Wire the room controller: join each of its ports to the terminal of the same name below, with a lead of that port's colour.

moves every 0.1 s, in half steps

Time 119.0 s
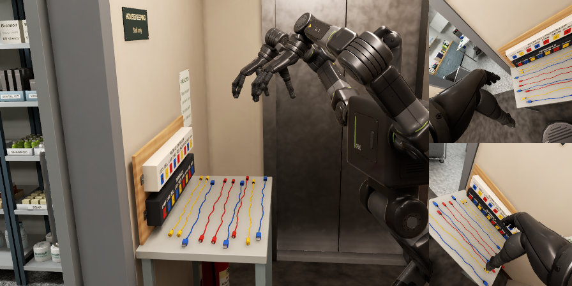C514 R533553660500600500401500486096t515488623i521606624m504606625r487607622l472604602e611528716 L544544585500600500599500514096t515512623i521394624m504394625r487393622l472396602e588514513

R501498498 L501498498
B501496495
B502486483
B504472465
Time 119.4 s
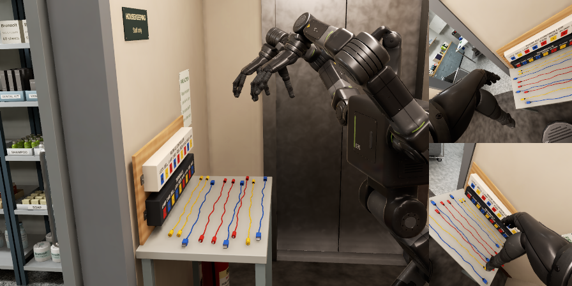C514 R534553664500600501401500489096t515488623i521606624m504606625r487607622l472604602e612528719 L543544589500600501599500511096t515512623i521394624m504394625r487393622l472396602e586514516

B505460450
B505452440
B505449437
B505451440
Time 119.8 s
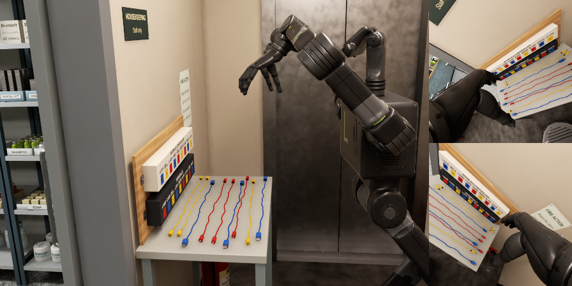C514 R543554703500600499400500506096t515488623i521606624m504606625r487607622l472604602e628528739 L539545627500600499600500494096t515512623i521394624m504394625r487393622l472396602e570514543

B505459449
B504470462
B502484478
hold
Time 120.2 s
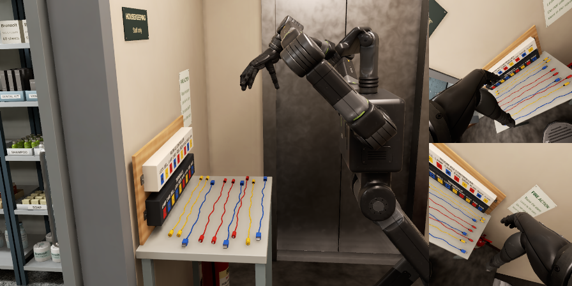C514 R551553721500600499401500515096t515488623i521606624m504606625r487607622l472604602e641527751 L540544646500600499599500485096t515512623i521394624m504394625r487393622l472396602e561514562

hold
hold
L500500504
hold
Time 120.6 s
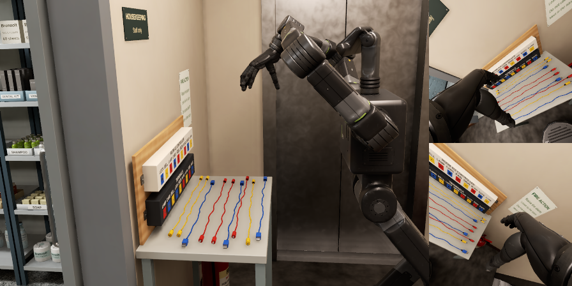C514 R551553719500600500401500515096t515488623i521606624m504606625r487607622l472604602e642528751 L540544644500600500599500485096t515512623i521394624m504394625r487393622l472396602e561514563

hold
hold
hold
hold
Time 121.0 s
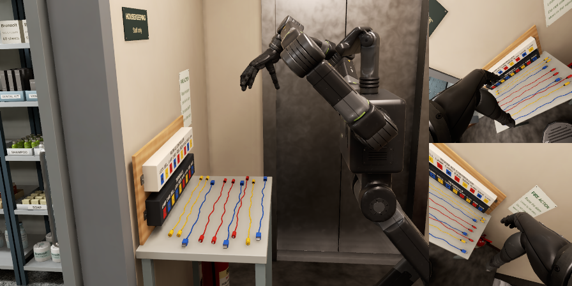C514 R551553720500600500401500515096t515488623i521606624m504606625r487607622l472604602e642528751 L540544645500600500599500485096t515512623i521394624m504394625r487393622l472396602e561514563

hold
hold
Li499500500m500508500r500502501
Li497500500m500530494r500525500l501510505
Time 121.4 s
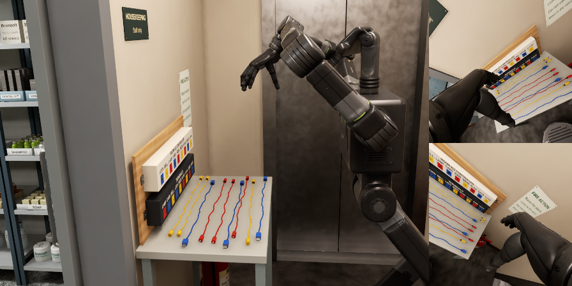C514 R551553720500600500401500515096t515488623i521606624m504606625r487607622l472604602e642528751 L540545645500600500599500485096t515512623i520394624m504400625r487395622l472396602e561514563

Li495500500m501552474r501555484l504540505
Li495500500m502550454r502558458l507562483
Lm502528458r502536447l506550456
Ll503522457
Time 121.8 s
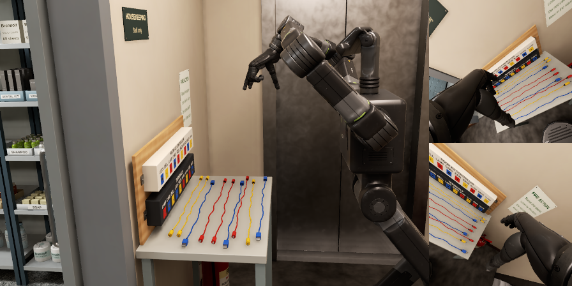C514 R551553720500600500401500515096t515488623i521606624m504606625r487607622l472604602e642528751 L540544645500600500599500485072t515512623i515395624m506456578r490460574l479462575e561514563

Ll500501478
Lr500499497l500500494
Lr500500499l501500498
Ri499500500m500495500r500499500 Ll501500498
Ri497500500m500471496r500482501l500495503 Ll501500498
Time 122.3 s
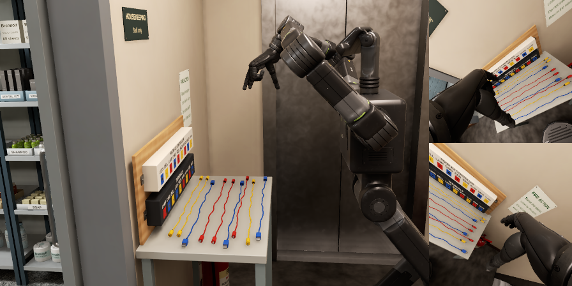C514 R551553720500600500401500515096t515488623i521606624m504605625r487606622l472604602e642528751 L540545645500600500599500485072t515512623i515395624m506456575r490460567l479462562e561514563

Ri496500500m501447477r501452490l503467506 Ll500500498
Ri495500500m502449460r502438461l507440489
Rm502471456r502458450l507444459
Rm501490473r501485463l502473455 Ll500499499
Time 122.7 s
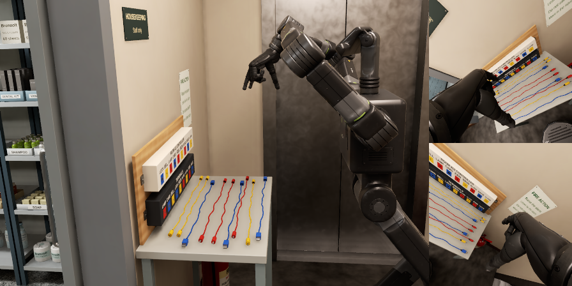C514 R551553720500600500401500515072t515488623i515605624m506546586r489541586l478543590e642528751 L540545645500600500599500485072t515512623i515395624m506456575r490460566l479462560e561514563

Rr501499482l501496474
Rm500499497l500501493
Rr500500495l501500498
R500498500r500500498
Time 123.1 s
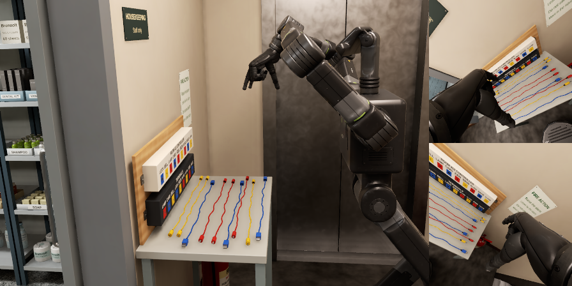C514 R551553720500600500401500515071t515488623i515605624m506543575r490540567l479539563e642528751 L540545645500600500599500485072t515512623i515395624m506456575r490460566l478461559e561514563

R500500504500502500500l501500498
R501504516500504500500l500500498
R504508529500508500500
R507512541497512501500e516524512
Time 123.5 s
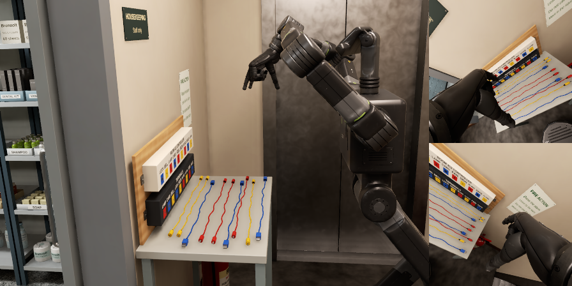C514 R551554723500600500402500518071t515488623i515605624m506543574r490540567l479539561e643530752 L540545645500600500599500485072t515512623i515395624m506456575r490460566l478461559e561514563

R510518551497514501500l500500499e520528514
R510524560498516499500e521534516
R512534565496518498500e520542518
R514542570495518497500e519550520
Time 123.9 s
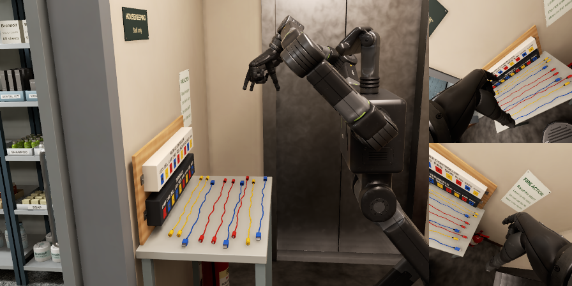C514 R553559735500600497404501528071t515488623i515605624m506543574r490540567l479539560e646536756 L540545645500600500599500485072t515512623i515395624m506456575r490460566l478461559e561514563

R515552573495518496500e519558522
R513562572496520494500e511564523
R510572564494518493500e506566520
R507582556493516490500e501574521
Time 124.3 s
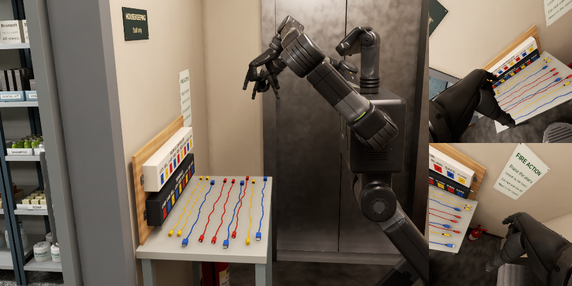C514 R556571749502600493409505540071t515488623i515605624m506543574r490540567l479539560e649549760 L540544645500600500599500485072t515512623i515395624m506456575r490460566l478461559e561514563

R502590547494514489500
R495598535497512488500e483582518
R486600520497508488500e470582517
R476604504498502486500
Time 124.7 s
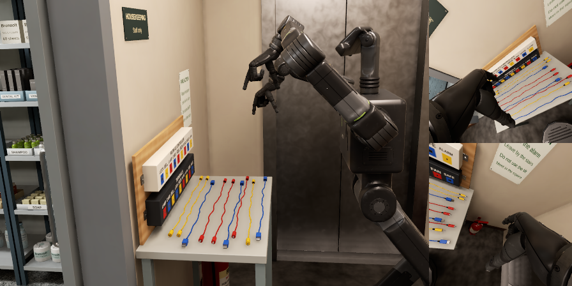C514 R556591757509599488413514547071t515488623i515605624m506543574r490540567l479539560e646565764 L540544645500600500599500485072t515512623i515395624m506456575r490460566l478461559e561514563

R467600489500498485500e449576510
R461598475506494483500e438568504
R454586461509490485500e432560499
R448578451513488486500e421548494
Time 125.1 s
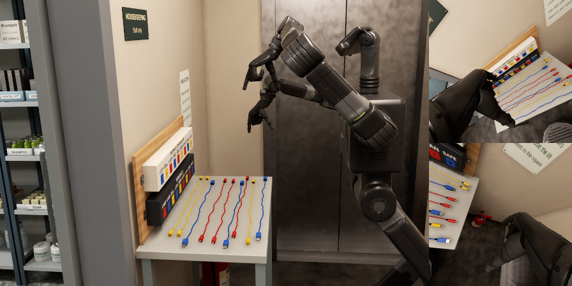C514 R549610753520598491413522544071t515488623i515605624m506543574r490540567l479539560e634579764 L540545645500600500599500485072t515512623i515395624m506456575r490460566l478461559e561514563

R445568443515486487500e415540489
R443552438520482490500e410526485
R442542435525480489500e410520480
R444528436529480494500e412510477
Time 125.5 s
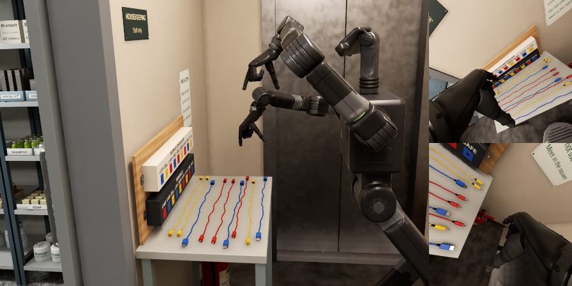C514 R538622742529596506410524537071t515488623i515605624m506543574r490540567l479539560e616585761 L540545645500600500599500485072t515512623i515395624m506456575r490460566l478461559e561514563

R445516437531480495500e416496476
R448506441534478498500e418488473
R450496446535480501500e421480470
R455488450537482502500e428476469
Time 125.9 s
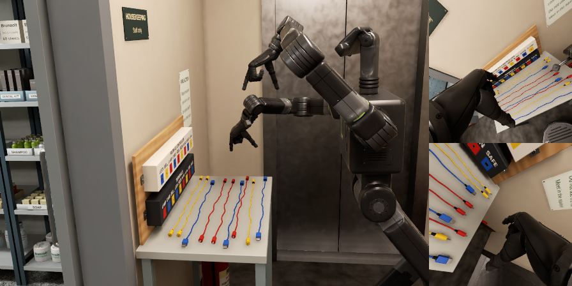C514 R527624732528591532406519529071t515488623i515605624m506543574r490540567l479539560e600584756 L540545645500600500599500485072t515512623i515395624m506456575r490460566l478461559e561514563

R458482454536482503500e432470466
R461476460535484505500e442468469
R468474465532486506500e450468470
R471472471530488507500e459466474
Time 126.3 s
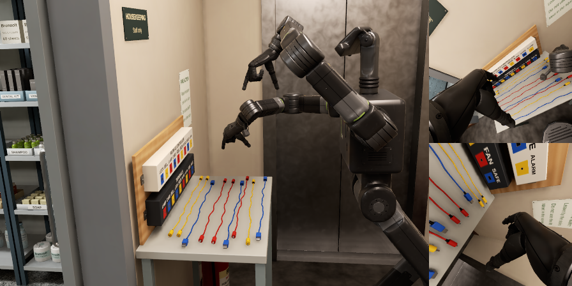C514 R519620725520581555403509522071t515488623i515605624m506543574r490540567l479539560e587578749 L540545645500600500599500485072t515512623i515395624m506456575r490460566l478461559e561514563

R476474476526488506500e465472475
R481476480523490506500e471476478
R486478483520492505500e479478484
R491482487515496505500e483482485
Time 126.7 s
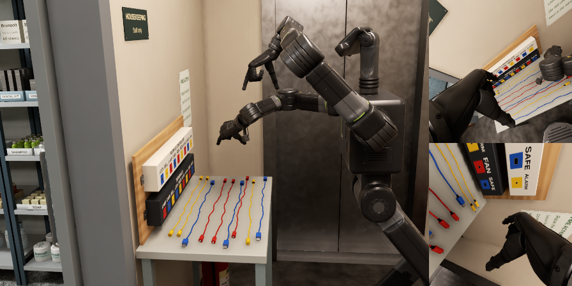C514 R514615721513571569401502516071t515488623i515605624m506543574r490540567l479539560e581572745 L540545645500600500599500485072t515512623i515395624m506456575r490460566l478461559e561514564

R493484490509496504500
R498492495504498502500
hold
hold
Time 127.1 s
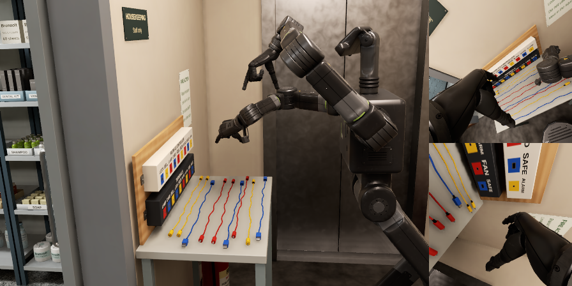C514 R513613721511568572401500515071t515488623i515605624m506543574r490540567l479539560e580571744 L540545645500600500599500485072t515512623i515395624m506456575r490460566l478461559e561514563

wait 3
R502496496
R504494495
hold
hold
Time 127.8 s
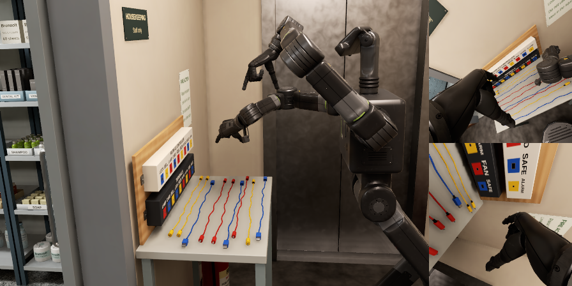C514 R513613720511569572401500515071t515488623i515605624m506543574r490540567l479539560e580571744 L540545645500600500599500485072t515512623i515395624m506456575r490460566l478461559e561514563

hold
R499500497t500503501i500491502 L492512488497500501500t500497501i500509502
R496502498t500509502i500486502 L481528478493500501500t500491502i500514502
R495508497t500511501i500484501 L464552463488502503500t500489501i500516501
R492510498t500512500i500488500 L451568453482502505500t500488500i500512500
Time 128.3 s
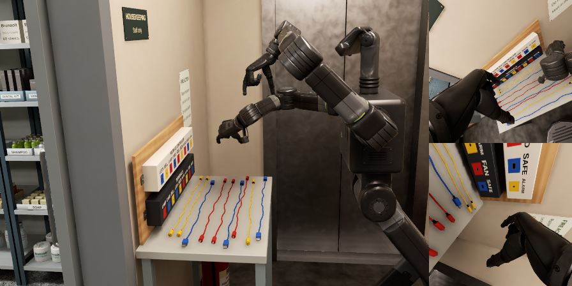C514 R512614721511569572401500515056t515496625i515591626m506543574r490540567l479539560e580571743 L536550641499600495599500485056t515504625i515409626m506456575r490460566l478461559e559516561

R489512499t500510500i500489500 L444580445480504504500t500490500i500511500
R489512499t500511500i500488500 L445582443480504504500t500489500i500512500
R489514499502500501500t500512500i500489500 L445582443480504506500t500488500i500511500e482534472
R491512500t500510500i500488500 L445582443478502505500t500490500i500512500e485530475
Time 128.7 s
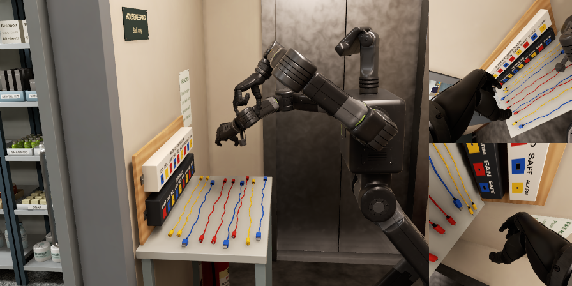C514 R510617721511568572401500515035t515510625i515576626m506543574r490540567l479539560e579573742 L524566630496598482598501482035t515490625i515424626m506456575r490460566l478461559e554524555

R491512500t500510500i500489500 L444582445478502505500t500490500i500511500
R488512501t500509500i500494500 L443580447480502506500t500491500i500506500
R489514499t500510500i500496500 L442584444480504506500t500490500i500504500
R489514499t500503499i500494499r500500499 L440584444480502506500t500497499i500506499r500500499
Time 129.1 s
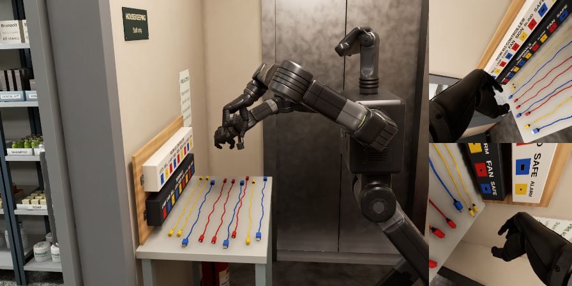C514 R507620721511568572401500515018t515522625i515567626m506543574r490540567l479539560e578574741 L512583619493594467598501480018t515478625i515433626m507456575r490460566l478461559e551531551

R489512499t501517496i503480494m500500498r500500498l500501498 L444582445480502506500t501483496i503520494m500500498r500500498l501500498e484536488
R491512500t500504500i500501500m500501500r500500499l501500500 L444582445480504506500t500496500i500499500m499500500r501500500l501500500e485534491
R490512502t501510498i501495498m500500499l501500500 L444582445480504506500t501490498i501505498m500500499r500500499l501500500e484538492
R490512502t499496502i498510503m500500501r500500501l500500501 L444584445480504506500t499504502i498489503m500500501r500500501l500500501e483542494
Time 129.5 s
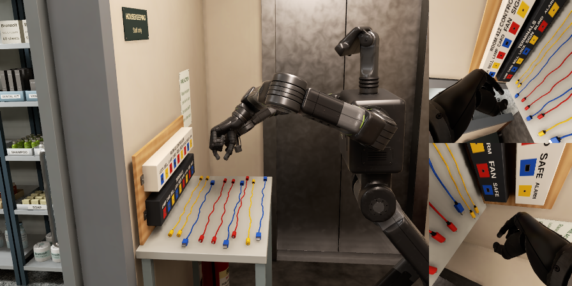C514 R505623722511568572401500515005t516531623i516559624m506544574r490540565l479539559e577575740 L501600608489588454598501478005t516469623i516441624m506456574r490460566l479461559e547539548

R489514499 L444584445480502506500e483542499
R489512499 L443582447480502506500e484540501
R488514501t500498500 L444584445480502506500t500502500
R488516503 L443582447480504506500
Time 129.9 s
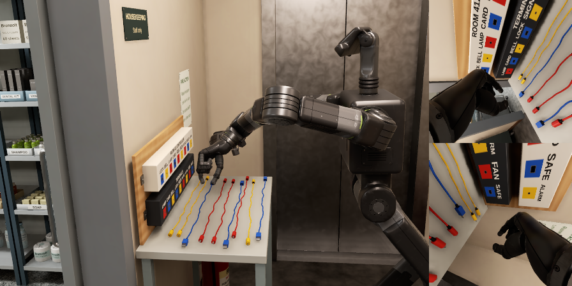C514 R502626722511568572401500515011t515528625i515565626m506543574r490540566l478539560e575577739 L489617596485580442597501476011t515472625i515435626m506456575r490460566l479461559e544547549

R479524503 L441582457480504504500
R467536505e481512478 L436582472482504505500
R448556507 L430582489485502504500
R438564511 L430578503487502505500e478580547
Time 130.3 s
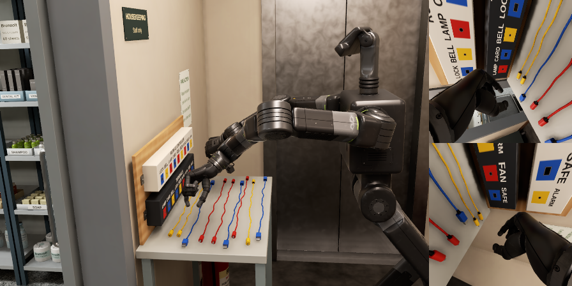C514 R495633723511568573401500515011t515528624i515565626m506543574r490540566l478539560e572580735 L476633589482572433597500474012t515472624i515435626m506456575r490460566l479461559e540558554

R445560510500500500500 L443564509489502504500e483572545
R462542506 L461546508
R481518502 L480516506
hold
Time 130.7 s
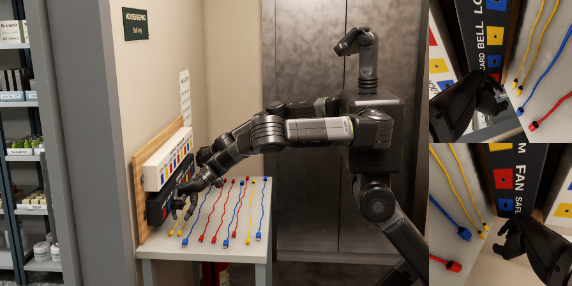C514 R486643724512568572401501515011t515528624i515565626m506543574r490540566l478539560e568585728 L466643591481568429597500474012t515472624i515435626m506456575r490460566l479461559e537569561

hold
hold
L500498500
hold
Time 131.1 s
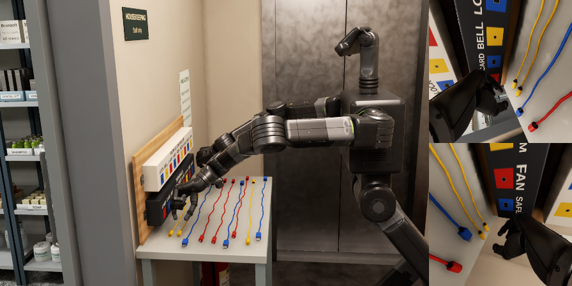C514 R486643725511568572401500515011t515528624i515565626m506543574r490540566l478539560e568585728 L466643591481569430596500474012t515472624i515435626m506456575r490460566l479461559e537569561

R501498498
R500498500
hold
hold
hold
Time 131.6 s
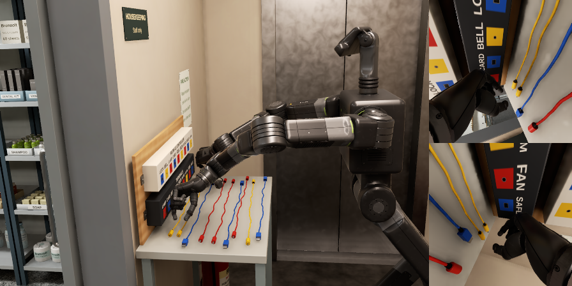C514 R486643725511568572401500515011t515528624i515565626m506543574r490540566l478539560e568585728 L466643591481569430596500474012t515472624i515435626m506456575r490460566l479461559e537569561

R501520498500502500500 L500520500498494499500
R500542500 L497542501498486499500
R500560500500502500500 L495562502500482500500
R499558502499502502500 L493558501499484502500
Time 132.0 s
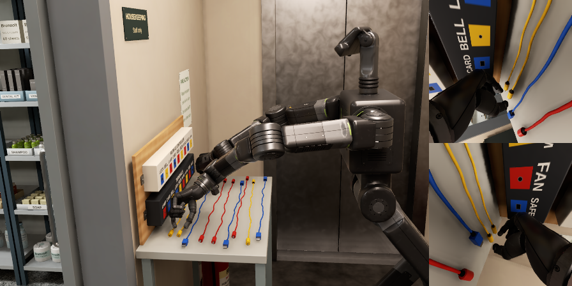C514 R486652725512568572401500516011t515528624i515565626m506543574r490540566l478539560e567589726 L465652591488568428598500483012t515472624i515435626m506456575r490460566l479461559e537575566

R500542500 L498542499499490502500
R503520499 L503520499
R503504499 L503506499
Ri500501499 L503502499
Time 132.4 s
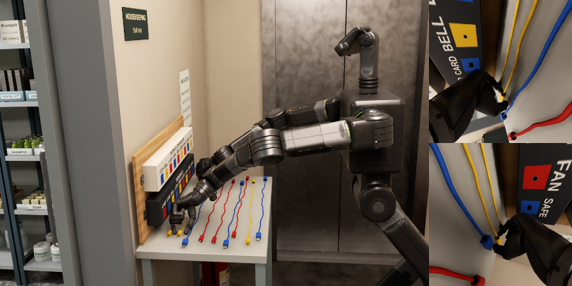C514 R486656725512568572401499517011t514528624i515565626m506543574r490540566l478539560e567593724 L465656591489568427599500486011t515472624i515435626m506456575r490460566l479461559e537581570

Ri500501499 Li500500499
hold
hold
Li500499500
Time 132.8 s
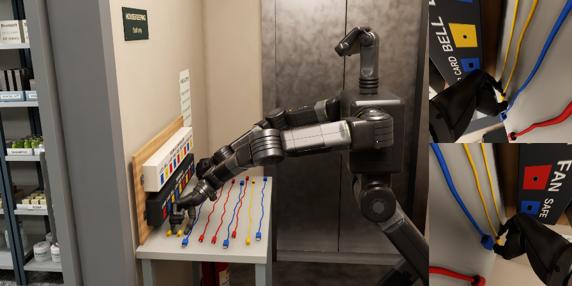C514 R486656725512568572401500517011t514528624i515565625m506543574r490540566l478539560e567593724 L465656591489568427599500486012t514472624i515435625m506456575r490460566l479461559e537581570

hold
Rt502499501
Rt501504501i500497501 Lt501496500i500503500
R501500498t501505500 L502500501
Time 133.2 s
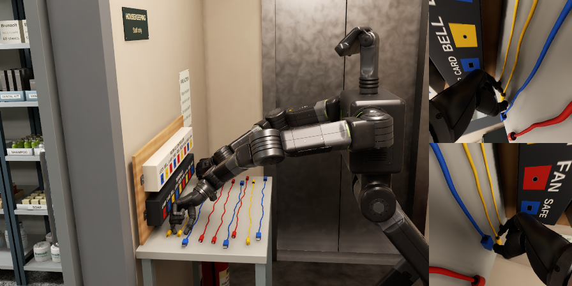C514 R486656725512568572401500517010t514529625i515565626m506543574r490540566l478539560e567593724 L465656591489568427599500485010t514471624i515435625m506456575r490460566l479461559e537581570

Rt501507499i500496500 Lt501495500i500504500
Rt501507500i501493500 Lt501496500i501504500
Ri501493500 Lt501496500i501505500
Rt500504500i501492499 Lt501496500i501505500
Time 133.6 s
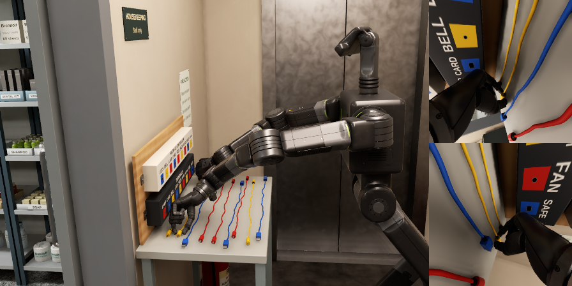C514 R485656725512568572401499517002t515535625i515562627m506543574r490540566l478539560e567593724 L465656591489568427599501485004t515466624i515438626m506456574r490460566l479461559e537581570

Rt501503499 Lt501496500i501506500
Rt501508497i502489496m500500498r500500498l501500499 Lt500496500i501507500
Rt502514495i503484494m500500497r500500497l501500497 L503502499t501497499i501506498
Rt502515495i503483494m500500497r500500497 Lt501492497i502510496m500500498r500500498l500500498
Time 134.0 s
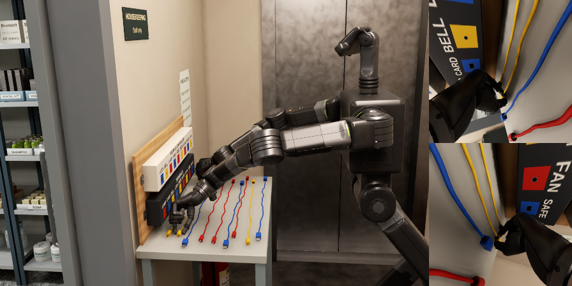C514 R485656725511568572401499517000t515536624i515560626m506544572r490540564l479539558e567593724 L465656591489568427599501485002t515465625i515440626m506456574r490460566l479461559e537581570

R504496500m500500497r500500497l501500497 L503498499t502487495i503515494m500500497r500500497
R504490500m500500497r500500497 L503490499t502486495m500500497r500500497l501500497e499488502
R505476498500498500500t502515495m500500497r500500497l500500498e500482509 L504476500501502498500t501486495i502515495m500500497r500500497
R506460496500494500500t501511496i502489496m500500497r500500497l500500498 L507462499500506500500t500491497i501511496m500500497r500500497l501499498
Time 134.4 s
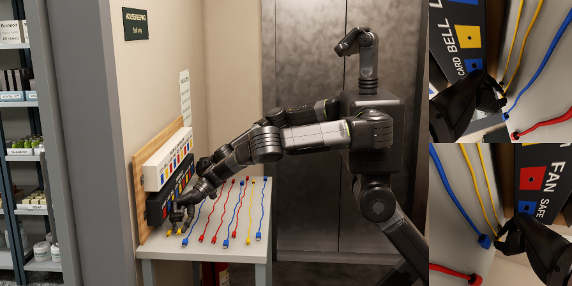C514 R486654724511568572401499515001t515536625i516559626m506544568r490540560l479539555e567592725 L465654592489568427599500484001t515464624i516440626m506456571r490460562l479461556e537579570

R511448494500486500500t501507498i501492498m500500497l500500498 L513452500500514500500t500495499i501507498m500500497r500500497l500500498
R519444491500478500500m500500497r500501498l500501498 L520452500500524500500m500500497r500500497l500500498
R526442486500468500500i501492498 L528454502500532500500t501493498m500500497r500499498l500500498e506464439
R531444481500462500500m500501499r499502499l500501499 L535460505500538500500i501506498m500500497l500499498e511474428
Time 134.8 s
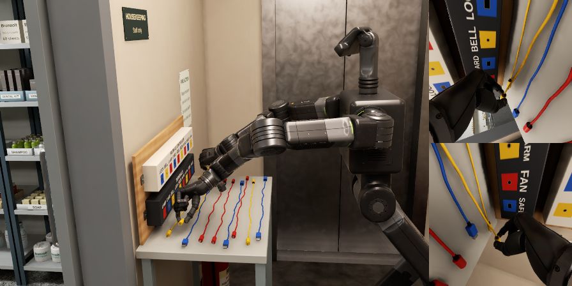C514 R489643723498568573400499498001t515535625i516560626m506544565r490541558l479540553e572585733 L469645592476568430595500468002t515465624i516441626m507456567r490460559l479460553e537571561

R530444479501458498500t500509497 L541460510501540498500
R531442477501458498500t501511497i502490497m500500499l500501499 L545462512501540498500t501492498i501508498r500499499l500499499
R531440477500460500500t501512496i502488496r500501499 L546460515500540500500t501490497i501510497m500500498r500499498
R531438475500460500500t501510497i501490497m500500498e548462544 L548462516500542500500t501489496i501511496m500499498l500499499
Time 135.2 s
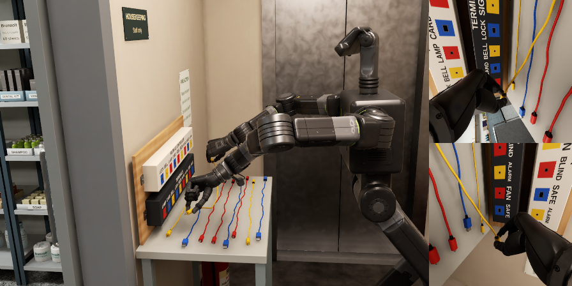C514 R494632718478568570405500470001t515536624i516559626m507544564r490542557l478541552e581579744 L476638596458568440582500442001t515464624i516440626m507456564r490458558l478459552e540565547

R532436473500458500500t501511496i501488496r500501499e548460540 L546462524500542500500t501493498i501507498r499499498
R530436468500458500500t502513496i502487496 L543468531501542498500r499499499
R523438460498458499500t502514495i503486495r500500499 L534476545501540498500e511478481
R514444451498460499500t501513496i502487496r500500499l500501499 L527484556501540498500m500501501r500500501e504484495
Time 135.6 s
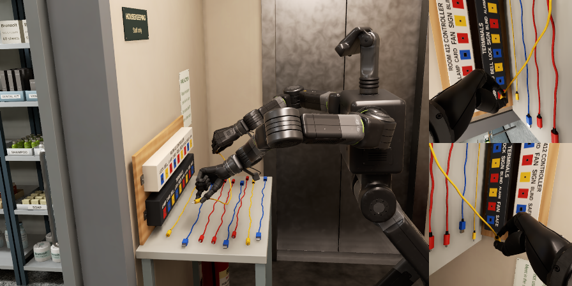C514 R499620711459568560417500444001t515536624i516559626m507545563r490543556l478541551e590571751 L484632603443568454562500422002t515465624i516440626m507455564r490458557l478458552e544560540

R504452438500460500500t501511496i501489496 L521490569500540500500l501501501e497490512
R496456428500458500500t501510497i501490497 L518492575502542501500e495494515
R491458419500458500500t501508498i501492498l501499501 L518494579502542501500e493492519
R490458416500458500500m500500501r500500501 L518494581501542498500
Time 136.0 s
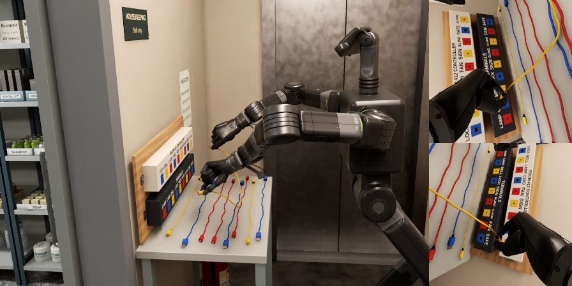C514 R497612696444568547436500423001t515536624i516560626m507545563r490543556l478542551e590567751 L487631620432568473537500407002t515465624i516440626m507456565r490458558l479459552e543558543

R492456413500458500500 L519492588501542498500
R490456412498458499500 L518492590502542501500
R483462413498460499500 L512498587502542501500t501491497i502509497
R477474417500460500500t501509497i502490497 L504506581500540500500t501490497i502510497m500499499r500499499l500499499
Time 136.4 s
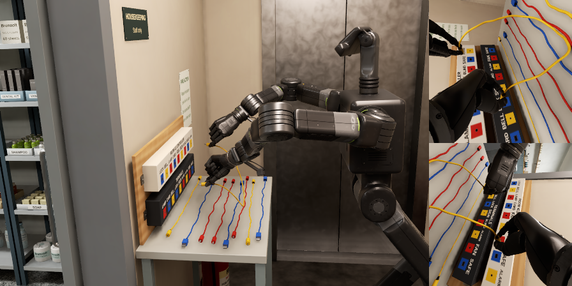C514 R494604678433569529460500408001t515536625i515560626m507545564r490543557l478541552e585561747 L489630638427568493510500400001t515465624i516440626m507456565r490458558l479459552e541557550

R464500426500460500500t501511496i502489496e459478461 L485524566501540498500t500491497i501509497
R452522438500460500500t501512496i502487496m500500499r500500499e456486457 L469538552501540498500t501490497i501510497
R448532456500468500500t501514495i502487495l500501499e456500457 L456544533502532501500t501488496i501511496m500500499r500500499
R453530469500476500500t501515495i502485495 L457536522502524501500t501487496i502513496
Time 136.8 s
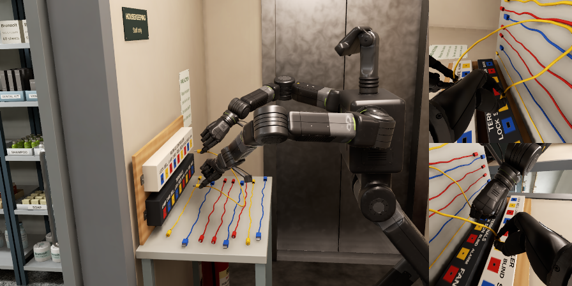C514 R484608666428569512484500401001t515536624i516559626m507545563r490543556l478542551e576559738 L482638649428569511485500401001t515464624i516441625m507455563r490457557l478458551e538561558

R469520486500486500500t502516495 L469524510502514501500t502485495i503514495
R485508495t502511496i502489496 L481506502t501488496i502512496
R496498498499498502500t501507498i501492498 L496500500t501492498i501508498l500500499
Rm500500501r500500501l500499501 L500496500500500500500t501494498i500506498l501500500
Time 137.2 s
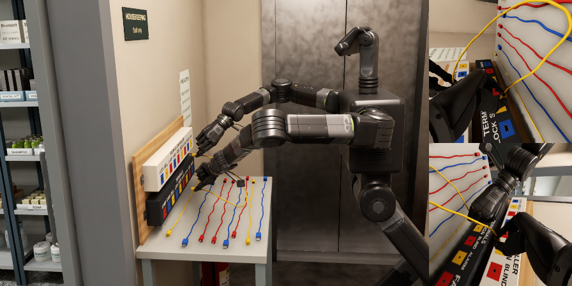C514 R480610665428569509488500401001t515536624i515560626m507545563r490543556l478542551e573561736 L478640650429569514481500402002t515464624i516440626m507455563r490457556l478458551e537564561

Lm500500501r500500501
Rm500500502 L501498498l500501501
Lm500501502l500501501
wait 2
R505498498 L503494497
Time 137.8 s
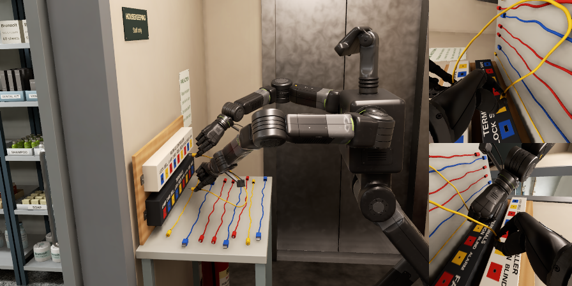C514 R480610665428569509488500401002t515535624i515559626m507545565r490543557l478541552e573561735 L478640650429569514481500402002t515465624i516440626m507456565r490457557l478459552e537564561

hold
hold
hold
R482494501500500496500 L483498503499496497500
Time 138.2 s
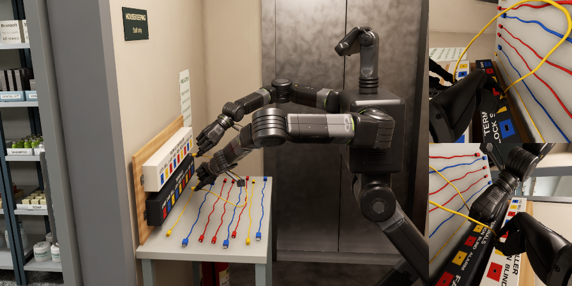C514 R481610665428569509488500401002t515535624i515559626m507545565r490543557l478541552e573561736 L478640650429569514481500402001t515465624i516440626m507456565r490457557l478459552e537564561

R463492503501502494500 L465498508500492496500
R462492502500502496500 L461496508499492497500
R475496502 L475496506
R489496499 L487494500
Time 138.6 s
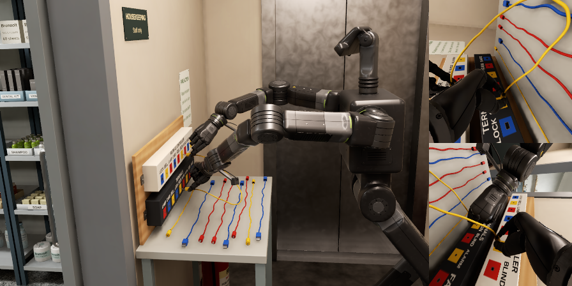C514 R474610665430571509487500401002t515535624i515559626m507545565r490543557l478541552e570563732 L472640651430570511485500401001t515465624i516440626m507456565r490457557l478459552e537562568

R496496500 L496496500
R498496499 L496498498
R498498499
R498498499 L496498498
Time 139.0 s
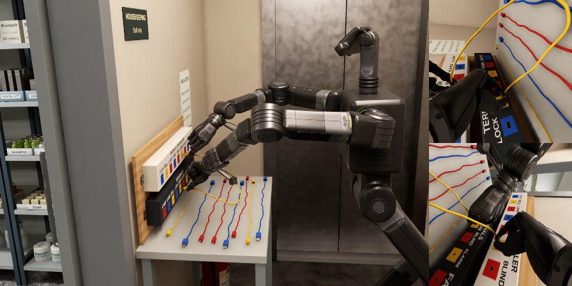C514 R473610666430571509487500401002t515535624i515559626m507545565r490543557l478541552e569564731 L471640651430570511485500401001t515465624i516440626m507456565r490457557l478459552e537562569

R496498500 L496498498
R496496500 L494498499
R495498502 L494498499
Rt500510497i502491497l501500501 L495498497t500492498i501507498
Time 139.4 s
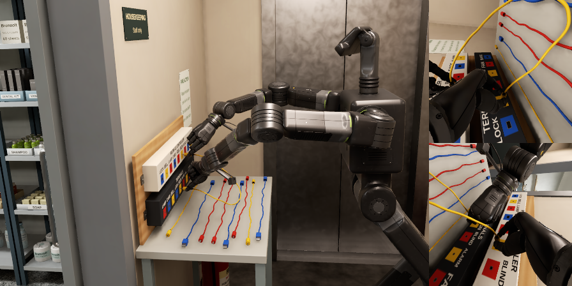C514 R472609666430571509487500401002t516535624i515559626m507545565r490543557l478541552e569564731 L470640651430570511485500401001t516465624i516440625m507456565r490457557l478459552e537562570

Rt500511496i502489496m500500499l501500500 Lt499491497i501509497m500499499
Rt500513496i502488496m500500498r500500499 Lt500490497i502510497r500500499l500499500
Rt500514495i502487495 L496498498t500488496i502511496m500499499l500499499
Rt500515495i502485495l500501499 Lt500487496i502513496m500500499
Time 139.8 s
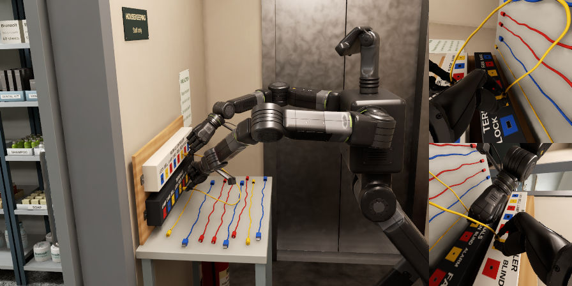C514 R472610666430571509487500401001t516536624i516559626m507545563r490543557l479541552e569564731 L470640651430570511485500401001t516464624i516441625m507455564r490458557l478458552e537562570

R497500501t501523491i503478491 L496498498t501479492i503520492
R496500500t502528488i505473487 L492496498t502473488i505526488
Ri505472487 L489496499t502473488
R493498501 L487496499i505527488
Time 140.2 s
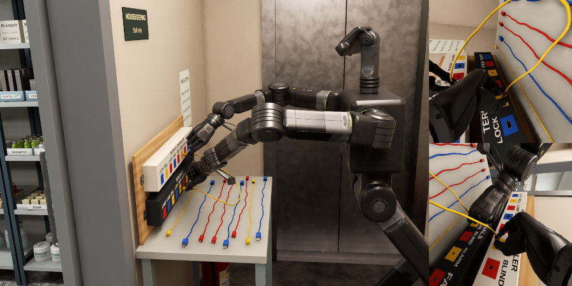C514 R472610666430571509487500401000t516537624i516559626m507545563r490543556l478542551e569565730 L469640651430570511485500401000t516463624i516441625m507455563r490458556l478458551e537562571

Rt502528487i505472487 L487496499r500499499
R494500499 L487498499
R494498499 L487496499
R493498501 L486496498
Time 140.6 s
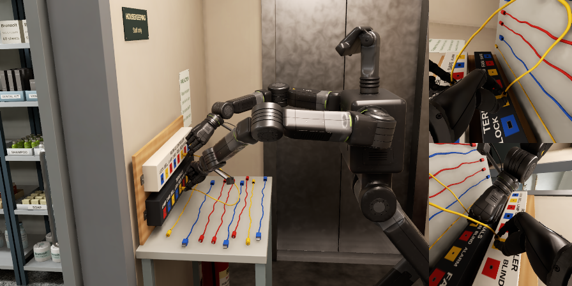C514 R471610666430571509487500401000t516537624i517559626m507545563r490543556l478542551e568565730 L468640652430570511484500401000t517463624i516441625m507455563r490457556l478458551e537562572

R490500502 L484498497
R488502503 L482498496
R487500505 L481500493
R486500507 L477498494t499474488
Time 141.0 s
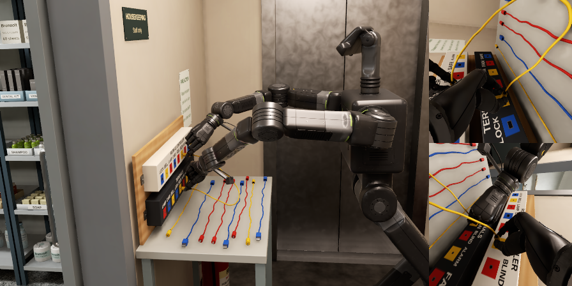C514 R471610666430571509488500401000t516537624i517559626m507545563r490543556l478542551e568566729 L468639652430571511484500401000t518463624i516441626m507455563r490457556l478458551e537562573

R484502506 L477500494
hold
hold
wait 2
L477500492
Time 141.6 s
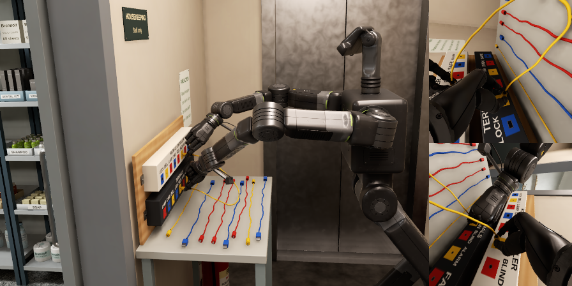C514 R470609666430571509488500401000t517537624i517559626m507545563r490543556l478542551e568566729 L468639652430571512484500401000t518462623i517441626m507455563r490457556l478458551e537562573

R487502505500502500500 L478498490t498475489i505528487
hold
hold
hold
hold
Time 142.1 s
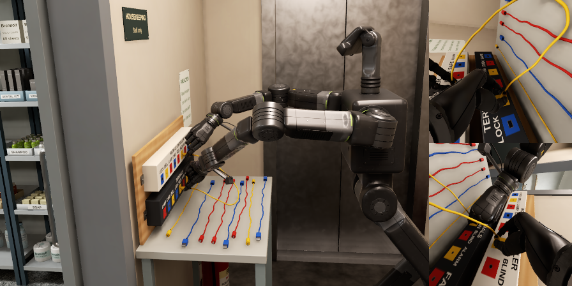C514 R470609666430571509488500401000t517537624i517559626m507545563r490543556l478542551e568566729 L468639652430571512484500401000t518463624i516441625m507455563r490457556l478458551e537562573

R492500503t500516494i502482493 L485498493499498502500t498484494i503518493
R497500501501500503500t500503499i500497499 L495500496t500497499i501503499
R505502498502500510500t500499500i500501500e508484510 L505504498503500508500t500501500i500499500
R512504497503502517500t500499500i500501500 L514506498503500517500t500501500i500499500
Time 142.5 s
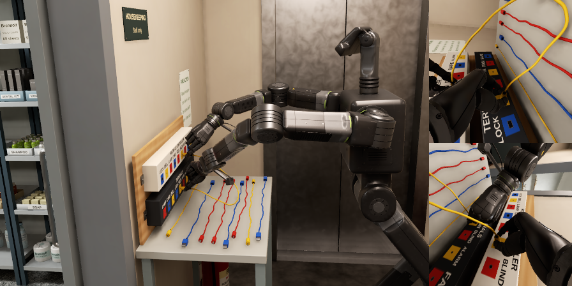C514 R471610666427568509488500401002t517535624i516561626m507545563r490543556l478542551e568565730 L468640652428569512484501401002t517465624i516439626m507455563r490457556l478458551e537563571

R518504495505504522500t500499500i500501500 L521508497505500522500t500502500i500499500
R523504493504502524500t500498500i500502500 L526506497503500526500i500498500
R527506490503500526500t500495500i500504499m500500502r500499502l500499502e517534525 L527504495505498527500t500503499i499497499e504552462
R527508490503500528500t499495500i499503499m500497504r500497504e519580531 L524502496504498529500t500503500i499498500m500500501r500500501e514584456
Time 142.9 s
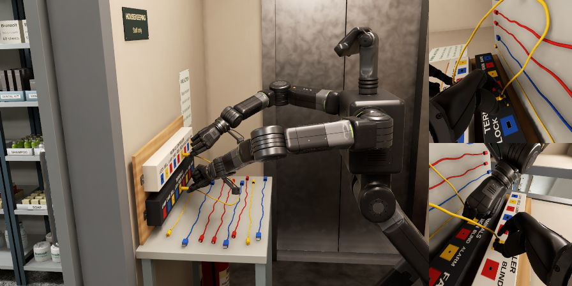C514 R474611665417555512486500401008t516532624i516564626m507544564r490542558l478541552e571564734 L472641651418555513485500401006t517467623i515436625m507455563r490457556l478458551e537575560

R520506496503502526500t499497500i499501500m500499507r500498506l501498506 L520502500505500527500t499503500m500500502r500502504l501502502e517586459
Rm500500504r500499504l500499503 L511508494t499502501m500501507r500501503l500501503e515570472
R503496499501502507500i500499500m500500503 Lt498502501m500501505r500502506l500502506e505520494
Rm500500502r500500502l500500502 Lr500501504
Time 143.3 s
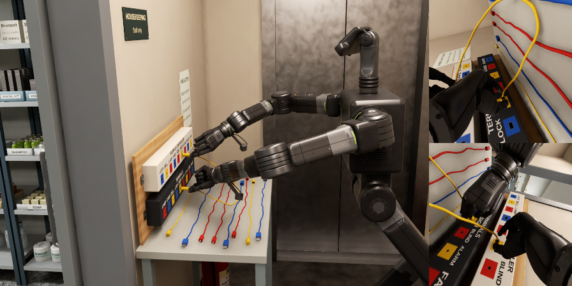C514 R476611665413547513485500401009t515529624i515564626m507543570r490540562l478540556e574575737 L474641651413547514485500401009t516470624i515435626m507456569r490459561l478460556e540587554

L501500498m499501504r500500504l500500502
Rt500501500i500498500m499501504r500500503l501499504 Lt500498500i501504500m499500505r500501504l501500503
R500498500t500505500i500495500 L499496502t500494500i501507500
R496498500i500494500 L496496505i501507500m500499502
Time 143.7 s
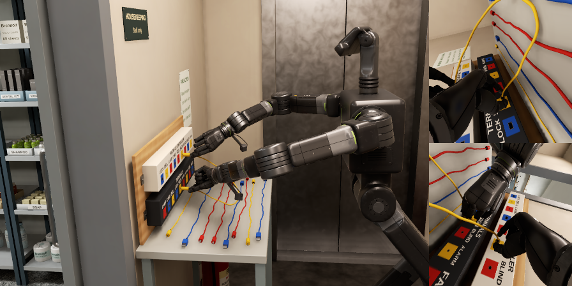C514 R475611665413547513485500401005t515532624i516561626m506544574r490540566l479539560e574575737 L473641651413547514484500401004t515467625i516440626m506457574r490460566l479461559e540587554

Rt500504500i501494500m500500501 L496496505t500495500i501507500
Rt500504500i501494500 Lt500495500i501507500
Rt500504500i501494500 Lt500495500i501507499
Rt499504500i500494499 Lt500497499i500504499
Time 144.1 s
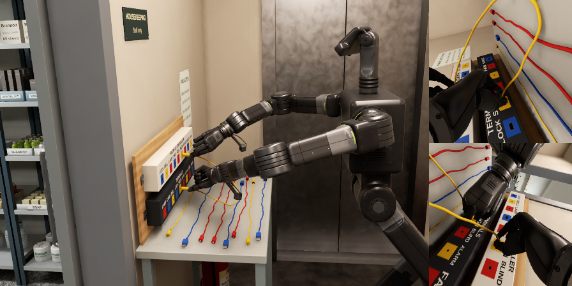C514 R475611665413547513485500401000t515536625i516555626m506543574r490540566l479539560e574575737 L473641652413547514484500401000t515464625i517446626m506456574r490460566l479461560e539587555

Rt499500500i500497499 Lt500492497i501508497m500500498r500499498l500500498
Rt500506498i501492497m500500499r500500499l500500499 Lt500490497i501510497m500500497r500500497
Rt501508497i502491497m500500497r500500497l500500497 Lm500500497l501500497
Rl501500497 Li502510497m500500497r500500497
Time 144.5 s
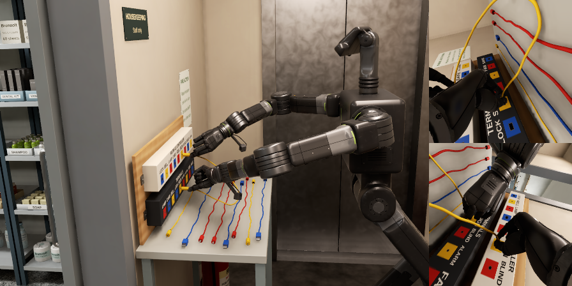C514 R475611665413547513485500401000t515537624i517554626m506544572r490540564l479539558e574575737 L473641652413547514484500401000t515463625i516447626m506456571r491460563l479461557e539587555

Rm500500497r500500497 Lm500500497r500500497l500500498
R501496498i501491497m500500497r500500497l501501497 L499496497m500500497r500500497l500500498
R498496499m500500497 L497496497i501510497m500500497r500500497l500500498
R493496501t500508498m500500497r500500497l500500498 L494496495m500500497l500499498
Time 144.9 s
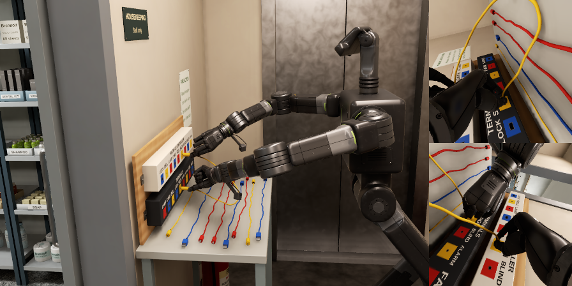C514 R475611665413547513485500401000t515536624i517553626m506544569r490540561l479540555e574575737 L473641652413547514484500401000t515463625i517447626m506456567r491460560l479461554e539586555

R490496502m500500497r500501498l500500498 L488496497
R487498505502500501500 L482498496m500499498r499499499l500499499
R483498508m500501498r499501499l500501499 L479500497499498502500
R481500509 L476500495
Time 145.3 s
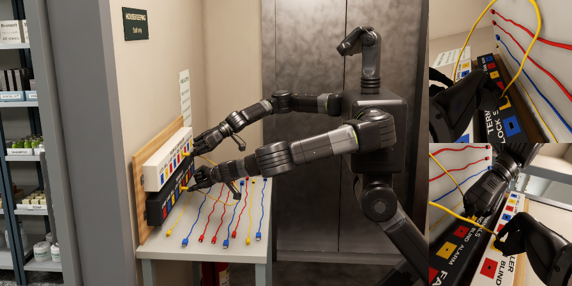C514 R474611665413547513485500401000t516536624i517553626m506544566r490541559l479540553e573574736 L472641651413547514484500401000t516464625i517448626m506455565r490459559l478459553e539586556

R476502509m500501498r500501499l500501499 L471500495t500489497r500499499l500499499
R473504512 L466500493
R472504513 L463500494
L463500494
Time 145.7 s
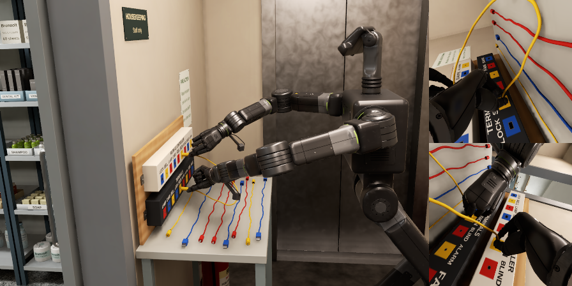C514 R473611665413547513486500401000t516536624i517553626m506545564r490542558l478541552e572573735 L471641651413547515483500401000t517464625i517449626m506455564r490459558l478458552e539587557

R476504513
hold
hold
R479504512r499501499 L473500492r500499500
R480502510t499506498i500495498m500499501r499500500l500500501 L477500494t499491497i501506498m500501501r500499501l501501501
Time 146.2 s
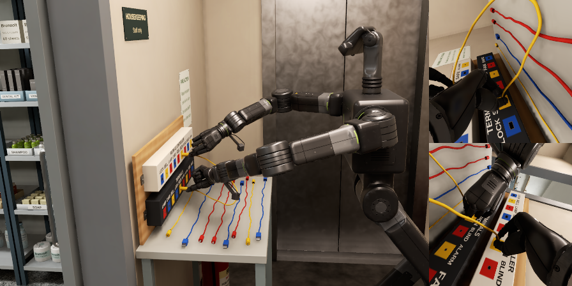C514 R473611665413547513486500401000t516537624i517553626m506545564r490542557l478541552e572573735 L471641652413547515484500401000t517464625i517448626m506455564r490458558l478458552e539587557

R485502508500500500500t499499499i499503499m500499505r500500502l501498502 L483500494500498500500t499499499i500496500m500501505r500501504l500500502
R491498505t499492500i499511500m500498507r500498507l501498505 L488498497t498507499i498487500m500500506l500501504
R499494502t499491500i499513500m500498505r500499504l500499503 L497494497t498508499i498485499m500500506r500503504l500501503
R512488499t499490501i498513501m500499504l500500502 L510488498t498509499i498484498m500500505r500502503l500501502
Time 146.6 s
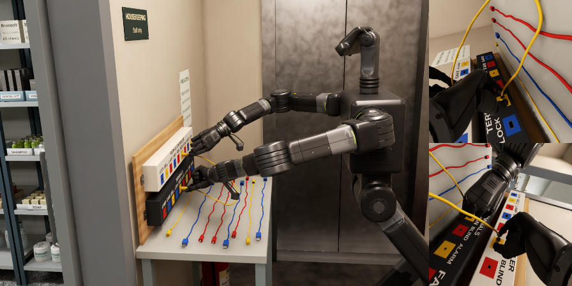C514 R472611666413547513486500401009t515529624i516564625m506542571r490540563l479539556e572572736 L470641651413547514484500401009t515471624i515437625m506456572r490461563l478460556e539586557

R530478496500502500500t500496500r500500502l500500502 L533480495500498500500t499504500i499489499r500500502l500500502
R550466497500508500500t500499500i499501500r500499503 L556470493500494500500t500501500i500497500r500500502
R568458505498518499500i500499500m500501501r500500502 L579464486503484499500i500502501l500500502
R575462515497528497500m500501501r500500502l500500502 L594470482503472497500r500499502e505494476
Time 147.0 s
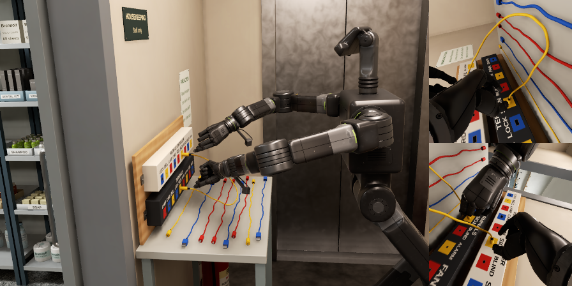C514 R482605667414548519478499402013t515527624i515567626m506543573r490540565l478539558e576574740 L482635650413548508491501400014t515473624i515432625m506456574r490461565l478460558e540583552

R572476531495534496500m500501501 L607476479505464494500l501501502e503502488
R562492542493538497500 L609476478503462493500l501501501
R550514554493540497500 L607476475503460493500
R542530561494540495500 L600478469503458495500
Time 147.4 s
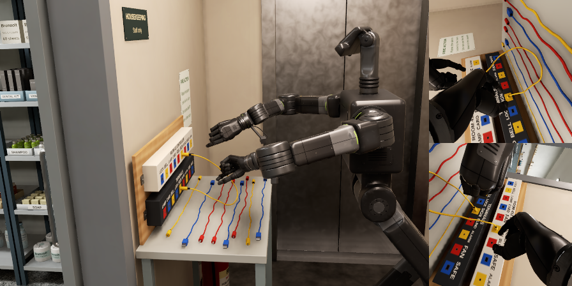C514 R494605677423551538454496411013t515527624i515567626m506543574r490540566l478539560e583578745 L503631644416552487517504402013t515473624i515433625m506456574r490460566l479461560e540585550

R534538564495540496500e522522515 L576484451504458495500e500518515
R532540563495540496500e519520511 L547490432504458495500e503512497
R530538558495540496500e515520507 L513496407503458495500e509508471
R528538557495542496500e511522505 L491500392503456493500e516506452
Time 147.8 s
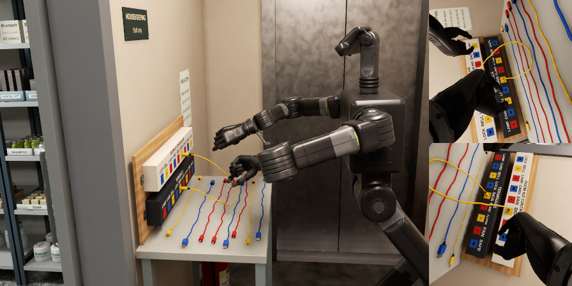C514 R501613690438555555431495428013t515527624i515567626m506543574r490540566l478539560e587583748 L511630629424555466544505410013t515473624i515433625m506456574r490460566l479461560e541588550

R522538552495542496500 L479504384503458493500e522502439
R516538547495542496500 L479502384505458494500e524498438
R502542538494540495500 L479502384504458495500e527498437
R490544531495540496500 L478502386504458495500e528496440
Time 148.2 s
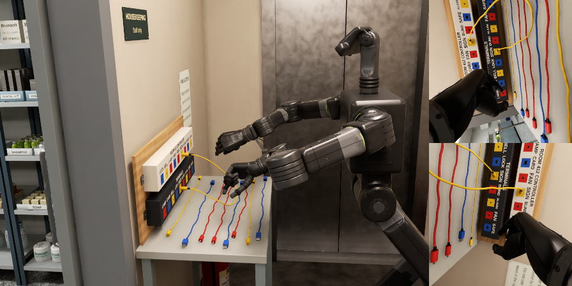C514 R503622700457560568414495450013t515527624i515567626m506543574r490540566l478539560e587587747 L507631605439560448568506427013t515473624i515433625m506456574r490460566l479461560e546588537

R477546525495540496500 L475502387503460495500e530492441
R471548520495540496500 L469504391503460495500
R470546517494540495500 L455510406503460493500
R471544515493540497500 L438518425505458494500
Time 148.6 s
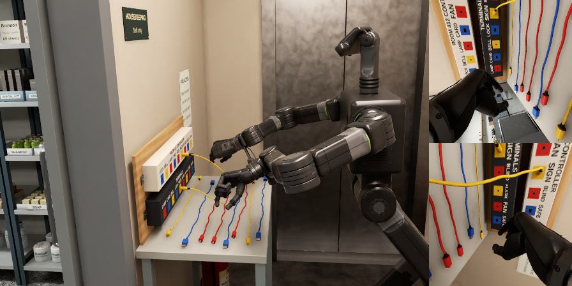C514 R498631705479564574403496476013t515527624i515567626m506543574r490540566l478539560e579593739 L500633585458564435586504449013t515473624i515433625m506456574r490460566l479461560e552587527

R474540514495540497500 L417526450504460495500
R475538517495540496500 L400530469504460495500e474510545
R475534515495538496500 L393532479503462495500e466510564
R478532514495536497500 L396530482503464495500e465510570
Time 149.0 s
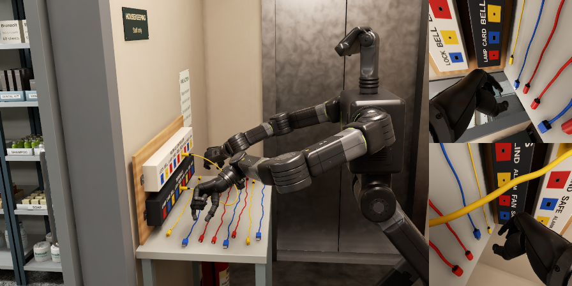C514 R493640708502567575400499503013t515527624i515567626m506543574r490540566l478539560e572598729 L481639577480567428597501475013t515473624i515433625m506456574r490460566l479461560e548589534

R484524510496528498500 L418524486503470497500
R492512507496520498500 L442514491503480499500
R498502504498510499500 L470506497502490501500
L491500500
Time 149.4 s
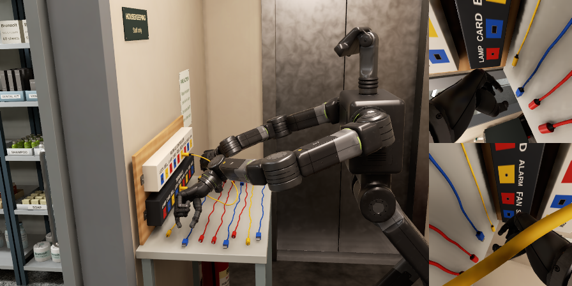C514 R492643709512568572401500516013t515527624i515567626m506543574r490540566l478539560e569599723 L471643575491568428599500487013t515473624i515433625m506456574r490460566l479461560e544591543

hold
hold
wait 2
L502498501
R501498503 L501498503
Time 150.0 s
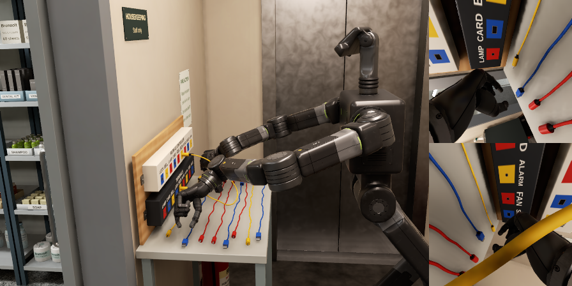C514 R492643709511568573401500515013t515527624i515567626m506543574r490540566l478539560e569599723 L471643575490568428599500487013t515473624i515433625m506456574r490460566l479461560e544591543

hold
hold
L502498501
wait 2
R500520500500502500500 L502520501500502500500
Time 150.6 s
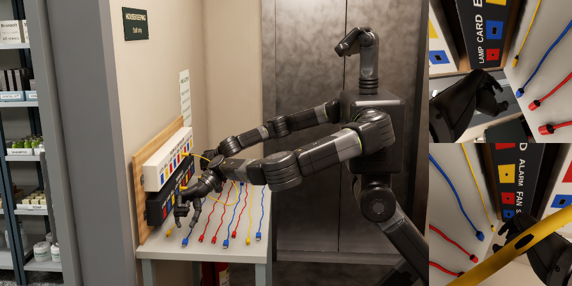C514 R491643709511568573401500515013t515527624i515567626m506543574r490540566l478539560e569599723 L471643575490568428599500487013t515473624i515433625m506456574r490460566l479461560e544591543

R500544500 L503544499
R501564498500502500500e499524482 L501562498
R503562499499502502500e501522483 L499558497500502500500
R503544499 L502544501
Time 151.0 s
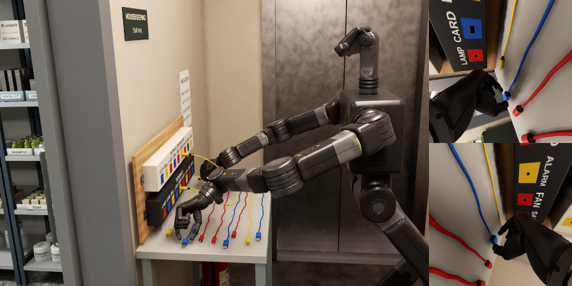C514 R491655709513568572401500517013t515527624i515567626m506543574r490540566l478539560e569603720 L471655575490568428599500486013t515473624i515433625m506456574r490460566l479461560e545596545

R503522499 L503522499
R502506501 L504506502
L503502499
R502500501i500499500
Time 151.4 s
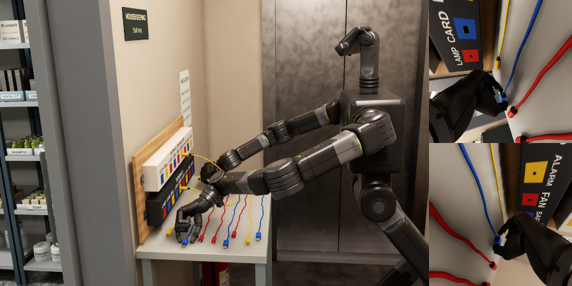C514 R491656709512568572401500517013t514527624i515567626m506543574r490540566l478539560e569605719 L471656575489568428599500485013t514473624i515433625m506456574r490460566l479461560e545597546

Rt501501500 Li500501500
hold
Rt501505500i501494500 Lt501496500i501505500
L501500498
Ri501493500 L502500496t501496500i501506500
Rt500504500i501492499 L503500497t501496500i501507499
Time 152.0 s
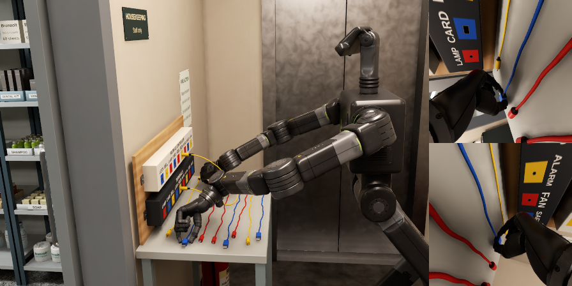C514 R491656709512568572401499517007t515531624i515563626m506543574r490540566l478539560e569605719 L471656575489568428599500485008t515469624i515436626m506456574r490460566l479461560e545597546

Rt500504500i501492499 Li501507499
Rt500504500i501492499 Lt500496500i501507500
Rt501504499i501493498r500500499l501500499 L503500499t500499499i500503499
Rt501509497i502488496m500500497r500500497l501500497 Lt501493498i501508497m500500499r500500499l500500499
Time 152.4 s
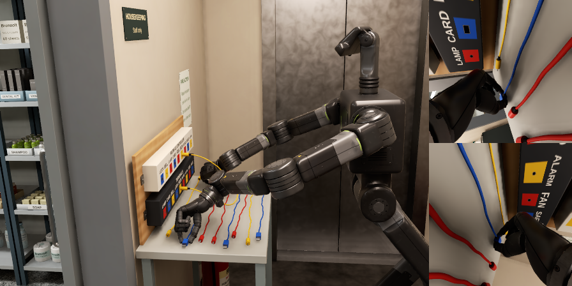C514 R491656709512568572401499517004t515532625i515560627m506543574r490540566l478539560e569605719 L471656575489568428599500485005t515468624i515440626m506456574r490460566l479461560e545597546

Rt502514495i503484494 Lt501488496i502512495m500500497r500500497l500500497
Rm500500497r500500497l501500497 Lt501486496i502514495l501500497
R504496500t502515495i503483494m500500497r500500497l501500497 L504494500m500500497r500500497
R504488500m500500497r500500497 L504488500m500500497r500500497l501499498
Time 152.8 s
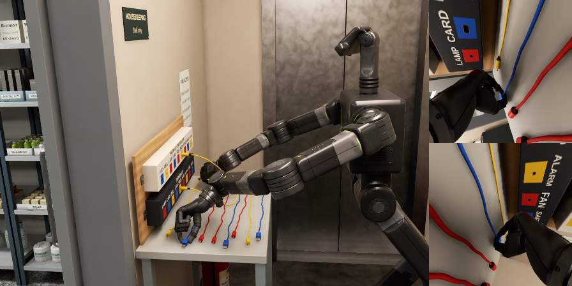C514 R491656709512568572401499517003t515534624i516559626m506544570r490540562l479539556e569605719 L471656575489568428599500485003t515466624i516441625m506456571r490460563l479461557e545597546

R509474500m500500497r500500497l500500498 L509474500t501489497i502512496m500500497r500500497l500500498
R516460499t501510497i502488496m500500497r500501497l500500498 L516460499t501494498i501507498m500500497r500500497l500500498
R537452497t500506499i501492498m500500497l500501498 L537450497t501495499i501506499m500500497r500500497l500500498
R559452497m500500497 L558450494i501506498m500500497r500499498l500499498e509478462
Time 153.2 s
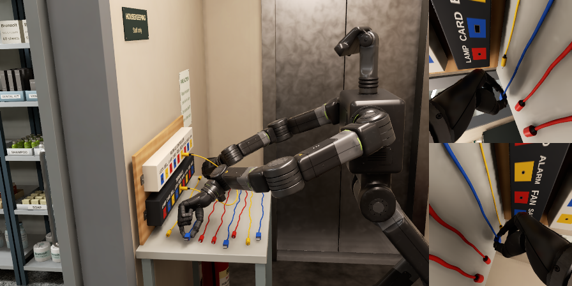C514 R494650708512568572401500517004t515533624i516559626m507544566r490541559l479540553e570603722 L474650575489568428599500485004t515467624i516440626m507456567r490460559l479460554e545594542

R584458495500502500500t501508498i501491497m500501498r500501499l500501499 L582458494498498499500e513480458
R600468494t501510497i501490497l500501499 L600468494t501492498i501507498r499499499l500499499e516486457
R612478490501502498500t502512496i502489496m500501499r499501499e535500543 L613478493498496499500t501491497i501508497m500500498r499499499l500499499e519496458
R614484491t501513496i502488496m500500499r499501499l500501499e535502538 L615484490t501489497i502510497l500499499e522502462
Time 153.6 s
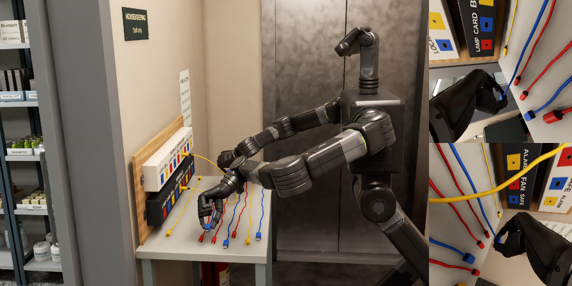C514 R513643707512568572402499517004t515533624i516559626m507545564r490542558l478541552e577602732 L492643574490568428599500486004t515467624i516441625m507456565r490459558l478459552e549592533

R606486490t501514496i502486495r500501499e527490532 L606486490t501489496i502512496r500499499e519504469
R595490491t501515495i502484494m500500499r500501499e502446529 L595490491501496498500t501487496i502513496r500499499e515506476
R585490489r500501499e477398520 L587490494i502513495m500499499r500499499l500500499e512506484
R582488485501500498500e466382506 L584488495499502497500r500499499e509498485
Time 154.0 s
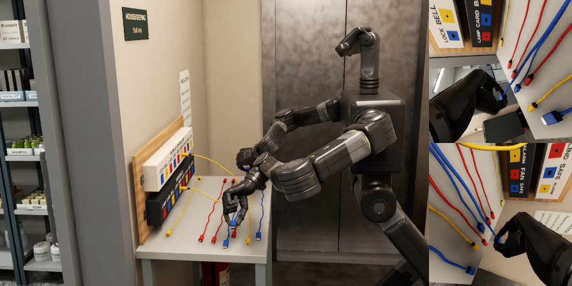C514 R532641705512568572401499517004t515533624i516558626m507545563r490543556l478542551e578593738 L512641572491569428599500487004t515467624i516441625m507455563r490458557l478458551e553593528

R578486474499494497500t502515495e465398490 L578484494498508499500t501487496e501468487
R555486457499484497500e468436479 L554478497498518499500e499454482
R525484441500474500500e470468470 L529470500500528500500e507454475
R499484427500466500500e467486462 L503468503501534498500
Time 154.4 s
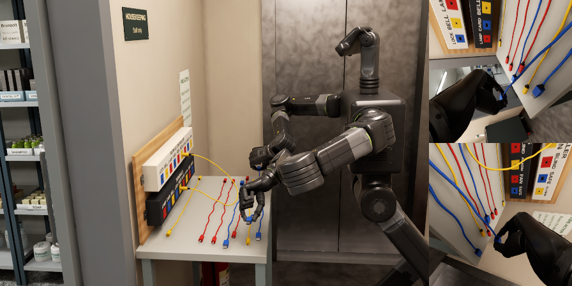C514 R542639698505568573400500507004t515533624i516558626m507545563r490543556l478542551e572579735 L522637572482568429597500476004t515467624i516441625m507455563r490457556l478458551e554586524

R485482418500460500500t501510497i502489496e467488458 L487464505500540500500t501491497i501509497
R478482415501458498500t501507498i501493498e468484461 L477462507500540500500t501495499i500505499
R478484415500458500500m500500501r500500501l500500501e469484457 L472458507500542500500t501494498m500501501l501500501
R478482415500458500500t501508498m500499501e472480461 L470454508500542500500t501492498i501508498
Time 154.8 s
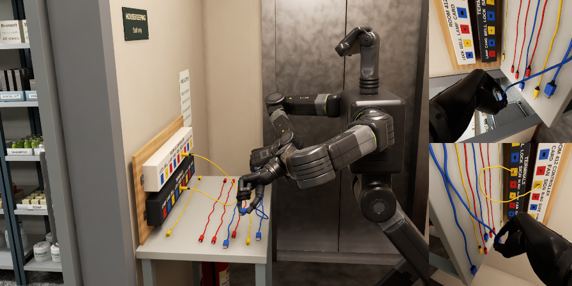C514 R538636681485568572402500479005t515532624i516559626m507545563r490543556l478542551e566576726 L518630573464568436587499451005t515467624i516440626m507455563r490457556l478458551e560579515

R479482413498458499500e476482458 L468452507500542500500t501491498i502510497
R477482412498458499500e478482461 L472452509502542501500t501490497i502511496
R477482412497458501500t501509498i501491497m500500501e481482460 L473454510502542501500t501488496i502512495m500499499l500500499
R472482412499458502500e482478463 L470456512500542500500t502486496i502513495
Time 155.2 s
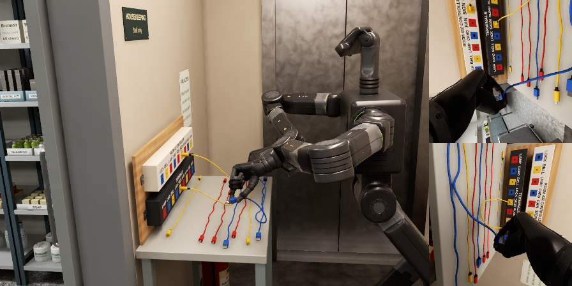C514 R533632663465568564412501452004t515532624i516559626m507544564r490543557l478542552e561572718 L511621575447568449569500428004t515467624i516441625m507455563r490457556l478458551e569573507

R466482416500458500500e486476469 L466458515500542500500
R456486420500458500500t502510497i502490497m500500499e489482475 L458460520501542498500
R447490425498460499500t502512497i502489497r500500499l501500499e493488481 L451462524501542498500t501487496
R435494430497458501500t502513496i502487496m500501498e496490485 L444460527502542501500
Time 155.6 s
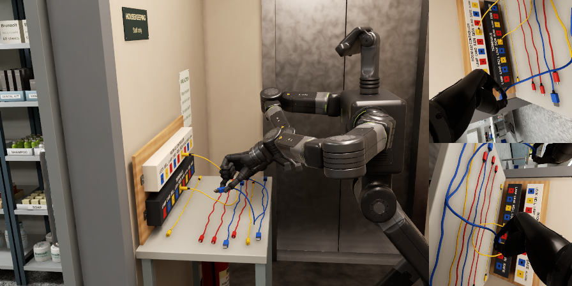C514 R524630646449568552429501429004t515533624i516559626m507544564r490543557l478542552e559569712 L502613579436569466546499411004t515467624i516441625m507455563r490457556l478458551e574569503

R426498437497458501500t502514495i502486495e497490492 L442460526502542501500
R418506453497458501500t502515495i503484494e501494503 L439458527500542500500
R411512469498458499500i503484494 L436456528500542500500
R402524492498458499500 L436466530500542500500
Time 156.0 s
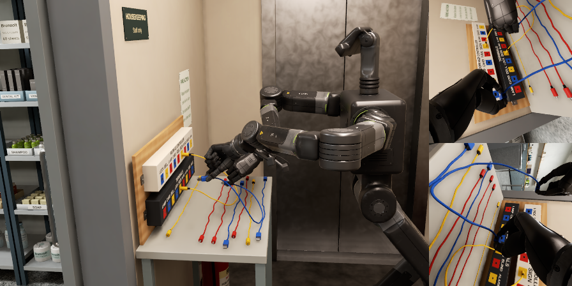C514 R507631634436568535452501412004t515533624i517558626m507545563r490543556l479542551e558567711 L489606585429569486519499402004t515467624i516441625m507455563r490457556l478458551e572565505

R396530509497458501500 L436480528502542501500
R395534517497458501500e502506505 L437504526502542501500
R399532519497462501500 L439524522501538503500
R414524515500470500500 L450532518499532502500
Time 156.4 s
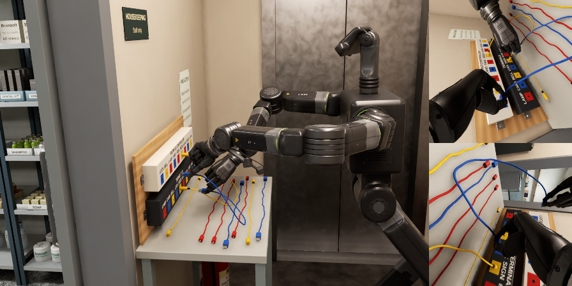C514 R486637634429568516478500402004t515533624i517558626m507545563r490543556l479542551e558568712 L476606590428569506492500400004t515467624i516441625m507455563r490457556l478458551e563565512

R434518514500478500500 L463530514499524502500t501489497i501511497
R461506508499488502500 L478514510t501490497i501509497
R481500509497494501500t502513496i501487495r500501499 L490506507t501495499i500505499
R496498505t502508498i500492497 L497498505500502500500i501506498m500501501r500500501l500500501
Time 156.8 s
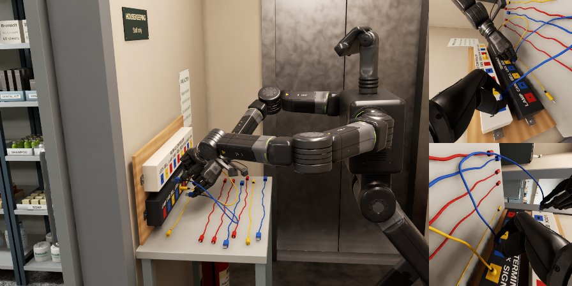C514 R476640635428568508489500401004t515533624i516558626m507545563r490543556l479542551e557567707 L469610592428568513481500402004t515467624i516440625m507455562r490457556l478458551e559570516

Ri500493498m500499501r499500500 Lm500501502
Rr500499501l500500501 Lt501494498
Rt500508498m500499502
Rr500500501
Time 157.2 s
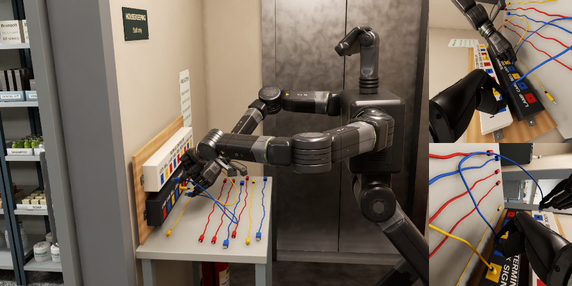C514 R476640636427568508489500401004t516533624i515559626m507544564r490542557l478542552e557567707 L469610592429569514481500402004t516467624i516440625m507456564r490457557l478458552e558570516

R491498505498502499500t500509498i501490497 L491494505501498498500t501493498i501507498
R474496508495502497500i502490497m500501499 L472490509503498493500t501492498i501508498
R464496510r500500499 L464490510502498492500m500500499r500500499
R468496507496500500500t501509497l500500499 L469494510501498494500
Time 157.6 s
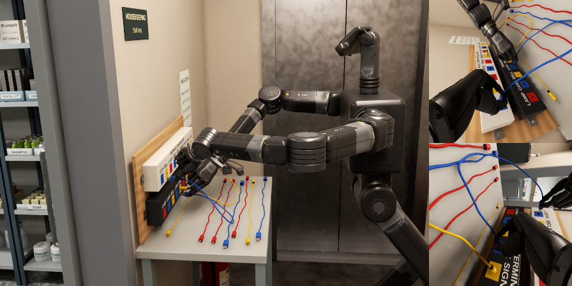C514 R471640637428569507488498401004t516533625i516559626m507545564r490543557l478542552e556566704 L465609593431571514482502402004t516467624i516440625m507456564r490457557l478458552e555571520

R480496504m500500499 L481496507m500499499
R489496504 L489496504
R494496504 L495496502
R494498504 L494498504
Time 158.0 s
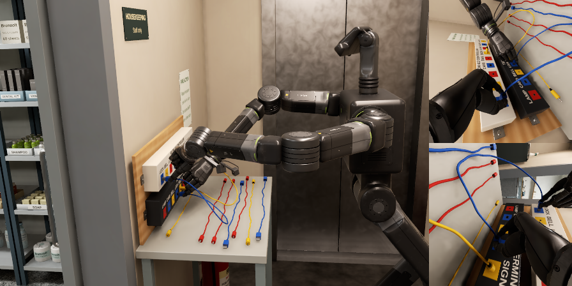C514 R468640637428569506488497401004t516533624i516559626m507545563r490542556l478542551e555566701 L461609594432572514482502402004t516467624i516440626m507455563r490457556l478458552e553571523

R494498504 L494498504
R492498507 L492498503
Lt499491497i501510497l501500499
R495498506t500511497i501488496r500501499 Lt499489496i502512496
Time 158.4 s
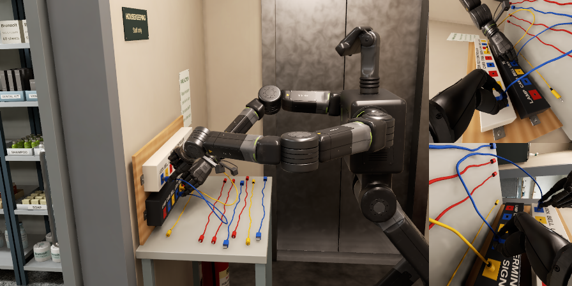C514 R467640637428569506488496401004t516533624i516559626m507545563r490542556l478542551e555565700 L460609594432572514482502402004t517467624i516440626m507455563r490457556l478458551e552572524

Rt500513496i502486495 L496498500t499487496i502514495
Rt500514495i502484494 Lt500486495i503515494
Rt501516495i503483494 Lt500484495i503517494
R498498504t501518494i503481493 Lt500483494
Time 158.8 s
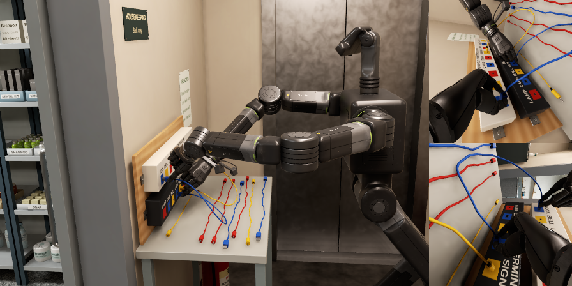C514 R467640637428569506488496401003t516533624i516559626m507545563r490543556l478542551e555565699 L460610594432572514482502402003t516466624i516441625m507455563r490457556l479458551e552572524

Rt502522492i504477491 Lt500479493i503520492
R496498505t503529487i505470485 L495496502t501473488i505527487
R493498506t503530487i506469485 L493496501t501472487i505528486
R491498505i506469484 L490496502t502471487i506529486
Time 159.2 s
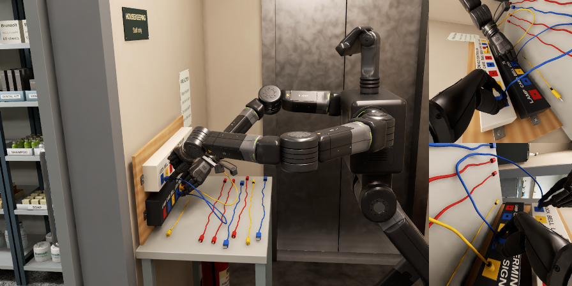C514 R466640637428570506488496401002t516534624i516558626m507545563r490543556l478542551e555565699 L460609594432572514482502402002t517465623i516441625m507455563r490457556l479458551e552572525

R489498506t503530487 L490498502t501472488
R487498505 L488498501
R486500507t502530487 L487500500
R484500510 L484500501
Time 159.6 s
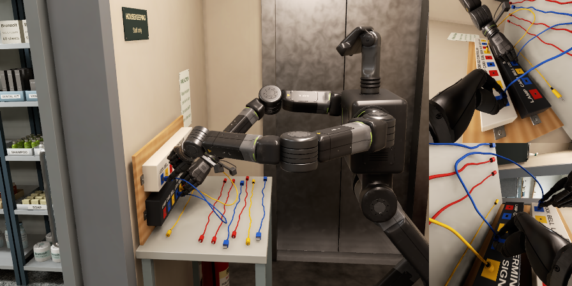C514 R466640637428570506489496401002t518534624i516558626m507545563r490543556l478542551e555565697 L460609594432572514482502402002t516465624i516441625m507455563r490457556l478458551e551572525

R483500512 L484502501
R483500514 L482500501
R480502515
L482500501
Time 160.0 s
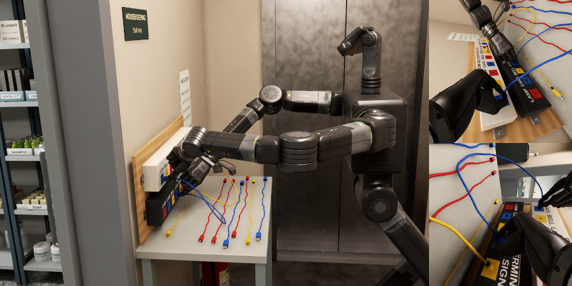C514 R465639637428570505489496401002t517534624i517558626m507545563r490543556l478542551e554565696 L459609594432572514482502402002t517465624i516441625m507455563r490457556l478458551e550572526

hold
L483500499
hold
hold
R483502512
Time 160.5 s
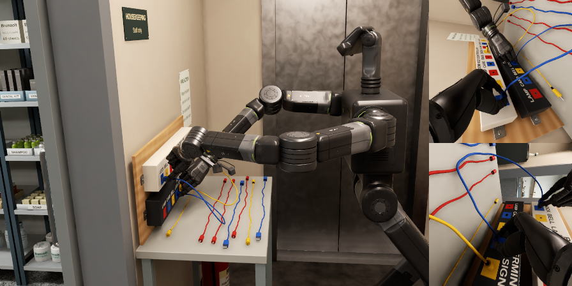C514 R465640638428570505489496401002t517534624i517558626m507545563r490543556l478542551e554565696 L459609594432572515481502402002t517465624i516441625m507455563r490457556l478458551e550572527

hold
R483500514
Rt500530487
Lt500472488
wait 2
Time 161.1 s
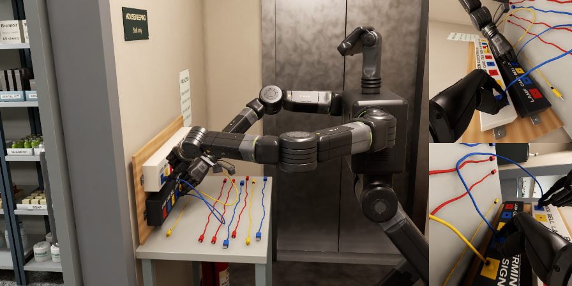C514 R465640638429570505489496401002t517534624i517558626m507545563r490543556l478542551e554565696 L459609594432572514481502402002t517465624i516441625m507455563r490457556l478458551e550572527

R491500509t499516495i502483494 L491500500t499485495i503516494e502492496
R497500505500502500500t500499500i500499500 L500498500t501500500i500501500
R501498503i500501500 L507500499501498512500t500501500i500499500
R504498502500500500500t500498500i500501500 L516504499502498523500t500501500i499499500
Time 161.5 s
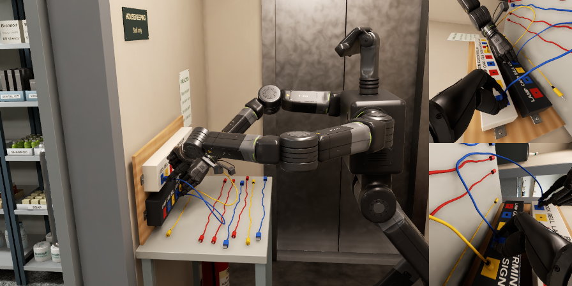C514 R464640638429570506488496401005t517532624i516561627m507545563r490543556l478542551e555565697 L459609594429569514482502402005t517467624i516439626m507455563r490457556l478458551e552571524

R509498500t500498500i500501499 L525508498503496532500t500501500i500499500
R513496500t500497500i500502499 L531506499502496534500t500502500i500498500
R515496500t499495500i499507499m500498503r500498504l500499503 L531504499503496532500t500502499i500498499
Ri499505500m500497505 L524504500503498528500
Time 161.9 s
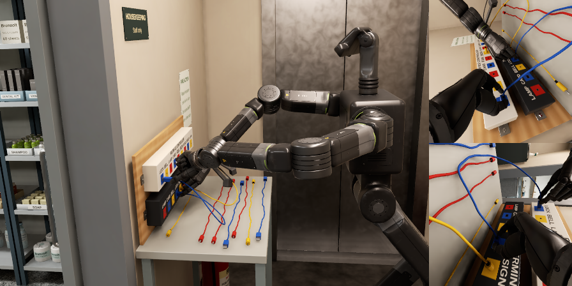C514 R466640637429570506489496401011t517528624i516565625m507543565r490542558l478541553e555565699 L464611593415551513485500401008t517469623i516437625m507455563r490457556l478458551e558574516

R506498501t498498500m499499507r500498507l501498506 L514502502502498519500t499501500m500502503r500501502l500500503
Rm499500506l501500503 Lt499501501m500501503r500502506l500501503
Rm500500502r500500504l500500503 Lt499501501m499501507r500500505l501502506
Rm500500502r500500502l500500502 L504498502m500500505r500501503l500501503
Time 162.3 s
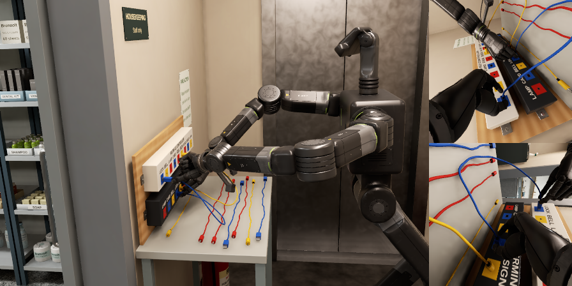C514 R466640637429570506489496401013t515527624i515567626m506542571r490541564l478540557e555565699 L464611593412546513486500401009t516471624i515436625m506457568r490459561l479460556e560575514

Rm500500502r500500502 Lt499500500m500500503r500500502
Rm500501503 Lm500500502r500500502l500500502
Rl501500501 Lm500500502r500500502
R504498502 L505496503m500500502r500500502
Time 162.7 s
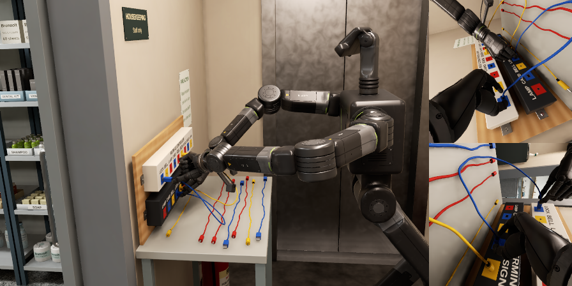C514 R466640637429570506489496401013t515527624i515567626m506543573r490541565l479540559e555565699 L465611593412546513485500401009t515471624i515436625m507457571r490459564l478460558e560574514

Rl500499501 Lm500500502r500500502l500500501
R505498503m500500501l500499501 Lm499500502l500500501
L503496503m499500502r500501501
hold
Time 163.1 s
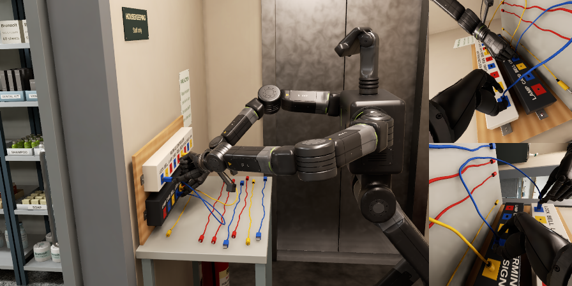C514 R467640637429570505489496401013t515527624i515567626m506543574r490541566l479539560e555565700 L465611593412546513486500401009t515471624i515436625m506457574r490460566l478460559e561574514

R501496503 Ll501501501
L501496503t500496500i500503500
L496496505501502498500
L495498506t500496500
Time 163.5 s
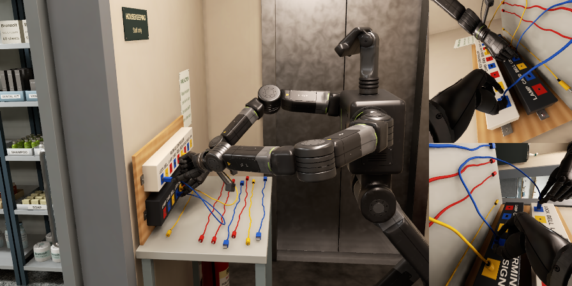C514 R467639637429570506489496401013t515527624i515567626m506543574r490541566l479539560e555565700 L464610594413547514485500401005t515467624i516438625m506457574r490460566l479461560e560575514

Lt500496500i500503500
L501498503
Lt500496500i500503500
R504498502 Lt500496500i500503500
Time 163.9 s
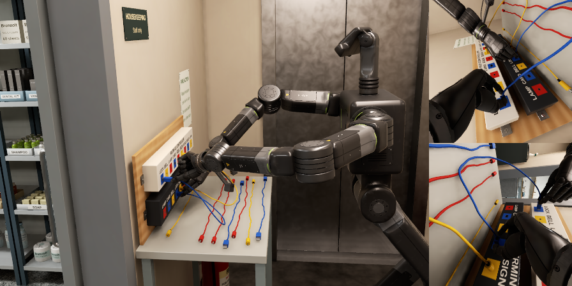C514 R467639637429570506489496401013t515527624i515567626m506543574r490541566l479539560e555565700 L464611594413547514485500401000t516464624i516441625m506457574r490460566l479461560e560576515

Lt499496500i500503500
Lt499496500i500504501
Lt499499500
Lt500497499i501502499
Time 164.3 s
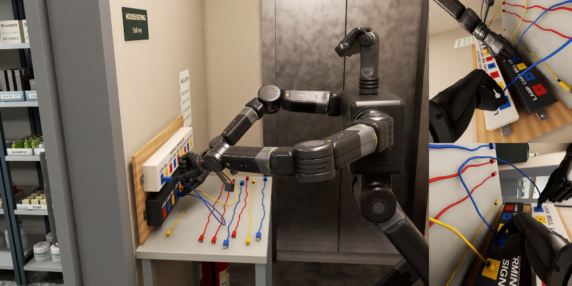C514 R467639637429570506489496401013t515527624i515567626m506543574r490541566l479539560e555565700 L464611594413547514485500401000t515462625i516443627m506457574r490460566l479461560e560576515

L498496504t500492497i501506497m501500498r500499498l500500498
L497494505m501500497r500500497
L496494505t500491497i501508497m500500497r500500497l501500497
L491494505m500500497r500500497
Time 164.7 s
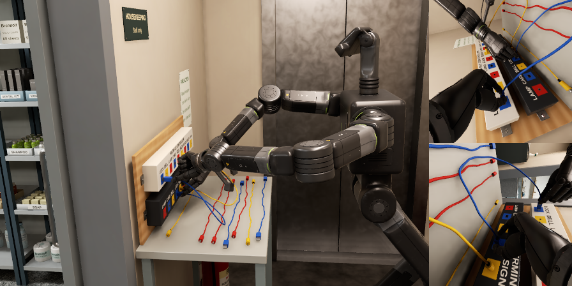C514 R467639637429570506489496401013t515527624i515567626m506543574r490541566l479539560e555565700 L464611594413548514485500401000t516461624i516444625m506457571r490460563l479461557e559575515

L487494505m500500497r500500497l501500497e490502511
L483496503i501507498m500500497r500500497e490502511
L479496503e490504511
L475498502m500500497r499499498l500499498
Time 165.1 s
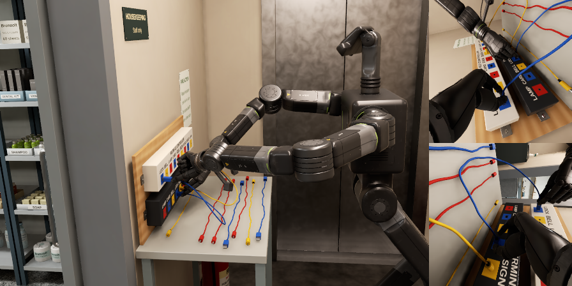C514 R467639637428570506489496401013t515527624i515567626m506543574r490541566l479539560e555565699 L463611594414548514484500401000t518460624i516445625m506456568r491460560l480461554e558576516

L475494502
L475494502
Lm500499498r500499499l500499499
hold
hold
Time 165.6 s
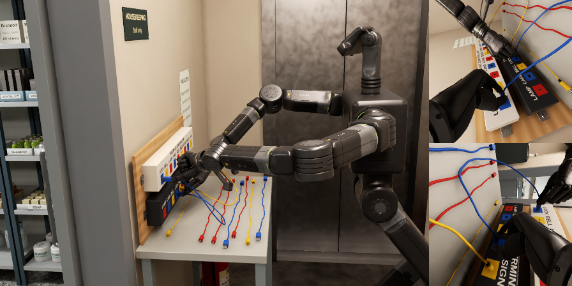C514 R468639637428570506489496401013t515527624i515567626m506543574r490541566l479539560e555565699 L463611594414548514484500401000t518460624i517444625m506455564r490459558l479459552e558576517

L474494499
L475492497
L473490496
L473492496
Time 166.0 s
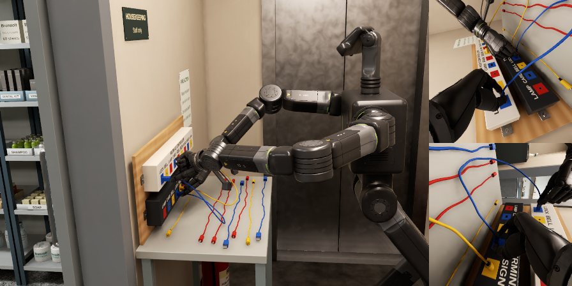C514 R467639637428570506489496401013t515527624i515567626m506543574r490541566l479539560e555565699 L462610594414548515483500401000t518460624i517444625m506455564r490459558l479459552e558576517

L472494498
L470494499
hold
hold
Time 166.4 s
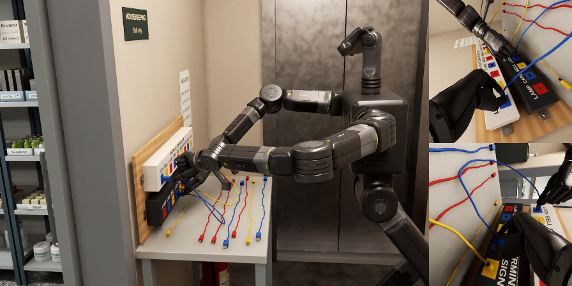C514 R468639637428570506489496401013t515527624i515567626m506543574r490541566l479539560e555565699 L462610594414549515483500401000t518460624i517444625m506455564r490459558l479459552e558577517

hold
Rt500494500i500505500 L474494499t497496499i500504499m500500501r500499500
R497502503t500489500i500511500 L477494498t497510501i499491501m500502503r500500502l500500502
R499500502t500484500i500515500 L482494501501498503500t496525501i498476501m500501504r500501507l501501505
R501496503t500487500i500512500 L490494502t497530500i498472500m500501507l501502504
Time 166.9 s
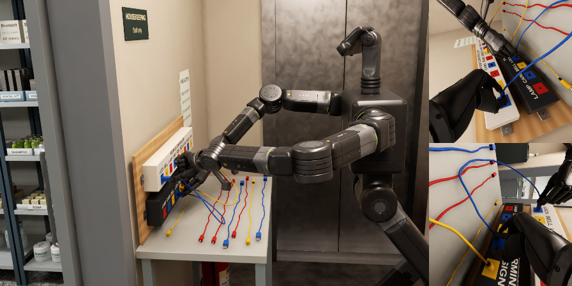C514 R468639637428570506489496401029t515517624i515578626m506543574r490541566l479539560e555565700 L462610594414548515483500401005t516470625i517442624m506457567r490459561l479460555e558577517

R508492502 L503492503500500500500t499522499i498469500m500500506l500500502
R517486501t500497500 L524492505499500497500t500510499i500489499m500500505r500500502l500500502
R538476498501504503500 L540474499501496498500i500498500l500500502
R554472494501510503500 L548466496500492500500
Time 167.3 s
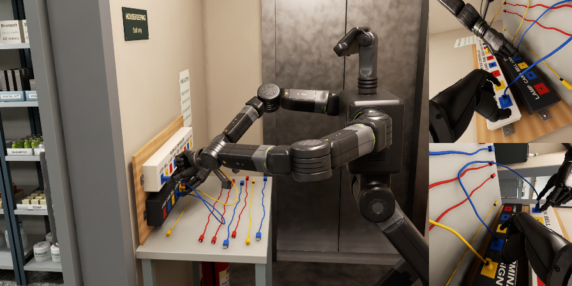C514 R470637637428570506488497401039t515509624i515584626m506543574r490541566l479539560e556563704 L463608594414549514484501401041t515491624i515414625m506457574r490459565l479461558e559574515

R562476494500514500500 L547468498501488498500i500502500l500500501e520440481
R561484493501516498500 L542476500501486498500i500501500e518440489
R560486495501518498500 L539480501502484496500e517466486
R570490493500522500500e506508516 L543490502501480494500e519508482
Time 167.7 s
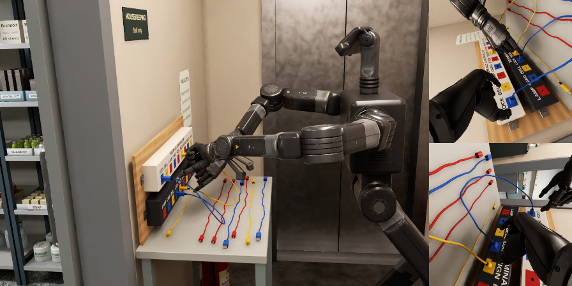C514 R482634636430570514477497403040t515509624i515584626m506543574r490541566l479539560e559565712 L472604593413550507493501400040t515491624i515416625m506457574r490459566l479461559e564564511

R588484490500528500500e507512519 L547492502503472495500e517536482
R604482489500532500500e502514510 L548502500504466495500e512552488
R610484496502536501500e497512497 L544522501503464497500e504552495
R601484511502538501500 L538538504504462495500
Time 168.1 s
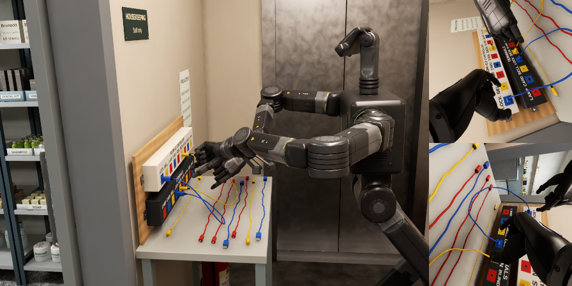C514 R501631635434569528458497409040t515509624i515584626m506543574r490541566l479539560e560567715 L481605592416553490514503401040t515491624i515416625m506457574r490459566l479461559e567572509

R582490538503540499500 L532550506504462495500
R558496569501540498500 L527554508504462495500
R535500596501540498500e517498534 L520552509502464496500
R523502612503540499500e525496551 L511548510503464495500
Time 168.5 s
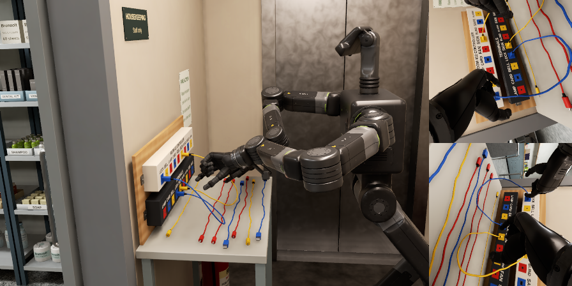C514 R514629647444570545436497424040t515509624i515584626m506543574r490541566l479539560e561568718 L486616592423556471538505408040t515491624i515416625m506457574r490459566l479461559e563581513

R518502618503540499500e529496551 L496544509503464495500
R518504618503538499500e534502555 L482542509503462495500
R517504616503538499500e536502554 L471538511502464496500
R519506617503538499500e540504556 L468538512503464495500
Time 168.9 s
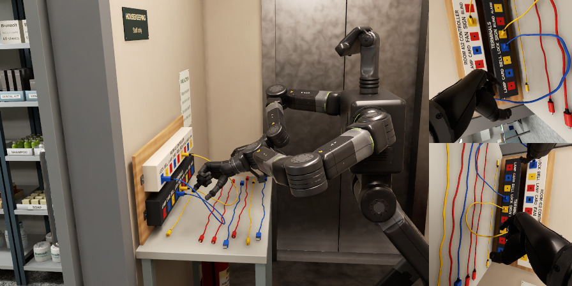C514 R517631671458569559418499443040t515509624i515584626m506543574r490541566l479539560e568568730 L484625594434560454560505421040t515491624i515416625m506457574r490459566l479461559e555587523

R519500617500538500500e544498553 L465530513503464497500
R512504616501538498500e544504552 L468534512504464495500
R500504610503540499500e535506538 L469532510503464495500
R479510598503540499500e519506520 L467528509503464495500
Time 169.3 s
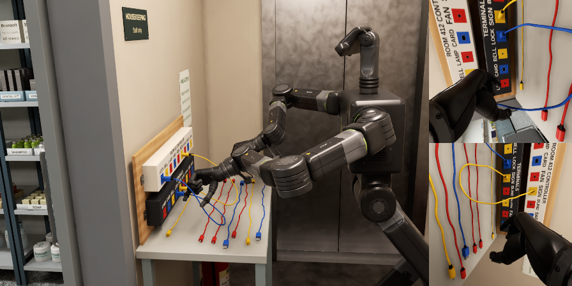C514 R519631694475569568406499467040t515509624i515584626m506543574r490541566l479539560e576569740 L477632595450563441578504438040t515491624i515416625m506457574r490459566l479461559e548592535

R450520583503538499500e498508499 L470530508503464495500
R423524570502538501500e479514479 L469526505503464497500
R404528559502538501500e463522461 L473524505504464495500
R398528554500538500500e456526448 L473524505504464495500
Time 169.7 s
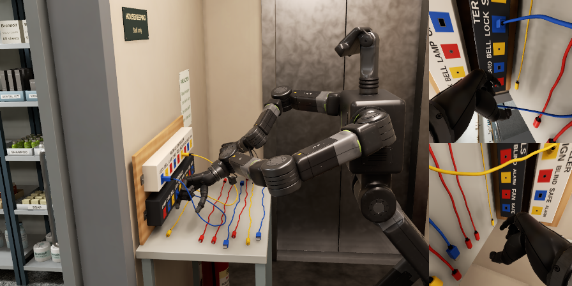C514 R507636709495568573400500493040t515509624i515584626m506543574r490541566l479539560e574571737 L471638596468566432592502460040t515491624i515416625m506457574r490459566l479461559e543596549

R398526549500534500500e453528441 L476520504503466495500
R409524544502532501500e456530438 L480518504502468496500
R432518532502524501500e465530446 L488510503503476499500
R456510519501516503500e474520457 L493504501503484499500
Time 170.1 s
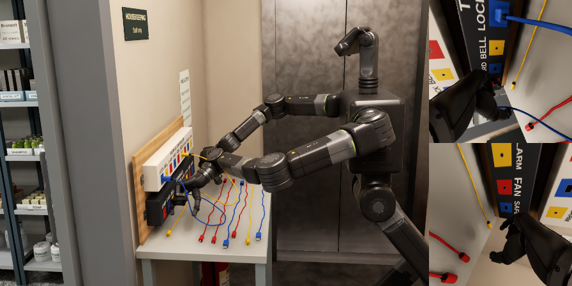C514 R489642718512568572401501516040t515509624i515584626m506543574r490541566l479539560e565577725 L468642597486568428598500481040t515491624i515416625m506457574r490459566l479461559e541597561

R479504508
hold
R503498499
hold
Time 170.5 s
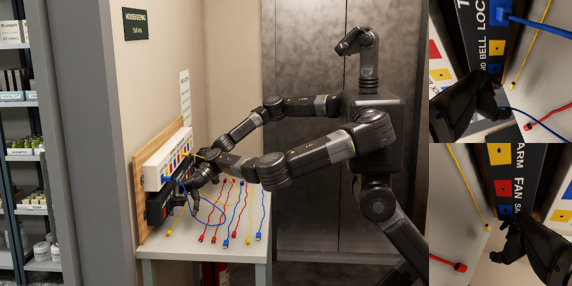C514 R487643720513568572402500518040t515509624i515584626m506543574r490541566l479539560e564578723 L467642597488569428599500484040t515491624i515416625m506457574r490459566l479461559e541597562

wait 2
L501498498
R499498497 L499498497
hold
L501498498
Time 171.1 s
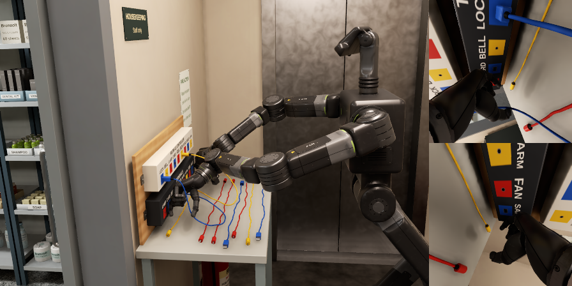C514 R486643719513568572402500518040t515509624i515584626m506543574r490541566l479539560e564578723 L467643597488568428599500483040t515491624i515416625m506457574r490459566l479461559e541597562

hold
hold
R501516498t500496500i499505500 L503518499t500504500i500495500
R501536498t500490500i499511500 L503538499499498502500t500510500i500490500
R501552498501498498500t500485500i500515499 L501554498499496502500t500515500i500486500
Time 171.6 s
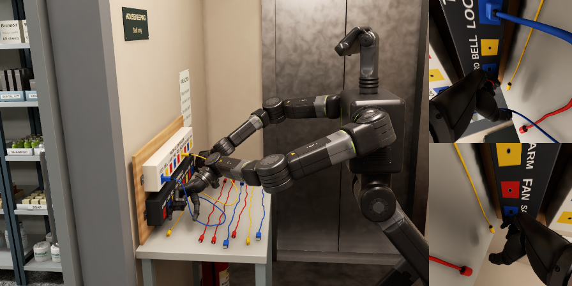C514 R486648719513568572402500518051t515502625i514593626m506543574r490541566l479539560e563580722 L467648596488568428599500484051t515498624i515408625m506457574r490459566l479461559e541599563

R498552499t500487500i500512499 L498552499t500513500i500487500
R497538503 L495538496500498500500
R495522506i500504499 L494522493
R498510514 L492510488t501501500
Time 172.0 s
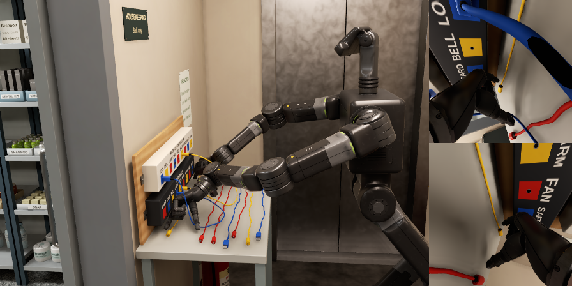C514 R485655720513568572402500517065t515492624i515601625m506543574r490541566l479539560e563585719 L466655596489568427599500486066t514509624i515399625m506457574r490459566l479461559e543603566

R502506519i501500500 L496506480
R506502520 L498504477
R504500515 L499500482
hold
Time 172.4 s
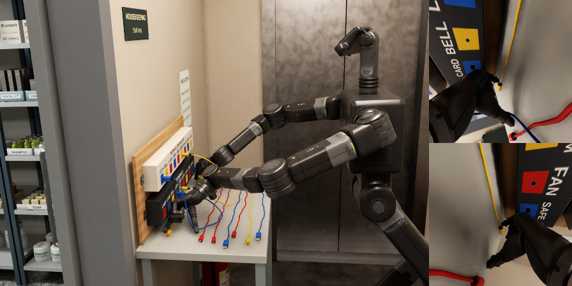C514 R485656724513568572402500517064t515492624i516599626m506543574r490541566l479539560e564586721 L465656592489568428599500486066t515509624i515399625m506457574r490459566l479461559e543603564

R503498503 Lt501500500
hold
hold
Lt501500500
R503496497500502500500t500506500i499497499 L505498498500498500500t501493500i500504500
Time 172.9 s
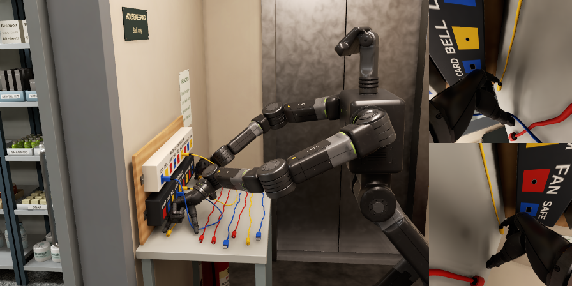C514 R485656724513568572402500517064t515492624i516599626m506543574r490541566l479539560e564586721 L465656592489568428599500486066t515509624i515399625m506457574r490459566l479461559e543603564

R508496497500508500500t500511500i499492499 L509498500500492500500t500488500i500510500
R511498494500512500500t500511500i500491500 L513498501500488500500t500487500
R511498494500512500500t500511500i500489500 L513500501500488500500t500488500i500506499
R512498492500512500500t500512500i500488500e492498488 L513498500500488500500t500487500i500507499e498496514
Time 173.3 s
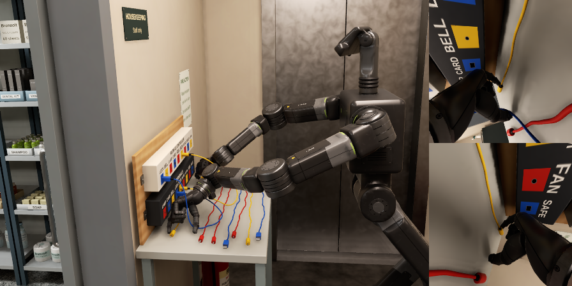C514 R487656723517568571403500523046t515505625i515589626m506543574r490541566l479539560e563587720 L467656592494568427600500492046t515494624i515410626m506457574r490459566l479461559e543604566

R511498494500512500500t500511500i500489500 L515498500499488502500t500487500i500511500
R512498492500512500500t500510500i500489500 L513496501499488502500t500488500i500511500
R513498495500512500500t500509500i500488500 L513498501500488500500t500491500i500512500
R513498495500512500500t500509500i500489500 L513498501500488500500t500492500i500512500
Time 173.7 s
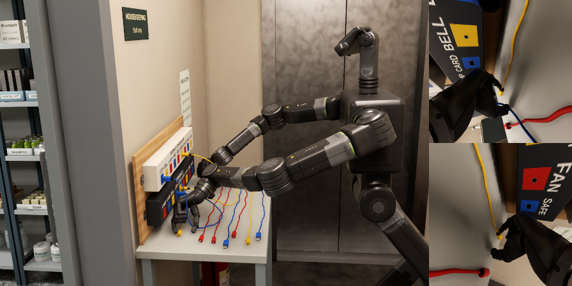C514 R489656722523568570405500531025t515518625i515574626m506543574r490541566l479539560e562587718 L469656592500568427600500500025t515480624i515423626m506457574r490459566l479461559e543603568

R513498495500512500500t500509500i500494500 L515498500500488500500t500502500i500502500
R512498492500512500500t501502499i501495499 L515498500500488500500t501496499i501506499m500500498r500500499l500500499
R512498492500512500500t501512497i502485496m500500498r500500498l500501498 L513498500500486500500t501493499i501508499m500500497r500500497l500500497
R511498494501512498500t500501500i500498500m500501500r500500501l501500500 L513498501500488500500t500499500i499502500m500500501r500500501l500500501
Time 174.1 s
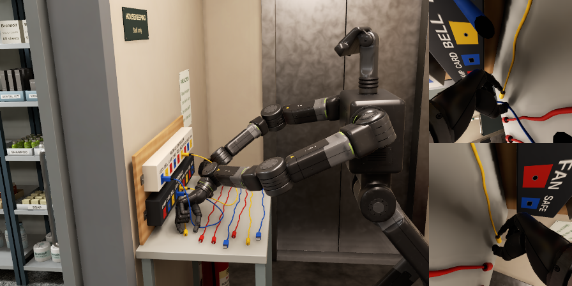C514 R492656721529568567408500539011t516527624i516563624m507543574r490541565l479539559e562588716 L472656593506568427600500509015t515475624i516432625m507457572r490459564l478460558e543604571

R511498494501512498500t501511498i501491498m500500499r500500499l500500499 L513498501500488500500t500501501i499499501
R511498496500510500500t499497501i499507502m500500501r500500501l500500501 L512498499500490500500t500498500i500503500m500500501r500500501l501500501
Ri499506501 Lt500499500i500502500m500499500r500500501l501500500
R503496499t499494501i499508501 L504498500t500497499i500504499r500501500
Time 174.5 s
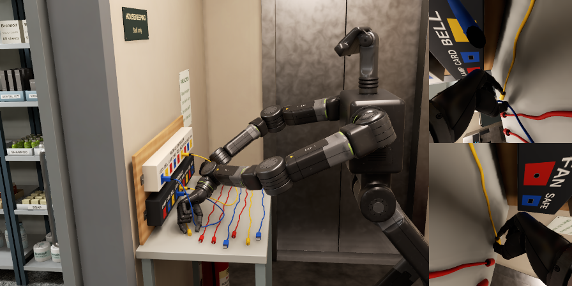C514 R493656720533568565411501545009t515529624i515564625m507543574r490540566l479539559e561588714 L474656593511568428599500515013t515473624i515434625m507457574r490460566l479461559e543604573

Ri500503500 Lt500500501i500499500
Rt500499500i500501500 Li500499500
Li500499500
Lr500499500
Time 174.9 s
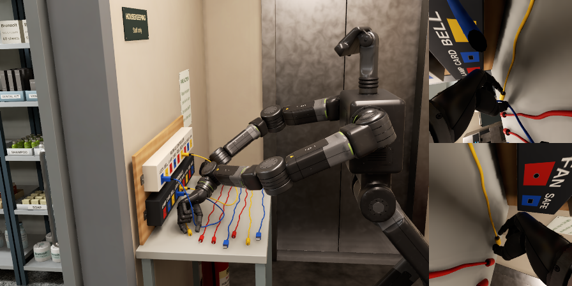C514 R493656720534568565411501545013t515527624i515567625m507543574r490541566l479539560e561588714 L474656593511568428599500515014t515474625i515433625m507456574r490460566l479461559e543604573

Lt500500499
Lt500496499
R502498501t500504500i500496500 L499500497t500493499i500504500
R502500501 L497502497t500495500
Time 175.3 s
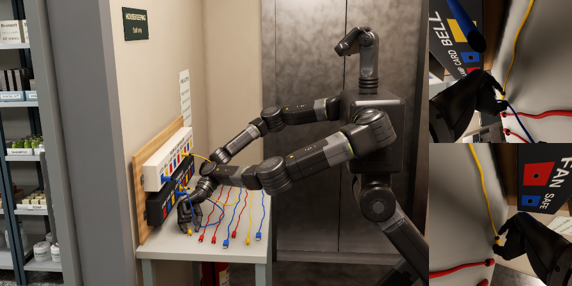C514 R493656720533568565411501545012t515527624i515566625m507543574r490541566l479539560e561588714 L474656593511568428599500515010t515470624i515434625m507456574r490460566l479461559e543604573

Rt500504500i500496500 L497502497t500497500i500504500
R502500501t500503500i500496500 Lt500497500i500504500
Rt500503500i500495500 L502500496t501496500i501504500
Rt500503500i501495500 Lt501496500i501505500
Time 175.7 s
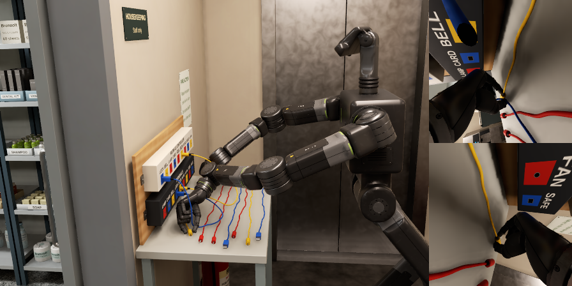C514 R493656721533568565411501545005t515532624i515562626m507543574r490541566l479539560e561589714 L473656593511568427599500515004t515466624i515438626m507456574r490460566l479461559e543604573

Rt500503500i501494500 Lt501496500i501506500
Rt500503501i501494500 Lt500498499i500503499
Rt500501500i501496499 Lt501492498i502509497m500500499r500500499l500500499
Rt501506498i502492497m500500499r500500499l500500499 Lt501486496i502515495m500500497r500500497l500500497
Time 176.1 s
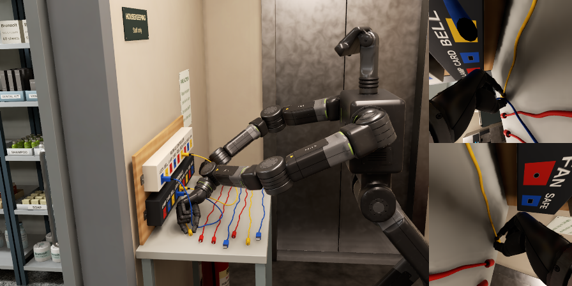C514 R493656721533568566411500545003t515533625i516559627m507543574r490541566l479539560e561589714 L473656593511568427599500515002t515465624i515440626m507456574r490459566l479461559e543604573

Rt501512496i502487495m500500497r500500497l501500497 Lt502484495i503517494
Rt501514495i502485494 Lm500500497r500500497l501500497
Rt501515495i502485494m500500497r500500497l501501497 Lm500500497r500500497
Rt502514495i503485495m500500497r500500497 Lm500500497l500500498
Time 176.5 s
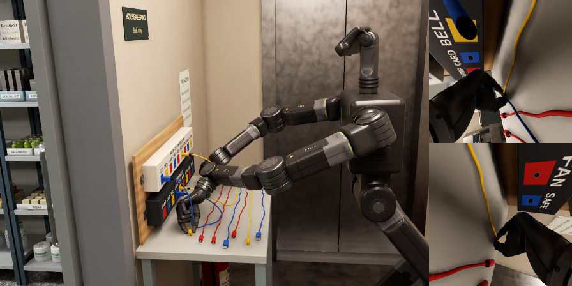C514 R493656721533568565411500545001t515535624i516558625m507544571r490540563l479540557e561589714 L473656593511568427599500515001t515464624i516440626m507456570r491460562l479460555e543604573

Rm500500497l500500498 Lm500500497r499500497l500500498
Rm500500497r500500497l500500498
Lm500500497r500499497l500499498
R503498499m500500497r500501497l500501498 L503498499
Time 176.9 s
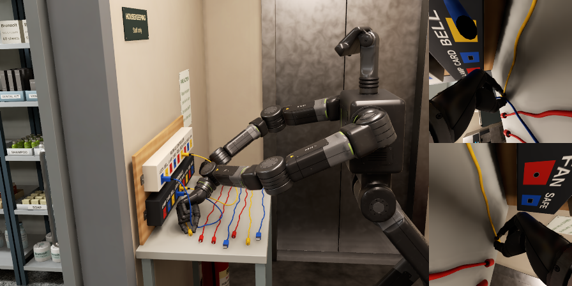C514 R493656721533568566411500545001t515535624i517558626m507544568r490540559l479540554e561588714 L473656593511568427599500515001t515464624i516440626m507456567r490460559l479460553e543604573

R503494497 L503494499m500500497r500499498l500499498
R506480496m500500497l500501498 L505480498
R512464497t501512496i501487495r499501498 L511464496t501489497i502511497m500499498r499499498l500499499
R529452496500496500500t501507498i500491497m500501498 L528454491500504500500t501493498i501508498
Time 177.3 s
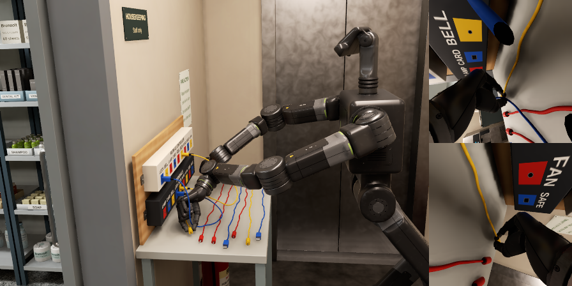C514 R494653720533568565411501545001t515535624i517558626m507544564r490542557l478541552e562587716 L474653593511568428599500515001t515464624i516440626m507455564r490459557l478459551e542603571

R551452490500494500500t501506499i500493498r499501500e517462545 L550452483500506500500m500500501r500499500l500500501
R573456485500490500500m500501500 L575456477500510500500e505492418
R593464481500488500500t501509498i501492498 L593464470500512500500t501491497i502510497e513496411
R607476479500484500500t501510497i501490497 L606474467500514500500t501489497i502511497m499500500l501500500e520502410
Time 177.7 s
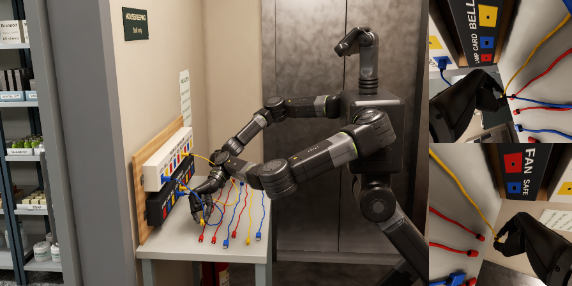C514 R506645718529568567408500539002t515534625i516558626m507545564r490542557l478541551e567579728 L486645589506568427600501508001t515464625i516440626m507455564r490458557l478459552e544602556

R612482477500484500500t501511496i502489496r500501499 L610482467500514500500t501488496i502513496m500500499r500499499e518484418
R617486477501484498500t501513495i502487495m500500499 L614486469500516500500t501486496i501515495l500500499e502436428
R617486475501484498500t502515495i503485494 L617486466501516498500t502484495i502516494e492398441
R612488473501484498500 L612488464499516497500e492400455
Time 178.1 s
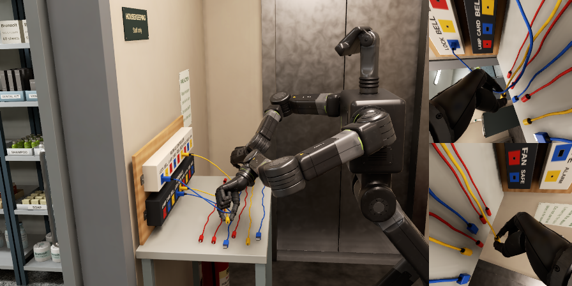C514 R529642714520568571404500527002t516534624i516557626m507545563r490543556l478541551e575577738 L508642583496569427600502496001t515464625i516441626m507455563r490457556l478459551e545592541

R598488464500480500500i502486495 L602486466499518497500i503516494e501424461
R572486445500476500500 L577482476499524497500e506446468
R537484425501470498500 L549478485499530497500e512460470
R509482405501464498500 L524476491499534497500
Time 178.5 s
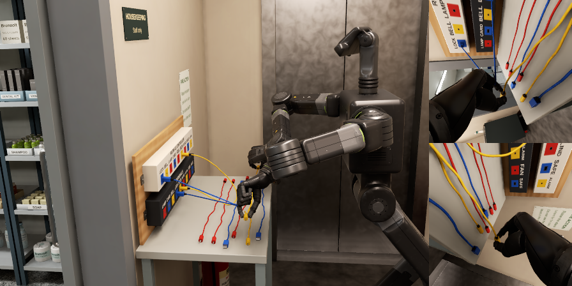C514 R542639705508568573401500511002t516534624i516557626m507545563r490543556l478541551e575577739 L521638580484569429598502480000t516460624i516436626m507455564r490457556l478459551e546579534

R489482391500460500500t501510497i502490497e444480434 L508472493499538497500
R481480385500460500500t500507498i501494498e442466427 L496468494499542497500
R477480383500460500500m500500501e446466422 L487462499498544499500
R476482385500460500500m500500502r500499501l500500501 L479456501499544502500
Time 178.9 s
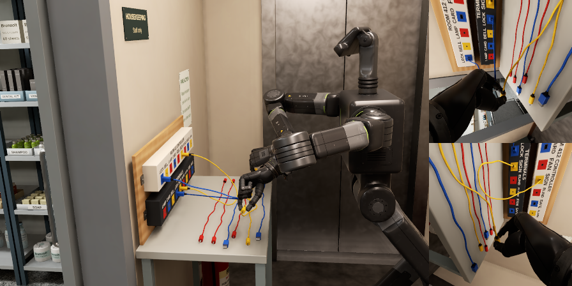C514 R538636683488568572401500483002t516534624i516558626m507545563r490543556l478541551e564572724 L520631580467568435589500455000t516460624i516436626m507455563r490457556l478459551e551572526

R473482388500458500500 L471454504501544503500
R472482390498458499500 L468452507502544501500
R474482391498458499500e476482443 L468450512502544501500
R471482392498458499500t501508498i502491497e481490447 L468450516502544501500
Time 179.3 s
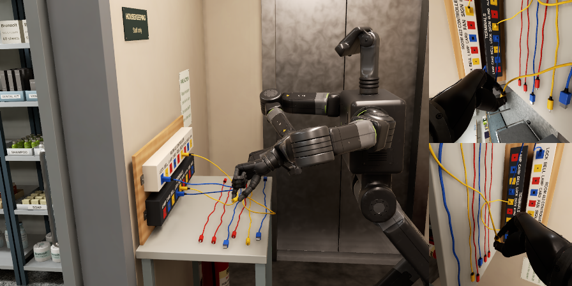C514 R532633660469568566410501456002t516534624i516559626m507545565r490542557l478541552e558570712 L514623582450568447573500432000t516461624i516438626m507456563r490457556l478459551e560566515

R467484394499458502500t501509498i502490497m500500499r500501499 L464454521501544503500
R459486399497458501500t501511496i502489496l501500499 L457456526499544502500
R450490404498456499500t501513496i502487496 L452458533500544500500
R440492410498458499500t501514495i502486495m500500499e493488472 L448458535500542500500
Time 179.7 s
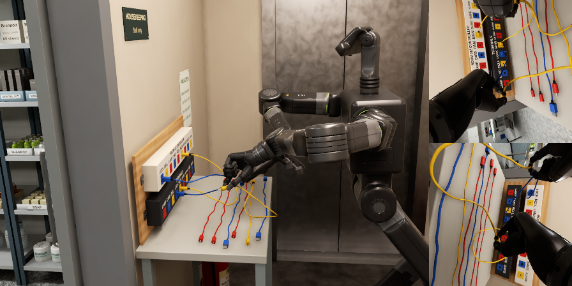C514 R524630639451568554426501433002t516535624i517558626m507545564r490543557l478541551e556568703 L505615587437568463550499413000t516462624i516439626m507456563r490457556l478459551e566562510

R434494414499458502500i502485494e494490471 L446460536502542501500e506474501
R426500426499458502500r500500499e496494480 L443458537502542501500
R418508444497456501500e499504497 L442456539502542501500
R409516469497458501500i502486495e501508507 L442462539500542500500
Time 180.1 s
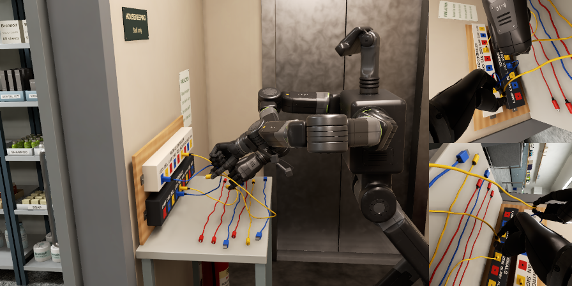C514 R509631622438568539448501414002t516534624i516557625m507545563r490543556l479541551e555567698 L493607595429569483524500403000t516462624i516439626m507456563r490457556l478459551e566556512

R405522491497460501500e503512517 L444472540500540500500
R404526506498464499500e502512514 L444482536501538503500e476470533
R408530512498466499500e501512507 L449502529501534503500e469510530
R413528512498468499500e499508493 L453520525500532500500e465548523
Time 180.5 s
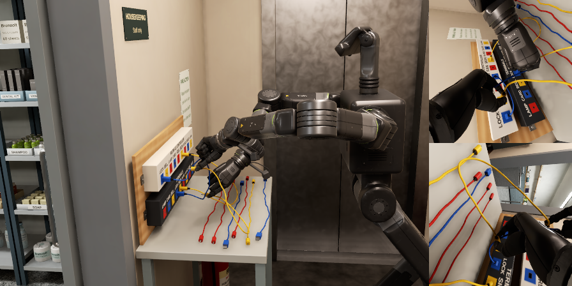C514 R490636620430569521471501404002t516535624i517558626m507545563r490543556l479541551e555569700 L481604602427568502498500400000t516462624i516439626m507456563r490457556l478459551e561551518

R422524512497472501500e496502480 L457526522500528500500e467564518
R430520514499478502500e495494469 L460528519502524501500
R451510510499484502500e496494471 L471520515501516503500
R472500507t501512496i502486495l500501500e497494479 L484510510
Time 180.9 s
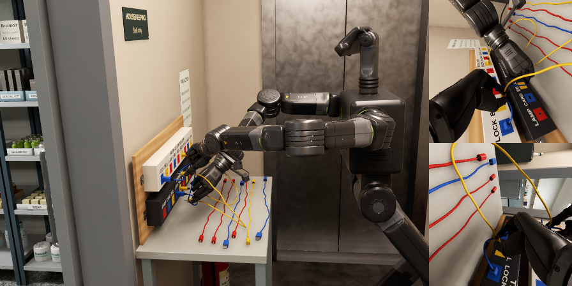C514 R475640621428568510487501401002t516535624i517558626m507545563r490543556l479541551e554568695 L473610606428568513482501402000t516462624i516439626m507456563r490457556l478459551e555562522

R491498505t500509497i501489496e497500488 L497500507t501489496i502515495m499499500l500499500
Rt500506499i501493498e500500496 Lt500494498i501511497
Ri501493498m500500501r500500501l500499501 Li501510497m500500501l501500501
Lm500500502r500501501
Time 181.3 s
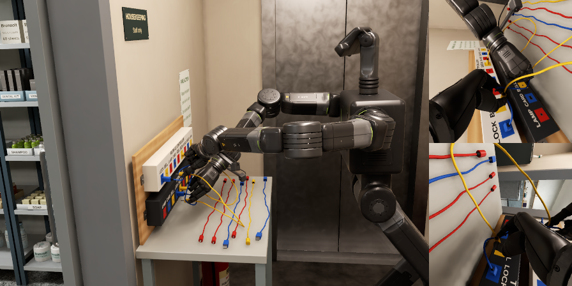C514 R474640621427568509488500401003t515534625i516558626m507545563r490543556l478542551e554568694 L472610606428568514481500402001t515463625i516439626m507455562r490457556l478458551e554563522

Ri500492498r500500501
Lm500500502
hold
R505498504t500508498i501491498m500499501r500500501l501500501 L505498504
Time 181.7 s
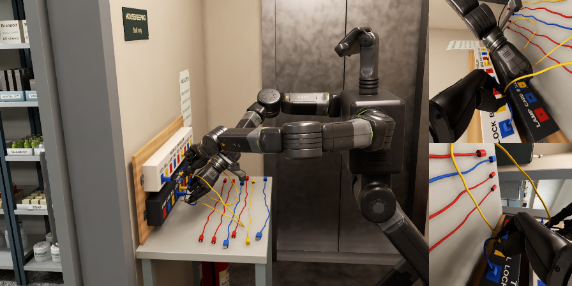C514 R474640621427568509488500401003t515533625i516558626m507545564r490543557l478541552e554568694 L472610606428568514481500402000t515463624i516439626m507456563r490458557l478459552e554563522

hold
R505498504
Rt501509498i502490497
hold
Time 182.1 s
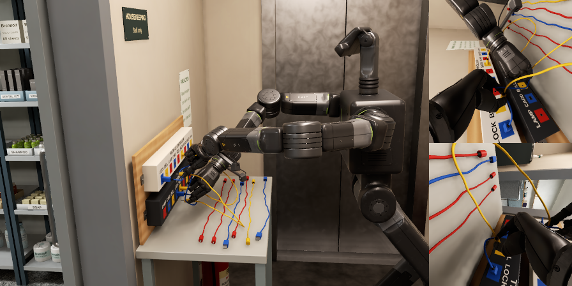C514 R474640622427568509488500401002t515533625i516557626m507544565r490543558l479541553e554568694 L472610607428568514481500402000t515463624i516439626m507456563r490458557l478459552e554563522

hold
R484498501500498496500 L482492505499500497500
R468494503500498491500 L464490507498498495500
R462488502 L461492508498498495500
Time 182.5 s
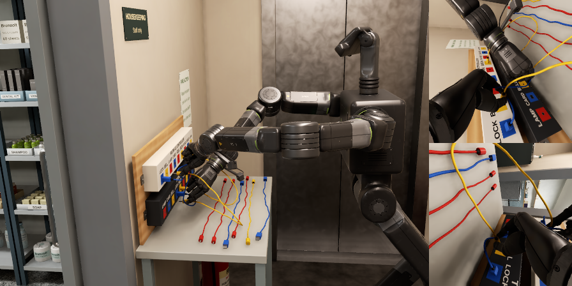C514 R471641622429570508489501401002t515533625i516557627m507544565r490543558l479541553e554564688 L468609607429569513482500402000t515463624i516439626m507456563r490458557l478459552e552564525

R474490503499500497500t501510498 L473496505
R488494503 L487496505
R494494504t501510497 L496494505
R498496504t501511497i501489497 L498494504
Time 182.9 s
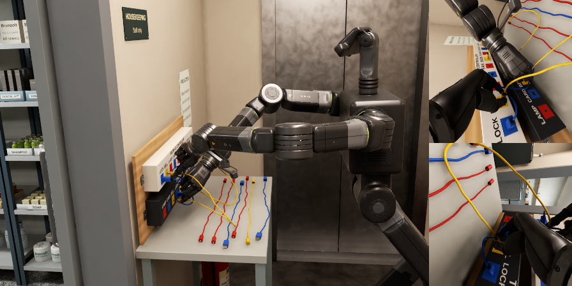C514 R467640622430571508489500401002t515534625i516557627m507544565r490543558l479541553e554561681 L464609608430570513482500402000t515463624i516439626m507456563r490458557l478459552e550565528

R498496504 L497496501
R496498505 L497498503
R493498506t501513496i502487495r500500499l500500499 L497498503
R492498507t501515496i503485495m499501499 L495498502
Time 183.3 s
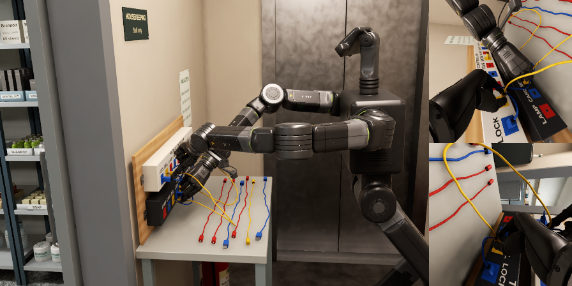C514 R466640621431572507490500401002t516534625i516556627m507544565r490543558l478541553e554561680 L463609608430570513482500402000t515463624i516439626m507456563r490458557l478459552e549566529

R489498510t501516495i503484494r500500498 L495500502
Rt500518494i502483494m500501498l500501499 L495500502
Rt500519494i502481493 Lt500492497i501512497
Lt500490497i501513496m500499501
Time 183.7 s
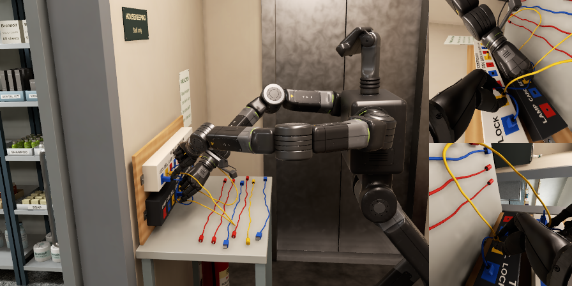C514 R466639621431572507490500401002t517534625i516556627m507545563r490543556l478542551e554561679 L463609608430570513482500402000t515463624i516439626m507456563r490458557l478459552e549566530

Lt501489496i502515495m500499500r500499499
Lt501487496i502516495l500500499
R497498507 Lt501485495i502518494
R508498506
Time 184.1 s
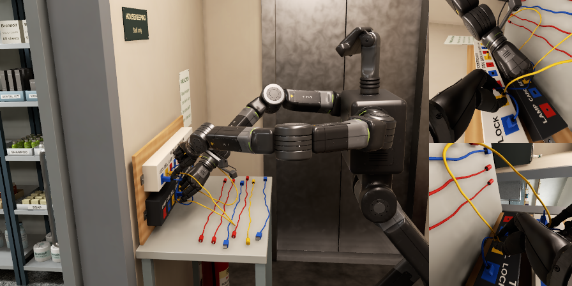C514 R466639621431572507490500401002t517534625i516556627m507545563r490543556l478542551e554561679 L463609608430570513482500402000t515463624i516440626m507456563r490457556l478458551e549566530

R522500501 Lm499499500
R535500496500500500500
R539498492499498497500t501515496i503485495r500501499
R529494494t500511497i502489497r500501500
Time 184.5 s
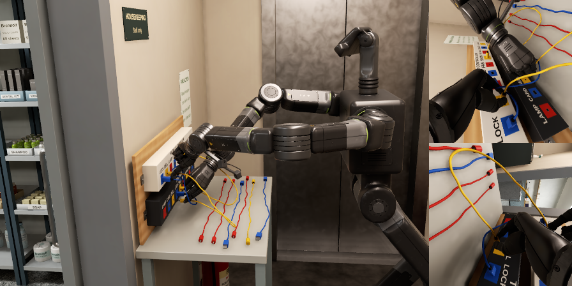C514 R471640621431572507490500401002t515534625i516556627m507545563r490543556l478542551e554561686 L462609608430570513482500402000t515463624i515440626m506455562r490457556l478459551e549566529

R520496496m500499501r500500501l501499501
Rm500499502 Lt501487496i503515495
Lt501492498i502511497
Li501510497m500500501
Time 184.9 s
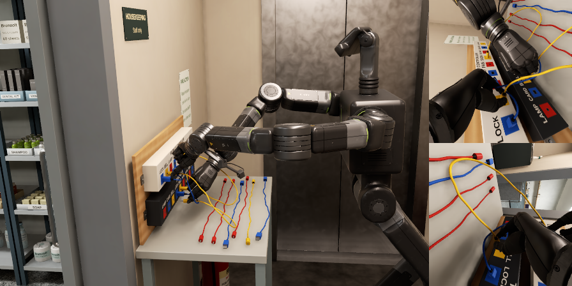C514 R473640620431572507490500401002t514534625i516557627m507544564r490543557l479541552e554561688 L462609608430570513482500402001t515463625i516440626m506455562r490457556l478459551e549566529

Lt500493498m500500502r499500501l500500501
R499498502 Li501509497
R486496507501506503500 Lm500500502r500501501
R471494511500512504500 Lm500500502
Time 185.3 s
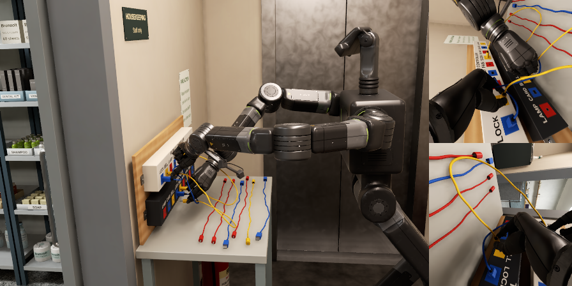C514 R472639621431572508489500401002t514534625i516557627m507544565r490543557l479541552e554561687 L462609608430570513482500402001t515464625i516440626m507456563r490457557l478459552e549566529

R472496509
R480498506499504502500
R490496502e501504489
R496496505
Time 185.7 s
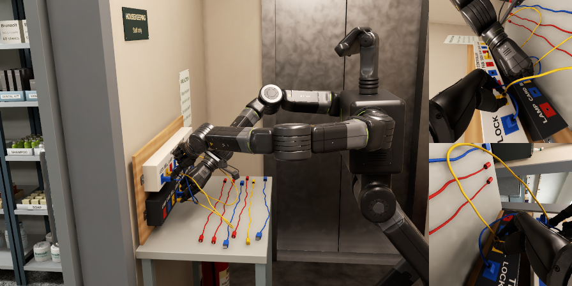C514 R467639622430571511484500401002t514534625i516557627m507544565r490543557l479541552e554563684 L462609608430570513482500402001t515464625i516440626m507457563r490458557l478459552e549566529

R499496502
R498498504
R499498502
R499498502
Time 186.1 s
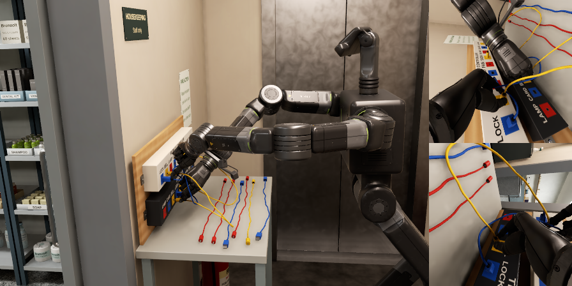C514 R466639622430571511485500401002t515534625i516557627m507544565r490543557l479541552e554563683 L462609608430570513482500402001t515464625i516440626m507457563r490458557l478459552e549566529

R496496505
R495496506t501512497i502488496r500499501l500500501
Rt501513496i502486495r499500500
Rt500515496i502485495m500501499l500500499
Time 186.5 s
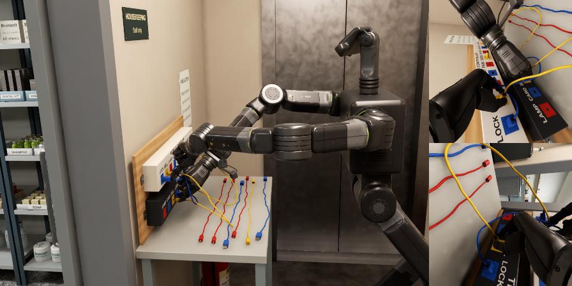C514 R465639622430571511485500401001t516534626i516557627m507544565r490542558l478541553e554562681 L462609608430570513482500402001t515464625i516439626m507457563r490458557l478459552e549566529

Rt500517495i502484494r500501498
Rt500518494i503483493l500501499
Rt500519494i503481493m500500499
Rt501526490i505474489 L501498503t501489496i502513496
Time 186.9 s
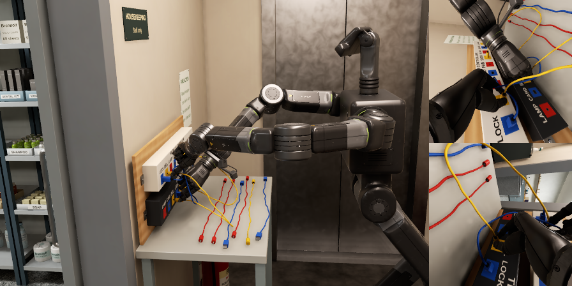C514 R465639622430571511485500401001t516534625i516557627m507545564r490543556l478542551e554562681 L462609608430570513482500402001t515464625i516440626m507457563r490458557l478459552e549566529

R497500505t502531486i506468485 L498498504t501486495i502516495l501500500
R495500506t502532486i506468484 L496498505m500499500r500499499
L494498504l500500499
R492498507 L489498504t502484494i503519493
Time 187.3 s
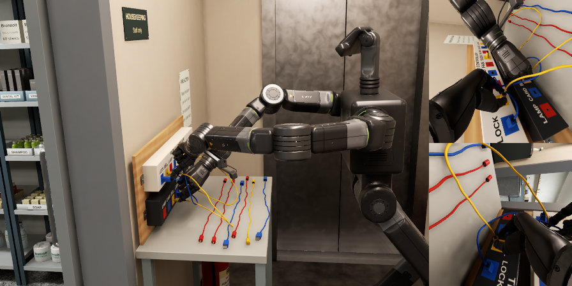C514 R465639622430571511485500401000t516535625i516556627m507545563r490543556l478542551e554562680 L462610608430570513482500402000t515463624i516440626m507456563r490457557l478459552e548566530

R492500507 L488498503t501481493i503522492m500499500
R490500508 L488496503t502479491i504524490
R492500507 L487496500t501476490i505526489r500500499
R490500508 L483498499t502474488i506529487
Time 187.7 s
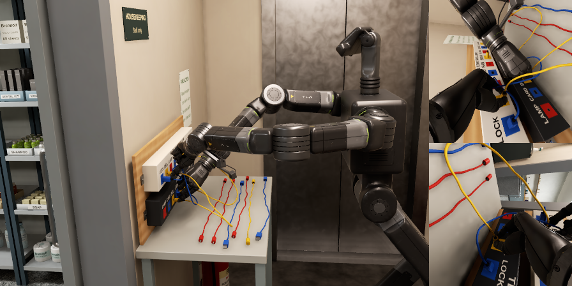C514 R465639623430571511485500401000t515535625i517556627m507545563r490543556l478542551e554561678 L461609608430570513482500402000t517462624i515440626m507456562r490457556l478459551e548567531

R489500510 L481500498500498500500t501473487i506530486
R486502511 L481502498
R485500513 L481502498t501473488
R485502513 L481502498
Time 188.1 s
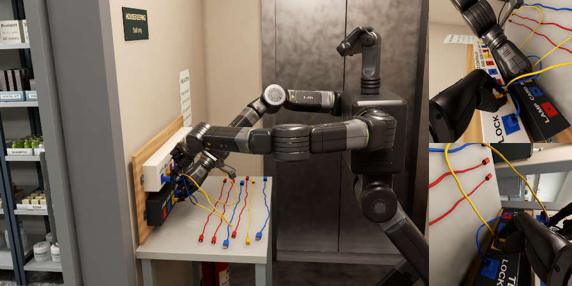C514 R464639623430571510485500401000t516535625i517556627m507545563r490543556l478542551e554561677 L460609608431571513481500402000t517462624i516440626m507456562r490457556l478459551e547568532

hold
hold
hold
R492500507t500516495i502483494e499506511 L491500500t501476489i505527488m499500501r500500501e497502501
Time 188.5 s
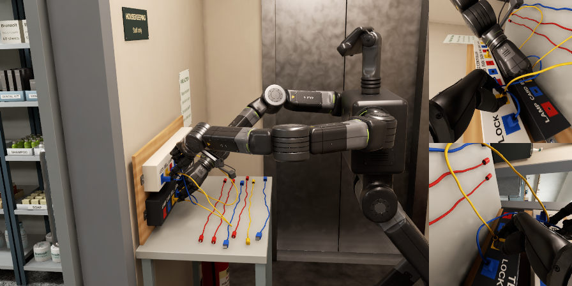C514 R464639623430571510485500401000t515535625i517556627m507545563r490543556l478542551e554562677 L460609608431571513481500402000t517462624i516440626m507456562r490457556l478459551e547568533

R501502503501500503500t500501500i500499500 L499498502500500500500t499489495i502515494m499501504r500502503l501502502e503500495
R509506500502500510500t500499500i500501500 L504498502t498505500i500500499m499501509r500501505l501501505e503498493
R516510499502500519500t500499500i500501500 L506496501t498510501i499494500m500500508r500502505l501501505e503498493
R522508501503500526500t500499499i500502499 L508496502t498510501i499494500m500500507e505494494
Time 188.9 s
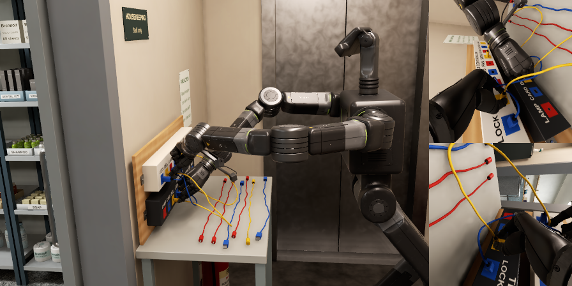C514 R465640622426567511485500401004t514532626i516557627m507545563r490543556l478542551e553567687 L460609608431571513481500402004t516467624i516437626m506458568r490459561l479460555e547567531

R525508503505500531500t501499499i500504499 L513496501t499507500i499496499m500499505r500500502l500500502
R523504502506500534500t502494499i499511499m500499504r500498503l501498502 L513492500t500502500m500499505r500500502l500500502
R520506500504500530500t501495499i499510496m500500506r500497504l500499503 L512498499m500499505
R513502500501500521500t500498499i499505498m500499507r500498506l500498505 L507496499i499500500m499498505r500500502l500500502
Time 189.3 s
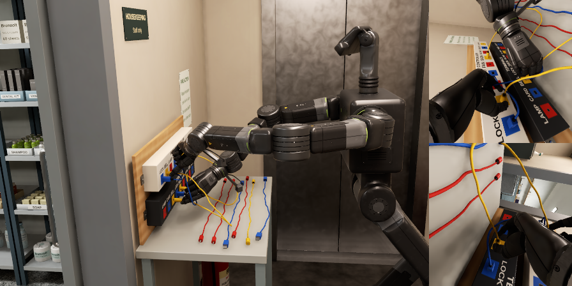C514 R468641623414550513485500401012t516528625i516565625m507544567r490541559l478541553e556586699 L462609608431571513481500402013t515473625i515432625m507457574r490459564l478460558e548566530

Rt499502500i499500500m500499505r500500504 Lt500499500i499502501r500500502
Ri499497501m500499504r500500503
Rr500500502l501500502 Li500506500l501501501
Ri500498500m499500502r500500502 Li500507499r500500501
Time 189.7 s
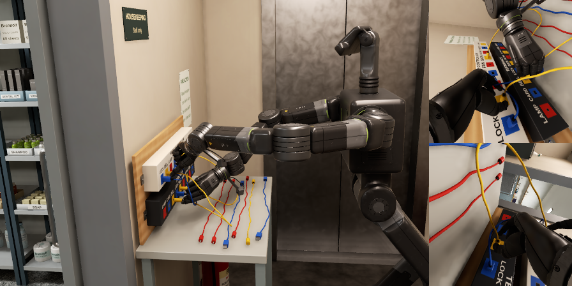C514 R469641622413547513485500401009t515529625i515565625m507543573r490540564l478539557e557589700 L462609608431571513481500402014t515472625i515429626m506457576r490459565l479461560e548566530

Rm499500502r500500502l501500502 Li500508499m500498501
Rt500504500i500496500r500500502l500500502 Li500509499
R500498500t500505500i500495500 Li500509498
R497498501t500505500i501495500 Li500508498m500498501
Rt500505500i501495500 Li500507498
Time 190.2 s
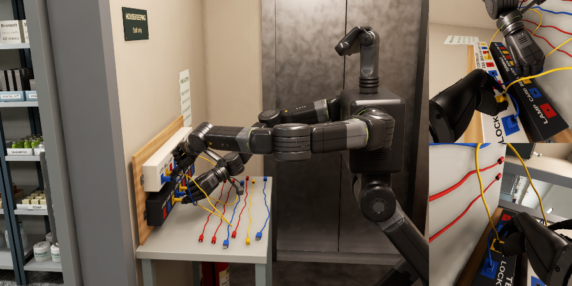C514 R468641622413547513485500401002t515534625i516560625m506543574r490540566l478539560e557589699 L462609608431571513481500402011t515472625i515435625m506457575r490459566l479461560e548566530

R499498502500502500500t500505500i501495500
Rt500505500i500495500
Rt500500499i500495500 Lm499498501
Rt500504499i500497499 Li500504500
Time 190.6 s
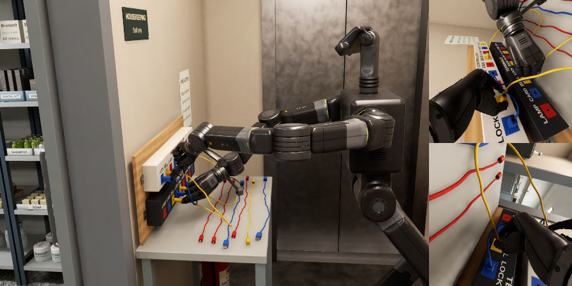C514 R468641622413547514484500401000t515537625i516556626m506543574r490540566l478539560e557589699 L462609608431571513481500402011t515472625i515436625m506456574r490459566l479461560e548566530

Rt500509497i501492497m500500498r500500498l501500498 Li500503500
Rt501511497i502492497m500500497r500500497
Rm500500497l501500497 Lm500499502
R502496501i501492497m500500497r500500497
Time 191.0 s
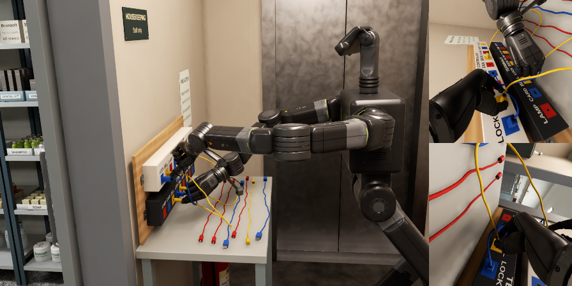C514 R468641622413547514484500401000t515538624i517555626m506543571r490540563l479539557e557589699 L462609608431571513481500402011t515472625i515435625m506456574r490459566l479461560e548566530

R500494500m501500497r500500497l500500498 Li499503499
R497492501m501500497r500500497l500500498
R496494505
R491496509m500500497r500501498l500501498 Li499502500m500499501
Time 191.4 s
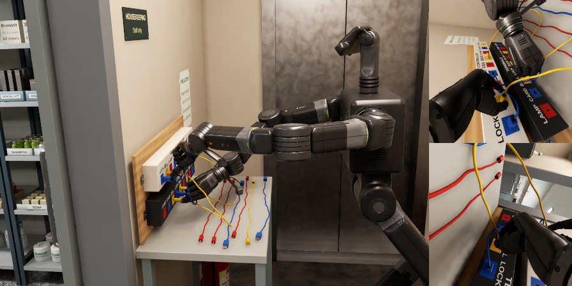C514 R468641622413547513485500401000t515538624i516555626m507543568r490540560l479540555e556589698 L462609608431571513481500402011t515472625i515436625m506456574r490459566l479461560e548566530

R488498512
R485498513
R482498516m500501498r499501498l500501498 Lm500500501
R479496517 Li500502499
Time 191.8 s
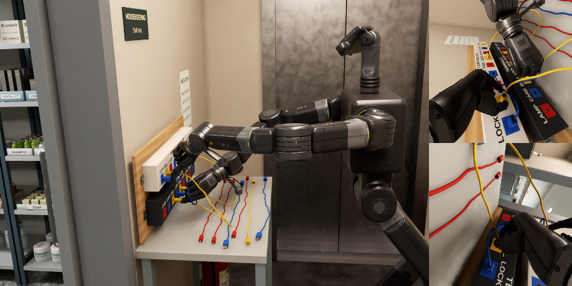C514 R467641622413547513485500401000t517538624i516555625m507544566r490541558l479541553e556589698 L463609608431571513481500402012t515472625i515435626m506456574r490459566l479461560e548567530

R476496519502502501500 L499500502
R476496519
R476496519 Lm499499501
hold
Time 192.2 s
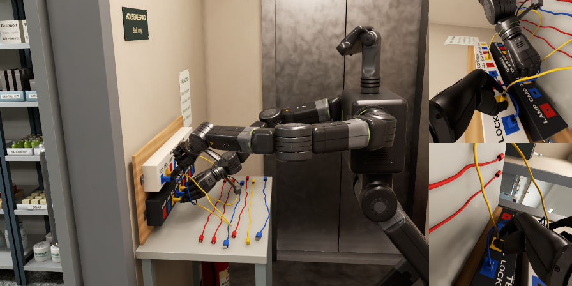C514 R466641623413548512486500401000t517538624i516555625m507545564r490542557l478541552e556588698 L463609608430571513481500402011t515472625i515436625m506456575r490459566l479461560e548567530

Li499500500m499500501
hold
Rr500501500 Li499500500
R483498517t499506498i501495498m500500501r500500501l500500501 Li499500500
R485498513t498499499i500502499m500500502r500498503 Lm500500499
R490498511t498491500i499509500m499499507r500500505l500499504 L501498503
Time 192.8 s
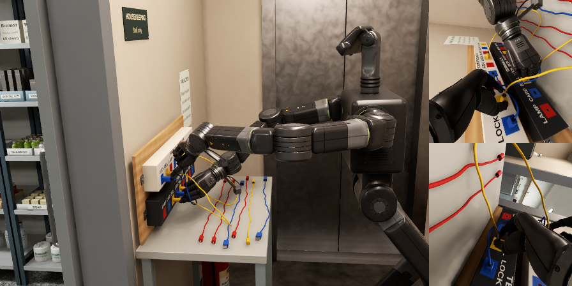C514 R466641623413548513486500401000t517538624i516556625m507545566r490541558l478541553e556588698 L463609608431571513481500402011t515472625i515435625m506456575r490459566l479461560e548567530

R497496505500500500500t498489500i499510500m500499504r500499504l501498507 L504496502i499499500
R508490502500500500500t498489501i498511501 L511490501
R522482495t499496500i498508501m500500502r500500502l501499503 L521482499
R549474490498506499500i499502500r500500502 L536472494500494500500
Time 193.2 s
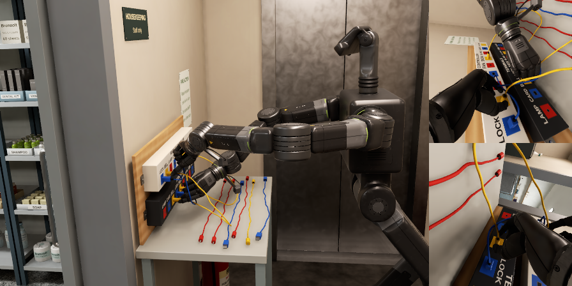C514 R467640623413548513485500401013t515527624i515567625m507544570r490541563l479539559e556587699 L463608608431571513481500402011t515472625i515435625m506456575r490459566l479461560e549565529

R570468491498514499500t500501500i500499500r500500502 L550466488500486500500
R589470488496522498500m500500502r500500502 L559466483499478502500i498498501
R602474490496530498500i500498500m500500502r500500502 L563470479497470501500e540424470
R611476488495536496500m500500502 L560484475498464499500i499498500e538436476
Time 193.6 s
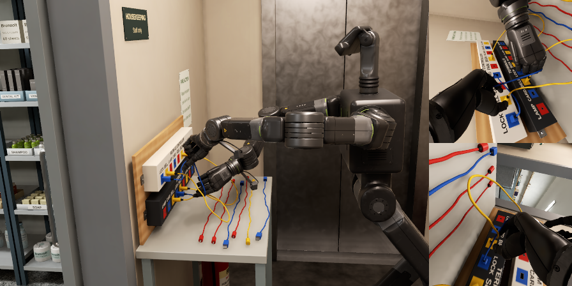C514 R482634622416549524472498404011t515528624i515565625m507543573r490541565l479539559e557587704 L474602604429570503495499400012t515472625i515434626m506456575r490459566l479461560e556555522

R620476483494538495500 L553500472501462498500e532470473
R623476482494536495500i500502500 L540516466502460501500m500500499e519514474
R604478509495540496500i500501500 L529532456500460500500e510530478
R577488543495540496500 L519544458499460502500
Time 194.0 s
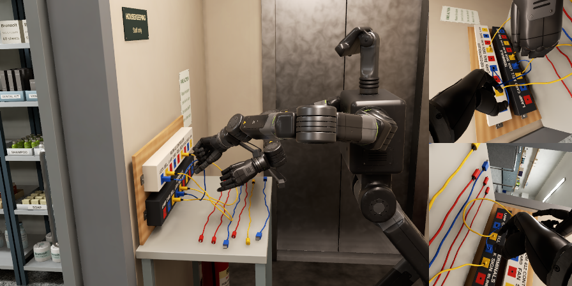C514 R505630622426553542448496414011t515528624i515565625m507543574r490540566l479539559e557590700 L483605596431570485521499402012t515472625i515435625m506456574r490459566l479461560e561554517

R551494576495540496500 L515546463499460502500
R531500605495542496500e514510542 L514544469499460502500
R520502618495542496500e518504552 L514540469500460500500m500501499
R518502618495542496500e521504560 L512540470500460500500
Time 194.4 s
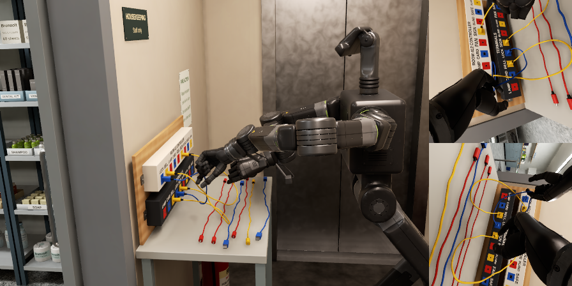C514 R513630640441556558427495431011t515528624i515565625m507543574r490540566l479539559e559593707 L485614588437570466546499411012t515472625i515435625m506456574r490459566l479461560e561560515

R515502619495540496500e526506563 L510542474499460502500
R516502618495540496500e529506562 L504544482497460501500
R515502619495540497500e532502563 L498546490497460501500m500502500
R517502620495540497500 L495546496497460501500
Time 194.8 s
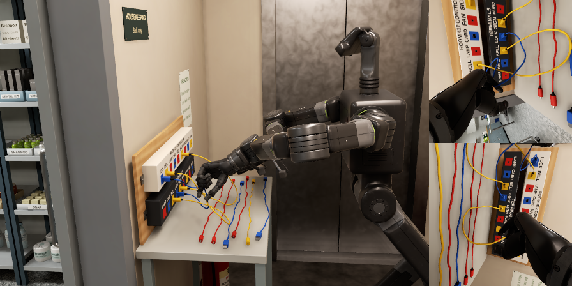C514 R516631664460560569412495454011t515528624i515565625m507543574r490540566l479539559e565594720 L486624583448569450569499427011t515472625i515435625m506456574r490459566l479461560e555565520

R515500619495540496500 L494544499499462502500
R513502619495540496500 L494542499499462502500i499497500m499501499
R511504618495538496500e542494557 L494540499499462502500
R497512616495538496500e539494549 L495540497499460502500
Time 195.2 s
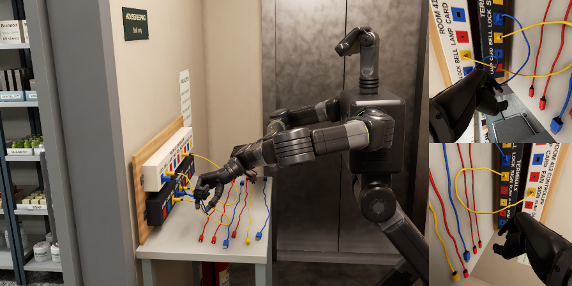C514 R519632688482564575402496479011t515528624i515565625m507543574r490540566l479539559e573594732 L485633582463569438585499448011t515472625i515435625m506457575r490459566l479461560e548571530

R475522605493540497500e527498532 L493536497499460502500
R454536595493540497500 L493534497500462500500m500500498
R441542585495538496500 L492530498498464499500i499496501e477522553
R445538567497530497500 L495522497498468499500e482514544
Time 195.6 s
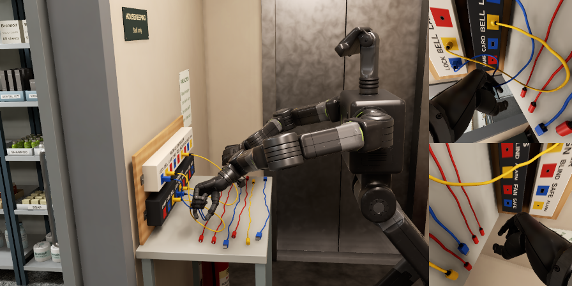C514 R512638707504567574400499506011t515528624i515565625m507543574r490540566l479539559e577595736 L484640581480569430596499472011t515472625i515435625m506456574r490459566l479461560e543576540

R456528548498522499500 L498516499499476502500i499496501
R474518528497512501500 L503510499499486502500
Li499497500
R500498500500500500500
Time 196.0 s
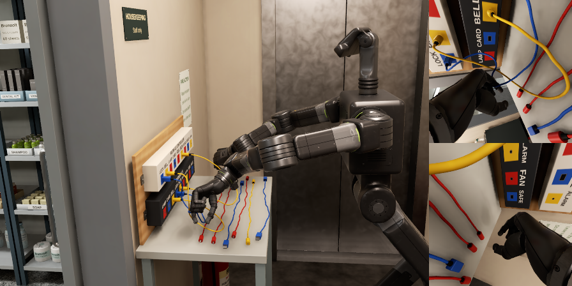C514 R506643714513568572402500517011t515528624i515565625m507543574r490540566l479539559e576596734 L484642581488568428599500484012t515472625i515434626m506456574r490459566l479461560e541578544

hold
Lm500501499
hold
hold
R501498498 L499498497
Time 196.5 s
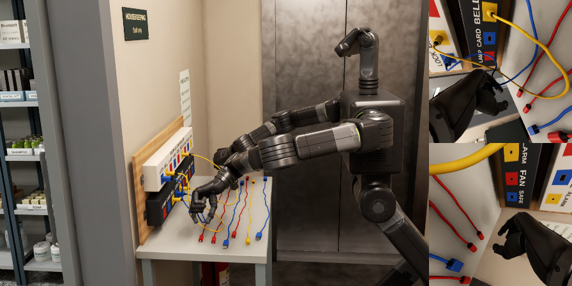C514 R506643714513568572401500517011t515528624i515565625m507543574r490540566l479539559e575596734 L484643581488568428599500484012t515472625i515434626m506456574r490459566l479461560e541578544

hold
hold
R501498498 L501498498i499497500m499502499
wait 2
Li499496500
R503500499 L503502499
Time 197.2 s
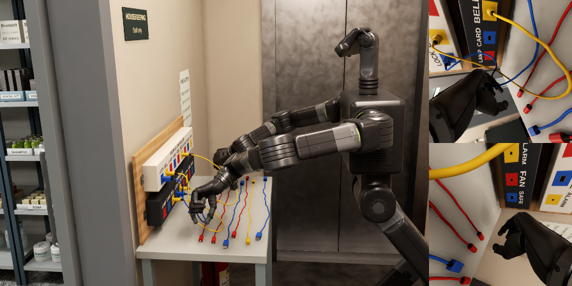C514 R506643714513568572401500517011t515528624i515565625m507543574r490540566l479539559e575596734 L484643581488568428599500484011t515472625i515435625m506457575r490459566l479461560e541578544

R503520499 L503520499500496500500i499495500m500501498
R502542501 L501542498500492500500
R502560501500502500500 L500558500500490500500
R500560500e502524486 L500562500502490501500
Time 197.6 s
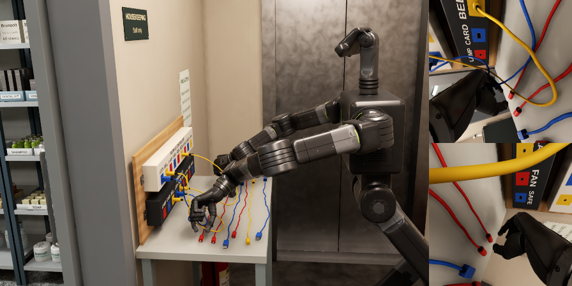C514 R506652714513568572402500518011t515528624i515565625m507543574r490540566l479539559e575600732 L484652581492568427599500489011t515472625i515435625m506456574r490459566l479461560e541583547

R503544499e501514489 L502546501i498494501
R503522499 L503524499500498500500
R503508499
L503500499i499495501
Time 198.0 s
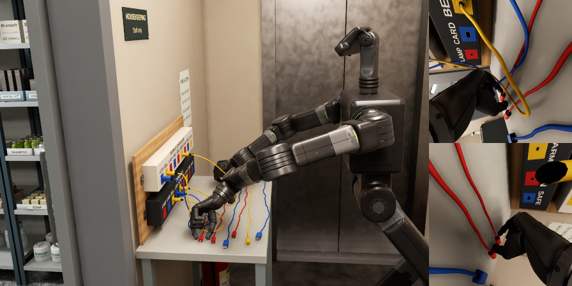C514 R506656714513568572402500518011t514528624i515565625m507543574r490540566l479539559e576602731 L484656581493568427600500491011t514472625i515434625m506456575r490459566l479461560e541586549

L501500498m500501498
Rt501500500 Lt501501500
hold
Ri500501500
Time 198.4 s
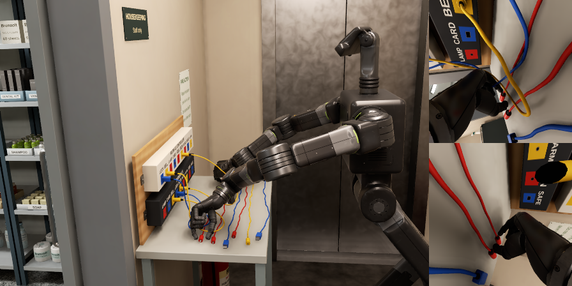C514 R506656714513568572402500518011t514528624i515565625m507543574r490540566l479539559e575602731 L484656581493568427600500491012t514472624i515434626m506456574r490459566l479461560e541586549

hold
Rt501505500i501496500 Lt501495500i500504500m500501500
L500500500i501506500
R500498500t500505500i500495500 Lt501495500i501507500
Rt500505500i500494500 L501500498t500495500i501508500m500499501
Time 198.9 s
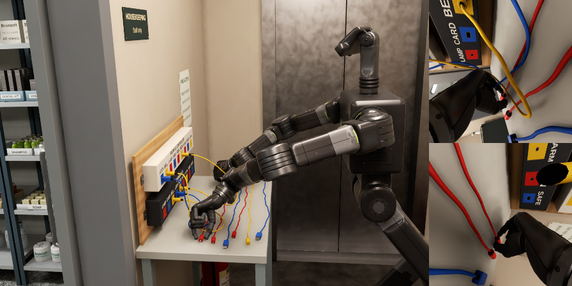C514 R505656714513568572402500518005t515533625i515562626m507543574r490540566l479539559e575602730 L483656581493568427600500491005t515467624i515436627m507458573r490459566l479461560e541586550

Rt500505500i500494500 Lt500495500i500503499
Rt500505500i501493500 Lt500495500
Rt501503499i501495499 Lt500495500
Rt501508497i502490496m500500498r500500498l500500499 L503500499t501499499i501506499
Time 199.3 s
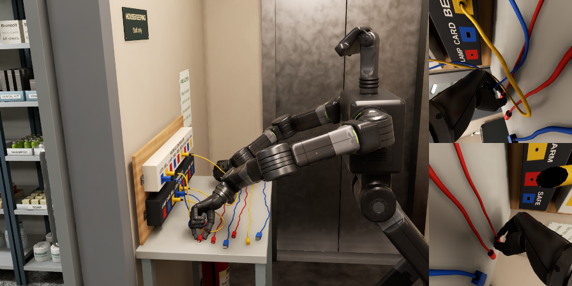C514 R505656714513568572402500518002t515535625i515560627m507543574r490540566l479539559e575602730 L483656581493568427600500491001t514463625i515436626m507457574r490459566l479461560e541586549

Rt502513495i503485494m500500497r500500497l500500497 Lt501494497i502512497m499500499r500500499l500500498
Rt502515495m500500497r500500497 Lt502488495i503517495m500500497r500500497l500500497
R503496499i502485495m500500497r500500497l501501497 L503496499t501486495i503518494m500500497l501500497
R503490499m500500497r500500497 L503490499m500500497r500500497l501500497
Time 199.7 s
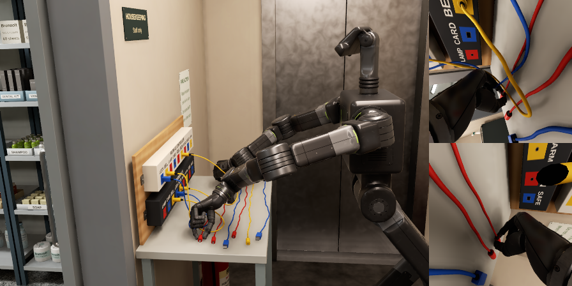C514 R505656714513568572402500518001t515535624i516559626m507544570r490540562l479540556e575602731 L483656581493568427600500491000t515462624i516439626m507457571r491460563l479461557e541586549

R507476499t501513496i502487495m500500497r500500497l501501498 L508476497m500500497r500500497
R513462500t501509497i502491497m500500497r500500497l500500498 L514462498t501490497i501512496m500500497l500500498
R533452495t501507498i501493498m500500497l500500498 L533452495t501494499i501508498m500500497r499500497l500500498e503468475
R553450491m500500497r500501498l500501498 L553450491m500500497l500499498
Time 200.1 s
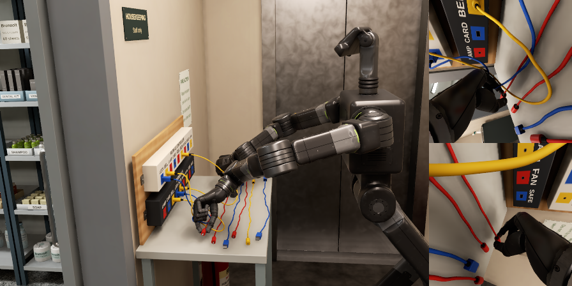C514 R509649713513568572402500518001t515535624i516559626m507544566r490540559l479540553e576600733 L487649580493568427600500490001t515465625i516440626m507456569r490460560l479461554e541583546

R576456489t501508498m500501498 L577456485500500500500t500492498i501508498m500500497r500499498
R593464486500502500500t501510497i502490497m500501498l500501499e528490531 L595464485t500489497i501510497m500500497r500499498l500499499
R602476484t501511496i502489496r500501499e529496529 L605472483t501487496i502511496l500499499
R603480482500502500500t501512496i502488496m500500498e519484524 L608478482t501486496i502513496m500500497r500499498l500499499
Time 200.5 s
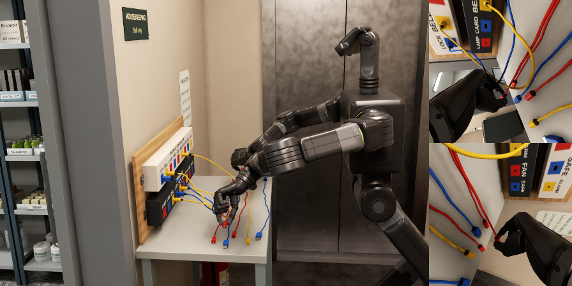C514 R527643711513569572402499518002t515535624i516559626m507545564r490542558l478541552e582598739 L506642577492569428599500490001t515465625i516441626m507455566r490459558l479459553e544579538

R599484482500498500500t501514496i502486495r499501498l500500499e501444522 L605484487499504497500t501484495i502514495l500499499
R588478481500496500500t501515495i502485495e479404512 L598484497499508497500t501483494i502515494m499500497l500499499
R568476481501488498500r500501499e476402504 L580484517498516499500i502516494r499499499l500499499
R543474478501478498500e488430503 L561486539498524499500m500500498
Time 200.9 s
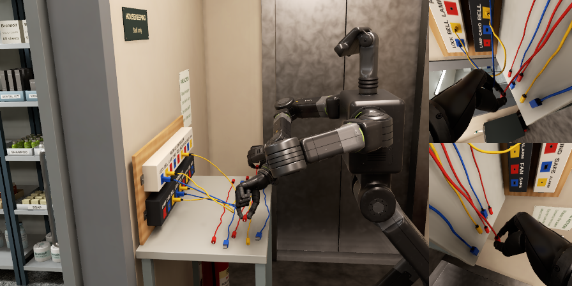C514 R542639708508569572401499512001t515535624i516559626m507545563r490543556l478541551e580584743 L521638580486568428598501482000t515462624i515438626m506454565r490458556l478458551e545579535

R517468473501468498500e499454506 L544488558499532497500
R501464470501464498500t501513496i502487495e507468510 L535490571499538497500
R488458468500460500500t501508498i502492497e512468512 L525488584499544497500
R479458470500458500500t500507498i501493498m500500501e516466514 L522488594498546499500
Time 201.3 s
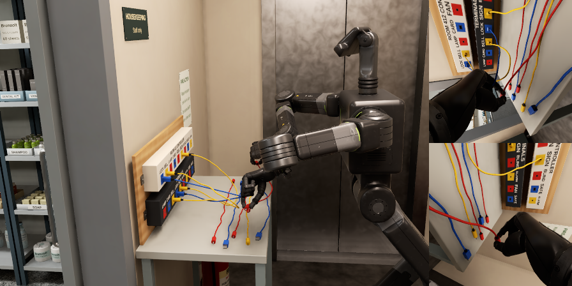C514 R541632701490568572401500486002t515535625i516559626m507545563r490543556l478541551e581576744 L524635595470569434591500459000t515460623i515436626m507454564r490458556l478458551e542577543

R472458469500458500500t501507498r500500501l500500501e516464514 L520488600500546500500
R465456471500458500500t501509497i501492497e517460515 L524490601500548500500
R464452468499458502500t501510497i501490497e521470516 L524488604498550499500
R469450468499458502500t501512496i502488496r499500499l501500500e526478519 L525486607498550499500
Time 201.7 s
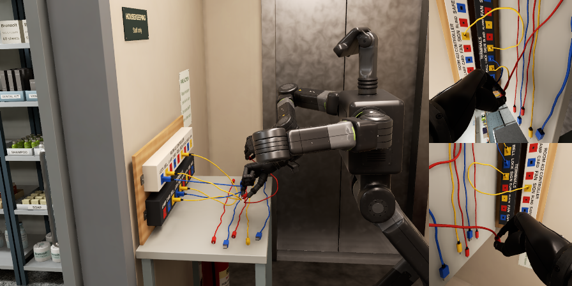C514 R532624694470568567409500458002t515535624i516559626m507545564r490543557l478541552e584569747 L524633613453569444577500436000t515460624i515437626m507454563r490458556l478458551e538575553

R473450468499460502500t501513496i502487496m500500499 L519482610498550499500
R472452469497458501500t502514495i503486495l500500499 L512484611500550500500
R467456476498458499500t502515495i503485495 L503488612500550500500e494480546
R457458482500458500500 L480488605501546503500e497476536
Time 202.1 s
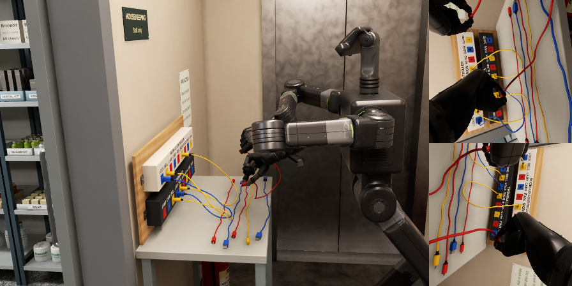C514 R526615689452568555425500434001t515536624i517559626m507545563r489543556l478541551e590565751 L525630635439569461553500415000t515462624i515439626m507455563r490458556l478458551e537571563

R445462485500458500500 L464494596499544502500
R431462488500458500500 L453496591502544501500
R422462488500458500500e512476503 L442502581502544501500
R417460488499458502500e499468493 L429510566503544499500
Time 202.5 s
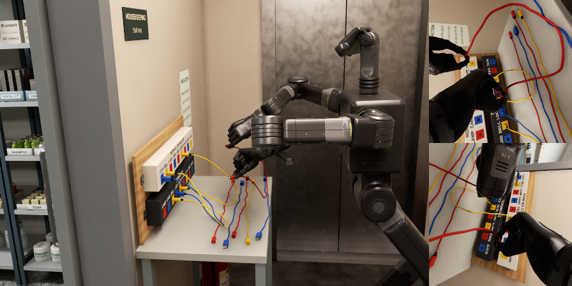C514 R511608686439568540446501416001t515535624i517559626m507545563r489543556l478541551e594560753 L514630653430568480527500404000t515462624i515439626m507455563r490458556l478458551e537569567

R416464487497456501500e489466486 L413518550502544501500
R416472487498458499500 L401524533502544501500
R419488484500460500500 L400528524502542501500
R429506482499464502500 L406530518503538499500
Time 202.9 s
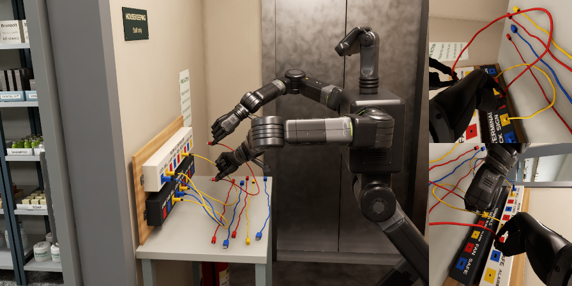C514 R494604683430569521471500404001t515535624i517559626m507545563r489543556l478541551e590553748 L496635661427569500499500400000t515462624i515439626m507455563r490458556l478458551e537569565

R438520482499468502500 L413526517502532501500
R445526485499474502500 L423520515502526501500
R455528488501480503500 L437512513502522501500
R471518491499488502500 L457504507
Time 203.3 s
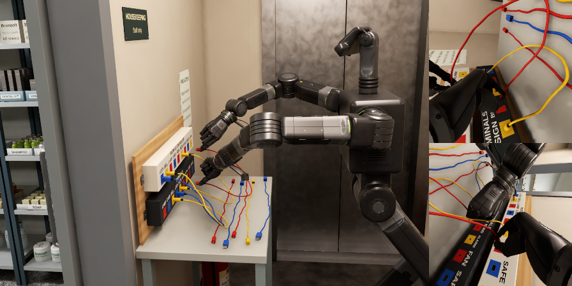C514 R483609680427568509487500401001t515535624i517559626m507545563r489543556l478541551e582557743 L481640664428569513482500402000t515462624i515439626m507455563r490458556l478458551e536568570

R487506494500494500500t503513496i501487495 L479500501t501490497i502514496r500499499
R497498497t503508498i500492497 L495498497t501493498i502510497r500499500
R502498496502498501500t502507498i500493498m500500501l501500501 Lm500501501r500500501l501501501
Rr500500501 Lm500501502
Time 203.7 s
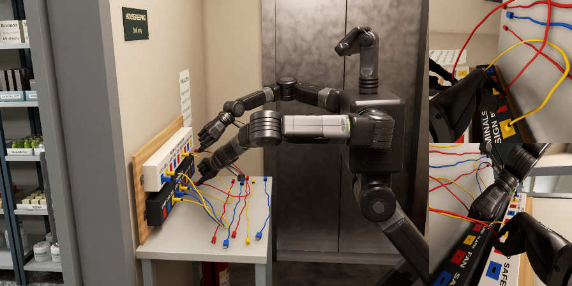C514 R482610680427568508489500401002t517535625i516559626m507545563r489543556l478541551e580560743 L479640664428568514481501402001t515463625i516440626m507455563r490457557l478459552e536567572

Rm500500502 L501498498
Rt500507498r500500501
R494496499 L493498501
R473494501500500496500 L474498503499500497500
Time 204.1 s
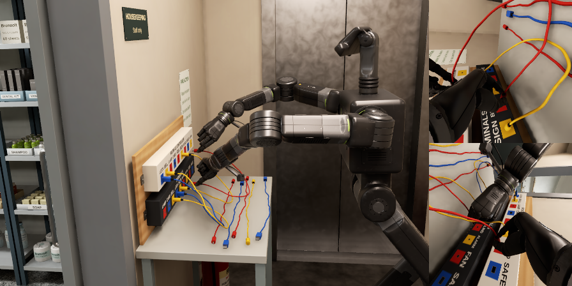C514 R481610680427568508489500401002t516535624i516559626m507545565r490543557l478541552e580560743 L478640665429569514482501402001t515463625i516440626m507456565r490457557l479459552e536567573

R462494500500498496500e472518474 L463494505
R467498500500498496500 L465494504
R480498500 L480496500i501510497r500500501
R492496498 L492496498t500490497i501512497r500501500
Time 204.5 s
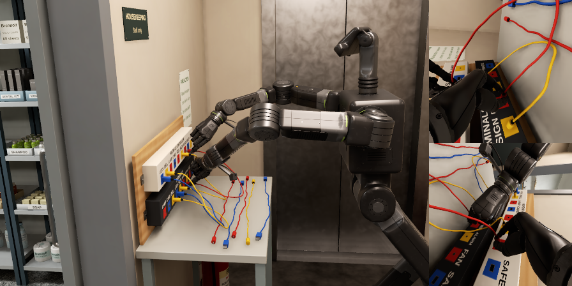C514 R474610680429570507490500401002t516535624i516559626m507545565r490543557l478541552e576563739 L472640666429569513481500402001t515463625i516440626m507456565r490458558l479459552e537563580

R497494497 L497494497t501488496i502513496m500499499r500500499
R499496497 L497496497t501487496i503514495l500499499
R496498498 L496498498t501485495i503516494r500499499
R496498498 L495498497t501484495i502517494m500500499r500499499
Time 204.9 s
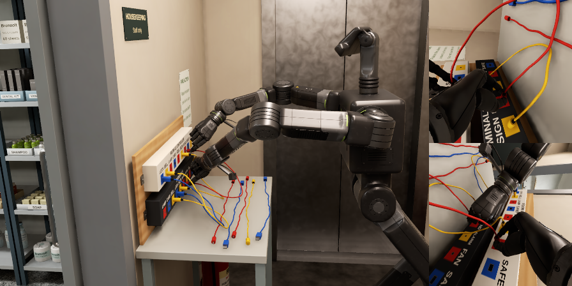C514 R474609680429570507490500401002t517535624i516559626m507545565r490543557l478541552e575564738 L472639666429569514481500402001t516464625i516441626m507455564r490457557l478458551e537563581

R494498499 L493498497
R493498501t498509497i501491497 L491498496
R492500503t498510497i502490496m500500499 L490500498t500484494
Rt498511497i502488496r500500499
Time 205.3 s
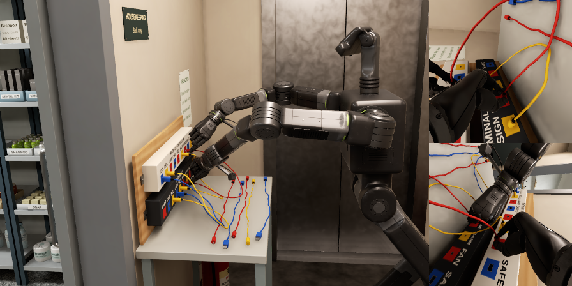C514 R473609680429570507490500400001t516535624i516559625m507545564r490543557l478541552e575564738 L471639666429569514481500402001t517463625i516441626m507455563r490457556l478458551e537563583

Rt499512496i502487495l500500499 L493500497
Rt499514495i502486495m500500499r500501499
Rt499515495i502485495
hold
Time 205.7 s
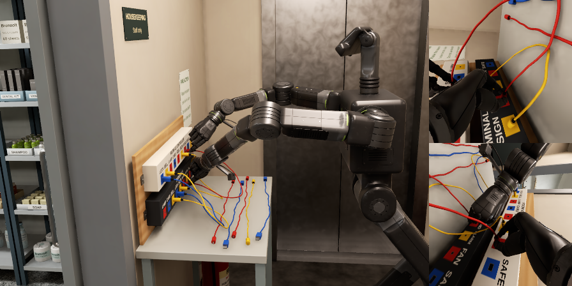C514 R473610681429570507490500400001t516535624i516558625m507545563r490543556l478541551e575565738 L471639666429569514481500402001t517463625i516441626m507455563r490457556l478458551e537563583

Rt500516494i503484494 Lt498483494i503518493
R494498499t500518493i503482493 L494498495t499481493i504520492
Rt500519493 L489496495t499480493i504521492
R491496500 L487496494
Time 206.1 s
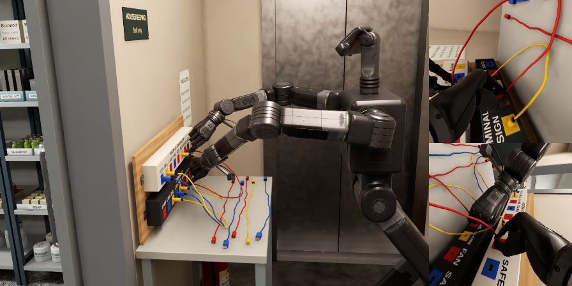C514 R473610680429570507490500400001t516536624i516558625m507545563r490543556l478541551e574565737 L470639666429569514481500402000t517463625i518441626m507455563r490457556l478458551e537563583

R490496502i503481493 L486498496
R488498501 L488498497500498500500t498480492
R490500502
L489498495
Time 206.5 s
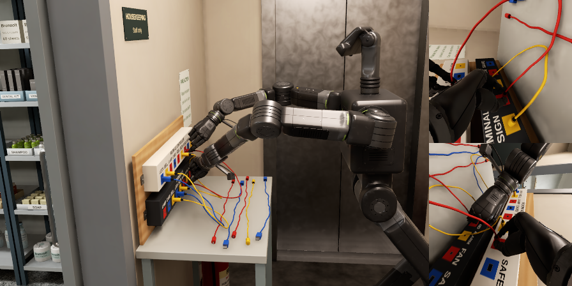C514 R473609680429570507490500400001t517536624i516558626m507545563r490543556l478541551e574565737 L470639665429569513482500402000t517463625i519441626m507455563r490457556l478458551e538563584

L489500495
Rt498518493
hold
Rt498513496i502486495 L493500497t499486495i500515494
R500500500502502505500t500504499i501496499 L501504498500500504500t500496499i500504499
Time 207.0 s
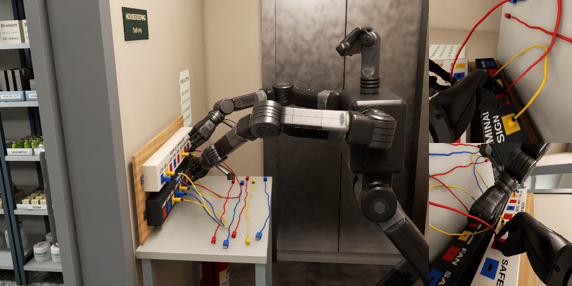C514 R473609680429570507490500400001t517536624i516558626m507545563r490543556l478541551e574565737 L470639665429569513482500402000t517463625i518441626m507455563r490457556l478458551e538563584

R508502497503504512500t500499500i500501500 L513506501501500512500t500501500i500499500
R514508498504508524500t500499500i500501500 L522512499503500521500t500501500i501499500
R523510493504506530500t500498500i499502500 L528510497506498529500t500501500i500498500
R530510488503502528500t500498500e519480516 L525504494507498528500t501501500i500498500
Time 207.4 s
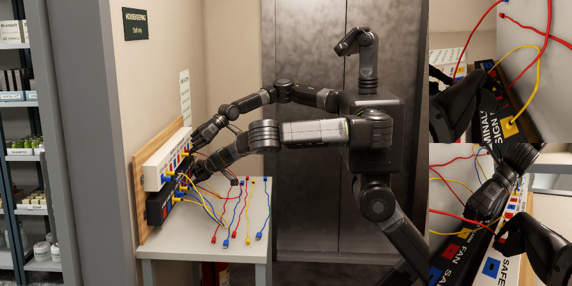C514 R474611680421560511486500401004t516533625i515561626m507545563r490543556l478541551e577560740 L472641666421560514482499402004t516466625i518439626m507455563r490457556l478458551e536577572

R525504489501500521500t501496500i500504500e515526520 L518498495505498522500t500505499i499496499m500501502r500501502l500501501e506558472
R517504492501502516500t501497499i500503499e514564522 L514500498503498517500i498497499m500501506r500502503l500502503e508550482
R511502501503504517500t500499500m500500502r500499502l500499501 L513504501504498515500t499503500i498499500r500503504l501502506e511554485
R506502501t499500500m500499505r500498506l501498503 L508506497i498500500m499500506r500501506l500500504e510546487
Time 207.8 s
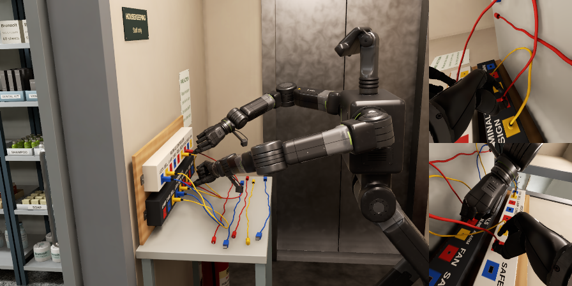C514 R478612679414549512485500401009t517530624i515564625m507545564r490543557l478541551e581569744 L475642666414549514484499401010t516471624i516435626m507456568r490459559l478460554e538590566

R502496501502502505500m500499504r500499504l501498505 L502496496502500505500t499500500m499500505l500500503e504516495
Rt499500500m499499507r500497504l501499503 Lm500501504r500500504l500500502
Rt499500500r500498504l500500502 Lm500500502
Rm499500505l500500502 Lm500500502r500500502
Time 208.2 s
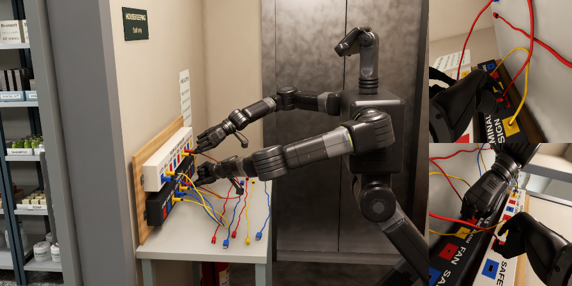C514 R478612679413547514485500401009t516530624i515564625m506543571r490540563l478539556e581571745 L475641665413547514484500401009t515471624i515436626m506457573r490460565l478460558e539592566

Rm500500502 Ll501500501
Rt500501500m500501502r500501502l501500503 Lt500498500i500502500r500500501l501501502
R498498499t500505500i500496500 L500500500t500495500i500505500
R496500498 L497502503500498500500i500505500
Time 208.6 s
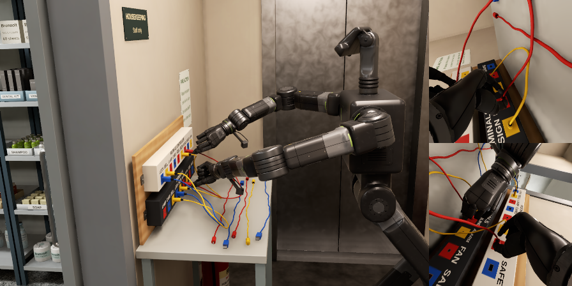C514 R477612680413547514485500401005t516532624i515562625m506544574r490540566l479539559e581571745 L475642666413547514484500401005t515468624i516439626m506457574r490460566l479461560e539592566

R496500498501500503500t499504500i500496500 Lt500495500i501506500
R499498497t499504500i500496500 L499500502t500496500i501506500
Rt500504500i501496500 Lt500496500i501506500
Rt500504500i500496500 Lt500501500i501506500
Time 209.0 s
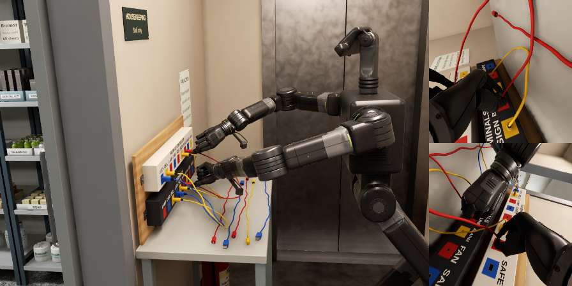C514 R477612680412546514484500401000t515536625i516558625m506544574r490540566l479539559e581572744 L475642666413547513485500401000t515464625i517445626m506457574r490460566l479461560e539592567

Rt500499500i500496500 Lt500497499i500503499l500500499
R502498496t500502499i500499499 Lt500495498i500504498m500500497r500500497l500500498
Rt501506498i501496498m500500498r500500498l500500499 Lt500493498i500505498l500500497
Ri500497499m500500497r500500497l500500498 Lm500500497r500500497
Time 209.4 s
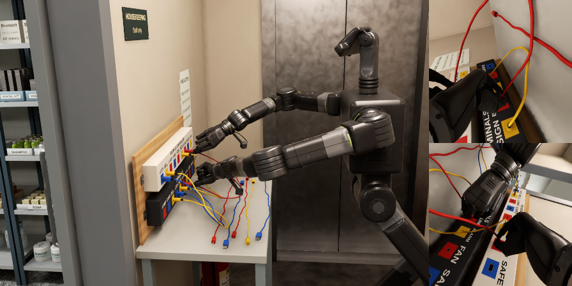C514 R477612680412546514485500401000t515537624i516556625m506544573r490540565l479539559e581572744 L475642666413547513485500401000t515464624i516446626m506457572r490460564l479461557e539592567

Rt500505499m500500497r500500497l500500497 Lm500500497r500500497l500499498
R504498495m500500497r500500497 L503496497m500500497r500499498
Rm500500497l500501498
Rr500501498
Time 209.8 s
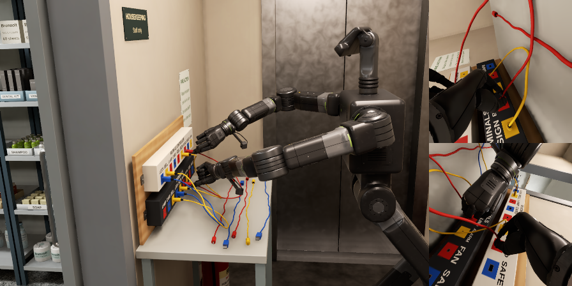C514 R477612680412546514485500401000t515537624i516556625m506544569r490541562l478540555e581572744 L475642666413547513485500401000t515464624i516446626m506456569r490459561l478460556e539592567

hold
hold
R502494496 L502492496
R500490496 L500490496
R500490496 L498488495
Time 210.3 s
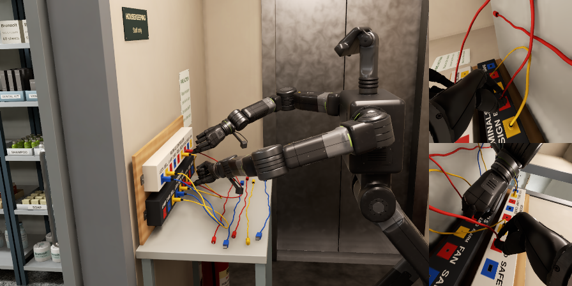C514 R477611679412546514485500401000t515538624i516556625m506544569r490541561l478540555e581572744 L475641666413547513485500401000t515464624i516446626m506457569r490459561l478460556e539592567

R497492497500500500500 L495492496m500500499r500500499l501500499
R494496499 L491494496t501494499
R488496501 L486498496t501493499i501506498r500499498l500500498
R485498504 L483498494t500492498i501507498m500499499
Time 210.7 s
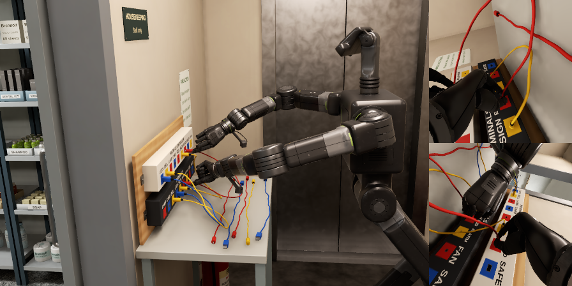C514 R476611679413547513485500401000t516538624i516556625m506544569r490541561l478540555e580570744 L474641666413547514484500401000t516463625i516446626m506456568r490459560l479460554e539591567

R482498505 L478500494i501508497m500499498r500499498l500499498
Rt498505498i501496498m500500499r500500499l501500499 L478500494t500492497
Ri501495498m500500498 Lm500500498r499500498
Rt498506498m500500498r500501498l500500498
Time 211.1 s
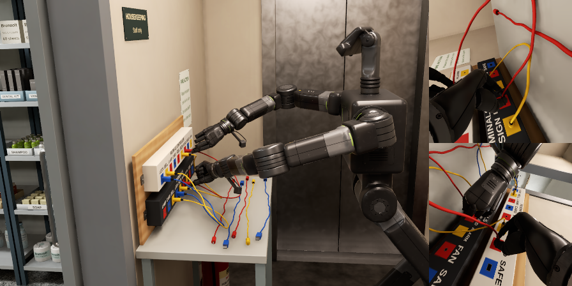C514 R475611680413547513485500401000t516538624i516556625m506544568r490541560l479540554e580569743 L473641666413547514484500401000t516463624i516447625m506455565r490458558l478459553e539591567

Ri501494498m500500498r500501498l500501498 L486498496
R490498502m500500498r500501498
Rm500500498
hold
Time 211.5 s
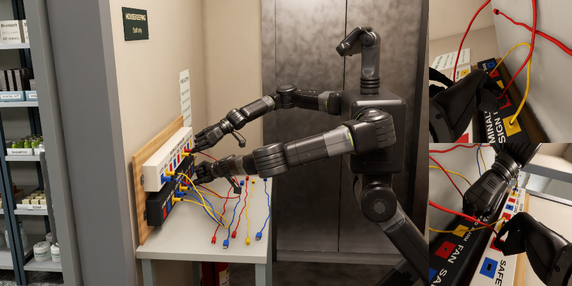C514 R475611680413547513485500401000t516538624i517556625m506544565r490542558l478541552e579569743 L473641666413547514484500401000t516463624i516447625m506456565r490458558l478459553e538591568

hold
L487496499
R490496502 L486494498
R488498503 L484496497
R485498504 L480498495
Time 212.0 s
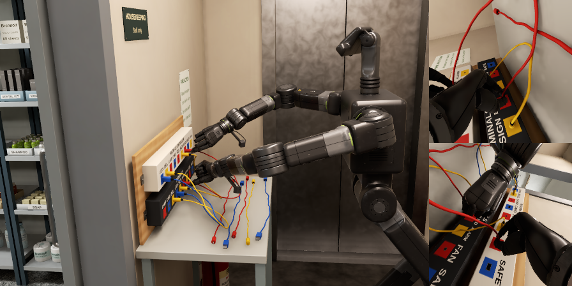C514 R475610680413547513485500401000t516538624i517556625m506544565r490542558l478541552e579569743 L473640666413547514484500401000t516463624i516447625m506456565r490458558l478459553e538590568

R482500505 L476498495
R480502506 L474498494
R480502506 L472498494
R477502507 L470500493
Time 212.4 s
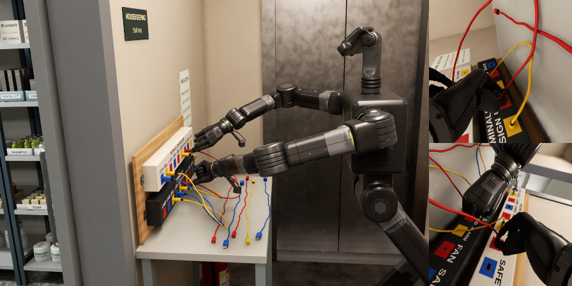C514 R475610680413547513485500401000t517538624i517556625m506544565r490542558l478541552e579568742 L473640666413548514484500401000t517463624i516447625m506456565r490458558l478459553e538590568

hold
Rt499507498r500500499
hold
hold
R481502507t499503499i500497499 L474500494t499493498i501505498
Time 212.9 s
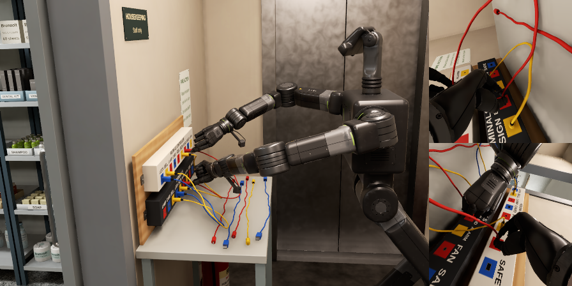C514 R475610680413547513485500401000t517538624i517556625m506544565r490542557l478541552e578567742 L473640666413548514484500401000t517464624i516447625m506456565r490458558l478459553e538590569

R484502506t499500500i500500501 L478498494t499499499i500498499m500501503r500500502l501501502
R488500503t500499500i500501500 L485498495t498506500i499490500m500500505r500501506l500501503
R493498501t500498500i500502500 L493498497500500500500t498509500i498488500m500500504r501502505l501502506
R502496501t499498500i499503500 L503494497t498510501i498488501m500500502r500500502
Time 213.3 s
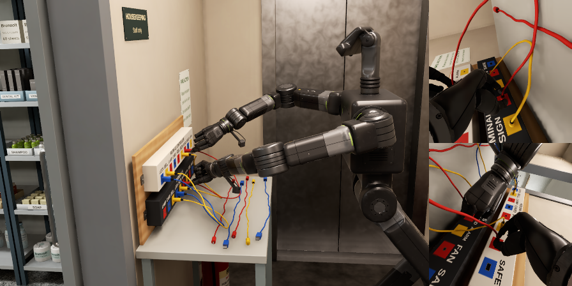C514 R475610680413547513485500401000t518536624i517556624m506544565r490542557l478541552e579568743 L472640666413547514484500401008t516470624i515437625m506456570r490460563l479461557e538590568

R512488497t499497500i499504500 L519488498i499492501m500500502r500500502
R529478496498504499500t498491500i498509500m500499503r500499502l500499502 L540478494503496499500t500501500i500498500m500500502r500500502
R546466495498510499500i498510500m500498504r500497504l501498503 L557470491503490499500i500501500m500500502r500500502l500500501
R568462501496520498500i499505501m500498504r500499506l501498503 L582468485503480497500t500499500m500500502r500500502e503502475
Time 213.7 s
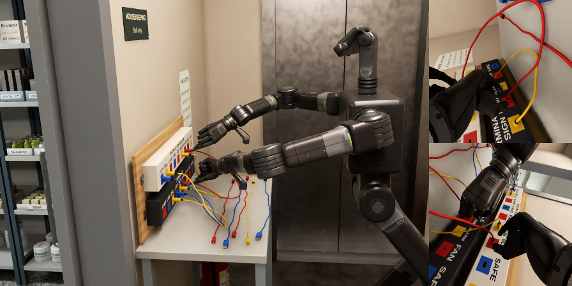C514 R480606680414547517480499402011t516528624i515566625m506543568r490540560l479540555e583571746 L480637665413548511488501401013t515473624i515433625m507456572r490460565l479461559e538590564

R575464509496528498500m500499504l501498503 L598472479502470496500m500500502
R575478519495534497500t499500500m500500502r500501503l500500502 L609474478503464495500
R569496528495538496500m500500502r500500502l500500502 L613476475504460495500m500500502
R560516537494540495500m500500502r500500502 L608478471504458495500e503526526
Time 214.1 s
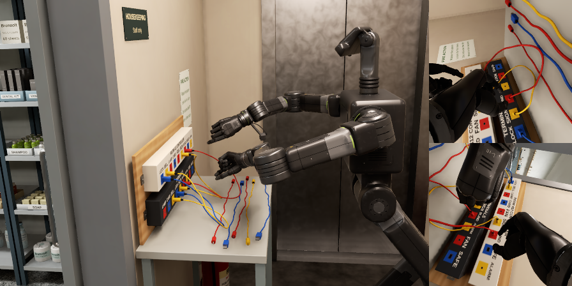C514 R495603685421550535458496409011t515528624i515566626m506542571r490541565l479539558e590577751 L501632660414551491513504401012t515472624i515434625m507456574r490460566l479461560e540593562

R551528541494540495500l500500502 L597480466504456495500e503522537
R549536542494542495500m500501502 L570484449503456493500
R547538542495540496500 L541490431503456493500
R544538538495540496500 L508498407503458493500
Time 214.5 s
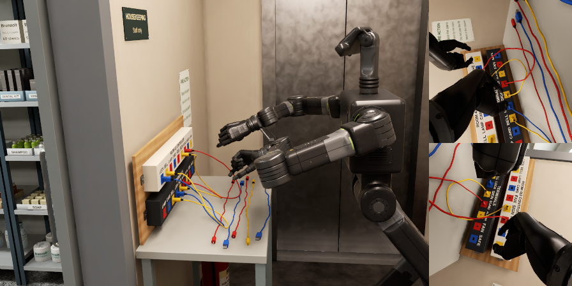C514 R505611695434555552435494424011t515528624i515566626m507543573r490541566l479539559e594582753 L514629648423555469540505409012t515472624i515434625m507456575r490460566l479461560e540597565

R540536536495540496500m500501501 L489502396503458495500e509510458
R539534536495540496500 L479504389503456495500e508504449
R535536534495540496500 L478502391504456495500e510502450
R526540530495540496500 L479502393504458495500e512504446
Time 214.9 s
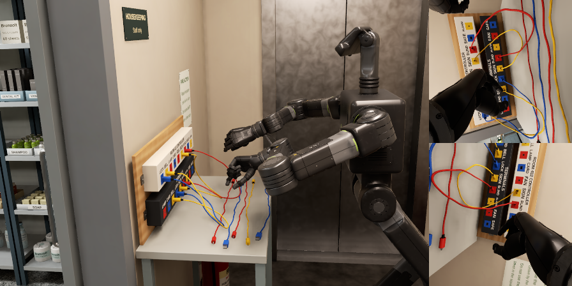C514 R513618703453559566417494445012t515528624i515566626m507543574r490541566l479539559e595586753 L510630626437559450565506424012t515472624i515434625m507456575r490460566l479461560e543599556

R516542523495540496500 L478500395503458493500e514502447
R508548515494540495500 L478502395503458493500e515502449
R501550512494540495500 L478502395504458495500e517500448
R498550508495540496500 L478504395504458495500e519498449
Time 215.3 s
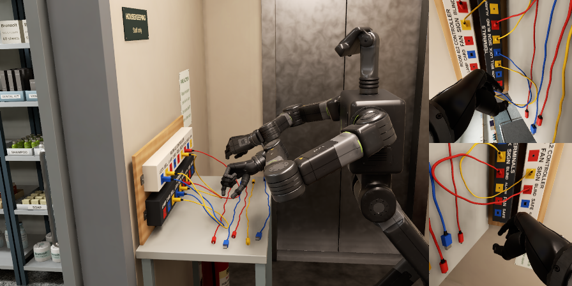C514 R515629707474563573405495470012t515528624i515566626m507543574r490541566l479539559e590592748 L507631605455563437584505446012t515472624i515434625m507456575r490460566l479461560e546599545

R496546509495540496500 L477504397503458495500
R498542508495538496500 L471512405503458493500
R498540508494538495500 L464524415503460495500
R498538508495538496500 L455536426504460495500
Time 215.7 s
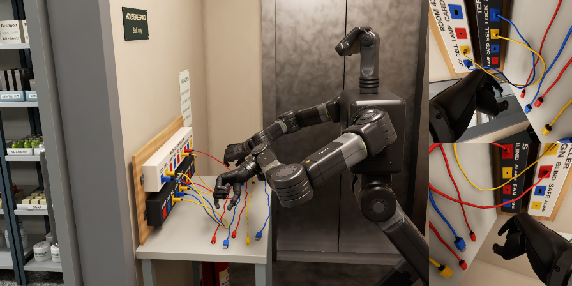C514 R515638709496566575400497497012t515528624i515566626m507543574r490541566l479539559e584598741 L501635586478566429596502472012t515472624i515434625m507456575r490460566l479461560e550599537

R498534508495538496500e472520465 L452546438504462495500
R499524506496530498500e479512475 L458540454503470497500
R498514504496520498500 L472528469501480498500
R501508503498510499500 L487512485501490498500
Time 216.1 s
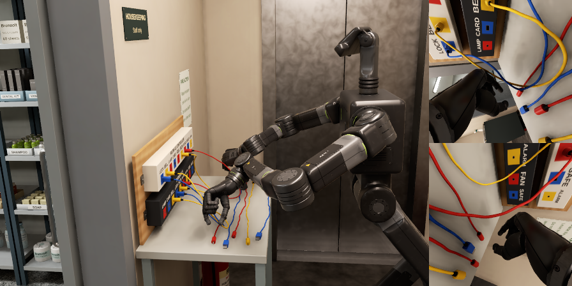C514 R515643710511568572401500516012t515528624i515566626m507543574r490541566l479539559e579601735 L494643577493568427600500491012t515472624i515434625m507456575r490460566l479461560e551602537

R502500501 L498502495
hold
L503498499499500502500
hold
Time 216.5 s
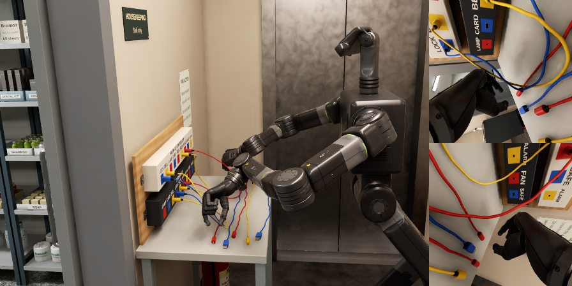C514 R515643710512568572401500516012t515528624i515566626m507543574r490541566l479539559e579602735 L494643577494568427600500491012t515472624i515434625m507456575r490460566l479461560e551602537

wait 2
R502498501 L502496501
R501498503 L501496503
L501498503
hold
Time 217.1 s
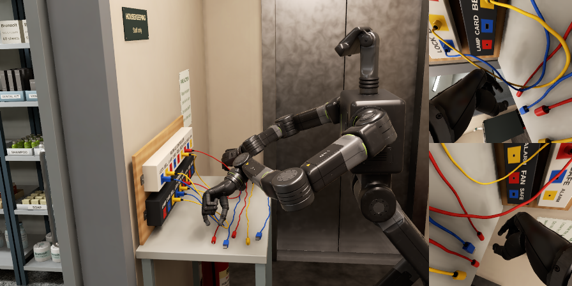C514 R515643711512568572401500516012t515528624i515566626m507543574r490541566l479539559e579602735 L494643577494568427600500491012t515472624i515434625m507456575r490460566l479461560e551602537

hold
hold
R502520501 L503520499500504500500e502502496
R502542501 L503542497500506500500e507510494
R503562499 L503560495500508500500e511518494
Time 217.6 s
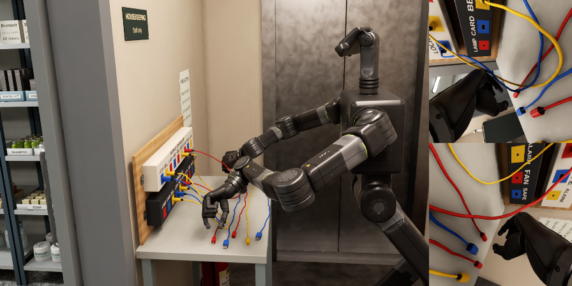C514 R515647711512568572401500516012t515528624i515566626m507543574r490541566l479539559e580604735 L494647577492568427599500489012t515472624i515434625m507456575r490460566l479461560e551603537

R501558498500502500500 L502558496500506500500
R503546499 L502544496500504500500
R502522501 L503522499
R502506501 L502506501
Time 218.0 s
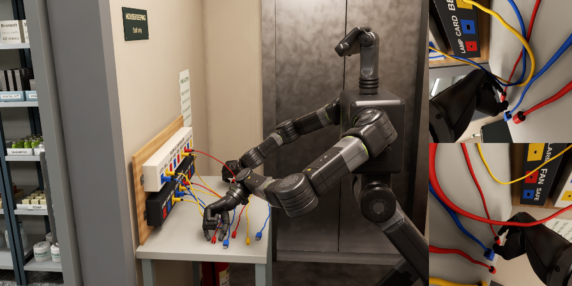C514 R514656711513568572401500517012t515528624i515566626m507543574r490541566l479539559e580607733 L494656577490568427599500486012t515472624i515434625m507456575r490460566l479461560e553607537

hold
hold
Rt500501501i500497500 Lt500497500i500503500
R503500499t500504501i500495500 L499500502t500495500i500505500
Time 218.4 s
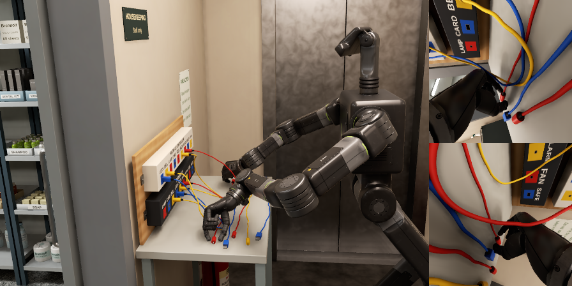C514 R514656711512568572401500517011t515528624i515565626m507543574r490541566l479539559e580607733 L494656577490568428599500486010t514471624i515435626m507456575r490460566l479461560e553607537

Ri500494500
Rt501506500i501494500 Lt501495500i501506500
Rt501507500i501493500 Lt501496500i501506500
Rt500506499i501492499 Lt500496500i501507500
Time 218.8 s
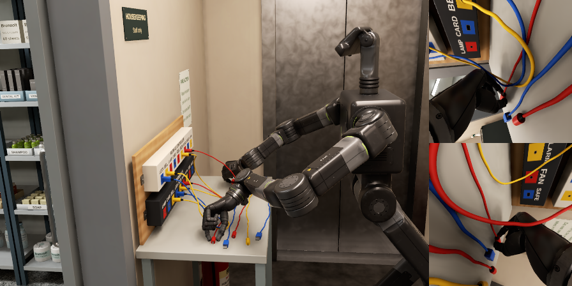C514 R514656710512568572401500517003t515534625i515561627m507543574r490541566l479539559e580608733 L493656577490568427599500486003t515465625i515438627m507456575r490460566l479461560e553607537

Rt500501499 Lt500495500i501508499
Rt501506498i502491497 Lt500497499i501508498m500500499
Rt502512496i503486495m500500497r500500497l500501498 Lt501490497i502514496m500500498r500500498l500500498
R503498499t502517495i503483494l501500497 L504498500t502484495i503519494m500500497r500500497l501500497
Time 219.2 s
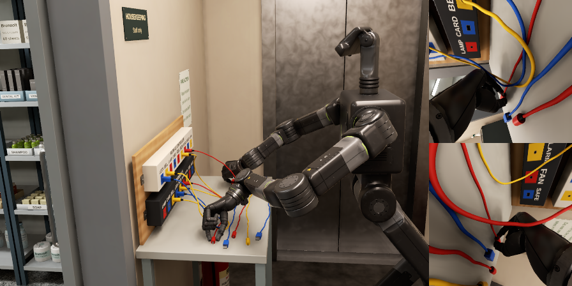C514 R514656711512568572401499517001t515535624i516559626m507544572r490541564l478539558e580608733 L493656577490568427599500486001t515464625i515441627m507456573r490460565l479461559e553607537

R503494499m500500497r500500497l501501497 L504492500t502483494i504520493m500500497r500500497
R507482499m500500497r500500497l501501498 L507482499m500500497r500500497l501499497
R512466499t501513496i502486495m500500497l500500498 L512466499t501486495i502517494m500500497r500500497
R528454497t501508498i501490497m500500497r499500497l500500498 L526454497t501490497i500512496m500500497r500500497l500500498
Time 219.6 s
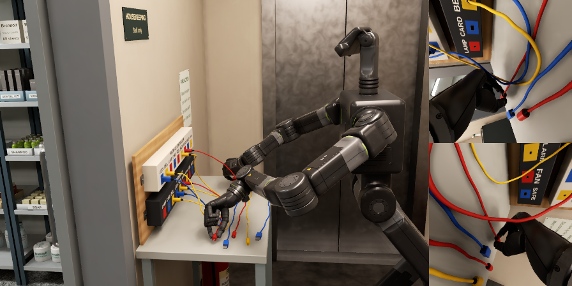C514 R516652710512568572401500517001t515535625i516558626m507544569r491541561l479540555e581607734 L495652577490568428599500486001t514465625i516442627m507456569r490460561l479460555e553606536

R546450495t501507498i501492497m500500497l500500498 L547450493t501492498i500511497m500500497r500500497l500500498
R562454494m500500497r500501498l500501498 L561456491500498500500m500500497r500499498
R565466493498502499500t501510497i502490497r500501498e515488520 L566466491t502489497i502512496m500500497r500499498l500499498e507490479
R562476494t501511496i502489496m500501498l500501498e511486518 L563476492t501487496i502514495m500500497
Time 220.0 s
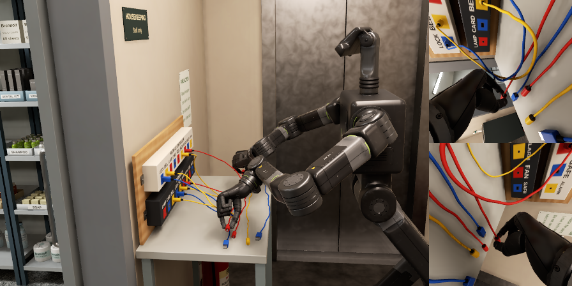C514 R527645709512569571401500517001t515535625i516559626m507544565r490541558l479541553e584604738 L507644576490568428599500487002t515466625i516442627m507456565r490459558l479460553e554604532

R559480492t501513496i502487496m500501498r500501498e491444520 L562480494t501488497i502512496r499499498e503488484
R557482491501500498500t501514495i502486495m500501498l500501499e476414518 L560482499t501487496i502513495m500499498l500499499e482446492
R558480494501498498500t501515495i502485495r500501499e474402514 L562480500501502498500t502485496i503514495r500499499e466402502
R557482496501496498500t502516495e481416509 L559478501500504500500t502483494i503516494r500499499l500499499e463388509
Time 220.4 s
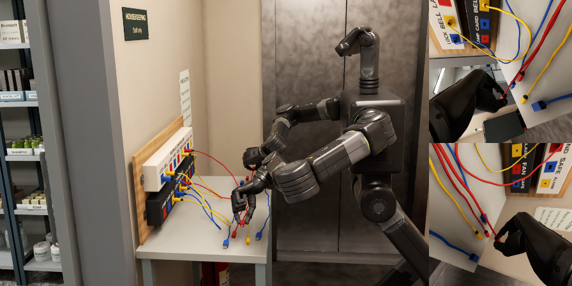C514 R538641708512568572401500516001t515535624i516558626m507545563r490542557l478542551e581591742 L518641575489569428599500486002t515466625i516443626m507455563r490458557l478459552e552594530

R544482496500488500500i503484494e491430509 L552474511501512498500t502481494i503518494e473412516
R525480494500478500500e505450513 L538468528498522499500t502482494r500499499e479444517
R503480495498468499500t501513496i502486495m500500499r500501499e519464522 L521464545499532497500t502485495i502516494e485466517
R484480497499462497500t501509497i501491497l500500499 L508460559500538500500t501489497i501512496e486472516
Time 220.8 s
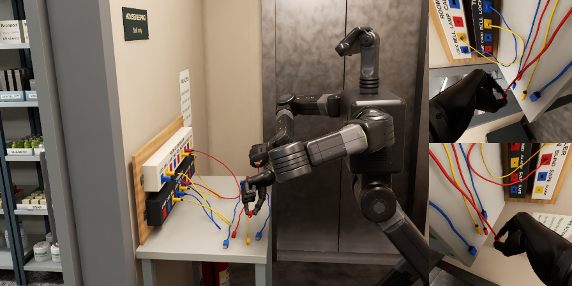C514 R542638707500569573400500499002t515535625i516558626m507545563r490543556l478542551e582580744 L524635582478568430595499469002t514465625i516443627m507455563r490457556l478458551e547581532

R472480498500458500500t501508498i501493498m499500500l501500500 L499458564500540500500t502490497i501510496e488474516
R469476496500458500500t501509497i502492497m500500501r500499501e542480533 L496456566500542500500i501510497m500500501r500500501l501500501e489468515
R467478496500458500500t501511497i502490497 L497458567501542498500e491468515
R465476495499458502500t501512496i502488496r499500500 L497456569502542501500t501490497m500501502r500501502e491466514
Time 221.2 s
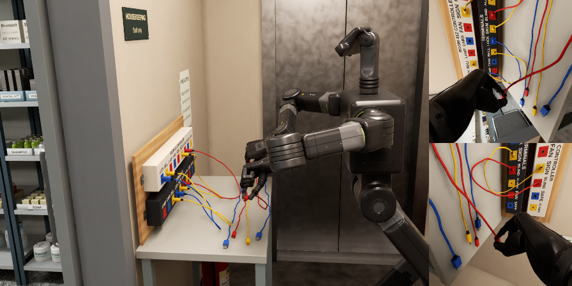C514 R534634706479568570404501471002t515535625i516559626m507545564r490542557l479542551e589575750 L522627596459568439583499444002t515465625i516442627m507455564r490457557l479458552e545575536

R461480493499458502500t501513496i501487496 L497456569502542501500l500501501
R459484490499458502500t501514496i502485495m500500499 L494454570500542500500t501490497i502512496
R455490483500458500500t502516495i503484494 L487454567500542500500t501489497
R452492480500458500500i503484494 L474454565502542501500t501488497i502513496m500500499r500499499l500500499
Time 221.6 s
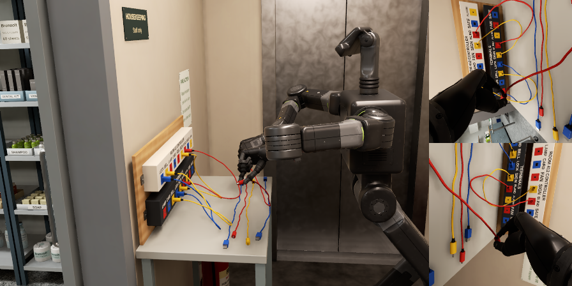C514 R525631703460568561417501445001t515535625i517558626m507545563r490543556l479542551e596572755 L520618610443568454563499422002t515466625i516443626m507456565r490458558l478459553e544569538

R448494478498458499500 L459458560503542499500t501486496i502514495m500499498l500499499
R447494477497458501500l500500499 L447460557503542499500t502484495i503515495r499499498
R442494478497456501500e504486502 L435460554502542501500t502483495i503516494
R440494477499456502500e490480493 L429460553502542501500t502481494i503518493l500500499
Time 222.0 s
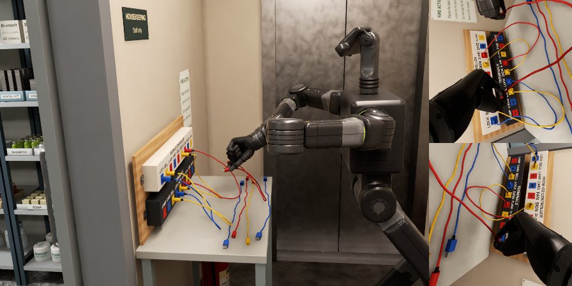C514 R513631699444569547436500423001t515535625i516558626m507545563r490543556l478542551e597570755 L508610623433569472539500408002t515465625i516443626m507455563r489457556l478458552e545564536

R438494476500458500500 L425458553502542501500t502482494
R437496475500458500500 L422460554500544500500
R435504479497458501500 L423468557500544500500m500500499
R436516486497456501500 L426480560503544499500
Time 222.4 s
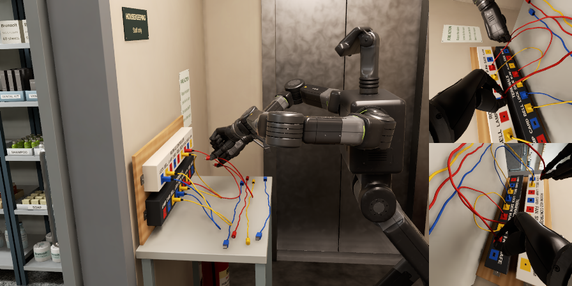C514 R499631694434569529460500408001t515535625i516558626m507545563r490543556l478542550e592565752 L493604635428569492510499401002t514466625i516443626m507455563r489457556l478458551e545560538

R437528493499458502500 L431502563503542499500
R438536500499460502500 L437522564502540501500
R447538504500468500500t501514496i502486495 L448534555502532501500
R458528505500476500500t501509497i501490497 L459532541502524501500
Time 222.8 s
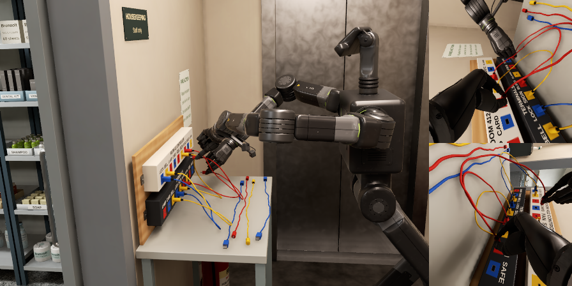C514 R487639693428569512484500401002t515535625i517558626m507545563r490543556l478542550e581560743 L480608648428569511485500401002t514466625i516443626m507455563r489457556l478458551e541560547

R473514501500486500500t501508498i501491498m500500501l500500501 L474520523502514501500
R487504500i501491497r500500501 L486510511t502486496i502513496
R496498498500498500500m500499502l501500502 L497502503500502500500t502490497i502509497
R501498498t501509498i501490497 Lm500500501r500500501l501500501
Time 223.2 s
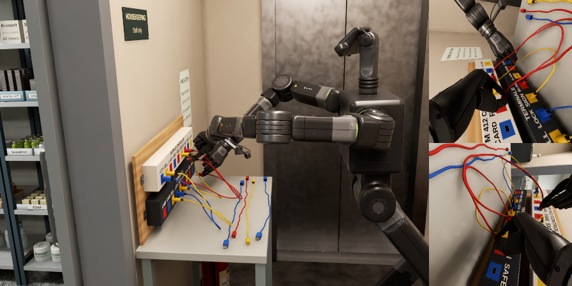C514 R484640693428569508489500401002t515534625i516558626m507544564r490543557l478542552e577559739 L477610650429569514481500402002t515466625i516442627m507455563r489457556l478458551e540561552

R501498498 Lm500501502
Lt501490497i501510497
hold
hold
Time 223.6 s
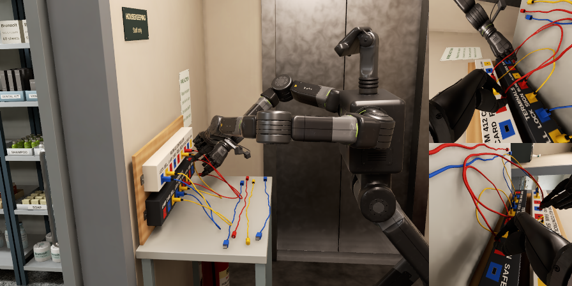C514 R484640694428569508489500401002t515534625i516558626m507544565r490543557l478542552e577559739 L477610650429569514481500402002t515465625i516442627m507456564r490457557l478458552e540561552

hold
L502498496
R503498497 L503498495
hold
Lm500500501r500501501l501501501
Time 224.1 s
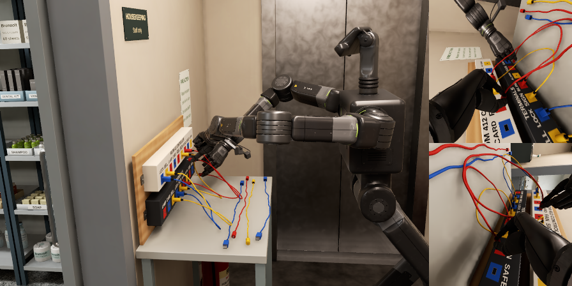C514 R484640693428569508489500401002t515534625i516558626m507544565r490543557l478542552e577559739 L477610650429569514481500402002t515465625i516442627m507456564r490457557l478458552e540562551

R501496498
hold
R492496498500502500500 L493496501
R476494500499506497500 L474492508500500496500
R464492501499508497500 L463492509499500493500e490506535
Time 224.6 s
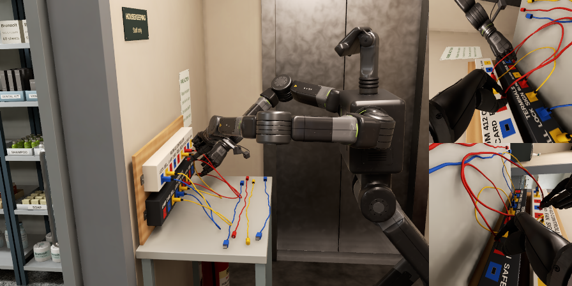C514 R482640694428569509487500401002t515534625i516558626m507544565r490543557l478542552e575559737 L475610650429569514481500402002t515465625i516442627m507456565r490458558l479459553e539562553

R467492500499506497500 L467494509
R478496499 L480496504499500497500
R489496499 L493496501
R496496498 L496496498
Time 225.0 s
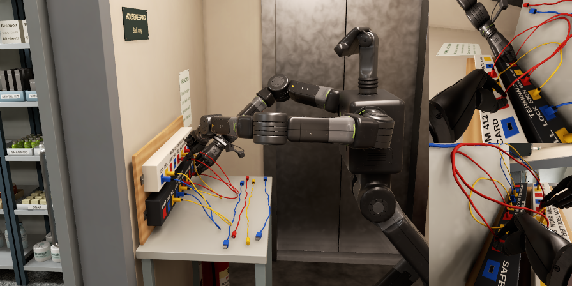C514 R477640694430570510485499401002t515534625i516558626m507544565r490543557l478542552e572558733 L470609652432572514481500402002t515465625i516442627m507456565r490458558l479459553e538563557

R497496501 L496496498
R496498500 L496498500
R496498500e496508498 L496498500
R493498501t500512496i502489496e499512502 L494500499t500490497i502512496
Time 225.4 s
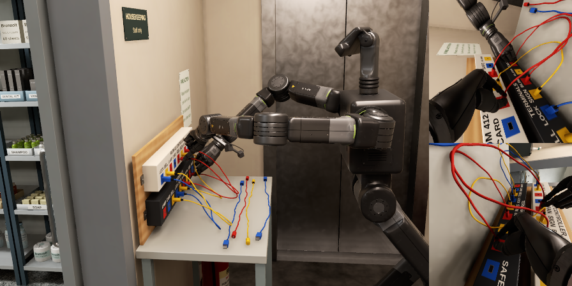C514 R476639694430570510485499401002t516534625i516558626m507544565r490543557l478542552e571558732 L469609652431572514481500402001t516465625i516442627m507456565r490458558l479459553e538564558

R492498503t500513496i502488496m500501499l500500499 L492500498t500488497i502513496m500500499r500499499
R492500503t500515495i502486495r500500499 L490500498t499487496i502515495l500499499
Rt500516495i502485495 Lt500485495i503516494m500499498r500499498
R492500503t500517494i503483494m500500499 Lt500483495i503517494l500499499
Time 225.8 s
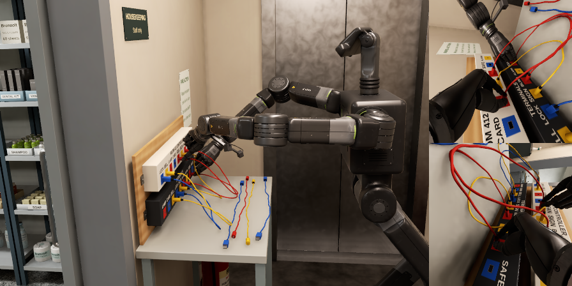C514 R476639694430570510485499401002t516535625i516557626m507545564r490543557l478542551e571559732 L468609652432572514481500402001t516465625i516443626m507455564r490457557l478459552e538565558

Rt500518494 L496500498t500482494i503518493
hold
Rt499517494r500501499
R504498500
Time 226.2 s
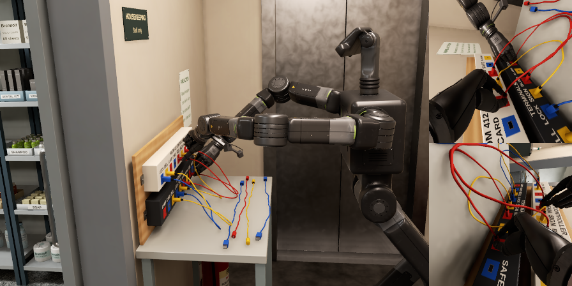C514 R476639694430570510485499401001t517535625i517558626m507545563r490543556l478542551e571559732 L468609652432572514481500402002t516465625i516443626m507455563r490457556l478458551e538565558

R515498496
R529498494
R537496491t501513496i502486495
R535494492t502508498i501490497
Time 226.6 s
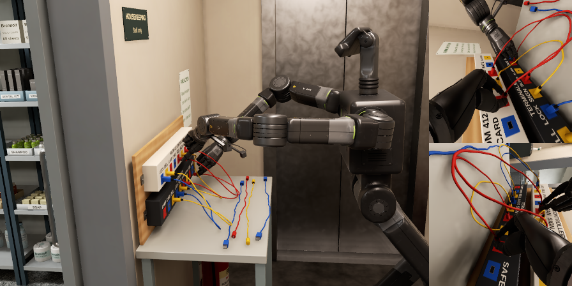C514 R480639693430570511485499401001t514535625i517558627m507545563r490543556l478542551e574559736 L468609652432572514481500402002t516465625i516443626m507455563r490457556l478458551e538565558

R525496494m500500501r500499501
R512498497l501500501
R505498498498498499500
R501498498
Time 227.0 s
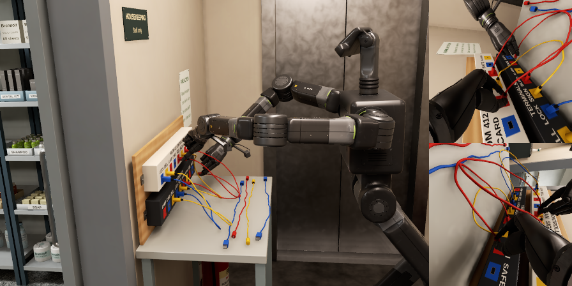C514 R483639693430570510485499401002t515534625i516558627m507545564r490543557l478542552e576559738 L468609652432572514481500402002t516465625i516443626m507455563r490457556l478458551e538565558

hold
hold
R484500501502502501500m500499501r500500501l500499501
R467500505504502502500
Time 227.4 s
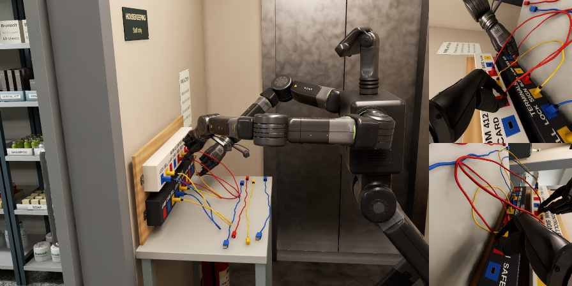C514 R481639693429570510485499401002t515534625i516558627m507544565r490542558l478541553e576559738 L468609652432572514481500402002t516465625i516443626m507455563r490457556l478458551e538565558

R465500504504502502500 Lt499482494
R478498501
R491498500
R496498500
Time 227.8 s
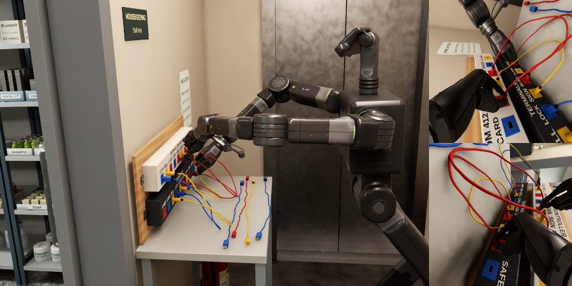C514 R477639694429570512484500401002t515534625i516558627m507544565r490542558l478541553e572559734 L468609652432572514481500402002t516465625i516443626m507455563r490457556l478458551e538565558

R497498501
R496498500
R496498500
R496498500t501510497i501489496
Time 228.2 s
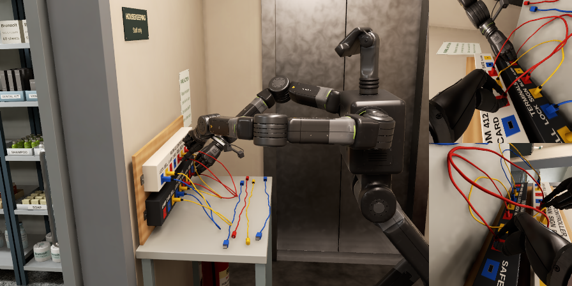C514 R476639694429570511484500401002t516534625i516558626m507544565r490542558l478541553e572560733 L468609652432572514481500402002t515465625i516443626m507455563r490457556l478458551e538565558

R495498502t501512497i501488496r500500499l500501499
R492498503t501514496i502487495m499501499r500500498
Rt501515495i502486495l500501499
Rt501517494i503484494m500501498r500501499
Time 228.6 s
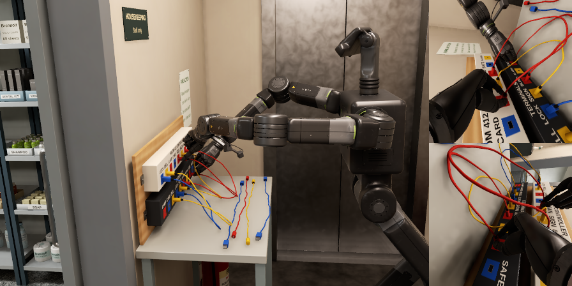C514 R476640694429570511484500401002t517534625i516557626m506545564r490542557l478542552e571560733 L468609652432572514481500402002t515465625i516443626m507455563r490457556l478458551e538565558

Rt500518494i503483494r500501499l500500499
hold
hold
R494498504i503482493
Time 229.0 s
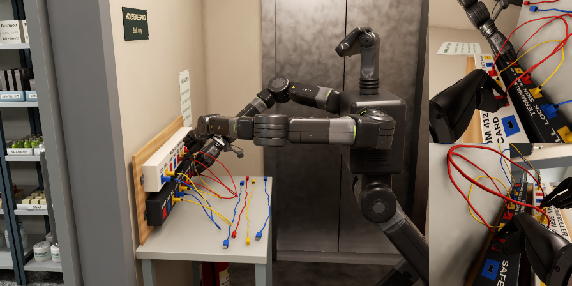C514 R476640694429570511484500401002t517535625i516557626m507545563r490543556l478542551e571560733 L468609652432572514481500402002t515465625i516443626m507455563r490457556l478458551e538565558

R492498503
R492498503 Lt498482494
hold
hold
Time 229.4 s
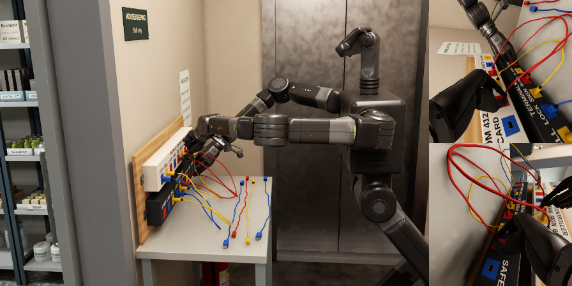C514 R475640694429570511484500401002t517534625i517557626m507545563r490543556l478542551e571560732 L468609652432572514481500402001t515465625i516443626m507455563r490457556l478458551e538565558

R502498501
R508498497
R508498497
Rt500513496i501487495
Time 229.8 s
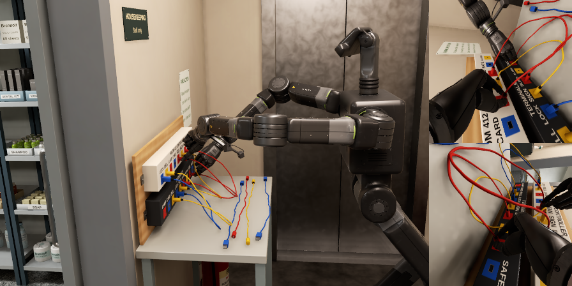C514 R476640694429570512484500401002t516534625i517557626m507545563r490543556l478542551e572560734 L468609652432572514481500402001t515465625i516443626m507455563r490457556l478458551e538565558

Rt500509497i500491497l501500500
Rm500499501r500499501l501500501
hold
R505498498m500499502
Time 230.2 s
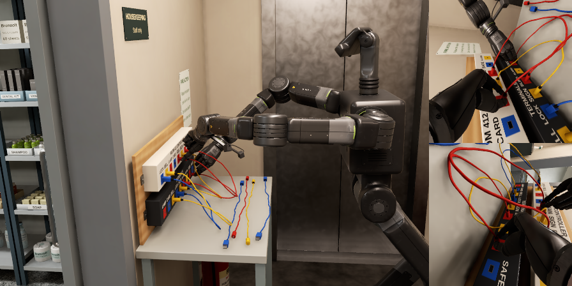C514 R476640694429570512484500401002t515534625i516557626m507544564r490542557l478542552e572560734 L468609652432572514481500402001t515465625i516443626m507455563r490457556l478458551e538565558

R514498498
R524498496
R531498495
R529498494
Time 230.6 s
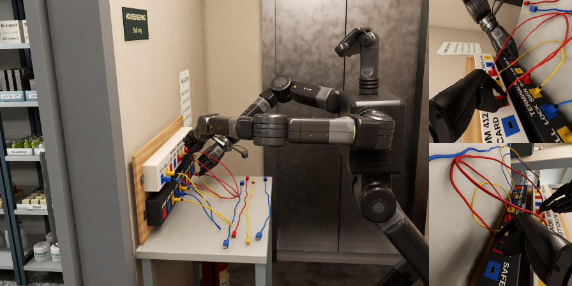C514 R481640693429570512484500401002t515534625i516557626m507544565r490542557l478542552e575560737 L468609652432572514481500402001t515465625i516443626m507455563r490457556l478458551e538565558

R522498495
hold
R505498498
hold
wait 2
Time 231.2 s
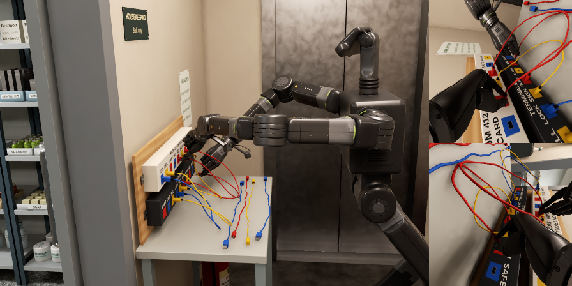C514 R483640693429570512484500401002t515534625i516557626m507544565r490542557l478542552e577560739 L468609652432572514481500402001t515465625i516443626m507455563r490457556l478458551e538565558

R481498502501500498500
R464496506500498496500
R463494505
R477494502
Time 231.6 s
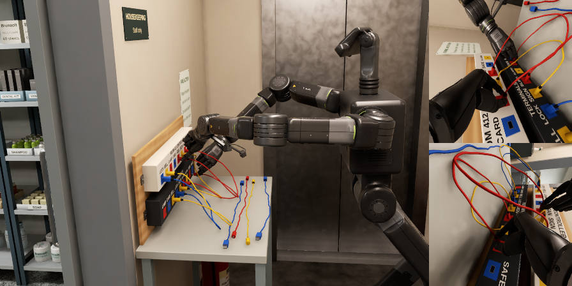C514 R478639694430571511485500401002t515534625i516557626m507544565r490542557l478542552e572558734 L468609652432572514481500402001t515465625i516443626m507455563r490457556l478458551e538565558

R488498501
R492498503
hold
R496498500
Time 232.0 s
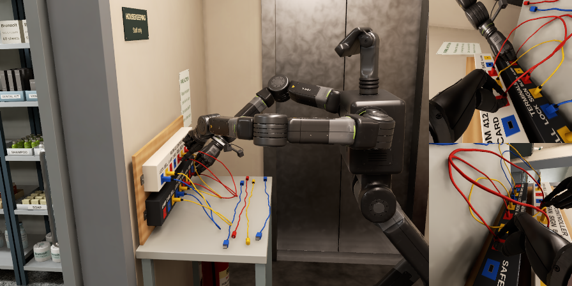C514 R476639694431571511485500401002t515534625i516557626m507544565r490542557l478542552e571558732 L468609652432572513481500402001t515465625i516443626m507455563r490457556l478458551e538565558

R496498500t501511497i502489496
R493498501t501513497i502487496m500501499
R492496503t500514496i502486495e497510501
R490498502t500516495i502485495m500501498r500501499l500500499
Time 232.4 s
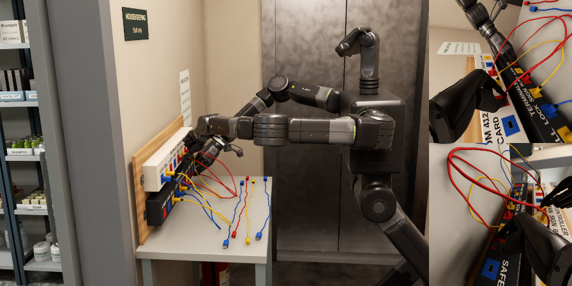C514 R476639694431571511485500401002t516534625i516557626m507545564r490542557l478542552e571559732 L468609652432572514481500402001t515465625i516443626m507455563r490457556l478458551e538565558

Rt500517495i503483494
Rt500517494
Ri503483493
hold
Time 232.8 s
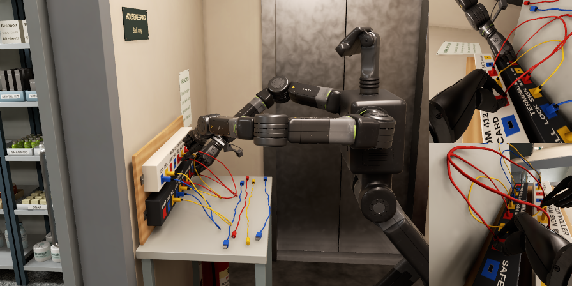C514 R475640694431571511485500401001t517534625i516557626m507545563r490543556l478542551e571560732 L468609652432572514481500402001t514465625i516443626m507455563r490457556l478458551e538565558

Rt499517494
R494498504
R492498503
hold
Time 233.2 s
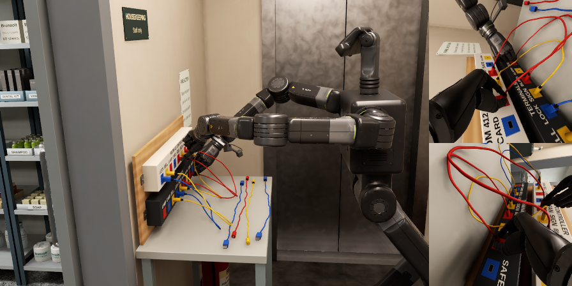C514 R475640694431571511485500401002t517534625i516557626m507545563r490543556l478542551e571560732 L468609652432572513481500402001t514465625i516443626m507455563r490457556l478458551e538565558

R492496503
hold
hold
R500498500
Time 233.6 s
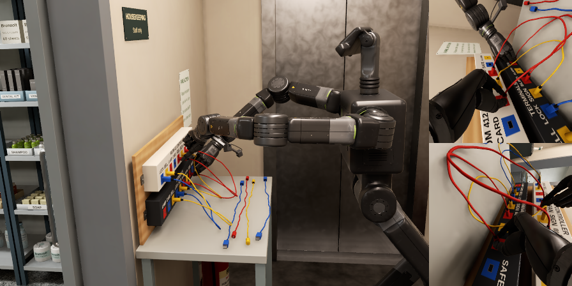C514 R475640694431571511485500401002t517534625i516557626m507545563r490543556l478542551e571560732 L468609652432572514481500402001t514465625i516443626m507455563r490457556l478458551e538565558

R506498496
R508498497
Rt499515495i503485494
Rt499511497i502489497
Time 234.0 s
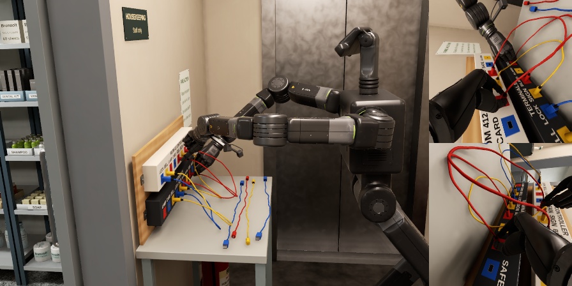C514 R476640694430571511485501401002t515534625i516557626m507545563r490543556l478542551e571559733 L468610652432572513481500402001t514465625i516443626m507455563r490457556l478458551e538565558

R503498497t500512497i502488496
Rt500514496i502486495
R501498498t501516495i503484494 L496498498t500478492i503520492
R498496499t500512497i502489496 L494498499i504521491
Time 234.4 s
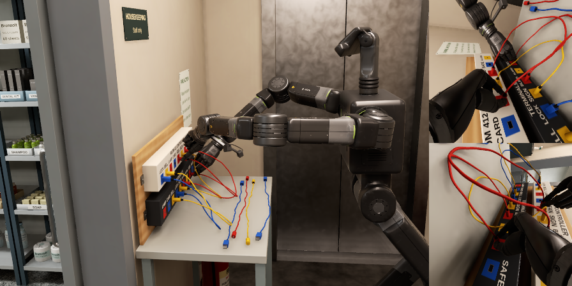C514 R476640694430571511485500401002t515534625i516557626m507545563r490543556l478542551e571560733 L468609652432572513481500402001t514465625i516443626m507455563r490457556l478458551e538565558

R496496500
R495498502 L491498500
R492498503t500513496i501487496 L489500499
R489498504t500514495i502485495 L489500499
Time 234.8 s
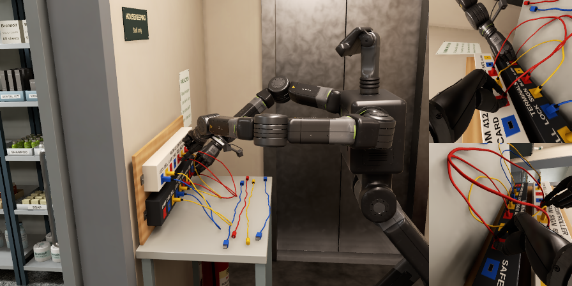C514 R475639694431571511485500401002t515534625i516557626m507545563r490543556l478542551e571560732 L468609652432572514481500402001t515465625i516443626m507455563r490457556l478458551e538565559

R489498504t501516495i503483494 L489500499
Rt500518494i503481493
Rt500519493i503480492
Rt500521492i504478491
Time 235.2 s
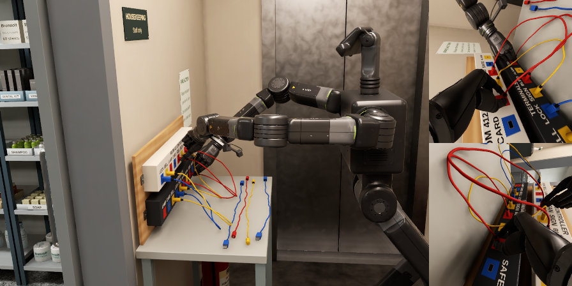C514 R475639694431571510485500401001t516535625i516557626m507545563r490543556l478542551e571560732 L467609652432572514481500402001t515465625i516443626m507455563r490457556l478458551e538566559

hold
Rt500522492i504477490
R489498504t500523491i505476489
R487496505
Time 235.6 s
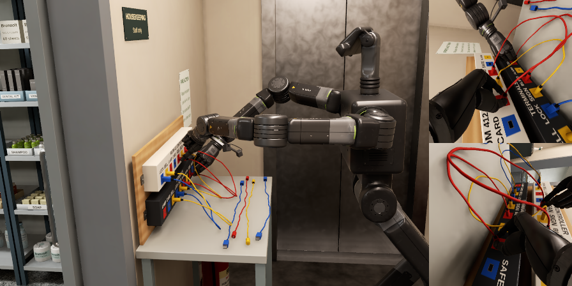C514 R475639694431571510485500401001t516535625i517557626m507545563r490543556l478542551e570560732 L467609652432572514481500402001t515465625i516443626m507455563r490457556l478458551e538566559

Rt500524491
R487496505
hold
hold
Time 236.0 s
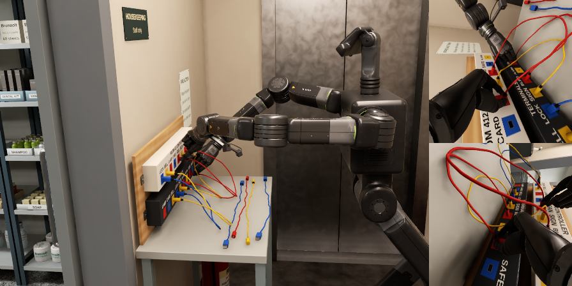C514 R475639694431572510486500401001t517535625i516556626m507545563r490543556l478542551e570560731 L467609652432572514481500402001t515465625i516443626m507455563r490457556l478458551e538566559

R494498504t499523491i504477490
R497498501t499521492i504479491
R503498499t499520493i504480492
R506498496t499519493i503481492
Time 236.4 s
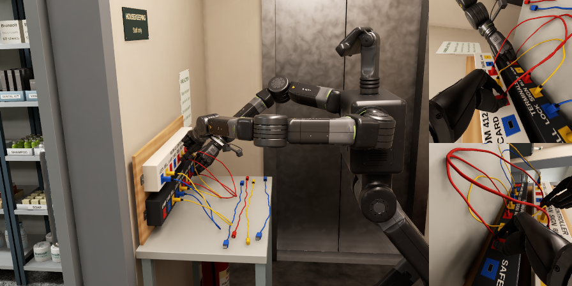C514 R475639694431571511485501401001t516534625i519557626m507545563r490543556l478542551e571559732 L467609652432572514481500402001t515465625i516443626m507455563r490457556l478458551e538566559

Rt499516495i499484494
Rt502517494i495484493
Rt504518495i498483493
L495500497
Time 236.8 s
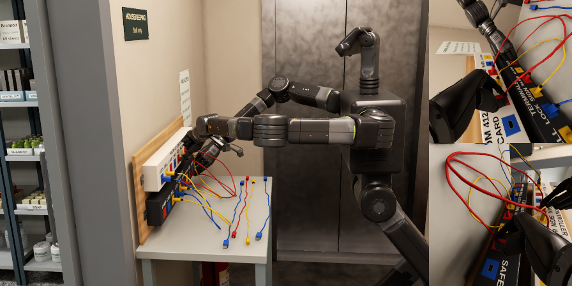C514 R476639694431571511485501401001t513535625i517557626m507545563r490543556l478542551e571559733 L467609652432572514481500402001t515465625i516443626m507455563r490457556l478458551e538566559

Rt505518494
R503498499
R512498497
R522498495t503513496i502487495
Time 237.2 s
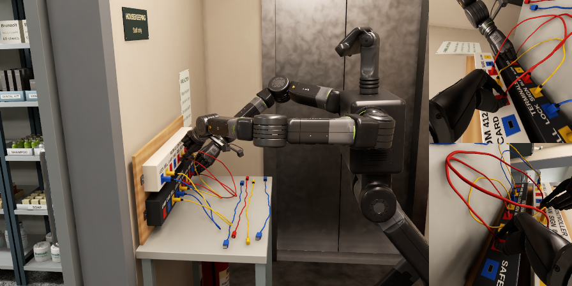C514 R476639694430571511485501401001t514535625i516557626m507545563r490543556l478542551e572559733 L467609652432572514481500402001t515465625i516443626m507455563r490457556l478458551e538566559

R531498495t503512496i502489496
R531498495t503509497i501491497
R524498496t503510497m500499501r500499501l501500501
R513498495m500499502
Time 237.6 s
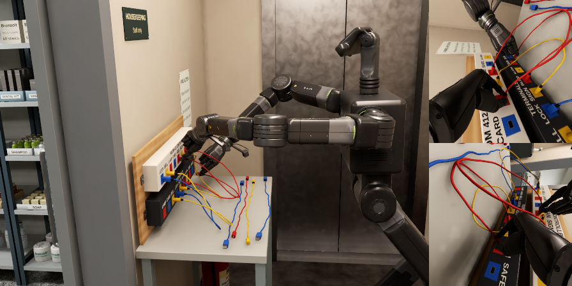C514 R482639693430571511485500401002t515534625i516557626m507545563r490543556l478542551e575559737 L467609652432572514481500402001t515465625i516443626m507455563r490457556l478458551e538566559

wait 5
R500498500
hold
hold
hold
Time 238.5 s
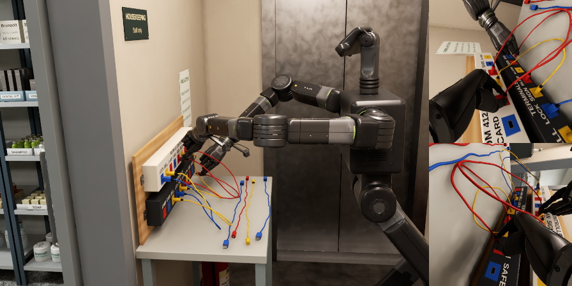C514 R482639693430571511485500401002t515534625i516557626m507544565r490542557l479542552e575559737 L467609652432572514481500402001t515465625i516443626m507455563r490457556l478458551e538566559

R481498502498498495500 Lt499477491
R464496506498494490500
R464494506498496490500e469492462
R479496501e485506484
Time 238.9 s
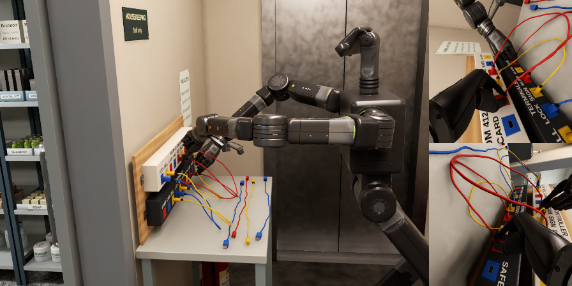C514 R477639694434575508487500401002t515534625i516557626m507544565r490542557l479542552e571557731 L467609652432572514481500402001t515465625i516442626m507455563r490457556l478458551e538566559

R490500502
R495498502
R496498500
R496498500e499508502
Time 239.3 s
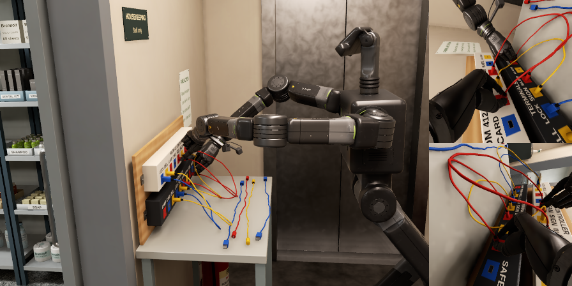C514 R476639694434575508487500401002t516534625i516557626m507544565r490542557l479542552e570558731 L467609652432572514481500402001t515465625i516442626m507455563r490457556l478458551e538566559

R495498502t501511497r499500501l500500501e499508502
R494498504t500512497i502489497r499500500e499508502
R492498503t500513496i502487496m500501499l500500499e497510501
R491500505t499514496i503485495r500501498e497512501
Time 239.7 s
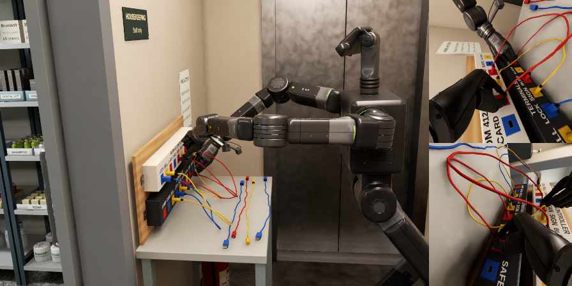C514 R475639694434575508487500401001t518535625i516558626m507545564r490542557l478541552e570560731 L467609652432572514481500402001t515465625i516442626m507455563r490457556l478458551e538566559

Rt499514495i503483493
Rt498516495i503482493m500500499
hold
hold
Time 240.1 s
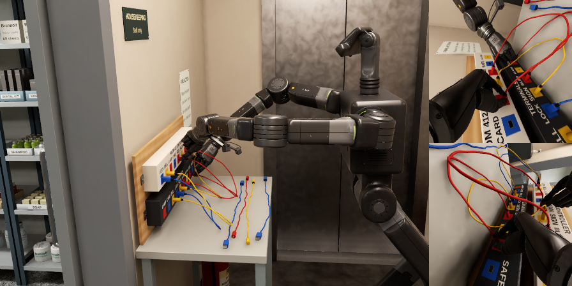C514 R475639694435575508487500401001t518536625i517557626m507545563r490543556l478542551e570560731 L467609652432572514481500402001t515465625i516442626m507455563r490457556l478458551e538566559

R504498502
R516498499
R529498494
R536500490t500512496i501487495
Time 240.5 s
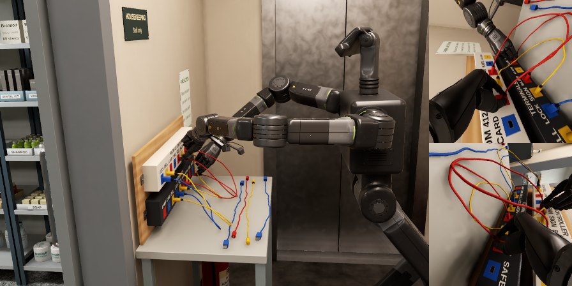C514 R479639694434575509487500401001t514535625i517557626m507545563r490543556l478542551e572559734 L467609652432572514481500402001t515465625i516442626m507455563r490457556l478458551e538566559

R530500492t502508498i501491497
R522500495m500500501r500500501l500500501
hold
Ri501491497m500499502r500499501
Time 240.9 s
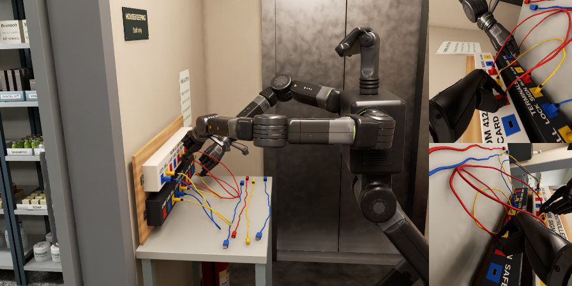C514 R483640693434575509487500401002t515534625i517557626m507545564r490543557l478542552e575559736 L467609652432572514481500402001t515465625i516442626m507455563r490457556l478458551e538566559

hold
hold
R479494501499506488500
R463492503499512479500
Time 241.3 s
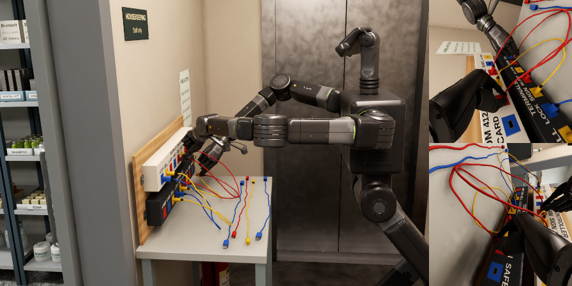C514 R480639693438578510485500401001t515534625i516557626m507544565r490542557l478541552e573558735 L467609652432572513481500402001t515465625i516442626m507455563r490457556l478458551e538566559

R460488501499512484500t502511497
R476494500500506491500t501510497e484500477
R490496502
R495498502500500500500
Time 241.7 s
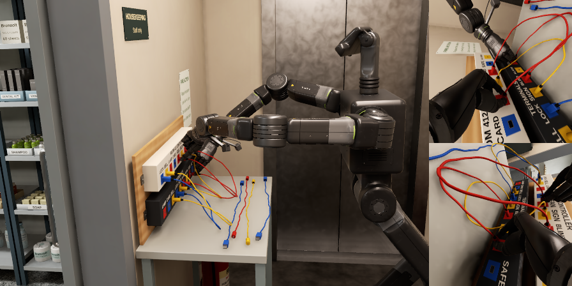C514 R476639694443581512481501402001t515534625i516557626m507544565r490542557l478541552e569556728 L467609652432572514481500402001t515464625i516442626m507455563r490457556l478458551e538565559

hold
R496500500
R496498500t502510497i502490497e502510505
R493498501t502512496i502489496m500501499l501500500
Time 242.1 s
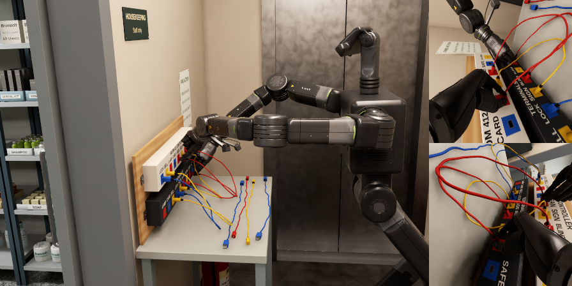C514 R475639694443581512481501402001t516535625i516557626m507544565r490542557l478541552e568557728 L467609652432572514481500402001t515464625i516442626m507455563r490457556l478458551e538566559

R492498503t501513496i502487496r500501499
R491500505t500514496i502485495m500501498l500500499
Rt500515495i502484494
R494498504t500517494i502483493
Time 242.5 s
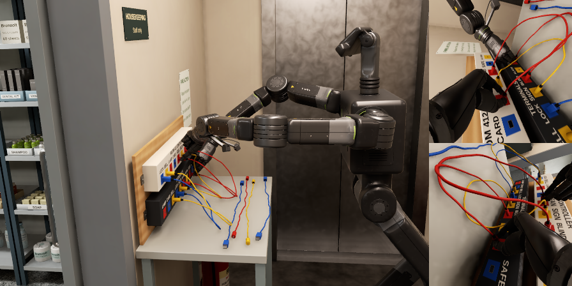C514 R475639694443581511481500402001t517535625i516556626m507545563r490543557l478541551e568558728 L467609652432572514481500402001t515464625i516442626m507455563r490457556l478458551e538566559

Rr500500499
hold
hold
R494498504e504508506
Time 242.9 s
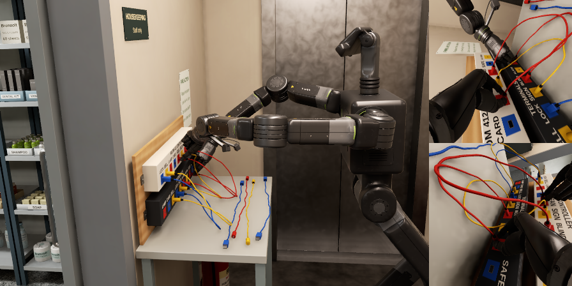C514 R475639694443581511481500402001t517535625i516557626m507545563r490543556l478541551e568558728 L467609652432572514481500402001t515464625i516442626m507455563r490457556l478458551e538566559

R491498505
hold
R493500506
hold
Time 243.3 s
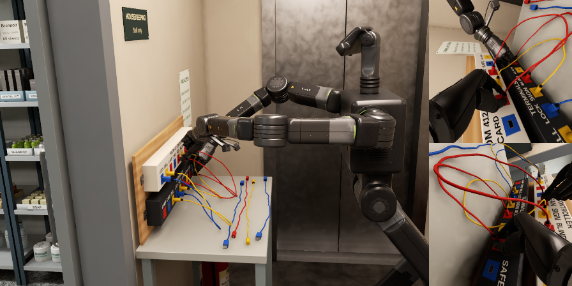C514 R475639694443582511481500402001t517535625i516557626m507545563r490543556l478541551e568559728 L467609652432572514481500402001t514464625i516442626m507455563r490457556l478458551e538566559

hold
R501498503t498517494i503482493
R507498499500500500500
R507498499
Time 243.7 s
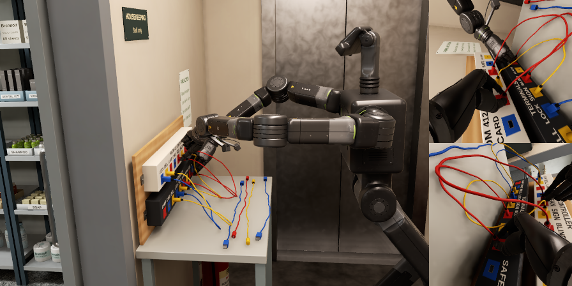C514 R475639694443581511481501402001t515535625i516557626m507545563r490543556l478541551e569559729 L467609652432572514481500402001t515464625i516442626m507455563r490457556l478458551e538566559

Rt500514496i503485495
R503498497t501509497i502489496
Rt501508498i502491497
Rt501510497i501490496m500499501r500500501
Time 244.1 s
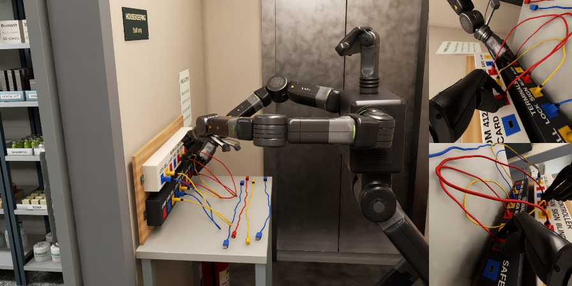C514 R475639694443581511481500402002t515534625i516556626m507545563r490543556l478541551e569558729 L467609652432572514481500402001t515464625i516442626m507455563r490457556l478458551e538565559

Rt501514496i502487496
R500498500t502517494i503484494e500510504
R498498504t502519494i503482493m500500499r500500499e502510505
R496498505t502518494i503483493e502512505
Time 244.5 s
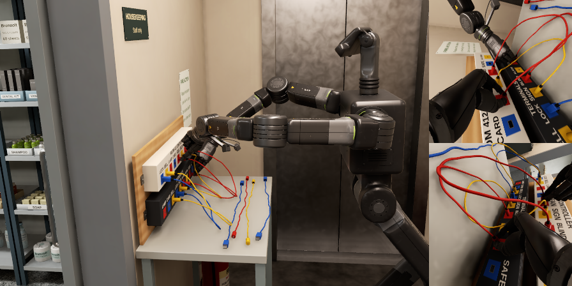C514 R475639694443582511482500402000t515535625i516556626m507544563r490543556l478541551e569560730 L467609652432572514481500402001t515464625i516442626m507455563r490457556l478458551e538566559

R493496506t501512497i502488496e497510501
R490498507i502489496e497512501
R492500507t500514496i500487495e500508500
Rt501516494i502485494e498504499
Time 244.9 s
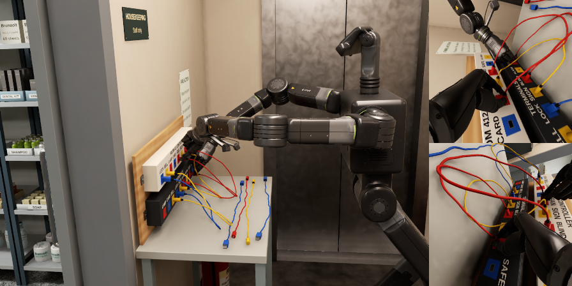C514 R475639695444582511482500402001t515535625i516556626m507545563r490543556l478541551e569561730 L467609652432572514481500402001t514464625i516442626m507455563r490457556l478458551e538566559

Rt501518494i502483494
R491496505t501520493i503482493
Rt501521492i503480491 Lt501479492
Rt502523491i504479490
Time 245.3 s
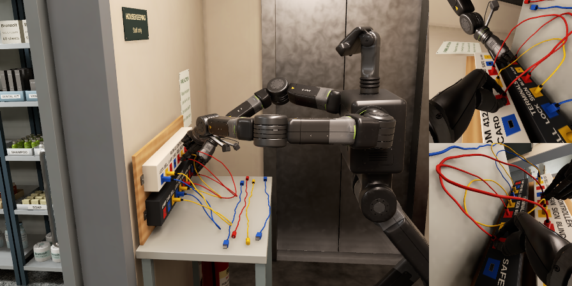C514 R474639695444582511482500402000t515536625i520555626m507545563r490543556l478541551e569561730 L467609652432572514481500402001t515464625i516442626m507455563r490457556l478458551e538566559

Rt502523491i502478490
R494498499
R493498501t502517493i502485493
R496500500t503512495i502489495
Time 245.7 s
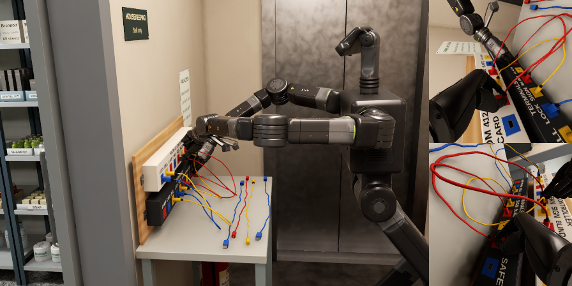C514 R473638695443582511482500402000t514541623i517550624m507545563r490543556l478541551e569561730 L467609652432572514481500402001t515464625i516442626m507455563r490457556l478458551e538565559

Rt501497501i499505501m499499506r500498506l501498505
Rt501501501m499499512r500498510l501498509
Ri498504501
Rt501503501i499503501
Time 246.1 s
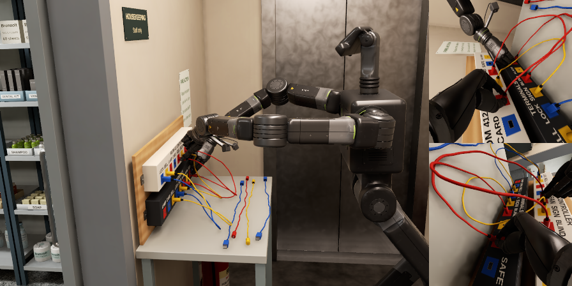C514 R473638695443582511481500402000t514541624i516555625m506543574r490541565l479539559e569561730 L467609652432572514481500402001t515464625i516442626m507455563r490457556l478458551e538565559

R500498500t502504498i501495498m500501500
Rm500500499r500500499l500500499
Rt501498499i500500499r500499500
R501498498t500491501i499507501l501500500 L494500499
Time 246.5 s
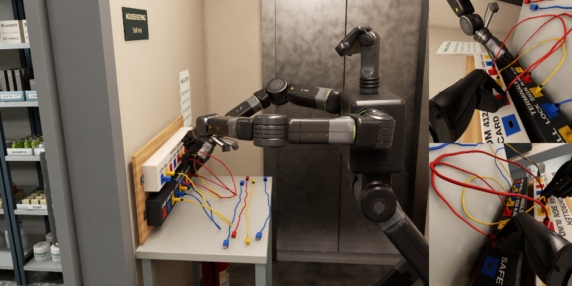C514 R473638695443582511481500402000t515540623i516554624m506544573r490540565l478539559e569561730 L467609652432572514481500402001t515464625i516442626m507455563r490457556l478458551e538565559

R503496499t500489501i498510501m500500501r500500501 L492500498
R503494499t500490501i499509501l500500501
Rt500495500
Ri500502500
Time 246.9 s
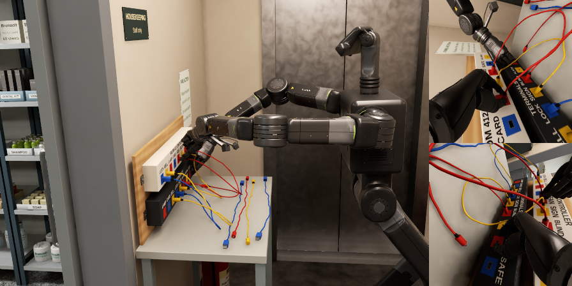C514 R473638695443581511481500402009t515530624i515564625m506544575r490540566l478539560e569561730 L467609652432572514481500402001t515465625i516442626m507455563r490457556l478458551e538566559

hold
hold
hold
hold
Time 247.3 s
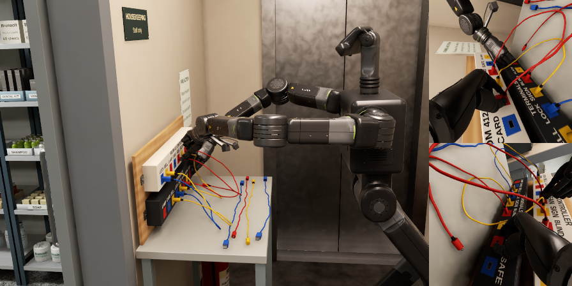C514 R473638695443581511481500402009t515530624i516564625m506544575r490540566l478539560e569561730 L467609652432572514481500402001t515465625i516442626m507455563r490457556l478458551e538566559

hold
hold
hold
Rt500499500i499501500 Lt499479492i503521492
R501498498t500498500i499502500 L496500498t499490497i501510497
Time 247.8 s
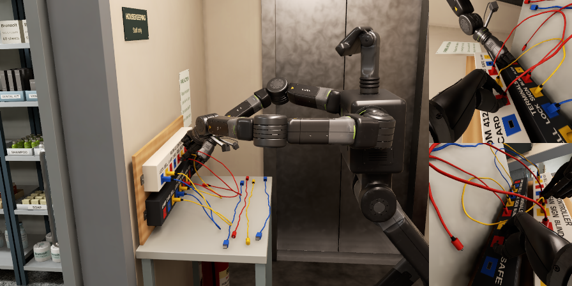C514 R473638695443581511481500402009t515529624i515564625m506544575r490540566l478539560e569561730 L467609652432572514481500402001t515465625i516442626m507455563r490457556l478458551e538566559

R503496499i500502500 L501496498t501500500i501500500
R512488499 L511488494t500501500i500499500
R521482499e515484516 L527476490500496500500t500501500i500499500
R527480499500502500500e518484519 L549466476500488500500t500502500i500499500
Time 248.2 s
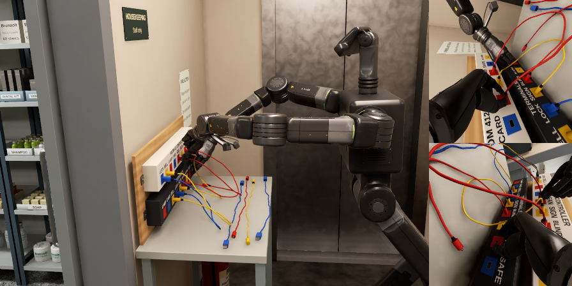C514 R475637695443582511481500402012t515528624i515565625m506544575r490540566l478539560e570559731 L468608651432572513481500402003t515466625i516440627m507455563r490457556l478458551e538563557

R529484500501504503500e519492522 L566464458500480500500t500504500i500497500
R522492504502504505500e517494517 L574468440500470500500t500508499i499492499m500502503r500502503l501502502e526452435
R517502506502504505500e512498512 L576478427500464500500t500505500i499494499m500501503r500503504l500501503e525482432
R512508508503506503500e508504510 L564492419500458500500t500503500m499501507r500502507l501502506
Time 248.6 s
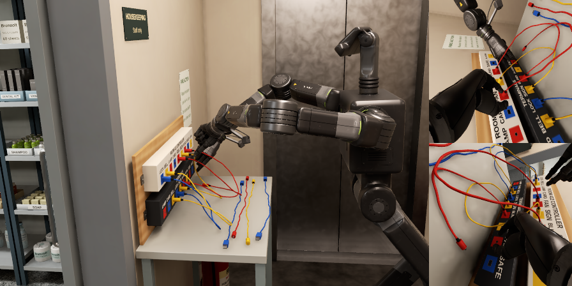C514 R479635696441580513479501402012t515528624i516565625m506544575r490540566l478539560e574557735 L482602641430571500499500400012t515472624i515434626m507456566r490459559l478460553e543554545

R512512508501506503500e507506510 L552508412499456502500m499500505
R512510508500506504500 L543520407499456502500r500500504l500500503
R513508510502506505500 L539526406500456500500i500501500m500500502r500500502l500500502
R514508509502504505500 L535532406498456499500m500500502r500500502
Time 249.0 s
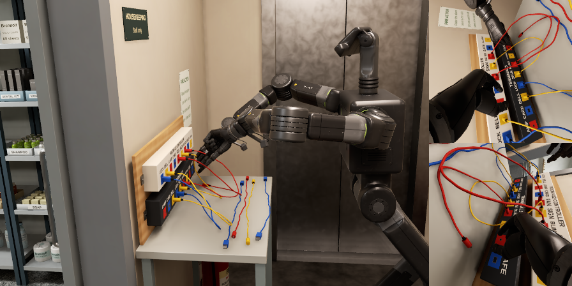C514 R481637698440578516475501403012t515528624i516565625m506544575r490540566l478539560e576557737 L491605622432571480528500404013t515473625i515433626m506457570r490460565l478460558e548556533

R513508506502504505500 L534534408498458499500m500500502
R512508508502506505500 L531534409497458501500m500500502l501500501
R512506508502506505500 L531532411497456501500m500500502e515518472
R510506507502506505500 L531530413497456501500m500500502e514512474
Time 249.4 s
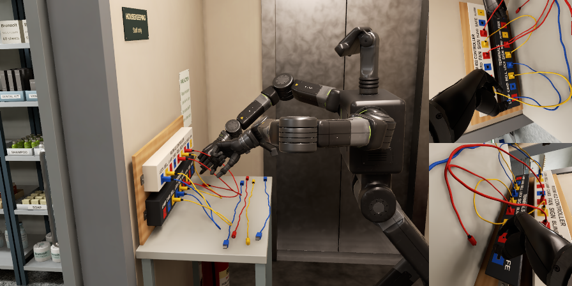C514 R483639700438576520471501404012t515528624i516565625m506544575r490540566l478539560e578558739 L498612603440570461555500416013t515473625i515433626m506457573r490460566l479461559e552561525

R511506505502506505500 L531528415498458499500e515514476
R511506505502506505500 L527530418500458500500e513516482
R511506505502504505500 L523534422499456502500
R508504506502504505500 L516544432497456501500
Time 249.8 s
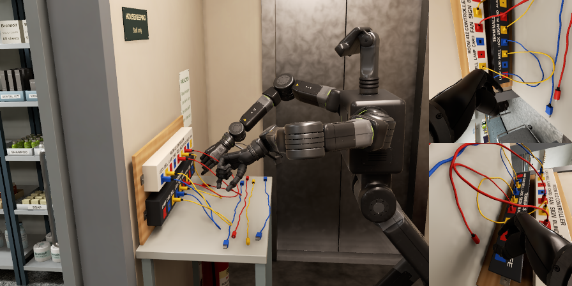C514 R485641701436573523468501405012t515528624i516565625m506544575r490540566l478539560e579558741 L504618586454570445577500436013t515473625i515434626m506457574r490460566l479461559e555564521

R508506506502506505500 L508556444497458501500
R508506506502506505500 L499564455497458501500
R509504504500506504500 L495572463497458501500e474526532
R507502503500506504500 L491572467497458501500e472526536
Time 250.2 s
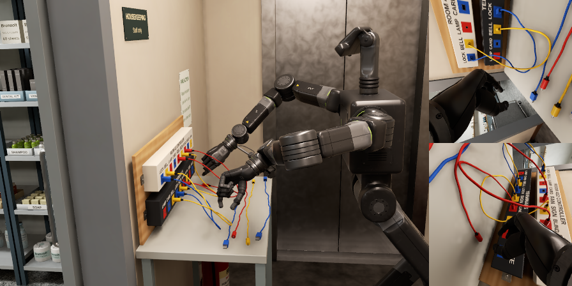C514 R486642702434571526464501407012t515528624i516565625m506544575r490540566l478539560e580559742 L505630576471569433592500460013t515473625i515434626m506457574r490460566l479461559e552571524

R507502503501506507500 L492568470499460502500e477532536
R505502503 L494554475500468500500
R506500501501502503500 L497536483500478500500
L500518491500488500500
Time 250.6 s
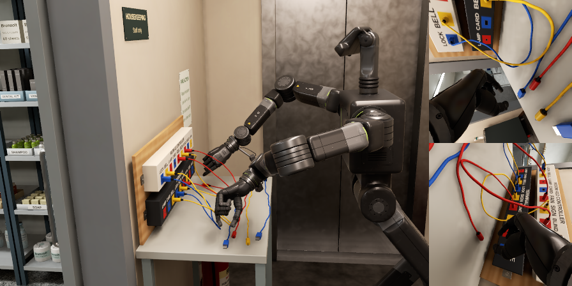C514 R487643703433569528461500408012t515528624i516565625m506544575r490540566l478539560e581560743 L504642571487568428598500482013t515473625i515434626m506457574r490460566l479461560e548577530

R503498499
hold
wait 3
L500498500
hold
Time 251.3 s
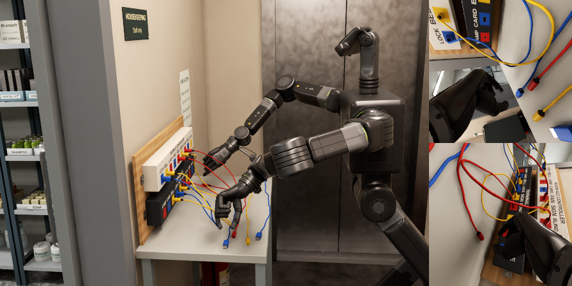C514 R487643703433569528461500408012t515528624i516565625m506544575r490540566l478539560e580560743 L504643570489568428599500484013t515473625i515434626m506457574r490460566l479461560e548577530

hold
hold
R503520499
R503544499499500502500
R504562502
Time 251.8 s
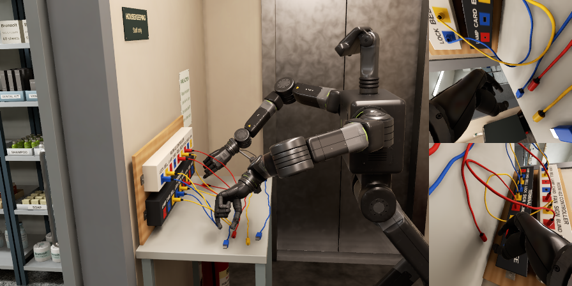C514 R487647703433569528461500408012t515528624i516565625m506544575r490540566l478539560e580564743 L504643570489568428599500484013t515473625i515434626m506457574r490460566l479461560e548577530

R502558501501500503500
R502542501
R503524499
hold
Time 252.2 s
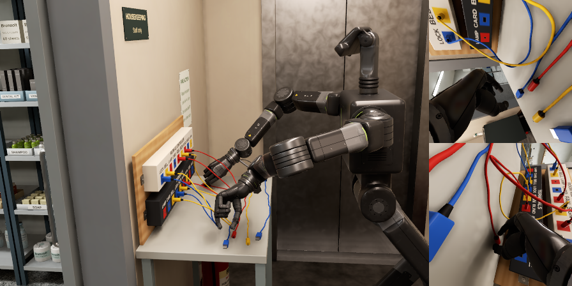C514 R487656703432568529461500408012t515528624i515565625m506544575r490540566l478539560e580574744 L504643571489568428599500484013t515473625i515434626m506457574r490460566l479461560e548577530

hold
hold
hold
Rt500505500i500496500
hold
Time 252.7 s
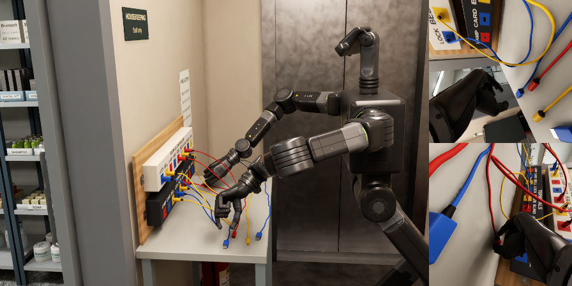C514 R487656703432568529461500408009t515530624i515564625m506544574r490540566l478539560e580574744 L504643570489568428599500484013t515473625i515434626m506457574r490460566l479461560e548577530

Rt500505500i500496500
Rt500504500i500495500
Rt500504500
Rt501504500i501494500
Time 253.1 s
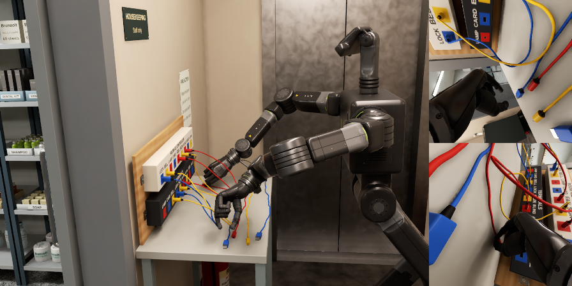C514 R487656703432568529461500408003t515534624i515561626m506544574r490540566l478539560e580574744 L504643570489568428599500484013t515473625i515434626m506457574r490460566l479461560e548577530

Rt501500500i501497500
Rt501505498i501493497m500500499r500500499l501500499
Rt501511496i502488495m500500497r500500497l501500497
Rt501515495i502486495
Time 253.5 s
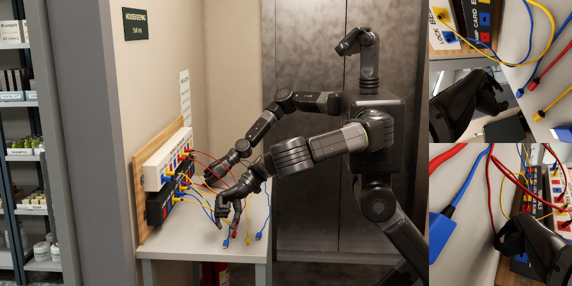C514 R487656703432568529461500408001t515535624i516559625m506544573r490540564l479539558e580574744 L504643570489568428599500484013t515473625i515434626m506457574r490460566l479461560e548577530

Rm500500497r500500497l501500497
Rm500500497r500500497
Rm500500497r500500497l500500498
Rm500500497r500500497l500500498
hold
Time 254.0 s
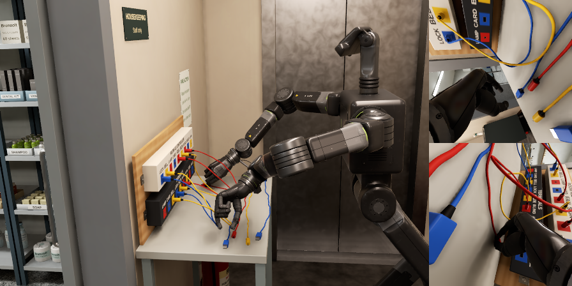C514 R487656703432568529461500408001t515535624i516559625m506544568r490540560l479540554e580574744 L504643571489568428599500484013t515473625i515434626m506457574r490460566l479461560e548577530

Rm500500497r500501497l500501498
hold
Rm500500497l500501498
R503496499m500500497r499501498
R503490499
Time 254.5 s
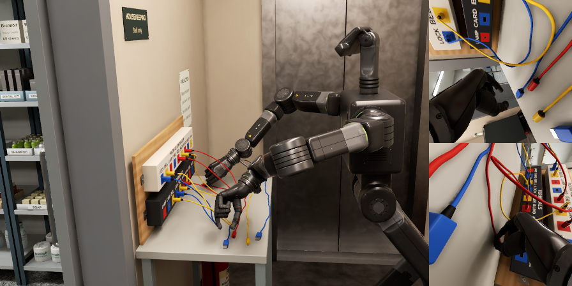C514 R487656703432568529461500408001t515535624i516559625m506544564r490541557l479541552e580574744 L504643571489568428599500484013t515473625i515434626m506457574r490460566l479461560e548577530

R504474500t502511496i502489496m500501498r500501499l500501499
R508456497500498500500t501507498i501493498r500502499
R519438493500494500500t501505498i501494498m500501500r500501500
R530426488500490500500m500499501l500500501
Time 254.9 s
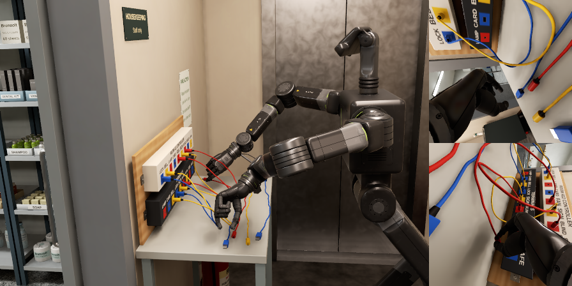C514 R489648702432568527464500407003t515534624i516559625m506545563r490543556l478542551e582567745 L504643571489568428599500484013t515473625i515434626m506457574r490460566l479461560e548577530

R542416480500486500500m500499502r500500501
R544418472500482500500i501495498r500500501
R529440465500478500500t501508498i501493498
R503466464500478500500t501509498i501491497m500500499
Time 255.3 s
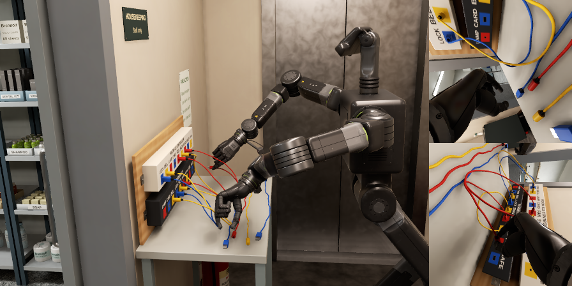C514 R496634697429568518476500403002t515535624i516559625m506544565r490542557l478542552e587555747 L504643570489568428599500484013t515473625i515434626m506457574r490460566l479461560e548577530

R473500472499480497500t501507499i501492498r500500499 L500498500
R451522482499482497500t501506499i501494498
R450534494500486500500i501493498m500500501r499500500
R458530500499490502500t501509497i502491497
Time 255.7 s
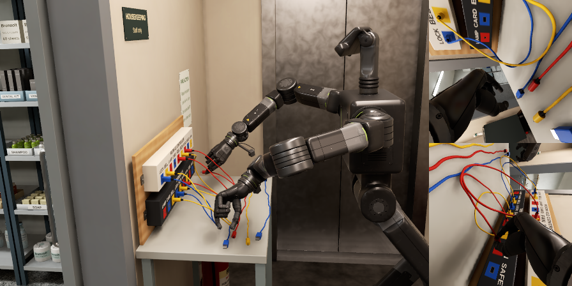C514 R487638693428569510487500401002t515534624i516559625m507544564r490542557l478542552e583563745 L503643571489568428599500484013t515473625i515434626m506457574r490460566l479461560e548577530

R474516503499494502500t501511497i502490497m500501500r500501500l501500499
R486504502t500507498i501493498
Rl501500500
Rm500499501r500499501
hold
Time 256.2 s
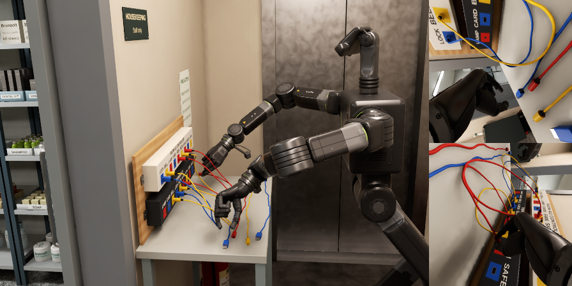C514 R484640694427568508489499401002t515535624i516559625m507545564r490542557l479542552e581568744 L504643571489568428599500484013t515473625i515434626m506457574r490460566l479461560e548577530

hold
R481496502500506496500
R463494503501510494500
R462492502501508494500
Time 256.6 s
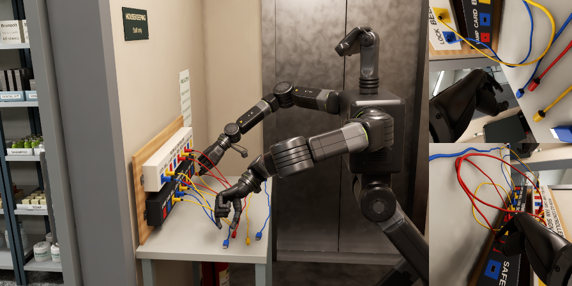C514 R479640694430570511485500401002t515535624i516559625m507544565r490542558l479542552e578567741 L504643571489568428599500484013t515473625i515434626m506457574r490460566l479461560e548577530

R478498501502504496500
R488496501
R495496502
R497496503
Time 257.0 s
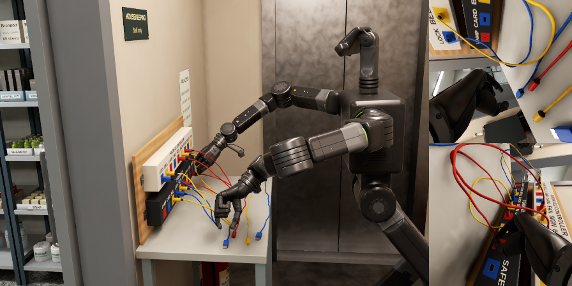C514 R477639695431571512484501401002t515535624i516559625m507544565r490542558l479542552e575566738 L504643571489568428599500484013t515473625i515434626m506457574r490460566l479461560e548577530

R497498501
R498498499
R496498500
R495498502
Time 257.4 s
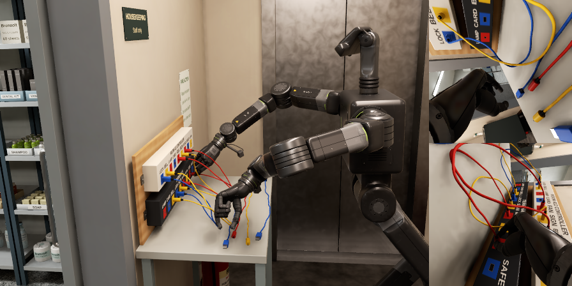C514 R476640694431571512484501401002t515535624i516559625m507544565r490542558l479542552e575567738 L504643570489568428599500484013t515473625i515434626m506457574r490460566l479461560e548577530

R494498504t500508498i501492498
Rt500509497i501490497m500501499r500501499
Rt500511496i502489496
Rt500512496i502488496m500501499l500500499
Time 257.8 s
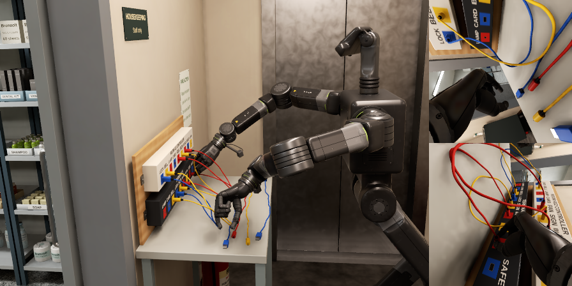C514 R476640695431571512484501401002t516535624i516558625m507545564r490543557l479542552e574567738 L504643570489568428599500484013t515473625i515434626m506457574r490460566l479461560e548577530

Rt500514496i502486495m500500499r500500499
hold
R495496502t501521493i503480492
Rt501523490i504477490
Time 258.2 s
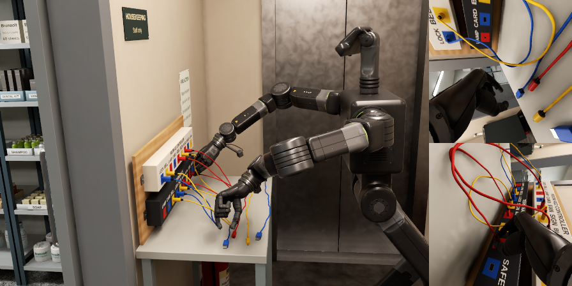C514 R475640695431571512484501401001t516536624i516558625m507545563r490543556l478542551e574567738 L504643571489568428599500484013t515473625i515434626m506457574r490460566l479461560e548577530

R492496503t501524490
R491496505
R491496505t501522491i502476489
R489496504
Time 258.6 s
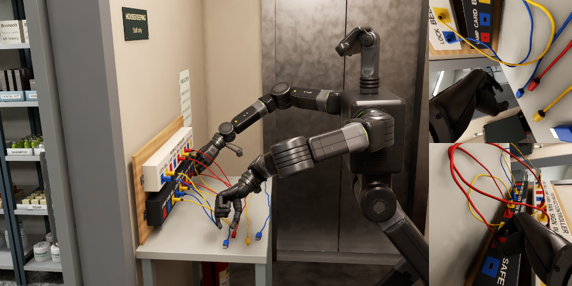C514 R475639695431571512484501401000t516536624i518558625m507545563r490543556l478542551e574567737 L504643571489568428599500484013t515473625i515434626m506457574r490460566l479461560e548577530

R489498504
hold
hold
R499500502501500507500t501517494i501482493
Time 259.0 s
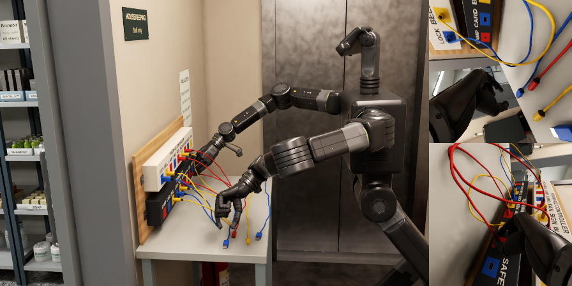C514 R475639695431571511484501401000t516536624i518558625m507545563r490543556l478542551e574568737 L504643570488568428599500484013t515473625i515434626m506457574r490460566l479461560e548577530

R510502498503500512500t500506498i500494498
R518508495504500524500t500499500i501500500
R523510493505498533500t501499500i501501500
R529512494505498537500t501499500i501501500
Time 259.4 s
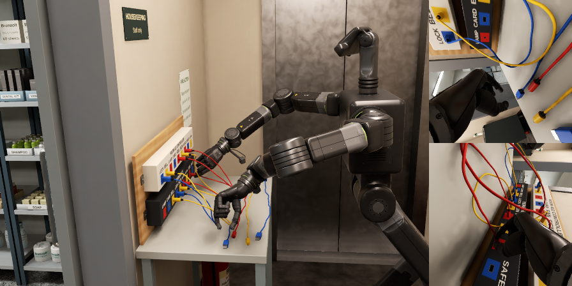C514 R477641694420558513485500401004t515534624i518560626m507545563r490543556l478542551e579574742 L503643570489569428599500484013t515473625i515434626m506457574r490460566l479461560e548577530

R529506496506500536500t501499500i500502500
R519504498505500522500t501497500i500503500
R507500499502500510500t500497500i499503500m500499503r500499502l500499501
Ri498502500m500499507r500497503l500499503
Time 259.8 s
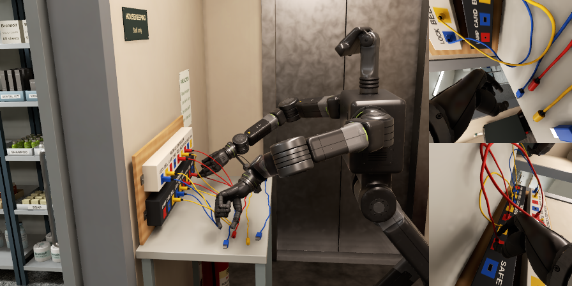C514 R480641694413547514485501401008t516531624i517563626m507544565r490542557l478541552e586585747 L504643571489568428599500484013t515473625i515434626m506457574r490460566l479461560e548577530

Rt499499500m500498507r500498506l500499503
Rt499499500m500500503r500499504l501498506
Rm500500502r500500503l500500503
Rt500504500i500495500m499501504r500500504l500499504
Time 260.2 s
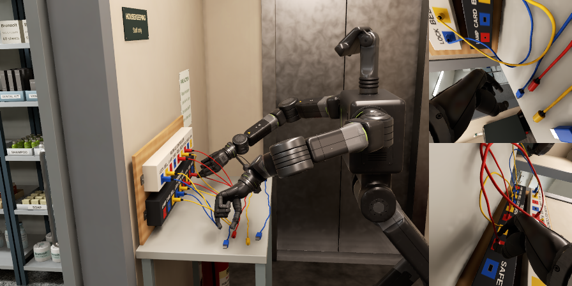C514 R480641694413547514485500401008t515530624i516564626m507543571r490540563l478540557e586585747 L504643571489568428599500484013t515473625i515434626m506457574r490460566l479461560e548577530

R497500497t500505500i500494500
R494502495i500493500m500500503
Rt500504500i501493500
R501498498t500504500i501493500
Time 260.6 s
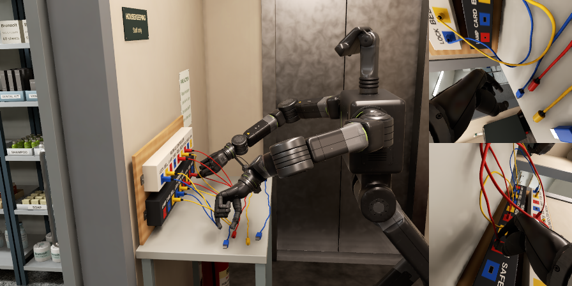C514 R479642693413547514485500401000t515535625i516556626m506543574r490540566l478539559e585586746 L504643571489568428599500484013t515473625i515434626m506457574r490460566l479461560e548577530

Rt500501500i501496499
Rt500505498i501493497m500500499r500500499
Rt500508497i501492496m500500497r500500497l501501497
Rt500509498
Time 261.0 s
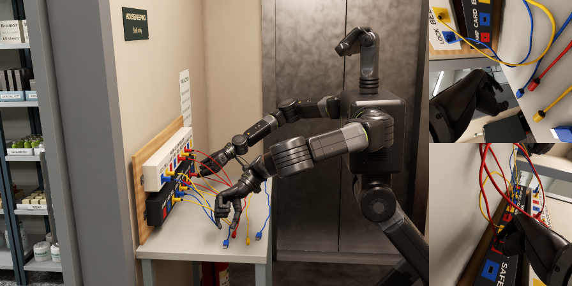C514 R479642693413547514485500401000t515533625i517551625m506543572r490540564l479539557e585586746 L504643571489568428599500484013t515473625i515434626m506457574r490460566l479461560e548577530

Rm500500497r500500497
R500496500t500510498m500500497r500501498l500501498
R500492500t500511498m500500497
R499490502i501494499
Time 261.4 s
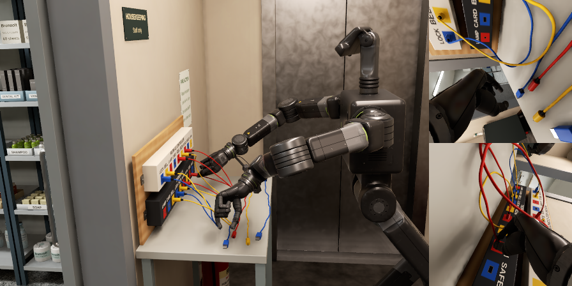C514 R479642693413547514485500401000t515533626i517550625m506543569r490541561l479540555e585585746 L504643571489568428599500484013t515473625i515434626m506457574r490460566l479461560e548577530

R499488502
R497490503t500512497i501493497r499500499
R492494503t500512497i501491497m500501499l500500499
R489496504t500512497i501489497m500501498r500501498
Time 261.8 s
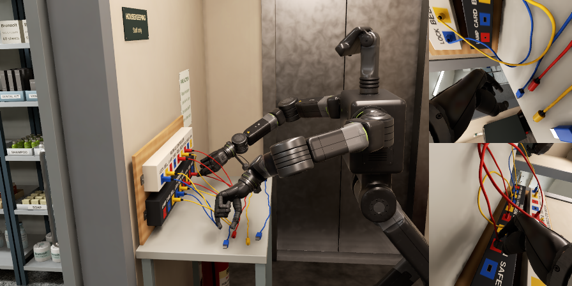C514 R479641694413547513485500401000t516536625i516553626m506544568r490541560l478541554e585585746 L504643571489568428599500484013t515473625i515434626m506457574r490460566l479461560e548577530

R484496506t500512496i502488496l500500498
R484494506499500502500m500500498r500501498
R484494506m500500498
Rt500515496
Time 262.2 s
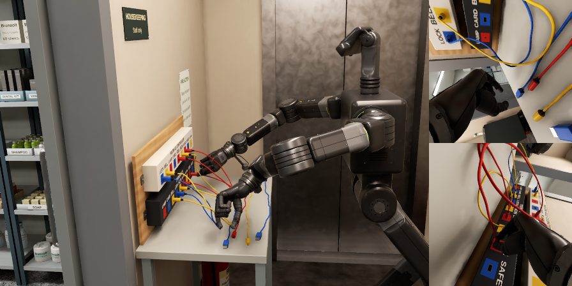C514 R479641694413548513485500401000t516533626i517549625m506544565r490542558l478541553e585586746 L504643571488568428599500484013t515473625i515434626m506457574r490460566l479461560e548577530

hold
hold
R486492502
R485490500
hold
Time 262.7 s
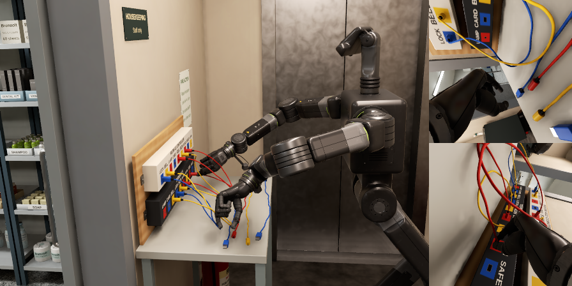C514 R478641694413548513485500401000t516532626i517549625m506544565r490542558l478541553e585585746 L504642571488568428599500484013t515473625i515434626m506457574r490460566l479461560e548577530

R482490501
hold
R479492503
R476494504
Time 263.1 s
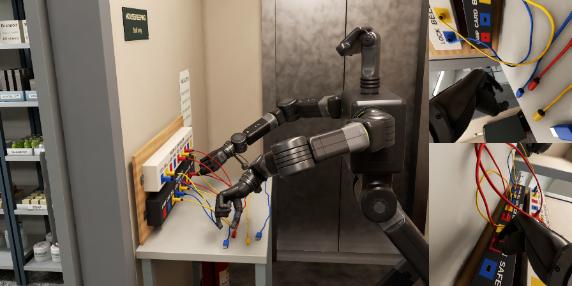C514 R478640693413548513485500401000t517532626i517549625m506544565r490542558l478541553e584585746 L504642571488568428599500484013t515473625i515434626m506457574r490460566l479461560e548577530

R475494506
R475492506
hold
hold
R476490504
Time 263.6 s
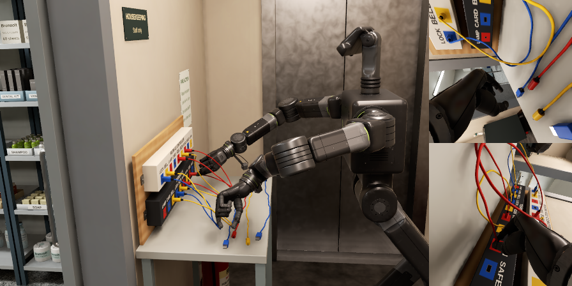C514 R478640693413548513485500401000t518532626i517548625m506544565r490542558l478541553e584585745 L504642571488568428599500484013t515473625i515434626m506457574r490460566l479461560e548577530

R475488502
R473490501
R474494503
R474492508
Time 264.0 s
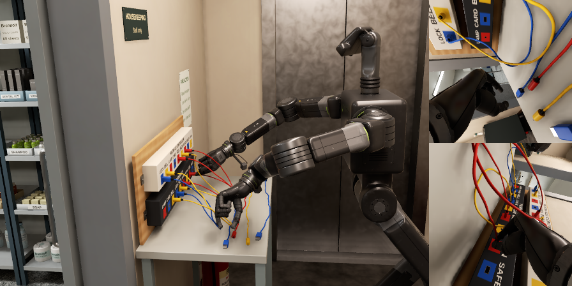C514 R477640693413548513485500401000t519532626i517549625m506544565r490542558l478541553e583584745 L504642570488568428599500484013t515473625i515434626m506457574r490460566l479461560e548577530

R473492512
R471494511
hold
hold
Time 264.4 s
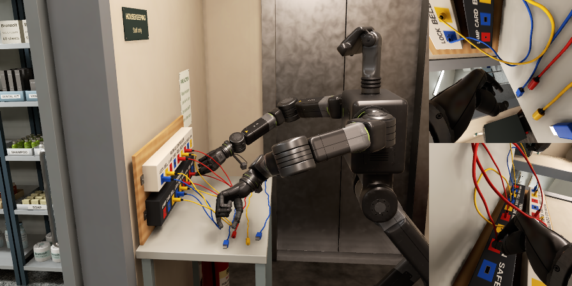C514 R477640693413548513485500401000t519533626i517549625m506544565r490542558l478541553e583585744 L505642570488568428599500484013t515473625i515434626m506457574r490460566l479461560e548577530

R475494511r500501499l500501499
R479494508501500503500t496511497i500498499m500500502r500500501l501500501
R484496506t496501498i499509501m500500506r500499505l501498503
R489494504500500500500t496495499i498519502m500500506r500499504l501498506
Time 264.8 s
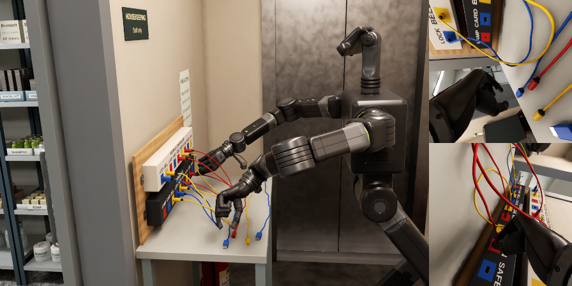C514 R477640693413548513485500401000t519532626i517550625m506544567r490542560l479540554e583584745 L504642570488568428599500484013t515473625i515434626m506457574r490460566l479461560e548577530

R500492500t496494498i498518500m500500506r500497504
R511486496t495494499i498515498m500499504r500498503l500500503
R534484489498502499500i499504498r500499503l500500502
R547472489498510499500t499500500
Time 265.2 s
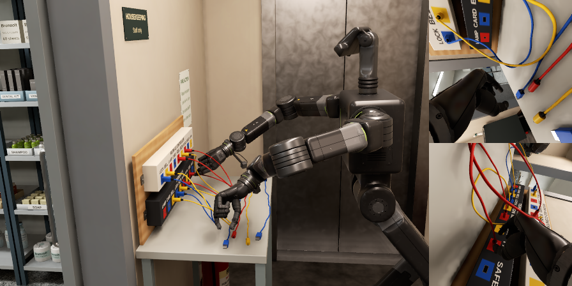C514 R478638692414549513485499401014t514527624i515568625m507543574r490539565l479539559e584581746 L503643571489568428599500484013t515473625i515434626m506457574r490460566l479461560e548577530

R562472485496520498500t500501501i500498501r500501501
R569476484496528498500r500501501e507428508
R576484484495534496500t501500500
R576484484495538496500e504460502
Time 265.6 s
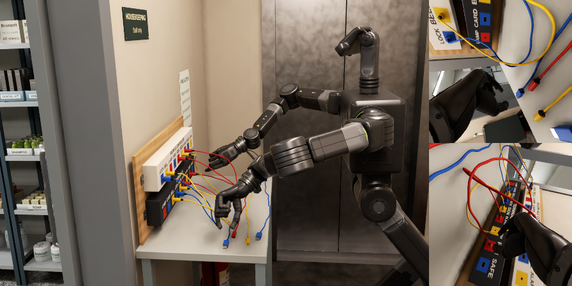C514 R492634690418550526468497405012t514527625i515567626m507543574r490540566l479539560e586569748 L504643571489568428599500484013t515473625i515434626m506457574r490460566l479461560e548577530

R574486484495540496500e502488501
R574486484495540496500e498502499
R570486486495540496500e487504490
R566484486495540496500e477498483
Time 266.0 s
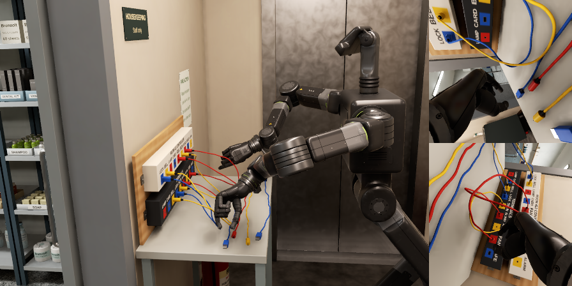C514 R507632688429554545444495417013t515527624i515567626m507543574r490540566l479539560e586567748 L504643571489568428599500484013t515473625i515434626m506457574r490460566l479461560e548577530

R561486488495540496500
R554486492495540496500
R546492506495542496500
R536496521495542496500
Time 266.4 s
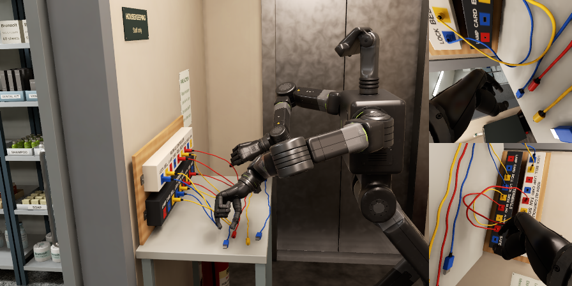C514 R518630688446558560423495436013t515527624i515567626m507543574r490540566l479539560e581568744 L504643570489568428599500484013t515473625i515434626m506457574r490460566l479461560e548577530

R525502536495540496500
R517502543495540496500e494504495
R512506545495540496500e494504495
R509508542495540497500e491506491
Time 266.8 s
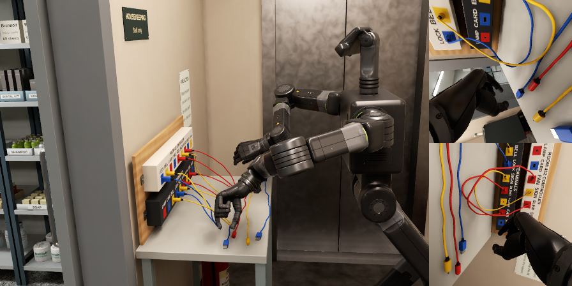C514 R523631696466562570409495460013t515527624i515567626m507543574r490540566l479539560e579570743 L504643571489568428599500484013t515473625i515434626m506457574r490460566l479461560e548577530

R507516532495540496500
R504522524495540496500e477514478
R499528517495540496500e471516471
R497532512495540497500e470520469
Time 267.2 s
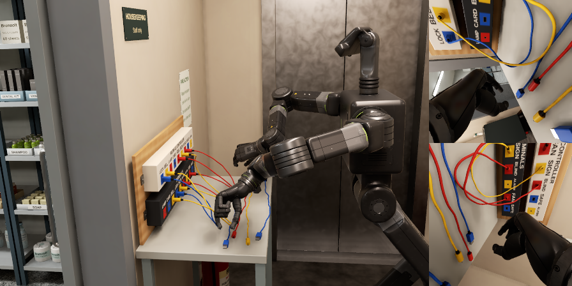C514 R524635702488565575401497486013t515527624i515567626m507543574r490540566l479539560e575573739 L503643571489568428599500484013t515473625i515434626m506457574r490460566l479461560e548577530

R498532508495538497500
R499530506495536496500
R499520506497528497500
R500512504496520498500
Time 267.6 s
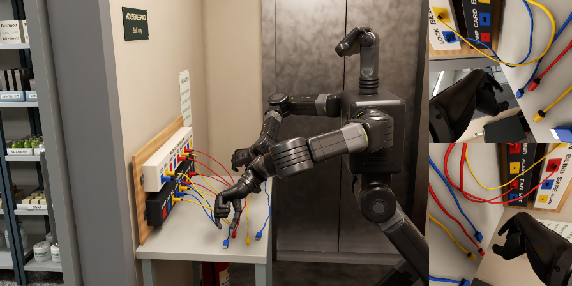C514 R524642703508568573401500510013t515527624i515567626m507543574r490540566l479539560e571578734 L504643570489569428599500484013t515473625i515434626m506457574r490460566l479461560e548577530

R501506503498510499500
hold
hold
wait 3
R501496503
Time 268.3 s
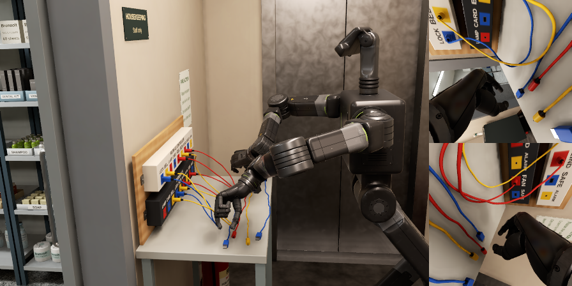C514 R524643703511568572401501515013t515527624i515567626m507543574r490540566l479539560e570579733 L504643570489568428599500484013t515473625i515434626m506457574r490460566l479461560e548577530

hold
hold
hold
R503522499 L502520501
R503544499499502502500 L503544499
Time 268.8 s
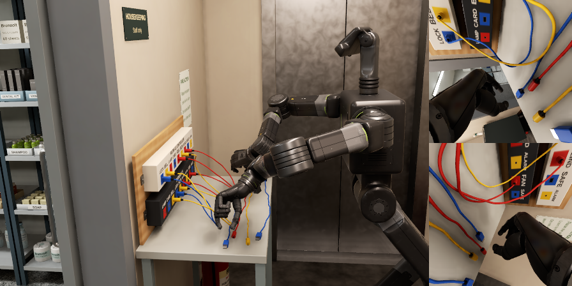C514 R524643704511568572401500515013t515527624i515567626m507543574r490540566l479539560e571579733 L504644571489569428599500484013t515473625i515434626m506457574r490460566l479461560e548578530

R503564499 L503562499e495530515
R503562499501502503500 L503560499499500502500e495528515
R503546499 L502542501
R502524501 L503524499
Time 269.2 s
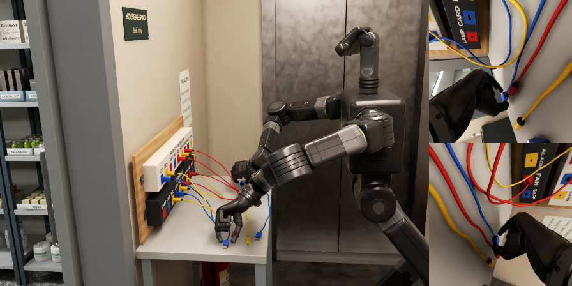C514 R524656704512568572401499516013t515527624i515567626m507543574r490540566l479539560e570586730 L504656570488568428599500484013t515473625i515434626m506457574r490460566l479461560e547584533

R502506501
Rt501501500
hold
Lt501500500
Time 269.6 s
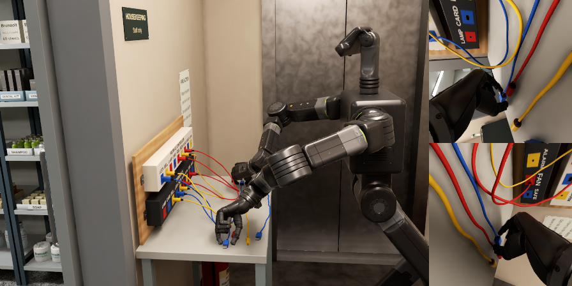C514 R524656703511568572401499516012t514527624i515567626m507543574r490540566l479539560e570587730 L504656570488568428599501484012t514473625i515433626m506457574r490460566l479461560e547584533

Rt502500501
Rt502504500i501493499 Lt501494500i501506500
Rt502505500i501493500
Rt502506500 Lt501494500i501507500
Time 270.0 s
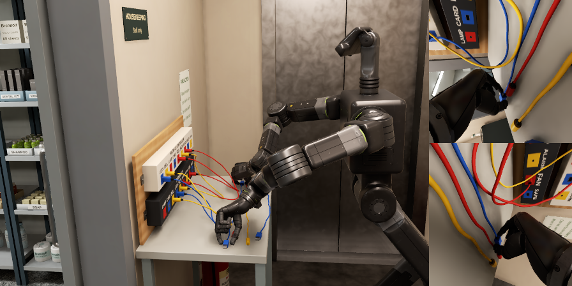C514 R524656703511568572401499516008t513529624i516562626m507543574r490540566l479539560e570587730 L504656570488568428599501484008t515469625i515436626m506457574r490460566l479461560e547584533

R501500503t502505500i501495500 Lt501494499i501508499
Rt502505500i501493500 L503500499t500495500i501509499
Rt502502499i500497499 Lt501497499i501506498
Rt502509498i501491497r500500499l500500499 Lt501492498i502510497m500500499r500500499l500500499
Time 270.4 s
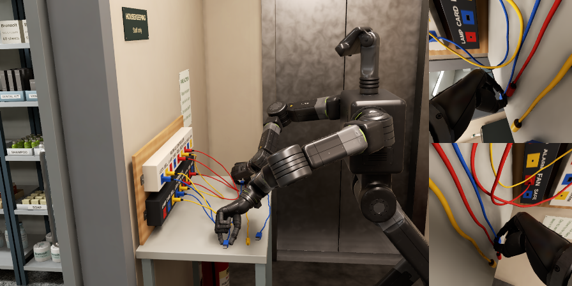C514 R524656703511568572401499516005t513531625i516559627m507543574r490540566l479539560e570587730 L503656570488568428599501484004t515467625i515439627m506457574r490460566l479461560e547584533

Rt503515496i503485495m500500497r500500497l500500497 Lt502487495i503515494m500500497r500500497l500500497
Rt503519495i503482494l501500497 Lt502484494i503516494
Rm500500497r500500497 Lt502485495i503517494m500500497r500500497l501500497
R504498502t503517495m500500497r500500497l501501497 L503496499m500500497r500500497
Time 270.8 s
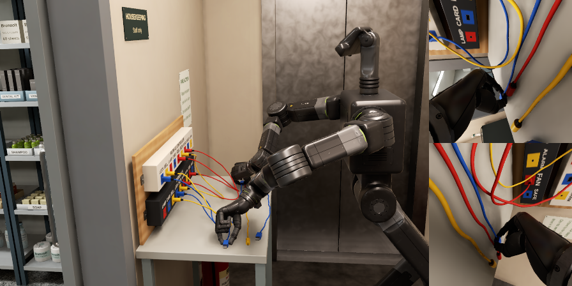C514 R524656704511568572401499516003t513533625i516558626m507543571r490540563l479539557e570587730 L503656570488568428599501484002t515465624i516440626m506457571r490460563l479461556e547584533

R504492502m500500497r500500497 L503492499m500500497l501499498
R505482503m500500497r500500497l500500498 L507480499m500500497r500500497l500500498
R510468502t503513497i502487496m500500497r500500497l500500498e501478507 L511466501t501490497i501512496m500500497l500500498
R525456503t502509498i501491497m500500497 L526456501500498500500t501493498i501508498m500500497r500499497l500500498
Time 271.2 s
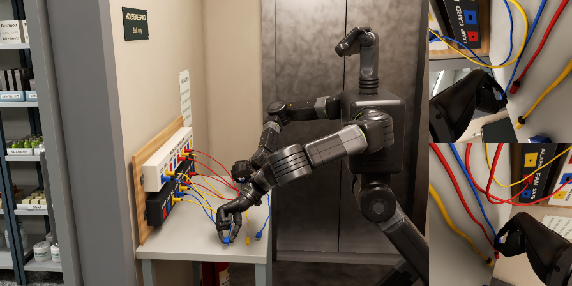C514 R524653704511568572401499516003t514533625i516558626m507543567r490540559l479540554e570585731 L504653570488568428599501484002t515466624i516440626m506456567r490460559l479460554e548583532

R545450503501502498500r500501499l500501499 L543452502i501508498m500500497l500499499
R565450504m500501498 L562450504498496499500m500499498
R576454502t502511497i502490497r499502500e517476525 L575454504r500498500l500499500e503484493
R571456493498498499500t502512496i502488496r499501499l500501499e508464515 L572460507501502498500t501491498i501510497r500498500e503484495
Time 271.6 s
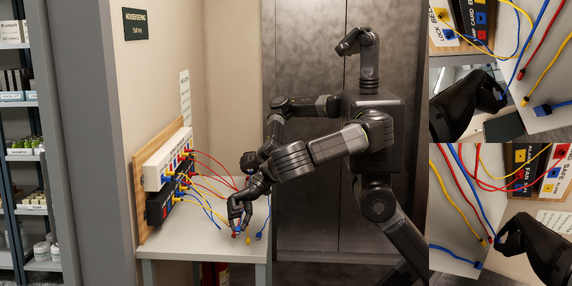C514 R536644704512568572401500517004t514532625i516558626m507544565r490541558l479541553e573580736 L515644571490568427599500486003t515466624i516440626m506456564r490459558l479459553e549580530

R555458481498490499500t502513496i502487496m500500499e497454501 L556464508501510498500t501490497i501512496m500500499r499499499l500499499
R530460463501480498500t502515496i502485495r500501498e483444485 L529470509501520498500t501488497i501513496
R504460449501470498500t503516495i503484494m500500499e478450472 L502474510498530499500t501492498i501508498
R487460439501464498500t502512497i502488496l500500499e478454472 L483478512498536499500
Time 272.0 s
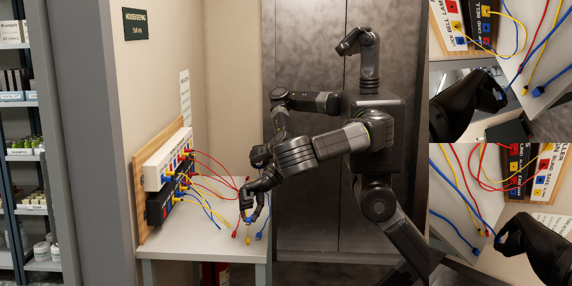C514 R542636698503568573400500504004t514532625i516558626m507545564r490542557l478541552e571571734 L522638573481568430596500474003t515466625i515440626m506456564r490458557l478458552e550576527

R478460433500460500500t502509498i502491497 L474478512500538500500m500500501
R477460432500460500500i501491497m500500501r500500501l500500501 L474478514500540500500r500500501l501501501
R477458432500460500500 L472476518500540500500i502509497
R477458430500460500500 L474478523502540501500t501490497i502511497r500499500
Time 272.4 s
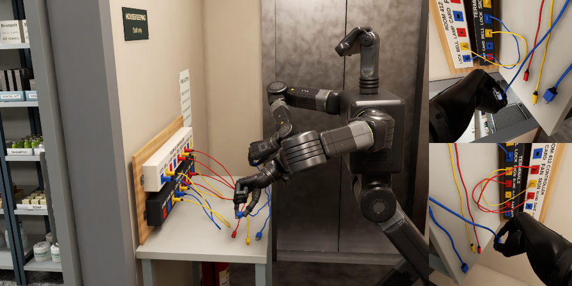C514 R537629685484568571403501477004t514532625i516558626m507545564r490542557l478541552e568564729 L515634576463568437586499449004t515466625i516440626m507456564r490458558l479459552e555571521

R476456429499460502500e490460478 L475480530502540501500t501491497i501509497m500500499l500499499
R473456430497460501500 L482486538500542500500t501490497i501510497r500499499
R468456430498460499500 L487488547500542500500t501489497i502512496r500500499
R461458438498460499500t502511497e503480497 L493490554502540501500t501487496i502513496r500500499
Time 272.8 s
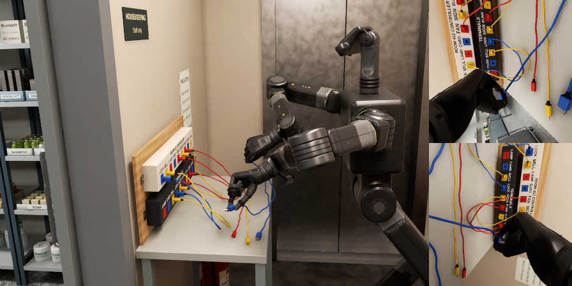C514 R530620670465568564413501451004t514532625i516558626m507545564r490542557l478541552e566557725 L510631583447568449568499427003t515466624i516440626m507456564r490457557l478458552e558568517

R451458444499460502500t502513496i502489496l501500500e507488508 L493490558502540501500t501489496i502512496m500499499r500500499l500500499e502486501
R440460454499460502500t502514496i502487496m500500499r500500499l501500499e512486512 L490492559500540500500t501487496i502513496e498484504
R430460461499460502500t502515496i502485495 L485494557500540500500t501492498i501509498e495484506
R421462466498460499500t502516495i502484494r500501499l500500499 L476500551501540498500t501490498i501510497
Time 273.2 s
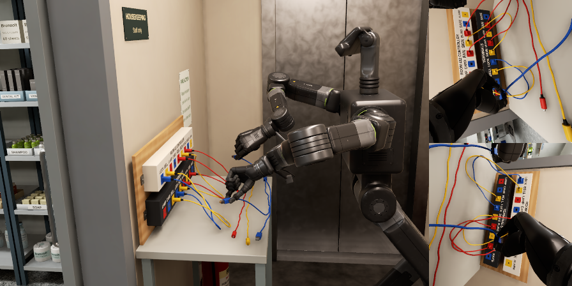C514 R518613659449568552429501430004t514533625i516558626m507545564r490542557l479541551e568554726 L507630595435568466546499411004t515466624i516440626m507455563r490457556l478458551e557566518

R417460466498458499500t503517494i503482493 L464504540501540498500t502489497i502512496
R414460467497458501500 L449512529500540500500t501487496i502513495
R414460467497460501500i503483494e502486496 L436518519502540501500t501485495i502514495
R413470464497460501500m500501499e494484484 L428522513502542501500t502484494i503515494
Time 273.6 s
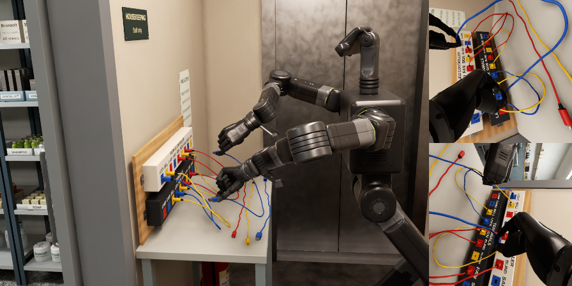C514 R501605651437569536451501413003t514533625i516558626m507545564r490543556l478542551e569551727 L497633602429569484521499402004t515466625i516441626m507455563r490457556l478458551e557565519

R415482460500458500500 L424524511503542499500
R421504457500460500500 L422524510502540501500t502485495
R426524455497462501500 L422522512502538501500i501517494
R439536461497468501500 L431518510500532500500t501488496i501514495
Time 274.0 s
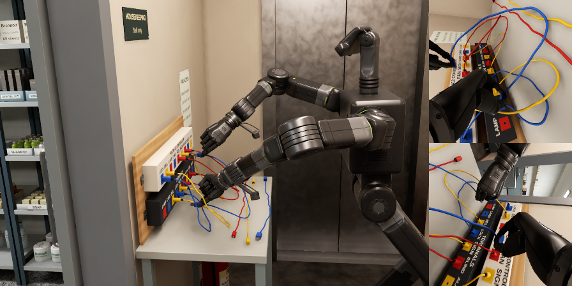C514 R484605641430569518476501403004t514533624i516558626m507546563r490543556l478542551e565550719 L481638605427568505493500400003t515466624i516440626m507455563r490457556l478458551e552562525

R450534470497476501500 L444512511500524500500t501492498i501510497
R466522482500484500500 L463506509500516500500t500493499i501509498m500501501l501500501
R481510493 L480502506m500501502r500500501
R494498499499498502500t502512497i501487496r500500499 L492498503
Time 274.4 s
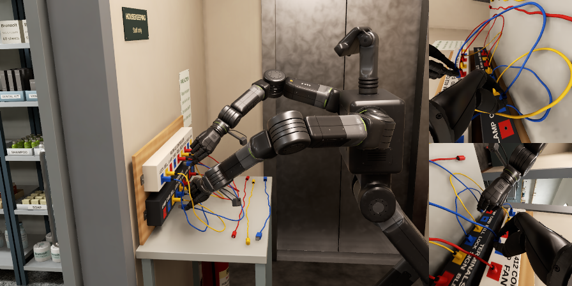C514 R476610636428569508489500401004t514533624i516558626m507546563r490543556l478542551e561550711 L472640607429569514481500402004t515467625i515440626m507456564r490457556l478458551e547561533

R501498503t502509498i501491497 Lt501491497i502510497l501501501
Ri501490497m500499501r500500501l501500501
Rm500499502r500499501
Rr500499501
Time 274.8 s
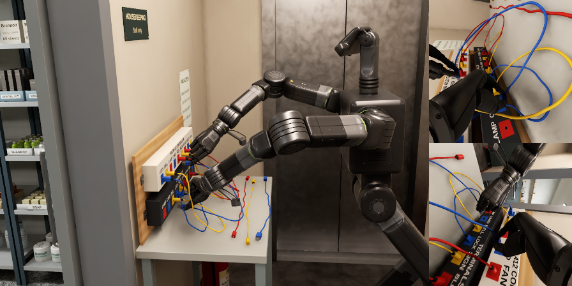C514 R476610636428568508489500401004t514532625i516558626m507545564r490543557l479541552e561551711 L472640607429569514481500402004t515467625i516441626m507456564r490457557l479459552e547561534

hold
hold
R505500503
L503496503
hold
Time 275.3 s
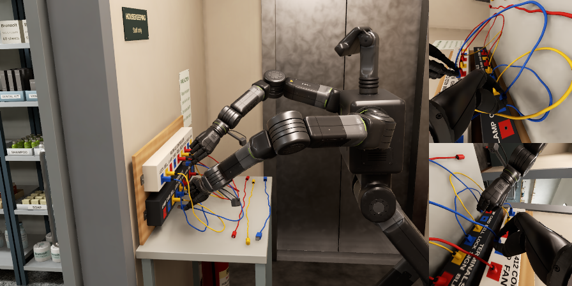C514 R476610636428568508489500401004t514532625i516558626m507545564r490542557l479541552e561551712 L472640607429569514481500402004t515467625i516441626m507456564r490457557l479459552e547561534

hold
L504498502
hold
R499496502t502511497i502489496 L499498502502500501500t501490498i501511497r500501501
R485494500499502497500i502488496 L482494505505498498500t501489497r500501500
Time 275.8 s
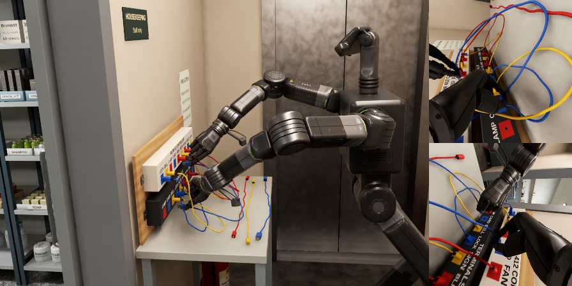C514 R475610636428569508488500401004t514532625i516558626m507545564r490542557l479541552e561551712 L471640607429569514481501402004t515467625i516441626m507456564r490458558l479459552e547562534

R470494499495504496500m500500499r499501499 L465494508508496497500i501512496m500500499r500500499l500499499
R469496501 L464494510505496498500
R476498504496502498500l500500499e489518486 L474496508504496500500r500499499
R485494504t501512497 L485496504m500499499
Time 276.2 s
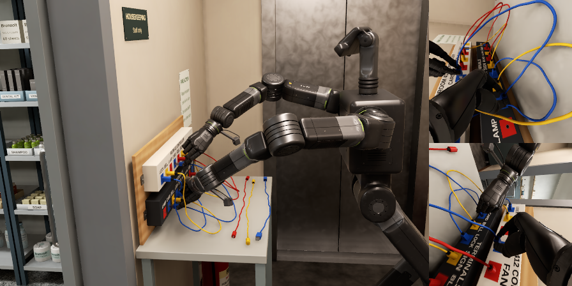C514 R469610636430571508486498401004t514532625i516558626m507545564r490543557l478542551e560553708 L465640608429569515484505401004t515467625i516441626m507456564r490457557l478458551e545563537

R492494503 L490496502
R495496502 L492496503
R494498504 L494496504
R491500505 L492498503t501487496i502512496
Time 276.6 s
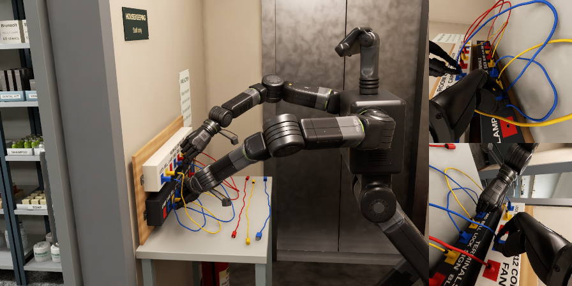C514 R468609637430570508486498401004t514532625i516558626m507545564r490543556l478541551e559555708 L463640608429569515484505401004t515467625i516441626m507455563r490457556l478458551e544564539

R491500505t501513497i502488496m500500499 L490498502t501485496i502514496
Rt501515496i502486495 L491498500498500499500t501484495i503516494
Rt501516495i503484494 Lt501482494i503518493r500500499
Rt501518494i503482493 Lt501481493i503520492
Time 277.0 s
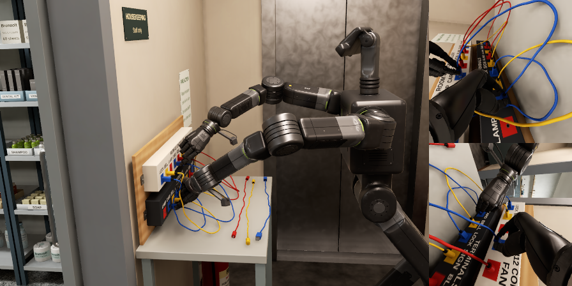C514 R467610637430571508486498401004t515532625i516558626m507545563r490543556l478541551e558556707 L463640608430569515484505401003t516466625i516441626m507455563r490457556l478458551e543564540

Rt501520493i503480492r500500499 Lt501479493i503521492
Rt502522492i504479491
R497498503t503530487i506470485 L493496501t502470488i506530486
R494498504t503532486i506468484 L490496502t503468486i507532484
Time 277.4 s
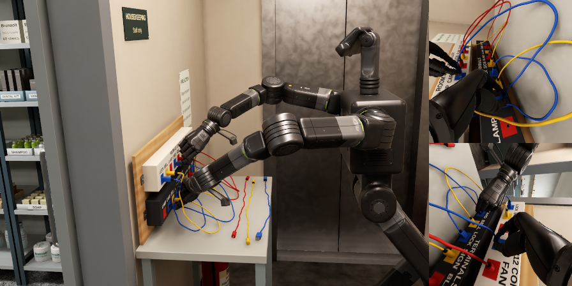C514 R467610637430571508486497401003t515533625i517558626m507545563r490543556l478541551e558557707 L463640609430569515484505401003t516466625i516441626m507455563r490457556l478458551e543564540

R492498503t503532486i504468483 L488496501
R489498504 L487494500t503468485i507533483
R487498505 L486494502
R487500505 L484496501
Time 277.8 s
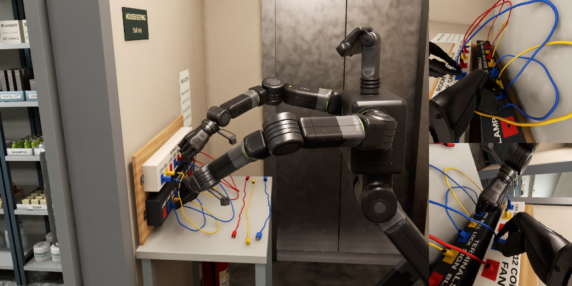C514 R466609637430571508487498401003t516533625i517557626m507545563r490543556l478541551e558558707 L463639609430569515483505402002t517465624i516441626m507455563r490457556l478458551e543564541

R484500506 L482498501
R482502509 L478498499
R480502510 L478500499
R480502510 L477498498
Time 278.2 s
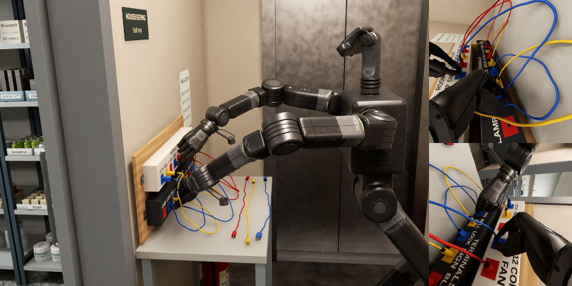C514 R465609637430571508487498401003t516533625i517557626m507545563r490543556l478541551e558559707 L462640609430569516483505402002t517465624i516441626m507455563r490457556l478458551e543564542

R484502510
Rt501532486
hold
R485502508
hold
R487502509t500523491i504476489 Lt501469486i506532484
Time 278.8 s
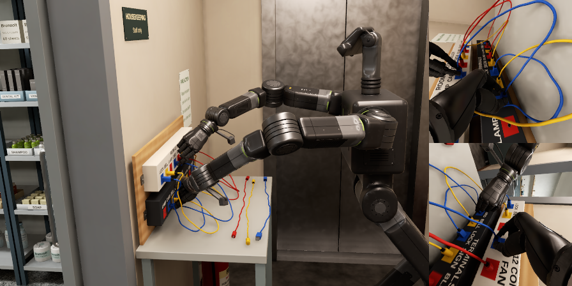C514 R465609637430571507487497401003t516533625i516557626m507545563r490543556l478541551e557560707 L462639609430569516483505402002t518465624i516441626m507455563r490457556l478458551e542564542

R493500506t500507498i501493498 L487498499t500478492i504523490m500501503r500501502l500501501
R498500504t500499500i500501500 L497498501501500503500t498495498i501507497m500500505r500502506l501502505
R503498503500500500500t500499500i500501500 L506502501500500509500t497505500i498496499m499501509r500503507l500501505
R508498502t500499500i500502500 L517506501501500518500t497506500i498495499m499501508r500501507l500501504
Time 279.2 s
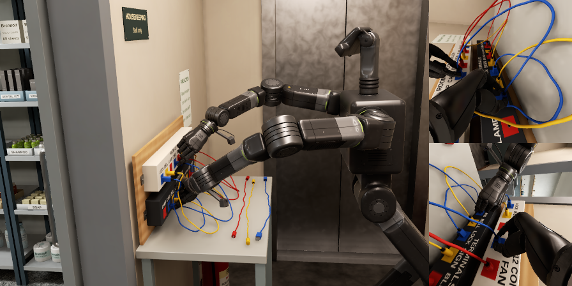C514 R465610637430571508487498401006t516531625i516560626m507545563r490543556l478541551e558559707 L462640609427567516483505402006t516468624i516438626m506456570r490460562l478460556e543565540

R513498501t500498500i500502500 L526506501499498526500t497506500i498495499m500501504
R516496499t500495499i499506499m500500502r500499502l500499501 L531506499499498530500i499497500m500500502r500500502l500500502
R516494499i499508499m500499505r500499504l500499503 L529502496501498531500t500501500i500499500m500500501r500500501
R512496499t499498500i499505499m500499504l500499503 L522504495501498527500t501499500i500501500l500500502
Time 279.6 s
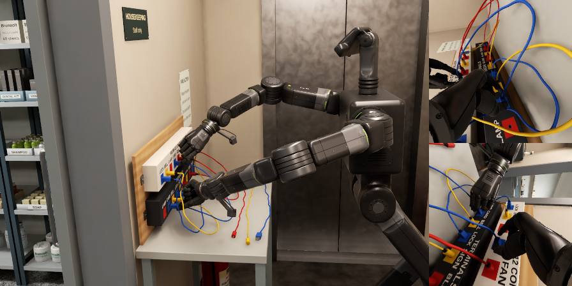C514 R467609637430571508487498401013t516527624i515567625m507544566r490542559l478540553e558557708 L466641608415551515484501401011t515472624i515435625m506456574r490460566l478460558e549579528

Ri499501500m499499507r500499506l501499505 L512500497501498518500i500501500
Ri500499500m499500504 Lt500499500l501501501
Rm500501504r500501503l500500503
Ri500499500m500500502r500500502l500500502 L501498503
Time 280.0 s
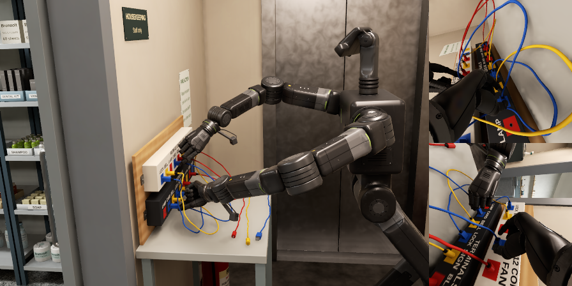C514 R467610637430571508487498401013t515527625i515567625m506544571r490541564l478540557e559557708 L467641608413547514484500401010t515471624i515435625m506456574r490460566l479461559e553586525

R504496502m500500502r500500502
Rm500500502l501500501 L501496503t500495500i500504500
Rr500499501l501500501 L499494506
Rr500499501 L498494510498498499500t500495500i500505500
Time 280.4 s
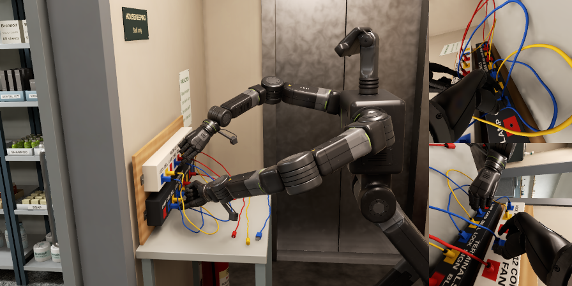C514 R467609637430571508487498401013t515527625i515567626m506543573r490541566l479539559e559556708 L467641608413547514484500401004t515467624i515439625m506456574r490460566l479461559e553586525

Rm500500501 Lt500496500i501505500
Lt500496500i501505500
Lt500496500i501505500
L502498501t499499500i500505500
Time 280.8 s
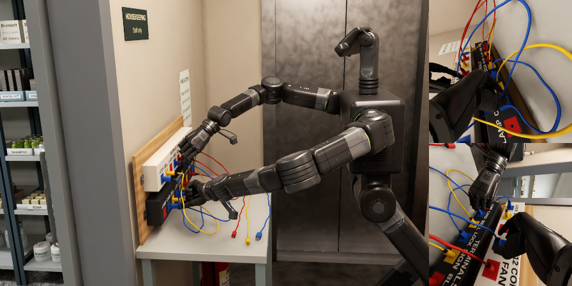C514 R467609637430571508487498401013t515527625i515567626m507543574r490540566l479539559e559556708 L466641609413547513485500401000t515463625i516444626m506456574r490460566l479461559e552586526

Lt500501500
Lt500494498i501505498
Lt500490497i501507497m500500497r500500497l500500498
L498498499
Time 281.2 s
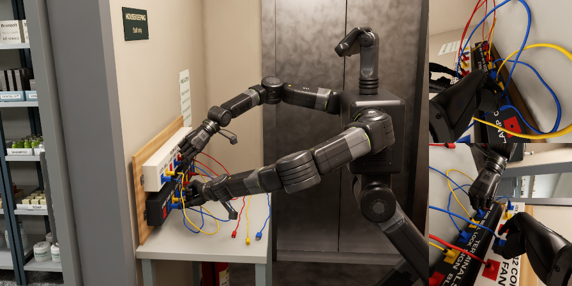C514 R467609637430571508487498401013t515527625i515567626m507543574r490540566l479539559e559557708 L466641609413547513485500401000t515463624i516445625m506456572r490460564l479461558e552586526

L496496498m500500497r500500497l501500497
L492496498i501508498m500500497r500500497
L487496499m500500497r500500497l501499498
L483498499t500492498m500500497r500500497l500500498
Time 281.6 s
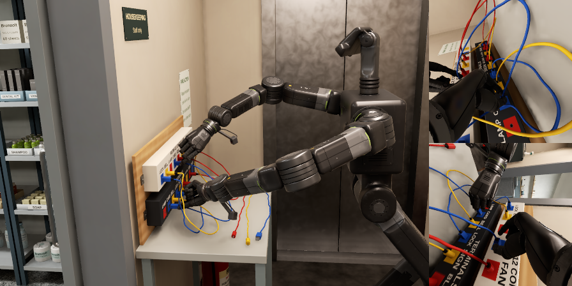C514 R468609637430571508487498401013t515527625i515567626m507543574r490540566l479539559e559557708 L466641608413548513485500401000t516462624i516446626m506456568r491460561l479461555e552585526

L478498499m500500497l500500498
L475496497
L470496497m500499497r499499498l500499499
hold
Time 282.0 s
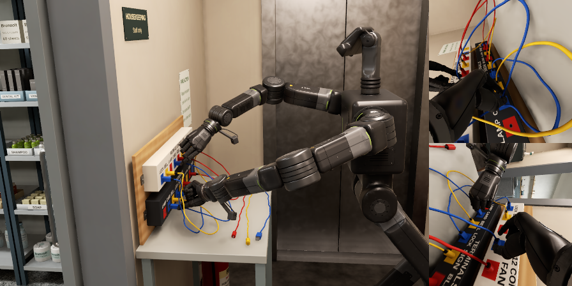C514 R468609637429570508487498401013t515527625i515567626m507543574r490540566l479539559e559557708 L466641608413548514484500401000t516462624i516446626m506455565r490460559l479460553e551585527

hold
Lr500498499l500499499
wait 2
L471494495
L471492495
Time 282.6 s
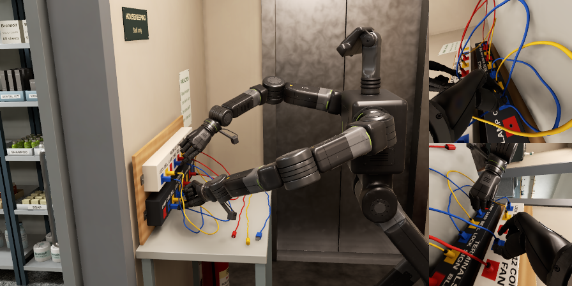C514 R468609637429570508487498401013t515527625i515567626m507543574r490540566l479539559e559557708 L466641608413548514484500401000t516462624i516446626m506455564r490458557l478459552e551585528

L469492496
L467492496
L465494495
L469498495499498502500
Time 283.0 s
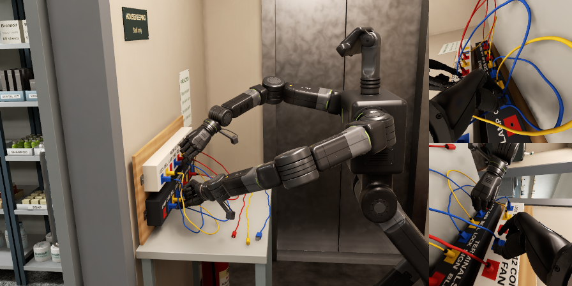C514 R468609637429570508487498401013t515527625i515567626m507543574r490540566l479539559e559557708 L464640608413548514484500401000t516463625i516446626m506455564r490458557l478459552e550584528

hold
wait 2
Rt500501500i500499500 L471498495
R497502501 L475498497t499495498i500503498m500500502r500500502l501500501
R499500502e503486499 L481498498499498502500t499503499i499494499m500501505r500501504l501501504
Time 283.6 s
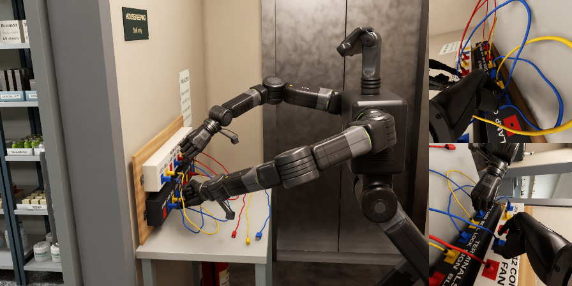C514 R468609637429570508487498401012t515528625i515566626m507543574r490540566l479539559e559557708 L464640608414548515483500401000t516463625i516446626m506455565r490458558l478459552e550583528

R501498503 L489496499t499509500i499489500m500501508r500503505l501503505
R504494502 L500494500500500500500t499510500i499488500m500500504r500501506l500501505
R514490502 L511488501t499510501i498487502m500500502r500501505l500500504
R529478505500504500500 L529480500501498498500t499504500i498491501m500500502r500500502l500500502
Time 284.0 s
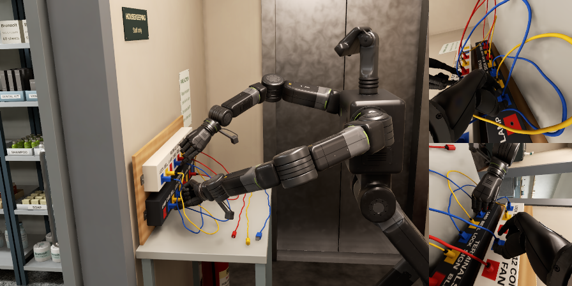C514 R468609637430571508487498401012t515528625i515566626m507543574r490540566l479539559e559554709 L464640608414548515483500401012t515472624i515434625m506456571r490460565l479461559e550583527

R544468509502508501500 L547472500501492498500t500501500i500499500r500500501
R558468522502514501500e528448526 L557472496501484498500t500499500i500502500m500500502
R565472535500522500500e529474547 L562480496501478498500
R569480550498530499500 L564484495502472496500
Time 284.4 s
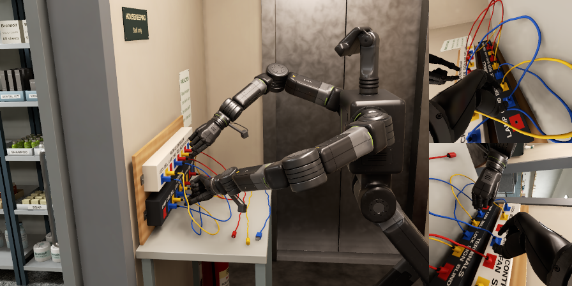C514 R478603641431570515478499402012t515528625i515566626m507543574r490540566l479539559e564544714 L474636607413549507493501400013t515473624i515433626m506456574r490460566l479461559e556584521

R572484562500536500500 L570482497504466495500
R574498574502540501500 L573482494504462495500
R572510578502542501500 L576482493503460495500
R570520581501542498500 L574482492503460495500
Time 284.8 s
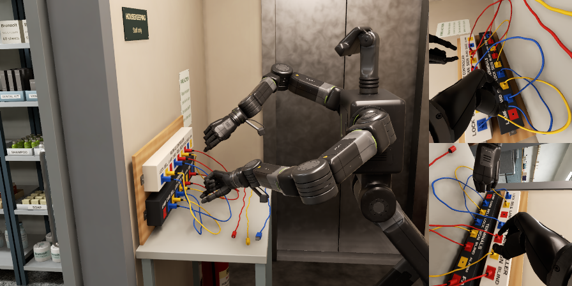C514 R493602655436570532454498411012t515528625i515566626m507543574r490540566l479539559e571546727 L488633605416553487517504402013t515472624i515434626m506456574r490460566l479461559e561590517

R565526583501540498500e529510542 L569484494503460495500
R564528585501542498500e527510537 L564486495504460495500
R562530584503542499500e524512533 L561486493503458495500
R562530584503542499500e523512531 L555490486503458495500
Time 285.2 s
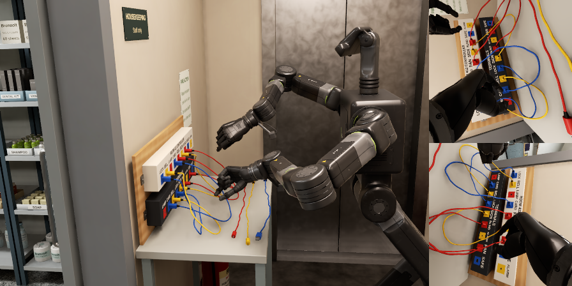C514 R505608672447570548431499427012t515528625i515566626m507543574r490540566l479539559e577548735 L501630603424556467543505410012t515472624i515434626m506456574r490460566l479461559e560595520

R561528581503542499500e522510528 L543494478503460495500
R560528581503542499500e519514524 L532500469503460495500
R560526581503542499500e521514525 L523502460503458495500
R558528580503542499500e521512525 L518506456503458493500
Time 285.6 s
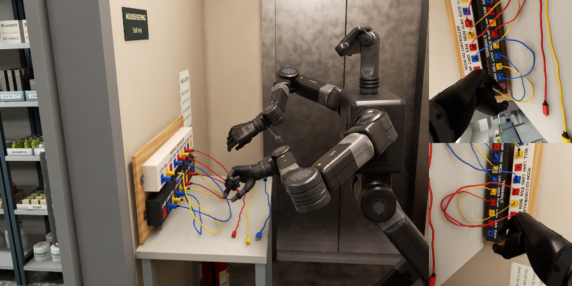C514 R517613689463569562414499449012t515528625i515566626m507543574r490540566l479539559e582551741 L509630596438560449567505426012t515472624i515434626m506456574r490460566l479461559e557599524

R557528577501540498500 L513508458503460493500
R550534574503540499500 L510512465503460495500
R542544570503542499500 L506518474503460495500
R530558564503542499500 L501526483503460495500
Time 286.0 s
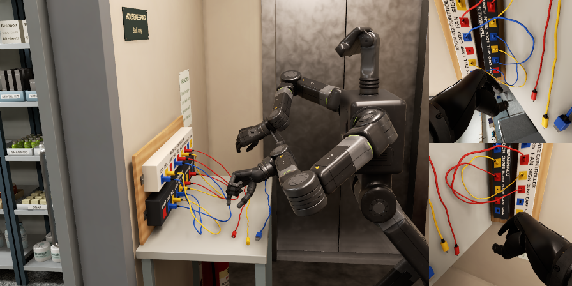C514 R528620704481569570403499475012t515528625i515566626m507543574r490540566l479539559e585556745 L511633589457564436584504447012t515472624i515434626m506456574r490460566l479461559e556602528

R518570557501542498500e481538493 L497532488503458495500e486522540
R508578550503540499500e473542487 L494534493503460495500
R503578546503538499500e472544485 L494532495503462495500e480502539
R504570539503534499500 L495528496504468495500e468472531
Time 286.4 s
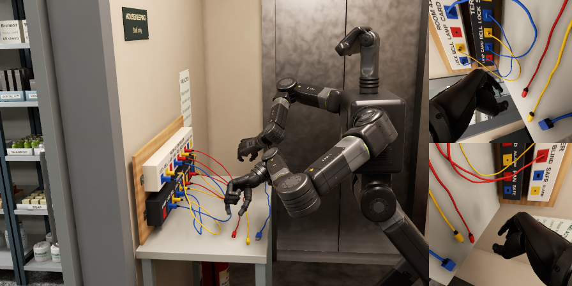C514 R531635715502568573400500502012t515528625i515566626m507543574r490540566l479539559e581564744 L511640587478567429596501471012t515472624i515434626m506456574r490460566l479461559e553606536

R504550529500526500500 L497516497503476497500e462444524
R503528517500516500500 L498506495501484498500e471450515
hold
R503502499
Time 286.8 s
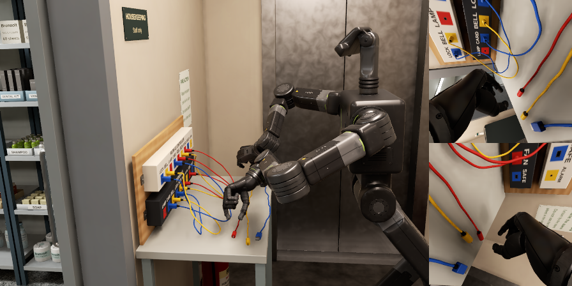C514 R531643719512568572401501516012t515528625i515566626m507543574r490540566l479539559e579569743 L511642586488568427599500484012t515472624i515434626m506456574r490460566l479461559e548598539

hold
hold
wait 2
R500496500
R499496497 L501500498
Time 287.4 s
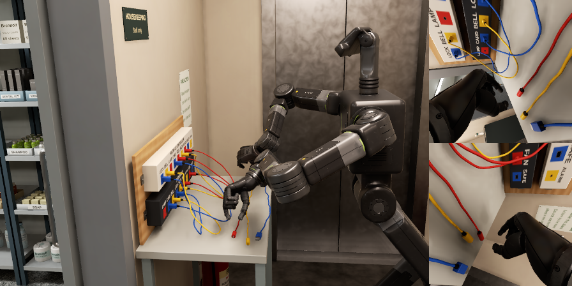C514 R531643719511568572401500515012t515528625i515566626m507543574r490540566l479539559e579569743 L511642586488568427599500484012t515472624i515434626m506456574r490460566l479461559e548598539

hold
hold
hold
R500520500500506500500 L503520499
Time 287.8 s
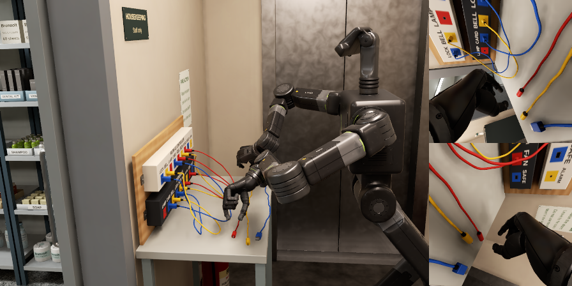C514 R531642719511568572401500515012t515528625i515566626m507543574r490540566l479539559e579569742 L511643586488568427599500484012t515472624i515434626m506456574r490460566l479461559e548598539

R499544502499514502500 L503542499502502501500
R499562502500518500500 L504560500
R499560502502518501500e477540474 L502560501502504501500e507520503
R500544500e481528478 L503544499
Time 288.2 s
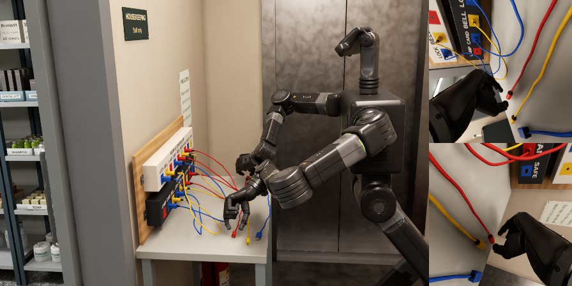C514 R531653719519568571403500526012t515528625i515566626m507543574r490540566l479539559e575576738 L511653586487568428598500482012t515472624i515434626m506456574r490460566l479461559e549602540

R501524498499504502500 L503524499
R503508499
hold
hold
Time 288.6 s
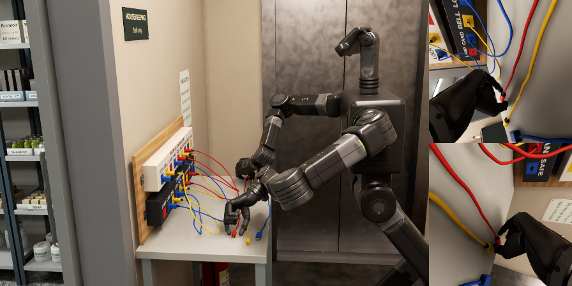C514 R531656719520568570404500527011t514528625i515566626m507543574r490540566l479539559e574578737 L511656586487568428598500482012t515472624i515434626m506456574r490460566l479461559e550603540

hold
Rt501503500i500496500 L500500500t500497500i500504500
Rt501505500i501494500 Lt501495500i501506500
Rt501506500i501494500 L502502501i501506500
Rt501506500i501493500 Lt501495500i501507500
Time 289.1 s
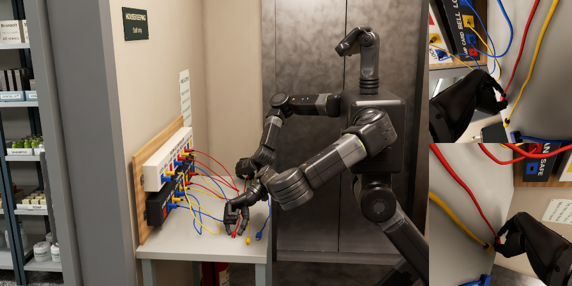C514 R531656719520568570404500527006t515532625i515563626m507543574r490540566l479539559e574578737 L511656586486568428598500482007t515469624i515437626m506456574r490460566l479461559e550603540

Rt501505500i501492500 Lt500495500i501508499
Rt500506499i501491499 Lt500495500i501509499
Rt500504499i501493498 Lt500497500
Rt501509497i502488496m500500498r500500498l500500499 Lt501495498i502509497
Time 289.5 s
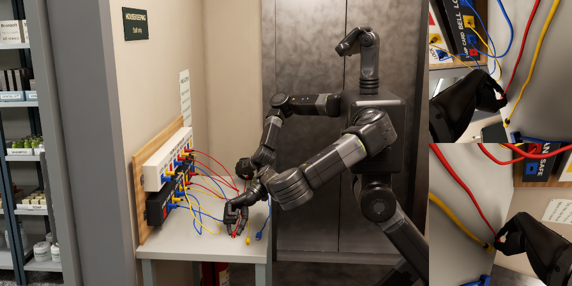C514 R530656719519568570404499527002t515535625i515560627m507543574r490540566l479539559e574578737 L511656586486568428598501482003t515466625i515440627m506456574r490460566l479461559e549603540

Rt502515494i503483493m500500497r500500497l500500497 Lt502489496i503514495m500500497r500500497l500499498
R503500499m500500497r500500497 L503502497t502485494i503518493l501500497
R503494499t502516495i503482494m500500497r500500497l501501497 L505496498m500500497r500500497l501499497
R505486498m500500497r500500497 L505488498m500500497r500500497l501499498
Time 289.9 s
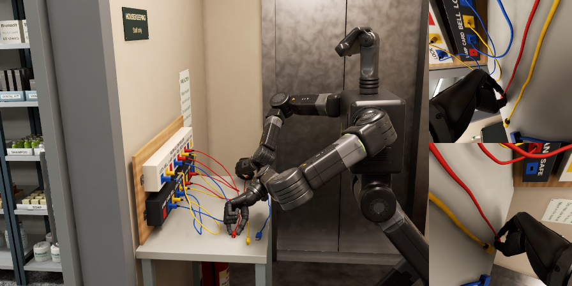C514 R531656719520568570404500527001t515536624i516559626m507544571r490540563l479540556e574578737 L511656586486568428598500482001t515464624i516441626m506456571r490460563l479461557e549603540

R509472495m500500497r500500497l501501498 L509474495t501486496m500500497r500500497l500500498
R517458492500498500500t501511497i502487496m500500497r500500497l500500498 L515460492500498500500t501490497i502512496m500500497r500500497l500500498
R531450486500494500500t501508498i502491497m500500497l500500498 L530452483500494500500t500494498i501509497m500500497r500500497l500500498
R545450479501492498500m500500497r500501498 L541450477m500500497r500499498l500499498e485440484
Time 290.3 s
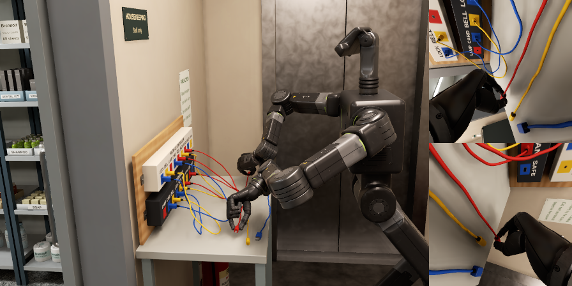C514 R534649718518568570403500526001t515535625i516558626m507544567r490540559l479540553e576575740 L514650585488569428599500483002t515465624i516442626m506456567r490460559l479460554e550601538

R554450465501488498500t501509497m500501498l500501499 L550452473499496497500t501493498e474402490
R556450451501484498500t501511497i501490497 L552452469498500499500t501490497m500500498r499499499l500499499e474386490
R539450434500476500500t501512496i501488496m500501499r500501499e483474483 L539460474499508497500t501488497i501510497r499499499l500499499e489408486
R515452421500470500500t501514496i501487496m500500498l500500499e472472469 L519468482501520498500t501487496i502512496m500500498e503434475
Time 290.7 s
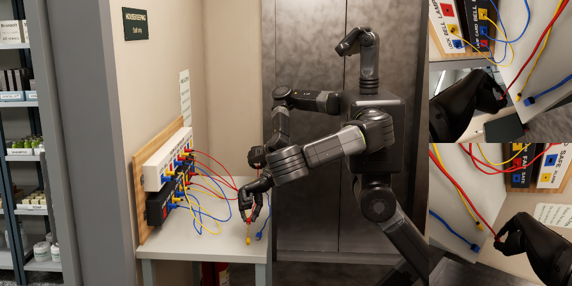C514 R543640709511568572401500514002t515535625i516559626m507545565r490541558l478541552e576570739 L523641580487568428598500482002t515466624i516442626m507455565r490459558l478459552e546582535

R490452412500464500500t501515495i502485495r500501499e465472457 L499474493501530498500t501486496i502514496r500499499l500500499
R478454406501460498500t501511497i502489497r499501499e464472455 L487478500500538500500t501491498i502510497r500499499l500500499
R472456403500458500500t501508498i502491497e465468448 L476480504500540500500t501493498i501508497
R471458405500460500500m500500501 L473480505500542500500t501492498i501509497m500500501l501500500e533482447
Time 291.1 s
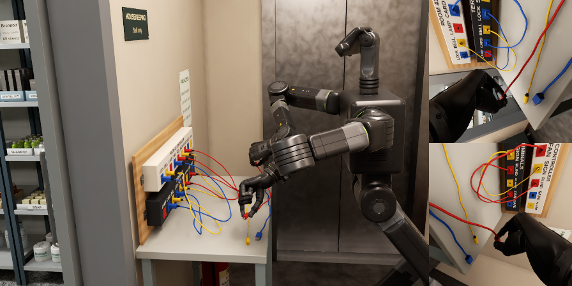C514 R539631691492568573401501488002t515535625i516559627m507545563r490542557l478541551e569564731 L520637579471569433591499459002t515466625i516442626m507455563r490458557l478458551e549575528

R470454404500458500500i501491497r500500501l501500501 L471478504500542500500r500500501l501500501
R470454404498458499500t501510497 L471476506500542500500t501490497i502510497
R470456404498458499500i501491497m500500501 L468478512502542501500t501488496i502512496m500500499r500499499
R468456408497460501500t501512496i502489496e486468463 L467480518502542501500t501487496i502513496l500500499
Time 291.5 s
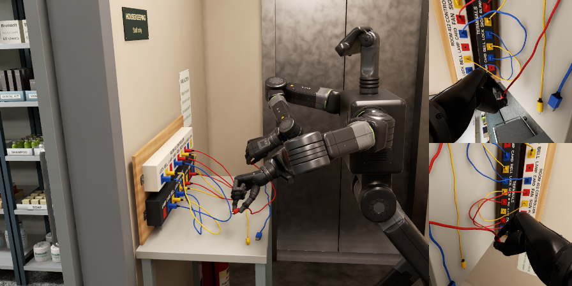C514 R532622671472568567408501460002t515535625i516559626m507545564r490542558l479541552e564558722 L513633581453569444576499435002t515465624i516442626m507455564r490458557l479458552e557571518

R457456416499458502500t501513496i502488496m500500499r500501499l500500499e493468472 L468484522502542501500t501486495i502515495
R445456424499458502500t501514495i502486495r500501498e499470484 L466486526500542500500t502485495i503516494
R431458435500458500500t501515495i502485495e503476493 L460492524500542500500
R421460443498458499500t502517494i503483494e507480503 L456500519502542501500
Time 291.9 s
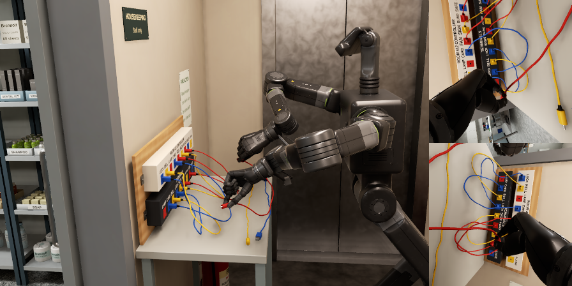C514 R521614655454568557423501436001t515535625i516559626m507545564r490543556l478541551e563552717 L505631586439569460554499416001t515465624i516442626m507455563r490457556l478458551e562568513

R413460451497458501500e508484506 L451508515503542499500
R409458453497458501500t502516495 L447512510503542499500
R407458453497458501500 L443516509500542500500
R407462453497458501500 L441520508502542501500
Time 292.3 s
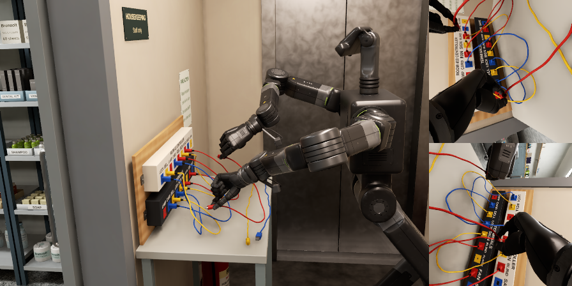C514 R502606643440569541444501417001t515535625i516558626m507545563r490543556l478541551e564549717 L494633588431569479528499404001t515465624i517442626m507455563r490457556l478458551e564567511

R411474450497458501500 L439520509503542499500
R413488446499456502500 L437520508503542499500
R421508443499458502500e478508452 L434516509502542501500
R428526442498460499500 L434518509502540501500t501489497i501512496m500499499
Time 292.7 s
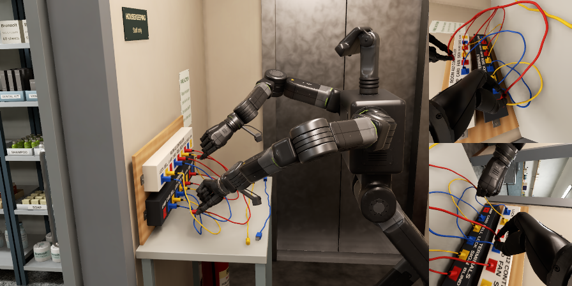C514 R485604631431568522470501405001t515535625i516558626m507545563r490543556l478541551e561550710 L480638590428569500500500400001t515465624i517442626m507455563r490457556l478458551e558562518

R439534450498466499500 L441514508500534500500t501493498i501507498e453486562
R451532464497476501500 L452510509500524500500t500493498i501509497m500500501
R467520480499486502500 L471506506500514500500r500500501l500500501
R483508494t501514495i502485495m500501499 L484500506m500501502
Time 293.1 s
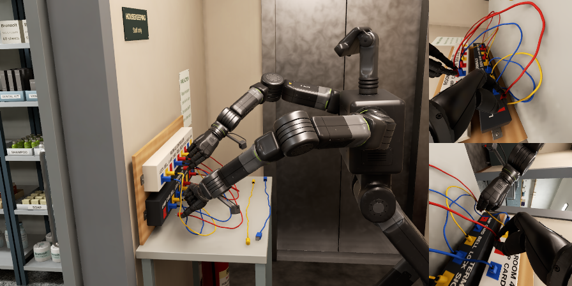C514 R474610622428569509488500401001t515535625i516558626m507545563r490543556l478541551e557553700 L470641592429569513482500402002t515466625i516442626m507455564r490457556l478458551e550561528

R495500502t501510497i501490497 L494498504
Rt501508497i501491497
Rm500499501r500500501
Rm500499502l500500501
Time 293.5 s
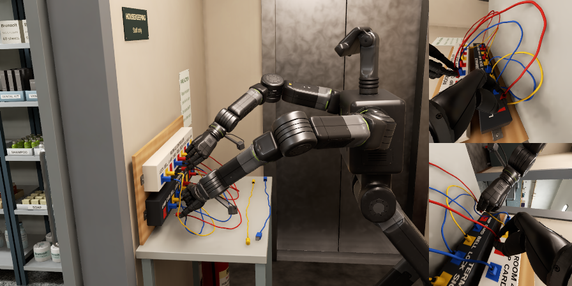C514 R473610622428569509488500401002t515534624i516558626m507545563r490543557l478541551e557553699 L468641592429569514482500402002t515466625i516442626m507456565r490457557l478458552e550561529

Rt501510498i501492498
L502498501500502500500
hold
R505498503
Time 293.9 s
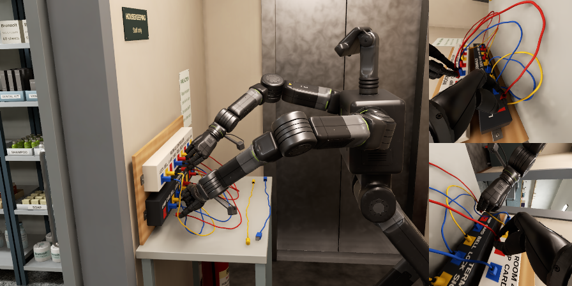C514 R473610622428569509488500401001t515536625i515560627m507545564r490543557l478541552e557553699 L468641592429569514481501402002t515466625i516442626m507456565r490457557l478458552e550561529

L504496502
Rt501508498i502490497r500499501
R503496503
hold
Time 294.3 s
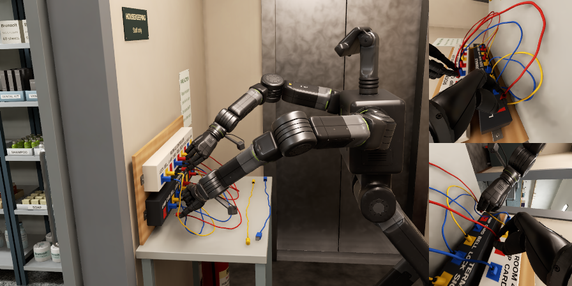C514 R473610622428569509488500401002t515535625i516559626m507545565r490542558l478541552e557553699 L469641592429569514481501402002t515466625i516442626m507456565r490457557l478458552e550561529

hold
R486494502498506499500 L483492508498496499500e489506515
R467492505497512497500 L465490514499494497500e483508527
R465494504497512497500 L462490515499494497500e480506533
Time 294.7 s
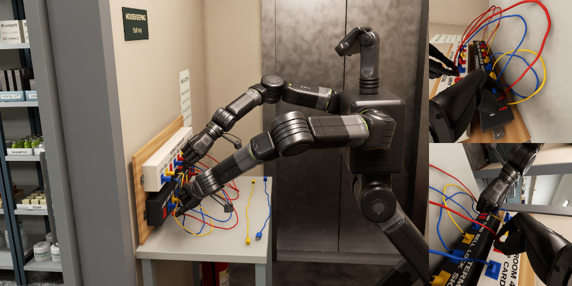C514 R469609622429570511483499401002t515535625i516559626m507545565r490542558l478541552e556554697 L464640594430570512483500401002t515466625i516442626m507456565r490457557l478458552e548562531

R473496505 L473494510e486504525
R487498505500502500500 L487496505e492508507
R495496502 L494496504e498508504
R499496502 L497496501e498508504
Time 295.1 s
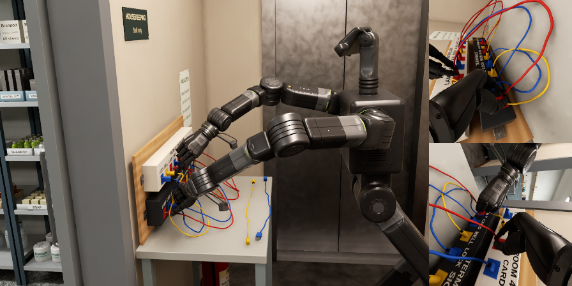C514 R466609623430570513482499402002t515535625i516559626m507545565r490542558l478541552e556556695 L461640594430570512484500401002t515466625i516442626m507456565r490457557l478458552e546563534

R499496502 L497496501e498506504
R497498503 L497496503t501491498i502510497e497510503
R497498503 L495496502t501489497i502512496m500500499e497510503
R495498506 L491498500t501488496i502513495r500500499l501500499
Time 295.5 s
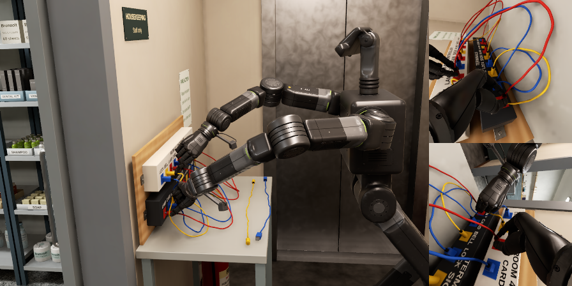C514 R465609622430570512482499402002t516535625i516559626m507545565r490542558l478541552e555557694 L461640594430570512484500401002t516466625i516443626m507456564r490457557l478458552e546564534

R492498507t500510497 L490498502t501486496i502514495m500499499
Rt499511496i501489496r500501499 L492498503t500485495i502515494
Rt499513496i501488496m500500499r500501498l501500499 Lt500484495i502516495
Rt500514495i502486495 L493498501m500500499
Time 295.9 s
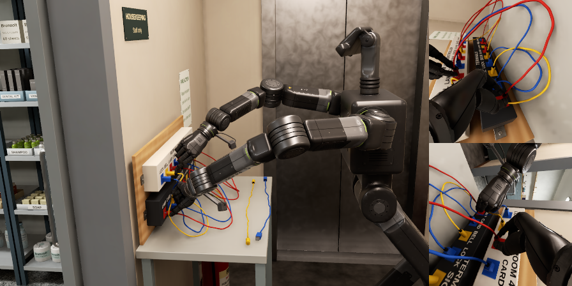C514 R464609623430570512482499402001t516535625i516559626m507545564r490543557l478541552e555558694 L460640594430570512484500401002t516466625i516443626m507455563r490457556l479458551e546564534

Rt500515495i503485495 Li503516494
Rt500517494i503484494m500500499 Lt500483495
Rl500501500
Rt500520493i503480493 Lt501480493i503519492
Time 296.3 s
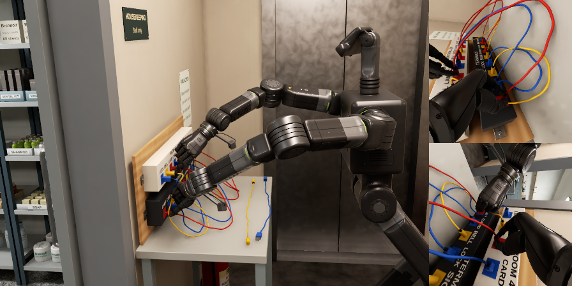C514 R464609623430570512482499402001t516536625i517558626m507545563r490543556l478542551e555558694 L460640594430570512484500401002t516466625i517444626m507455563r490457556l479458551e546565534

R495500506t500520492i503480492 L492494503t501479493i503520492
L491494505
R494500508i501479491 L489494504t500479492
R492500507
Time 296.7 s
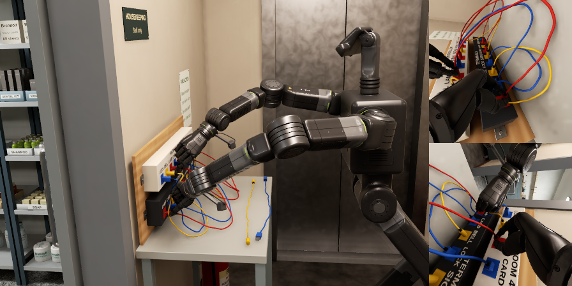C514 R464609623430570512482499402001t516536624i518558626m507545563r490543556l478542551e555558694 L460639595430570512484500401002t518466625i517443626m507455563r490457556l479458551e546565535

R491500509 L488498501
R489500510
hold
hold
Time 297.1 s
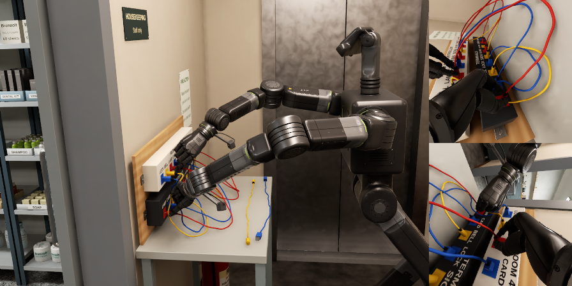C514 R464609623430570512482499402001t516536624i517558626m507545563r490543556l478542551e555559694 L460639594430570512484500401001t518466625i517443626m507455563r490457556l479458551e546565535

R491500509
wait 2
L493496501t499481494i502519492
L499496502t499482494
L504498500i502518493
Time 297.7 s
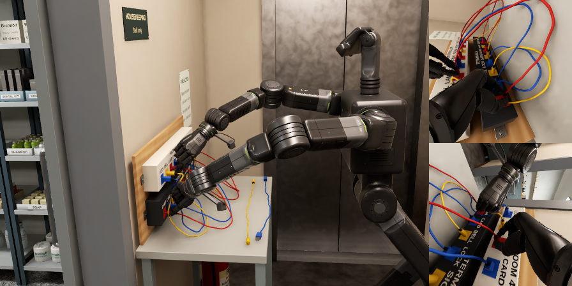C514 R464609623430570512482499402001t516536624i517558626m507545563r490543556l478542551e555559694 L460639594430570512484500401002t517466625i517443626m507455563r490457556l479458551e546564535

L506498501t500482494
L506498501500500500500t500485495i501515494
Lt500490497i500511496r500499499
Lt500491498i500509497m500500501
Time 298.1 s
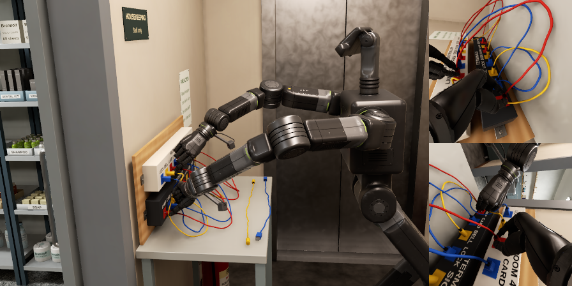C514 R464610623430571512482499402001t517536624i517558626m507545563r490543556l478542551e555559694 L460639594429570511484500401002t515466625i517443626m507455563r490457556l479458551e546564534

Lr500500501l500500501
Lm500500502
hold
hold
L503498503
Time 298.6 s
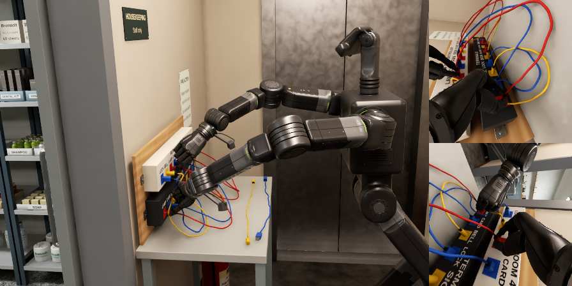C514 R464610623430571512482499402001t517536624i517558626m507545563r490543556l478542551e555559694 L460639594429570511484500401003t515466625i516443626m507455565r490457557l478458552e546564534

L505498504
hold
Lt501490497i501511497r500501501
Lt501488496i501512496r499500500
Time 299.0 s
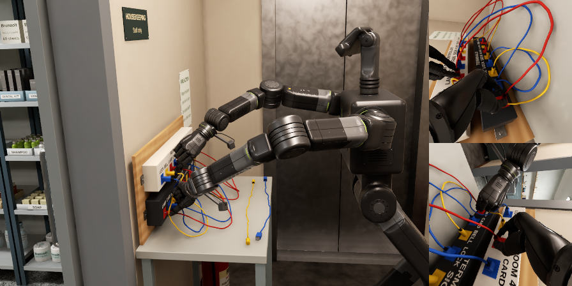C514 R464610623430571512482499402001t517536624i517558626m507545563r490543556l478542551e555559694 L461639594429570511484500401002t515466625i516443626m507455565r490458558l478458552e546564534

Lt501486496i502514495m500500499
L501496503t502482494i503518493r500499499l500500499
L499496502t502479493i504521492r500500499
L497494503t502478492i504522491m500500499r500500499
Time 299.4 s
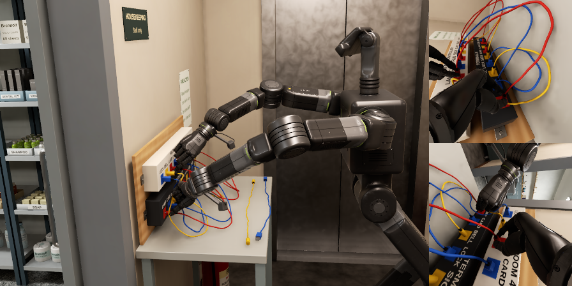C514 R464610623430571512482499402001t517536624i517558626m507545563r490543556l478542551e555559694 L461639594429570512484500401002t515466625i516444626m507455564r490457557l478458551e546564534

L495496502t502483495i503516494r500500499
L491496500t501486496i502514495
L489498499t501484495i502516494
L488496501t501481494i503518493
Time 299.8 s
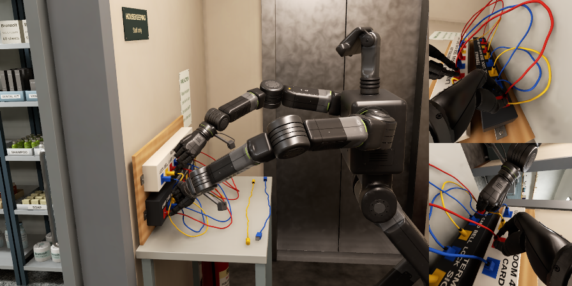C514 R464609623430570512482499402001t516536624i517558626m507545563r490543556l478542551e555559694 L460639594430570512484500401002t516466625i516444626m507455563r490457556l478458551e546564534

Lt501480493i503520492
Lt501478492i504521491
hold
hold
R500500504502500505500t501511496i501489496 L500500500500500504500t501480493i504519492
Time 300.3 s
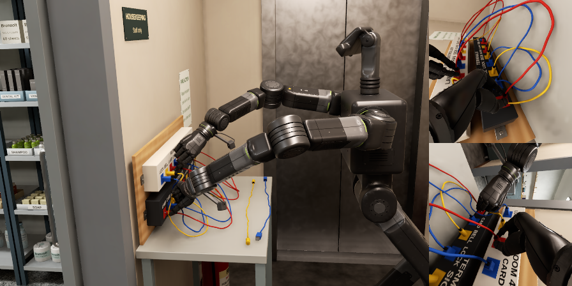C514 R464609623430570512482499402001t516536624i517558626m507545563r490543556l478542551e555559694 L460639595430570512483500401002t516466625i516444626m507455563r490457556l478458551e546564535

R510502502502498510500t500501500i500499500 L508502502502500510500t500489496i502510496m500502503r500502502l500500502
R515504500502498519500t500499500i500501500e504488515 L516506503503500517500t499499498i498498498m500502507r500502507l501503504
R523510498504498524500t500499500i500501500e503514528 L522508504504500524500t499504499i495493499m499500506r500502508l501502507
R529508496505496527500t500498500i500501500 L524506500504498529500t499504500i497493499m499500506r500501506
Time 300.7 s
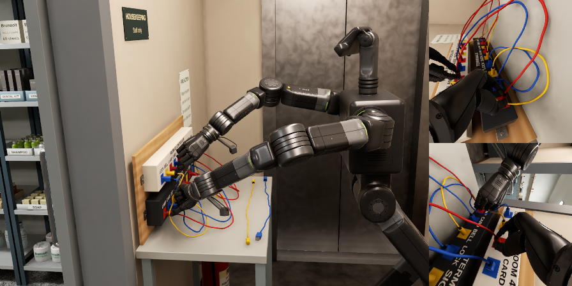C514 R465611623423562513484500401004t516533625i517560627m507545563r490543556l478542551e556557697 L461640595423562513484500401004t515468624i517441625m507457569r490460562l479461556e549570528

R529508496506496529500t501498500i500502500 L526508497505498531500t500504500i498494500m500500502r500500504
R521502497504498529500t500495499i499505499m500499504r500498502l500499501 L520504494504498529500t500502500i499498500m500500502l500500502
R513502500502500519500t500497500i499504499m500499506r500499504l501498505 L511504494t501500500m500500502
R504498502502500510500t499499500i498502499m499500506r500499503l500499503 L503498499501500507500t500499500
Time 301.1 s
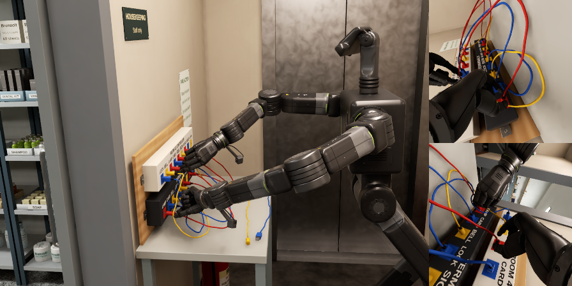C514 R469612622413548513485500401009t516529624i516564626m507544567r490541559l478541553e556569704 L465641594413547513485500401010t515471624i515436625m506456572r490460566l478461559e557584520

Ri499500500m499500503r500499506l500498505 Lm500500502
Rm500500502l500499504
Rt500501500m500500505r500499505l501499504 Li500499500
R501498503t499506500i500494500 L501498503t500496500i500504500
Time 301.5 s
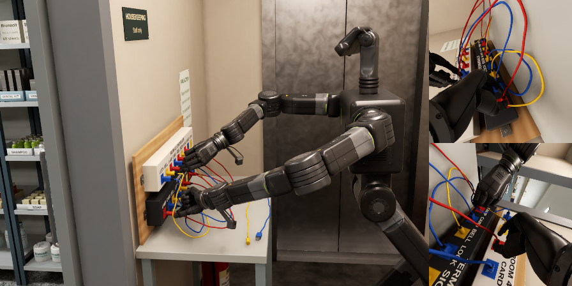C514 R469612622413547513485500401009t515530625i515565626m506543571r490540565l478539559e556570704 L464641594413547513485500401009t515470624i515436625m506457574r490460566l478461560e557584520

R498498504 L499500506
R496498505500502500500t500505500i501494500 L497500507t500496500i500504500
Rt500505500i501494500 Lt500496500i500504500
Rt500505500i500494500 Li500504500
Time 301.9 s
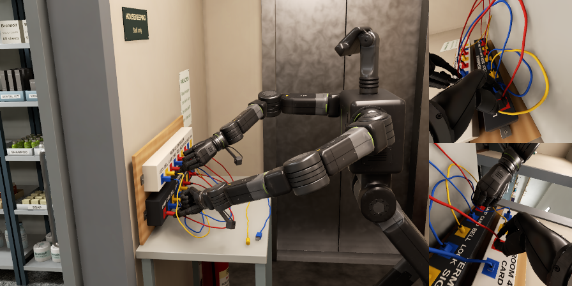C514 R468612623413547514484500401000t515536625i516558626m506544574r490540566l479539559e556570703 L464642595413547513485500401002t515466624i516440625m506457574r490460566l478461560e556585521

Rt500500499i500495500 L504498502t500502500i501505500
Rt501505498i501495498m500500499r500500499 Li501505500
Rt501507497i501493497m500500497r500500497l500500498 Li501505500
Rt501509498i502493497 Li500505500
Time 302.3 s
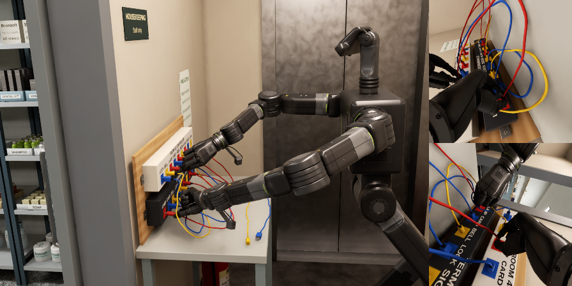C514 R468612623413547514484500401000t515537624i516555626m506544573r490540565l479539559e556570703 L464642595413547513485500401001t515467624i517446626m506456574r490460566l478461560e556585520

Rt500506499i501494498m500500497r500500497l501500497 Lt500498499i500501499
R502494501m500500497r500500497 L500494500t500494499i500502499m500500498r500500498l501500498
R501492498m500500497r500501498l500501498 L499490497m500500497r500500497
R498492499 L499490497i501503499m500500497r500500497l500500497
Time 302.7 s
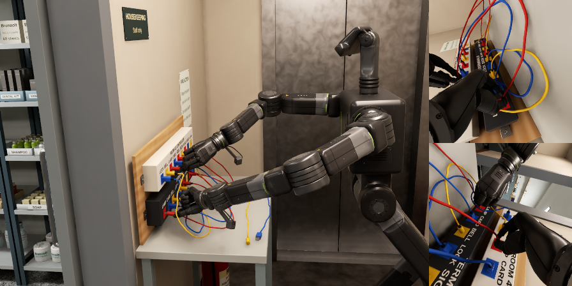C514 R468611622413547514485500401000t515537625i516555626m506544569r490540561l479539556e556569703 L464641594413547513485500401000t516466624i516446626m506456572r490460565l479461558e556585520

R497494503 L496490498i501504498m500500497r500500497
R492496507 L491494500m500500497l500499498
R487496509 L488496501t499495499i500505499m500500497r500499498
R483498512t500507498r499501499 L486500502i500505499r500499498l500499498
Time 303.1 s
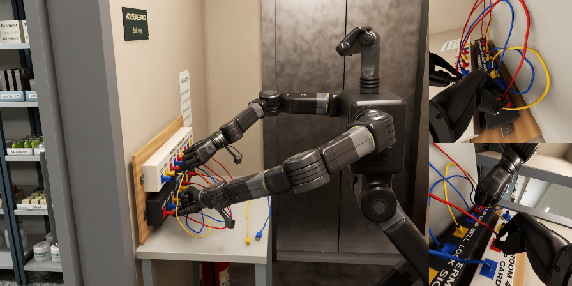C514 R467611622413547513485500401000t516537625i516555626m506544568r490541561l479540555e555569702 L463641594413547513485500401000t516466624i517447625m506456569r490459562l479460555e556584521

R481498513i501493498m500500499l500500499 L481500502t500493498i501506498m500500498r500499498
R480500515t499508498i501492498r500501498 Lt500492498i501507498m500499498r500499498l500499498
Rt499509497i501491497m500500498l500501498 Lm500499498r500499498
Rm500500498r500501498 Lm500500498r500499498
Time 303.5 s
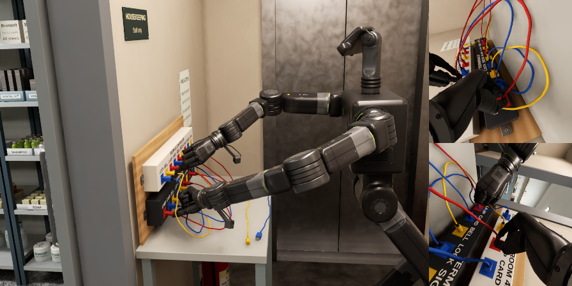C514 R466610623413547513485500401000t516537625i516555626m506544567r490542559l478540554e555568702 L463641594413547514485500401000t516467625i517449625m506455566r490458559l478459553e555584522

hold
Rm500501498
hold
R487502509 L485494504
L486492507
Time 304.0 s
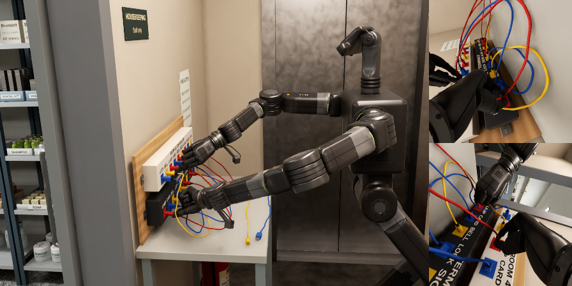C514 R466610622413547513485500401000t516537625i516555626m506545564r490542558l478541553e555568702 L463641594413547514485500401000t516467625i517449625m506456565r490457558l478459553e555584522

hold
R484502510 L484494506
R482502511 L480496504
R481502513 L479496503
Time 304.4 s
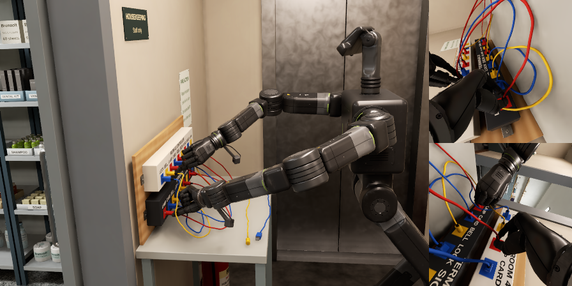C514 R466610622413547513485500401000t516537625i516554626m506545564r490542558l478541553e555568701 L463640595413547514485500401000t517467625i517449625m506456565r490457558l478459553e554583522

R477504516 L477498502
R475504517 L474498503
R472504518500502500500 L476500504
L478500501
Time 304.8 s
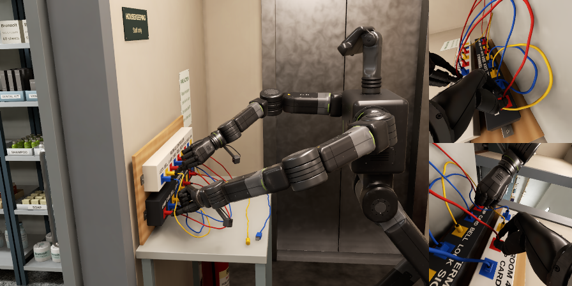C514 R466610622413547512486500401000t516537625i516554626m506545564r490542558l478541553e555568701 L462640595413547514485500401000t517467625i517449625m506456565r490457558l478459553e554583523

R472504518
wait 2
R475504517t499509498i501493498l500500499 L479500501t499491498l500500499
R478504514t499503499i500499499m500499503r500499502l501499501 L482500501t498496498i500500499m500500503r500501502l501501501
R483502512500502500500t498495500i499507500m500499504l500499502 L487500500t498502499i499490500m500500506r500502504l501502503
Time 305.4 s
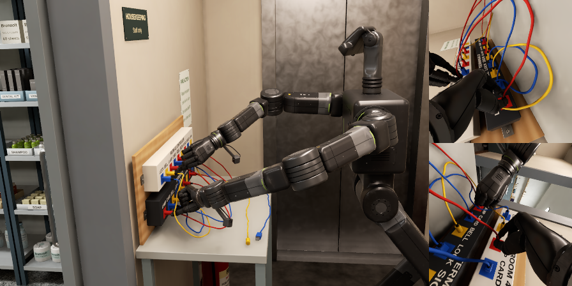C514 R466610622413547512486500401000t516537625i516554626m506545565r490542558l478541553e555568701 L462640595413547514485500401000t517466625i517448625m506456566r490458558l478459553e554584523

R490500508t499491500i499512500m500499507r500498506l501498506 L493498501t498506500i498486500m500501508r500501503l500502506
R499496506t499490500i499512500m500501504r500500504 L501494503t498507500i498486500m500502504r500503504l500501505
R513488501t499491500i499511500m500501503r500500503 L514490504t498507501i499491500m500500503r500502503l500500504
R535476501497502501500t499497500i499504500m500500502r500500502l500500502 L533480500500498500500t499502500i500497500r500501503
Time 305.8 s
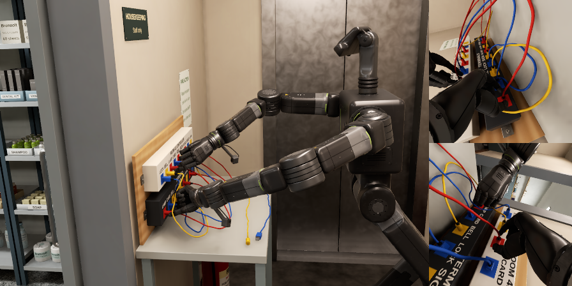C514 R465611623413548513485500401013t515527624i515567625m506545571r490541564l479539558e555568702 L461640595413547513485500401012t515473624i515434625m507457573r490461564l479461559e554583522

R549464508497506501500i499500500 L551470495500494500500
R565460526496516498500t500501500i500498500r500500502 L567468494501486498500t500499500i500501500r500499501
R574464545497526497500t500501500m500499501r500500501 L574474492503478495500r500499501
R580474566495534496500 L582480494503470493500
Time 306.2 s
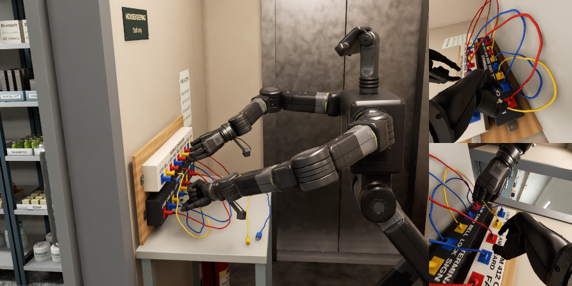C514 R477604627415549520476498403014t515527625i515567625m506544573r490541566l479539560e558566710 L473635593413548506494501400013t515473624i515433625m507457574r490460565l479461560e561580514

R579482576495538496500m500500501 L582484494503466495500
R577498586494540495500e523502550 L584484495503464495500
R572512591494542495500e523504546 L580482493504464495500
R568524596494542495500e524512544 L579482492504464495500
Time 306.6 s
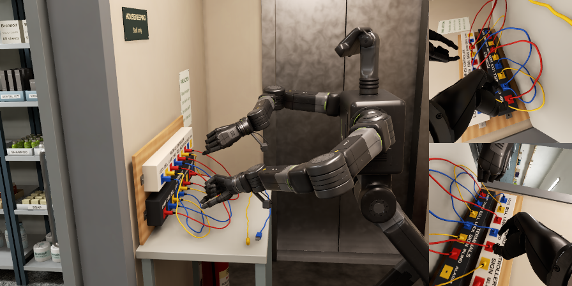C514 R492603644424552539451495413013t515527625i515567625m507544574r490541566l479539560e563567721 L489632591416552487518503402013t515473624i515433625m507457574r490460566l479461560e568583508

R567524597496542494500e525512545 L574482492503464495500
R565530597496542494500e524516538 L570490493503464493500
R565528597496542494500e526518539 L566492491503462493500
R565530597494542495500e529514542 L561500487503462495500
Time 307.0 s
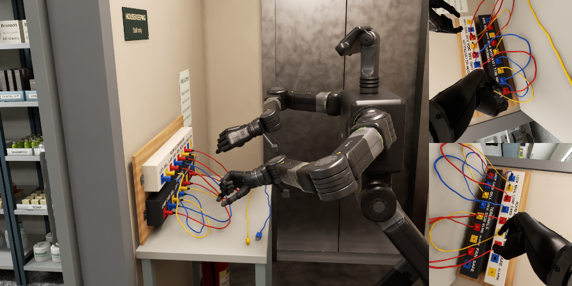C514 R505608663439556556429494430013t515527625i515567625m507544574r490541566l479539560e568569730 L503630589423556469541505409013t515473624i515433625m507457574r490460566l479461560e569585508

R566532599494542493500 L559508483503462495500
R565528598496542494500 L552514482503464495500
R565526598496542494500 L549516485503464495500
R565530597494542495500 L544522490503464493500
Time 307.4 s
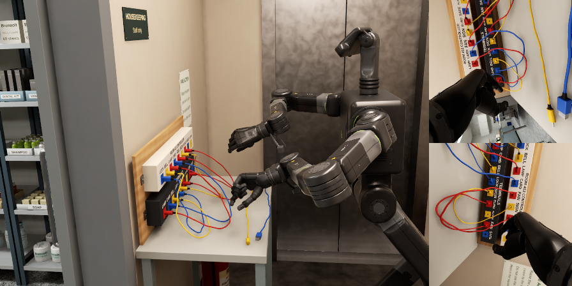C514 R518614683458560568413494452013t515527625i515567625m507544574r490541566l479539560e575573739 L514633585436560452563505422013t515473624i515433625m507457574r490460566l479461560e566590512

R565532597494542495500e546518543 L543522493503464493500
R567540588494540495500e543518535 L541522497503462495500
R567550580496540494500e538526528 L539522496501464494500
R569566565496542494500e527538522 L537522495502464492500
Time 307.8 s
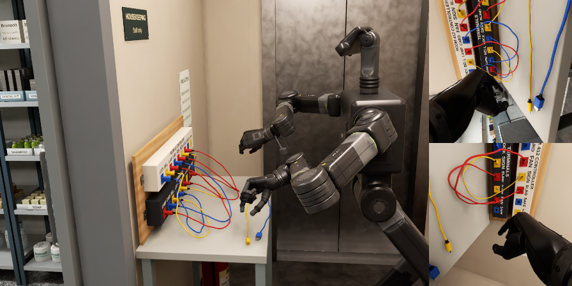C514 R532622701480565574403496477013t515527625i515567625m507544574r490541566l479539560e584578746 L523638583452564440580504440013t515473624i515433625m507457574r490460566l479461560e561598520

R568570554496540494500e521542512 L531518495503464493500e477528545
R556564537495532496500e516536508 L525516498503470495500e467500542
R545550527497524497500 L517512501502478496500e454460542
R536540523497520497500 L515510509504486495500e434406556
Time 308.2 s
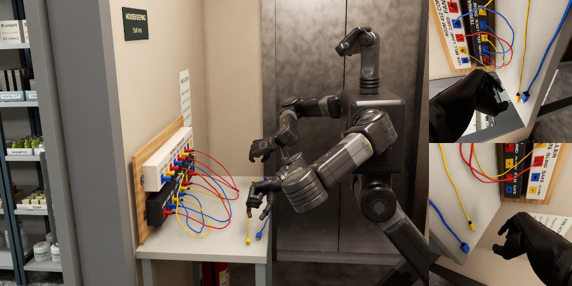C514 R544634710499567574400498500013t515527625i515567625m507544574r490541566l479539560e588585749 L529641583467567433590502457013t515473624i515433625m507457574r490460566l479461560e555598528

R534540522497520497500 L512506499502484496500e429374566
R530538521496520498500 L510502489499480497500e450400556
R527532517498516499500e504506502 L510502489499482497500e479456532
R518516508 L509502495501490498500
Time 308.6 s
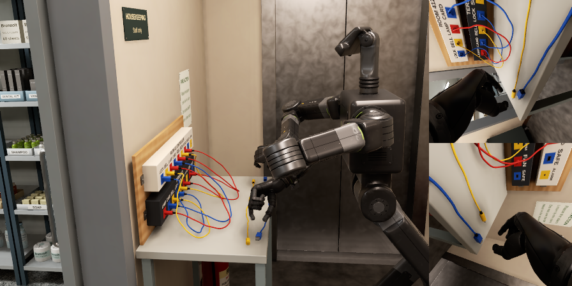C514 R550642714509568572401500513013t515527625i515567625m507544574r490541566l479539560e590588749 L531643582476568430595500468013t515473624i515433625m507457574r490460566l479461560e544580538

R508504502
hold
hold
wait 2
R501498498
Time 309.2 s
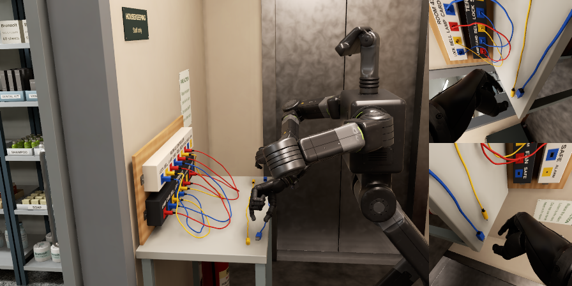C514 R551643715510568572401500514013t515527625i515567625m507544574r490541566l479539560e590588749 L531643582477568430595500469013t515473624i515433625m507457574r490460566l479461560e544580538

R500498496 L499500497
hold
R499498497
hold
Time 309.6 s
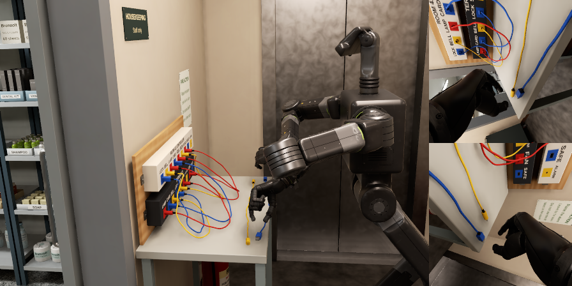C514 R551643714510568572401500514013t515527625i515567625m507544574r490541566l479539560e590588749 L531643582477568430595500469013t515473624i515433625m507457574r490460566l479461560e544580538

hold
R501502498 L503502499
R503520499 L503520499
R503542499 L503542499
R503558499 L503558499503500499500
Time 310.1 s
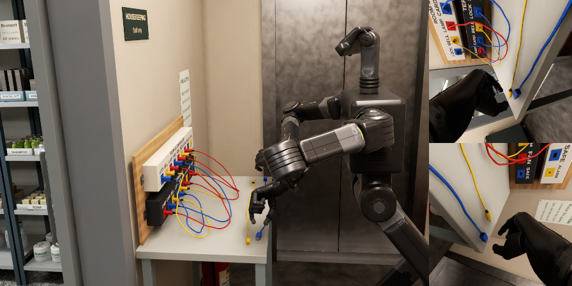C514 R551647714510568572401500514013t515527625i515567625m507544574r490541566l479539560e590590748 L531647581477568430595500469013t515473624i515433625m507457574r490460566l479461560e544583538

R501560498e494524489 L500560500e499530511
R503544499 L501544498
R502524501500500500500 L500524500
hold
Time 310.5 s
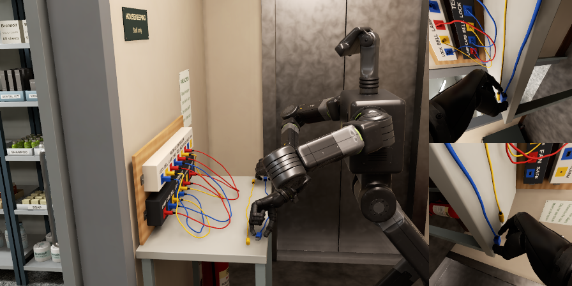C514 R551656714510568572401500514013t515527625i515567625m507544574r490541566l479539560e589594747 L531656581478568431595500469013t515473624i515433625m507457574r490460566l479461560e545587540

R501500498
hold
Lt501500500
Rt501501500
Rt501506500i500496500 L503500499t501495500i500504500
R500500500
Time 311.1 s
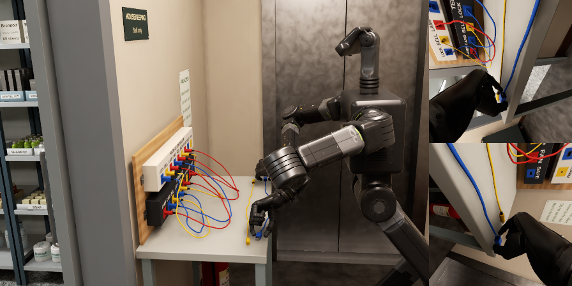C514 R551656714510568572401500514012t514528625i515566625m507544574r490541566l479539560e589594747 L531656582478569431595500469012t514472624i515434625m507457574r490460566l479461560e545588540

Rt501506500i501495500 Lt501495500i500504500
Rt501505500i501495500 Lt501495500i501505500
Rt501505500i501494500 Lt501495500i501505500
Rt501506500i501493500 Lt501495500i501506500
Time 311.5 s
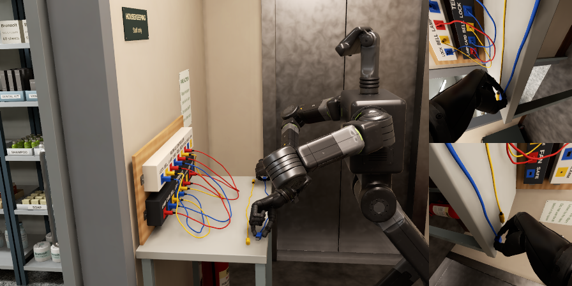C514 R551656714510568572401500514004t514534625i515563626m507544574r490541566l479539560e589594747 L531656582477569431595500469005t514466625i515437626m507457574r490460566l479461560e545588540

R502500501t501503499i501495499 Lt501499500
Rt501508497i501490497m500500498r500500499l500501498 Lt501494498i501507498l500500499
Rt502514495i503485495m500500497r500500497l501500497 Lt501489496i502512496m500500497r500500498l500500497
Rt502515494i503485494m500500497l501500497 Lt502485495i503516494r500500497l501500497
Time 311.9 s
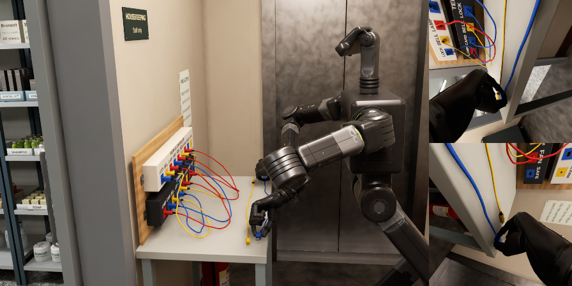C514 R551656714510568572401500514002t515536624i515562626m507544572r490541565l479539558e589594747 L531656582477569431595500469003t515465624i515438626m507456573r490460565l478461559e545588540

Rt502516495i503483494m500500497r500500497l501501497 Lm500500497
Rt501515495m500500497r500500497l501501497 Li503516494m500500497r500500497l501499498
Rm500500497r500500497 Lt502486495m500500497r500500497l500500498
Rm500500497r500500497l500500498 L503500499m500500497l500500498
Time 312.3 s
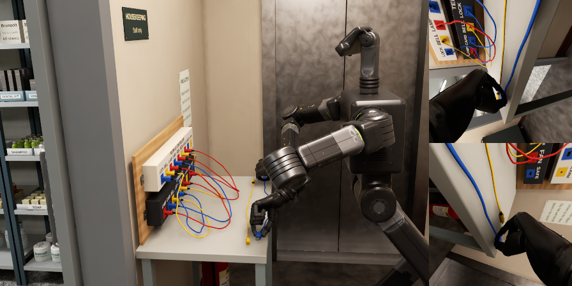C514 R551656714510568572401500514002t515536624i515562626m507544569r490541561l479540554e589594747 L531656582477568431595501469002t515465624i516439626m507456569r491460561l479460556e545588540

Lm500500497r500500497l500500498
Rm500500497r500501497l500500498
Lt501486495m500500497r499499497l500499498
Rm500500497l500501498
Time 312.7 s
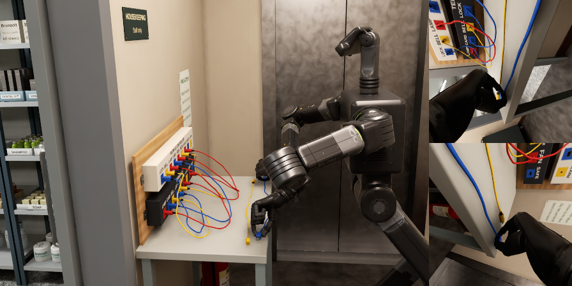C514 R551656714510568572401500514002t515536624i515562626m507544565r490541557l479540552e589594747 L531656582477569431595500469002t515464624i516439626m507456565r490460558l479459553e545588540

R502496501r499501499 L503496499
R502488501 L503488499m500499498r500499499l500499498
R503476499500498500500t501512496i502485495m500501499r500501499l500501500 L503472499500502500500t502488496i502513496
R503464497500494500500t501508498i501490497r500501499 L503454503500506500500t501492498i501509498r500499499
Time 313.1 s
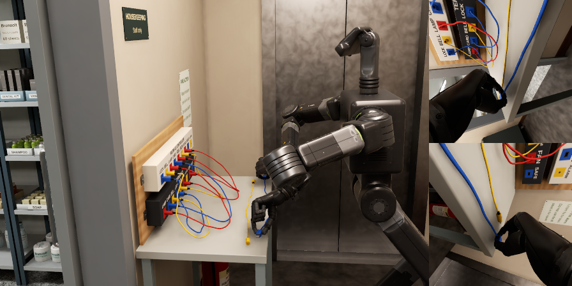C514 R551654714509568572401500513002t515536624i515562626m507545563r490542556l478542551e589593747 L531653582477569431595500468003t515465624i516439626m507455563r490459557l478458551e545586539

R506458496500486500500t501507499i501491498r500501500 L500436513500512500500t501493498i501507498r500498500l500500501
R506456496500478500500t501507498m500500501r500500501l500500501 L492422523500518500500m500500501e495446496
R499460497500470500500 L477416536500526500500m500500502r500499501e496434498
R487466499500466500500m500499502 L463414547500532500500r500500501e500430496
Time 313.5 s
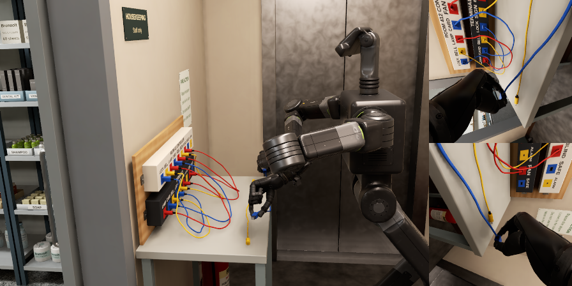C514 R550646714498568573400500497003t515535625i515561626m507545564r490543557l478542552e593588751 L528638587467569435589500455003t515465624i516439626m507455564r490457557l478458552e544577538

R473470501500464500500 L451414554500534500500e503428493
R465474504500462500500 L447418557500534500500t501492498i501509498
R463474505500462500500t501510497i501490497 L448426564500534500500t501491498i501510497l501500500
R463472503500462500500t502511497i502489497m500501499 L454434571500534500500t501489497i501512496m500500499r500500499
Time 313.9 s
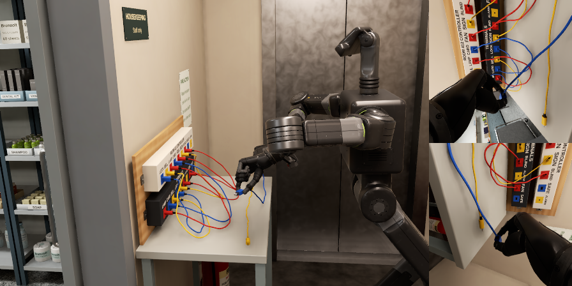C514 R543641714480568570404501471002t515535625i515561626m507544565r490543557l478542552e601581757 L517623600453568444577500436003t515465624i516439626m507455565r490457558l478458552e545564537

R468470503500462500500t502513496i502487496r500500499e549466523 L460446585502536501500t502488496i502513496l500500499e493462525
R471468502499462502500t502514496i503486495m500501498l501500499 L467458595502536501500t502486495i502514495e489468537
R471468500499462502500t501515495i502484494 L472466604502536501500t502485495i502515495m500500499r499499499e485478551
R470470499498462499500t501516495i502484494r500501499l500500499 L473470605500534500500e485484552
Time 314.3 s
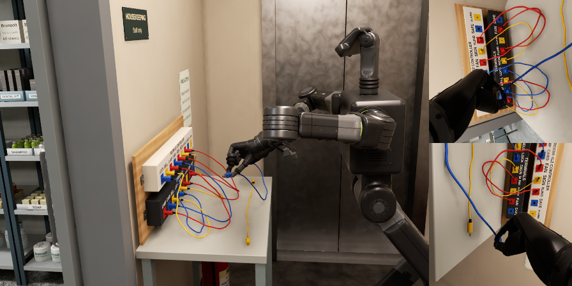C514 R536635714462568562415500448003t515535625i515561626m507545563r490542556l478542551e610575761 L510615620441568457559500419003t515465624i515439626m507455563r490457556l478458551e543558544

R460472497500462500500 L473468605500534500500e486486553
R452480495500462500500t502516495 L473472605502534501500e488488550
R443486489499462502500 L473472605502536501500e491488549
R438488487497462501500 L472470604502536501500e492486549
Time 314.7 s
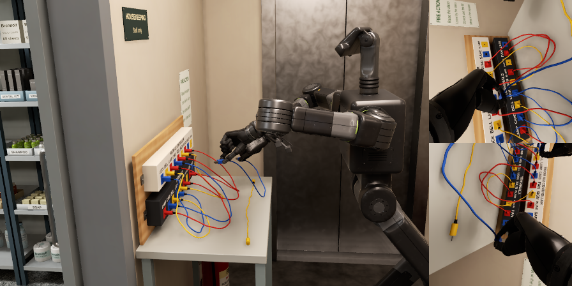C514 R525631713447568551431500428003t515535625i515561626m507545563r490543556l478542551e615572762 L504609642433568472538499408003t515465624i515439626m507455563r489457556l478458551e540555555

R433492482498462499500 L472470604502534501500
R431492483500462500500 L472470604502534501500
R429494482500462500500 L472474604500536500500
R426494483500462500500 L473476602500536500500
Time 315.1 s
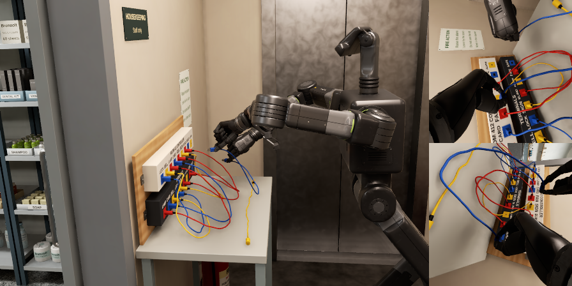C514 R510631709437569535452501412003t515535625i515561626m507545563r490543556l478542551e609568760 L497604664428568488515499401003t515465624i515439626m507455563r489457556l478458551e539553567

R425502485499460502500 L471488601503534499500e499502564
R427512490499462502500t502514496i502487496 L468502598503534499500e500510571
R430528498499462502500t501509497i501491497 L466522592502534501500e500522575
R435536503499466502500t501508498i501493498 L466534583502532501500
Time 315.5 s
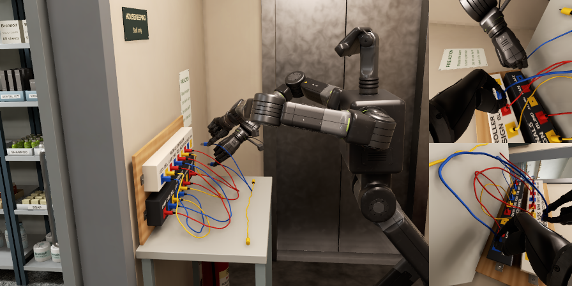C514 R495635707429568517476500403003t515535625i515561626m507545563r490543556l478542551e593557752 L491605684427569505493500400003t515465624i515439626m507455563r489457556l478458551e539554580

R447536504500472500500m499499501r500499501l501500501 L468536564500526500500
R461528504500480500500i501492498e443512460 L470528546500520500500
R475514502500488500500m500499502e472516480 L480516524
R489506499e487518494 L490506508502504501500
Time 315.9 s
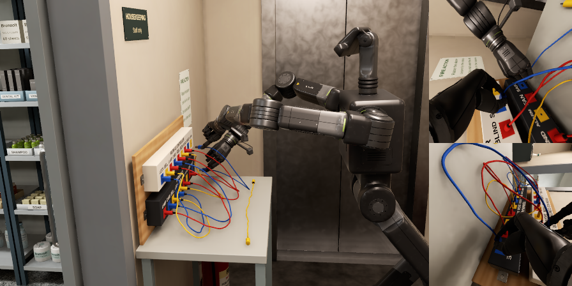C514 R487640708428569508489500401003t515535625i515562626m507544564r490542557l478542552e582556743 L485610693429569513481499402003t515465624i515439626m507455563r489457556l478458551e539560591

R497498497 L498500499t501487496i502513496
Lt501492498i502509498
Lt500493498i501507498
Lt501493498m500500501r500501501l501500501
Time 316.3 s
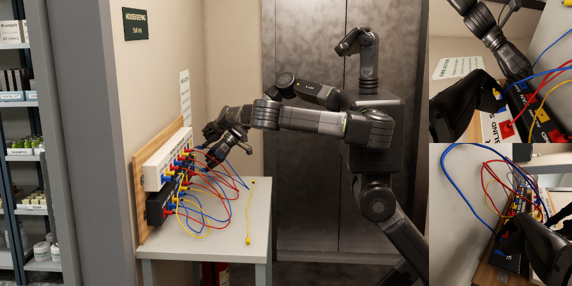C514 R487640708428569508488500401003t515535625i515562626m507544565r490542557l478542552e581557743 L485610693428569514481500402003t515465624i516439626m507455563r489457556l478458551e539560591

R501498498
Lm500500502
hold
L504496495
L504496495
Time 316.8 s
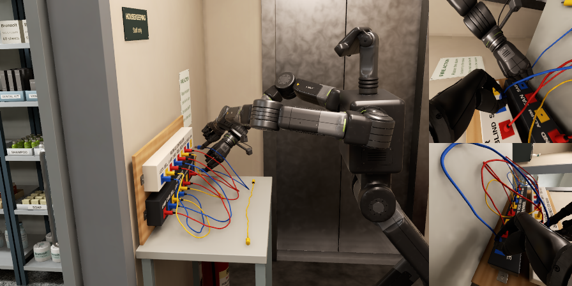C514 R487640708428569508488500401003t515535625i515562626m507544565r490542557l478542552e581557743 L485610693429569514481500402003t515465624i515439626m507455565r490458557l478458552e539560591

hold
hold
R485496500496506498500t501509497i501490497r500500501l500499501 L482496501503500497500t501492498i501509498
R468494503492510498500t501510497i502490497m500501500r499500500e481520489 L465494504505500494500t501491497i502510497m500500499e500538515
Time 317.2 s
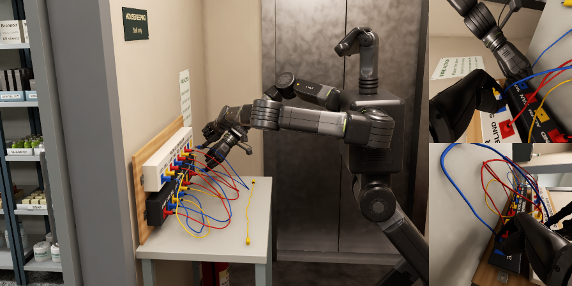C514 R486640708428569509487499401002t515535625i515562626m507544565r490542557l478541552e581557742 L484610693429569514481501402003t515465624i515439626m507455565r490458557l478458552e539561591

R464494501492510498500i502489497m500501499l501500500e483520490 L463496503505498494500r500500499e500546515
R474496499l500501499e489516495 L475500502t501490497i502511497l500500499e501540512
R486496498500502500500r500501499e490510493 L485496500i501509497m500500499r500499499e502526510
R491496500m500500499e492508494 L489496499
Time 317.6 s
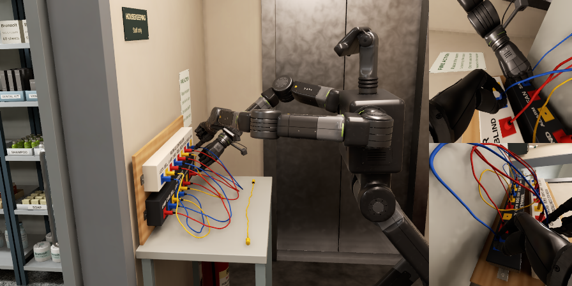C514 R480640709429570510483496402003t515535625i516561626m507545564r490543557l478542552e578560740 L477610694431571515482503402003t515466624i516439626m507455564r490457557l478458551e539568593

R493496501e495506496 L494496499
R493496501e496510498 L494496499
R493500501 L490498498t501488497i502511497
R491500500t501511497r500500499 L489500495t501486496i502513496
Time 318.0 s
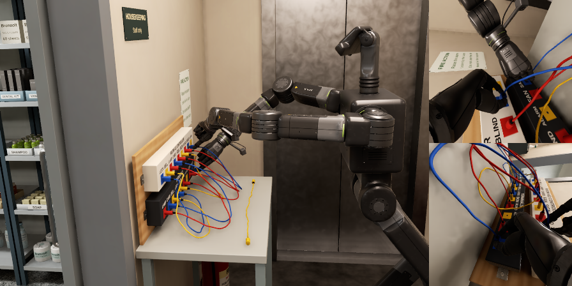C514 R479640709429570510483496402003t515535625i516561626m507545563r490543557l478542551e578561740 L476610694431571515482503402003t516465624i516439626m507455563r490457556l478458551e540569595

Rt501513496i502487496 L491500496t500485495i502515495
Rt501515495i502485495 Lt500484494i502517494
Rt500516494i502483494 Lt501482494i503519493
R496498500t500518493i502482493 Lt501482493r500500499
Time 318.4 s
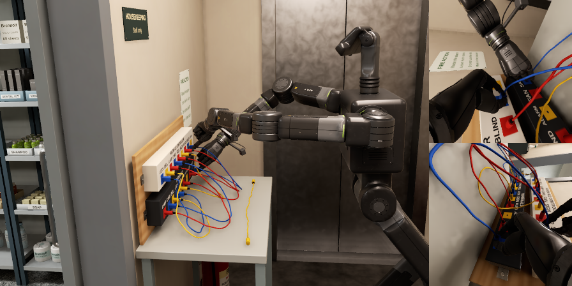C514 R479640709429570510483496402002t516536625i516561626m507545563r490543556l478542551e577562740 L476610694431571515482503402002t516464624i516439626m507455563r490457556l478458551e540570595

Rt501519493i503480492
R495496502t502527488i505473488 L495498496t502474489i505527488
R492496503t503531486i506470486e499508502 L493498497t502471487i505530485
R490496502i506469485e497510503 L490498498i506531485
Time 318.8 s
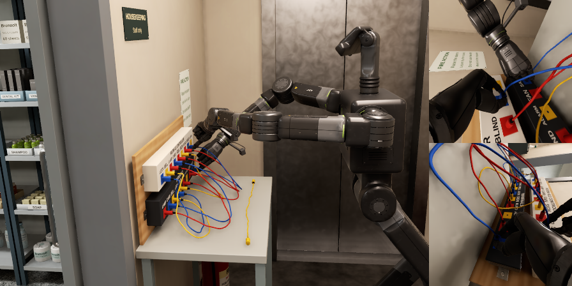C514 R478640709429570509483496402001t516536624i516561626m507545563r490543556l478542551e577562740 L475610694431571515482503402002t516464624i515440626m507455563r490457556l478458551e540570595

R490496502e499508502 L486498498t502470486
R488496503t502531486e497506497 L484496497
R485498504e497510497 L484500497
R484496506e496510498 L482500496
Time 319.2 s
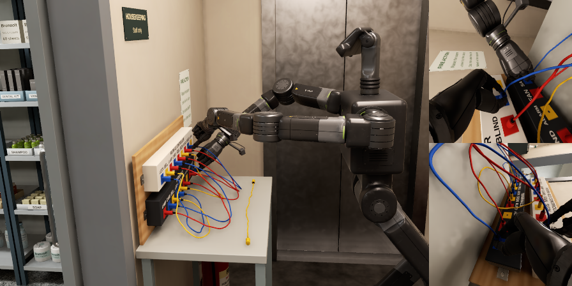C514 R478640709429570509483496402001t516536624i516560626m507545563r490543556l478542551e577563740 L475609694431571515482503402001t517464624i516440626m507455563r490457556l478458551e540571597

R481498507e499508497 L480502495
R483498508e496510498 L477502494
R481500507e497508497 L478502494
R481500507e497508497
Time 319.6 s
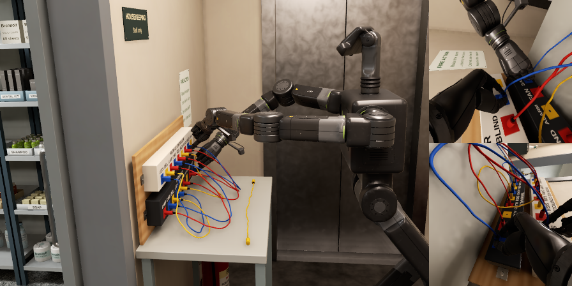C514 R477640709429570509483496401001t516536624i516561626m507545563r490543556l478542551e577565740 L474609694431571516481503402001t517464624i516440626m507455563r490457556l478458551e540572598

R481498507e499504497 L481502493
L481502493
hold
hold
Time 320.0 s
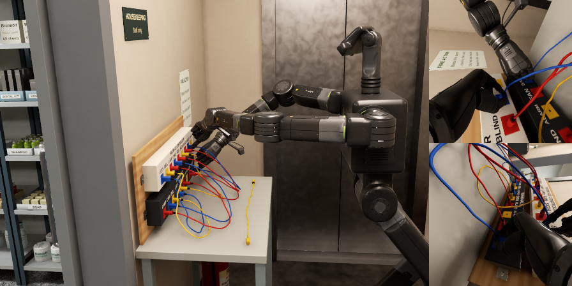C514 R477640709429570509483496401001t516536624i516561626m507545563r490543556l478542551e577565740 L474609694431571516481503402001t517464624i516440626m507455563r490457556l478458551e540572598

R489498504t500523490i504476490 L489500495t500478491i504524490
R497498501501500503500t500508498i501491498 L497498497500500500500t500492498i501508498
R506502496503500508500t500499500i499500500e524520524 L502498496t501500500i501499500
R514504493505498518500t500499500i498501500 L504496495t501501500i501499500
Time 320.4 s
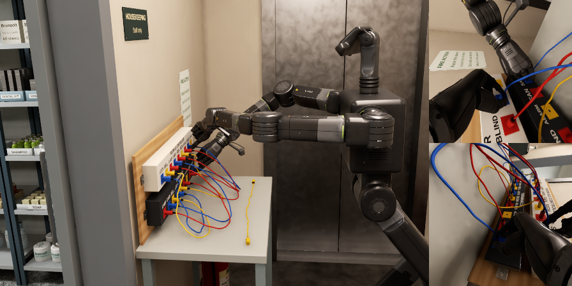C514 R478640709427568510484496401004t516534625i516562626m507545563r490543556l478542551e579566742 L474610694431571516481503402004t517465624i516438626m507455563r490457556l478458551e540571597

R521506492510500527500t500499499i499502499 L507498494t500501500i500498500
R526506492510498531500t500499499i499502499 L511496496t500502500i500499500
R527504490510498531500t501497500i500504500 L513496495t500506500i500496500m500500502r500501501l500501501
R522502495508500526500t501496500i500503500 Lt499506500m500501505r500501502
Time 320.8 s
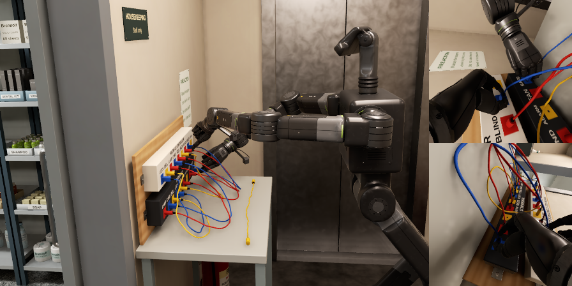C514 R481641708415551512485499401008t516532624i515566626m507545563r490543556l478542551e588578750 L475610694431571516481503402010t517469624i516434626m507455565r490458556l478459551e539570595

R512500497506500516500t500496500i500501500m500500502r500499502l500499501 L509496495i499498500m499502507r500502506l501502505
R505498498503500508500t499498500i500499500m500499506r500500504l501498505 Lt499502500m499501507r500501504l501501504
Rr500499504l501499503 Lt499501500m500500502l501502504
Rt499500500m500497505r500498506l501498504 L501498498m500500502r500502503l501500504
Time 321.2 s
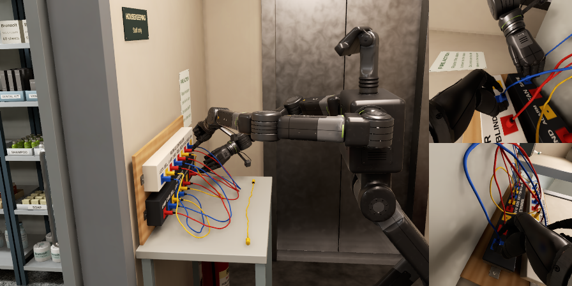C514 R482641708413547514485500401010t516529624i516565626m507544568r490542560l478540555e592584752 L476609694431571516481503402013t516472624i515433626m506457571r490459561l479461556e539570594

Rm499498504l501498503 Lm500500502r500502503
Rr500499504 Lr500501503l500500502
Rm500500502l500500502 Lm500499502l500500501
Rm500501502r500500502 Lr500499501
R502496496 Lr500499501
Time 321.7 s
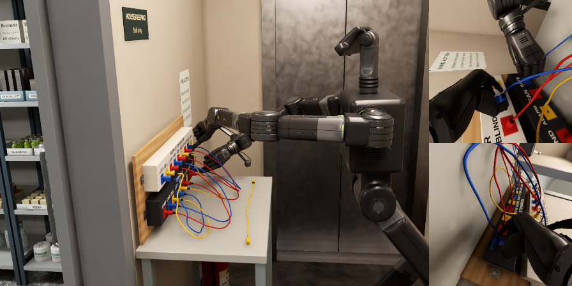C514 R482641708413547513485500401010t515529624i516565626m506542573r490540565l478538559e592584752 L476609694431571516481503402013t515473624i515433626m506456574r490460565l479461559e539570595

Rl500501501 Lr500499501
Rm500501501
Rm500501501 Lr500500501
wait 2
R498496495t500504500i500494500
R495496491
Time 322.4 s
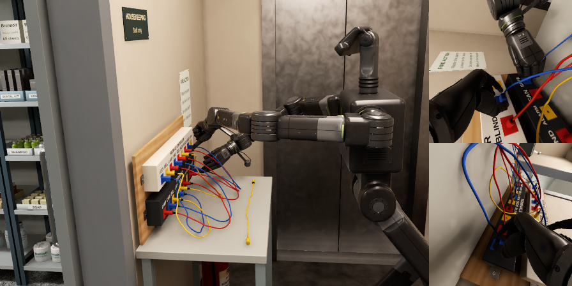C514 R482641708413547513485500401007t515531624i516562626m506543574r490540566l478539559e592584752 L476609694431571516481503402013t515473624i515433626m506456574r490460566l479461559e539570595

Rt499504500i500494500
R498496495t500504500i501494500
R501496498t500504500i501494500
Rt500504500i501493500
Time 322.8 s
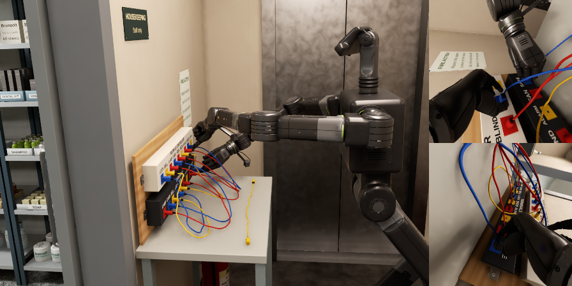C514 R481641707413547513485500401000t515535625i516555626m506543574r490540566l478539559e591584751 L476609694431571516481503402013t515473624i515433626m506456574r490460566l479461559e539570595

Rt499505500
Rt500506500i500498500
Rt500503499i501495499
R498496499t500509497i501489496m500500498r500500498l501500499
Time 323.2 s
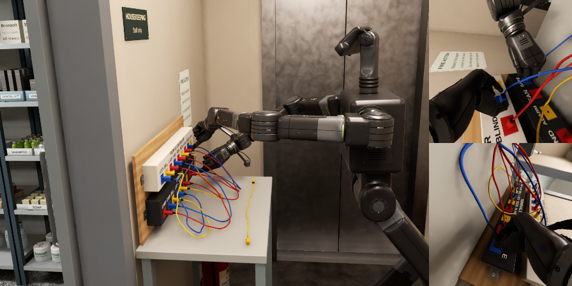C514 R482641707413547514485500401000t516536625i517554626m506543574r490540566l478539559e592584751 L476609694431571516481503402013t515473624i515433626m506456574r490460566l479461559e539570595

R497496501t500510497i502487496m500500497r500500497l501500497
R494496504m500500497r500500497
R491496505500500500500m500500497r500500497l501500497
R487496505m500500497r500500497
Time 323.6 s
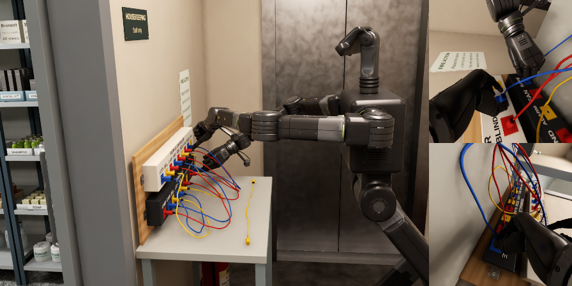C514 R481641708413547513485500401000t516535625i517552626m506543570r490540562l479539556e591583751 L476609694431571516481503402013t515473624i515433626m506456574r490460566l479461559e539570595

R482498505m500500497r500500497l500500498
R479498508
R476496509m500500497r500501498l500501498
R473496510
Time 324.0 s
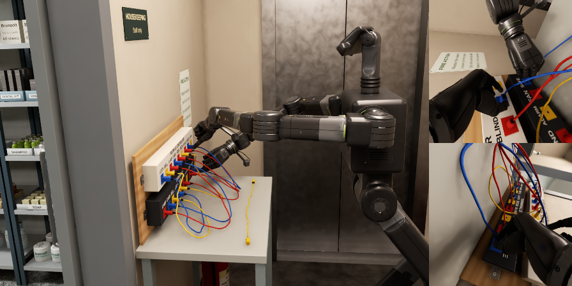C514 R481641708413548513486500401000t517535625i517552626m506544566r490541559l479540554e590583750 L477609694431571516481503402013t515473624i515433626m506456574r490460566l479461559e539570595

hold
Rm500501499r500501498l500501499
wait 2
R472494507
R473492505
R471490504
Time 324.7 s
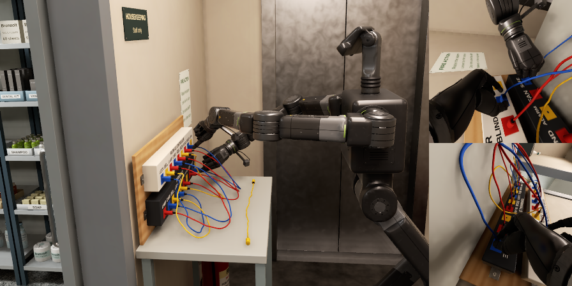C514 R481641708413548513485500401000t517535625i517551626m506544565r490542557l478541552e590583750 L477609694431571516481503402013t515473624i515433626m506456574r490460566l479461559e539570595

R469490505
R469494505
R471498506
hold
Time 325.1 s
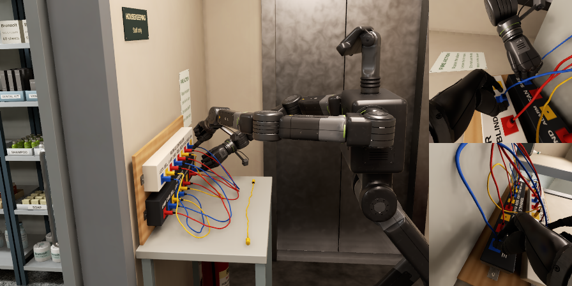C514 R480640708413548513485500401000t518535625i517551626m506544565r490542557l478541552e589583749 L477609694431571516481503402013t515473624i515433626m506456574r490460566l479461559e539570595

hold
hold
R477498507i501491497r499501500 Li500501499
R481498507t498507498i500496499m500500502r500500501l501500501 L496502498500500500500
R487498505500500500500t498499499i499507500m500500506r500499504l501499504 L499500497
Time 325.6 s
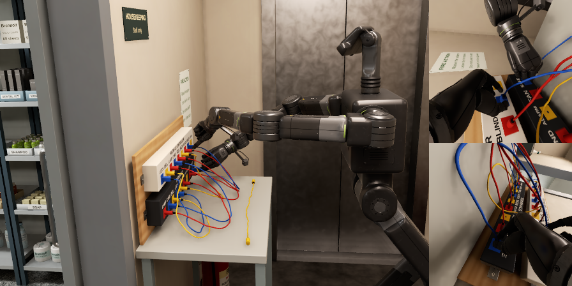C514 R480640708413548513485500401000t518535625i517551626m506544565r490542558l479541552e589583750 L477609694431571516481503402012t515473624i515434625m506456574r490460566l479461559e539570595

R495496502t498493499i498514500m500500506r500498508l500499503 L502496496
R503490497t498492499i498515499m500500506l500498505 L509490495
R517482492t497492500i497514500m500499504l500499504 L518482491e495494482
R538476489500506500500t497495500i499505500 L532472478500494500500e493490464
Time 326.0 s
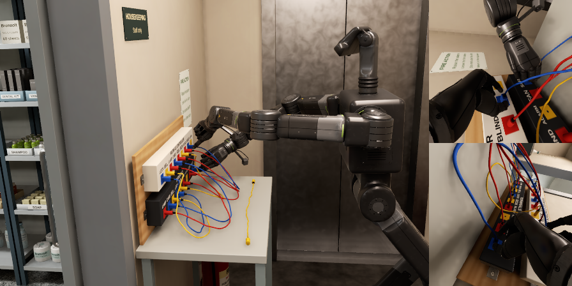C514 R480639707413548513485500401012t516528624i515566625m506544573r490540565l479539558e590581751 L477608693431571516481503402012t515473624i515434625m506456574r490460566l479461559e539568592

R555472486498514499500t499499500i499500500r500500501 L546466458500486500500
R565470484496524498500t500501500i500498500 L554462435499474502500
R570478482495530496500 L556472413499466502500
R573486481495536496500 L551484400500460500500
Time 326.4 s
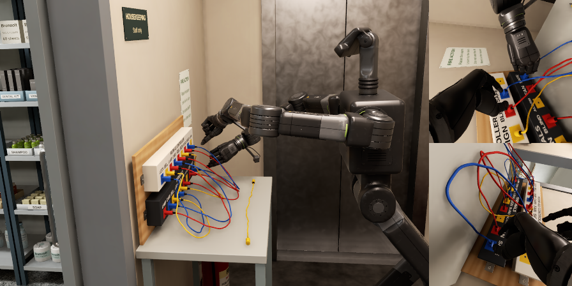C514 R492634706417550524471498404012t515527624i515566625m506543574r490540566l479539559e599581756 L487602682429570505496503400012t515473624i515434625m506456574r490460566l479461559e537562579

R568486481495536496500 L544496395499458497500t500499500
R566486482495538496500 L537510392499456497500
R565482484495538496500 L534520388498456499500
R565484484495540497500 L531526386498456499500
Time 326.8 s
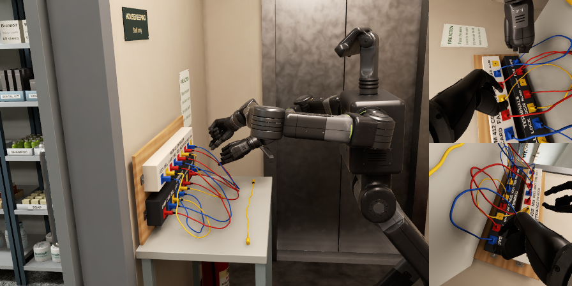C514 R506632703427553542448496415012t515528624i515566625m506543574r490540566l479539559e605584758 L495603660430570485524503403012t516472624i515434625m506456574r490460566l479461559e537561566

R560486484495538497500 L529528386496458498500e506502450
R558488485495538496500 L528528387496458498500
R553488490495538496500 L528528387496456498500
R551494495495540496500 L529530386496456498500
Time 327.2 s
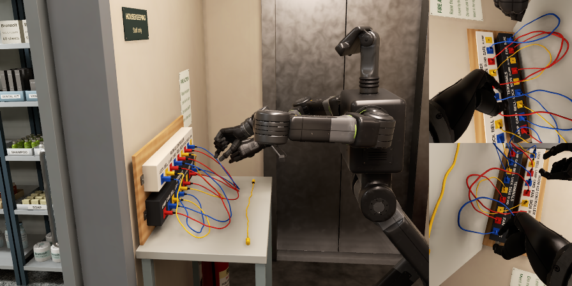C514 R518630701441557557428494431012t515528624i515566625m506543574r490540566l479539559e603587757 L501608638438570465550502414011t516472624i515434625m506456574r490460566l479461559e539563555

R547498502495540496500 L527528385498456499500e510508454
R544500509495540496500 L529528386498458499500e512506455
R541504517495538496500 L529528386496456498500e512502459
R535512519496538494500 L529532386496456498500e514504456
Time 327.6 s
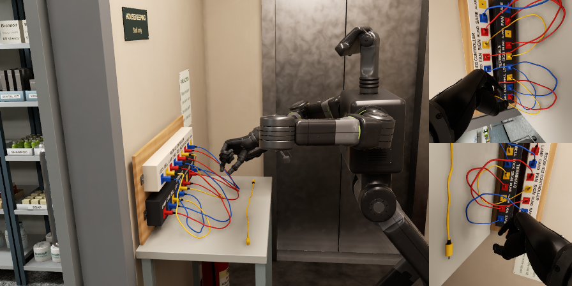C514 R527631704460561568412495453012t515528624i515566625m506543574r490540566l479539559e599591754 L507614615450570449573502432011t516472624i515434625m506456574r490460566l479461559e541564545

R529512513495538496500 L526528386496456498500
R523520508495540496500 L526536391496456498500
R521530503495540496500 L526550397497458497500
R515528500495540496500 L526564406498458499500
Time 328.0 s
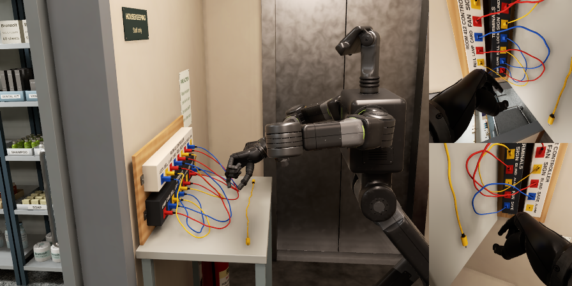C514 R533635706481564574402496478012t515528624i515566625m506543574r490540566l479539559e593595749 L513621593467569436589501455011t516472624i515434625m506456574r490460566l479461559e545568537

R513528500495538496500 L528576416498458499500e509546480
R511526501495536496500 L527584427498458499500e506546487
R511526501495534496500e471516473 L526582435498460499500
R508516497495528496500e461474480 L519564449497468501500
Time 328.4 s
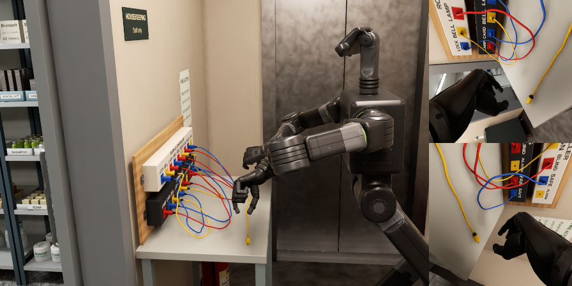C514 R536641707502567574400499503012t515528624i515566625m506543574r490540566l479539559e588601743 L519636578487569429598500482011t516472624i515434625m506456574r490460566l479461559e547577533

R506512501497520497500e455440488 L515548463498478499500
R503502503498512499500e469446495 L507522481
L506508492500496500500
hold
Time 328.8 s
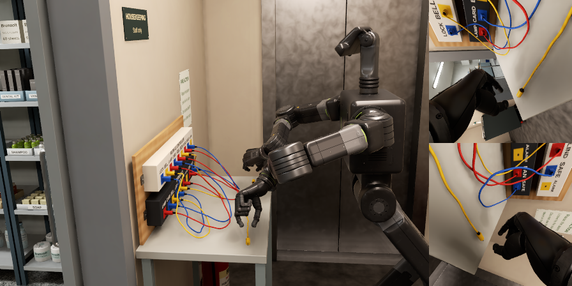C514 R537643707510568572401500513012t515528624i515566625m506543574r490540566l479539559e582592741 L521643572494569427600500492011t516472624i515434625m506456574r490460566l479461559e548581532

hold
hold
hold
hold
R502498501 L499498502
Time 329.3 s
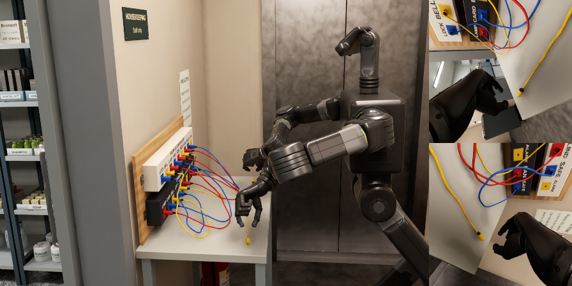C514 R537643707510569572401500513012t515528624i515566625m506543574r490540566l479539559e582592742 L521643573494568427600500492011t516472624i515434625m506456574r490460566l479461559e547581532

hold
hold
R502498501 L502496501
hold
hold
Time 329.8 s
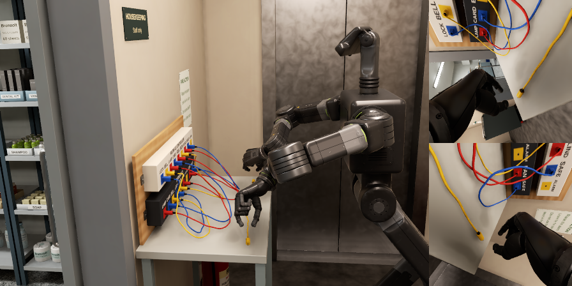C514 R537643707510569572401500513012t515528624i515566625m506543574r490540566l479539559e582592742 L521643573494568427600500492011t516472624i515434625m506456574r490460566l479461559e547581532

R503520499502500501500 L503522499
R503544499 L503544499
R503562499 L504562500498498499500
R500560500 L503558499
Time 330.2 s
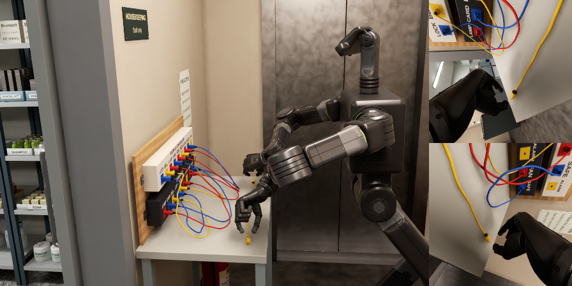C514 R537650707510568573401500513012t515528624i515566625m506543574r490540566l479539559e582596740 L521650573495568427600500493011t516472624i515434625m506456574r490460566l479461559e547586534

R502546501 L504544500
R502524501 L503524499
R503506499
hold
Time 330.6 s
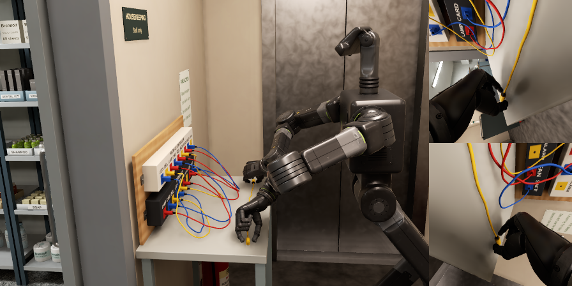C514 R537656707510568573401500513012t515528624i515566625m506543574r490540566l479539559e583599739 L521656573495568427600500493011t515472624i515434625m506456574r490460566l479461559e547589535

hold
Rt501500500 Lt501501500
hold
R501500498t501504500i501496500 Lt501495500i500503500
Re495496497 Lt500496500
R501502498t500505500i500495500 Lt500495500i500504500
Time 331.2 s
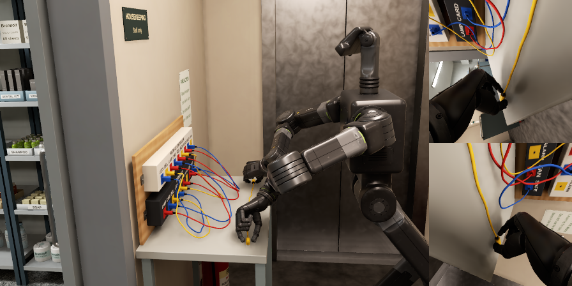C514 R537656707510568573401500513008t515531624i515565626m506543574r490540566l479539559e582599739 L521656573495568427600500493007t514468624i515436625m506456574r490460566l479461559e547589535

Rt500504500i500494500 Lt500495500i500504500
Rt501504500i501494500 Li501504500
Rt501504500i501492499 Lt501496500i501505500
Rt500504500i501491499 Lt501495500i501505500
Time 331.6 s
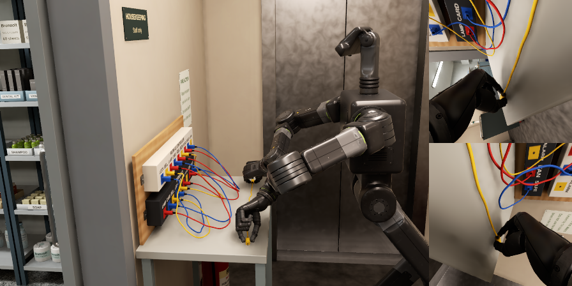C514 R536656707509568573401499513002t515535625i515562626m506543574r490540566l479539559e582599739 L521656573495568427600500493002t515465625i515438626m506456574r490460566l479461559e547589535

Rt500502500i501491499 Lt501497499i501504499
Rt501504498i502492497r500500499 Lt501492497i501509497m500500498r500500498l500500499
Rt501510496i502487495m500500497r500500497l500500498 Lt501487495i502514495m500500497r500500497l501500497
R504498500t502515494i503483493l501500497 L503496499t501486495i502514495m500500497r500500497
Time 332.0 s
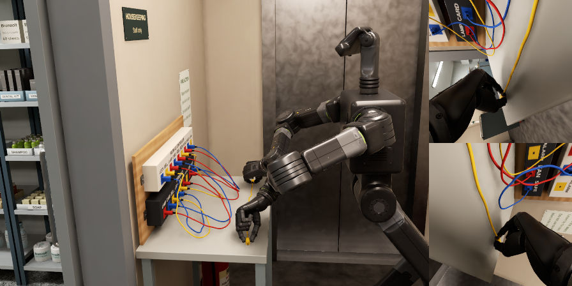C514 R536656707509568573401499513001t515536624i515560626m506543572r490540564l478539558e582599739 L521656573495568427600500493000t515463624i515439626m507456572r490460564l479461557e547589535

R504492500t502514495i503484494m500500497r500500497 L503488499i503515495m500500497r500500497l501499497
R504478500500498500500m500500497r500500497l501501498 L504470502500502500500t501489496i502512496m500500497r500500497
R504462500500494500500t501509498i502489497m500500497r500500497l501500498 L504454506500506500500t501493498i501508498m500500497r500500497l500500498e497470492
R510454498500486500500t500506499i500493498m500500497r500500497l500500498 L502438519500514500500t501494498i501506498m500500497r500500497l500500498e494460495
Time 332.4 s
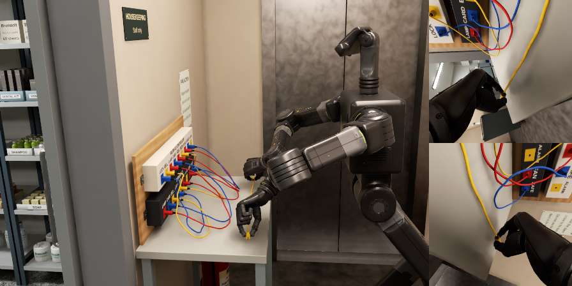C514 R537652707507568573401500510001t515535624i516559626m506544569r490540561l479540555e582597740 L521650574493568427600500490001t515463624i516439626m507456568r490460560l479460555e547587534

R512454497500480500500m500500497r500500497l500500498 L496430531500522500500m500500497r500499498l500499498e492456503
R513458495500472500500t501507498m500500497r500501498 L485428552500532500500i501507498m500500497
R509456495500466500500m500501498l500501499 L474430570500538500500
R503458497500462500500 L472442584500540500500r499499499
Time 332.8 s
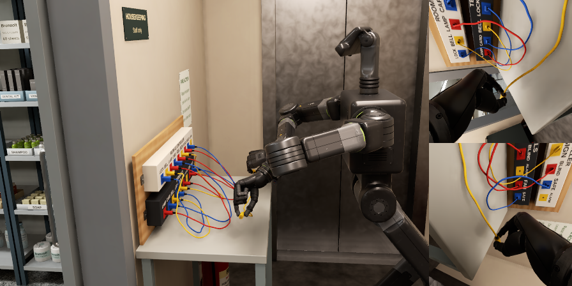C514 R538643706493568573400500490002t515535624i516559626m507544566r490540559l479540553e586591746 L517637585477568430595500469001t515464624i516439626m507456565r490459559l479459553e545578536

R497454501500462500500r499502499 L479454594500540500500e479468545
R492452503500462500500 L490470603500540500500e477478555
R490448502500462500500 L500480608502540501500e478484562
R486446502500462500500 L508490612502540501500e480494568
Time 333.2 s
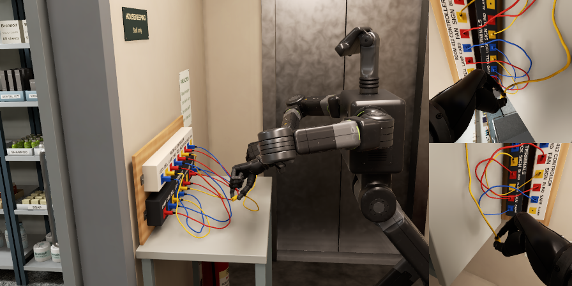C514 R536634706474568569407500464002t515535624i516559626m507545565r490542558l478541553e595583753 L514631606459568439583500444001t515464624i516439626m507456565r490459558l479459553e541573546

R481442502500462500500t500509497i501492497m500500499l500500499 L511492613502540501500e481496564
R479440503500462500500t501511497i502491497r500501499l500501499 L512494611500540500500e485498566
R479440501498462499500t501512496i502489496m500500498r500501498 L512494611500540500500e487496560
R475444502498462499500t501513496i502488496l500501499 L512494611503540499500e492494565
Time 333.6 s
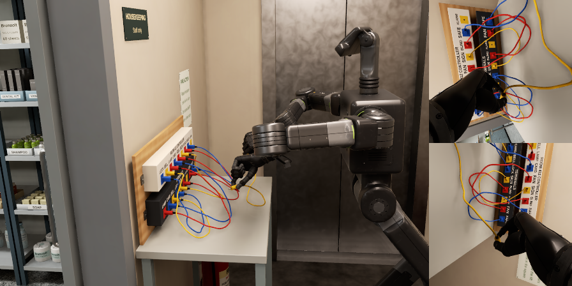C514 R531623706458568559419501441001t515535624i516559626m507545564r490543557l478542552e606575759 L515630629444568452564499424001t515464624i516439626m507456565r490459558l479459553e537572559

R471448502500464500500t501514495i502486495 L512494611503540499500t501492498i501508498r500499499e494494557
R462454502500464500500t501515495 L510496611503540499500t501491497i501510497m500500499l500500499e496498556
R451454501500462500500 L510496611502542501500t501489497i501511496r500499498e499498559
R442458502498462499500 L506498606502542501500t502488496i502512496m500499498l500499499e500498548
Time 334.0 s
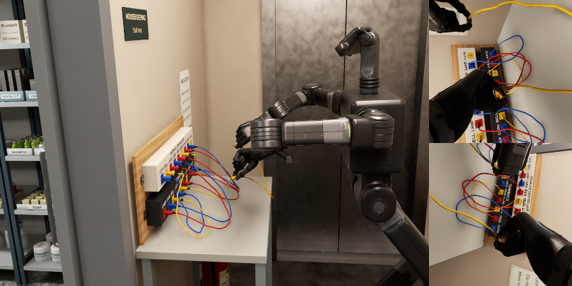C514 R521614707444568547436501423001t515536624i516559626m507545563r490543556l478542551e613570762 L516630653433568470541499409001t515464624i516440625m507456564r490458557l478459552e536572572

R436456501499462502500 L498498600502542501500t501486495i502513495r500499499l500499499e502500543
R431454501499460502500 L477502588502540501500i502514495e502500529
R428456502500460500500 L456512570503540499500
R428466502500462500500 L427524548501540498500t502486495
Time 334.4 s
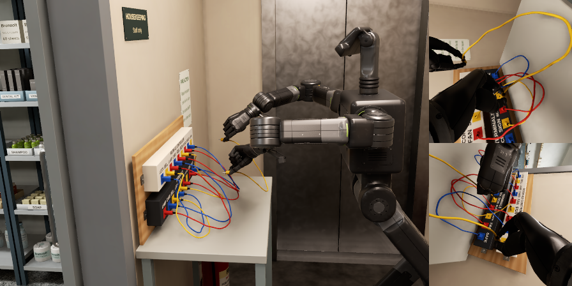C514 R507606707434569530459500409001t515536624i516559626m507545563r490543556l478542551e610566761 L511632671428568489514500401001t515463624i516440625m507455563r490457556l478458551e536572578

R428478502500462500500 L408530532501540498500
R432502504500464500500 L395534522502540501500e500504496
R436520505500466500500 L399532519503538499500
R447530504499472502500 L414526515502530501500
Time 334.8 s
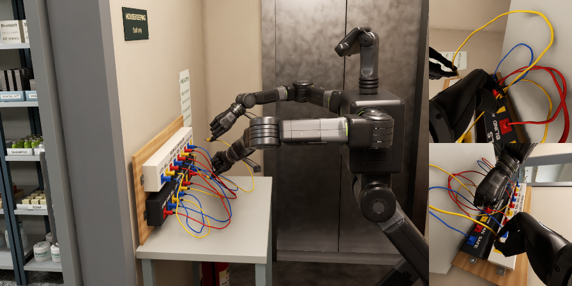C514 R493607708429569514481500402001t515536624i516559626m507545563r490543556l478542551e601566757 L491638677428569508488500401001t515463624i516440625m507455563r490457556l478458551e536572579

R459528503499478502500 L433516511502520501500
R474518499t502512496i502488496m500500499 L458506505502512501500
R486506498502494501500t501508498i501492498 L478496501t501488496i502512496r500500499
Rt501507498i501494498m500500501 L494496495t501492498i501507498
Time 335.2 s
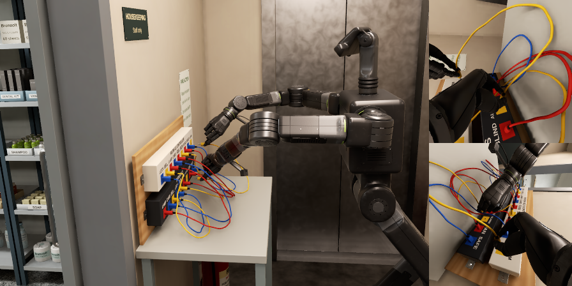C514 R487611708428569508489500401002t515535624i516559626m507545563r490543556l478542551e595571754 L483640679429569514481500402001t515463624i516440625m507455563r490457556l478458551e537570584

Rr500500501l501499501 Lt501494498i501506498m500500501r500500501
Lm500501501l501501501
Rm500500501 Lm500501502
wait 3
R503496495 L504500495
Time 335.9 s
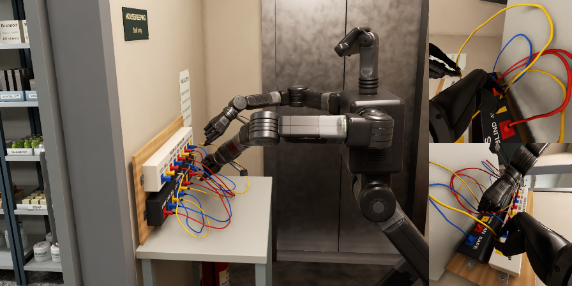C514 R487611708428569508489500401002t515535624i516560626m507545565r490543557l478541552e595571754 L483640679428568514481500402001t515464624i516440625m507456565r490457557l478459552e537570584

Re498496499
hold
hold
hold
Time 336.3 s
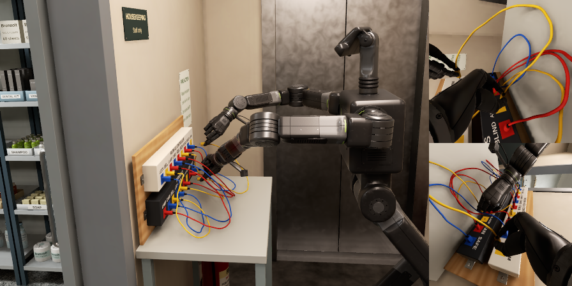C514 R487610708428569508489500401002t515535624i516560626m507545565r490543557l478541552e595570754 L483640678428568514481500402001t515464624i516440625m507456565r490457557l478459552e537570583

R483494499499506497500 L482498501499498497500
R464492501497510497500 L463494505498496495500
R462492502499508497500 L460490506
R475496502 L471492504499498497500r500501501
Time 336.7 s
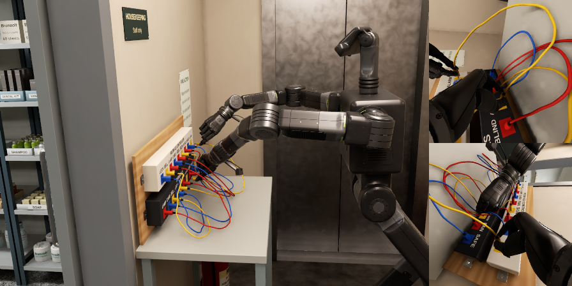C514 R482610708430570511484500401002t515535624i516560626m507545565r490543557l478541552e591570752 L477640679430570512483500402001t515464624i516440625m507456565r490457557l478459552e539565591

R487496499500502500500 L487496500t501492498i501508498
R495496497 L492492498t501493498i501507498
R496496498 L497496497
R496496498 L497498497
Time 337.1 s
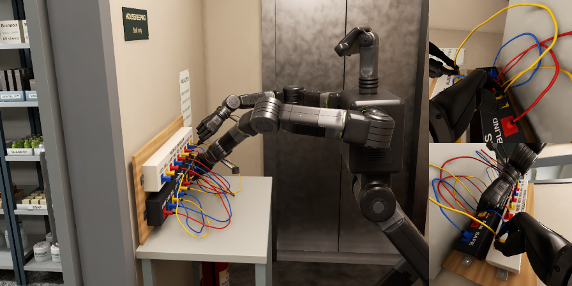C514 R480610709430570511483499401002t515535624i516560626m507545565r490543557l478541552e589570750 L475639680430571512483500401001t515464624i516440625m507456565r490458558l479459552e541562597

R496496498 L497498497
R496498498 L496498498
R496498498 L495498497t500492498i501508498
R494498499e495494496 L493498497t500490497i501509497m500500499r500499499
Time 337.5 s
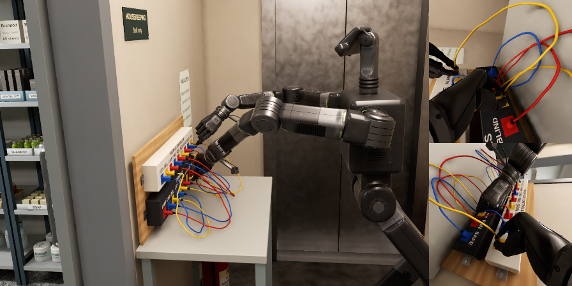C514 R479610709430570511484499401002t516535624i516560626m507545565r490543557l478541552e588570750 L474640680430571512483500401001t516464624i516440625m507456565r490458558l479459552e541562598

R496498500 L494498495t500489497i502511497m500499499r500499498l500499499
Rt501508497i501493498 Lt500488496i502512496m500499499
Rt501509497i501491498 Lt500487496i502513496
Rt500511496i501490497m500500499r500500499l500500499 Lt500486495i502514495m500500499
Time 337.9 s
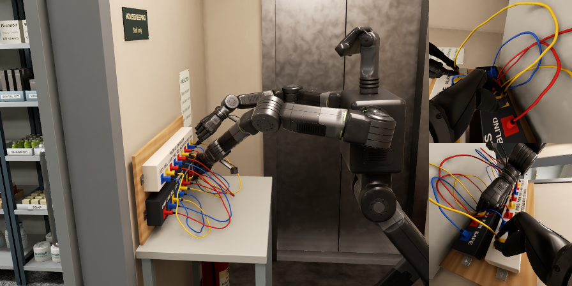C514 R479610709430570511484499401001t516536624i516560626m507545565r490543557l478541552e587569749 L474640680430571512483500402001t517463624i516440625m507455564r490457556l478458551e542561599

Rt501512496i502488496
R498498499t501519493i503481493 L495498496t501479492i504521492
R496498500t503527488i505473488 L494498495t502474488i505526488
R491498500 L492498494t502473488i504527487
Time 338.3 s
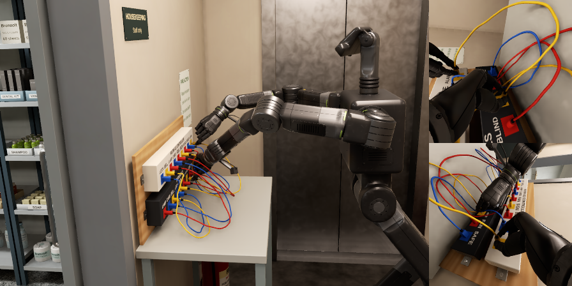C514 R478610709430570511484499401000t516537624i516559626m507545564r490543556l478541551e587569749 L473640680430571512483500401000t517462624i518440625m507455563r490457556l478458551e542561600

R491496500t503527488i505473488m500500499l500501500 L492496494
R490498502 L490496493
R490496502e497502497 L490496493e497506497
R488498501 L488498492e500506496
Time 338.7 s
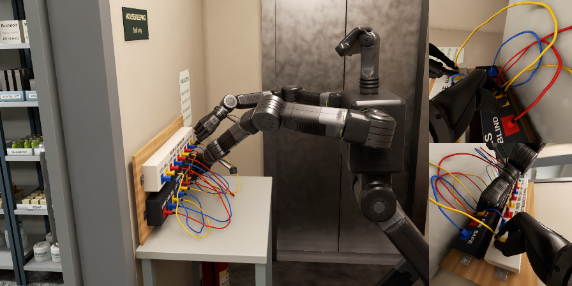C514 R477610709430570511484499401000t516537624i516559626m507545563r490543556l478542551e586570748 L473639680430571512482500402000t517462624i516441625m507455563r490457556l478458551e542562600

R488498503 L486498491e500506500
R485500504 L484498492e503502508
R486500507 L482500492e502504510
R487500505 Le501504507
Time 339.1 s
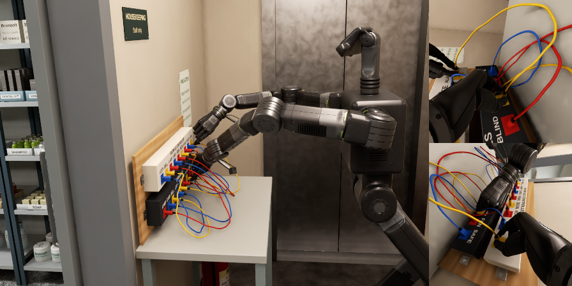C514 R476610709430570511484499401000t516537624i516559626m507545563r490543556l478542551e585570748 L473640680431571512482500402000t517463624i516441625m507455563r490457556l478458551e542563600

L482496492
R489502504
hold
hold
R487502505
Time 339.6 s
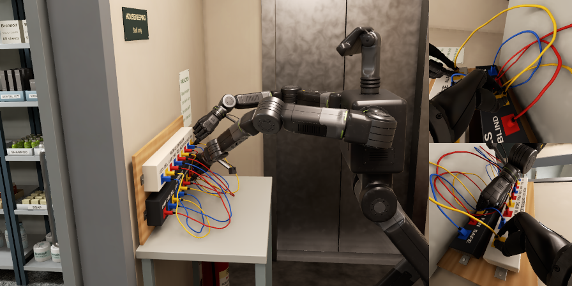C514 R476609709430570511484499401000t516537624i516559626m507545563r490543556l478542551e585570747 L472639680431571513482500402000t517463624i516441625m507455563r490457556l478458551e542563600

R485502504
Ri505472487r500501499
hold
hold
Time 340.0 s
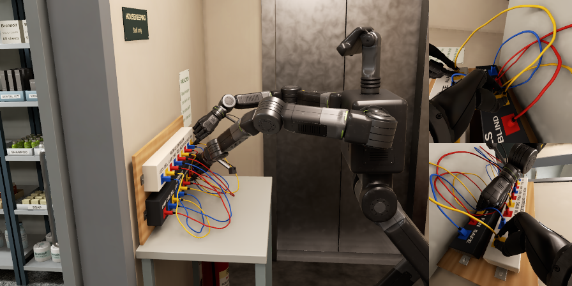C514 R476610709430571511484499401000t516537624i516559626m507545563r490543556l478542551e584570747 L472639680431571513482500402000t517463624i516441625m507455563r490457556l478458551e542563601

R492500503t501514495i503485495 L490500493t501476490i505524490m500500501
R498498499500500500500t501500500i501500500r500499500 L499500497501500503500t499488495i502513495m500500502r500500503l500500502
R503498499t500499500i500501500 L510504498502500510500t498502499i500500499m499501506r500501504l501503505
R506498496t500499500i499501500 L519508498502500519500t498507500i499496500m499501510r500502505l501502504
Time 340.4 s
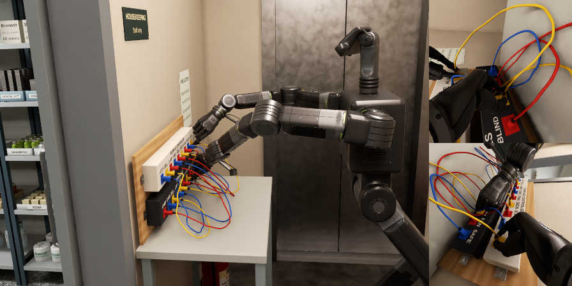C514 R476610710430571510485499401003t517535624i516561626m507545563r490543556l478542551e585570748 L473640680427568513482499402002t516465624i516439625m506456567r490458560l479460554e540564597

R509498495t499498500i499501500 L526510497505498527500t498507501i499495501l500501503
R513496495t500498500i500502500 L529504496506498529500t499506501m500500505l500500502
R513496495t500494500i500505499m500499504r500498502l501498502 L523500493507496532500t500502500i500499500m500500502r500500502e499608440
R511496496t499494500r500498506l500499503 L520500496506498529500l500500502e507592461
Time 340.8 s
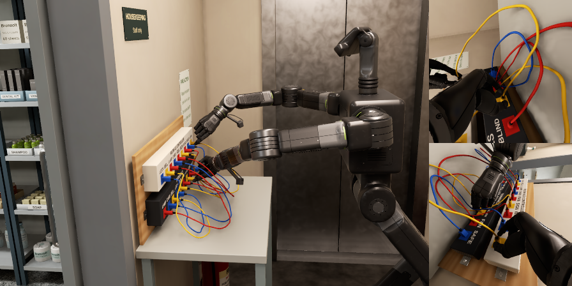C514 R478609709430571511484499401008t516531624i516565626m507544565r490541557l478541552e587570749 L477641680415552513484499401010t515471624i515436625m506457574r490459563l478460557e537582582

Rt499496500m500498505r500498506l501498505 L512502497505498518500r500500502e508560477
Ri499500500m499500506r500500503 L505498498r500500502l500500502e505524494
Rr500500502 Lr500500502
Rm500501504r500500502l500500502
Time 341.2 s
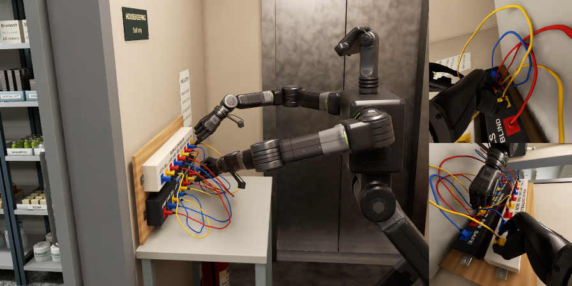C514 R478610709430571511484499401011t515528624i515566625m506543571r490540563l479539557e587570749 L478641679413547514485500401009t515471624i515436625m506457574r490459565l478460559e539590579

hold
Rm500500502r500500502l500500502 L501498498t500496500i500504500
Rm500500502r500500502 L497500501
Rr500500502 Lt500496500i500504500
Rl501500501 Lt500496500i500504500
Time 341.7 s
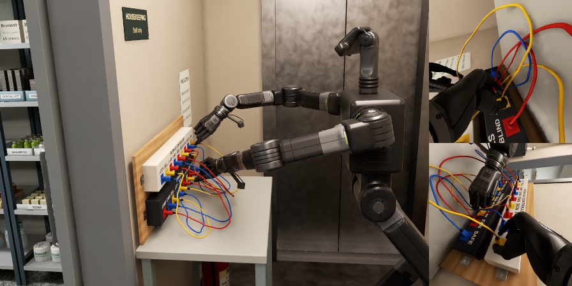C514 R478610709430571511484499401011t515528624i515566625m507543574r490540566l478539559e587570749 L477641680413547514484500401004t515467624i516440625m506457574r490459566l478460559e539590580

L501498498t500496500i500504500
Lt500496500i501505500
Lt500496500i501505500
Lt500501500i501505500
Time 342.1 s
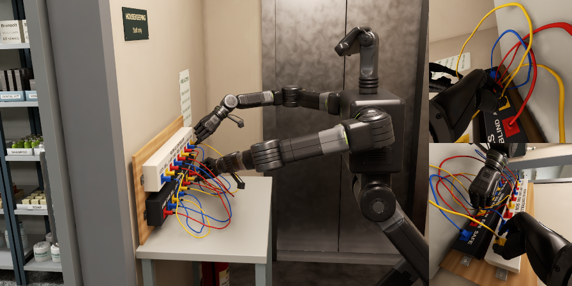C514 R478610709430571511484499401011t515528624i515566625m507543574r490540566l479539560e587570749 L477641680413547514484500401000t515463625i516444626m506457574r490459566l478460559e539590580

Lt500499499i500502499
Lt501493498i501506498m500500499r500500499l501500499
Lt501490497i501507497m500500497r500500497l501500497
L501496498
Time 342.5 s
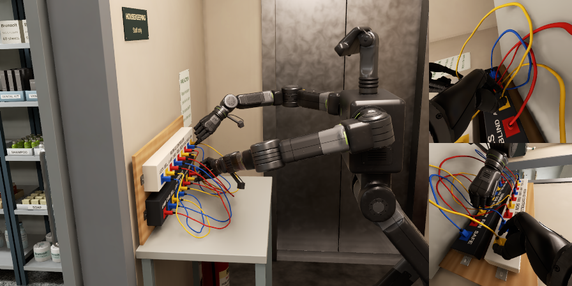C514 R478610709430571511484499401011t515528624i515566625m507543574r490540566l479539560e587570749 L477641680413547514484500401000t515463624i517446625m506456573r490459564l479460558e539590580

L499496497t500492498m500500497r500500497l500500498
Lm500500497r500500497l500500498
Lm500500497l500500498
Lm500500497r500500497l501499498
hold
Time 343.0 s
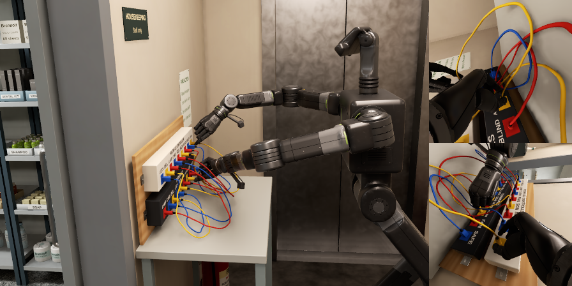C514 R478610709430571511484499401011t515528624i515566625m507543574r490540566l479539560e587570749 L477641680413547514484500401000t515462624i516446625m506456568r490459559l479460554e539590580

Lm500500497r499499498l500499498
L497494497
L495492497
L489494495
L483496494
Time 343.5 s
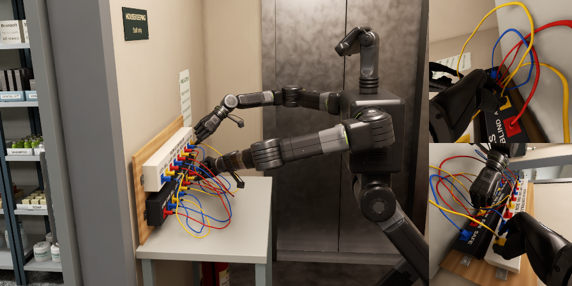C514 R478610709430571511484499401011t515528624i515566625m507543574r490540566l479539560e587570749 L477641680413547514484500401000t516462624i517446625m506456565r490459558l478459553e539590580

L479498493
L476498491
L472500489499498502500
L469500490
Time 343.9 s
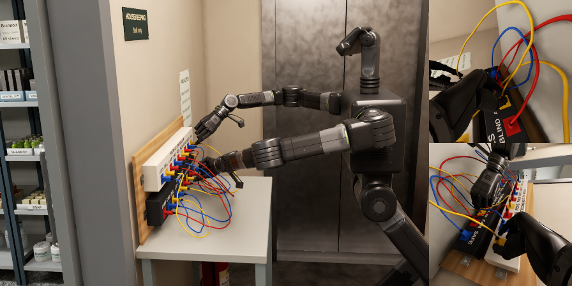C514 R478609709430571511484499401011t515528624i515566625m507543574r490540566l479539560e587570749 L476641680413547515484500401000t517462624i517446625m506456565r490459558l478459553e539589581

L471498491
hold
hold
hold
Rt499496500i500503500 L480498491t499493498m500499499r500499499
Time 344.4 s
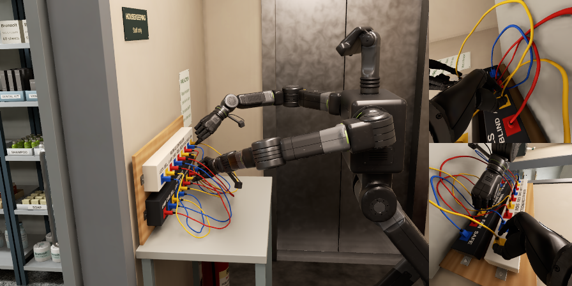C514 R479609709430570511484499401011t515528624i515566625m507543574r490540566l479539560e587570749 L475641680413548515483500401000t517462624i517446625m506456565r490459558l478459553e539589581

R499498497t499491500i500509500 L484498492t499500499i500499500m500500501r500500501l500500501
R501498498t500486500i500514500 L490498493499498502500t498514500i498485501m500499504r500501504
R505496498 L498496495500500500500t498523500i498475500m500501504l501502506
R514488498 L511488496t498523500i498474500m500502505r500502504l501502505
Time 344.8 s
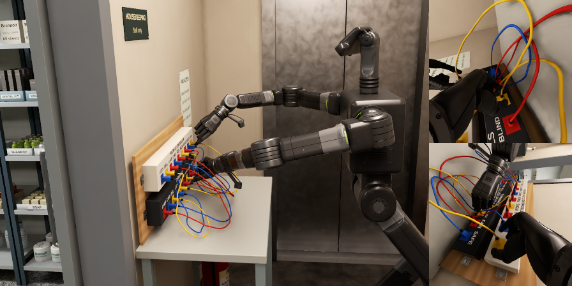C514 R478609709430571511484499401030t515516624i515579625m507543574r490540566l479539560e587570749 L474641679413547514484500401014t515474624i516433626m506456568r490459561l478460555e538589580

R529478496499500502500 L532480497t500513500m500502504r500501503
R554466494 L555468490t500505500i500495500m500500505l500500502
R575462491 L574462484m500499503r500500502
R594460488e570476535 L592460477i500501500e494478455
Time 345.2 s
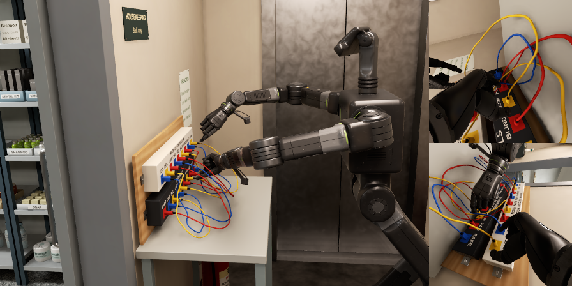C514 R487604709429570510484499401033t515513624i515580625m507543574r490540566l479539560e595567754 L483636678413547515483500401034t515487624i515419625m506457574r490461564l479461559e537586575

R605464487e581478535 L603462473r500499502e496480456
R609464489e587486531 L607464470e498482462
R611464490e588496528 L608466471e499486469
R609464489e588502523 L606466472
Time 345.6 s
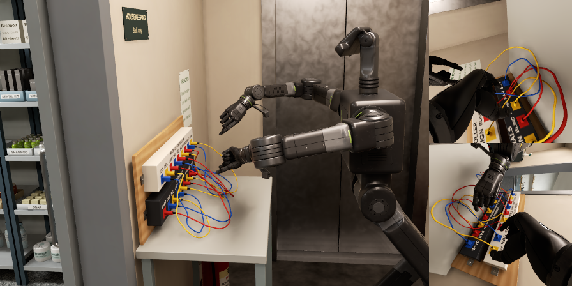C514 R508597707429570510484499401033t515513624i515580625m507543574r490540566l479539560e613564761 L504629673413547515483500401034t515487624i515420625m506457574r490460566l479461559e537583567

R604466489 L599468473
R581472491 L581472478
R556482493 L556482484
R529490496 L528490491
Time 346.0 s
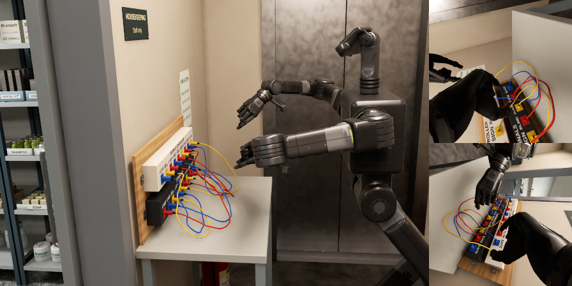C514 R525592706429570510484499401033t515513624i515580625m507543574r490540566l479539560e626566764 L520623669413547515483500401034t515487624i515420625m506457574r490460566l479461559e537582564

hold
hold
hold
hold
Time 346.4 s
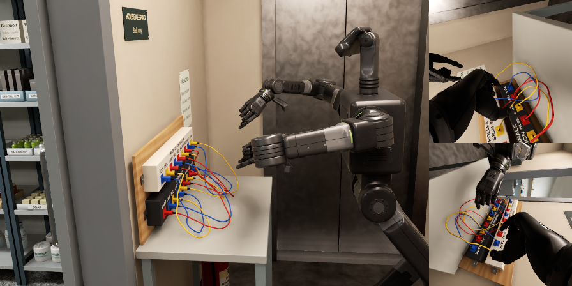C514 R526592706429570510484499401033t515513624i515580625m507543574r490540566l479539560e627566764 L521623669413547515483500401034t515487624i515420625m506457574r490460566l479461559e537582564

hold
hold
L503498499
hold
hold
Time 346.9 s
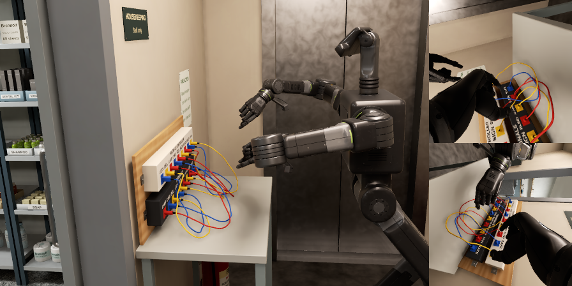C514 R526592706430570510484499401033t515513624i515580625m507543574r490540566l479539560e627566764 L521623669413547515483500401034t515487624i515420625m506457574r490460566l479461559e537582565

hold
hold
hold
hold
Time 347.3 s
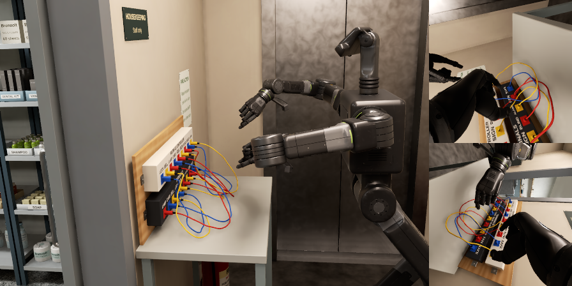C514 R526592706430570510484499401033t515513624i515580625m507543574r490540566l479539560e627566764 L521623669413547515483500401034t515487624i515420625m506457574r490460566l479461559e537582565

hold
hold
hold
hold
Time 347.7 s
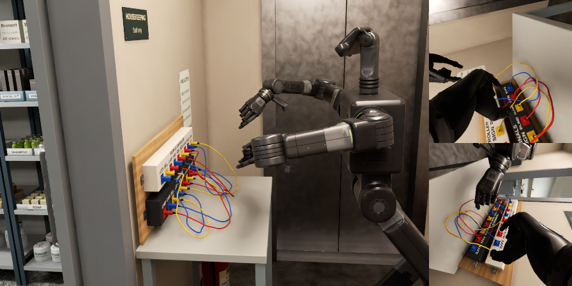C514 R526592706430570510484499401033t515513624i515580625m507543574r490540566l479539560e627566764 L521623669413548515483500401034t515487624i515420625m506457574r490460566l479461559e537582565

done
